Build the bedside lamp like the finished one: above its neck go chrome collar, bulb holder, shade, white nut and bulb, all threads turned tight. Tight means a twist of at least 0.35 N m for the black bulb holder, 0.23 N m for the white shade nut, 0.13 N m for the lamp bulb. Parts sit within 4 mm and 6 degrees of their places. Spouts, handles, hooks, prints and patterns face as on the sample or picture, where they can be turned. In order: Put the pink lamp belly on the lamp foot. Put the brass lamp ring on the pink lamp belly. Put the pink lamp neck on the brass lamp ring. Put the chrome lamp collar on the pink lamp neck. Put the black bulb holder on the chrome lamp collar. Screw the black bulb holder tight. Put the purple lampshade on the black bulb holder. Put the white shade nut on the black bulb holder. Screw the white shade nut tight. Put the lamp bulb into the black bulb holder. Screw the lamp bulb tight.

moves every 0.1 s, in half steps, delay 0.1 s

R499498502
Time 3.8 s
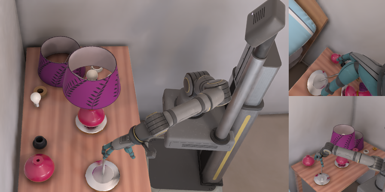C550 R513803430500600500400500499081t513490603i520589604m505590605e598770483

hold
Ri501500500
Rm501500500
Ri502500500m502500500
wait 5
R499496502
R499486502e500486500
R499470502e500470500
R499454502e500454500
R500440502e498446500
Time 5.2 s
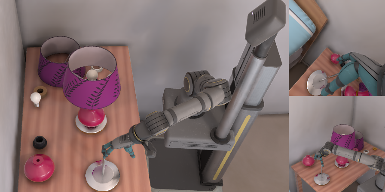C550 R513800430500600500400500499081t513490603i520589604m505590605e598766483

R500434500e496444501
R499436502e498446500
R499442502e498448499
R499448502e500448498
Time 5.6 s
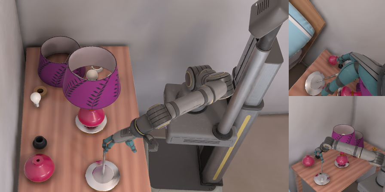C550 R513791430500600500400500499081t513490603i520589604m505590605e597759483

R498446500e500448500
R499446502e500446500
R499446502e500446500
R499446502e500446500
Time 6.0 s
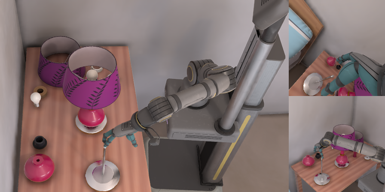C550 R513781430500600500400500499081t513490603i520589604m505590605e597748483

R499446502e500446498
R499446502e500446498
R499452502e501446498
R499462502e504452499
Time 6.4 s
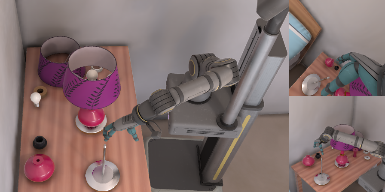C550 R513772430500600500400500499081t513490603i520589604m505590605e597739483

hold
hold
hold
hold
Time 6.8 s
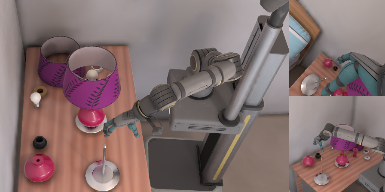C550 R513769430500600500400500499081t513490603i520589604m505590605e598735483

R495492520t500502501i500495501m500497500
R489486540t500508501i500489501m500492500
R482476570t500512501i500487501m500488500
R477470592t500512501i500495500m500489500
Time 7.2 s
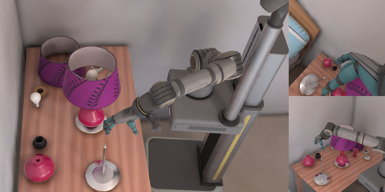C550 R511767434500600500400500499073t513495604i520579606m505583605e599733485

R474464611500502500500i500496500m500495500
R470462623t500501500i500501500m501500500
R469460627t500504500i500494500m500495500
R468460629500502498500t500496499i500499500m500498500
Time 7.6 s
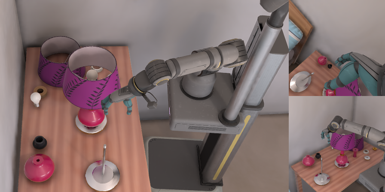C550 R507761453500600500400500500062t513503606i520576606m506577605e601726494

R468460629t500499499
R468460629
R468460629500502500500t500501499
R470460629t500513500i500493500m500493499
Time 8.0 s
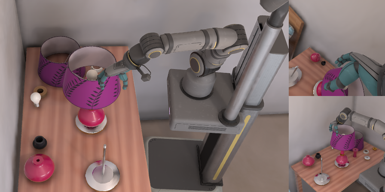C550 R503755471500600499400500500061t513502605i520575606m505575605e601721502

R469462625t500501500i500500499m500501500
R471464616t500499500i500501500m500501500
R477470598
R481476575
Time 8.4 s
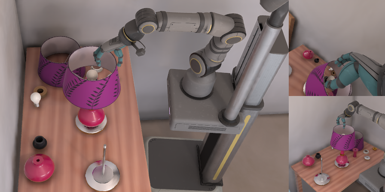C550 R497748493500600499400500501058t513504605i520575605m505575605e599717512

R489486546
hold
hold
hold
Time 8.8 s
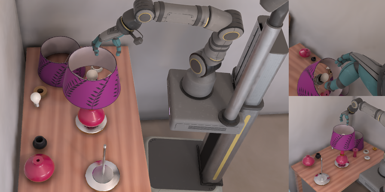C550 R496747499500600499400500501059t513504605i520575606m505575605e598716514

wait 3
R499498502
hold
hold
B500504503
B500516510
B500532520
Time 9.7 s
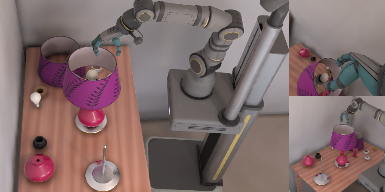C550 R496746498500600499400500501059t513504605i520575606m505575605e598716513

R498500492500500500500 B499546528
B499553533
B499552532
B500544527
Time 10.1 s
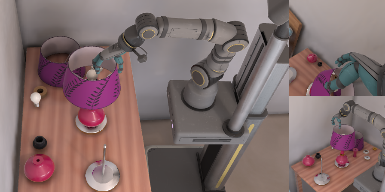C550 R500746469500600499400500492059t513504605i520575606m505575605e600716490

B500529518
B500513508
hold
hold
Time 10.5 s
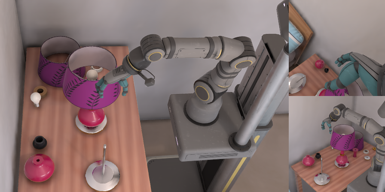C550 R503746453500600499401500488059t513504605i520575606m505575605e602716482

hold
hold
hold
hold
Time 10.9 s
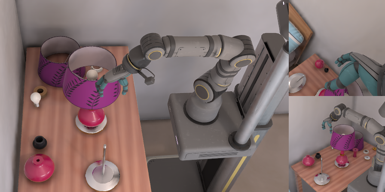C550 R503746454500600499401500488059t513504605i520575606m505575605e602716482

R486502516498502500500
R469502531498504500500
R444506556496506498500
R424512575494510499500
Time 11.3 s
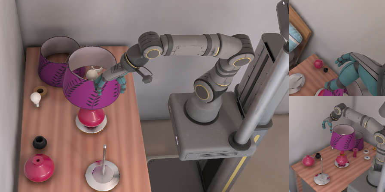C550 R500747457500600498401500489059t513504605i520575606m505575605e601716483

R406528581492514499500
R400542575490518501500
R399566551488522501500
R404586522486526502500
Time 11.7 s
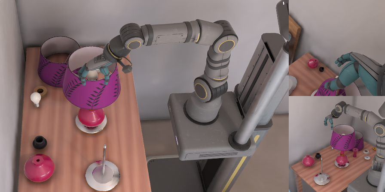C550 R486751469501600494400501497059t513504605i520575606m505575605e588714496

R415606493484528502500
R425618472484528502500
R434622463486526503500
R437622459486526503500
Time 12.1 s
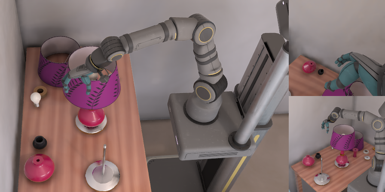C550 R470771468498599484401501515059t513504605i520575606m505575605e568720508

R437622459486526503500
R439622458485528506500
R439622458485528506500
R439622458485528506500e425558462
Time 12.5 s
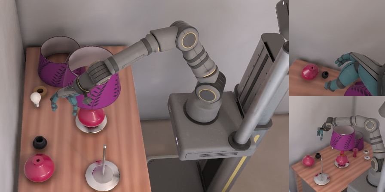C550 R461788462494597477404501528059t513504605i520575606m505575605e559726505

R439620458487528505500e427566456
R439620458487528507500e430574449
R441620458487528509500e435580443
R441620458487528509500
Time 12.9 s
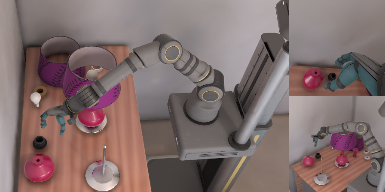C550 R451808454488595471409501542059t513504605i520575606m505575605e546736499

R441614460487526509500
R446608462489526509500
R454590469491522509500
R465568476493516507500
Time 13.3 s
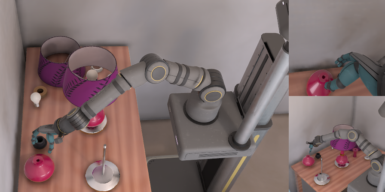C550 R441827448479592467417501555059t513504605i520575606m505575605e537751489

R478538484
R489518493498504502500
hold
hold
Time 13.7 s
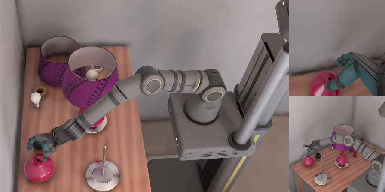C550 R437834445475591466420500560059t513504605i520575606m505575605e534762484

hold
R502514500t500502500i500498500m500497500
R502532500t500505500i500499500m500498500
R502550500t501519499i500492500m500491499
R500554500t500502500i500498500m500499500
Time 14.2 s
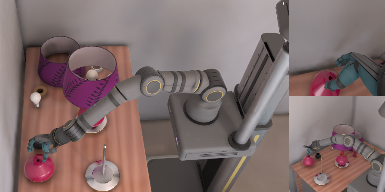C550 R438836445475591466420500560056t513505605i520574606m505573605e534763483

R500552502t501514498i500492499m500492499
R500542502t499492500i500502500m500503501
R500526502i500502500
R502514502
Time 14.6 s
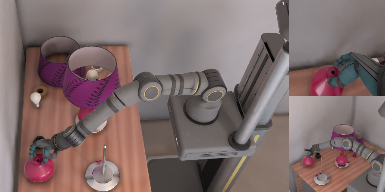C550 R438845445475591466420500560039t513516604i520568605m505567605e533768481

R500504502
hold
hold
hold
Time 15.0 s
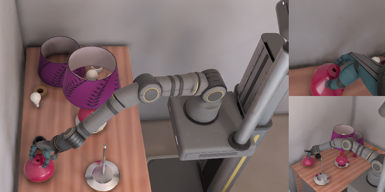C550 R438847445475591466420500560052t512507605i520571605m505572606e533770481

hold
hold
R502498502
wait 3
Rt501503500i500498500m500497500
Rt501505500i500496500m500495500
Ri500496500m500495500
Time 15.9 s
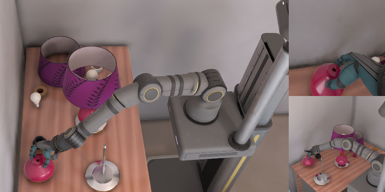C550 R438847445475591466420500560052t512507605i520571605m505571606e533769481

Rt500505500i500495500m500500499
Rt500504500i500495500
Rt500504500i500495500m500502500
Rt500504500i500495500
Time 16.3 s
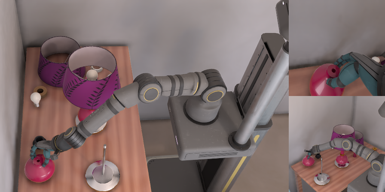C550 R438847445475591466420500560042t513513605i520566606m505569605e533769481

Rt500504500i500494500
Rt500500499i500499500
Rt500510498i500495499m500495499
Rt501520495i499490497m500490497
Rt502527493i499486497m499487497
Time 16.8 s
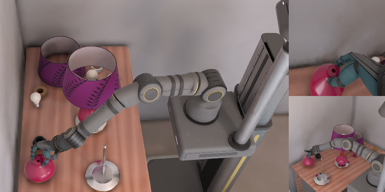C550 R438847445475591466420500560036t513516604i520562605m506567605e533769481

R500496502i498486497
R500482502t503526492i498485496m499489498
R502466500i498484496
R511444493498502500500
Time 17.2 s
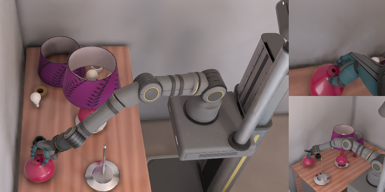C550 R438846445475591467420500560032t511518604i520562606m505564604e533769481

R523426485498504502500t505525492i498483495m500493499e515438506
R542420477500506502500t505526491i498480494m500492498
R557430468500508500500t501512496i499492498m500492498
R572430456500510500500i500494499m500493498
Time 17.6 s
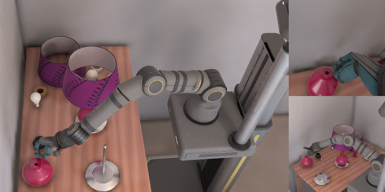C550 R443833442473590467422499562000t515541597i519547602m505554602e537757481

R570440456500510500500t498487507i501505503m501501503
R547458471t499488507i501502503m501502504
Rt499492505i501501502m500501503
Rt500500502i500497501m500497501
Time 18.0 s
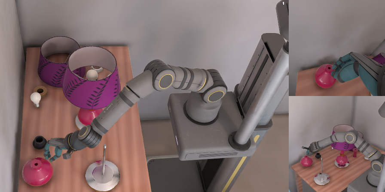C550 R452826436471590468425499566008t513531604i520550605m505553605e541748479

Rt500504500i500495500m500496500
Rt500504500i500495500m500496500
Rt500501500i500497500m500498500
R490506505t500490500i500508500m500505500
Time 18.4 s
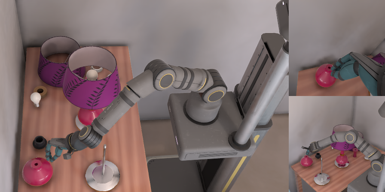C550 R452825436472590468425499566000t513535604i520545606m505549605e541748479

R475514509500496500500t500484500i500516500m500511500
R452528517500494500500t500480500i500519500m500516500
R430540524500490498500t500480500i500520500m500518500
R426544524500490498500t500482500i500517500m500517500
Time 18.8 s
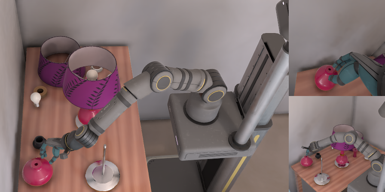C550 R447828437472591468423499564030t513519605i520561606m505561605e540751479

R434538523498492500500
R456524517498494500500
hold
hold
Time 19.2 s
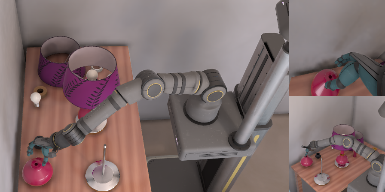C550 R437834440475591466420500560058t513504605i520575606m505575605e535763480

R498500502
hold
hold
R500516502t500503500i500498500m500497500
R500532502t500504500i499500500m500498500
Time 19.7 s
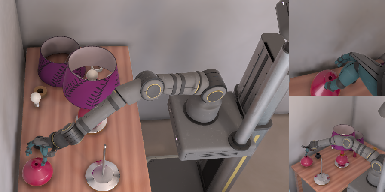C550 R437835441475591466420500560059t513504605i520575606m505575605e534765481

R500548502t500513500i499496500m500494500
R500552500t500502500i500498500m500498500
R500548500t500508500i500496500m500495500
R500542502t500495500i501499500m500501500
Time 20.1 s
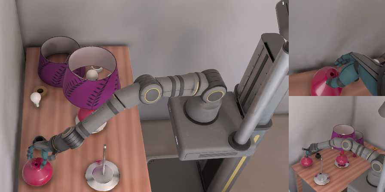C550 R437843441475591466420501560048t513511605i520572606m505570605e534770479

R500528502t500496500
hold
hold
hold
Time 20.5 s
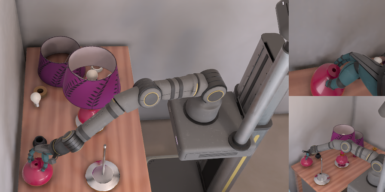C550 R437847441475591466420501560051t513508605i520571606m505571605e533773479

hold
R500498502500502500500t500504500i500496500m500495500
R500498502500504500500
Rt500505500m500495500
Rt500504500i500495500m500501500
Rt500504500i500494500
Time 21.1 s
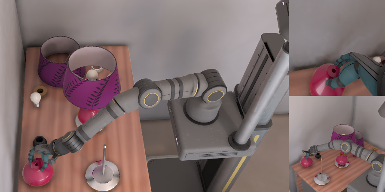C550 R437847441474591466421500561043t513511605i520567606m505567605e534773478

Rt500504500m500502500
Rt500504500i500493500
Rt500499500i500493500
Rt500509498i499494498m500495499
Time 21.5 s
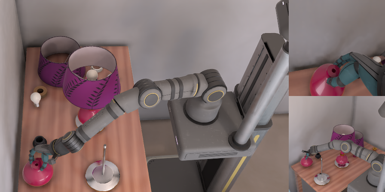C550 R437847441474591466421500561039t513514605i521561606m505569605e534773478

Rt501520495i498490497m500490498
Rt503530491i498488496m499487497
Rt503527492
Rt503527492i498485496m499488497
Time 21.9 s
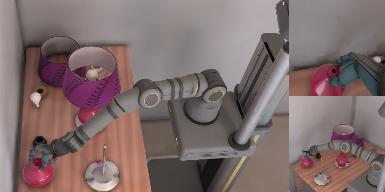C550 R437847441474591467421500561034t512516604i520560605m505566604e534773478

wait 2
R500498500500496500500
R500492500
R500482502
R498474502
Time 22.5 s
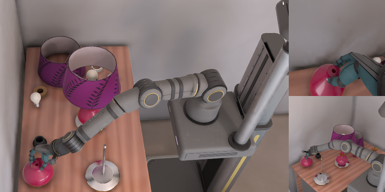C550 R437846441475591467420500560033t512517604i520561605m505564604e534772478

R500470502
R500476502t505526492i499483495m500494499
R500480502
R500488502
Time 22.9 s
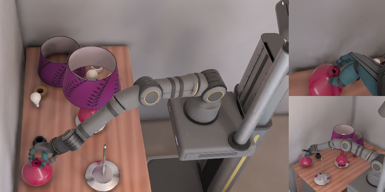C550 R437843441475591467420500560031t511517604i520561606m505562604e534770479

hold
hold
hold
R512480497500502500500
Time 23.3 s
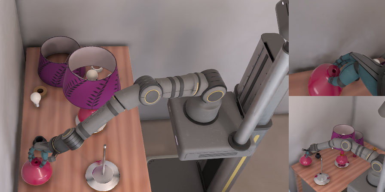C550 R437842441475591466420500560031t511518604i521561606m505562604e534770479

R525464489500504500500t506526492i497483495
R544442481500506502500e516430498
R558426474500508502500
R567410469500510502500
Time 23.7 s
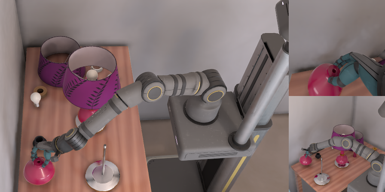C550 R442835438473591467422499562031t512517604i520561606m505561604e536761479

R575400464500512502500
R580396461500512500500
R582396461500512500500
R582396461500512500500
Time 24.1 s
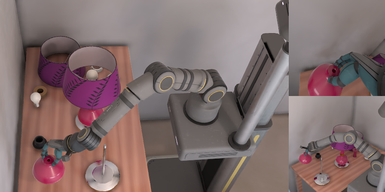C550 R453822433470590469426498567031t512517604i520561606m505561604e542749477

R580396461502512500500
R580394461502512500500
R580394461502512500500
R582394461500512502500e544458497
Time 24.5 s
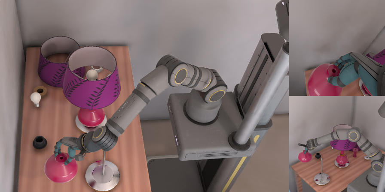C550 R466805426468591472430498572031t512517604i520561606m505561604e550738476

R582398461500512502500e542464495
R579402463500512500500
R571408464500512500500
R559422471500510500500
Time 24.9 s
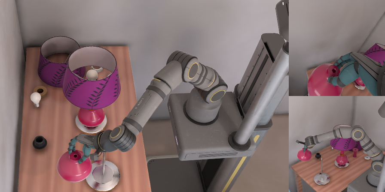C550 R479789420465590475436497576031t512517604i520561606m505561604e558732476

R548438477
R529460489500504500500
R514478497
hold
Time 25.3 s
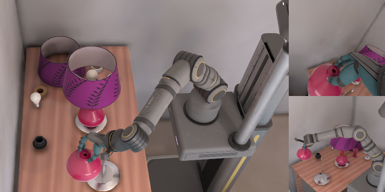C550 R486780416464590476439496579031t512517604i520561606m505561604e562729474

hold
hold
B500499500
B500491500
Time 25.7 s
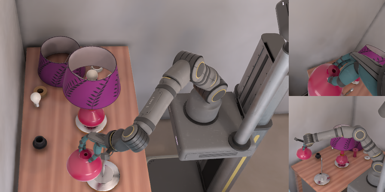C550 R486780416464590476439496579031t512517604i520561606m505561604e562729474

B500476500
B500460501
B500451501
B500450501
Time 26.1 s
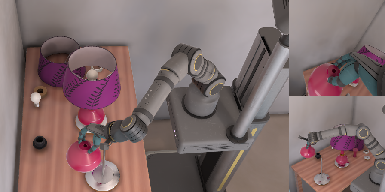C550 R484780427464590476439496579031t512517604i520561606m505561604e561729483

B500458500
B500474500
R502498496
hold
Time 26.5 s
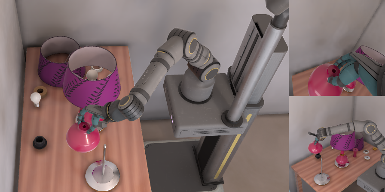C550 R482779443464590476439497579031t512517604i520561606m505561604e558729499

hold
hold
hold
hold
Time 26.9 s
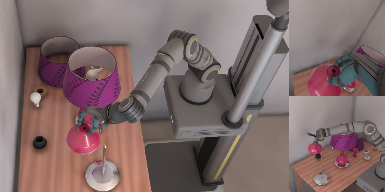C550 R482780441464590476439496579031t512517604i520561606m505561604e558729499

hold
R517496506
R535496510
R558496514
R570496517
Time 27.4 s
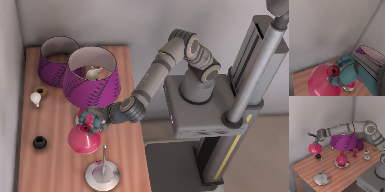C550 R486780442464590476439496579031t512517604i520561606m505561604e561727501

R572498516
R570500515
R560504514
R547508511
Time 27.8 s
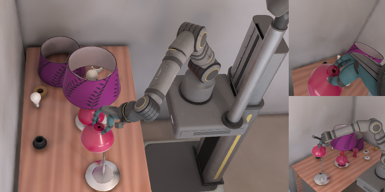C550 R496780444464590476438496579031t512517604i520561606m505561604e566723504

R531512509
R515512506
R504514504
R500512502
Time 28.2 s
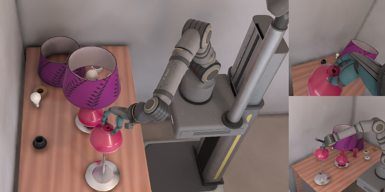C550 R502783445464590476439496579031t512517604i520561606m505561604e569721505

R500514502
R500514504
R500514504
R500512504
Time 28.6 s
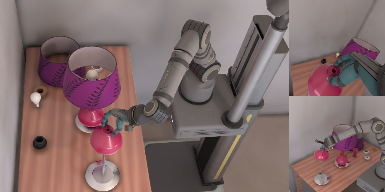C550 R502786445464590476439496579031t512517604i520561606m505561604e569722505

R500506502
hold
hold
hold
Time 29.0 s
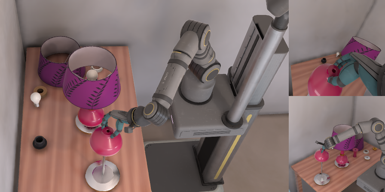C550 R502788445464590476439496579031t512517604i520561606m505561604e568722504

R496506498
R491520495
R491544495
R493566495502500500500
R496586498
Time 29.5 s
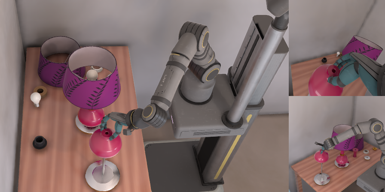C550 R501791444464590477439496579032t512517604i520561606m505561604e567723503

R498600500
R500606502
R500608502498500500500e463538470
R500608502
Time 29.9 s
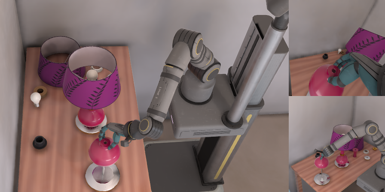C550 R501807443464591478439495579032t512517604i520561606m505561604e562728498

R500610502
R502608502
R502602502
R500584502
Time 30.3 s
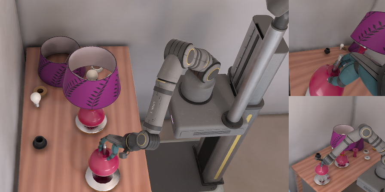C550 R501825443464591477439496579032t512517604i520561606m505562604e556735492

R500564502
R500542504e498524478
R500528502e510514477
Re514506480
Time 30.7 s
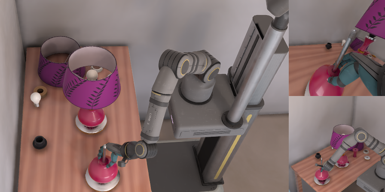C550 R501839443464591477439496579032t512517604i520561606m505561604e554743486

R500504502
hold
Rm500495500
hold
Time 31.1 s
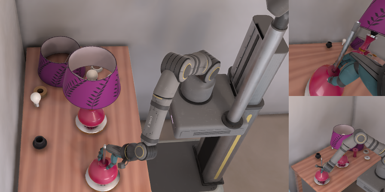C550 R501840443464591477439496579032t512517604i520561606m505561604e555743485

hold
R500500502t502514497i499491498m500497500
Rt500499500i500499500m500500499
R500498504i500501500m500501500
R500498504t500499500i500502500m500502500
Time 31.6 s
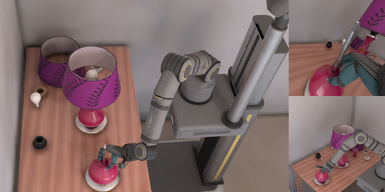C550 R501840443464591477439496579033t512516604i520561606m505562604e555743485

Rt500499500i500502500m500503500
R502496504t500498500i500503500m500503500
R509486509t501491500i500508500m500509501e514486503
R520470516t501487500i500512500m500514501e527470507
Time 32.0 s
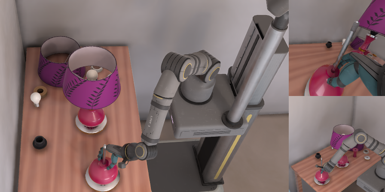C550 R501840444464591477439496579038t512514605i520564606m505564604e555743485

R533440523500502500500t501487500i500512500m500514501
R541412526500506500500m500508500
R537388522500512500500t500497500i500504499m500502500
R526372515500516498500
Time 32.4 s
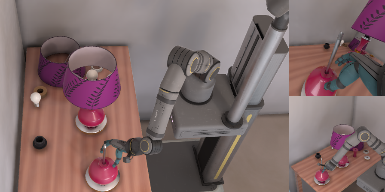C550 R505832446464590477439496579064t513501605i520577606m505579605e560735488

R517364506502520498500
R510360503502522498500
R508358501502522498500
R506358501500522498500
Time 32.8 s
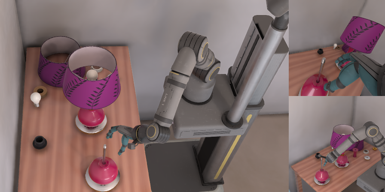C550 R509811448462591481448496585066t513501605i520578605m505578605e567726496

R506358503500522498500
R507360507500524498500
R502362520500526498500
R498368538500530498500
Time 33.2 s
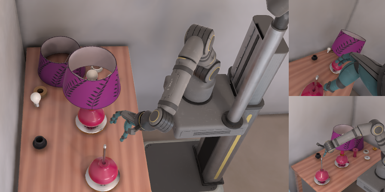C550 R511785449461591487461496592066t513501605i520578605m505578605e573722501

R489388568500534498500
R484410594500538498500
R476442617500538498500
R474466630500538498500
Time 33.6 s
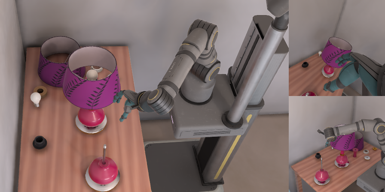C550 R509768457460591493476497597066t513501605i520578605m505578605e575720504

R470484636500538498500
R468494638500536498500
R468498638500536498500
R468500638500536498500
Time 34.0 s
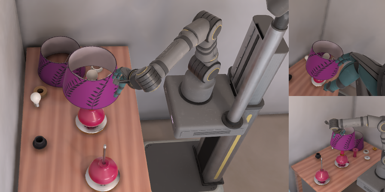C550 R505764479460592501497498600066t513501605i520578605m505578605e578717512

R468500638500536498500
R470500632500534500500
R480500595500524500500
R490500553
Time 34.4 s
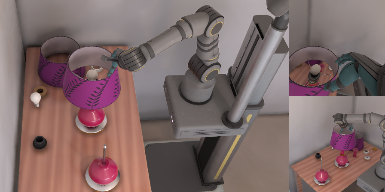C550 R499764504462592509520498598066t513501605i520578605m505578605e579716517

hold
hold
hold
hold
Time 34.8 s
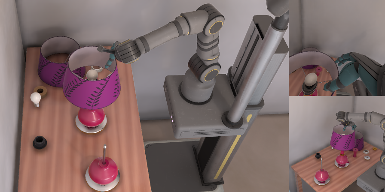C550 R499764508463592510523498597066t513501605i520578605m505578605e580716518

hold
hold
R498500498
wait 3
R498500502
hold
hold
R489500545500512498500
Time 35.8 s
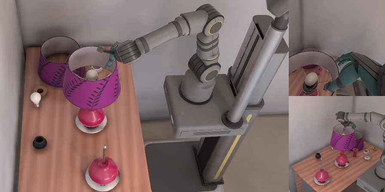C550 R499764508463592510523498597066t513501605i520578605m505578605e579716517

R479500589500522498500
R471500626498532498500
R468500636498534500500
R468500638498536500500
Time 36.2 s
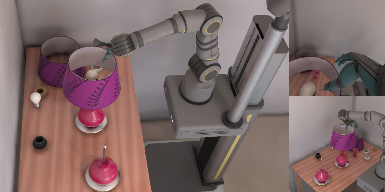C550 R495764522465593514535499594066t513501605i520578605m505578605e577716519

R468502638500536500500
R470508638500534500500
R472518638500532498500
R476536633500530500500
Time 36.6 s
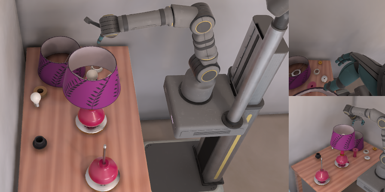C550 R490765544469593520553499585066t513501605i520578605m505578605e570718521

R477552627500526500500
R484572616500522500500
R489588606500518500500
R494602595498514500500
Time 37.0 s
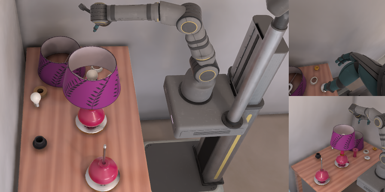C550 R487774565473593524565499576066t513501605i520578605m505578605e561722524

R497610587500510500500
R499614583500508500500e455528529
R500616578500508500500
R500618578500508502500
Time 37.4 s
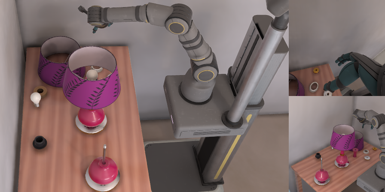C550 R487792580475593526569499572066t513501605i520578605m505578605e553727528

R500618578500508502500
R500618578500508502500
R500616578500508500500
R500616576500506500500
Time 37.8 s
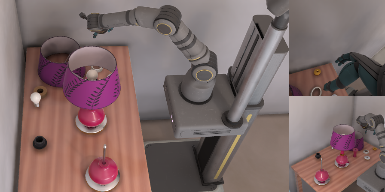C550 R487812593475593527573500568066t513501605i520578605m505578605e544736533

R498618577500506500500
R500618576500506500500
R500616578500508500500
R500612576500508502500
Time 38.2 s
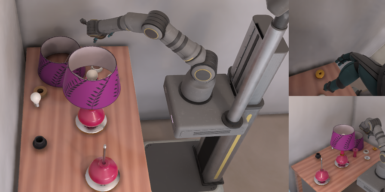C550 R487831606477593527576499565066t513501605i520578605m505578605e536750540

R499606570500508502500
R500588558
R501568544500504500500
R501540526
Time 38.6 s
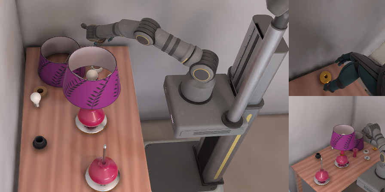C550 R487847616478593528578500562066t513501605i520578605m505578605e532762546

R501520512
hold
hold
hold
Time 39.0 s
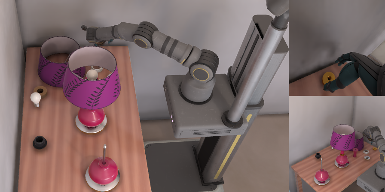C550 R487852619478593528579500562066t513501605i520578605m505578605e532768549

R500516500t500501500i500498500
R502534502t500507501i500495501m500496500
R502550502t500501500i500497500m500498500
R502554502t500504500i500497500m500498500
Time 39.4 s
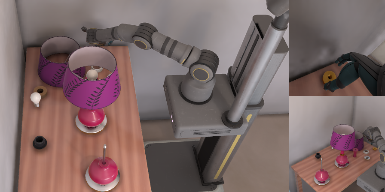C550 R487855619478593528579500562060t513503605i520576605m505577605e532770549

R502552500t500513500i499493500m500494500
R502544500t500499500i500499500m500499500
R500528500t500498499i500501500
R500514498t500494499
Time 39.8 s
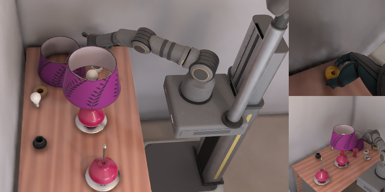C550 R487863619478593528579500561051t513509605i520571605m505573605e531777550

Ri500502500
hold
R500500500
hold
R500500500498500502500t500506500i500495500m500495500
R500500500498502502500
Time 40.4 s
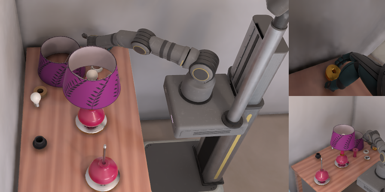C550 R487864619478593528579500562058t513504604i520574605m505575605e531778550

R500500500498504502500m500495500
Rt500505500i500495500m500495500
Rt500505500i500495500m500495500
Ri500495500m500495500
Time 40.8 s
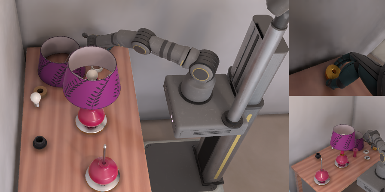C550 R487864619478593528580501560045t513511604i520568605m505569605e532778551

Rt500499500i501500500m500495500
Rm500495500
Rt500502500i500499500m500499500
Rt500509499i499496499m500498499
Rt501515498i499493499m500496499
Rt501515498i499493499m500495499
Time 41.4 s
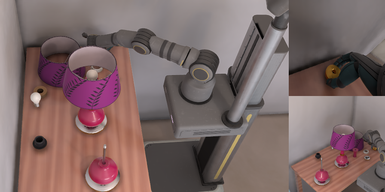C550 R487864619478593528580501560041t513512604i520565605m506566605e532778551

Rt501514498i499492499m500493499
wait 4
R500498500500496500500
R500490500502496498500e502488504
R500472500
R495448494502498500500t501512499i500494500m499494499
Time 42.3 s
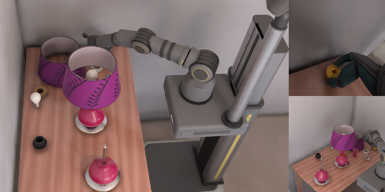C550 R487863619478593528579500561040t513513604i520565605m506565605e532777551

R490428483500496500500t500510499i500495500m499495499
R480414466500492500500
R471408451500488500500t501512498i499494499
R463402438500484500500t501514498i499493499m500494499
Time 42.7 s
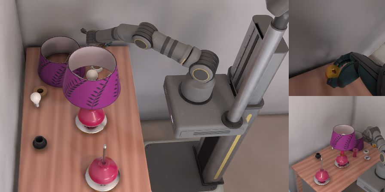C550 R485853616477593528577500564040t512513605i520565606m505565605e532769549

R456398428500482500500
R451394421500480500500
R451392419500480500500m500493498
R449392417500480500500
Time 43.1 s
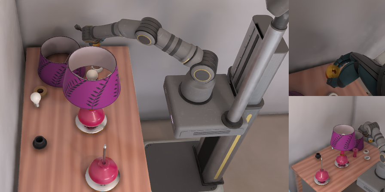C550 R478836604474593525570500571039t512513605i520565605m505565605e533756541

R451392419500480498500
R449392419500480498500
R451392419500480500500
R449390419498480500500
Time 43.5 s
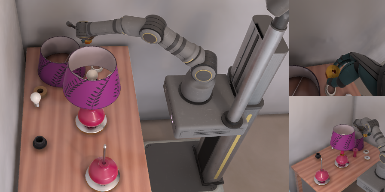C550 R468816589471593522560500580039t512513605i520565605m505565605e537745532

R449390417498480500500
R459410432500482500500
R475444458
hold
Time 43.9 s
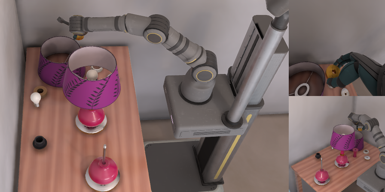C550 R462802578469593519552500585039t513513605i520565605m505565605e539741529

R498492496
hold
hold
R485466473500492500500e504494500
R472434443500484500500e505490491
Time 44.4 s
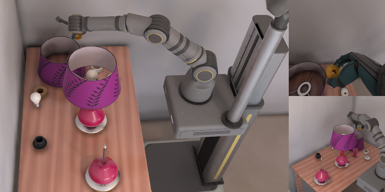C550 R461800577469593518551500586039t513513605i520565605m505565605e539741528

R463408415500476500500e510484481
R465406401500470500500
R473412392498464500500
R482420385498460500500
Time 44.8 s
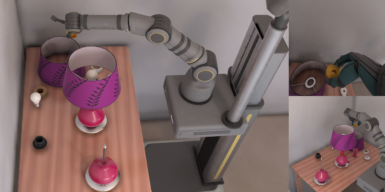C550 R455786563467593514539500592039t513513605i520565605m505565605e541738524

R489426380500456500500
R495434376500452500500
R501442375500450500500
R503448375500450500500
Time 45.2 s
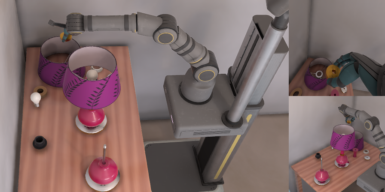C550 R453776546465593507518500598039t512513605i520565605m505565605e546733520

R505450377500450500500
R505452377500450500500
R505450377500450500500
R505450377498450500500
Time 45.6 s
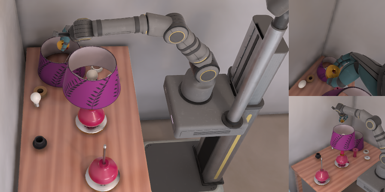C550 R454767524464593496489500599039t513513605i520565605m505565605e553728516

R505452377498452500500
R509456376498452500500
R519468373500452500500
R533480372500452500500
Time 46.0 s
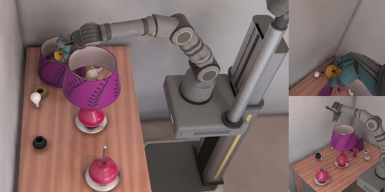C550 R455759501467593485459500591039t513513605i520565605m505565605e557726512

R552504380500454500500
R569526390500460500500
R585548407498468500500
R594564422498476500500
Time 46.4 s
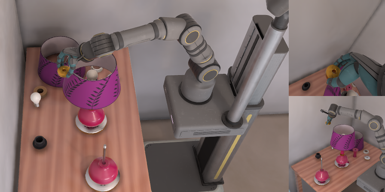C550 R464760481472593478438500578039t513513605i520565605m505565605e565721511

R598576433498482500500
R600580441500486500500
R601582443500486498500
R601584443500486498500
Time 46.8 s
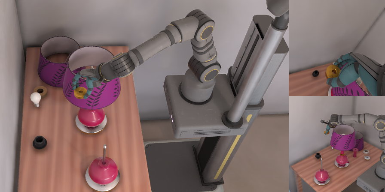C550 R478770470473593475430500572039t513513605i520565605m505565605e572718513

R601584443500486498500
R599582443500486500500
R599582445500486500500
R593576448500488500500
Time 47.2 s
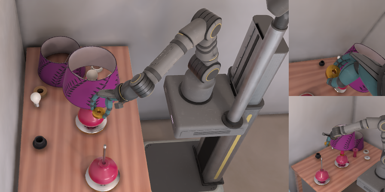C550 R495785460476593473425500566039t513513605i520565605m505565605e578717513

R578564458500490498500
R559548468500492498500t500514498m501494499
R534528480
hold
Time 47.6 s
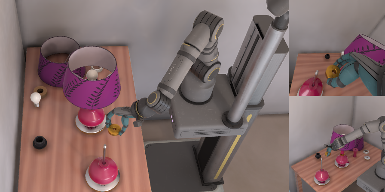C550 R509796452478593471421500561039t512513605i520565605m505565605e579717511

R504504500
hold
hold
hold
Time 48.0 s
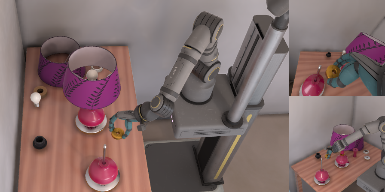C550 R511798451478593471420500560039t512513605i520565605m506566605e579717510

hold
hold
R498498502
hold
Rt502514498
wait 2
R485498494
R470500483
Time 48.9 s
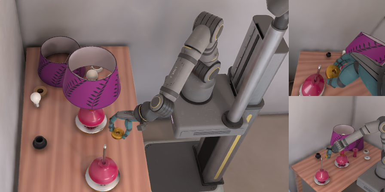C550 R511798451478593471420500560039t512513605i520565605m506565605e579717510

R457502472
R450504467
R454506469
R461510474e461520478
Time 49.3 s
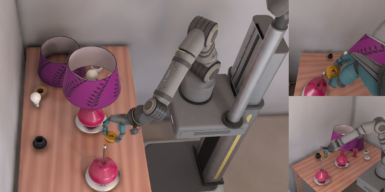C550 R503798446479593471420500560039t512513605i520565605m506565605e573720505

R476514482
R487516491
R496516498
R498516502
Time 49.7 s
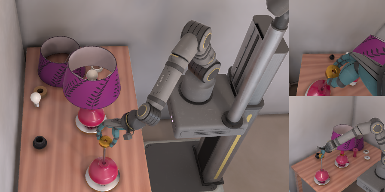C550 R500801443478593471420500560039t512513605i520565605m506565605e569722503

R500516502
R500516502t503514498m499493498
R500516502
R498514502
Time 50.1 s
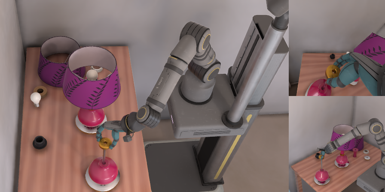C550 R500804443478593471420500560039t513513605i520565605m505565605e568723502

R498510502
hold
hold
Rt500514498
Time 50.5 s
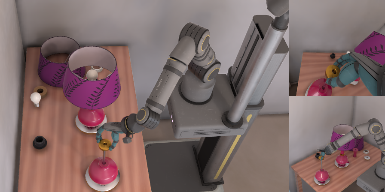C550 R500805443478593471420500560039t514513605i520565605m505565605e568723501

hold
hold
R500510502
R500522502
R500546502
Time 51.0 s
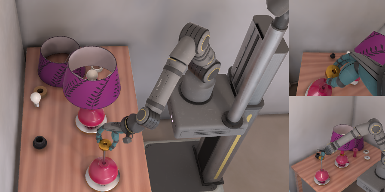C550 R500806443478593471420500560039t513513605i520565605m505565605e568723501

R500564502
R500582502
R498592502
R498594502
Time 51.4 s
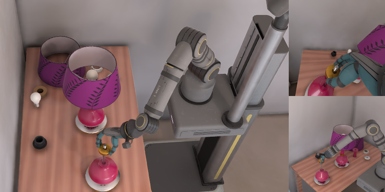C550 R500817443478593471420500560039t513513605i520565605m505565605e564728496

R500590502
R500574502t499514498m501494499
R500554502
R500538502
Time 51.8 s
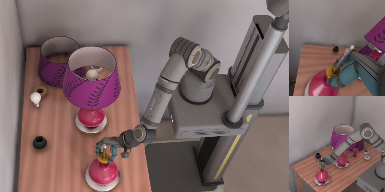C550 R500830443478593471420500560039t513513605i520565605m505565605e560732492

R500526502
R500516502
hold
Rt502514497
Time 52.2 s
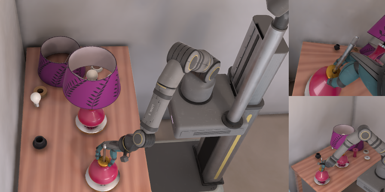C550 R500836443478593471420500560039t511513605i520565605m506566605e559735489

hold
hold
Rt501507499i499496499m500496499
R498498504t499500500i500499500m500499500
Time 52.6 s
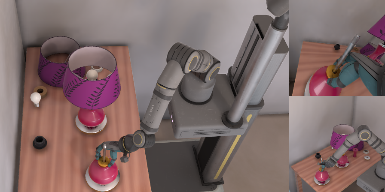C550 R500836443478593471420500560039t512513604i520565605m506566605e559735489

Rt499499500i500501500m500501500
Rt499499500i500502500m500502500
R500498502t500499500i500503500m500503500
R502496504t500498500i500503500m500503500
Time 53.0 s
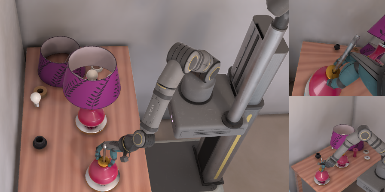C550 R500836443478593471420500560043t512511604i520566605m506567606e559735489

R507484511t501492500i500508500m500508500
R512468521t501487500i500512500m500512500
R514438535t501485500i500514500m500514500
R509414545
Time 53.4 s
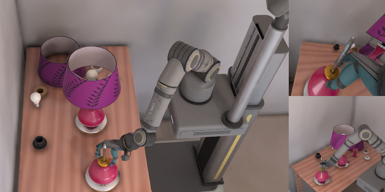C550 R501834444478593471420500560057t512505605i520574606m506574606e560733490

R493394551
R475386551
R459382549
R449380548
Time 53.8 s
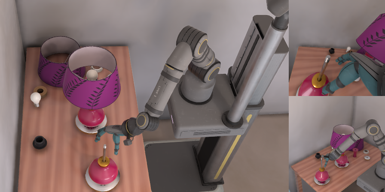C550 R500816453478593471420500560077t513494604i521584605m506584606e568722503

R445376548
R445376548
R445374548
R445376548
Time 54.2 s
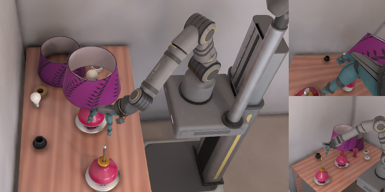C550 R492796460478593471420500560078t513494604i521584605m506584606e574718511

R443376548
R443380554502498500500
R442386564502496500500
R442396577502494500500
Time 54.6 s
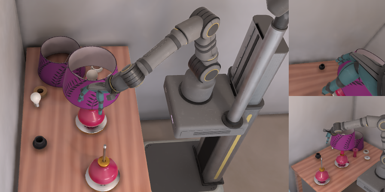C550 R484778467479593471420500560078t513494604i521584605m506584606e576717515

R443410592502490500500
R445426608504488498500
R446446620504486498500
R449462628506484497500
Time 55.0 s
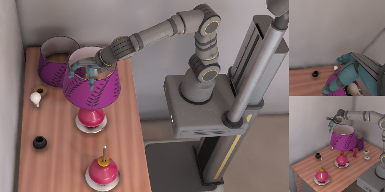C550 R473762483481594471417500556078t513494604i521584605m506584606e576716519

R452476634506482497500
R454482638506482497500
R456486637506482497500
R456488637506480497500
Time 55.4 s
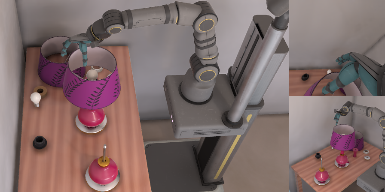C550 R467757502485595472412500548078t513494604i521584605m506584606e574716522

R460496637508478497500
R464510637508476497500
R475536627510472497500
R488564616512466499500
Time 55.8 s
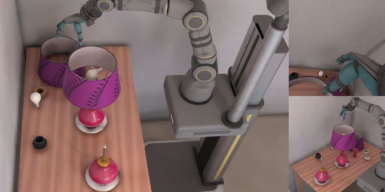C550 R459757528491596475407501536078t513494604i521584605m506584606e566719528

R506592592514464499500
R519612568514462499500
R531626545514464499500
R536632532514464499500
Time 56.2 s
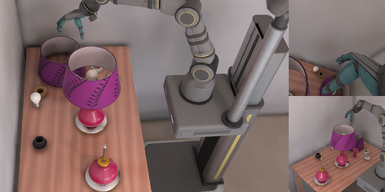C550 R460770542496598479402500519078t513494604i520584605m506584606e564721533

R539634526514464499500e500508536
R541634524512464499500
R541632524512466501500
R541632524512466501500
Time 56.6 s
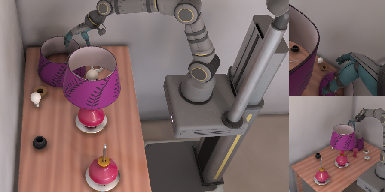C550 R466792547500599486400500498078t513494604i520584605m506584606e564722538

R541632524512466501500
R541634524512464503500
R541632524512464503500
R539624522512466503500
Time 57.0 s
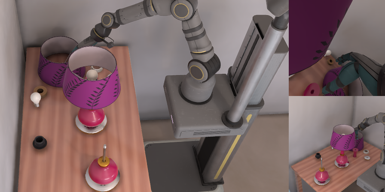C550 R474817552501600494403500477078t513494604i520584605m506584606e561728551

R532602517510472503500
R524578514506480503500
R515546508504488502500
hold
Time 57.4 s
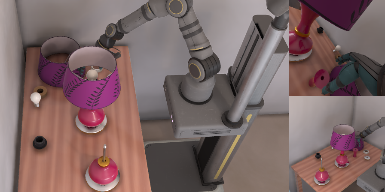C550 R478832554500600499407500463078t513494604i520584605m506584606e560734559

hold
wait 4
R500500498
hold
hold
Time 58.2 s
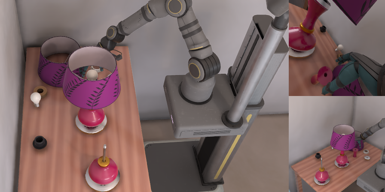C550 R479835555500600500408500461078t513494604i520584605m506584606e560735561

hold
R500516500t500503500i499498500m499498500
R500534500t500503501i499499500m499500500
R498548500t500508502i499497501m500497500
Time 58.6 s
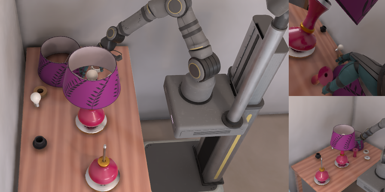C550 R479837555500600500408500461074t513496605i520582606m505583606e559737562

R498554500t500501500i500499500m500501500
R498550500t500504500i500498500m500498500
R500544500t500508500i500496500m500496500
R500528500t500512501i500495501m500493500
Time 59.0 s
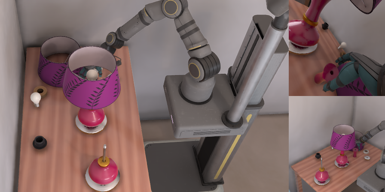C550 R479845555500600500408500461067t513501605i520580606m505581606e557742566

Rt500497500i500501500m500500499
Rt500493499m500502500
Rm500503500
hold
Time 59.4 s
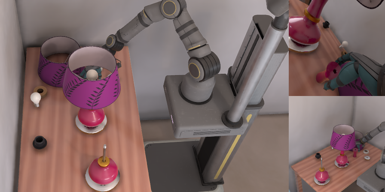C550 R479847555500600500408500461067t513501606i520580606m505580605e556744567

hold
R500500500500502500500t500503500i500497500m500495500
R500500500500504500500
hold
Rt500503500i500498500m500495500
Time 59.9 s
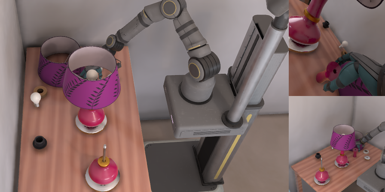C550 R479847555500600500408500462064t513501605i520578606m505577605e556744567

Ri500498500m500495500
Rt500503500m500495500
Ri501498500m500495500
Rt500502500i501498500m500495500
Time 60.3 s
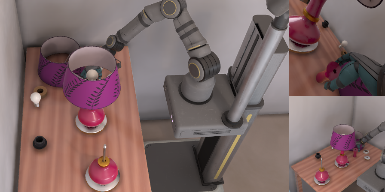C550 R479847555500600500407500462058t513504605i520576606m505572605e556744567

Rt500503500m500495500
Ri500498500m500495500
Ri500497500m500495500
Rt500498500m500500499
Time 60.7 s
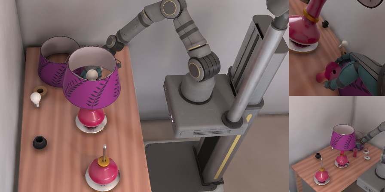C550 R479847555500600500407500462053t513506605i520574606m505567606e556744567

hold
Ri500497500
Rt500498499
Ri500497499
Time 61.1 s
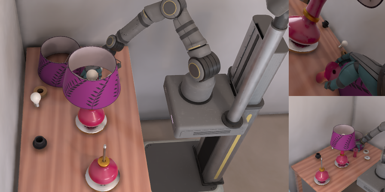C550 R479847555500600500407500462053t513504605i520570606m505568605e556744567

R500500500500498500500i500497500
R500496500500496500500t500499500i500496499
R500482500i500495500
R498462500i500495500
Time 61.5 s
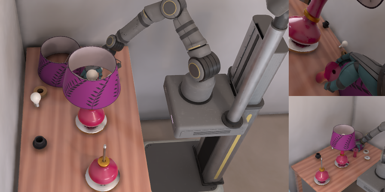C550 R479846555500600500408500461052t513502604i520566605m505568605e557743566

R496436498t500502500i499500500
R493416495t500509501i499498500m500498500
R487396493t501516500i499496499m500494499
R481382492t500503500i500498500m500499501
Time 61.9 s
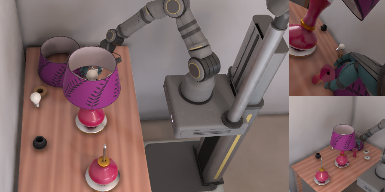C550 R478834554500600500408500461043t513509605i519563605m505566605e559735560

R477368488t500504500i501495500m500496501
R475362489t499504500m500496501
R474360487t500505500i500496500
R475360489t500505500i500495500m500495500
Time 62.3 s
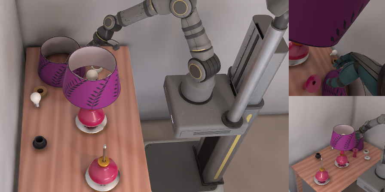C550 R475812552500600500408500461033t513514605i520559605m505561605e563726550

R475360489t500505500m500495500
R477366488t500505500i500495500m500495500
R483404492t500505500i500495500m500495500
R491448495t500505500i500495500m500495500
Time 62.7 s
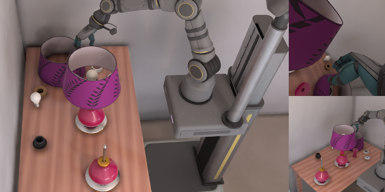C550 R471793551500600500408500461024t513519605i520554605m505556605e566723544

R496482498t500506500i500495500m500495500
Rt500506500i500495500m500494500
Rt500506500i500495500m500494500
Rt500506500i500495500m500494500
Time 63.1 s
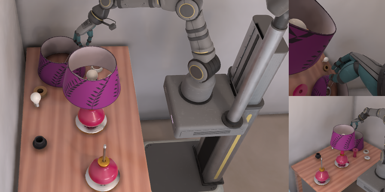C550 R470789550500600500408500461011t513525605i520548605m505550606e566722543

Rt500506500i500495500m500494500
R494472499t500506500i500496500m500495500
R487428495t500506500
R479388490t500506499
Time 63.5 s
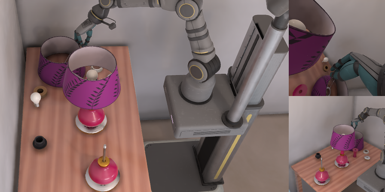C550 R470787550500600500408500461000t513532605i520543606m505543606e566722543

R477366488t500507497i499496498m500496498
R476362482t501511496i498494498m500494497
R479362472
R485372451t500503499i499498499m500499499
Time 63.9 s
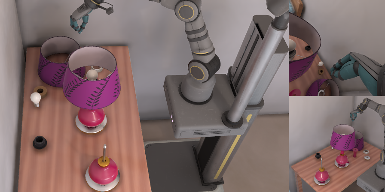C550 R466762547500600500408500461000t513536604i520542605m506541605e564722541

R492386426
R502412401t500502499
R510438382t500504499
R516462370
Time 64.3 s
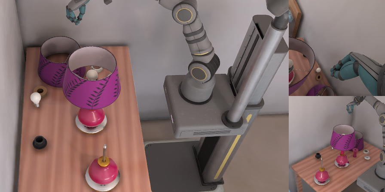C550 R465746533500600500408500461000t512534604i519540605m506541605e562722536

R522480363
R523490361i500501500
R525494359t500504498
R525496359
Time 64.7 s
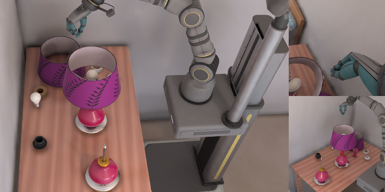C550 R469744513500600500408500461000t512534605i519540605m506541605e566720530

R527498360i501501500
R532506362
R536516365
R543534371
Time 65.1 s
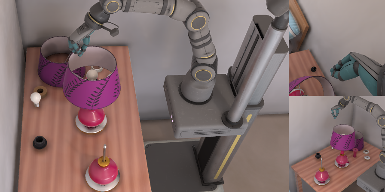C550 R474744487500600500408500461000t512534604i520540605m506541605e569718523

R547550378
R555568392
R558580405
R564592417
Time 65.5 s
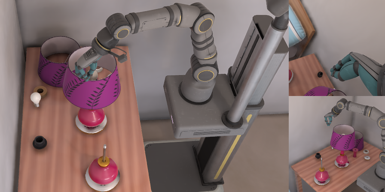C550 R481753470500600500408500461000t512534604i520540605m506541605e572717520

R564598425
R565602429
R563602433t500503499
R556590442
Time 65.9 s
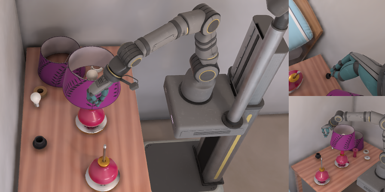C550 R492769457500600500408500461000t512534604i520540605m506541605e576716518

R543570453
R529546471
hold
hold
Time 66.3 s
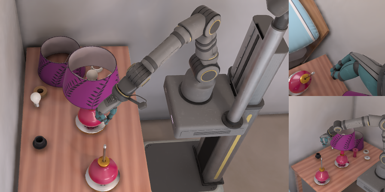C550 R499780449500600500408500461000t512534604i520540605m506541605e577716516

hold
hold
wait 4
R485492514t500503499i500502500
R473484529t500491502i502513503m501511503
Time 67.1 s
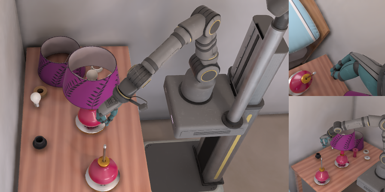C550 R499780449500600500408500461000t512534604i520540605m506541605e577716516

R449470552t500472503i504531504m501528504
R433458571t500462500i503542501m501538501
R419448585t500468498i500532499m499529498
R413446592i498519497m499520497
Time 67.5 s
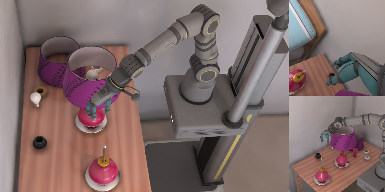C550 R490775459500600500408500461061t512502606i523575608m507575607e575717518

R412446596i498510497
R416448601t501498500i499507498
R425454609i499505498
R434460618
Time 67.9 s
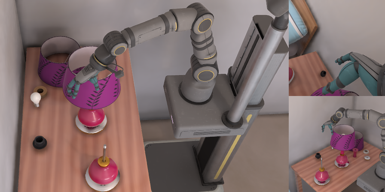C550 R476766475500600500408500461076t513494605i520580607m506584606e570718521

R449468626
R462478633
R478488637
R493498640
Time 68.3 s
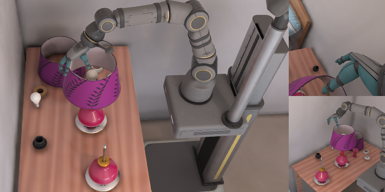C550 R469762493500600500408500461075t513495605i520580607m506584606e568719525

R503504640
R507508640
R509510640
R511516638e508502535
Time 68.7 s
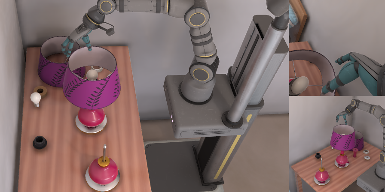C550 R469763519500600500408500461075t513495605i520580607m506584606e570718530

R514530633500500500500
R515548627
R516572611
R518594595
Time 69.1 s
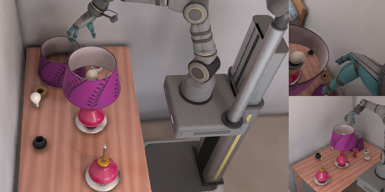C550 R472770540500600500408500461075t513495605i520581607m506584606e571719536

R520612572
R522624552
R522630538
R521634530
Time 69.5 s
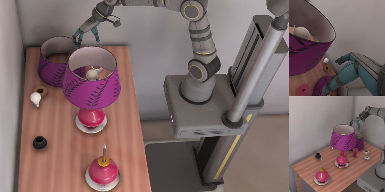C550 R475786550500600500408500461075t513495605i520581607m506584606e570720540

R521634526
R521634524
R521632524
R518626522
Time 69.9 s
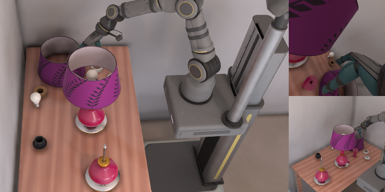C550 R478809554500600500408500461075t513495605i520581607m506584606e567723546

R516604518
R511578513
R507546507
hold
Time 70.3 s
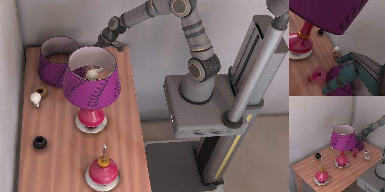C550 R481825557500600500408500461076t513495605i520581607m506584606e563729554

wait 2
R500500500
Ri500503499
R500506498t500503500i500501499m500496500
R498518496i500501499
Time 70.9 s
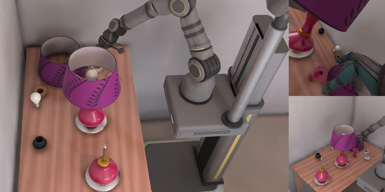C550 R481827558500600500408500461075t513495605i520581607m506584606e562730556

R495536492i500502499
R493554487i501503498
R490564485i501503498
R492566485i501504499
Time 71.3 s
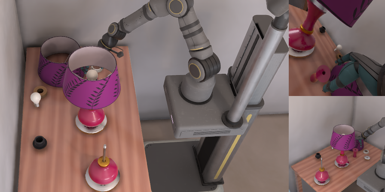C550 R480833556500600500408500461070t513498605i520579607m506581606e560733558

R495562488t500503501i500506499m500498500
R497554492t500500499i500506498m500500499
R498546496i500502499
R498538498i500498499m500501500
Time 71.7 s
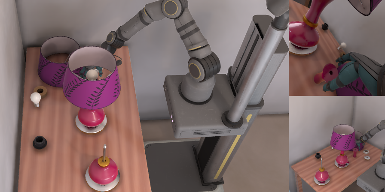C550 R479843554500600500408500461070t513499605i520584606m506580605e557740563

R498528500t499502500i500499500m500499500
R500516500t499500500i500498499m500500501
Ri500499500
Rt500499500m500501500
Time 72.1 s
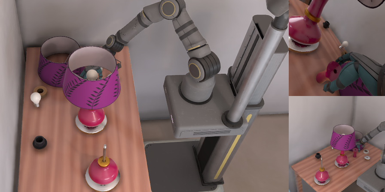C550 R479848554500600500408500461069t513499604i520581605m506580606e555744566

R500500500
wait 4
R500500498
hold
hold
R500500500
hold
hold
R500500500500502500500t500506500i500496500m500495500
R500500500500504500500
Rt500506500i500496500m500495500
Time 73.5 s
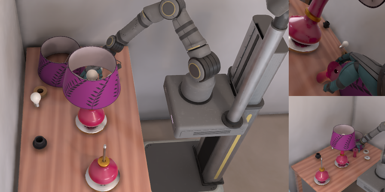C550 R479848554500600500408500461066t513501604i520579606m506579605e556744566

R500498500500504500500t500506500i500496500m500495500
Rt500506500i500496500m500495500
Rt500505500i500496500m500495500
Rt500505500i500496500m500495500
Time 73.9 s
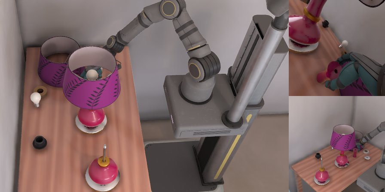C550 R480848554500600500407500463053t513508604i520574606m506572605e556744566

Rt500505500i500496500m500495500
Ri500496500m500495500
Rt500499500i500496500m500501500
Ri500495500m500501500
Rt500501500i500501500m500499500
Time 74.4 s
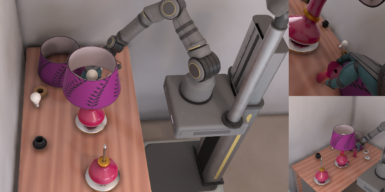C550 R480848554500600500407500463048t513509604i520569606m506570605e556744566

Rt500508500i500499500m500495500
Rt501515499i500496500m500492499
Rt501518497i499492499m500491498
Rt501516498
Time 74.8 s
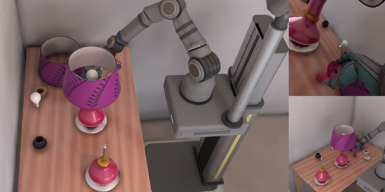C550 R480848554500600500407500463045t513511605i520569606m506569606e556744566

R500500500500498500500t501516498i499490499m499490498
R500498500500494500500
R500490500
R500480500t501516497m500491498
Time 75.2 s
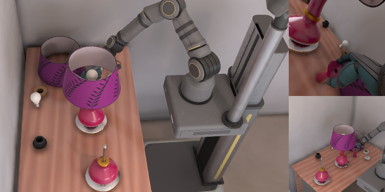C550 R480848554500600500407500462043t513513604i520568605m505568605e556744566

R500472500
R500472498
R500478500
hold
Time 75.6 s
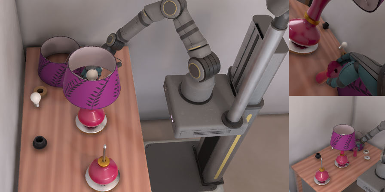C550 R480845554500600500408500461042t513513604i520568605m505567605e556741564

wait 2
R498498500
hold
R496488498
R491470495
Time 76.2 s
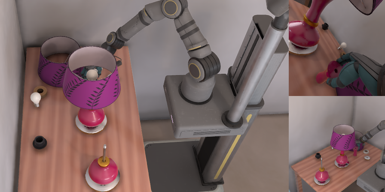C550 R479843554500600500408500461042t513513604i520568605m505567605e557740563

R483442490
R472414485
R466390481t500515498
R460374480
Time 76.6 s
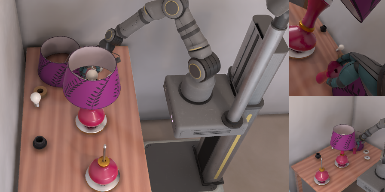C550 R476834553500600500408500461042t513513604i520568605m505567605e557733556

R459366478
R457364478
R457362478
R457364478500500502500
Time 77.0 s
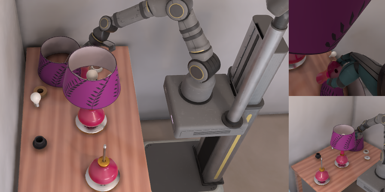C550 R471815550500600500408500461042t512513604i520567605m505567605e559728547

R457364478
R457364478
R457364478
R457364478
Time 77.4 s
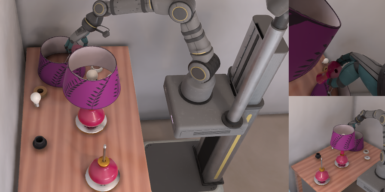C550 R463790546499600500408499461042t512513604i520567605m505567605e560725540

R459364476
R461366472
R467370457498500502500
R477378438
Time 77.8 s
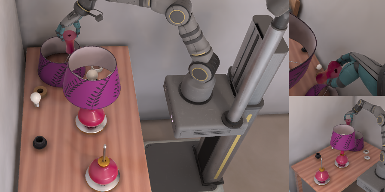C550 R457770542499600500408499460042t512513604i520567605m505567605e556726539

R491394414
R507416395
R521440379
R532460370500500502500
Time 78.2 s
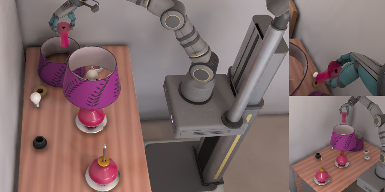C550 R454752530498600499408498461042t512513604i520567605m505567605e552728534

R540476367498500502500
R542484365
R544488367498500502500
R546494366
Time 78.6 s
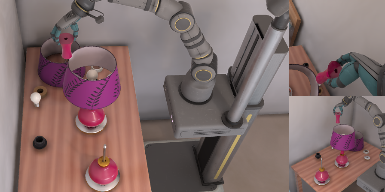C550 R461747505497600499408497461042t512513604i520567605m505567605e561722525

R552504368
R557518373498500502500
R564534381
R567550390
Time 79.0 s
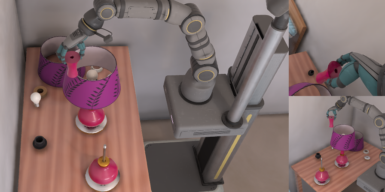C550 R468747486496600499408496461042t512513604i520567605m505567605e566720521

R570566400
R573578412
R576588420
R577592426
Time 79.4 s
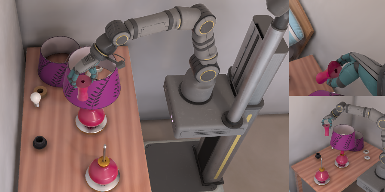C550 R479757468496600499408496461042t512513604i520567605m505567605e574717518

R575594428
R573592430
R566582439
R553564450
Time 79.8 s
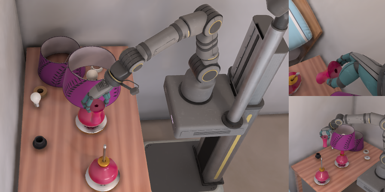C550 R492773456496600499408495461042t512513604i520567605m505567605e578716517

R535542468
R516522484
R506508495
hold
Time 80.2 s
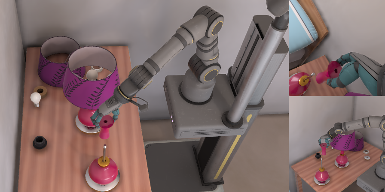C550 R499782449496600498408495461042t512513604i520567605m505567605e579716516

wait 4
R498498504
hold
hold
hold
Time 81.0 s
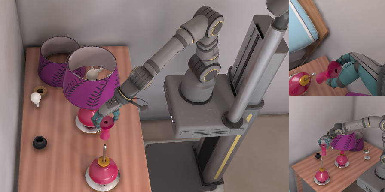C550 R499782449496600498408496461042t512513604i520567605m505567605e579716516

R498498502
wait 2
R501500488
R503502474
R504508465
R505514467
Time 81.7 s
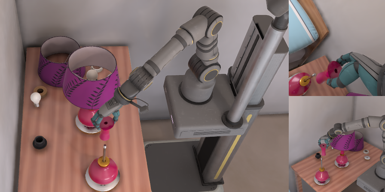C550 R500782447496600499408496461042t512513604i520567605m505567605e578716515

R502518480
R501518490
R500516498500500500500
R500516500
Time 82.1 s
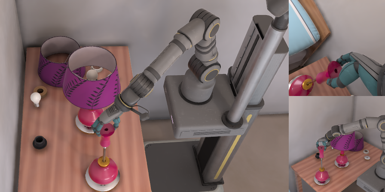C550 R500785443496600499408496461042t512513604i520567605m505567605e576717513

R500514502
R498516502
R498514502
R498514502
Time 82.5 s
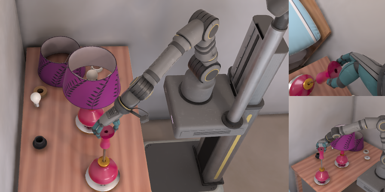C550 R500788443496600499408496461042t512513604i520567605m505567605e575718512

Rt501516497i498491499m501492498
hold
hold
R500500502
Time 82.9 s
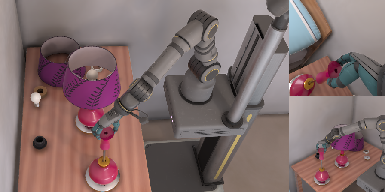C550 R500790443496600499408496461042t512513604i519567605m506567605e574718512

hold
hold
R498512502
R498528502
R500554502
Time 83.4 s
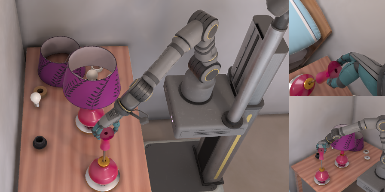C550 R500790443496600499408496461042t512513604i519567605m506567605e574718512

R500574502
R500592502
R500600502
R500588500
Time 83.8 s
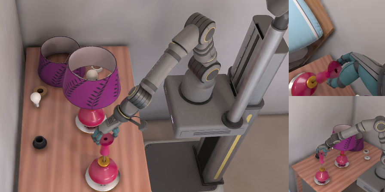C550 R500801443496600499408496461042t512513604i519567605m506567605e571719509

R500568500
R500546502
R500532502
R500518502
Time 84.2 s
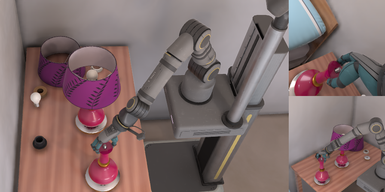C550 R500815443496600499408496461042t512513604i519567605m506567605e568723503

hold
R500502502
hold
hold
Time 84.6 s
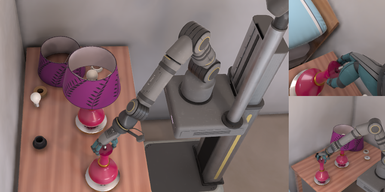C550 R500816443496600499408496461042t512513604i519567605m506567605e568723502

hold
R498498502t501508499i500496499m500496499
R498496502t500501500i500499500m500499500
Rt500499500i500501500m500501500
Rt500499500i500502500m500502500
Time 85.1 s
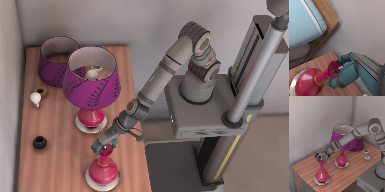C550 R500816443496600499408496461044t512512604i519568605m506568605e568723502

Rt500498500i500502500m500502500
Rt500498500i500503500m500503500
Rt500491500i500509500m500509500
Rt500485500i500514500m500513500
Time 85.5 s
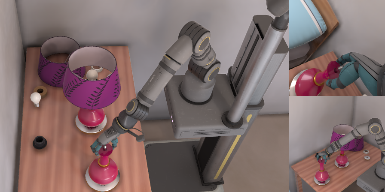C550 R500816443496600499408496461048t512510604i520570605m506570605e568723502

Rt500485500i500511500m500513500
R500496502i500507500
R500482502
R498462502
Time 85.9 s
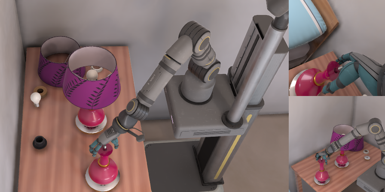C550 R500816443496600499408496461077t512494604i520584605m506584606e568723502

R493432509
R486406520
R472396539
R460398557
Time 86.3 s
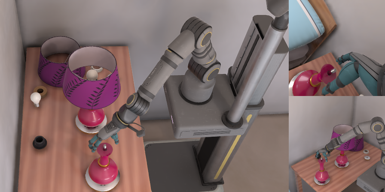C550 R499807444496600499408496461079t512493604i520585606m506585606e570721507

R449402572
R442404581
R439404585
R439406587502500498500
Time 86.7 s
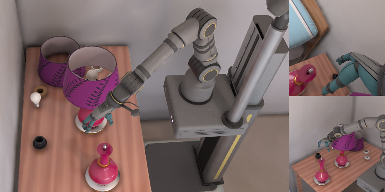C550 R491789456496600499408496461079t512493604i520585606m506585606e574717516

R439408587
R439408587
R437408587
R439410589
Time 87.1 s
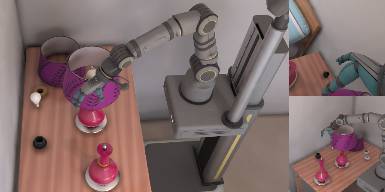C550 R482775468497600499408497461079t512493604i520585606m506585606e574717519

R440416595
R440426603
R446442614500500498500
R452460616
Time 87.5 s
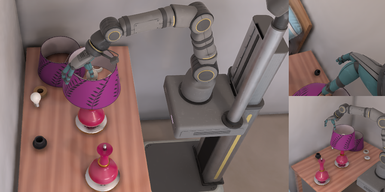C550 R472761483497600499408497461079t512493604i520585606m506585606e571718522

R467476588
hold
hold
hold
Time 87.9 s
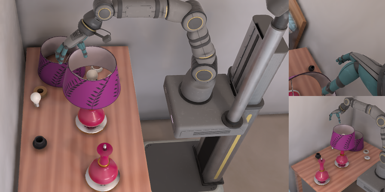C550 R466756498498600499408498461079t512493604i520585606m506585606e566719525

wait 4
R500500500
hold
hold
R491506543
R481512586502500498500
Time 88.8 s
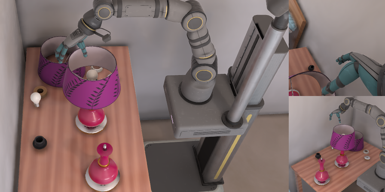C550 R466756499498600499408498461079t512493604i520585606m506585606e566719525

R475522623
R476530633
R484542632
R493554627500500498500
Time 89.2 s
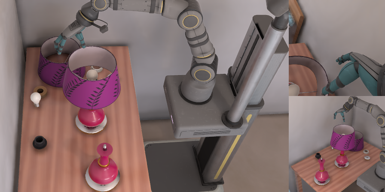C550 R462759517499600500408499461079t512493604i520585606m506585606e563721530

R505568620
R516580611
R528594598
R541602582
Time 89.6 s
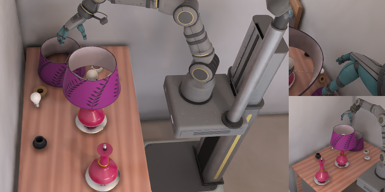C550 R463771537500600500408499461079t512493604i520585606m506585606e563722536

R549610567
R554612557
R558614550e517500526
R559616548e511502531
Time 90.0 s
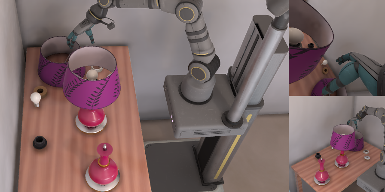C550 R471789548499600500408499461079t512493604i520585606m506585606e567721540

R560616550502500498500e508508537
R560616550e502512540
R559616548
R561616548
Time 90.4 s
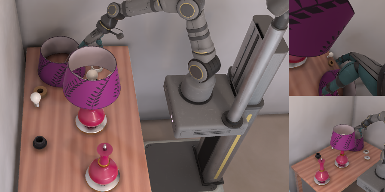C550 R480806555500600500408500461079t512493604i520585606m506585606e567722544

R561618548
R559616548
R559616548
R559616548
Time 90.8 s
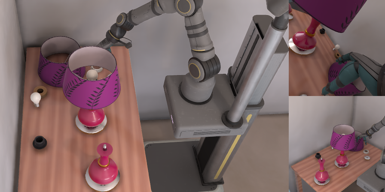C550 R491828564500600500408500461079t512493604i520585606m506585606e567728557

R557612546
R553604543
R544586534
R535566526
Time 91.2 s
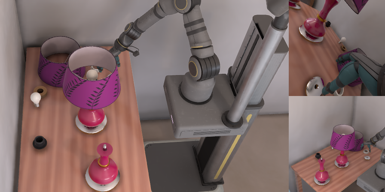C550 R500846572500600500408500461079t512493604i520585606m506585606e569739570

R522540516
hold
R502506502
hold
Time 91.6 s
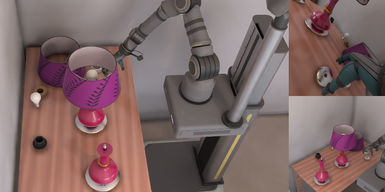C550 R504853574500600500408500461079t512493604i520585606m506585606e570742574

hold
hold
R498516500t500503501i500498500
R498532500t500506501m500498500
R498546500t500503500m500499500
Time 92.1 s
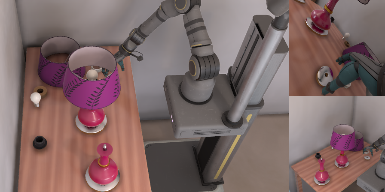C550 R504855575500600500408500461076t512495605i520583606m506585606e570744575

R500552500t500502500
R500550500t500507501i500496501m500496500
R500542500t500499500i501500500m499500500
R500528498t500506501i500497501m500497500
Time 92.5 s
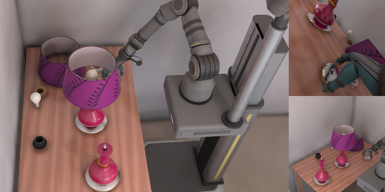C550 R504863575500600500408500461069t512500606i520581606m505582606e570751579

Rt500497499i500501499m500499500
Rt500502500i500499500m500497500
Rt501508501i500497501m500495500
Rt500497500i500501500m500501500
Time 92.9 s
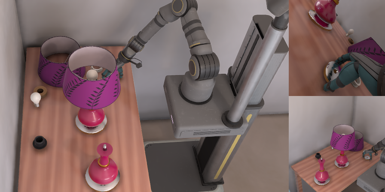C550 R504865574500600500408500461066t513502605i520580606m505580606e570753580

Rt500495499i500501499
Rt500497499i500500499m500496500
R498498500500504500500t500500499i500498499m500496500
Ri500496500m500496500
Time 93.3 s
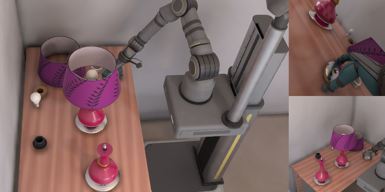C550 R504865574500600500408500461066t513500605i520579605m505577606e570753580

Rt500502500i500496500m500495500
R500500500500502500500t500503500i500495500
Rt500503500i500496500m500495500
Rt500503500i500496500m500495500
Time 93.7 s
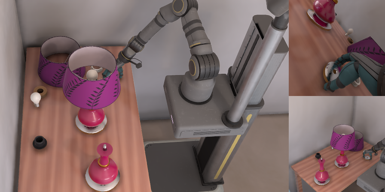C550 R504865574500600500407500463060t513502605i520575605m505573606e570753581

Rt500503500i500495500m500495500
Rt500498500m500500499
Ri500495500
Rt500505500i500499500m500498499
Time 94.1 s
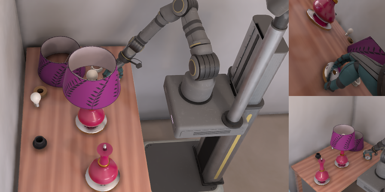C550 R504865574500600500407500463057t513502605i520571605m505571605e571753581

Rt500512500i500498500m500494500
Rt501517500i500496500m500492500
Rt501514500m500493499
Rt501514500i499493500m500492499
hold
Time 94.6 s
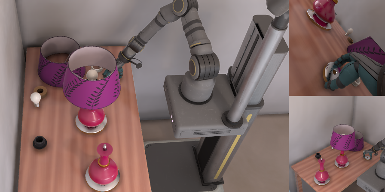C550 R504865575500600500407500463054t513504605i520571605m505570605e571753581

R498500500500498500500t500514499
R498500500500496500500
R498494500
R500486500
R500476498500498500500
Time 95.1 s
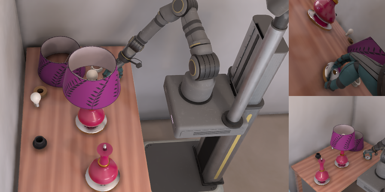C550 R504864575500600500408500462053t513504605i520570606m505570605e570752580

R500472498
R500474498
hold
R500492500
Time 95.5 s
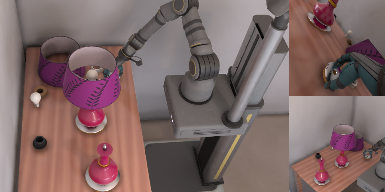C550 R504860574500600500408500461053t513504605i520570606m505570605e570749578

hold
hold
R496482498
R493462495
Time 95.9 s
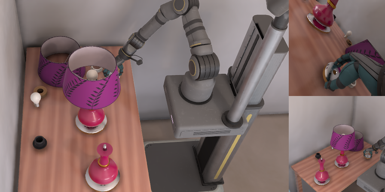C550 R504859575500600500408500461053t513504605i520570606m505570605e570748578

R485442488500502500500
R478430480
R469418473500504500500e486436439
R462408468
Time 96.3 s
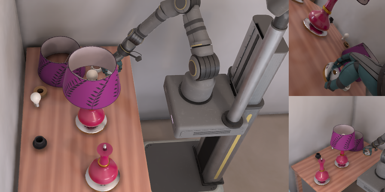C550 R501849572500600500408500462053t513504605i520570606m505570605e569740571

R454396463500504500500
R449386457500504500500
R447378455500506500500
R447376453500506500500
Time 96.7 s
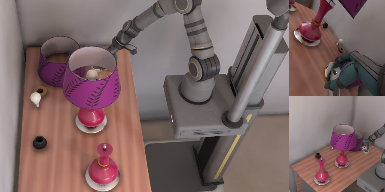C550 R493831565500600500407500464053t513504605i520570606m505570605e568728557

R447374455498506500500
R445376454498506500500
R445376454
R447376453500506500500
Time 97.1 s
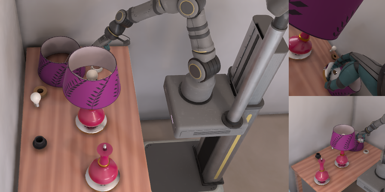C550 R484810558500600500406500467053t513504605i520570606m505570605e569722544

R447376455
R447376455500506500500
R447376455500506500500
R447376455500506500500
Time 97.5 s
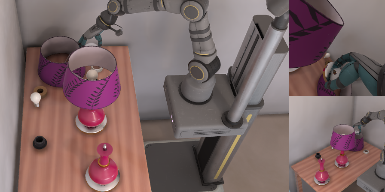C550 R475790550500600500405500470053t513504605i520570606m505570605e570719538

R447376453500506500500
R448378449500506500500
R453384439498508500500
R464394423498508500500
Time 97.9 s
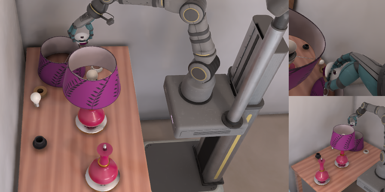C550 R468772543500600500404500473053t513504605i520570606m505570605e569719535

R478414402500510500500
R494436384500512500500
R511462372500514502500
R524484367500514502500
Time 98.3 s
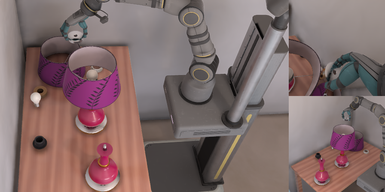C550 R465759527501600500402501478053t513504605i520570606m505570605e567720531

R532500366498514502500
R538510365498512500500
R538512365498512500500
R540514365500512500500
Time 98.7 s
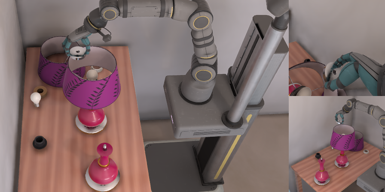C550 R470758505500600500401500486053t513504605i520570606m505570605e572717525

R540518367500512500500
R544524369500512500500
R549536374
R554546382498506500500
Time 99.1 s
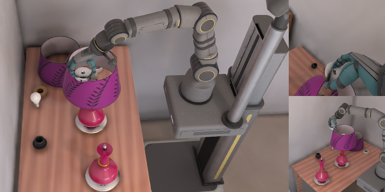C550 R478763480500600500400500493053t513504605i520570606m505570605e574717519

R561562393498502500500
R564574405498498500500
R568586418500494498500
R571594428500492498500
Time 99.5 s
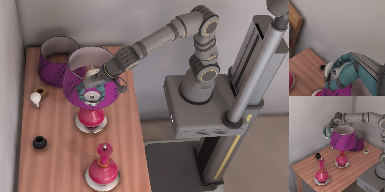C550 R487772465499600500400499494053t513504605i520570606m505570605e575717517

R572598436500490498500
R569596444500490500500
R558580456500490500500
R543562467
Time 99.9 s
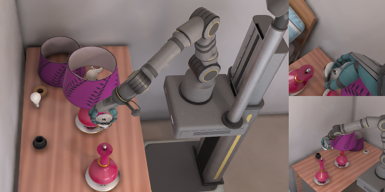C550 R498788454500600500401500489053t513504605i520570606m505570605e576717515

R524536481m500492498
R511516493498498500500
hold
hold
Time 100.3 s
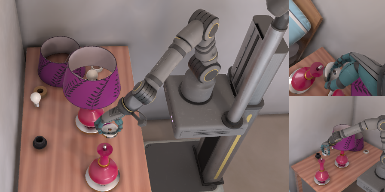C550 R503795451500600500401500486053t513504605i520570606m505569605e575717513

hold
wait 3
R496498502
hold
R498498502
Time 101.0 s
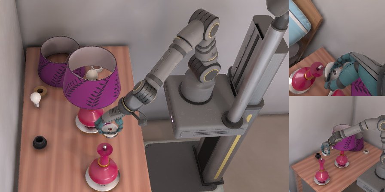C550 R503794451500600500401500486053t513504605i520570606m505569605e575717513

hold
hold
R495506488
R489512475
R484520463
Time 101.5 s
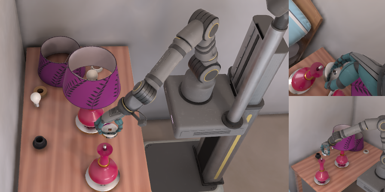C550 R502795450499600500401499486053t513504605i520570606m505569605e575718513

R484526461
R486528467
R490526477500500500500
R493522489
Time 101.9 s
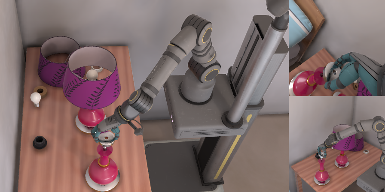C550 R500799444500600500401500486053t513504605i520570606m505569605e570720509

R498518496
R498514500
R500514502
R500514502
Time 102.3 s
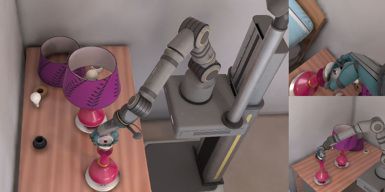C550 R499802443500600500401500486053t513504605i520570606m505569605e567722507

R500516502
R500516502
R498514502
R498508502
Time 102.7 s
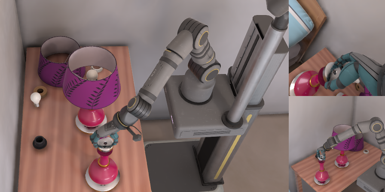C550 R500805443500600500401500486053t513504605i520570606m505569605e567722506

hold
hold
hold
R500512502
R500524502
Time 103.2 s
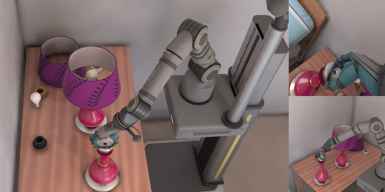C550 R500806443500600500401500486053t513504605i520570606m505569605e566723505

R500530502
R500528502
R500518502
hold
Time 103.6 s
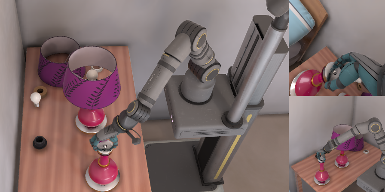C550 R500810443500600500401500486053t513504605i520570606m505569605e565723504

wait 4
Rt500511500i500495500m500494499
Rt500504500i500498500m500498500
Rt500499500i500501500m500501500
Rt500499500i500501500m500501500
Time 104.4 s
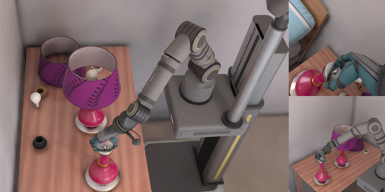C550 R500811443500600500401500486054t513504605i520570606m505570605e565724504

Rt500498500i500502500m500502500
R498494502t500498500i500502500m500502500
R498480502t500494500i500507500m500507500
R498460502t500492500i500510500m500511500
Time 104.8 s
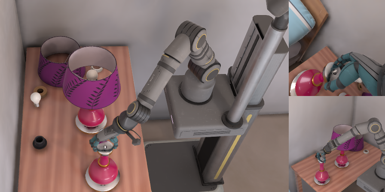C550 R500811443500600500401500486059t513501605i520573606m505573605e565724504

R501428512t500495500
R505404524
R511394547
R515400565
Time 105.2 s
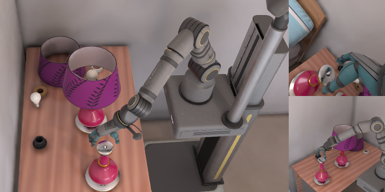C550 R500799445500600500401500486075t513495605i520583606m505583605e571720509

R517420569
R514442557
R508468535
hold
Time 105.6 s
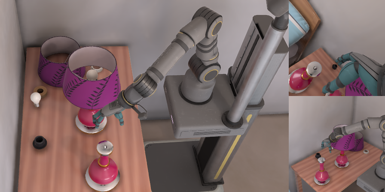C550 R502787454499600499401499486075t513495605i520583606m505583605e579716515

hold
R498498504
hold
hold
B504500500
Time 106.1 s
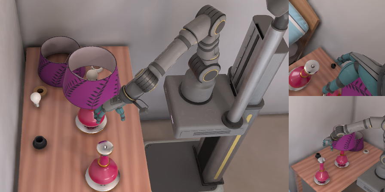C550 R503785456500600500401500486075t513495605i520583606m505583605e581716517

B514500500
B529500500
B544500500
B554500500
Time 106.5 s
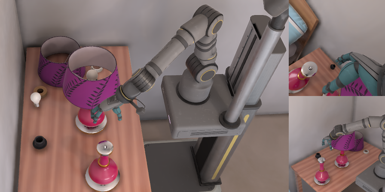C550 R498785455499600500401499486075t513495605i520583606m505583605e575716516

B560500500
B560500500
B555499500
B546499500
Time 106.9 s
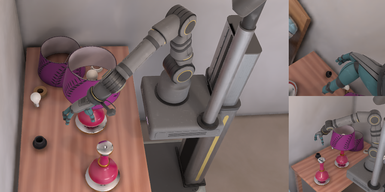C550 R471786452500600500401500486075t513495605i520583606m505583605e546716512

B534500500
B518500500
hold
R506496503500500500500
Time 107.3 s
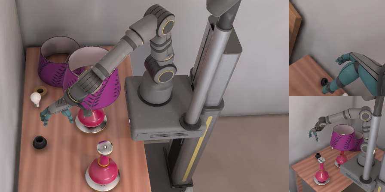C550 R458786450500600500401500486075t513495605i520583606m505583605e537716511

hold
hold
hold
hold
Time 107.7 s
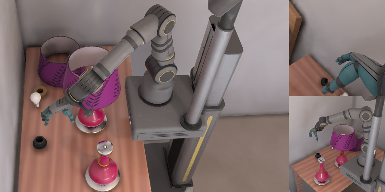C550 R459786450500600500401500486075t513495605i520583606m505583605e537716511

R496498504
R488496515
R473490531
R452484557
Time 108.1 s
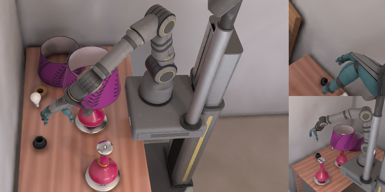C550 R458785452500600500401500486075t513495605i520583606m505583605e537716511

R432480580
R418488597500502500500
R412502604500506500500
R412524604500508500500
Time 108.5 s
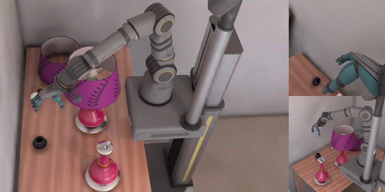C550 R446783466500600500401500487075t513495605i520583606m505583605e535716513

R416546599500512500500
R425570588500520500500
R435590573500530502500
R453600549500538502500
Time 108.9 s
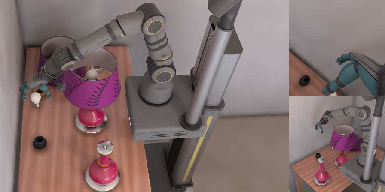C550 R433793481501600500400501497075t513495605i520583606m505583605e527718513

R471602527500544502500
R485598508500546500500
R495596494500548500500
R501592486500548500500
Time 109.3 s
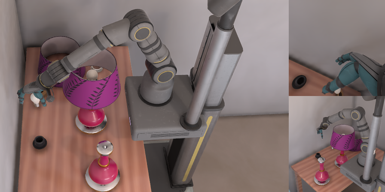C550 R429810484501600500403501522075t513495605i520583606m505583605e518723507

R506588479500548502500
R508586477500548502500
R510584477500548502500
R509584475500550500500
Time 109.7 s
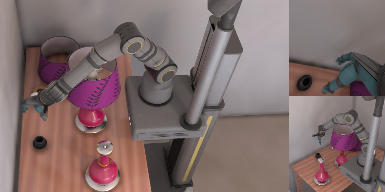C550 R430822481500600499411501545075t513495605i520583606m505583605e513728499

R511584475500550500500
R512584477500548500500
R512580477500544500500
R510566481500536500500
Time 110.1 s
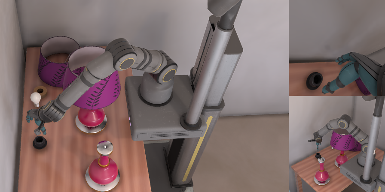C550 R432838476500600500429500570075t513495605i520583606m505583605e506741487

R506550485500528500500
R505528491
R502514498500508500500
hold
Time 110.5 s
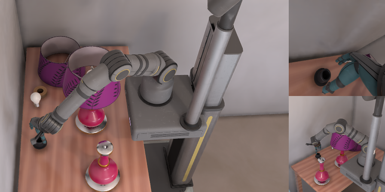C550 R433845474500600500438500578075t513495605i520583606m505583605e504747484

hold
hold
R498510502t500502500i500499500m500497500
R498524500t500508500i500493500m500492500
R498538502t500511500i500490500m500489500
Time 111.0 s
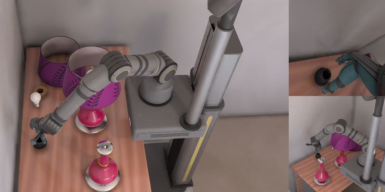C550 R433846474500600500438500579073t513496605i520582606m505582605e503748483

R500546502t500501500i500501500m500499500
R500544502t500506500i500499500m500497500
R500542500t500503500i500498500m500497500
R500536502t500503500i500498500
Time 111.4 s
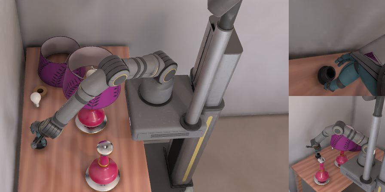C550 R433852474500600500438500579063t513502605i520578606m505576605e502751482

R500532502t500502500i500498500
Ri500498500
R498510500
hold
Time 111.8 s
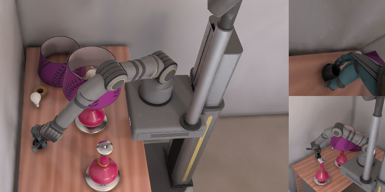C550 R433858474500600500438500579054t513507605i520574606m505572605e501755481

Rt500499500i500503500
R500500502t500505500i499500500m500497500
Rt500500499i500500499m500500499
Rm500501500
Rt500498500i500498500m500501500
Ri500498500
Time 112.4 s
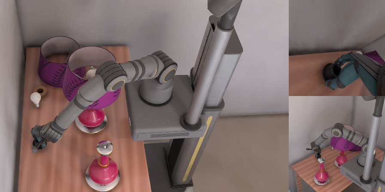C550 R433858474500600500438500579053t513507604i520572605m505572605e501756480

hold
R502500502
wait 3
R498498502500504500500t500502500i500497500m500497500
Rt500504500i500495500m500495500
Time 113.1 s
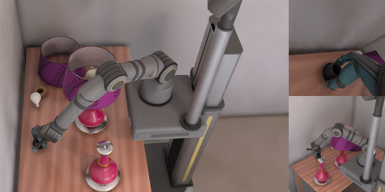C550 R433858474500600500438500579052t513507605i520571605m505571605e501756480

R500498502500504500500t500504500i500495500m500495500
R500500500t500504500i500495500m500495500
Rt500504500i500495500m500495500
Rt500504500i500495500m500495500
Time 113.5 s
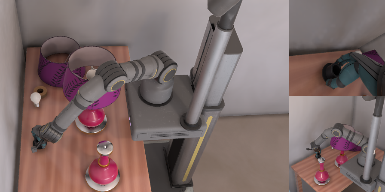C550 R433858474500600500440500580042t513511605i520566605m505565605e501756480

Rt500504500i500495500m500495500
R500498502t500504500i500495500m500495500
Rt500500499i500499500m500499500
Rt500511498i500496499m500496498
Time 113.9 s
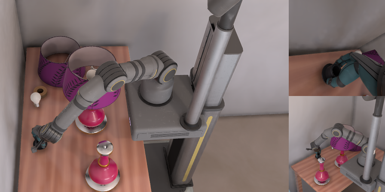C550 R433858474500600500440500580036t513513605i520561606m505561606e501756480

Rt501521495i499491498m500492497
Rt502528493i499487497m500488496
Rm500488496
Rt502527492i498486496m499486495
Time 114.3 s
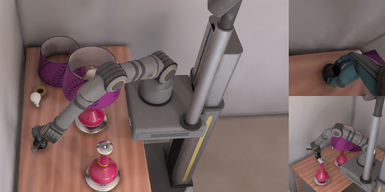C550 R433858474500600500440500580033t513516604i520561605m505561605e501756480

hold
hold
R500500502500498500500
R500498502500496500500
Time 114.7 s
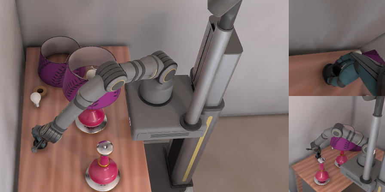C550 R433858474500600500440500580032t513516604i520560605m504560605e501756480

R500490502e499490508
R500480500
R498472502
R500470502
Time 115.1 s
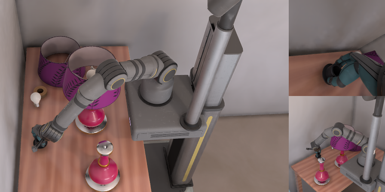C550 R433856474500600500438500579032t513516604i520560605m504560605e501754481

R498476502
R500488502
hold
hold
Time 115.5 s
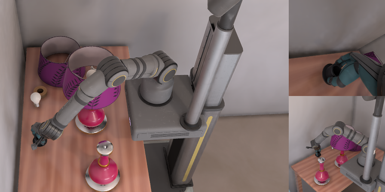C550 R433853474500600500439500579032t513516604i520560605m504560605e501752482

R500482500500498500500
R502466498500492500500
R503446490500482500500
R506434483500470500500
R508428477500462500500
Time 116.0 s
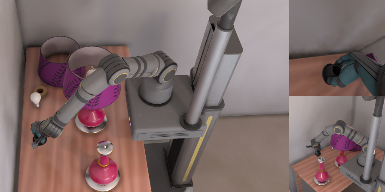C550 R433849473500600500435500576032t513516604i520560605m504560605e503749483

R509424475498458500500
R509424473500456500500
R509426473500454500500
R509426473500454500500
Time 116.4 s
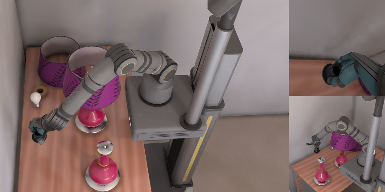C550 R435835469500600500418500557032t513516604i520560605m504560605e510737487

R509426473500454500500
R509426473500454500500
R507426475500454500500
R507426475500454500500
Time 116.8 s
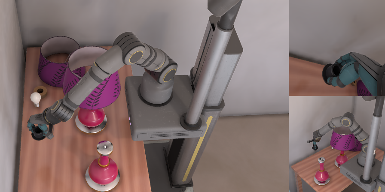C550 R436825464500600500407500537032t513516604i520560605m504560605e514731492

R507426475500456500500
R509426473500456500500
R509426473500454500500
R509426473500454500500
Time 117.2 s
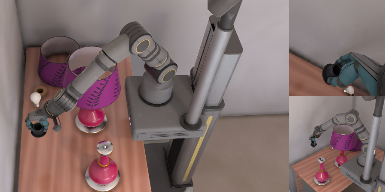C550 R438813460500600500401500512032t513516604i520560605m504560605e519725498

R507428475500454500500
R507430475500456500500
R508434477500460500500
R506444481500466500500
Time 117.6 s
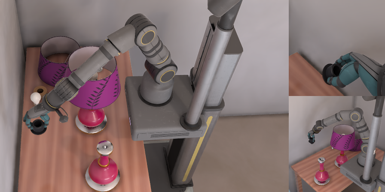C550 R439801455499600500401499486032t513516604i520560605m504560605e522721504

R504458485500474498500
R501474492500484500500
R500486496
hold
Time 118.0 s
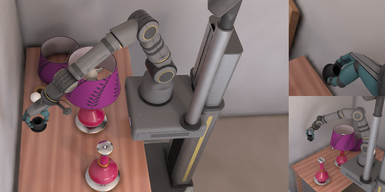C550 R440793452500600500405500470032t513516604i520560605m504560605e524720507

hold
hold
B499499500
B494492500
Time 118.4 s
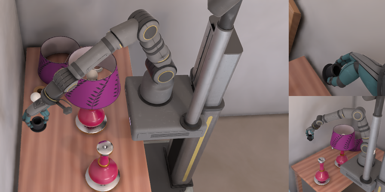C550 R440793452499600500405499469032t513516604i520560605m504560605e524720508

B486480499
R503498508498500500500 B479470498
R503496510 B477468498
B482476499
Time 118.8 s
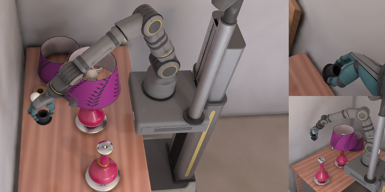C550 R446793465499600500405499469032t513516604i520560605m504560605e530720519

B492489500
hold
hold
hold
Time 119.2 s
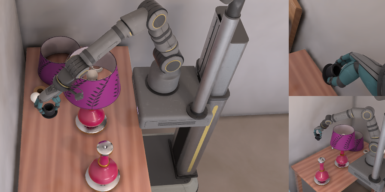C550 R447793467499600500405499469032t513516604i520560605m504560605e531720522

hold
R500498502
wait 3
R504498500500494500500
R508498497500486500500
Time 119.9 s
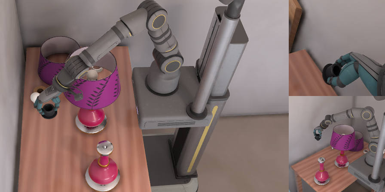C550 R447793467499600500405499469032t513516604i520560605m504560605e531720522

R515496492500472500500
R521496488500462500500
R527496487500456500500
R529496485500452500500
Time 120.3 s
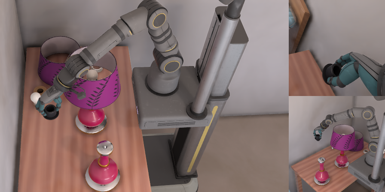C550 R450792465499600500411499454032t513516604i520560605m504560605e532719525

R530496485498450500500
R529496485498450500500
R529496485500450500500
R529496485500450500500
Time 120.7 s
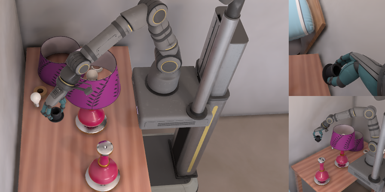C550 R455792463499600499425499434032t513516604i520560605m504560605e531719528

R529496485500450500500
R529496485500450498500
R529496485500450498500
R529496485500450498500
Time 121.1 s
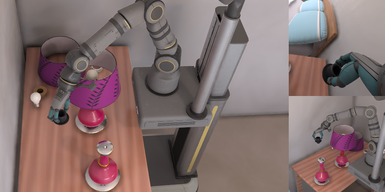C550 R460792460500600500449499414032t513516604i520560605m504560605e528720532

R530496485500450500500
R530496485500450500500
R529496485500450500500
R529498485500450500500
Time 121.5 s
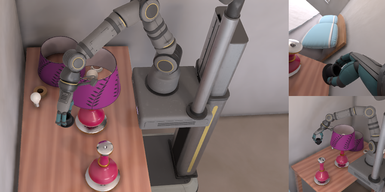C550 R465791457500600500475500403032t513516604i520560605m504560605e523723534

R529496485500450500500
R530496485500450498500
R530496483500450498500
R529496485500450498500
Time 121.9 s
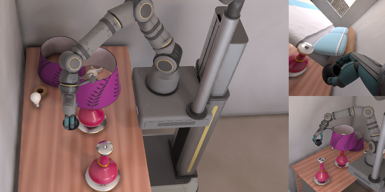C550 R469791454500600500500500400032t513516604i520560605m504560605e520725535

R528496483500450500500
R528496483500450500500
R529498485500450500500
R529496485500450500500
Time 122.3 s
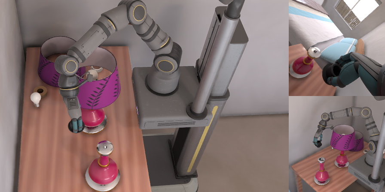C550 R475790451500600500532500405032t513516604i520560605m504560605e513730533

R529496485500450500500
R529496485500450500500
R530498483500450500500
R530496483500452498500
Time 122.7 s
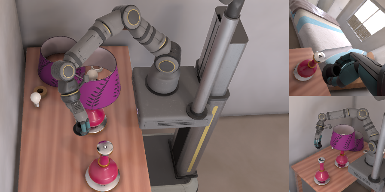C550 R480790448500600500558500419032t513516604i520560605m504560605e508735530

R528496483500452500500
R529496485500450500500
R529496485500450500500
R530496485500450500500
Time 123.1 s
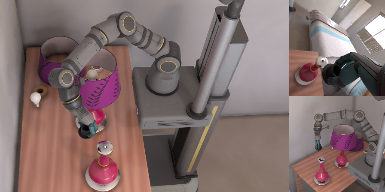C550 R485789445500600500578500438032t513516604i520560605m504560605e505739523

R530496485500450500500
R529496485500450500500
R528496483500450500500
R528496483500452500500
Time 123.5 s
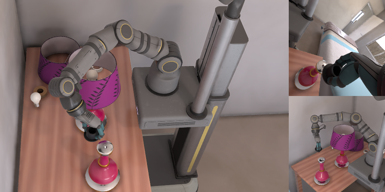C550 R489789443500600500593500463032t513516604i520560605m504560605e504743515

R529496485500452500500
R530498485500452500500t501526492i498485496m501486495
R529496485500450500500
R529496485500452500500
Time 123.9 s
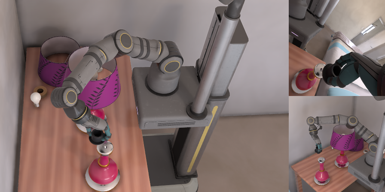C550 R494788440500600500599500490032t512516604i520560605m505560605e505747507

R523496489500460500500
R517498492500472500500
R510498497500484500500
hold
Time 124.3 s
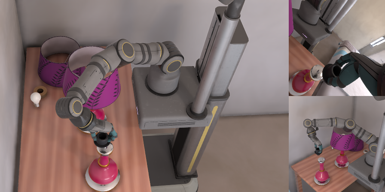C550 R498788437500600500599500510032t512515604i520560605m506560605e507750501

hold
Rt503527492m499487496
R500498502
hold
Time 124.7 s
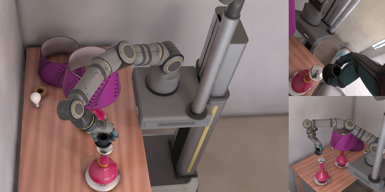C550 R498788437500600500599500514032t512515604i520560605m506560605e508750500

R503502508
R506510519
R509520531
R512528535t504527492
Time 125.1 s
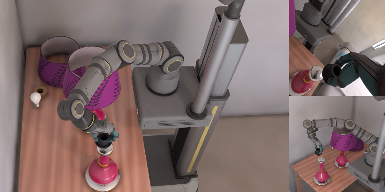C550 R499789438500600500599500514032t512515604i520560605m505560605e506748503

R511530531
R508528519
R503524512
R500520504e490510505
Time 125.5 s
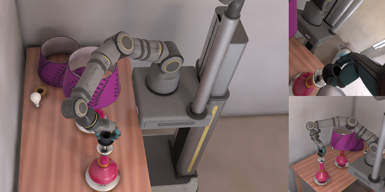C550 R501794443500600500599500514032t513515604i520560605m505560605e505746509

R498520502
R500518502
R500518502
R500518502
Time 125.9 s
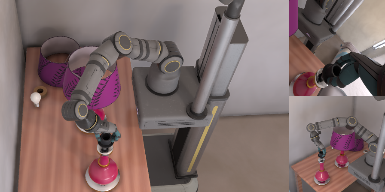C550 R501797443500600500599500514032t513515604i520560605m505560605e504748509

R498514502
hold
hold
R502502504
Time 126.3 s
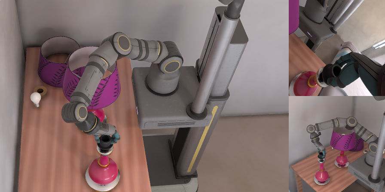C550 R500800443500600500599500513032t513515604i519559605m505559605e503748509

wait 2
R502502504500520500500
R502502504500544500500
R502502502500580500500
R502502502500608500500
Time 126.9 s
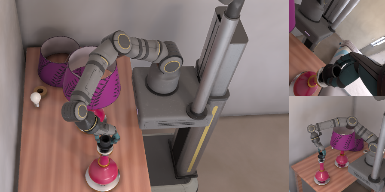C550 R501800443500600500600500500032t512514604i519559605m505559605e503745514

R500502502500626498500
R500504502500634498500
R500504502500636498500t506529492i499488497
R500504502500638498500
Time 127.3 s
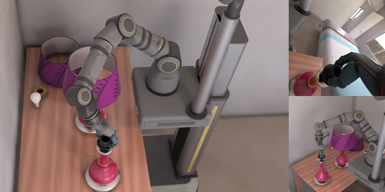C550 R501800443500600500583500444032t511514604i519559605m505559605e507736525

R500504502500636500500
R500504502500636500500
R500504504500630500500
R500506504500624500500
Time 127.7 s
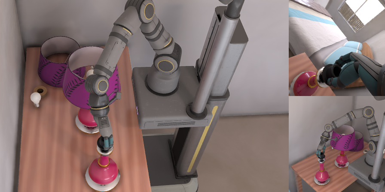C550 R500800442500600500521500402032t511514604i520559605m505559605e525722532

R500506504500610500500
R502504504500594500500
R502504504498582498500
R502504504498576498500
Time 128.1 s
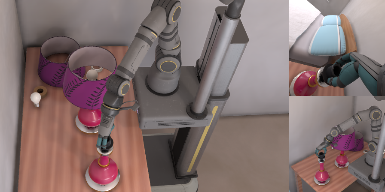C550 R500800442500600501457501409032t512515604i520559605m505560605e545716526

R502504504500582500500
R502504504500590500500t507527492i498486496m500486495
R500504502500602502500
R500504502500614502500
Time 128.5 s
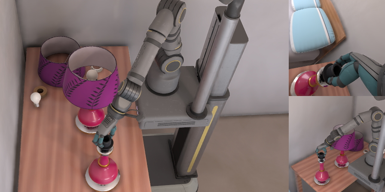C550 R500800443501600500418501443032t513516604i520561605m506561605e547716523

R500504502500626502500
R502504502500632502500
R502504502500636502500
R502504500502636502500
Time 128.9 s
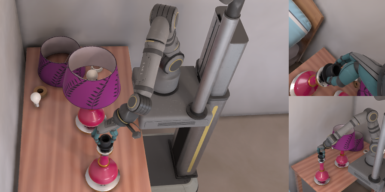C550 R500800443501600499400501509032t515516604i520561605m506560605e538720512

R502504502502636500500
R502504502502636500500
R500504502502630500500
R500504502502610500500
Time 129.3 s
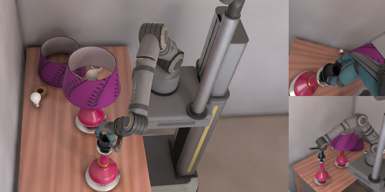C550 R500800443500600499435501576032t515516604i520560605m506560605e531730498

R500504502502584500500t502527492m499487496
R500504502500550500500
hold
hold
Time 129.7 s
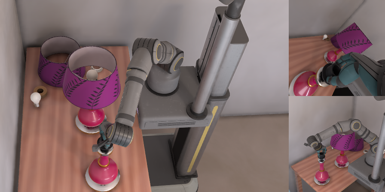C550 R500800443500600500472500596032t516516604i520560605m505560605e529736493

hold
R498502502500502500500t500525493i498487496m500489496
R498500500t500511498i499494499m500495499
R500498500t500499500i500501500m500500501
Rm500501500
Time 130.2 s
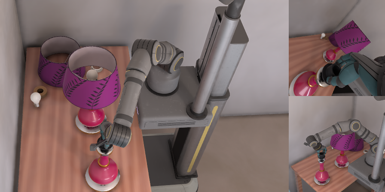C550 R500800443500600500476500597033t515515604i520560605m505560605e528736493

R500496500t501499500i500502500m500502500
R500496500500496498500t501498500i500502500m500502499
R500496500500478500500t500496500i500503500m500503500e517486504
R500496502500454500500t499492500i500510500m500510500
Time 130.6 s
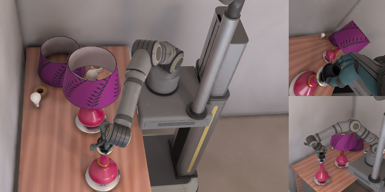C550 R500800443500600500475500597038t516513605i520564605m505563605e529736493

R500496502500418500500t498494500
R498498502500390500500i500505500m500506500
R498498502500370500500t498499500
R500498502500364500500
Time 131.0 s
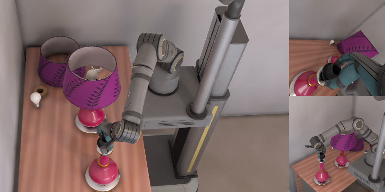C550 R500799443500600500434500575053t514506605i520572605m505572605e535727500

R500498502500362500500
R500498502500360500500t499501500
R500500504500360500500
R500500504500364500500
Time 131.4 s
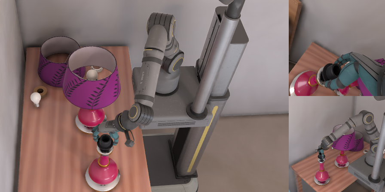C550 R500799443501600500400501506053t513507605i520572605m505572605e543718515

R500500504498378500500
R500498502498396500500
R498498500498410500500
R498498500498418500500
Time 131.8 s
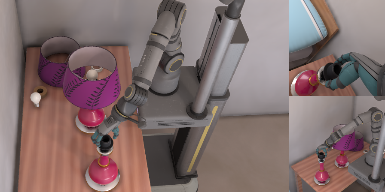C550 R501800443501600501415501447052t513507605i520572605m505572605e548715523

R496498500498424500500
R494496501498428502500
R496496500498430502500
R498498498498420500500
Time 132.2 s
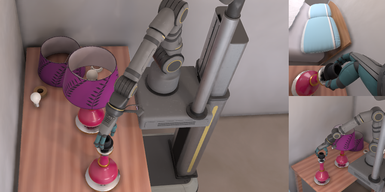C550 R501800443500600501450501413052t513507605i520572605m505572605e548715525

R500498498498402500500
R498498498498386498500
R498496498498372498500
R498498500498364498500e380546487
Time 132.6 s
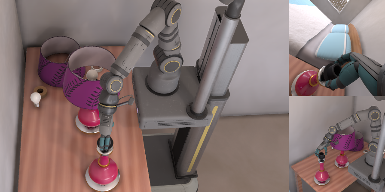C550 R501799443500600501502501400052t513507605i520572605m505572605e537718524

R498498500498362500500
R496500502498360500500
R498500502498360500500
R498500504500362500500
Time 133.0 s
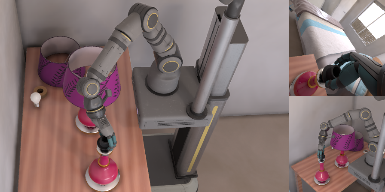C550 R501799443500600500566500424052t513507605i520572605m505572605e522725521

R498500504500362500500
R498500504502370500500
R498500502502390500500
R500500502502420500500
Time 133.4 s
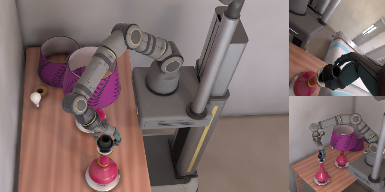C550 R500799443500600499600500493052t513507605i520572605m505572605e511738509

R500498502500454500500
hold
R500498502500494500500
hold
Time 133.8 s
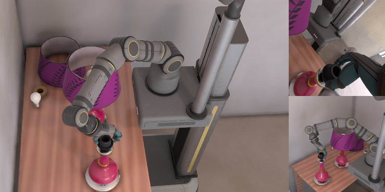C550 R500799443500600500596500529052t513507605i520572605m505572605e510744502

hold
Rt500501500i500498500m500498500
R498500504t500505500i500495500m500495500
R498502504i500495500m500495500
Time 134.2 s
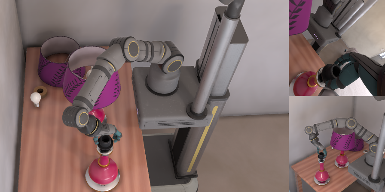C550 R500799443500600500596500529051t513507605i520571605m505571605e510744502

Rt500505500i500495500m500495500
R498502504t500504500i500495500m500495500
R498502504t500504500i500495500m500495500
Rt500499500i500495500m500495500
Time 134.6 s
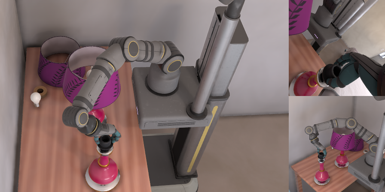C550 R500800443500600500596500529040t513512605i520564605m505564605e510744502

R500502504500502500500i500495500m500495500
R500502504500522500500i500495500m500495500
R500502504500546500500i500495500m500500499
R500502502500582500500t500506499i500498499m500498499
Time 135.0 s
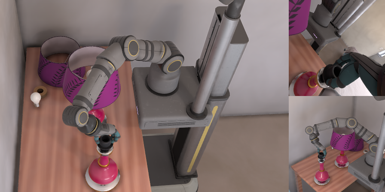C550 R501800443500600500598500520036t513511605i520559605m506560605e510743504

R500502502500610500500t501517498i499494499m500493498
R500502500500630500500t502526494i498490497m499488496
R500504500500638500500t503527493i498488497m499487496
R500504500500640500500t503528492i498486496m499485495
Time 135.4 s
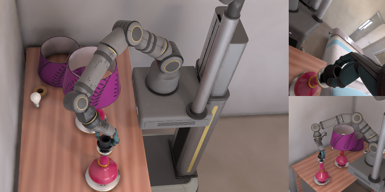C550 R501800443500600500589500455032t512514604i520557605m505560605e514732517

R500504500500642500500
R500504500500642500500
R498506502500640500500
R498506502500632500500
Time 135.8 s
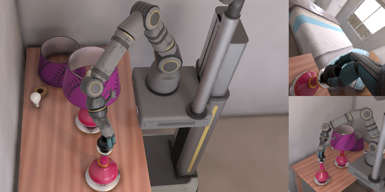C550 R501800442500600500530500405031t511515604i520557605m505560605e531720524

R498506504500626500500
R499506506500610500500
R499506506500592500500
R501506506500578500500
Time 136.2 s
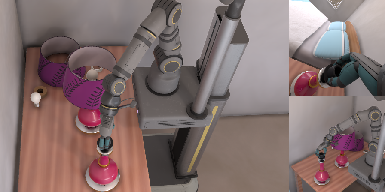C550 R501800442500600500471500404031t511516604i520558605m505561605e543716525

R500506504500570498500
R502506504502570498500
R500506504502574498500
R500506504502578500500
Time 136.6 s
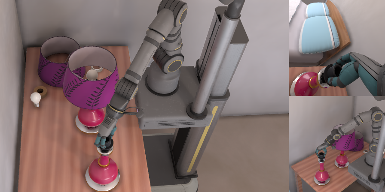C550 R501800442501600499435500424031t511516604i520558605m505561605e549715524

R498506504502586502500
R498506504502602502500
R498506504502622500500t504525493
R498506504502634500500e461530416
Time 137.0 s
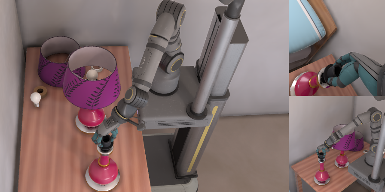C550 R500800442500600499406500465031t512516604i520558605m505561605e547716521

R500506504502640500500
R502506504502640500500
R502506504502640500500
R502506504502640498500
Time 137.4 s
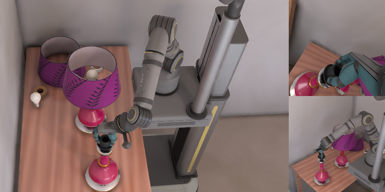C550 R499801442500600499409500542031t513516604i520558605m505560605e541721507

R504506504502634498500
R504506504502616498500
R504506502502590498500
R504504502502554498500
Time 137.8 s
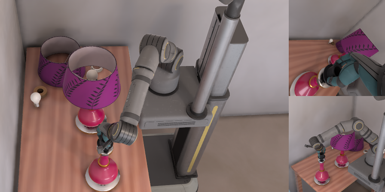C550 R499801443499600500460500592031t514515604i520558605m505560605e535732494

hold
hold
R504504500500502498500
Rt500526493
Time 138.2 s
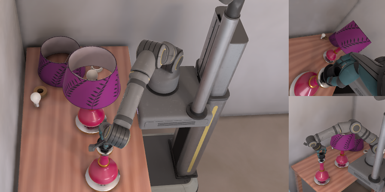C550 R499801443500600500476500597031t514515604i520558605m505560605e533736490

Rt500525493i498486496
Rt500512498i499493499m500493498
R506502499t501500500i500501500m500500501
R506500499t500499500m500501500
R506498499t500499500i500502500m500502500
R504496502t499498500i500501500m500502500
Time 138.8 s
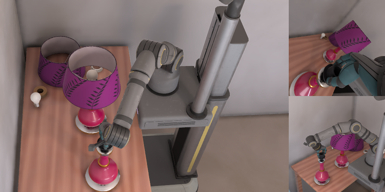C550 R499801443500600500477500597034t515514604i521560605m505561605e533736490

R504492502t500497500i499502500m500503500
R504492502500486500500t499493500i499510500m500509500
R502494502500464500500i499513500m500509500
R500496502500432500500i499510499m500506500
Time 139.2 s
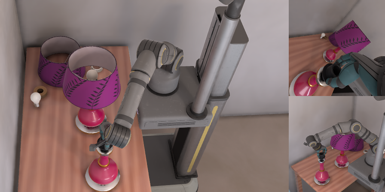C550 R500800443500600500475500597042t514511605i520564606m505565605e533735491

R498498502500400500500i500503500
R500498502500376500500t499500500i500499500
R500498502500364500500
R500498502500362500500
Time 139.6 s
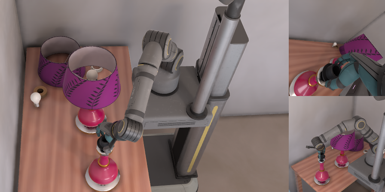C550 R500800443500600500433500574053t513506604i520573605m505571605e537728498

R500498502500362500500
R500500502500360500500
R500500504500360500500
R500500504500372500500
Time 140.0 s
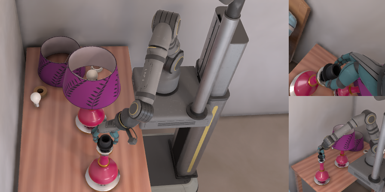C550 R500800443501600500400501494052t513507605i520572605m505571605e546717517

R500498502498390500500
R498498500498406500500
R498498500498416500500
R496498500498422500500
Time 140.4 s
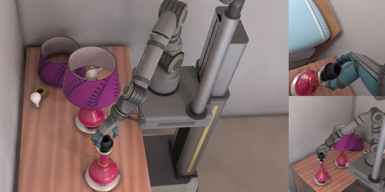C550 R501800443501600501423501436052t513507605i520572605m505571605e550715524

R496498500498426500500
R494498501498428502500
R496498500498424502500
R498498500498412500500
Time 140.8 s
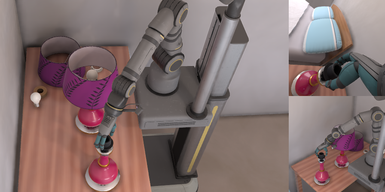C550 R500800443501600501451501413052t513507605i520572605m505571605e549715525

R500496498498398498500
R500496498498382498500
R500496498498370500500
R498498500498362500500
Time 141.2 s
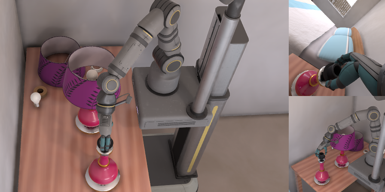C550 R501800443500600501512501401052t513507605i520572605m505571605e537718522

R496500502498360500500
R498500502498360498500
R498500504500360498500
R498500504500362500500
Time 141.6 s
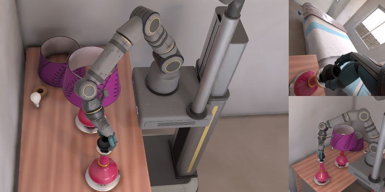C550 R500799443499600500573500431052t513507605i520572605m505571605e524725517

R498500504500364500500
R498500502502380500500
R498500502502402500500
R500498502502438500500
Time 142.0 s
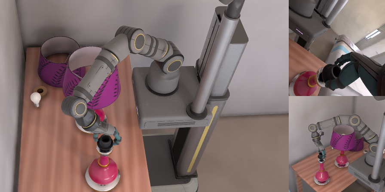C550 R500800443500600500600500509052t513507605i520572605m505571605e514740502

R500498502500468500500
hold
hold
hold
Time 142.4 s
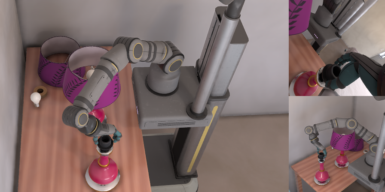C550 R500800443500600500596500529052t513507605i520572605m505571605e513742500

R500500504t500502500i500499500m500498500
R498500504t500505500i500496500m500495500
R498502504m500495500
Rt500505500i500495500m500495500
R498502504t500504500i500495500m500495500
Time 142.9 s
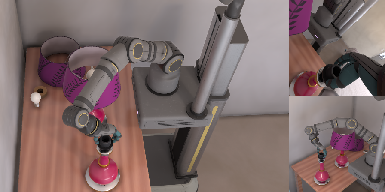C550 R500800443500600500596500529045t513511605i520569605m505567605e513742500

Rt500504500i500495500m500495500
R498502504t500504500i500495500m500495500
R500502504500504500500t500499500i500495500m500495500
R500502504500522500500i500495500m500499500
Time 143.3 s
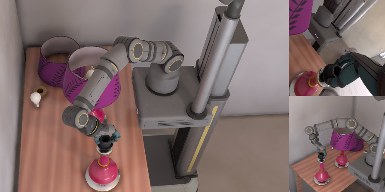C550 R500800443500600500596500529037t513513605i520564606m505562605e513742500

R500502502500546500500i500495500
R500502502500582500500i500494500m500501500
R500504500500610500500t500502500i500499500m500499500
R500504500500630500500t501512499i499495499m500494499
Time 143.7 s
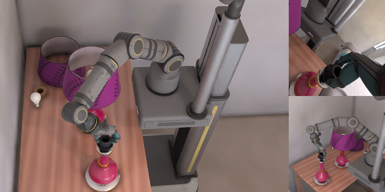C550 R501800443500600500600500509036t512512605i520559606m505561605e514739504

R500504500500638500500t502522496i499491497m500489497
R498506500500642500500t503528492i498487496m499487495
R498506500500642500500i498487496
R498506502500642500500t503528492i498486496m499486495
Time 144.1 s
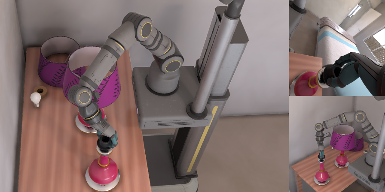C550 R501801443500600500579500439032t512514605i520557605m505560605e521727516

R498506502500640500500
R498506502500632500500
R498506504500624500500
R499506506500610500500
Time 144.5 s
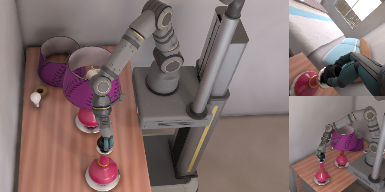C550 R501801442500600501503501400031t512515604i520557605m505560605e541717523

R499506506500592500500
R499506506500578500500
R500506504500570500500
R500506504500568498500
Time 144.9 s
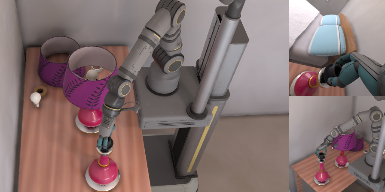C550 R501801442500600500453500412031t512516604i520558605m505561605e548715524

R500506504502572498500
R500506504502578500500
R500506504502584502500
R498506504500600502500
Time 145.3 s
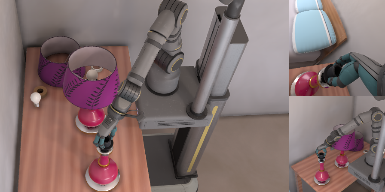C550 R500801442501600500425501434031t512516604i520558605m505561605e549715523

R498506504500618500500
R498506504500632500500
R500506504502640500500
R500506504502642500500
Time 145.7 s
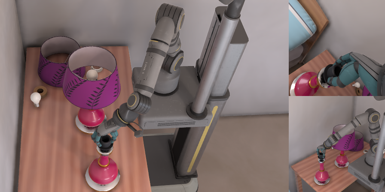C550 R500801442500600499401500489031t512516604i521558605m505561605e546718515

R500506504502642500500
R503506506502640498500
R503506506502638498500
R502506504502620498500
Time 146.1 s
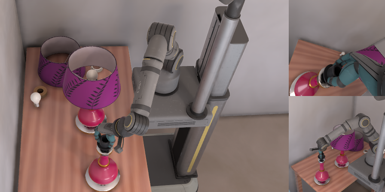C550 R499801442499600499430500571031t513516604i521558605m505561605e538729496

R504506502502596498500
R504506502500560498500
hold
R504506500500512500500
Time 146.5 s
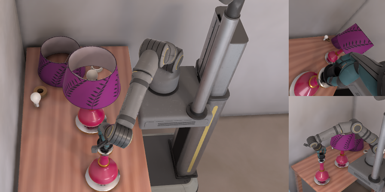C550 R499801443500600500474500596031t513515604i521558605m505560605e534735490

hold
hold
hold
R504502500t501515497i499491498m500491498
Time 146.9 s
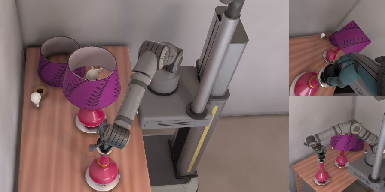C550 R499801443499600500477499597032t513515604i521558605m505561605e534736490

R504500500t500501500i500499500m500499500
R504498502t500499500i500501500m500501500
R506496501t500499500i500502500m500502500
R506494501t500498500i500502500m500502500
R504494502500496498500t500498500i499502500m500502500
R502494502500478498500t500493500i499509500m500507500
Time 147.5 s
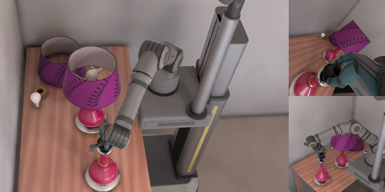C550 R500800443500600500477500597037t514513605i521562606m505564606e534735490

R500496502500452500500t499493500i499512499m500509500
R500496502500418500500t499495500i499510499m500507500
R498498502500390500500i499504500m500503500
R498498502500370500500
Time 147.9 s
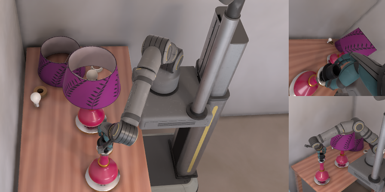C550 R500800443500600500449500586053t513507605i520573605m505572606e536732493

R500498502500362500500i500498500
R500498502500360500500
R500498502500362500500t500501500
R500500502500362500500
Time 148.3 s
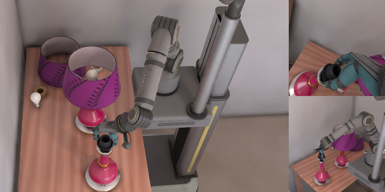C550 R500800443500600500401500516053t513506605i520571605m505572606e544719510

R500500504500364500500
R500500504500378500500
R500498502498396498500
R500498500498410498500
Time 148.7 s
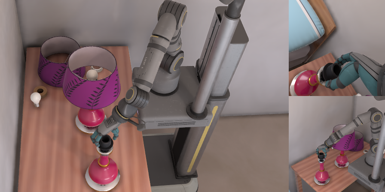C550 R501800443501600501415501447052t513507605i520571605m505572606e549715522

R498498500498420500500
R496498500498426502500
R494498501498430502500
R496498500498430500500
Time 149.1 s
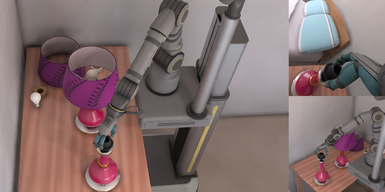C550 R501800443500600501445501416052t513507605i520571605m505572606e549715524

R496498500500422500500
R498498500498408500500
R498496498498392500500
R500496498496378498500
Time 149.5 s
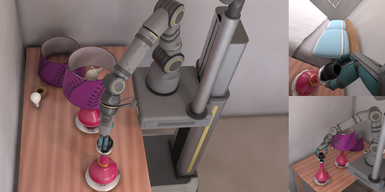C550 R500800443500600502482502402052t513507605i520571605m505572606e546716524

R500498498498368498500
R498498500498362498500
R498500502498360500500
R498500502498360500500
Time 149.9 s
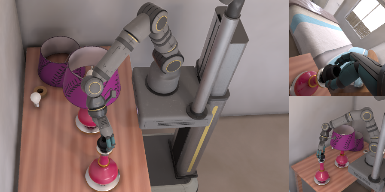C550 R500800443500600501554501416052t513507605i520571605m505572606e532720519

R498500504500360500500
R498500504500360500500
R498500504502366500500
R498500502502386500500
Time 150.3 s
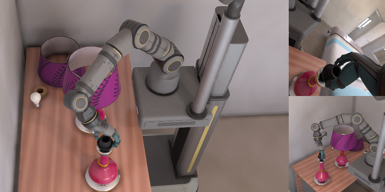C550 R500800443499600499598500480052t513507605i520571605m505572606e518732509

R498498502502414500500
R500498502502448500500
hold
R500498502500492500500
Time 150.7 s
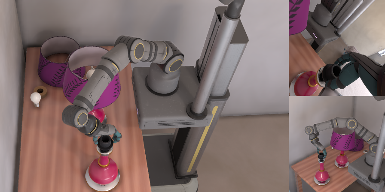C550 R500800443500600500596500527052t513507605i520571605m505572606e514741500

hold
hold
Ri500499500m500499500
R498500504t500505500i500495500m500495500
hold
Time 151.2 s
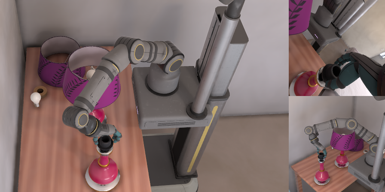C550 R500800443500600500596500529052t513507605i520571605m505571606e514742499

R498502504i500495500m500495500
Rt500504500i500495500m500495500
R500502504t500504500i500495500m500495500
R500502504t500504500i500495500m500494500
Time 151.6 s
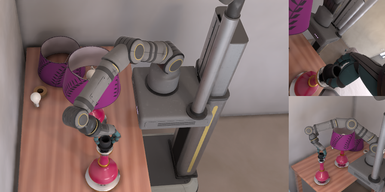C550 R500800443500600500596500529038t513513605i520564605m505564606e514742499

R498502504t500504500i500496500m500494500
R498502504500504500500t500499500i500496500m500494500
R498502504500522500500i500498500m500500499
R498504502500546500500t501511498i500497499m500495498
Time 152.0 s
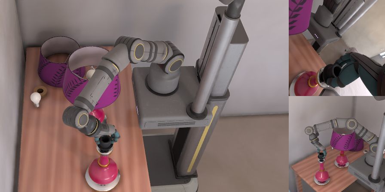C550 R500801443500600500596500528036t512513605i520560605m505561606e514741500

R500504502500582500500t502522495i499493498m500491496
R500502502500610500500t503530492i499489497m500486495e527438561
R502502502500630500500t502528492
R502504502500638498500i499488497m499486495
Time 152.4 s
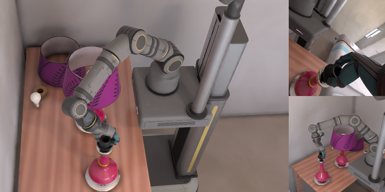C550 R501801443499600500597501474032t512515604i520559605m506560605e518732509

R502504502500642498500t503527492m499486496
R500504500500642498500
R500504500500642500500
R500506502500640500500
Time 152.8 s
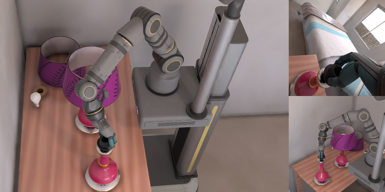C550 R501801443500600500549500413032t511515604i521558605m506560605e530721519

R500506502500632500500
R500506504500624500500
R500506504500608500500
R500506504500592500500t505527492i498489497
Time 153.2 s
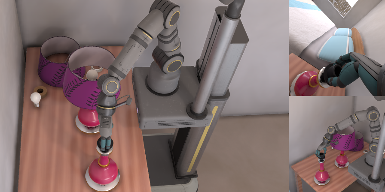C550 R501801442499600501479501402032t511516604i521559605m506561605e545716523

R500506504498576498500
R502506504500568498500
R502506502500566498500
R502506502500572498500
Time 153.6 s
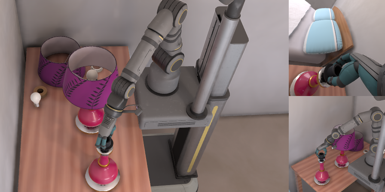C550 R500801442500600500445500416031t513517604i521560605m505562605e548715524

R502506502500578500500
R500506502500582500500
R500506502502598500500
R498506502500616500500
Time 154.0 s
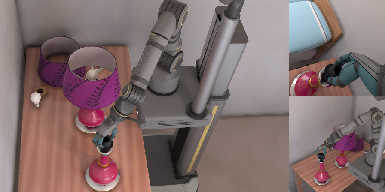C550 R500801442500600500415500447031t513517604i520560605m505562605e549716522

R498506502500632500500
R498506502500638500500
R498506502502640500500
R500506502502640500500
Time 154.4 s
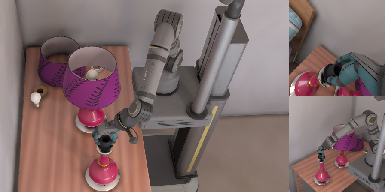C550 R500801442500600499401500517031t514517604i521560605m505561605e545719511

R500506504502640500500
R500506504500640500500
R500506504500622498500
R500506502500600498500
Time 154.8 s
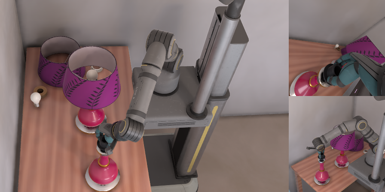C550 R500801443500600500443500582032t514517604i521560605m505561605e540728496

R500504502500564498500
R500504502500534500500
hold
R500504502500504500500
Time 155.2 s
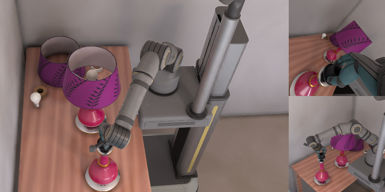C550 R500801443500600500476500597031t514517604i521560605m505561605e536735489

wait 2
R502502502t501516497i499492499m500491498
R502500502t500503500i500499500m500498500
R502498502t500499500i500501500m500501500
R502496502t500499500i500502500m500502500
R502494502t500499500i500502500m500502500
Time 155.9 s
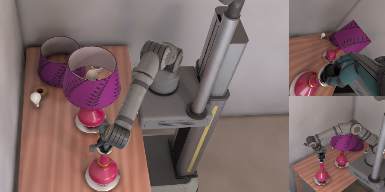C550 R500801443500600500476500597034t515515605i521561605m506562605e536735489

R502492502500496500500t500498500i500502500m500502500
R502494502500478500500t499493500i499507500m500507500
R500496502500454500500t499492500i499510500m500508500
R500498502500418500500t499494500i499507500
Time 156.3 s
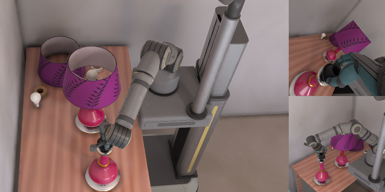C550 R500800443500600500473500596040t514512605i521564605m506565605e536735490

R498498502500390500500
R500498502500370500500t499500500
R500498502500364500500
R500498502500362500500
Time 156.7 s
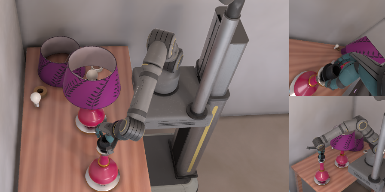C550 R500800443500600500427500569053t513507605i520571605m506572605e541726498

R500498502500360500500
R500500502500360500500
R500500502500364500500
R500500502500380500500
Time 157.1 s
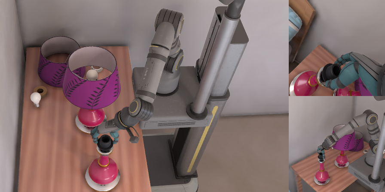C550 R500800443500600500400500496052t513507605i520571605m506572605e547718514

R500498502498396500500
R498498502498410500500
R496498502498418500500
R496498500498426500500
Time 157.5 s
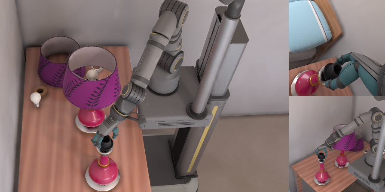C550 R501801443501600501422501437052t513507605i520571605m506572605e550715523

R496498500498430500500
R496498500498430500500
R498498500500422500500
R498498498498408500500
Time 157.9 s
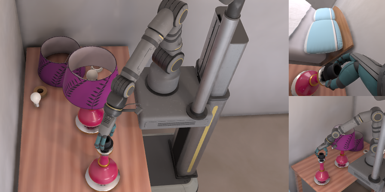C550 R500800443501600501453501412052t513507605i520571605m506572605e548715524

R500496498498392500500
R500496498496378500500
R498496498496368500500
R498498500498362498500
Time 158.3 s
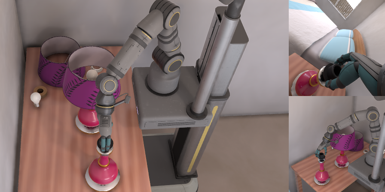C550 R500800443500600501517501401052t513507605i520571605m506572605e537719520

R498500502498360498500
R498500504500360498500
R498500504500360500500e428572431
R498500504500362500500
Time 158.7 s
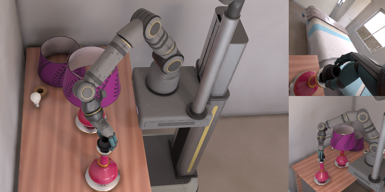C550 R500800443500600500577500436052t513507605i520571605m506572605e525725514

R498500502500366500500
R498500502500386500500
R498498502502412500500
R500498502502448500500
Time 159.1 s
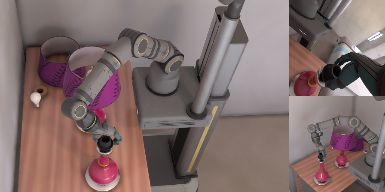C550 R500800443500600499600500506052t513507605i520571605m506572605e517737502

hold
R500498502500492500500
R498498504
hold
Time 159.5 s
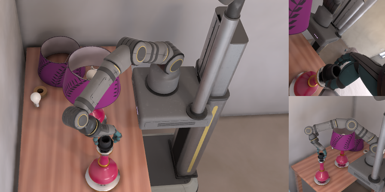C550 R500800443500600500596500529052t513507605i520571605m506572605e516741498

Rm500499500
Rt500505500i500495500m500495500
R500500502
R498502502i500495500m500495500
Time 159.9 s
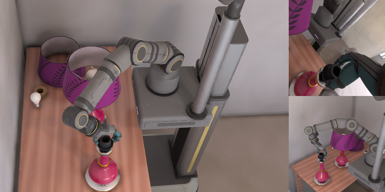C550 R500800443500600500596500529046t513510605i520568605m506568605e516741498

R498502504t500504500i500495500m500495500
R498502504t500504500i500495500m500495500
R498502504t500504500i500495500m500495500
Rt500504500i500495500m500495500
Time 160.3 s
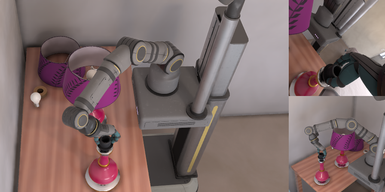C550 R500801443500600500596500529037t513514605i520562605m506563605e516741498

R498502504t500499500i500495500m500497500
R498502504500514500500t500501500i500499500m500499500
R498502504500536500500t501512498i499495499m499495498
R500502504500568500500t502524495i499491498m499490497
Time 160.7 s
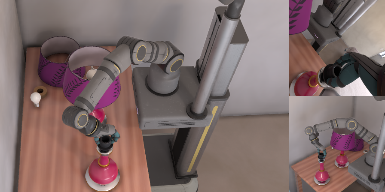C550 R500801443500600500597500523035t513514605i520560605m506562605e516740499

R500504502500600500500t503528492i499488497m499487496
R502504502500624500500m500487496
R502504502500636500500t503528491i499487496m500485495e554424569
R502504500500640500500
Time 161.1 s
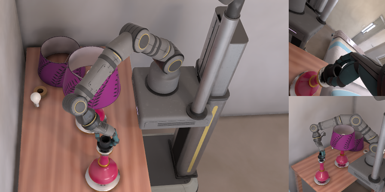C550 R500801443500600500596500472032t512516604i520559605m505561605e518733506

R502506500500640500500
R500506500500642500500i498488497
R500506502500642500500
R500506502500636498500
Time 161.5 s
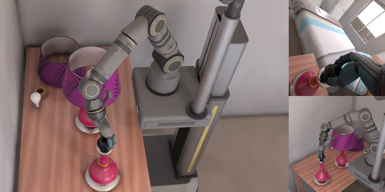C550 R501801443500600500547501412031t512516604i521558605m506561605e530722517

R500506502500626500500
R498506504500614500500
R498506504500598500500
R500506504498582500500
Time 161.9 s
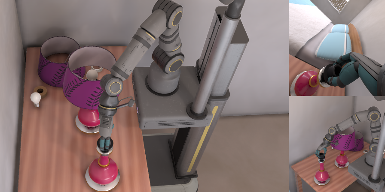C550 R501801443500600501471501404031t512517604i521559605m506562605e546716523

R500506504500570500500
R500506502500566498500
R500506502502568498500t504527492i497486496
R500506502500574498500
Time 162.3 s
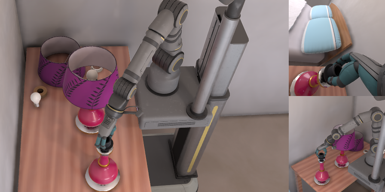C550 R500801442500600500440500420031t512517604i521559605m506562605e549715524

R500506502502578500500
R500506502500586502500
R498506502502604502500
R498506502502622500500
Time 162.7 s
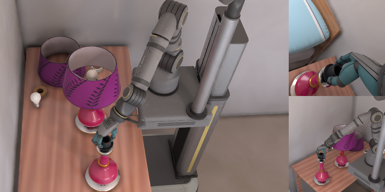C550 R500801442500600500411500454031t513517604i520560605m505562605e549716521

R498506502502636500500
R498506502500640500500
R498506504500642500500
R498506504502640500500
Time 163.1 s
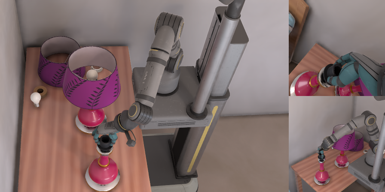C550 R500801442500600499404500527031t514517604i520560605m506561605e546720509

R500506504502640500500
R500506504502632500500
R500506504502612500500
R500506502502582498500
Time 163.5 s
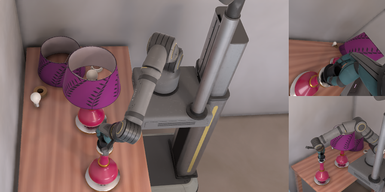C550 R499801443500600499450500587031t514516604i519559605m506561605e541730494

R502506502502548498500
hold
hold
R502506502500502500500
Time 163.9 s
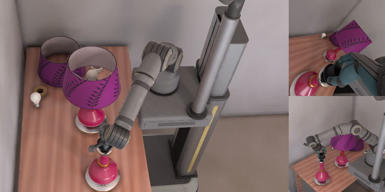C550 R499801443500600500476500597031t514516604i519559605m506561605e537736488

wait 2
R502502502t501524493i499488497m499488496
R502500502t500510498i500495499m500495499
R502498502t500499500i500501500m500501500
R504496502t500499500
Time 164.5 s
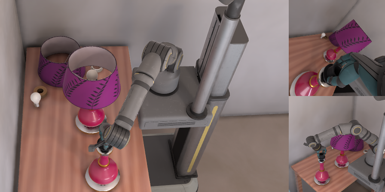C550 R499801443500600500477500597033t514515604i520560605m505561605e537735489

R504494502t500499500i499502500m500502500
R504492502500496500500t500498500i499502500m500502500
R502494502500478500500t500496500i500504500m500504500
R500496502500452500500t499491500i500510500m500509500
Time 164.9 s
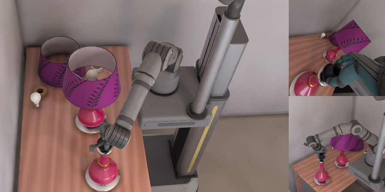C550 R500801443500600500476500597038t514513605i519563605m505564605e537735489

R498498502500418500500t499493500i500510500m500507500
R498498502500390500500t499496500i500506500
R500498502500370500500
R500498502500362500500
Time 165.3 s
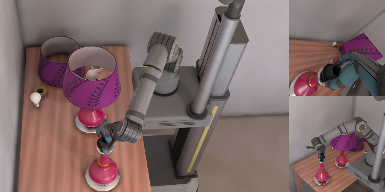C550 R500801443500600500428500569053t513506605i520572605m506571605e543726497

R500498502500362500500t499501500
R500498502500362500500
R500500502500362500500
R500500502500364500500
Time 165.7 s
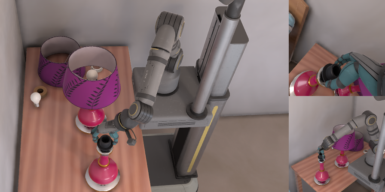C550 R500800443500600500400500507052t513507605i520572605m506571605e546720509

R500500502500380500500
R500498502498398500500
R500498502498412500500
R498498500498420500500
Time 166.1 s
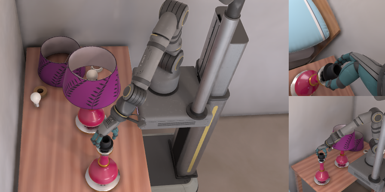C550 R501801443501600501418501443052t513507605i520572605m506571605e550716521

R496498500498426500500
R494498501498430502500
R496498500498432502500
R496498500500426500500
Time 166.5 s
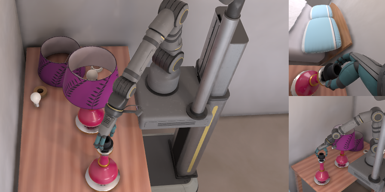C550 R500801443500600501448501415052t513507605i520572605m506571605e549715524

R500498500500412500500
R500498498498396500500
R500496498496380500500
R498496498496370498500
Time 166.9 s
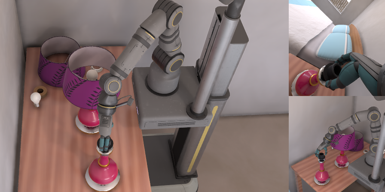C550 R500801443500600501504501400052t513507605i520572605m506571605e542717521

R498498500498362498500e414540449
R498500502500360498500
R498500502500360500500
R498500504500360500500
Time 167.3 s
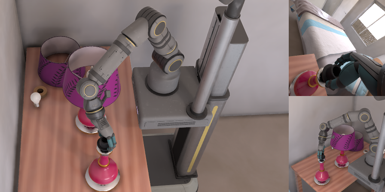C550 R500800443500600500574500433052t513507605i520572605m506571605e527725512

R498500504500362500500
R498500504500364498500
R498500502500382498500
R498498502502406500500
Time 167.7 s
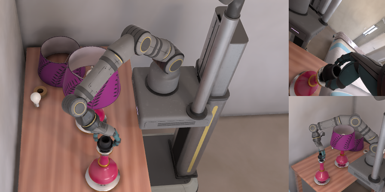C550 R500801443500600500600500503052t513507605i520572605m506571605e518737501

R500498502500440500500
hold
R500498502500490500500
hold
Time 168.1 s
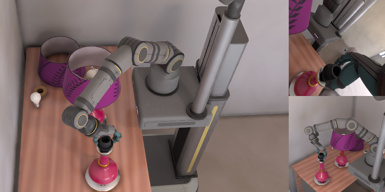C550 R500801443500600500596500529052t513507605i520572605m506571605e517740497

hold
hold
Rt500505500i500495500m500495500
R500500504
R500502504i500495500m500495500
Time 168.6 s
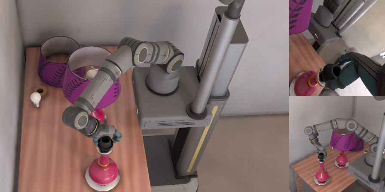C550 R500801443500600500596500529051t513508605i520571605m506571605e517741497

Rt500504500i500495500m500495500
R498502504t500504500i500495500m500495500
Rt500504500i500495500m500495500
Rt500499500i500495500m500495500
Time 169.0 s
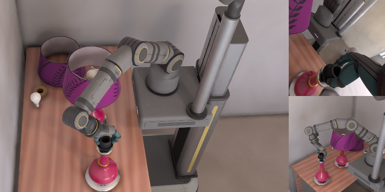C550 R500801443500600500596500529039t513513605i520565605m505564605e517740497

R500502504500504500500i500495500m500499500
R500502504500522500500i500495500
R500502504500546500500t500504500i500499500m500498500
R498502502500582500500t501510499i500498499m500496499
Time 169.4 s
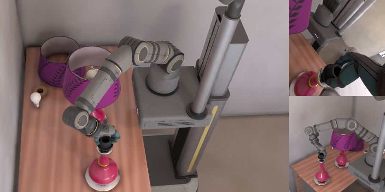C550 R500801443500600500597500526037t512512605i520560605m505561605e517740498

R500502500500610500500t501515498i499496499m500493498e526440555
R500504500500630500500t501515497i499495499
R500504502500638500500t501515497i499494499m499492498
R500504502500640500500i500494499
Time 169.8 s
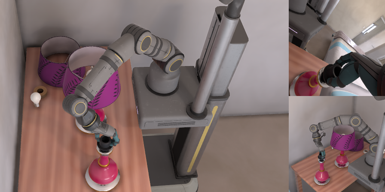C550 R501801443500600500593500464033t512514604i520559605m506561605e523728509

R498504502500636500500
R498506502500608500500
R498506504500576500500
R498508504500550500500
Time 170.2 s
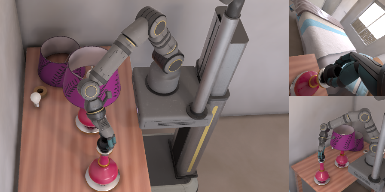C550 R501802443500600500547500412033t511515604i520559605m505561605e534720517

R498508504500538500500
R498508504500534500500
R498510504500534500500t504514498i499494499m500491498
R498510504500534500500
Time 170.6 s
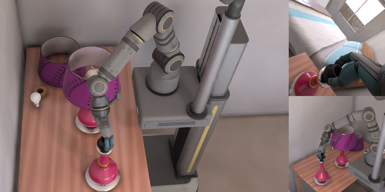C550 R501802443500600500525500403033t511515604i520559605m505561605e538718519

R498512504502534500500
R498512504502534500500
R498514504502532500500
R500514504500522500500
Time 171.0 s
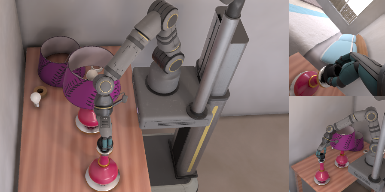C550 R501802443500600500505500400033t512516604i520560605m505562605e541717521

hold
Rt501514498m500491498
R500514504502500498500
hold
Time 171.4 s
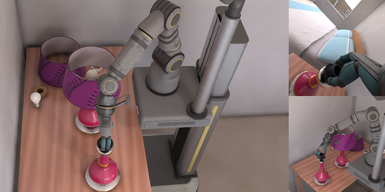C550 R501802443499600499498499400033t512516604i520560605m505562605e542717521

hold
hold
R500514504500510500500
R500516504500520500500
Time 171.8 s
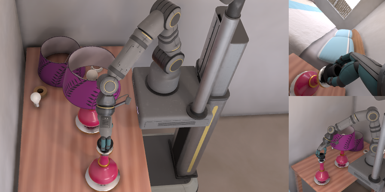C550 R501801443500600500496500400033t512516604i520560605m505562605e543717521

R500516504502530500500
R500518504502532498500
R498518504500534498500
R498520504500534498500
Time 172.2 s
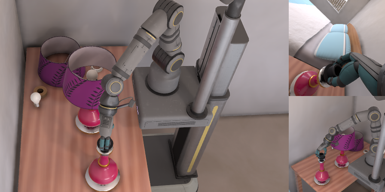C550 R501802443500600500481500402033t512516604i520560605m506562605e545716522

R500520504502534500500
R500522504502534500500
R500522504502534500500
R500524504502534498500
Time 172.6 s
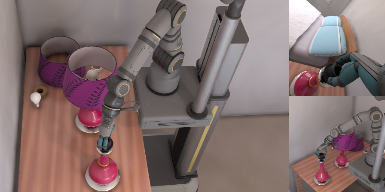C550 R501802443499600500459499409033t512516604i520560605m506562605e548715523

R500524504502534498500
R501526506502534498500
R501526506502534500500
R501526506502536500500
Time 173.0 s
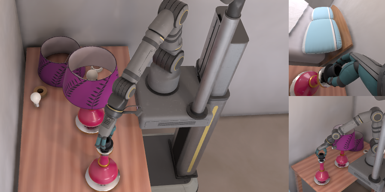C550 R500802442500600500444500417033t511516604i520560605m506562605e549715523

R501528506502546498500
R501528506502560498500
R499528506502574500500
R499528506502582500500
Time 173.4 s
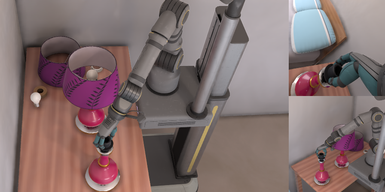C550 R501802442501600499421500439033t509517604i521560605m506564605e550715521

R497528506502586502500
R497528506504588500500
R497528506504588500500
R497528506504588500500
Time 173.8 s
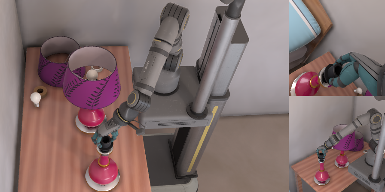C550 R500802442500600499403500476033t508517604i521560605m507564605e550716517

R499528508502588500500
R499528508504588500500
R499526510504590498500e496538426
R501526510504588498500
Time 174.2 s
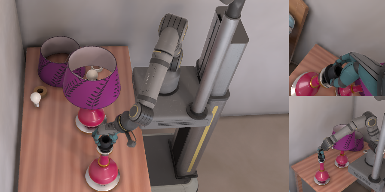C550 R500802442499600499403500524032t504517604i521558605m508563605e549720507

R503526510502568498500
R507526509502542498500
hold
hold
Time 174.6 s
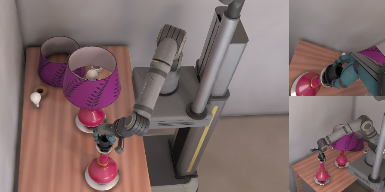C550 R499802442498600499417499555030t500518603i522558605m508564605e548725498

hold
hold
R508526503502522496500
R508526503502538496500
R508526503500538496500
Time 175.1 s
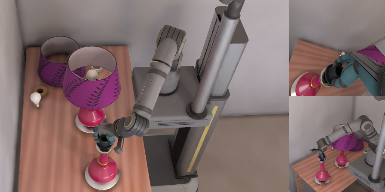C550 R499802443498600500418499557030t500518603i522558605m508565605e548725498

hold
R510526503500512496500
hold
hold
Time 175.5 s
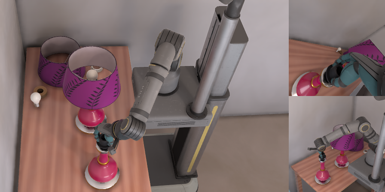C550 R499802443498600500428499569030t503520603i522558605m508566605e547727495

hold
R512514501t504505500i499498500m499493500
R512502501t499500500i501500500m500499500
R510500501t499499500i500501500m500501500
R508500501t499498500i500502500m500501500
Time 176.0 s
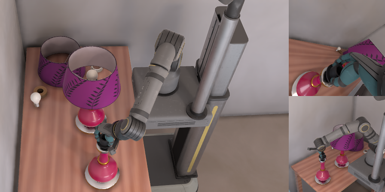C550 R499801443499600500428499570032t504519604i523560605m508568605e547727495

Rt499497500i499502500m500501500
Rt499496500i499502500m499501500
R504496504t503490500i499510500m498506500
R502484504t506488501i499514500m498509500
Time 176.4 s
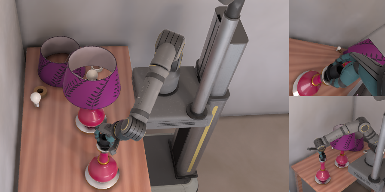C550 R500801442500600500429500570038t504516604i523563605m508572605e547727495

R493448507500498498500t507491501i496514499m497509500
R477410511500494498500t505495500i497506499m498503500
R458384517500488498500t504498500i498500500m499497500
R442376524498484498500i500497500m500494500
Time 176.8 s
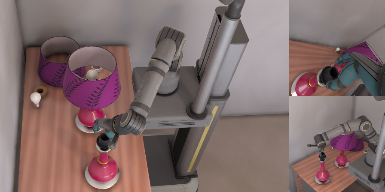C550 R497790444501600500427501568059t511506604i520576605m505579605e547725499

R433376528498482498500m500494500
R429376532498480498500i500498500
R426382538500478498500
R423388547498474498500
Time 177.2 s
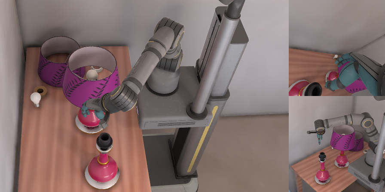C550 R486769448502600499420502560056t512505604i520573605m505573605e545722505

R416400562498470496500
R414412576498464496500
R411430590497458494500
R413448602497454494500
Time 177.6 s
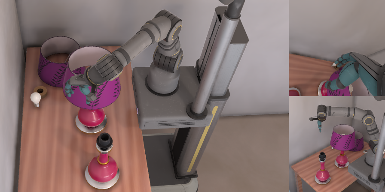C550 R474756457505600498411505546055t512505604i520573605m505573605e544720510

R414468612497452494500
R416484618497452494500
R421504619499454494500
R425520621499456494500
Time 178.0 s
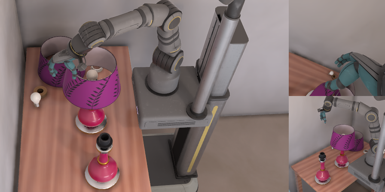C550 R460750475509600498403509521055t512505604i520573605m505573605e543717519

R431540618499458494500
R436554618500462496500
R444570613500466496500
R450582610502470496500
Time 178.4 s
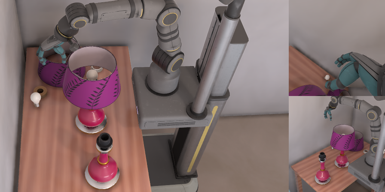C550 R449757494513599500401513497055t512505604i520573605m505573605e542716525

R453590606502474496500
R455592604502474498500
R455592602500474498500
R455592604500474498500
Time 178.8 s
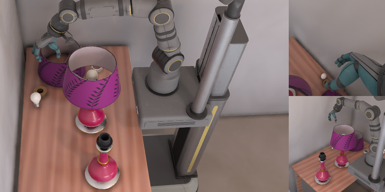C550 R441773514515599503403515480055t512505604i520573605m505573605e536718527

R457594603502476498500
R457594603502476498500
R457594601502474498500
R457594601502474496500
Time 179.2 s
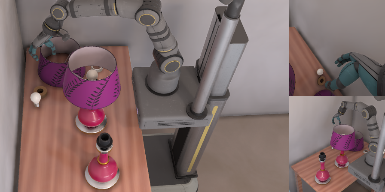C550 R435787528516599505407517469055t512505604i520573605m505573605e529720528

R457592603502474496500
R457592603502474498500
R459594601502474498500e420570545
R459594601502476498500
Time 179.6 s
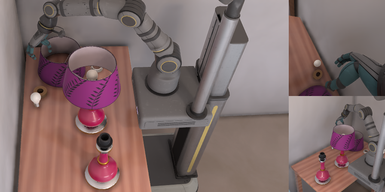C550 R427802545517598509413519455055t512505604i520573605m505573605e515729534

R460590595502476498500
R462584591502478498500
R468570576502482500500
R477556561502486500500
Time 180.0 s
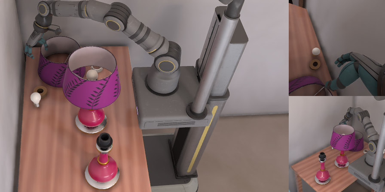C550 R421817561518598512420521444055t512505604i520573605m505573605e503743543

R486534538
hold
R497504506500498500500
hold
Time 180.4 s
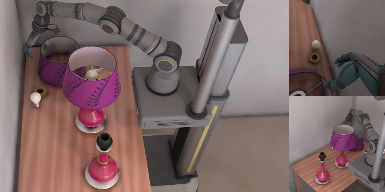C550 R418823567517598513423522440055t512505604i520573605m505573605e498753549

hold
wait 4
R500498498
hold
hold
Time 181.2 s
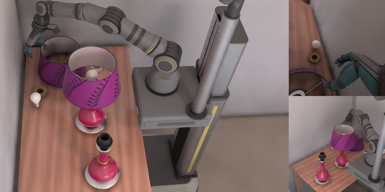C550 R418823567517598513423522440055t512505604i520573605m505573605e498753549

hold
R502516502t500503500i500496500m500497500
R504532504t500509500i500494500m500492500
R509548505t500511500i500494500m500490500
R509554507t500505500i500495500m500495500
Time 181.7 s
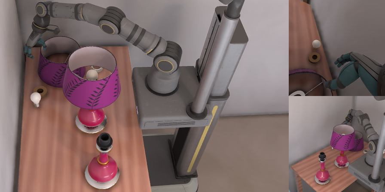C550 R419826568517598513423522440046t513510604i520569605m505568605e498754549

R509552507t500504500i500495500m500496500
R509548507t500502500i500495500m500498500
R509544505t500503500i500499500
R509544505t500501500i500499500
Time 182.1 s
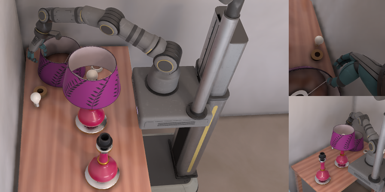C550 R420834569517598513423522440035t513515604i520563605m505563605e497756550

R507540505t500502500i500499500m500498500
R507536505t501507499i500495500m500496499
R504526504t500501500i500499500m501500500
Rt500499500m500501500
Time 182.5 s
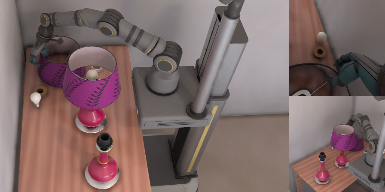C550 R421841570517598513423522440029t513519604i520561605m505560605e496758551

hold
hold
hold
R500498500502502500500t500504500i500496500m500495500
R500498500502504502500
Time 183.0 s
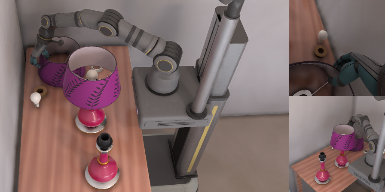C550 R421842570517598513423522440031t513518604i520561605m505561605e496759551

Rt500504500i500496500
Rt500504500i500496500m500495500
Ri500496500m500495500
Rt500503500i500496500m500495500
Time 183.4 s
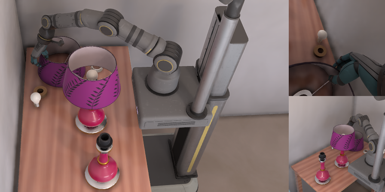C550 R421842570517598514422522442020t513523604i520556605m505555605e497758551

Rt500504500i500496500m500495500
Ri500496500m500495500
Rt500504500i500496500m500495500
Rt500504500i500495500m500495500
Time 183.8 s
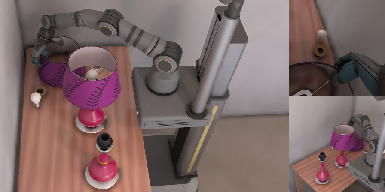C550 R421842570517598514422522442013t513526604i520552605m505549605e497758551

Rt500504500i500495500m500495500
Rt500504500i500495500m500499500
Rt500499500i500495500m500501500
Ri500495500
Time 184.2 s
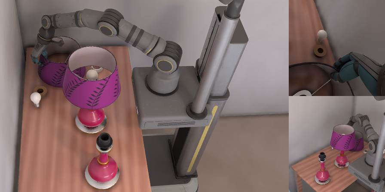C550 R421842570517598514422521442005t513529605i520546606m505547606e497758551

Rt500503499i499499499m500496498
Rt500510497i499498498m500494497
Rt501515495i498496497m499492496
Ri499495498
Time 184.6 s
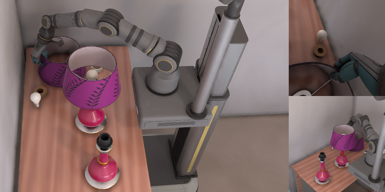C550 R421842570517598514422521442002t513531604i520545605m506545605e497758551

R500500502500498498500m499493497
R500498502500496498500t501510497
R500490500
R500478500
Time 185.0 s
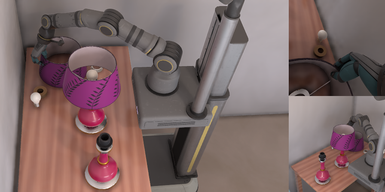C550 R421842570517598513423522440000t513532604i520545605m505545605e497758551

R500466500
R500462500
R500462500
R500464498
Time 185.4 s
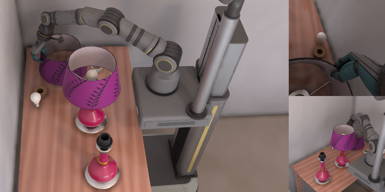C550 R421837570517598514423522440000t513532604i520545605m505545605e497756551

R502474500
R502486500
hold
hold
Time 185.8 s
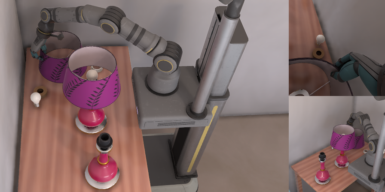C550 R422833570517598513423522440000t513532604i520545605m505545605e498754550

R500498500
hold
R502488500
R506470499500502498500
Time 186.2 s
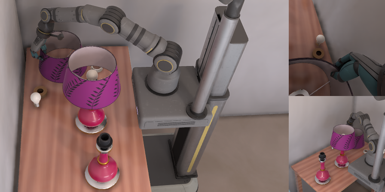C550 R421833570517598513423522440000t513532604i520545605m505545605e498754550

R512440497500504500500
R518410496500508500500
R524382495500510500500
R525368493500512498500e541430471
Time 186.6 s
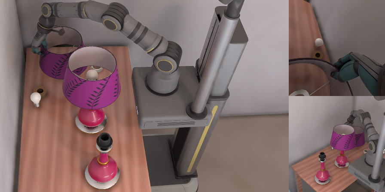C550 R423823569517598513421521442000t513532604i520545605m505545605e500748549

R527360493500512498500e543434471
R527358493500512498500
R527356493500512500500
R529358493500512500500
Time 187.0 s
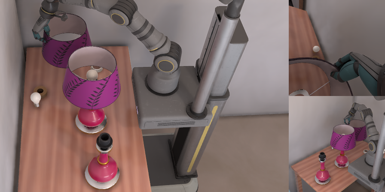C550 R428797568518598511417521448000t513532604i520545605m505545605e509735544

R529358493500512500500
R529358493502512498500
R528358495502512498500
R528358495500512498500
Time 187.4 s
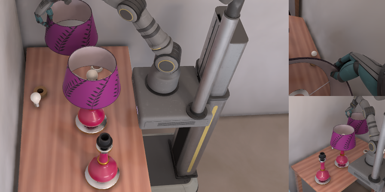C550 R433777567518598511414521454000t513532604i520545605m505545605e515730543

R527358491500512500500
R531360487500512500500
R533364474500514500500
R537374456500518498500
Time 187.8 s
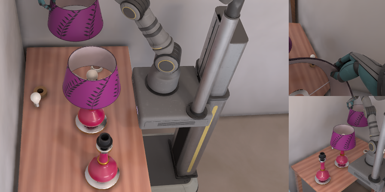C550 R437754565518598509411521460000t513532604i520545605m505545605e518727543

R541392431500520498500
R544414405500524500500
R546438384500524500500t500510497
R544462372500524500500
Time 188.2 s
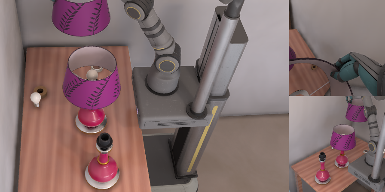C550 R445735551519598507406521472000t513532604i520545605m505545605e524722537

R544478368500524500500
R542488367500524500500
R541490365500524500500
R541492363500524500500
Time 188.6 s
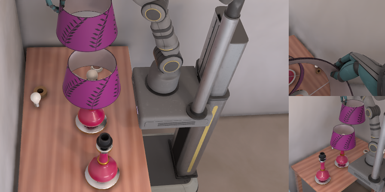C550 R452732529520598504403520486000t513532604i520545605m505545605e537717531

R541492363500524500500
R541492363500524500500
R541490365500524500500
R541492365500524500500
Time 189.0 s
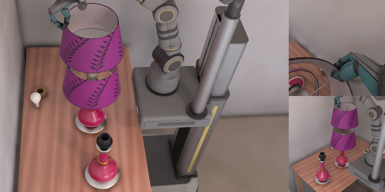C550 R459731506520598502402520499000t513532604i520545605m505545605e542716528

R541492365498524500500
R541494363498524500500
R539502365498522498500
R540514367500520498500
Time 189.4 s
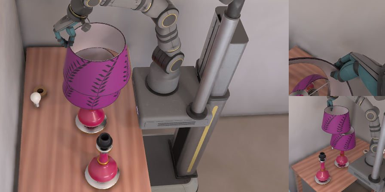C550 R465730486519598500402519511000t513532604i520545605m505545605e541717523

R536536373500516498500
R535558381
R529582396500502500500
R523602413498494500500
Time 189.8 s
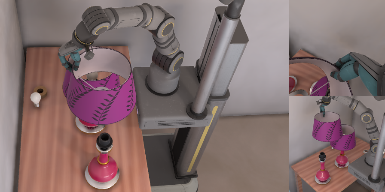C550 R472738463519598499404519519000t513532604i520545605m505544605e538720513

R518616430498490498500
R516624440498486498500
R513612452498486498500
R510590465e509502491
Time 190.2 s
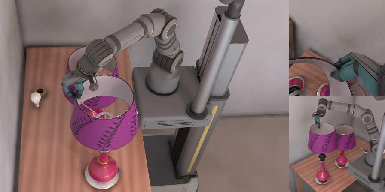C550 R475758451520598500403519513000t513532604i520545605m505544605e540720512

R506560477498492500500
hold
hold
R500500502500500498500t499510496i498494497
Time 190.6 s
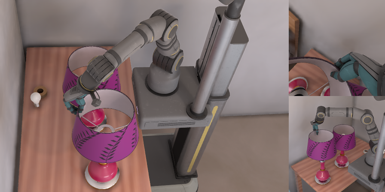C550 R475766448519598500402519509000t513532604i520545605m505544605e540720511

R500498502
hold
R498500502
R496510504
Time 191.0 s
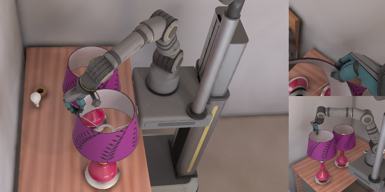C550 R476766448520598500402520510000t512532604i519544604m505544605e540720510

R495522507
R495532507
R497538506
R498538504i500495498
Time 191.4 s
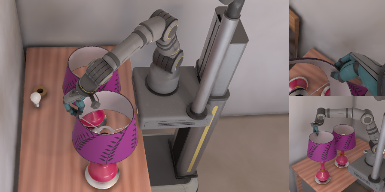C550 R475770449520598500402520510000t512532604i519544604m505544605e540720511

R498536504
R498530502
R498524502
R500516502
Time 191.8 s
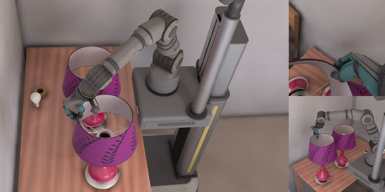C550 R475776449520598500402520510000t512532604i520544604m505544605e540720511

R500508502
hold
hold
hold
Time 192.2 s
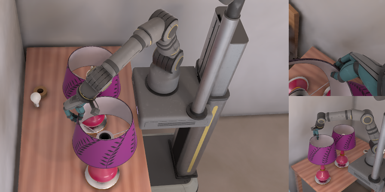C550 R475777449520598500402520510000t512532604i520544604m505544605e540720511

hold
R498498504
hold
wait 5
R502506502500500504500
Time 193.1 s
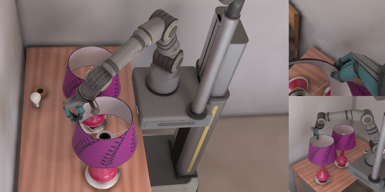C550 R475777449520598500402520510000t512532604i520544604m505544605e540720511

R506514503501500506500
R506520503
R502520504
R500514502
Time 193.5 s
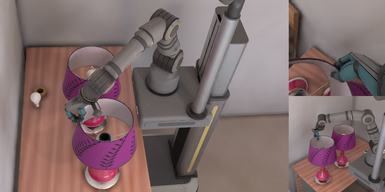C550 R476780449517599500402517510000t512532604i520544604m505544605e541720511

R498508502
hold
hold
hold
R500498502500500500500t500505498i499498499m500497498
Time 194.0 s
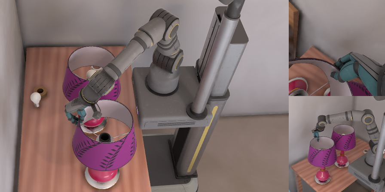C550 R476781449517599500402516510002t513531604i520545605m505545605e541720511

Rt500499500i500499500m500499500
Ri500501500m500501500
Rt500499500i500502500m500502500
Rt500498500i500503500m500503500
R498498502t500497500i500503500m500503500
Rt500491500i500510500m500511500
R498496502t500486501i500515501m500516501
R496482502t500482501i500519501m500519501
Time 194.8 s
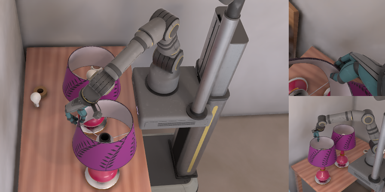C550 R476781449517599500402517510010t512527604i520549604m505549605e541720511

R492462503t500480500i500520500m500519500
R485432508t500480500i500519500m500519500
R476414517498498502500i500514500
R462416538498492502500m500508500
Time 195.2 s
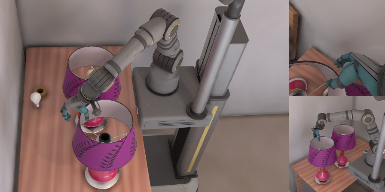C550 R474774449517599500402516510061t512502605i520575605m505576606e541720512

R448434562498486502500
R435460590500482502500
R427478605500478504500
R424490617500476504500
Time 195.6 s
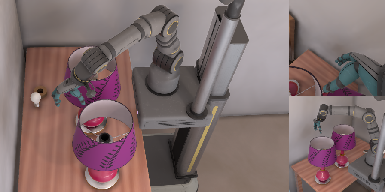C550 R467764457516599500401515504071t512497605i520580606m505580606e541719515

R423494619500474504500
R421494621498476504500
R421496621498476504500
R421494621498476504500
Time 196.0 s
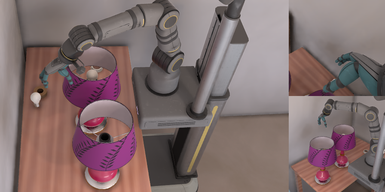C550 R453763479513599503402513488071t512497605i520580606m505580606e540717523

R421496621500474504500
R425500623501474506500
R433510626499472506500
R450524630499472506500
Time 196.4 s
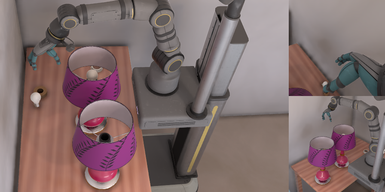C550 R440762499510599504404511474071t512497605i520580606m505580606e535718526

R468542630498474504500
R493562623498476504500
R517576615498478504500
R535588603498478504500
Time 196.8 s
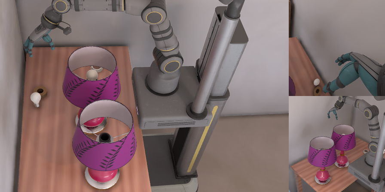C550 R435768517508600504408509461071t512497605i520580605m505580606e533719529

R549592595500480502500
R554598589500482502500
R558598586500482502500
R558600586498482502500
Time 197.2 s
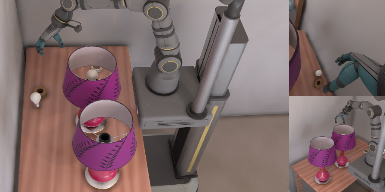C550 R443785535505600504414506450071t512497605i520580605m505580606e536717535

R558600586498482502500
R558600586498484502500
R558598584500484502500
R560598584500482500500
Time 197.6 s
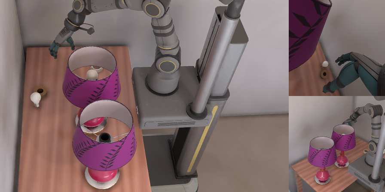C550 R452800547503600503418504443071t512497605i520580605m505580606e535718537

R560598584500482500500
R560600586498482500500e448530540
R558600586498482502500
R558600586498482502500
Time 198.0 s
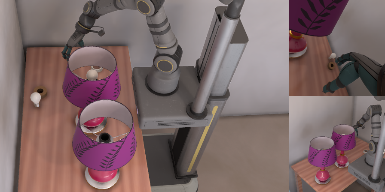C550 R461816561503600502424504435071t512497605i520580605m505580606e529721543

R558598586498482502500
R558598584498482502500
R558598584498484502500
R555594580498484502500
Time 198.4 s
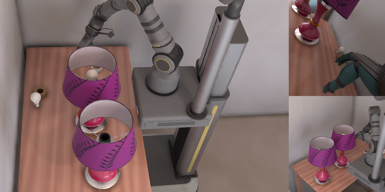C550 R471833576501600501431502428071t512497605i520580605m505580606e520729553

R550586575500486502500
R543574564500488500500
R536558550500490500500
R522538532
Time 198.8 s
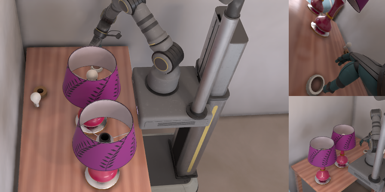C550 R480847588500600500438500422071t512497605i520580605m505580606e515740565

R512518515
hold
hold
hold
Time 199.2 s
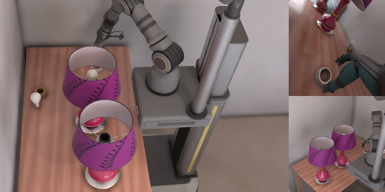C550 R483852592500600500440500420071t512497605i520580605m505580606e514744569

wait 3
R498500498
hold
hold
R500516498t500504500i500497500m500497500
R500532498i499498500m500498500
R500548498t500501500i500499500
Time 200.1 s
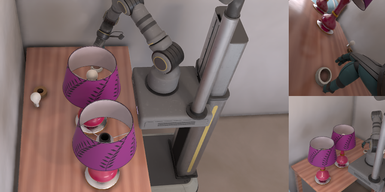C550 R482853592500600500440500420070t512498605i520580606m505580606e514745569

R500554498t500501500i500499500m500499500
R500550498t500506500i500496500m500496499
R500542498t501500500i499500500m500499500
R500526500t500506500i500497500m500497500
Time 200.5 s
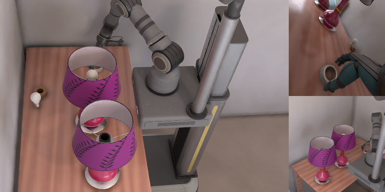C550 R482862592500600500440500420061t513503605i520576605m505576605e512751573

R500514500t500498500i500501500m500501500
hold
hold
hold
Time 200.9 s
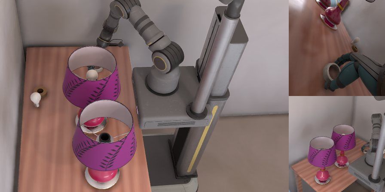C550 R483864592500600500440500420063t512502605i520577606m505577605e512753574

hold
R500500498500502500500t500503500i500496500m500495500
R500500498500504500500
Ri500496500m500495500
R498498500t500503500i500496500m500495500
Ri500496500m500495500
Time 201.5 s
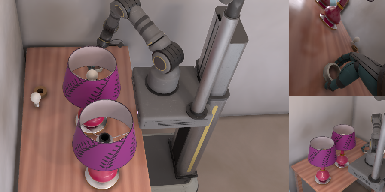C550 R483864591500600500438500421056t513504605i520573606m505572605e512752574

Rt500503500i500496500m500495500
Rt500503500i500495500m500495500
Ri500495500m500495500
Rt500503500i500495500m500498500
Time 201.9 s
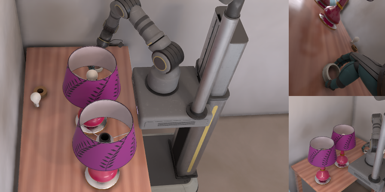C550 R482864592500600500438500421048t513507605i520568606m505567605e512752573

Rt500498500i500495500m500501500
Rt500503500i500498500m500498500
Rt501512499i499495499m500494499
R500500500t501522497i499492498m500490497
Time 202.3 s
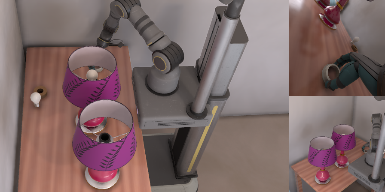C550 R482864592500600500438500421047t513506605i520565606m505565605e512752573

Rt501523497i499490498m500490497
Rt501523496i499488498m500488497
hold
R500500500500498500500
R500498500500496500500m500488497
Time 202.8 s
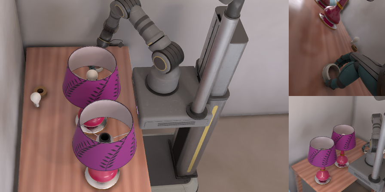C550 R482864592500600500438500421043t513509605i520564605m505564605e512753574

R500490500
R500480498e497488488
R500472498
R500472498
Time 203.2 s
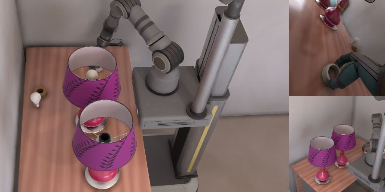C550 R483863592500600500440500420043t513508604i520564605m505564605e512752573

R500480500
R498488500
hold
hold
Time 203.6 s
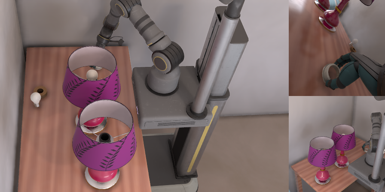C550 R483859592500600500440500420043t513508604i520564605m505564605e512749571

hold
R500482496500498500500
R497462492500496500500
R492442483500492500500
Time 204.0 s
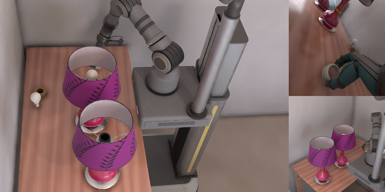C550 R482857591500600500440500420043t513508604i520564605m505564605e513748570

R487430473500486500500
R482418462500482500500
R479406452500478500500
R478394444500474500500
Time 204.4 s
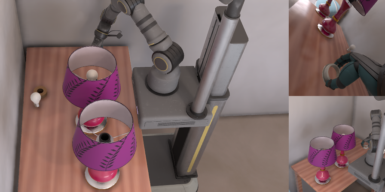C550 R480844586500600500448500415043t513508604i520564605m505564605e515739564

R475384438500470498500
R473378437500468498500
R473376435498468498500
R473376435498470500500
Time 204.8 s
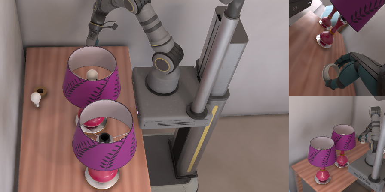C550 R476827577500600501461501408043t513508604i520564605m505564605e519731556

R473376435498470500500
R471376435500470500500
R471376435500468500500
R472376433500468500500
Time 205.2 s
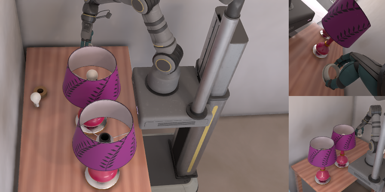C550 R472807566500600500478500403043t513508604i520564605m505564605e526724548

R473376435498468498500
R473376435498470498500
R473376435498470498500
R474378428500468500500
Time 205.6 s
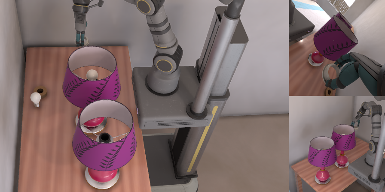C550 R467784554500600500498500400043t513508604i520564605m505564605e530720542

R479382422500468500500
R490394409500468500500
R503408397498470500500
R515430384498472500500
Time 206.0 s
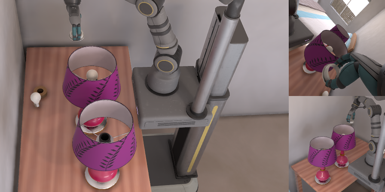C550 R464767542500600501514501401043t513508604i520564605m505564605e530720540

R528452374498474500500
R540474369500476500500
R548488368500478500500
R552498370500480500500
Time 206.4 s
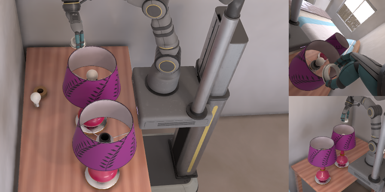C550 R470759518500600501530501405043t513508604i520564605m505564605e537717535

R554502369498480500500
R554504369498482498500
R554504367498482498500
R554504369500482498500
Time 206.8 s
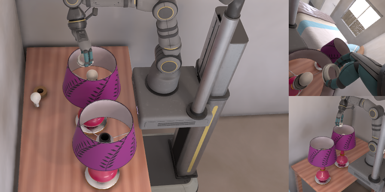C550 R478760499500600500539500408043t513508604i520564605m505564605e542716532

R554504369500482500500
R554502369498482500500
R554502367498482500500
R554502367498480500500
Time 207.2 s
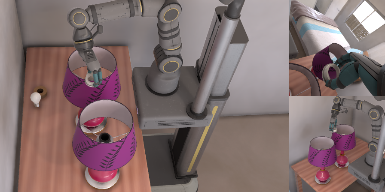C550 R488760474500600501549501413043t513508604i520564605m505564605e543716528

R554506369498480500500
R552516374498482500500
R547532382498484500500
R538560407498488500500
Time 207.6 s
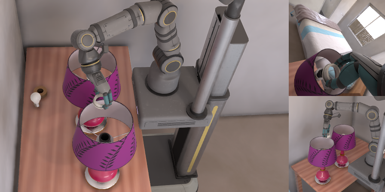C550 R496762455500600501557501418043t513508604i520564605m505564605e540717525

R527586435498490500500
R514606464
R506610485
R502596496e488506485
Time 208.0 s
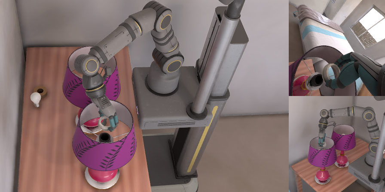C550 R500776444500600500562500421043t513508604i520564605m505564605e535719520

R500576502500500500500
R498546502
hold
R498506504
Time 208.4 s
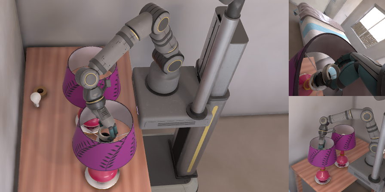C550 R501788444500600500562500421043t513508604i520564605m505564605e533720518

hold
hold
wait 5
R496506504
R494514505
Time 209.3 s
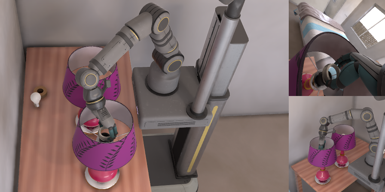C550 R501789444500600500562500421043t513508604i520564605m505564605e533720518

R494522505
R496526504
R498526502
R500524502
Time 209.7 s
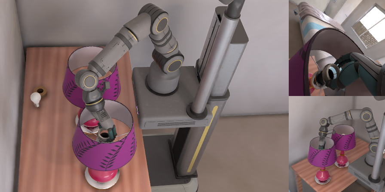C550 R500792445500600500562500421043t513508604i520564605m505564605e532721518

R500522502
R500520502
R498514502
hold
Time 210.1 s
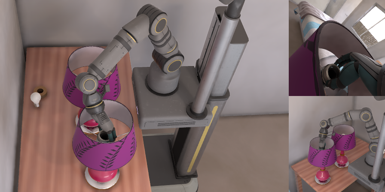C550 R500795445500600500562500421043t513508604i520564605m505564605e531721517

hold
hold
R500502502t503523497
R500506502
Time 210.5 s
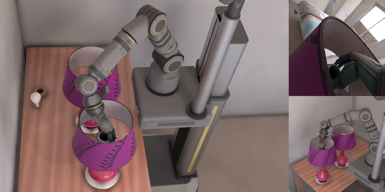C550 R500797445500600500562500421043t512508604i520564605m505564605e531721517

R500510502
R500512502502504502500
R500508502502522502500
R500504502502548500500
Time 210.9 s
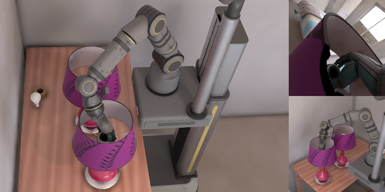C550 R500798445500600500562500421043t512508605i520564605m505564605e530722517

R498504502500584500500
R496504502500612500500
R496504504500624500500
R496506504500624500500
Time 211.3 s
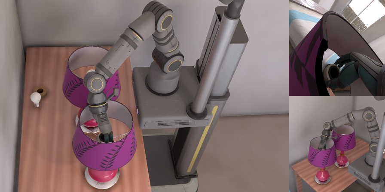C550 R500798444500600501519501402043t512508605i520563605m505564605e541717522

R497506506500612500500
R499506506500598500500
R499506506500584500500
R500506504500578498500
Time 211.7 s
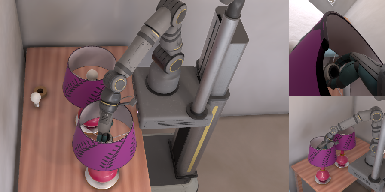C550 R499798445500600502464501407043t513509605i520565605m505565605e548715525

R500506504500578498500
R500506504500580498500
R500506504500584500500
R501506506500596502500
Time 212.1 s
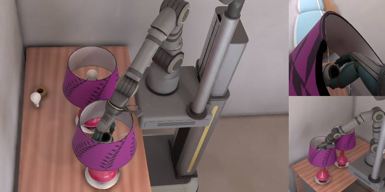C550 R499798445502600501423502436043t513509605i520565605m505565605e550715524

R499506506500614502500
R499506506500628500500
R501506506500638500500
R501504506500642500500
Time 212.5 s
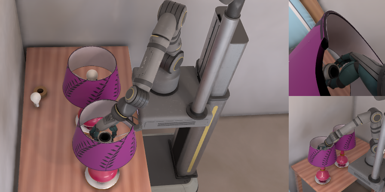C550 R499798445501600500401501484043t514509605i520565605m505565605e548716519

R503506506500642500500
R503506506500642500500
R505506506500642500500
R505506506502642500500
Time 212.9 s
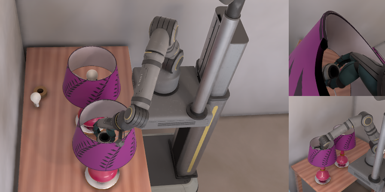C550 R499798446501600499420501559043t514509605i520565605m505564605e541723504

R505506506502642498500t499523496
R504506504500630498500
R504504504500608498500
R504504502500576500500
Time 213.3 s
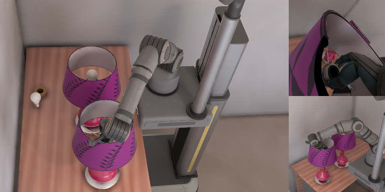C550 R499799446500600499486501599043t515508605i520564605m505563605e534733492

R502504502500544500500
hold
hold
hold
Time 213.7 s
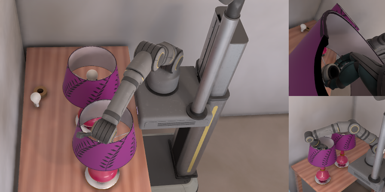C550 R500799446499600499519501598043t514507605i520563605m505563605e531737490

hold
Rt499512499i499495499m500495499
R500502500t501500500i500500501m500499500
R500500500t500499500i500501500m500501500
R500498498498500500500t500499500i500502500m500502500
Rt500499500i500502499m500502500
R500496498496496500500t500498500i500503500m500503500
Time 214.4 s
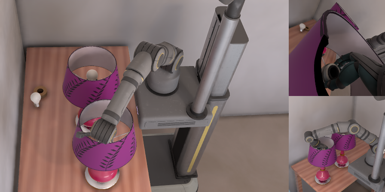C550 R500799446499600499520501598048t514505605i520566605m505565605e531738490

R498496498498478500500t499493500i500511500m500512500
R498496500498454500500t499495500i499514500m500515500
R498498502500420500500t499498500i499510500m500510500
R500498502500394500500t499501500i500503500m500503500
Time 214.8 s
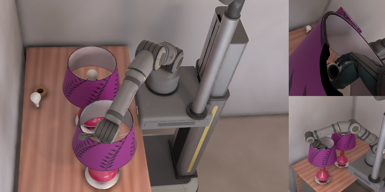C550 R500798445500600497499503600066t514500605i520579605m505578605e533735491

R500498502500376500500i500499500
R498498502500368500500i500498500
R498498502500364500500
R500498502500364500500
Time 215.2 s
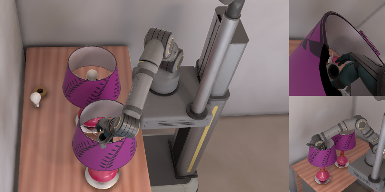C550 R500798445502600498440503580065t513501605i520578605m505578605e538728497

R500498502500364500500
R500498502500366500500
R500498502500366500500
R500500502500368500500
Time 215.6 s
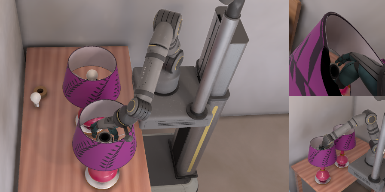C550 R500798445503600500400503506064t513501605i520577605m505578605e546718515

R500500502500374500500
R500500502500384500500
R498498500498396500500
R496496500498406500500
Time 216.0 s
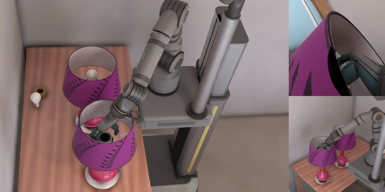C550 R500799446503600503419504442064t513501605i520577605m505578605e551715524

R496496500498416502500
R494498501498420502500
R496498500498418502500
R498498498498412500500
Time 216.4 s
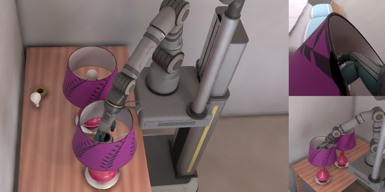C550 R500798446502600503449504414064t513501605i520577605m505578605e550715526

R498498498498406500500
R500496498498392498500
R500498498498378498500
R500498500498368498500
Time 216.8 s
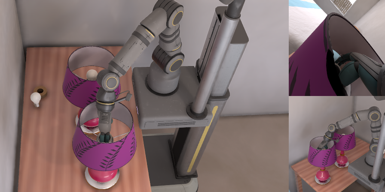C550 R500798446500600504501504400064t513501605i520577605m505578605e545716523

R498498500498364500500
R498498502498364500500e419548444
R498500504498364500500
R500500504500366498500
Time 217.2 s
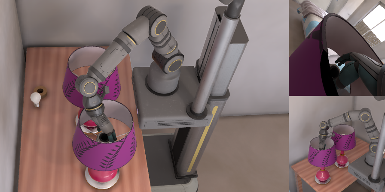C550 R500798445498600502571503429064t513501605i520577605m505578605e531722516

R500500504500366498500
R498500502502366500500
R498500502500366500500
R498500502500366500500
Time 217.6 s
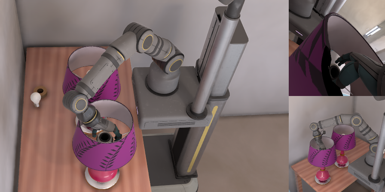C550 R500798445497600500600503508064t513501605i520577605m505578605e520735502

R500498502500370500500
R500498502502386500500
R500498502502410500500
R500498502502444500500
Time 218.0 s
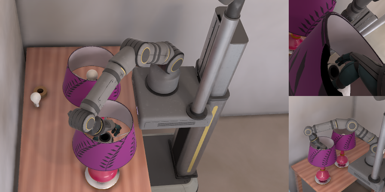C550 R500798445498600498577503564064t513501605i520577605m505578605e519740496

hold
hold
hold
hold
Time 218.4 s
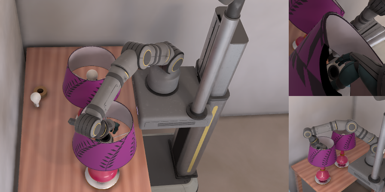C550 R500798445498600499564502577064t513501605i520577605m505578605e521741493

Rt500502500i500498500m500497500
Rt500504500i500495500m500495500
R498500502t500504500m500495500
Rt500504500i500495500m500495500
Rt500504500i500495500m500495500
Rt500504500i500495500m500495500
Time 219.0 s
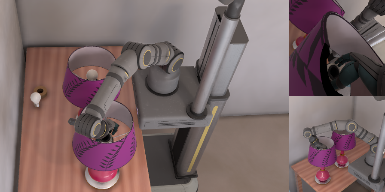C550 R500798445498600499564502577053t513506605i520571605m505571605e520741493

Rt500504500i500495500m500495500
Rt500504500i500495500m500495500
Rt500499500i500495500m500495500
Rt500503500i500499500m500499500
Rt500512499i500495499m500496499
Rt501521497i499492499m500492498
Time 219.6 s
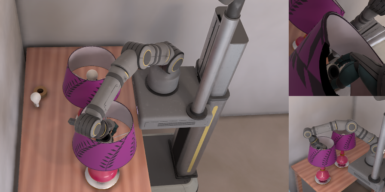C550 R500798445498600499564502577045t513509605i520566605m505566605e520741493

Rt501523496i499490498m500490497
Rt501524496i499488498m500488497
R500500504i499487498
R498500504498500500500
hold
R498502502
R498502502500504500500
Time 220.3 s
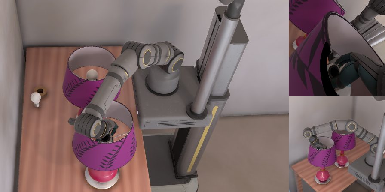C550 R500798445498600498564503577044t513509605i520565605m505565605e520741494

R498502502500522500500
R498504502500546500500e497494508
R500504502500580500500
R500506502500606500500
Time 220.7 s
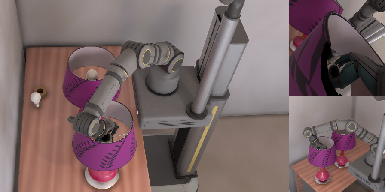C550 R500798445498600498575503566043t512509605i520565605m505565605e520740495

R500506502500626500500
R500506502500634500500
R500506502500638500500
R500506502500638500500
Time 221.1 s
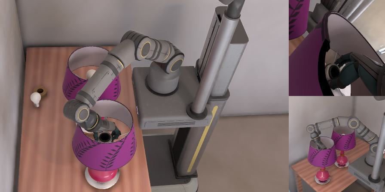C550 R500799445497600500599503514043t512509605i520565605m505565604e520735501

R500506502500638500500t504524496i498490498
R500506504500638498500
R500506504500638498500
R500506504500638498500
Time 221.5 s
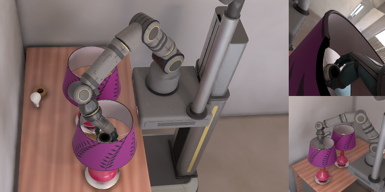C550 R500799445497600501580503441044t512509605i520565605m505565604e527725513

R500506504500636500500
R500506504500634500500t505525495i499489498m500490498
R500506504500622500500
R503506506500608498500
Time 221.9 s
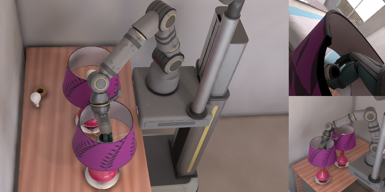C550 R500799445499600503507503400043t512510604i520566605m505566604e544716522

R502506504500598498500t505523496m500488498
R502506504500588498500
R504506502500582498500
R504506502500576498500
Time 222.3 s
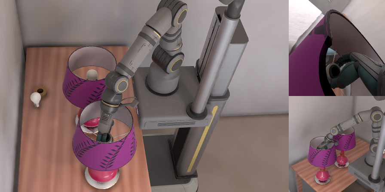C550 R499799445501600503453503412043t513511604i520567605m505567605e550715525

R504506502500580498500
R504506502500588500500
R502506500500598500500
R502506500500612500500
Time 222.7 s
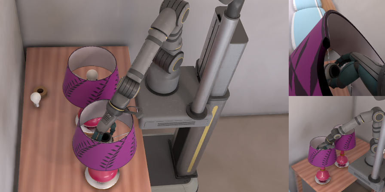C550 R499799445503600501419503442043t513511604i520567605m505567605e550715523

R500506500500624500500
R500506500500632500500
R500506500500634500500
R502506500500636500500e469542403
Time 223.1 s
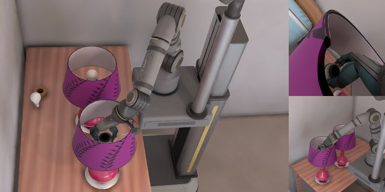C550 R499799445503600500400503497043t514511604i520567605m505566605e547717516

R502506500500636500500
R502506500500636500500
R500506502500636498500
R500506502500636498500t501522496i499487498
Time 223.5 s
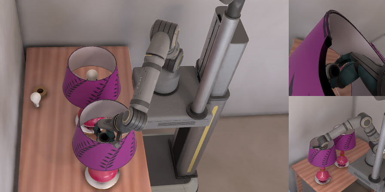C550 R499799445501600498426502567043t514511604i520566605m505566605e542724501

R500506502500636498500
R500506502500620498500
R500506502500596500500
R500506500500562500500
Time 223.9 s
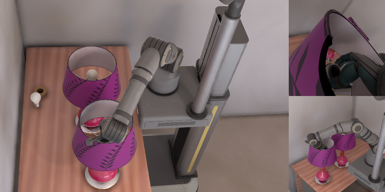C550 R499799445500600497492503600043t514510605i520566605m505566605e535734490

hold
hold
hold
R498504500498502498500
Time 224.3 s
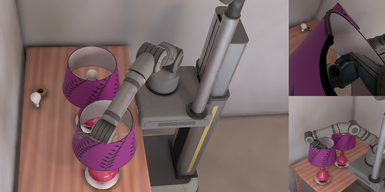C550 R499799445499600498519502598043t514510605i520566605m505566605e532738488

hold
hold
hold
R500504500t500514498i499492499m500493499
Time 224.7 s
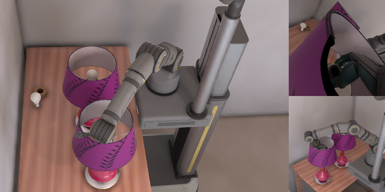C550 R499799445500600497520503598044t514509604i520566605m505566605e532738489

R500502500t500502500i500499500m500499500
R500500500t500499500i500501500m500501500
R500498500t500499500i500502500m500502500
R502496500t500498500i500502500m500502500
R502496502498496500500t500498500i500502500m500502500
R500496502498478500500t500494500i500507500m500507500
R498496502498454500500t499493500i499510500m500509500
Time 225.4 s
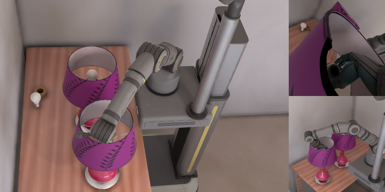C550 R500799445500600497517503599052t514506605i521570605m505570605e533737489

R498498502500422502500t499495500i499507500
R500498502500394502500
R500498502500374502500
R500498502500366500500
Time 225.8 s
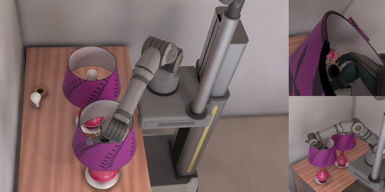C550 R500799445501600496465504594064t513501605i520577605m505577605e538730494

R498498502500366500500
R498498500500366500500
R498498500500366500500
R500498502500364502500
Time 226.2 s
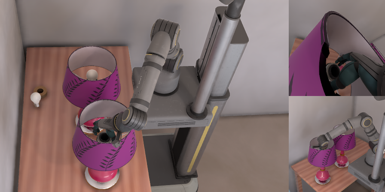C550 R499798445503600498410504543064t513501605i520577605m505577605e544721507

R500498502500364502500
R502500502500366502500
R500500502500376500500
R500500502500384500500
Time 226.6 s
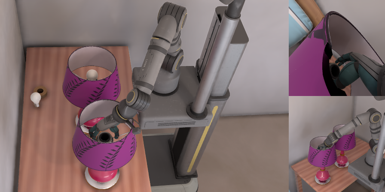C550 R500799445503600501403503477064t513501605i520577605m505577605e548716518

R498498502500396500500
R498496500498406500500
R496496500498414500500
R494498501498418502500
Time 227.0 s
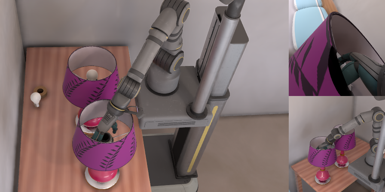C550 R500799445503600503432504427064t513501605i520577605m505577605e551715525

R496498500498416502500
R498498500498410500500
R498498498498404500500
R500498498498390500500
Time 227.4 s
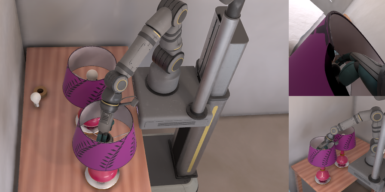C550 R500799446501600504473504404064t513501605i520577605m505577605e548715524

R500498498498378500500
R500498500498368500500
R498498500498364498500
R498498502498364498500
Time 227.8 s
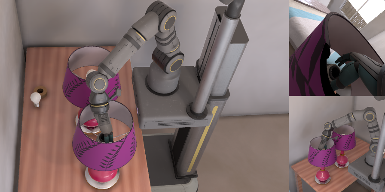C550 R500798445498600503549504413064t513501605i520577605m505577605e535720517

R498500502500364498500
R498500504500366500500
R500500504500366500500
R500500504500366500500
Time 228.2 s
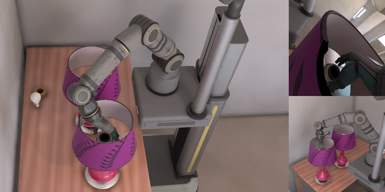C550 R500798445497600500596503472064t513501605i520577605m505577605e523729507

R500500504500366500500
R498498502502366500500
R498498502502370500500
R498498502502390500500
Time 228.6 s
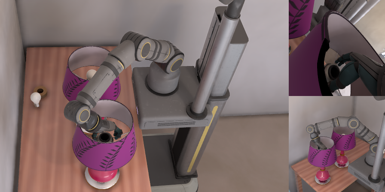C550 R500799445497600498589503546064t513501605i520577605m505577605e519739497

R500498502500414500500
R500498502500448500500
hold
hold
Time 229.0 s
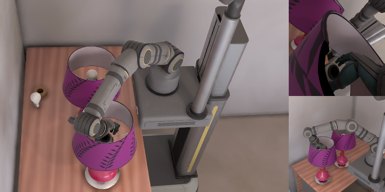C550 R500798445498600497565503576064t513501605i520577605m505577605e521741494

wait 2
Rt500503500i500496500m500496500
R498500502t500505500i500495500m500495500
Ri500495500m500495500e508498497
Rt500505500i500495500m500495500
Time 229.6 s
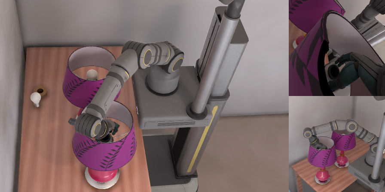C550 R500799445498600498564503577058t513504605i520574605m505574605e521741493

Rt500504500i500495500m500495500
Rt500504500i500495500m500495500
Rt500504500i500495500m500495500
Rt500499500i500495500m500496500
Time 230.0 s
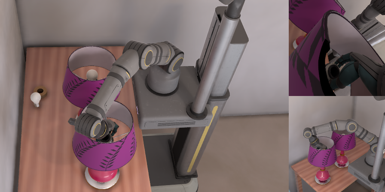C550 R500799445498600497564503577048t513508605i520568605m505568605e522740493

Ri501500500m500498500
Rt500509500i500497500m500497500
R498500502t501518498i499493499m500493499
Rt501524496i499489498m500490497
Rt501522496
Rt502523496i499487498m500488497
R498500504
hold
R498502504
hold
R496504502500504500500
R496504502500524500500
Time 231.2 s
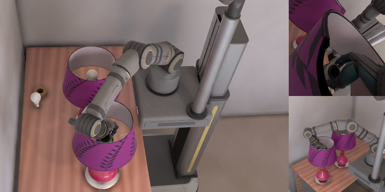C550 R500799445498600497564503577044t512509605i520566605m505565605e522740493

R496504504500550500500
R498504504500584500500
R498506504500610500500
R500506502500628500500
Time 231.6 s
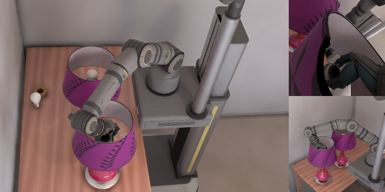C550 R500799445497600498584504554044t511509605i520565605m505565605e520738497

R500506502500634498500
R500506502500636498500t505524496i499490499m500490498
R500506502500638498500
R500506502500638500500
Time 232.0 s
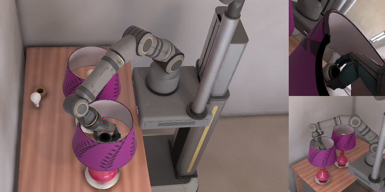C550 R500799445496600500599504483044t511509605i520565605m505565605e523729507

R500506504500638500500
R500506504500638498500
R500506504500638498500
R500506504500638498500
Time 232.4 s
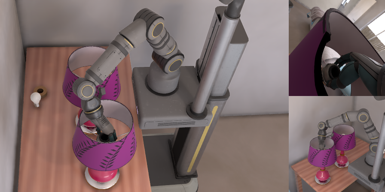C550 R500799445497600502566503425044t511509605i520565605m505565605e531722515

R500506504500634500500t506524496
R502506504500620500500
R502506504500606500500
R502506504500596498500
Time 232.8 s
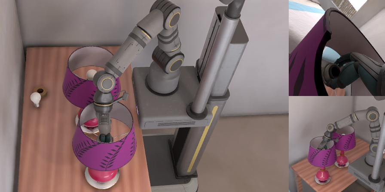C550 R499799445499600503497503400044t512510605i520566605m505566605e544716522

R504506504500588498500
R504506502500580498500t504522496i498487498m500488497
R504506502500576500500
R504508502500580500500
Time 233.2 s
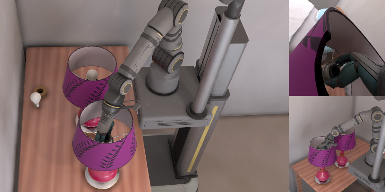C550 R499799445502600503448503415043t513511605i520567605m505567605e549715525

R504506500500590500500
R502506500500600500500
R502506500500612500500
R502506500500624502500
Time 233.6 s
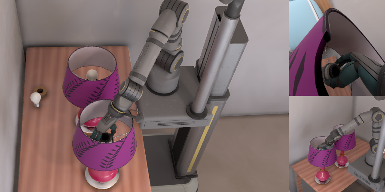C550 R499799445503600502410504456044t514511605i520567605m505567605e549716521

R500506500500632502500
R500506500500636502500e474536408
R500506500500636500500
R500506500500636500500
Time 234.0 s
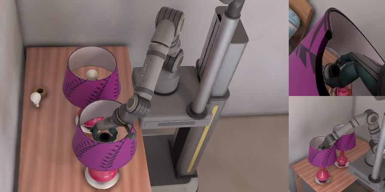C550 R499799445503600499402503518043t514511605i520567605m505566605e546719511

R500506500500636500500
R500506500500636500500
R500506500500636498500t502522496
R500506502500634498500
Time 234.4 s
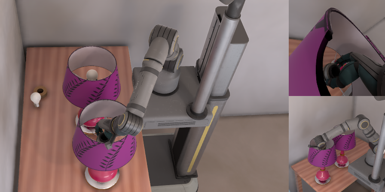C550 R499799445501600497450503587043t514511605i520566605m505566605e539730494

R500506502500618498500
R500506502500594498500
R498504500500560500500
Rt501522496i499488498m500489498
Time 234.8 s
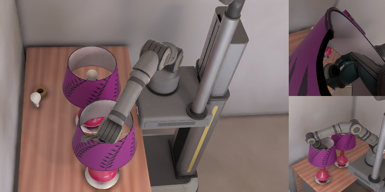C550 R499800445499600497506503600043t514510605i520566605m505566604e535736489

R498504500500512500500
hold
hold
Rt501518497i499490498m500491498
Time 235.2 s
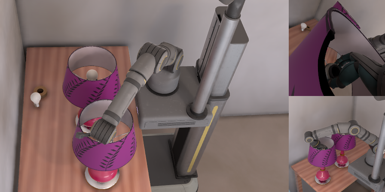C550 R499800445499600497520503598043t514510605i520566605m505566605e533738488

R500502502t500507500i500496500m500496500
R500500502t500499500i500501500m500501500
R500498500498500500500i500502500
R500496500t500499500i500502500m500502500
R500496500498496500500t500498500i500502500m500502500
R500496502498478500500t500495500i500505500m500505500
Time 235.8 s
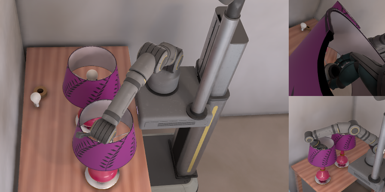C550 R499799445499600497520503598048t513508605i520568605m505568605e533737488

R500496502498454500500t500493500i500509500m500510500
R500498502500420500500m500508500
R500498502500394500500
R500498502500376500500i500501500
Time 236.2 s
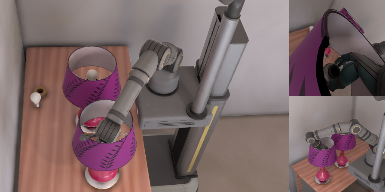C550 R499799445500600496491504600063t513502605i520577605m505577605e537733491

R498498502500368500500t499500500
R498498502500364500500
R498498500502364502500
R500498502500364502500
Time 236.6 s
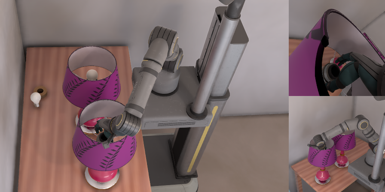C550 R499799445503600496433504574064t513501605i520577605m505577605e542725499

R500498500500366502500
R500500502500366500500
R500500502500368500500
R500500502500374500500
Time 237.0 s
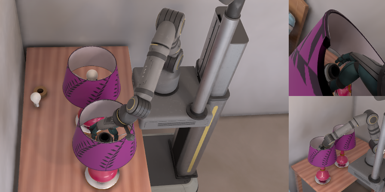C550 R500799445504600500400504506064t512501605i520577605m505577605e547718514

R500498502500382500500
R498498500500392500500
R498496500498404500500
R496498500498414502500
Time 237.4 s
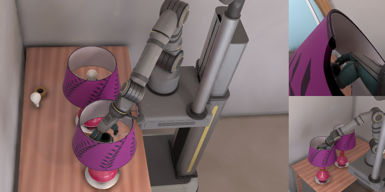C550 R500799445504600503419505441064t512501605i520577605m505577605e550715524

R496496500498418502500
R496498500498414502500
R498498500498410500500
R498498498498402500500
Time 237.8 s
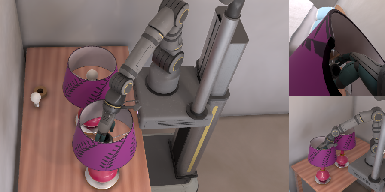C550 R500799446501600505462505408064t512501605i520577605m505577605e548715524

R500498498498390500500
R500498498498376500500
R500498500498368498500
R498498502498364498500
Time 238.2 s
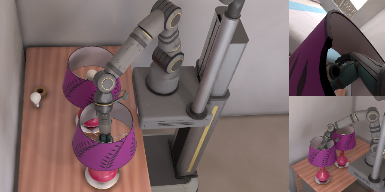C550 R500799445499600505514505401064t512501605i520577605m505577605e542717520

R498500502500364498500
R498500504500364500500
R498500504500366500500
R498500504500366500500
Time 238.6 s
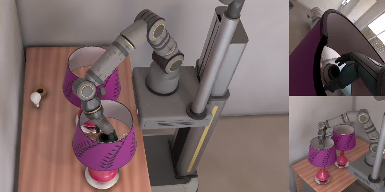C550 R500799445497600502579504439064t512501605i520577605m505577605e528724512

R498500504500366500500e464562431
R500498502500366500500
R500498502502366500500
R500498502502372500500
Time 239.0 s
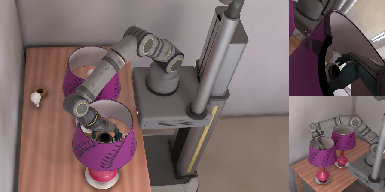C550 R499799445496600499599504512064t512501605i520577605m505577605e521734501

R500498502502392500500
R500498502500418500500
R500498502500452500500
hold
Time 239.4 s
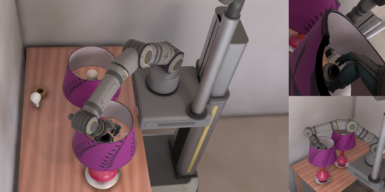C550 R500799445497600497572504569064t512501605i520577605m505577605e522740494

hold
R498500502500498500500
hold
hold
Ri500499500m501499501
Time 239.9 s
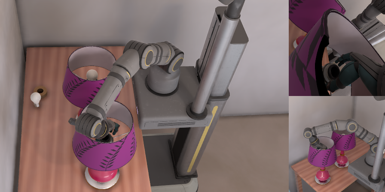C550 R500799445497600497564504577064t512501605i520577605m505577605e522740493

Rt500504500i500495500m501495501
Rm500495500
Ri500495500m500495500
Rt500504500i500495500m500495500
Rt500504500i500495500m500495500
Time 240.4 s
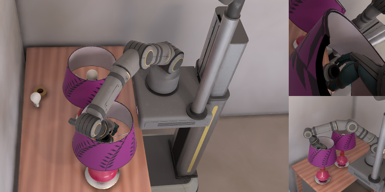C550 R500799445497600497564504576055t513505605i520572605m505572605e522740493

Rt500504500i500495500m500495500
Rt500504500i500495500m500495500
Rt500499500i500495500m500495500
Rt500504500i499498500m500498500
R498500502t501513499i499495499m500495498
Rt501522497i499491499m500491497
Rt501522496i499490498m500490497
Rt502523496i499487498m500488497
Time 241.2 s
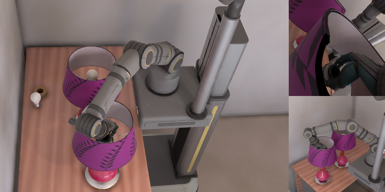C550 R500799445497600497564504576044t513510605i520566605m506566605e522740493

hold
R498500502
R498502502
hold
R498504504
R498504504500516500500
R498504504500538500500
R498504502500574500500
R500506502500604500500
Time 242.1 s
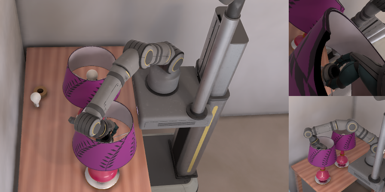C550 R500799445497600497570504572044t512509605i521565605m506565605e522740494

R500506502500628500500
R500506502500638498500
R500506502500642498500e525440564
R500506502500642498500
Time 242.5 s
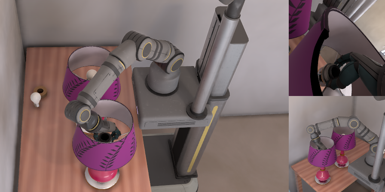C550 R500800445495600499599505516044t511509604i521565605m506565605e520735501

R500506502500644500500
R500506502500644500500t505525496i499491499m499490498
R500506502500644498500
R500506502498642498500
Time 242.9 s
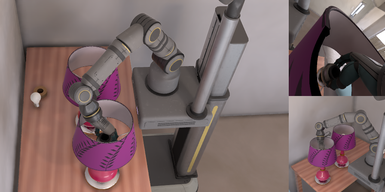C550 R500800445496600503574504433044t511509604i520564605m505565605e531722514

R500508504498628498500
R500508504500606500500
R500510504500586500500
R500510504500574500500
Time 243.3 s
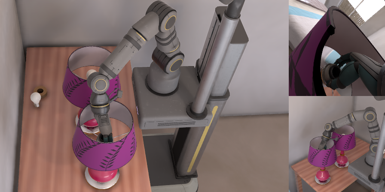C550 R500800445499600503513503401043t511509604i521565605m505566605e542717521

R502512504500564498500i498489498
R502512504500552498500
R502512502500534498500
hold
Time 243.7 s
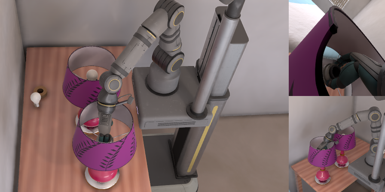C550 R500800445500600503481503402043t512510604i520565605m505566605e546716523

R502512504502508498500
hold
hold
hold
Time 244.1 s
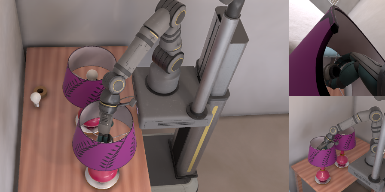C550 R500800445500600502473502404043t512510604i520565605m504566605e547716523

R502512504502510500500
R502514504502522500500
R502514504502530498500
R502516504504534498500
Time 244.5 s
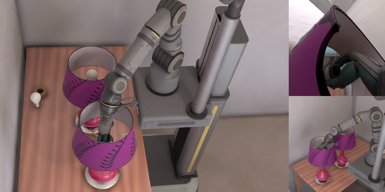C550 R500800445500600502467502406043t512510604i520565605m504566605e548715524

R502516504504536498500
R502518504504536498500
R504518504502536498500
R504518504502534498500t502523496m501489498
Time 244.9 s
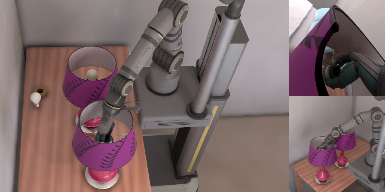C550 R499800445501600502446502416043t513510605i520565605m504566605e549715524

R504520504502534498500
R502520504504534496500
R502520504504536496500
R502522504504536496500
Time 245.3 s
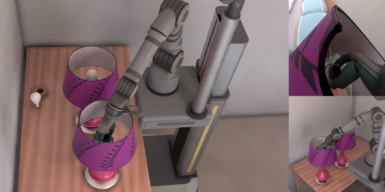C550 R500800445501600501433502426043t511510604i520565605m505566604e550715524

R502522504502536498500
R502522504502538498500
R502524504504552498500
R502524504504568496500
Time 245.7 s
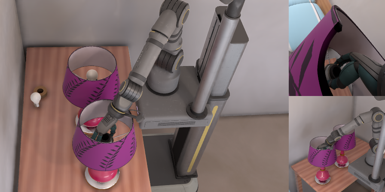C550 R499800445502600500417501444043t511510604i520565605m505566604e550715522

R502524504504580496500
R502524502502584496500
R502524504502586496500
R502524504502588496500
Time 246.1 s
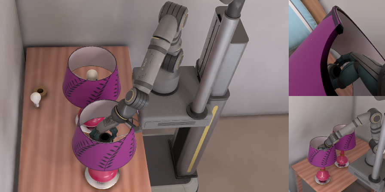C550 R499800445502600499401502486043t511510604i520565605m505566604e549717516

R502522504502588496500e491524433
R502522502502586496500
R502522502502586496500
R502522504499588494500
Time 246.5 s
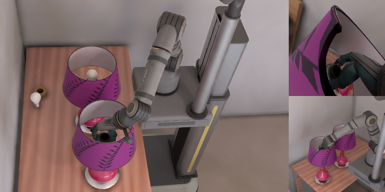C550 R499800444501600498404502529043t509510604i521565605m506567604e548719509

R505522506499588494500
R505522508499586494500
R507522507499562494500
R508522503499536494500
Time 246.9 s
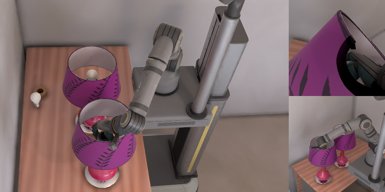C550 R498800445500600498430502572041t509513604i521564605m508569603e545726498

hold
hold
hold
hold
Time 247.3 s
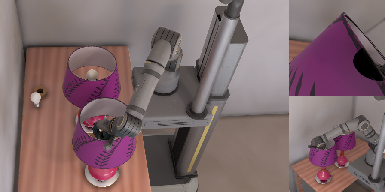C550 R498800445500600498434501575040t510514604i521564605m508569603e544727497

R512522501497520494500
R512522501495538494500
R512522499495552494500
R512524497495554494500
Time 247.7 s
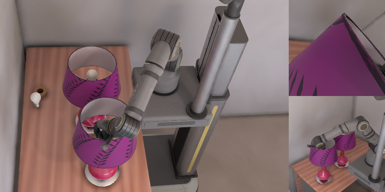C550 R498800446500600498446501584040t510515604i521565605m508570603e543728494

R511522493495540494500
hold
Rt501512497
hold
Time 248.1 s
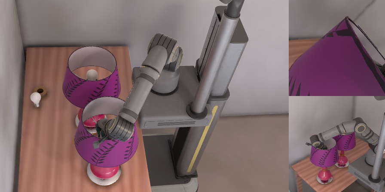C550 R498800446500600498461502592034t514521604i520564605m507570603e542731492

hold
R511520491t500506499i499495499m499492500
R511516491t500499500i499500500m500499500
R511504491i500501500m500501500
R509488493t500498500i500501500m500501501
R508460495t500497500i500501500m500501501
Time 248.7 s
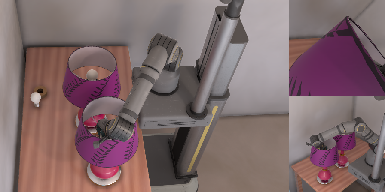C550 R498800446500600497461503592037t514520604i520566605m508572602e542731492

R504428498t500496500i499501500m499500501
R502394500t499487501i499507500m498504501
R498374504t499483501i499512500m498509501
R489368511500496500500t499485501i500510500m498507501
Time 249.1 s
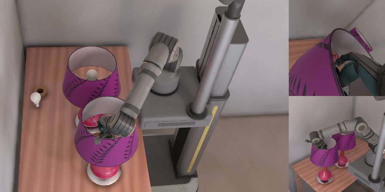C550 R499788445501600496461504592050t513512604i520571605m507577604e543728495

R476372521500488500500i500505500m499502500
R454396537500474500500m499498500
R433420552500464500500t500498500m500497500
R418444563502456502500
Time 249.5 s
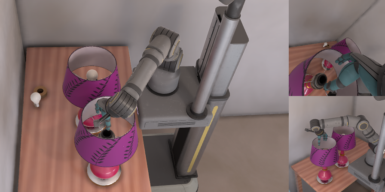C550 R496770447502600496456504590067t512501605i520579605m506582605e543726498

R413456566502452502500
R413464566502450502500m500499500
R413466568500450502500
R413466568500450502500
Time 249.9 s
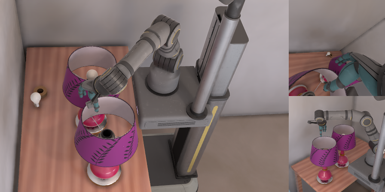C550 R483762457502600497434503575067t512500605i520579605m506580605e542721507

R413466568500450502500
R411466568500450502500
R411466568500452502500
R413466568500452502500
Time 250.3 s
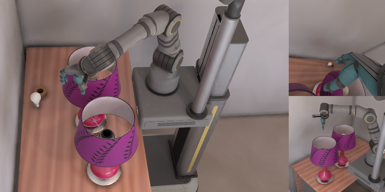C550 R469756468502600498416503554067t512500605i520579605m506579605e543718516

R418466563500454502500
R431472554500462502500
R448480540500470502500
R468488524
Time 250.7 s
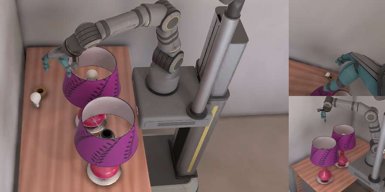C550 R454751479502600499404502528067t512500605i520579605m506579605e541717521

hold
hold
hold
R500500502
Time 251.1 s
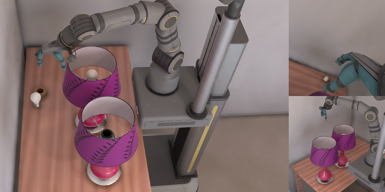C550 R451750481502600499403502523067t512500605i520579605m506579605e541717521

hold
B503496500
B509487500
B517475500
B521468500
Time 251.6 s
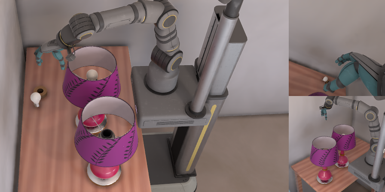C550 R448749485501600499403501523067t512500605i520579605m506579605e537717525

B519471500
B511484500
hold
hold
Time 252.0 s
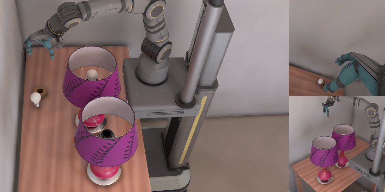C550 R440750493502600499403502523067t512500605i520579605m506579605e531717532

hold
hold
hold
hold
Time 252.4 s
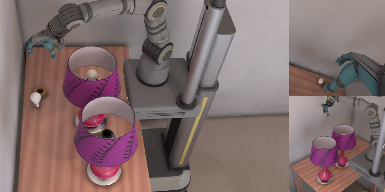C550 R441750492502600499403502523067t512500605i520579605m506579605e531717532

R490500515500494500500
R477502531500486500500
R458506557500474500500
R446508574500464500500
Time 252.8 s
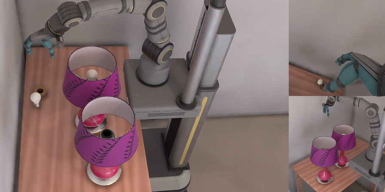C550 R439750495502600499402502519067t512500605i520579605m506579605e531717533

R445512585500458502500
R455516583500454502500
R474520573500452502500
R491524563500452500500
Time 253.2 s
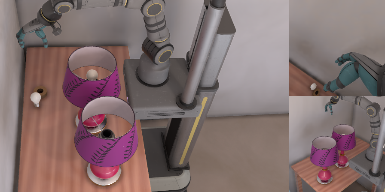C550 R431752508502600500400502495067t512500605i520579605m506579605e530717536

R504532554500452500500
R511542547500452502500
R511564541500452502500
R504584538500454502500
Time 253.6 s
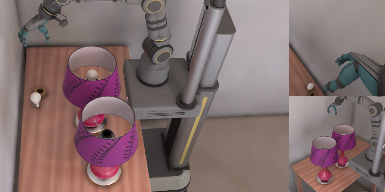C550 R432759517501600500406501465067t512500605i520579605m506579605e532716541

R495604531500460500500
R489616525500466500500
R484622520500472500500
R480628516500476500500
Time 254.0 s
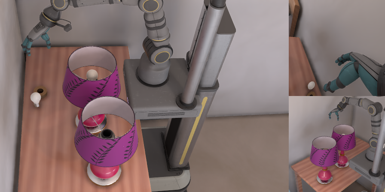C550 R431775521501600500415501447067t512500605i520579605m506579605e530716541

R477632515500478500500
R475636515500478500500
R475638515500478502500
R475638515500476502500
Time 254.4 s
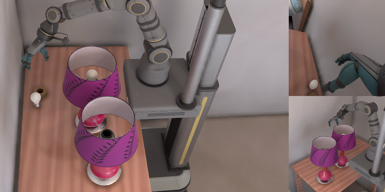C550 R427799524501600500423501436067t512500605i520579605m506579605e516721541

R477638515500476502500
R475636515500476500500
R475634515498478500500e417568517
R477628513498480500500
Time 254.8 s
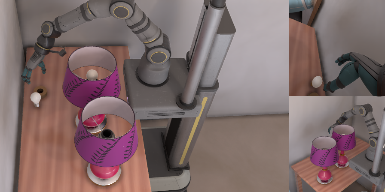C550 R423819526501600500432501427067t513500605i520579605m506579605e506728543

R483608510500482502500
R487580507500486502500
R492546505
hold
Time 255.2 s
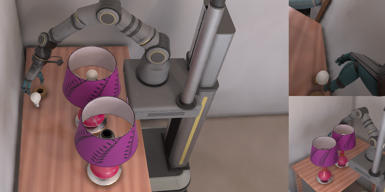C550 R420837527500600500439500421067t512500605i520579605m506579605e494739546

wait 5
R500500500
hold
hold
R500514500t500503500i500495500m500495500
R500530500
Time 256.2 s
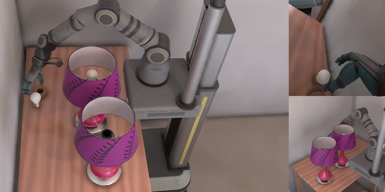C550 R420838528500600500440500420067t513500605i520579605m506579605e493741546

R500544502t500503500
R500550502t500499500i500500499m500499500
R500550502t500505500i500497500m500497500
R500546500t500500499i500501500m500499500
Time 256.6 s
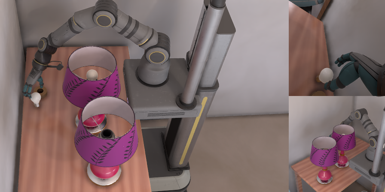C550 R420844528500600500440500420060t513502605i520574605m506575605e491744547

R500540500t500503500i500498500m500498500
R500536500t500500499i500501500m500501500
R500524502
hold
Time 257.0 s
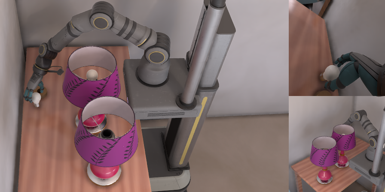C550 R420851528500600500440500420056t513504604i520573605m506573605e488748549

hold
hold
R500500500500502500500t500505500i500497500m500497500
R500500500500504500500t500507500i500494500m500495500
hold
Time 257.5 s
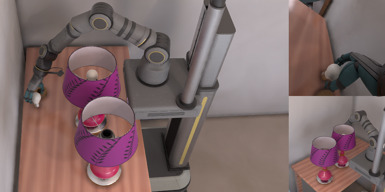C550 R420853528500600500439500420054t513506604i520573605m506573605e488749549

Rt500506500i500495500m500495500
R500498500500502500500i500495500m500495500
Rt500504500i500495500m500495500
Rt500504500i500495500m500495500
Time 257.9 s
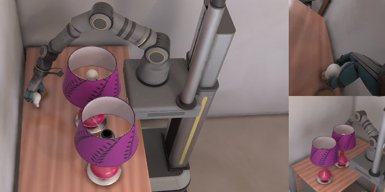C550 R420853528500600500438500421043t513512604i520567605m506568605e488749549

Rt500499500i500500501m500500501
Rt500505500i500498500m500499500
Rt501511499i499496499m500496499
Rt501515498i499493498m500494498
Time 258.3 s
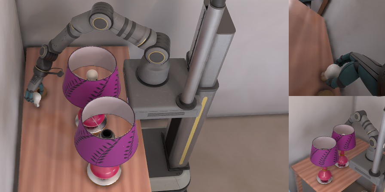C550 R420853528500600500438500422041t513512604i520565606m506566606e488749549

Rt501513498i499494499
Rt501514498i499492499m500493498
hold
hold
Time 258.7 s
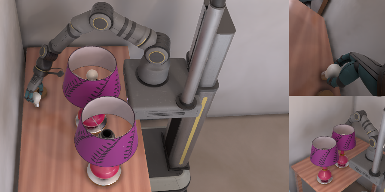C550 R420853528500600500438500422038t513514604i520564605m506565605e488749549

hold
R500500500500498500500
R500498500500496500500
R500490500
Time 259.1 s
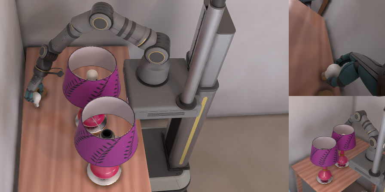C550 R420853528500600500438500421038t513514604i520564605m506565605e488749549

R500480502500496500500
R500472502
R500470502
R500478500
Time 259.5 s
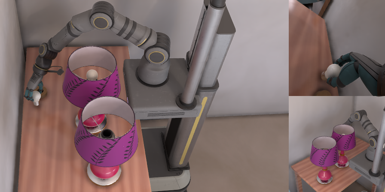C550 R420850528500600500440500420038t513514604i520564605m506565605e488748549

hold
hold
hold
hold
R502480500
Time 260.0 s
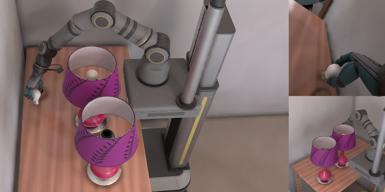C550 R420848527500600500440500420038t513514604i520564605m506565605e489746548

R506460495500496500500
R513434489500490500500
R520418482500484500500
R527400475500478500500
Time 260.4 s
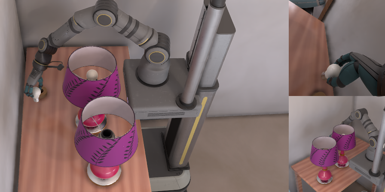C550 R422839526500600500443500418038t513514604i520564605m506565605e493741547

R531388468500472498500t500513498i500493499
R536376466500470498500e554442476
R538370464500468498500
R540368461500468500500
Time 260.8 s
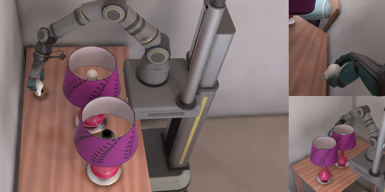C550 R426823521500600500455500410038t513514604i520564605m506565605e499734545

R540366461500466500500
R538366462500466500500
R538366464500466498500
R540366461500466498500
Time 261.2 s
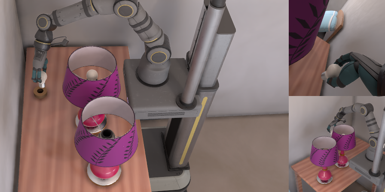C550 R434798514499600500476500403038t513514604i521564605m506565605e511724542

R542368461500466498500
R545372455500466498500
R551378448500464500500
R559388437500464500500
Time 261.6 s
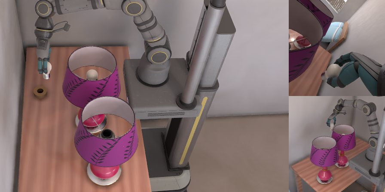C550 R440779508500600500492500400038t513514604i521564605m506565605e515722541

R568402426500462500500
R577418415500462498500
R582436406500464498500
R588452400500464498500
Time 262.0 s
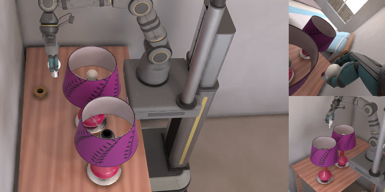C550 R451763495500600501514501401038t513514604i521564605m506565605e520719540

R589464396498466500500
R591470393498466500500
R593472393498466500500
R593472393500466498500
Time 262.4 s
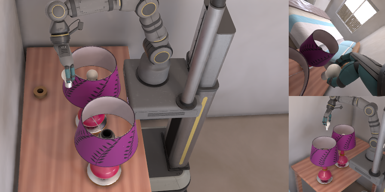C550 R468757476499600500535501406038t513514604i521564605m506565605e525718536

R593474395500466498500
R589478398500468498500
R586488402498470500500
R577514411498472500500
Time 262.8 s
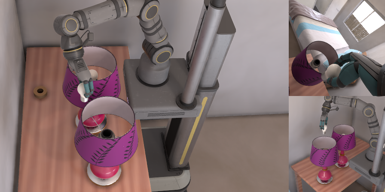C550 R483753458500600501552501415038t513514604i521564605m506565605e524719531

R564544425498476500500
R543578451
R523598475500492498500t502514498m499494499
R507594493
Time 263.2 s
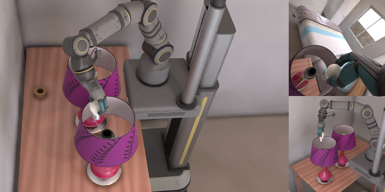C550 R492761448500600500561500420038t513514604i521564605m506565605e523720527

R502576500
R498546502
hold
hold
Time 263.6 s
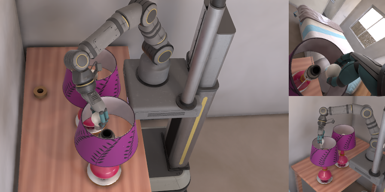C550 R492773448500600500561500421037t514515604i521564605m505565605e523721527

hold
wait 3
Rt500513497i498493499m501494499
hold
hold
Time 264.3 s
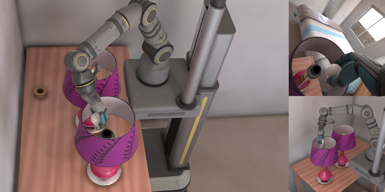C550 R492773448500600500561500421037t513515604i520564605m505565605e523721527

R513506507
R527514509
R539522510
R543524509
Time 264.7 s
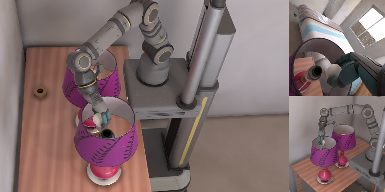C550 R495775449500600500561500421038t513515604i520564605m506565605e524720528

R535526508
R523524508
R511522505
R504518502
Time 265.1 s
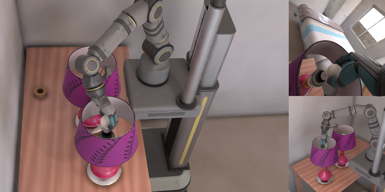C550 R500779450500600500561500421038t513515604i520564605m506565605e528718530

R500516502
R500516502
R498516502
R498516502
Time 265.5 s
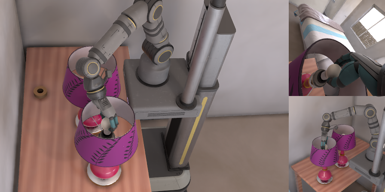C550 R501783450500600500561500421038t513515604i520564605m506565605e528718530

R498516500
R498514502
R498510502
hold
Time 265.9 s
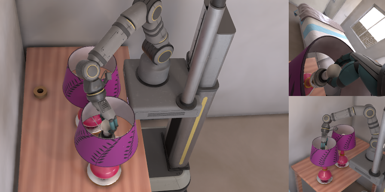C550 R501785449500600500561500421037t513515604i520564605m506565605e527719529

hold
hold
R500502502
R500506502
R500510502
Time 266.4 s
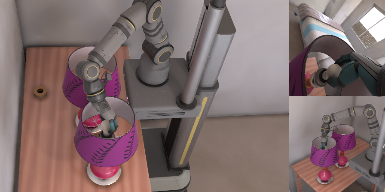C550 R501786449500600500561500421037t513515604i520564605m506565605e527719529

R498512502500504500500
R498508502498522500500
R498504502498546500500
R500500502500580502500t499513498i500493499
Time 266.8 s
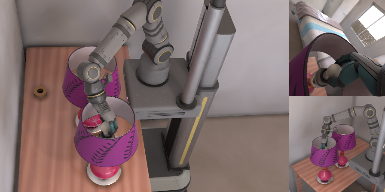C550 R501787449500600500553500415037t513515604i520564605m506565605e529718530

R500500502500606500500
R500500502500618500500
R498502504500618500500
R498500502500610500500
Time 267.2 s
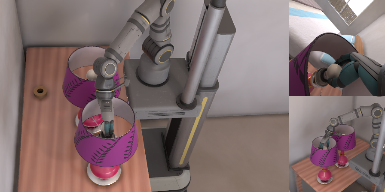C550 R501788450500600501494501400037t512516604i521564605m506565605e541715537

R498500502498602500500
R500500502498598500500t502511498i499492499m499492498
R500500502498596500500
R498500500500600500500
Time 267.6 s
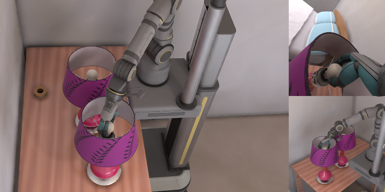C550 R501788449501600501446501416037t512516604i521565605m506565605e545714539

R498500500500606502500
R496498500500616502500
R496498500498626504500
R496498500498634504500e432528413
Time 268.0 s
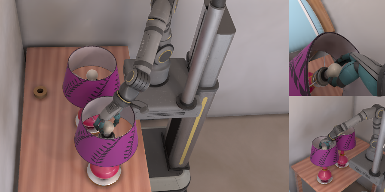C550 R501788449502600500405501469036t513516604i521564605m505565605e539715533

R496498502500632504500
R496498502502614502500
R498498502502588502500
R498498504502554502500
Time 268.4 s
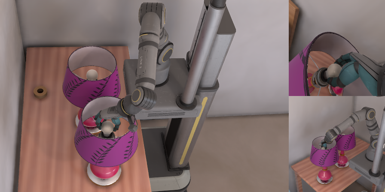C550 R501788449500600500406500535036t513515604i521564605m505564605e531721519

hold
hold
R498498502500502500500
hold
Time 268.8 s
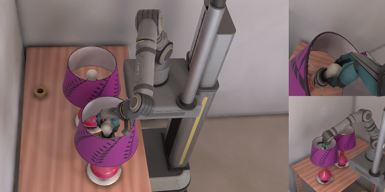C550 R501788449500600500411500546036t513515604i521564605m505564605e530723516

Rm500494499
R498496502t500506499i499497499m500497499
R498494504t500499500i500501500m500501500
R498492504
R498490504t500499500i500502500m500502500
Rt500499500i500502500m500502500
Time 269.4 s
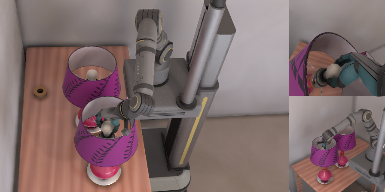C550 R501787449500600500411500546041t513513604i521566605m505566605e530723516

R498492502t500498500i500503500m500503500
R498494502500486500500t500491500i500509500m500508500
R498496502500464500500t500490500i499508500m500507500
R498498502500430500500t500494500i499505500
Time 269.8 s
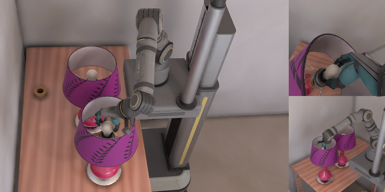C550 R501786449500600500409500542051t513508604i521571605m505571605e530722517

R500498502500396500500
R498498502500374500500
R500498504500362500500
R500498504500366500500
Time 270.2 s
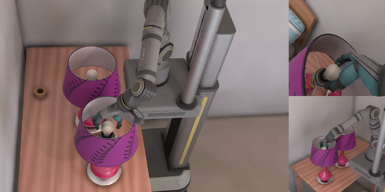C550 R501787449500600500401500486058t513504604i520574605m505574605e536717528

R498498502498378500500
R496496500498390500500
R494496501498398500500
R494496501498402502500
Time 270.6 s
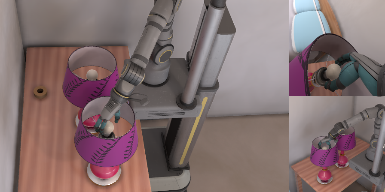C550 R502787450501600501432502426058t513504604i520574605m505574605e545714539

R494496501498402502500
R496498500498394500500
R498498498498384500500
R500498498498372498500
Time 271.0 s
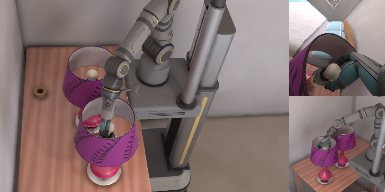C550 R501787450500600502483502402058t513504604i520574605m505574605e543714539

R500496498496364498500
R500496500496358498500
R498498500498356498500
R498500502498356500500
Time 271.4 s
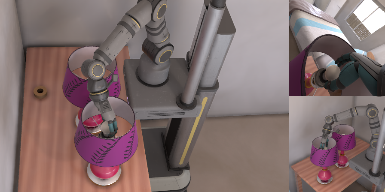C550 R501786449500600500556500417058t513504604i520574605m505574605e531717531

R498500502500356500500
R496500504500372500500
R496500504500394500500
R498500502500428500500
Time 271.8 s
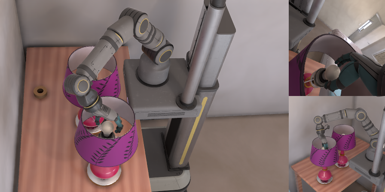C550 R501786449499600500599500488058t513504604i520574605m505574605e515729516

hold
R500498502
hold
hold
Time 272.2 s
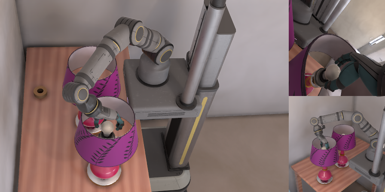C550 R501786449500600500600500505058t513504604i520574605m505574605e513732513

Rt500502500m500499500
Rt500507500i500495500m500495500
hold
Rt500506500m500495500
Rt500505500i500495500m500495500
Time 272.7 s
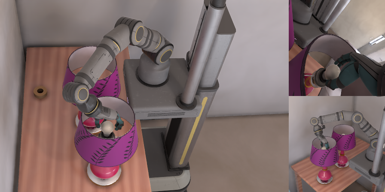C550 R501786449500600500600501505048t513509604i520570605m505570605e513732513

Ri500495500m500495500
Rt499504500i500495500m500495500
Rt499499500i500495500m500495500
Rt500501500i500499500m500499500
Rt501511498i500495499m500495498
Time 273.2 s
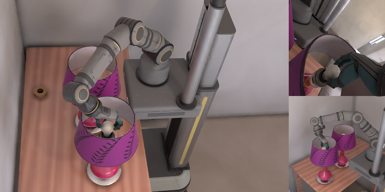C550 R501786449500600500600500505041t513512604i520565606m505565606e513732513

Rt502523496i499491499m500491497
Rt502528493i499487497m500487496
hold
R500500504t502527493i498485497m500485496
hold
Rt502527492m500486496
R498502504502498498500
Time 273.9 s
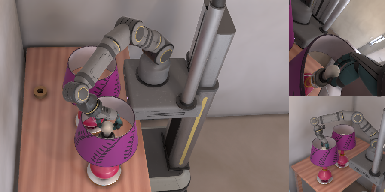C550 R501786449499600500600501504036t513515604i520563605m505563605e513732513

hold
hold
R498502504500514500500
R500502504500536500500
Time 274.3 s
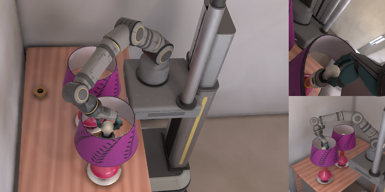C550 R501786449500600500600500504036t513515604i520563605m505563605e513732513

R500502504500570500500
R500504504500604500500
R500504504500628500500
R500504504500640500500
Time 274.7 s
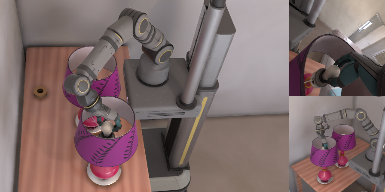C550 R501786449499600500590501457036t512515604i520563605m505563605e519724522

R500504502500644498500
R500504502500644498500
R500504502500642498500
R500504504500636500500t505528492i499487497
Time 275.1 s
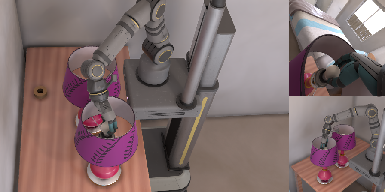C550 R501786449500600501540501408036t511515604i520563605m505563605e530717531

R500504504500626500500
R500504504498614500500
R502504502498604500500
R502504502498598500500
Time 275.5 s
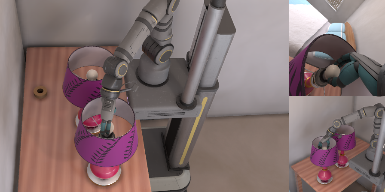C550 R501786449500600501471501404036t512515604i520563605m505564605e543715538

R502504502500598500500
R502504500500600500500
R500504500500610502500
R498504500498624502500
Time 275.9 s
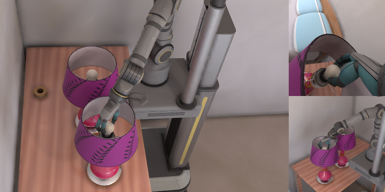C550 R501786449501600501425502434036t512516604i520564605m505564605e545714538

R498504500498636502500
R498504500498642502500
R498504500500632502500
R498504500502610502500
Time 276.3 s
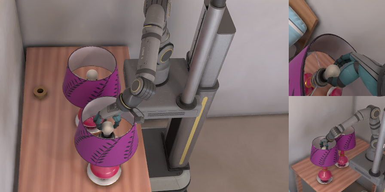C550 R501787449501600499401501512036t513516604i520564605m505564605e533719524

R498504500502578502500
R498504500502544502500
hold
hold
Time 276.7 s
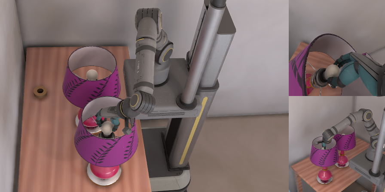C550 R501787449500600500410500544036t513516604i520564605m505564605e529723517

R498502502500502500500t505527492i498485497
hold
Rt504520495i498489498m500489497
Rt500507499i500496499m500496499
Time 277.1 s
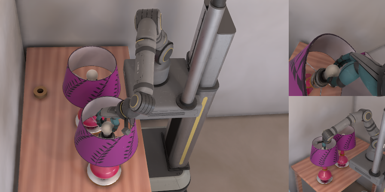C550 R501787449500600500411500545036t514515604i520564605m505563605e529723516

Rt499500500i500501500m500501500
Rt499499500i500501500m500502500
Rt499499500i500502500m500502500
Rt500498500i500502500m500502500
Rt500494500i500506500m500506500
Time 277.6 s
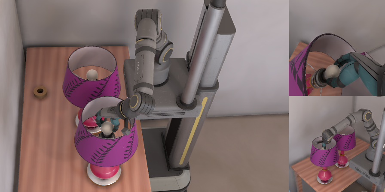C550 R501787449500600500411500545041t513513604i520566605m505566605e529723516

R500500502t500489500i500510500m500511500
Rt500492500i500508500m500509500
Rt500496500i500503500m500503500
hold
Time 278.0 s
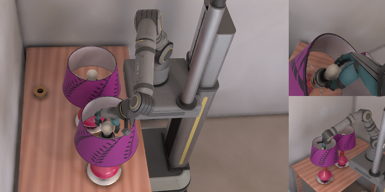C550 R501787449500600500411500545058t513504605i520574605m505575605e529723516

hold
Rt500501500
R498498504
R498496504500496500500
R498498504500478500500
R500498502500452500500
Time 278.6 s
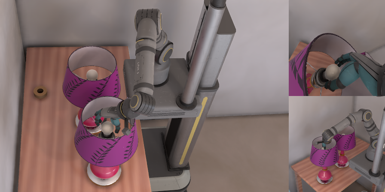C550 R501787449500600500410500544057t513504605i520574605m505574605e529723516

R498498502500416498500
R498498502500386498500
R498498504500368498500
R500500504500362500500
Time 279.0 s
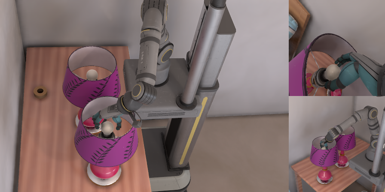C550 R501787449501600501401501488057t513505605i520574605m505574605e537717529

R500500502498372500500
R498498502498382500500
R496496500496394500500
R494494501496400500500
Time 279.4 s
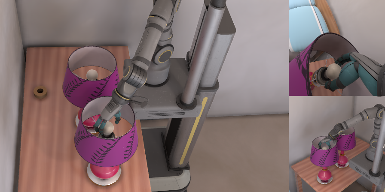C550 R502787450501600502432502427057t513505605i520574605m505574605e546714539

R494496501496402502500
R496496500498400500500
R498498498498390500500
R498496498498380500500
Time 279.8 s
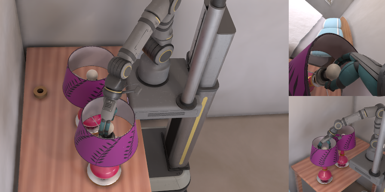C550 R501787450500600502474502404057t513505605i520574605m505574605e544714539

R498498498496368500500
R498498498496360498500
R498498500498356498500
R498498500498356498500
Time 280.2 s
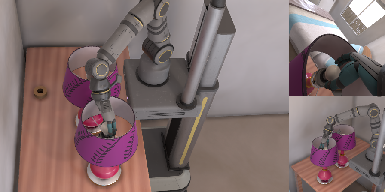C550 R501787449500600501546501411057t513505605i520574605m505574605e533716533

R498500502500358498500
R498500504500362498500e427568418
R498500504500380500500
R498500504500406500500
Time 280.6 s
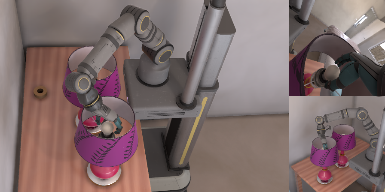C550 R501787449500600500596500471057t513505605i520574605m505574605e517726521

R498498502500442500500
hold
R500498502
R500498502500498500500
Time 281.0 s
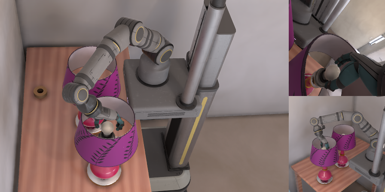C550 R501787449500600500600500505057t513505605i520574605m505574605e513732513

hold
hold
Rt500505500i500495500m500495500
R498500504
Rm500495500
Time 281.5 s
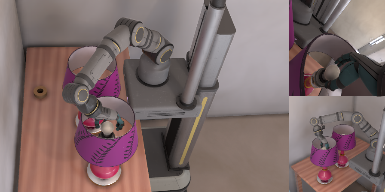C550 R501787449500600500600500505051t513508605i520571605m505571605e513732512

Rt500504500i500495500m500495500
Rt500504500i500495500m500495500
Rt500504500i500495500m500495500
R500498502t500504500i500495500m500495500
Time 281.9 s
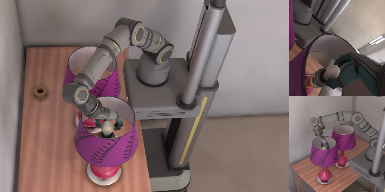C550 R501787449500600500600500505043t513511605i520566605m505566605e513732513

Rt500499500i500495500m500499500
Rt500504499i500498499m500498499
Rt501515498i499494499m500493498
Rt502526495i499490498m500489497
Rt502527493i498487497m500488496
Rt502528492i498486497m500486496
Ri498485497
Rm500486496
R500502504
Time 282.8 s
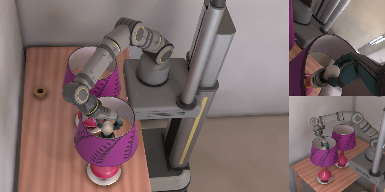C550 R501787449500600500600500505035t513514604i520562605m505562605e513732513

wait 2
R498502504500512500500
R498502504500534500500
R500502504500566500500
R500502502500600500500
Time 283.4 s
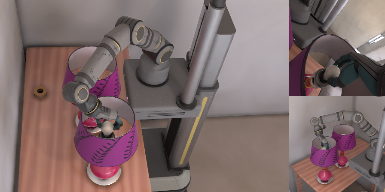C550 R501787449500600500600500495036t512514604i520562605m505562605e515730516

R500504502500624500500
R500504502500638500500
R500504502500644500500
R500504502500646500500
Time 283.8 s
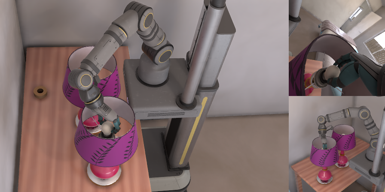C550 R501787449500600500581501442036t512514604i520561605m505562605e522722524

R500504504500642500500t505528492
R498504504498634500500
R498504504498624500500
R500504504498612500500
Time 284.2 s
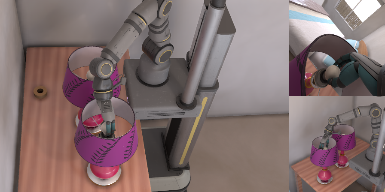C550 R501787449500600501506501400035t512514604i520562605m505563605e540715537

R500504504500602500500
R502504504500596500500
R502506502500596500500
R502504502500598500500
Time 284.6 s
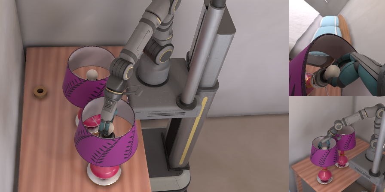C550 R501787449500600501455501411035t512515604i520563605m505563605e545714539

R500504502500602500500
R498504502498616502500
R498504500498630502500
R498504500498640502500
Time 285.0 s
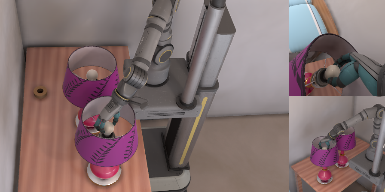C550 R501787449501600501414501449035t513515604i520563605m505563605e543715536

R500504500500638502500
R500504502500620502500
R500504502502592502500
R500504502502556502500
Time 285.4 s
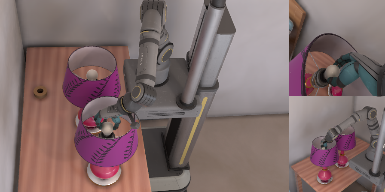C550 R501787449500600500404500529035t513515604i520563605m505563605e530721519

R500504502502528500500
hold
hold
hold
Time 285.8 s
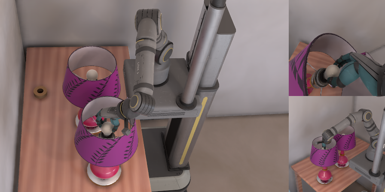C550 R501787449500600500411500545035t513515604i520563605m505563605e529723516

Rt502519496i499489498m500490498
Rt501506499i500497499m500497499
R500502502t500499500i500501500m500501500
Rt500499500i500501500m500501500
Rt500498500i499502500m500501500
Rt500498500i499502500m500502500
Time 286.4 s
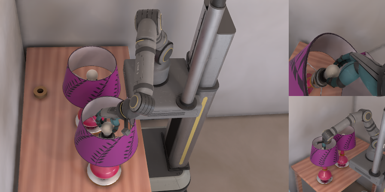C550 R501787449500600501411500545041t514513604i521566605m505566605e529723516

Rt500493500i499506500m500506500
Rt499490500i500511500m500512500
Rt499492500i500509500m500510500
Rt499496500i500504500m500504500
Rm500499500
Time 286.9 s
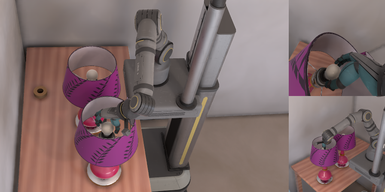C550 R501788449500600501411500545058t513505604i520575606m505575605e529723516

Ri500499500
R500498502t500501500i500499500
R500498504
R500498504498496500500
R498498504498476500500
R498498502500448500500
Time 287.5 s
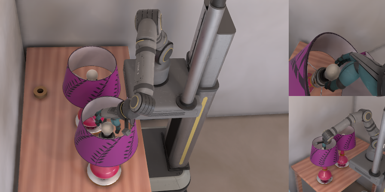C550 R501787449500600500410500544058t513504604i520575606m505575605e530722517

R498498502500412500500
R498498502500384500500
R498498504500366500500
R500500504500362500500
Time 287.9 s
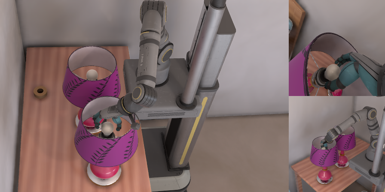C550 R501787449500600500400500506058t513504604i520575606m505575605e534718526

R500498502500374500500
R498498500498386500500
R496496500498396500500
R494496501496402500500
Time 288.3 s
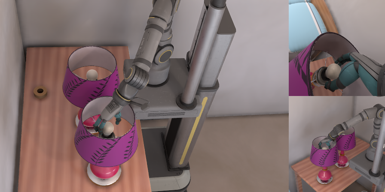C550 R502788450501600501427502432058t513504604i520575606m505575605e545715539

R494496501498404500500
R496496500498402500500
R498498498498390500500
R500496498496378500500
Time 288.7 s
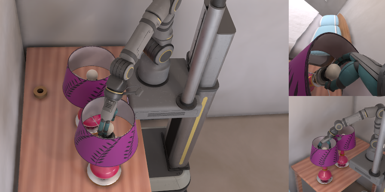C550 R501788450500600502473502404058t513504604i520575606m505575605e542715538

R498498498496368500500
R498496498496362498500
R498498500498358498500
R498500502498356498500
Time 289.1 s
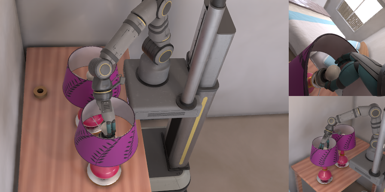C550 R501787449500600501545501411058t513504604i520575606m505575605e529718530

R498500502500356498500
R498500502500360500500
R498500502500380500500
R498500504500406500500
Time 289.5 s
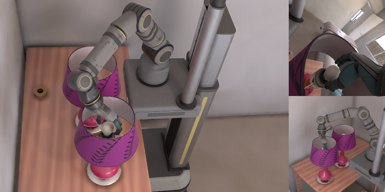C550 R501787449500600500596500472058t513504604i520575606m505575605e515728518

R498498504500442498500
hold
hold
hold
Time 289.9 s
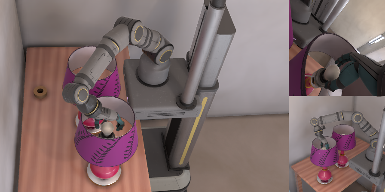C550 R501787449500600500600500505058t513504604i520575606m505575605e512733513

hold
Rt500503500i500498500m500497500
Rt500505500i500496500m500495500
Rt500505500i500496500m500495500
Rt500505500i500496500m500495500
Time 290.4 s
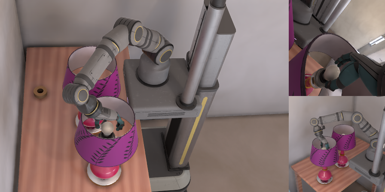C550 R501787449501600500600499505054t513506604i520573606m505572605e512733513

Rt500505500i500496500m500495500
Rt500505500i500495500m500495500
Rt500504500i500495500m500495500
Rt500499500i500495500m500495500
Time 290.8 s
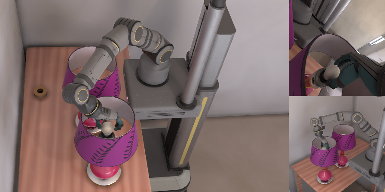C550 R501787449500600500600500505043t513511604i520567606m505566605e512733513

Ri500495500m500497500
Ri500494500m500500499
Rt500505500i500498500m500497499
Rt501516498i499494499m500493498
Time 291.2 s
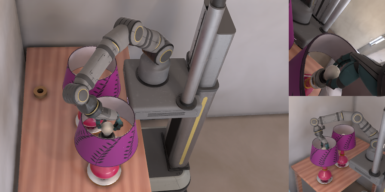C550 R501787449501600500600499505041t513510604i520563606m505563605e512733513

Rt502522497i499491498m500490498
R498500502
Rt502521495i499489497m500489497
Rt502523494i499488497m499488496
Rt502526493i498487497m499486496
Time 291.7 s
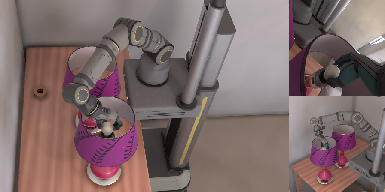C550 R501787449500600500600500505036t513513604i520562605m505562605e512733513

R498502504500500502500t502528493i498486497
hold
hold
R498502504500504500500m500486495
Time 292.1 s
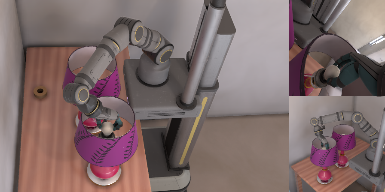C550 R501787449500600500600500505035t512514605i520561605m504561605e513732513

R498502504500522500500
R498504504500548500500e519472526
R498504502500584500500
R500504502500614500500
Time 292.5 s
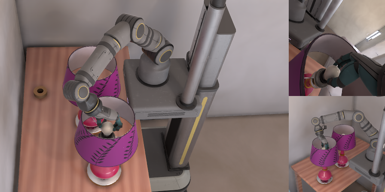C550 R501787449499600500599501484035t512513605i520561605m504561605e515729517

R500504502500634500500
R500504504500642500500
R498504504500644500500
R498506504500644498500
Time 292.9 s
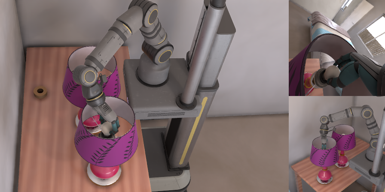C550 R502787449499600500567501426035t511513605i520561605m504561605e524721526

R498506504498638500500
R500506504498630500500
R500506504500618500500
R500506504500606500500
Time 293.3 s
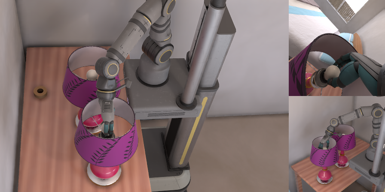C550 R501787449499600501497501400035t511514605i520561605m504562605e539715536

R502506504498598500500
R502506504498596500500
R502506504498596500500t505527492
R502506502500598500500
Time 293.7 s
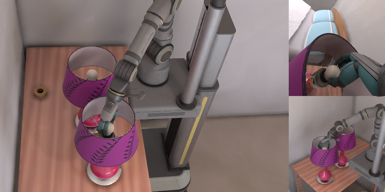C550 R501787449500600501438501421035t511514604i520562605m504562605e545715539

R500506502500608500500
R500506500500622500500
R500504500500636502500
R500504500500642502500t503525493i498484496
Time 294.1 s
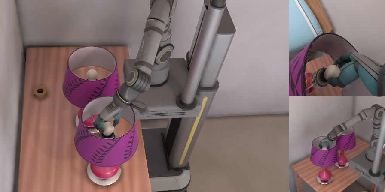C550 R501787449501600500406501466035t513515604i520563605m504563605e542715535

R500506502500630502500
R500506502500608502500
R500506502500574502500
hold
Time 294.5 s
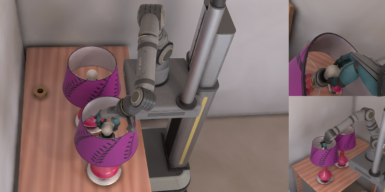C550 R501788449500600500408500539035t513515604i520562605m504562605e530722518

R502506500502518500500
hold
hold
hold
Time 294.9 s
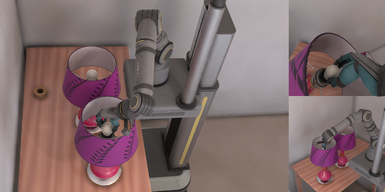C550 R501788449499600500411499546035t513515604i520562605m504562605e529723516

Rt502519496i499489498m501489497
R502504502t500505499i500497499m500497499
Rt500499500i500501500m500501500
Rt500499500i500501500
Rt500498500i500501500m500501500
Rt500498500i500502500m500502500
Rt500494500i499505500m500506500
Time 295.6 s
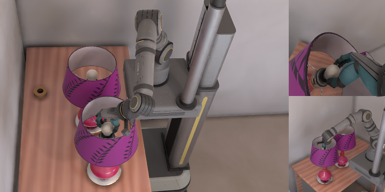C550 R501788449500600501411499546041t513512604i520565605m505565605e529723516

Rt500490500i499511500m500512500
Rt500493500i499511500m501511500
Ri500505500m501505500
Rm501499500
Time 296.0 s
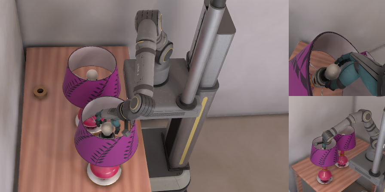C550 R501788449500600501411499546058t513505604i520575606m505575605e529723516

Ri500498500
R498498504
R498496504i500499500
R498496504498494500500
R498496502498474500500
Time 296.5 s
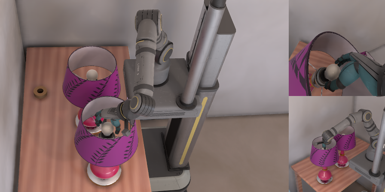C550 R501788449500600501411500546058t513504604i520575606m506574605e529723516

R498498502500448500500
R498498502500414500500
R498500502500386500500
R500498504500366500500
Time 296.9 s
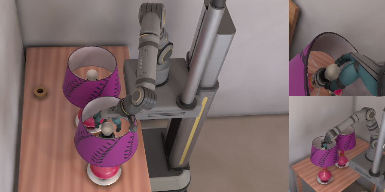C550 R501788449500600500401500515058t513504604i520575606m506574605e532720521

R500500504500362500500
R500498502500372500500
R498498500498386500500
R496496500498398500500
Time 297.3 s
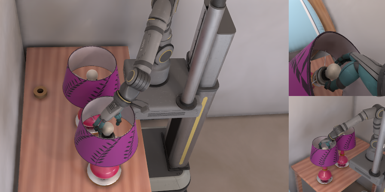C550 R502788450501600501418501443058t513504604i520575606m506574605e543715536

R494496501498404500500
R494496501498406500500
R496498500498404500500
R498498500498392500500
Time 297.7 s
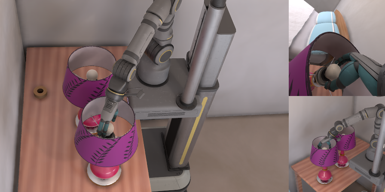C550 R501788450500600502465502406058t513504604i520575606m506574605e544715539

R498498498498380500500
R498496498496368500500
R498496498496362498500
R500498500498358498500
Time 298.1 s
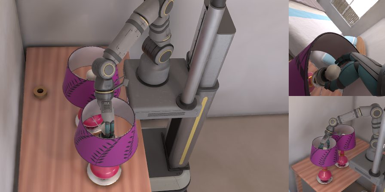C550 R501788449500600501534501406058t513504604i520575606m506574605e533717533

R498500502498356498500
R498500502500356498500
R496500502500360498500
R498500502500378500500
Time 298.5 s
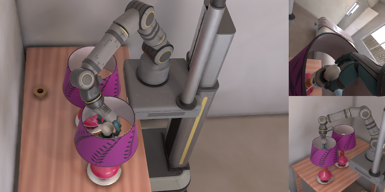C550 R501788449500600500588500452058t513504604i520575606m506574605e521722524

R498500502500404500500
R498498504500440500500
hold
hold
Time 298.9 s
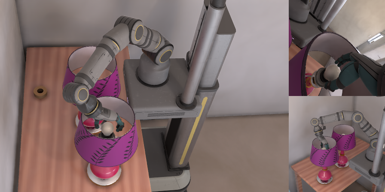C550 R501788449500600500600500502058t513504604i520575606m506574605e513732514

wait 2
R500500502500500500500t500503500i500499500m500498500
Rt500506500i500496500m500495500
hold
Rt500505500i500496500m500495500
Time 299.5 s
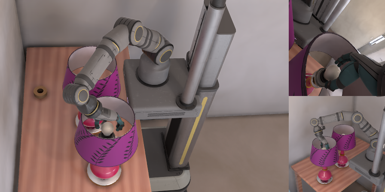C550 R501788449500600500600500505055t513506604i520573606m506573605e512733513

Rt500505500i500496500m500495500
Rt500505500i500495500m500495500
Rm500495500
Rt500499500i500495500m500495500
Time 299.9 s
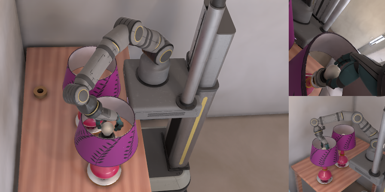C550 R501788449500600500600500505044t513511604i520568606m506566605e512733513

Ri500495500m500499500
Ri500495500
R498498502t500501500i500499500m500499500
Rt500511499i500496499m500494498
Rt501522496i499491498m499489497
Rt502529493i499486497m499486495
Rt502527493
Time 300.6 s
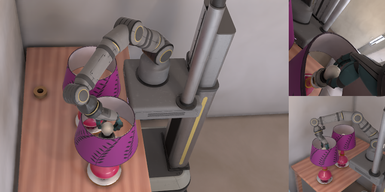C550 R501788449500600500600500505036t513514604i520562605m505563605e513733513

Rt502527493i499485497m500485496
Rm500485496
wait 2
R498502504
R498502504500502500500
R498502504500516500500
R498502502500538500500
R498502502500568500500
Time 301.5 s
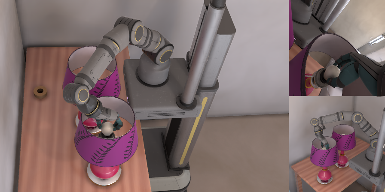C550 R501788449500600500600500503036t513513604i521561605m505562605e513732514

R500504502500594500500
R498506502500596500500
R498506504500586500500t503528492
R498508504500572500500
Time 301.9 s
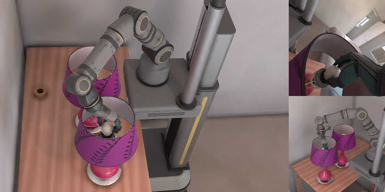C550 R502788449500600500589500455036t512513604i521561605m505562605e519724523

R498508504500566500500
R500508502500580500500
R500510502500596500500
R500510504500600500500
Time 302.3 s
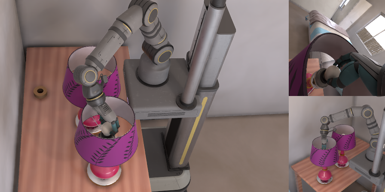C550 R502788449500600500568500427036t511513604i521561605m505562605e525720528

R498510504500592500500t505528493
R498510504500584500500
R500508504500584498500
R500508504500586498500
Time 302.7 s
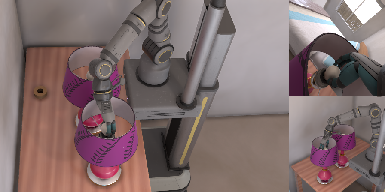C550 R501788449499600500521500402036t512513604i521561605m505562605e536716534

R500510504502586498500
R500510504502586500500
R502510504502586500500t506528492i497486496
R502510504500586500500
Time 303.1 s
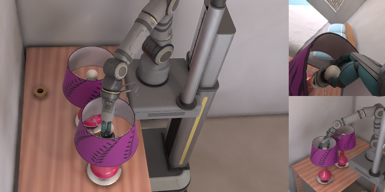C550 R501788449500600500473500404036t511514604i521561605m506563605e543715538

R502510504500586500500
R500510504500586500500t509527493m499484495
R498510504500586500500
R495510507500566500500t513525493m498481494
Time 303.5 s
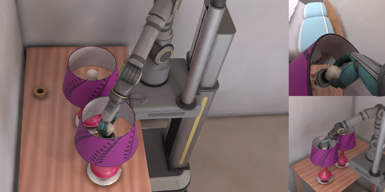C550 R502788448500600500433500426034t507516604i520560605m506565605e545715538

hold
Rt502519494i499491498m499481494
Rt494517495i500492499m500484496
Ri500494499m500488497
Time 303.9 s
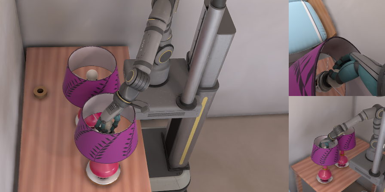C550 R502789448500600500415500448002t521536598i518549602m505553602e543715536

R498500504t495507498i500494499m499490498
Rt496506498i499493498m499491498
Rt497503500i500495499m500495499
Rt496488505i501508502m501508502
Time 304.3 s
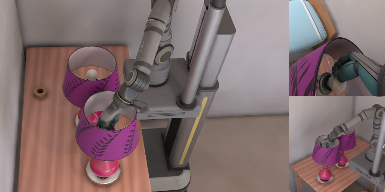C550 R501789448500600500414500448000t517541598i519548603m505546602e542715536

R500498504t496471507i502523503m500521504
Rt496462505i502529501m500525503
R499496506t496460502i500523500m500524501
R498488504t497471498m500513499
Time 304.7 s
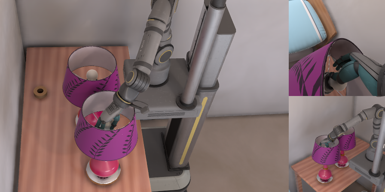C550 R502789448500600500414500448033t515520605i521566606m506566606e542715536

R498480504t499489499m500507499
R498472502t500501500m500502499
R498470502
R498468502
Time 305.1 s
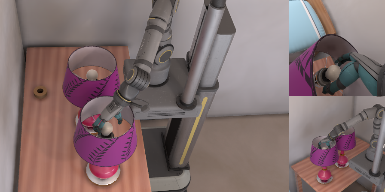C550 R502787449500600500414500448069t512496604i520578605m506578605e544715537

R498468500t500502500
R498468500
R498474502
R498482502
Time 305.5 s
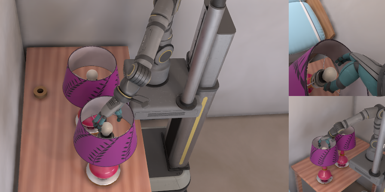C550 R502781449500600500414500448065t513501604i520578605m506578605e545715538

hold
hold
hold
R492506505t500503500i500498500m500497500
R489512507t500504500m500498500
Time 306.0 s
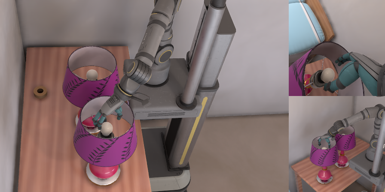C550 R502779449500600500414500448065t513501604i520578605m506578605e545715538

R489518507t500513500i500494500m500494500
R492522505t500503500i500499500m500499500
R496526502t500499500i500499500m500499500
R498528500
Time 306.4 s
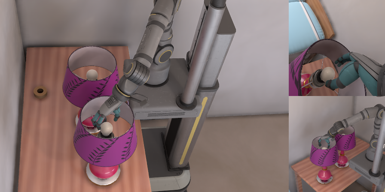C550 R500782450500600500414500448053t513509604i520574605m506574605e545715538

R498526500
R498524502
R498516502
hold
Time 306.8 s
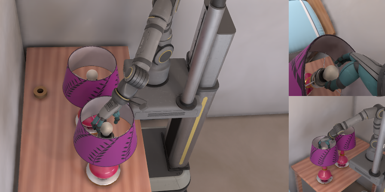C550 R500787449500600500414500448057t513505604i520574605m506574605e543715537

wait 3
R498500502
hold
R498502502
hold
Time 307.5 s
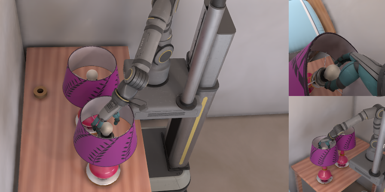C550 R500788449500600500414500448057t513504604i520574605m506574605e543715536

R498502502
R498500502500498502500
R498500502500480502500
R498500502500458500500
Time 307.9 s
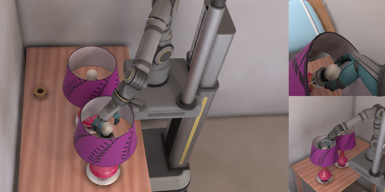C550 R500788449500600500416500446057t513504604i520574605m506574605e543715537

R498500502500434498500
R498500502500420498500
R496498502498412500500
R496498500498408502500
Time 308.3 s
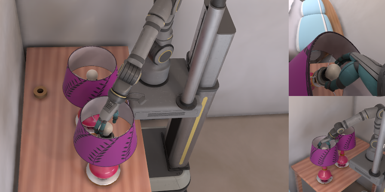C550 R501788450501600501439501421057t513504604i520574605m506574605e545715539

R496498500498406502500
R496496500498400500500
R498498500498388500500
R498496498498378500500
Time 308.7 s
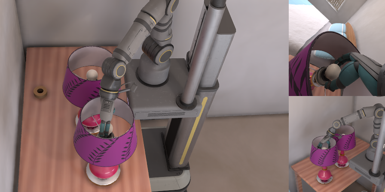C550 R500788450500600501488501401057t513504604i520574605m506574605e542715538

R498498498498370500500
R498498500498366498500
R498500502500366498500
R498500502500366498500
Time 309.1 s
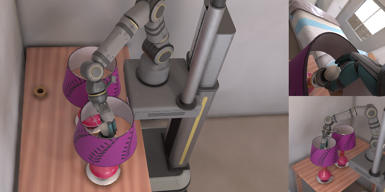C550 R500788449499600500557501418057t513504604i520574605m506574605e530718531

R498500502500368500500
R498500502500376500500
R498498504500396500500
R498498504500422500500
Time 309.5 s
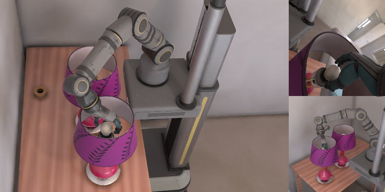C550 R500788449499600500598501478058t513504604i520574605m506574605e516727519

R500498504500454500500
hold
hold
hold
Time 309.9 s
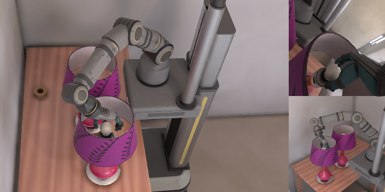C550 R500788450499600500600501505058t513504604i520574605m506574605e512733513

Rt500502500i500498500m500498500
Rt500505500i500495500m500495500
hold
Rt500505500i500495500m500495500
Rt500505500i500495500m500495500
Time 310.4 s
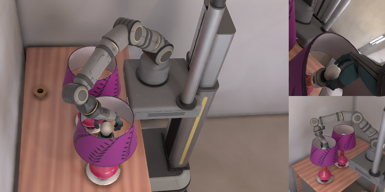C550 R500788449499600500600501505048t513509604i520570605m506569605e512733513

Rt500505500i500495500m500495500
Rt500504500i500495500m500495500
Rt500499500i500495500m500495500
Ri500495500m500500501
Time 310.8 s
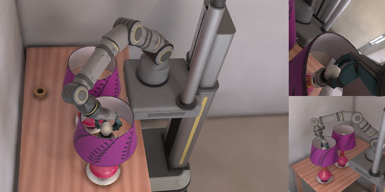C550 R500788449499600500600501505041t513511604i520563606m506564606e512733513

Rt500507499i500497499m500497499
Rt501519497i499493499m500493498
Rt502528493i499488497m499488496
Ri498487497m499488496
R498500502t502527493i498485497m499486496
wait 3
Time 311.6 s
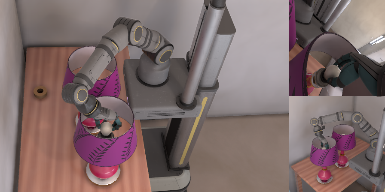C550 R500788450499600500600501505035t512515604i520562605m505562605e512733513

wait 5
R498500502502502498500
R498500504502510498500
R498502502500522498500
R498502502500532500500
R498504502500536500500e516476520
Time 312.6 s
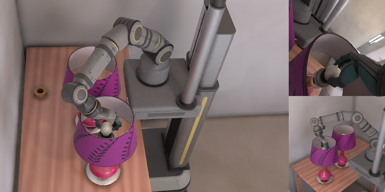C550 R500788450500600500600500501035t511515604i520562605m505562605e512732514

R500506502500538500500
R498508500500540500500t508527492m500487496
R498508500500542500500
R498510500500546500500t512527493
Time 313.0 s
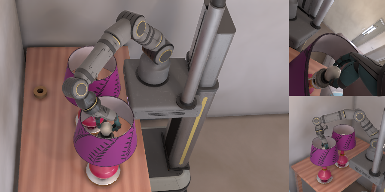C550 R500788450500600500598500478034t505515604i521560605m506563605e515728518

R498510498500558500500t515527493m499486496
R498510498500572500500
R498510496500582500500t516527493
R496510498500588500500t517528493m498486496
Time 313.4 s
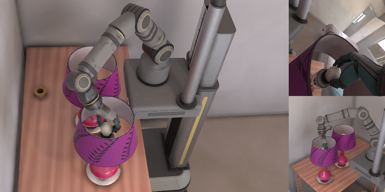C550 R501788450500600500586500449033t504515603i521559605m506563605e520722524

R496510500500590500500
R494512499500592500500t516528492
R490512501500590500500t506522493m499483495
R488510503500590500500t494514495i499494498m500487497
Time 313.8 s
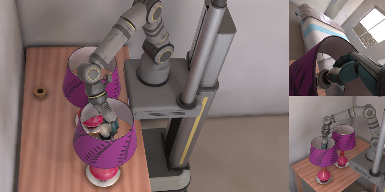C550 R502788449500600500557500418019t522527602i519555604m505563604e528718529

R490506503500588500500t493508497i500493498m500487497
R494500503500586500500t494506499i500493499m500489498
R494498505500566500500
Rt498506498i499492498m499491498
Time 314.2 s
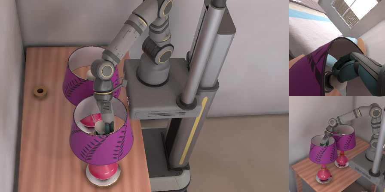C550 R501789449500600500512500401000t518541598i519548603m506550602e537715535

R494498503t499508497i499490497m499492498
Rt499508497
Rt499509496i499489496m499492497
R496500504500502500500t499509496i498488496m499492497
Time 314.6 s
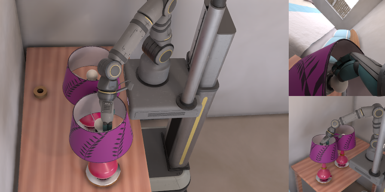C550 R501789449500600500495500400000t516542599i520547604m505545602e540715537

Rt500510496
hold
Rt500508497m500495498
R498500502t499501500i498492498m500498500
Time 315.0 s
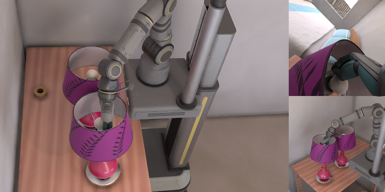C550 R501789449500600500495500400000t515543600i520546605m504542602e540715537

Rt498493502i499497499m501501501
Rt498490503i500499500m501502502
Rt498492502
Ri500499500
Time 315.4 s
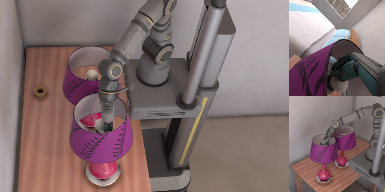C550 R502789449500600500495500400000t514536602i520546605m506546605e540715537

Rt499502499i499497499m499496498
Rt500508498i499495498m499494497
R494498505t499499501i500504500m500503499
R492496505t498479504i501520502m500519501
Rt498465503i502530501m501526501
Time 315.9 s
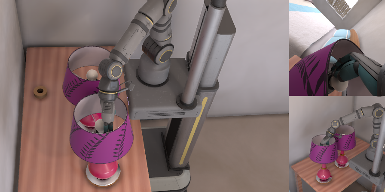C550 R502789449500600500495500400000t514537602i520546605m506548605e540715537

R492496503t498464501i500528500m500527499
R494490503t500479499i499517499m499520497
R496484502i498507499m498513497
R498476502m499503500
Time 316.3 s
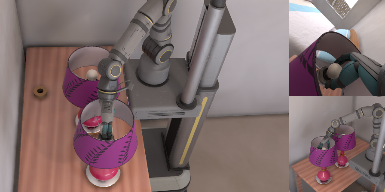C550 R501789449500600500495500400062t513502605i521575606m506577605e540715537

R498472502m500497501
R498468502m500495501
R498468502
R500470502t500501500m500498500
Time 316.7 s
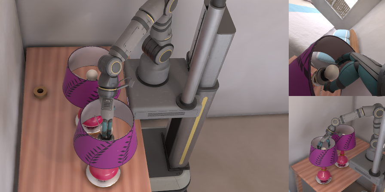C550 R501784449500600500494500400066t513500604i520578605m505580605e541715538

R498472502
hold
hold
hold
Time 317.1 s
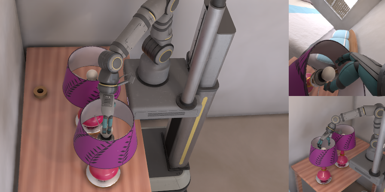C550 R501780449500600500494500400065t513501604i520578605m505578605e542714538

R500498500
hold
hold
R497502494t500502500i500499500
R495506489t500509500i500496500m500496500
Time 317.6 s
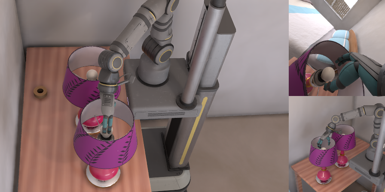C550 R501780449500600500494500400065t513501604i520578605m505578605e542714538

R495514489t500503500i500498500m500498500
R495522494t500507500i500497500m500496500
R498526500t500498500m500499500
R498528502
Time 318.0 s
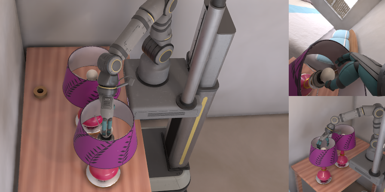C550 R501782447500600500494500400055t513507604i520575605m505575605e540715537

R498528502
R498526502
R498518502
hold
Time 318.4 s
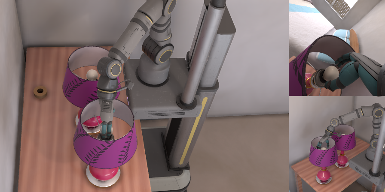C550 R501787447500600500494500400057t513505604i520574605m505574605e539715536

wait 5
R498500502
hold
R498502502
R498502502500496500500
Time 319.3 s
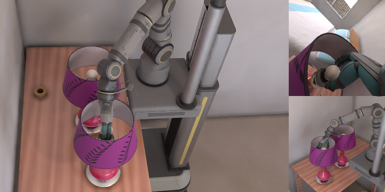C550 R501788447500600500494500400057t513504604i520574605m505574605e539715536

R498502500500480500500
R498500500500460500500
R498500500500430500500
R498498502498406500500
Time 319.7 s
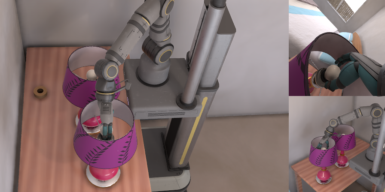C550 R501788447500600501513501401057t513504604i520574605m505574605e536716534

R498498502498392500500
R498498502498386498500
R498500502500384500500
R498500502500382500500
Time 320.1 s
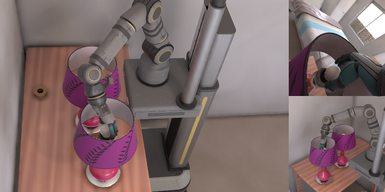C550 R501788447500600500569500428057t513504604i520574605m505574605e523721526

R498500502500382500500
R498500502500386498500
R498500502502402500500
R498500502502424500500
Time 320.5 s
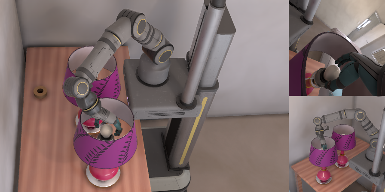C550 R501788447500600499598500478057t513504604i520574605m505574605e514728518

R498498502500452500500
hold
hold
hold
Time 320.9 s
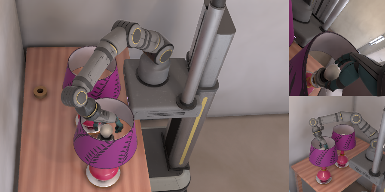C550 R500788447500600500600500506057t513504604i520574605m505574605e511735512

hold
Rt500505500i500495500m500495500
hold
Rt500505500i500495500m500495500
Rt500505500i500495500m500495500
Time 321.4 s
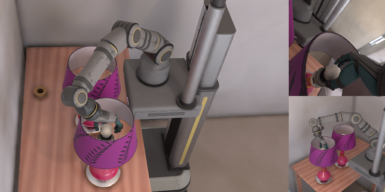C550 R500788447500600500600500505049t513509604i520570605m505570605e511735512

Rt500505500i500495500m500495500
Ri500495500m500495500
Rt500504500i500495500m500495500
Rt500499500i501500500m500495500
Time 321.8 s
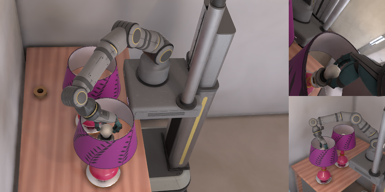C550 R500788447500600500600500505041t513512605i520565605m505565605e511735512

Rt500504500i500498500m500498500
Rt501515498i499493499m500495499
R498500504t501525495i499488498m500490497
Rt501519496i499491498m500492497
Rt501520495i499489498m500489497
Rt502523495i499488498m500488497
Rt502526493i499487497m500488496
Rt502528492i499486497m500487496
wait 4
R499502506
hold
R501502506502512500500
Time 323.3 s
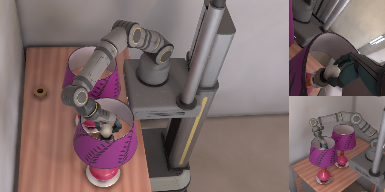C550 R500788447500600499600500505036t513515604i520562605m505562605e511734512

R500504504502536500500
R500506504502552500500
R500506504500552500500
R500508504500546500500t508528492m499487496
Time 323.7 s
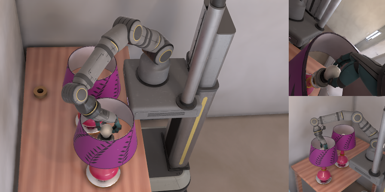C550 R500788448500600500600500491035t509514604i521561605m506563605e512732515

R498510502500542500500
R498510502500548500500t513528493m498486496
R498510500500560500500t516528493
R498508500500572500500t518528492
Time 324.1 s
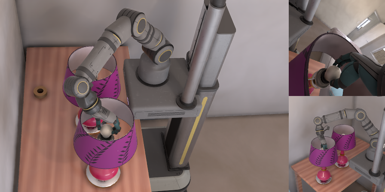C550 R501788448500600500593500463034t503515603i522560605m506563605e516726521

R498510502500578500500t520528492
R499510506502566500500
R501510506502544498500t521528492i496488497m500490497
Rt509527493i497489497
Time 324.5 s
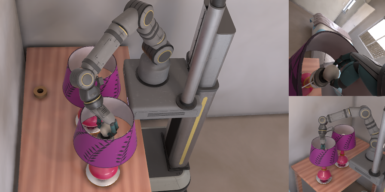C550 R500788448499600500575500433031t506515604i522560605m505557604e521722526

Rt501527492i498487497m500497499
hold
hold
hold
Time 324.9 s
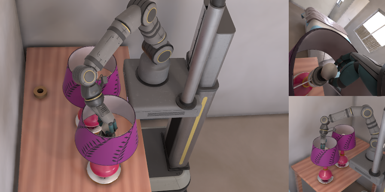C550 R500788448500600500568500427028t507516604i521560605m504554603e523721527

R504508500500500500500t504519496i498491498m500498499
R504506500t502506500i499497500m500499500
R504504498t501499500i500501500m500501500
R504500498t502499500i500502500m500502500
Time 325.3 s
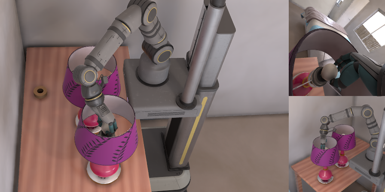C550 R500788448499600500568500427028t505516603i521560605m504554603e523720527

R504500502t502500500i500503500m500503500
R505500506t502500500i500504500m500503500
R503502512t503498500i500506500m500508501
R504504514t506492501i500511501m500514502
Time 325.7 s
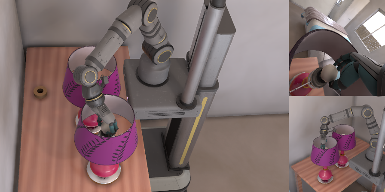C550 R500788448499600500568501427035t505511603i521562605m504556603e523720527

R504504516t509491501m501515502
R502502514t510493501
Rt505498500
R499500506t500501500m500502500
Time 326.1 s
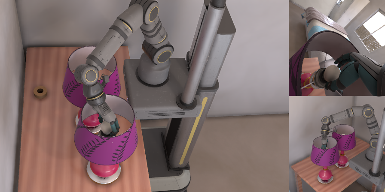C550 R501789450500600500568500427057t514503604i521573606m505572605e525720529

Rt498502500
Rt498502500m500501500
hold
Rt500501500
Rt500506500i499497499m500495500
R498498502500504500500
Rt500506500i499496500m500495500
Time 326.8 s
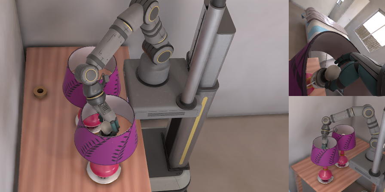C550 R501789451500600500568500427055t513506604i521573606m505573605e525719529

Rt500505500i500494500m500495500
Rt500505500m500495500
R500500500t500499500i500495500m500495500
Ri500495500m500495500
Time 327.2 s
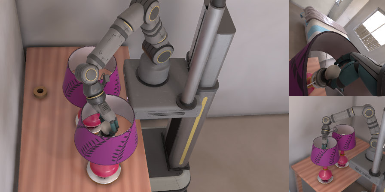C550 R501789451500600500567500426043t513511604i520566605m505566605e525719529

Ri500495500m501500500
Ri500495500m500501500
Rt500502500i500501500m500499500
Rt501512499i500497499m500494499
Rt502521497i499492498m500490497
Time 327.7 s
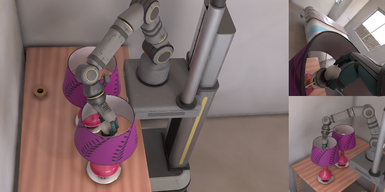C550 R501789450500600500567500426042t512508604i520562605m505564605e525719529

Rt502526495i499488498m500488497
Ri499488498
Rt502526494i498487497m499487496
R500498502500498500500
hold
R498498502500506500500m500488496
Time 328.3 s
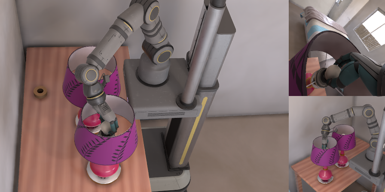C550 R501789450500600500567500426037t513512604i520561605m505561605e525719529

R498500502500516500500
R496500502500526500500
R496500502500534500500
R496500502500540500500
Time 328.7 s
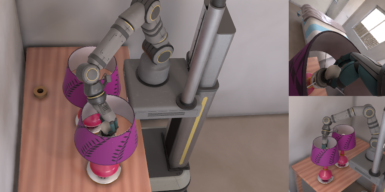C550 R501789451500600500560500420037t512512604i520561605m505561605e527718530

R496500502500540500500
R496500502500534500500
R496500502500526500500
Rt509525495m499486496
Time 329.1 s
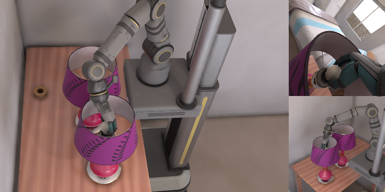C550 R501789451500600500545500410036t508513604i520560605m506562605e530717532

hold
Rt512525494
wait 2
R496496502t513525494
R498494502500504500500
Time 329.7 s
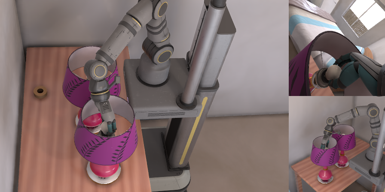C550 R501789451500600501539500408036t507513604i521561605m506563606e532717533

R498494502500512500500
R498494502498522500500t514525494m498485495
R498494502498534500500
R498494502500538500500
R496494502500530500500t503522495
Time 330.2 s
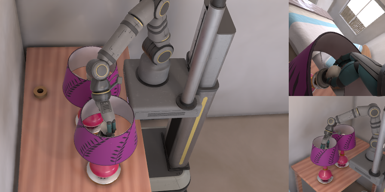C550 R501789450500600500528500404032t519516604i520558605m504562605e535716535

Rt497518496m501485495
Rt494519495i499488497m501481493
Rt493517495i499490498
Rt492518495
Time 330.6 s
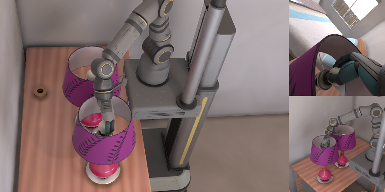C550 R502789450501600500518500402021t522522603i519552604m505559605e537715535

Rt495516495i500494499m499488497
Ri500496499m499492498
Rt498507498i500494499
Rt498502499i500497499m500497499
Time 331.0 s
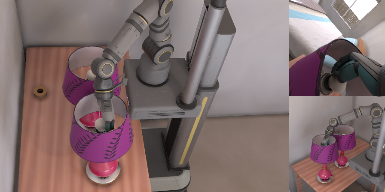C550 R502789450500600500518500402000t516538600i519546603m505547603e537715535

R498500502t497487504i501511503m501511503
R502500502t497469505i502523503m501524504
R506500501t497466505i502526502m500528503
R506500503t496463502i500522500m500522501
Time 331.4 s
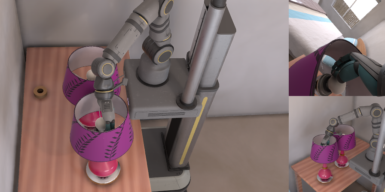C550 R502789450500600500518500402023t516525604i520560606m505561606e537715535

R510500501t497477499m500511499
R512500501t499490499
R512500499t500500499
Rt500504501
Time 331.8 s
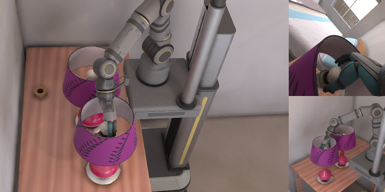C550 R503789450500600500518500402068t512497604i520577606m505577606e538715536

R506498501
hold
Rt500501500
hold
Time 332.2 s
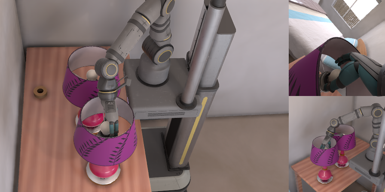C550 R505789450500600500518500402064t512501605i520577606m506578605e538715536

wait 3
R492502501t500503500i500497500m500497500
R486506502t501505500i500499500
R480508502t500501500m500498500
R478510502t500503500i500499500m500498500
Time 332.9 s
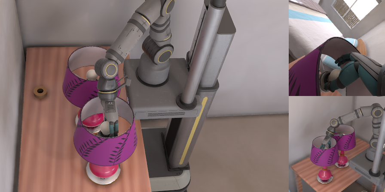C550 R504789450500600500518500402059t513504605i520576606m506575605e537715536

R478508502500500502500t501513500i500493500m500493499
R480508502t500501500i500501500m500499500
Rt500510500i500496500m500495500
R492502503t500494499i500502499m500503500
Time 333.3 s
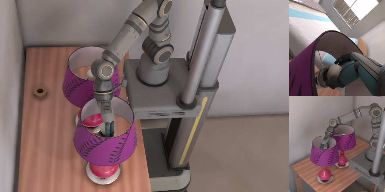C550 R501791450500600500518500402048t513511605i520572606m505571605e536715535

R496500502
Rt500493500i500502500
hold
hold
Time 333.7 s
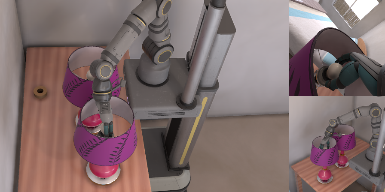C550 R500791450499600500518500402055t513506604i520574605m506574605e535716535

R498498500500502500500t500505500i500495500m500495500
R498498500500504500500t500504500i500496500
Ri500496500m500495500
Rt500504500i500495500m500495500
R500500502500502500500m500495500
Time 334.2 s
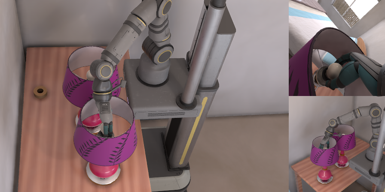C550 R500791450499600500517500401049t513508605i520570606m505569605e535716535

Rt500504500i500495500m500495500
Rt500504500i500495500m500495500
Rt500504500i500495500m500495500
R498498502t500504500i500494500m500495500
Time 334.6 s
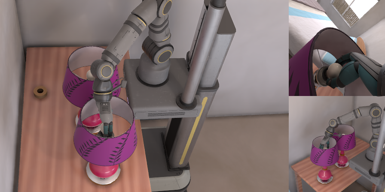C550 R500791450499600500516501401039t513513605i520564606m505564605e536715535

Rt500504500i500499500m500501500
Ri500498499m500498499
Rt500511498i499494499m500494498
Rt501518496i499490498m500490497
Rt501520495i499489498m499489497
R498498502498498500500t502520495i499488498m499488497
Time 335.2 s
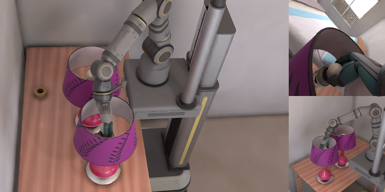C550 R500791450499600500516501401033t513517605i520562605m506562605e536716535

R498498502498496500500i498488497
R498496502
R498492502
R498490502
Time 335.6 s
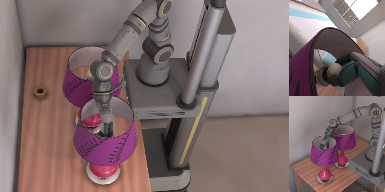C550 R500791450499600500518500402032t513516605i520561605m505561605e535716535

R498490500
R498490500500500500500
hold
R498490502
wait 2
R498490502500508500500
R498490502500516500500
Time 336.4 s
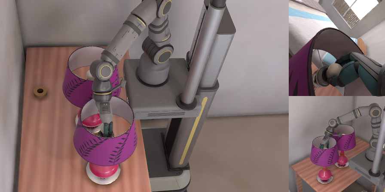C550 R500791450499600500518500402033t513516605i520561605m505561606e535716535

R498490502500522500500
R498490502500522498500
R500490504498516500500
hold
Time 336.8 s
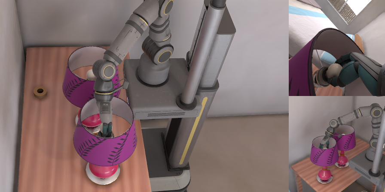C550 R500791450500600500507500400033t511516605i520561605m505561606e537715535

hold
R498490502500502500500
hold
hold
hold
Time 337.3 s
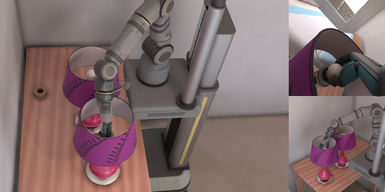C550 R500791450499600500505500400033t511516605i520561605m505562606e538715536

R498490504500506500500
R498488504500510500500
R500488504500514500500
R500488504500518500500t505521495
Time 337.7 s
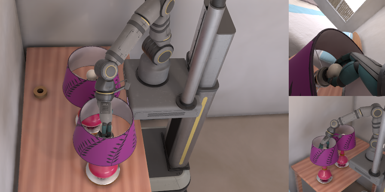C550 R500791450499600500502500400033t511516605i520561605m505562606e538715536

R500488502500520500500
R500488502500520500500
R500488502500516500500
hold
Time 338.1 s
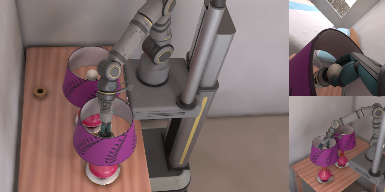C550 R500791450500600500491500400033t511516605i520561605m505562606e540715537

hold
hold
Rt507521494m500488495
hold
R498488504500506500500
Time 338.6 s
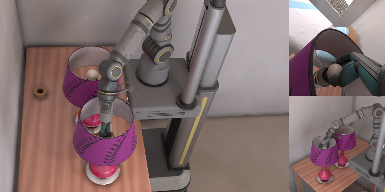C550 R500791450500600500489500401033t511516605i520561605m505562606e540715537

R500490504500512500500
R500492504500516500500
R500496502
hold
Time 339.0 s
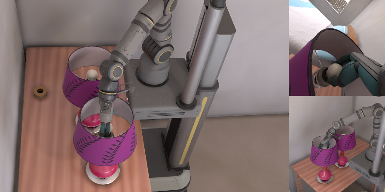C550 R500791450500600501485500401033t512516604i520561605m505562606e541715537

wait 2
Rt505516496i499492498m500491497
Rt502506499i500497499m500497499
Rt500499500i500501500m500501500
Rt500499500i500502500m500501500
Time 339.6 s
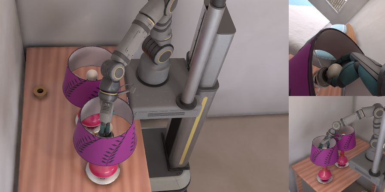C550 R500791450500600500482500402034t512515604i520560605m505561605e541715537

Rt500499500i499502500m500502500
Rt500499500i500502500m500502500
Rt500496500i500506500m500505500
Rt501490500i500511500m500511500
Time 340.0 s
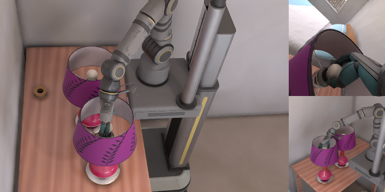C550 R500790450499600500482500402039t512512604i520564605m505565606e541714537

Rt501487500i500514500m500513500
R498496502t501491500
R498480502
R498460502
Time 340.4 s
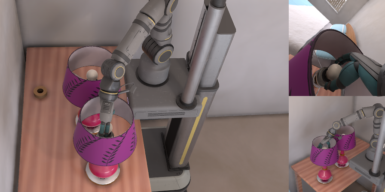C550 R500790450500600500482500402063t513501605i520577605m505577606e541715537

R498428502
R500404504
R501390506
R506394513
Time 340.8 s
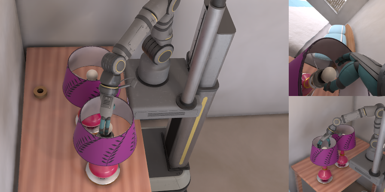C550 R500781450500600500482500402066t513500604i520578605m505578606e544714539

R517410528
R530422549
R544434574
R554442589e580516568
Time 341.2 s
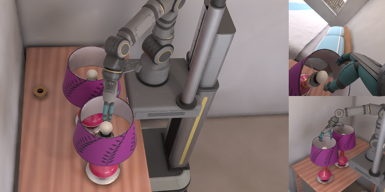C550 R502765453499600500482500402066t513500604i520578605m505578606e550714543

R550454585
R540466568500500498500
R521480542500500498500
hold
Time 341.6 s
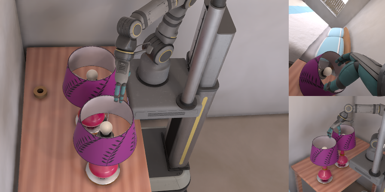C550 R511757467499600500482500402066t513500604i520578605m505578606e562717553

hold
hold
hold
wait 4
R489490489
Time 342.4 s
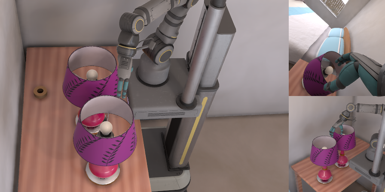C550 R512756469500600500482500402066t513500604i520578605m505578606e564718555

R481478474
R467456459
R461440452
R467424459
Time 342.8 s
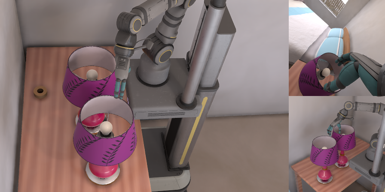C550 R509752465500600500482500402066t513500604i520578605m505578606e560716552

R483420470
R502426482
R515442488
R513462493
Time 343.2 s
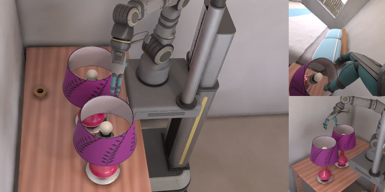C550 R507739459500600500482500402066t513500604i520578605m505578606e553715546

hold
hold
R500498502
hold
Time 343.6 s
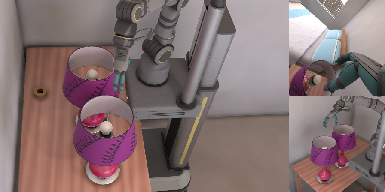C550 R508736458500600500482500402066t513500604i520578605m505578606e552715546

hold
hold
hold
hold
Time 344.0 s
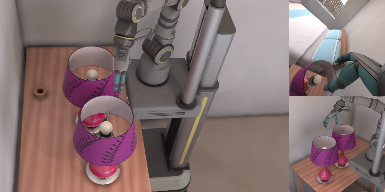C550 R509736458500600500482500402066t513500604i520578605m505578606e552715546

hold
hold
hold
hold
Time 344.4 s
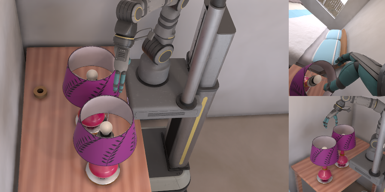C550 R509736458500600500482500402066t513500604i520578605m505578606e552715546

done
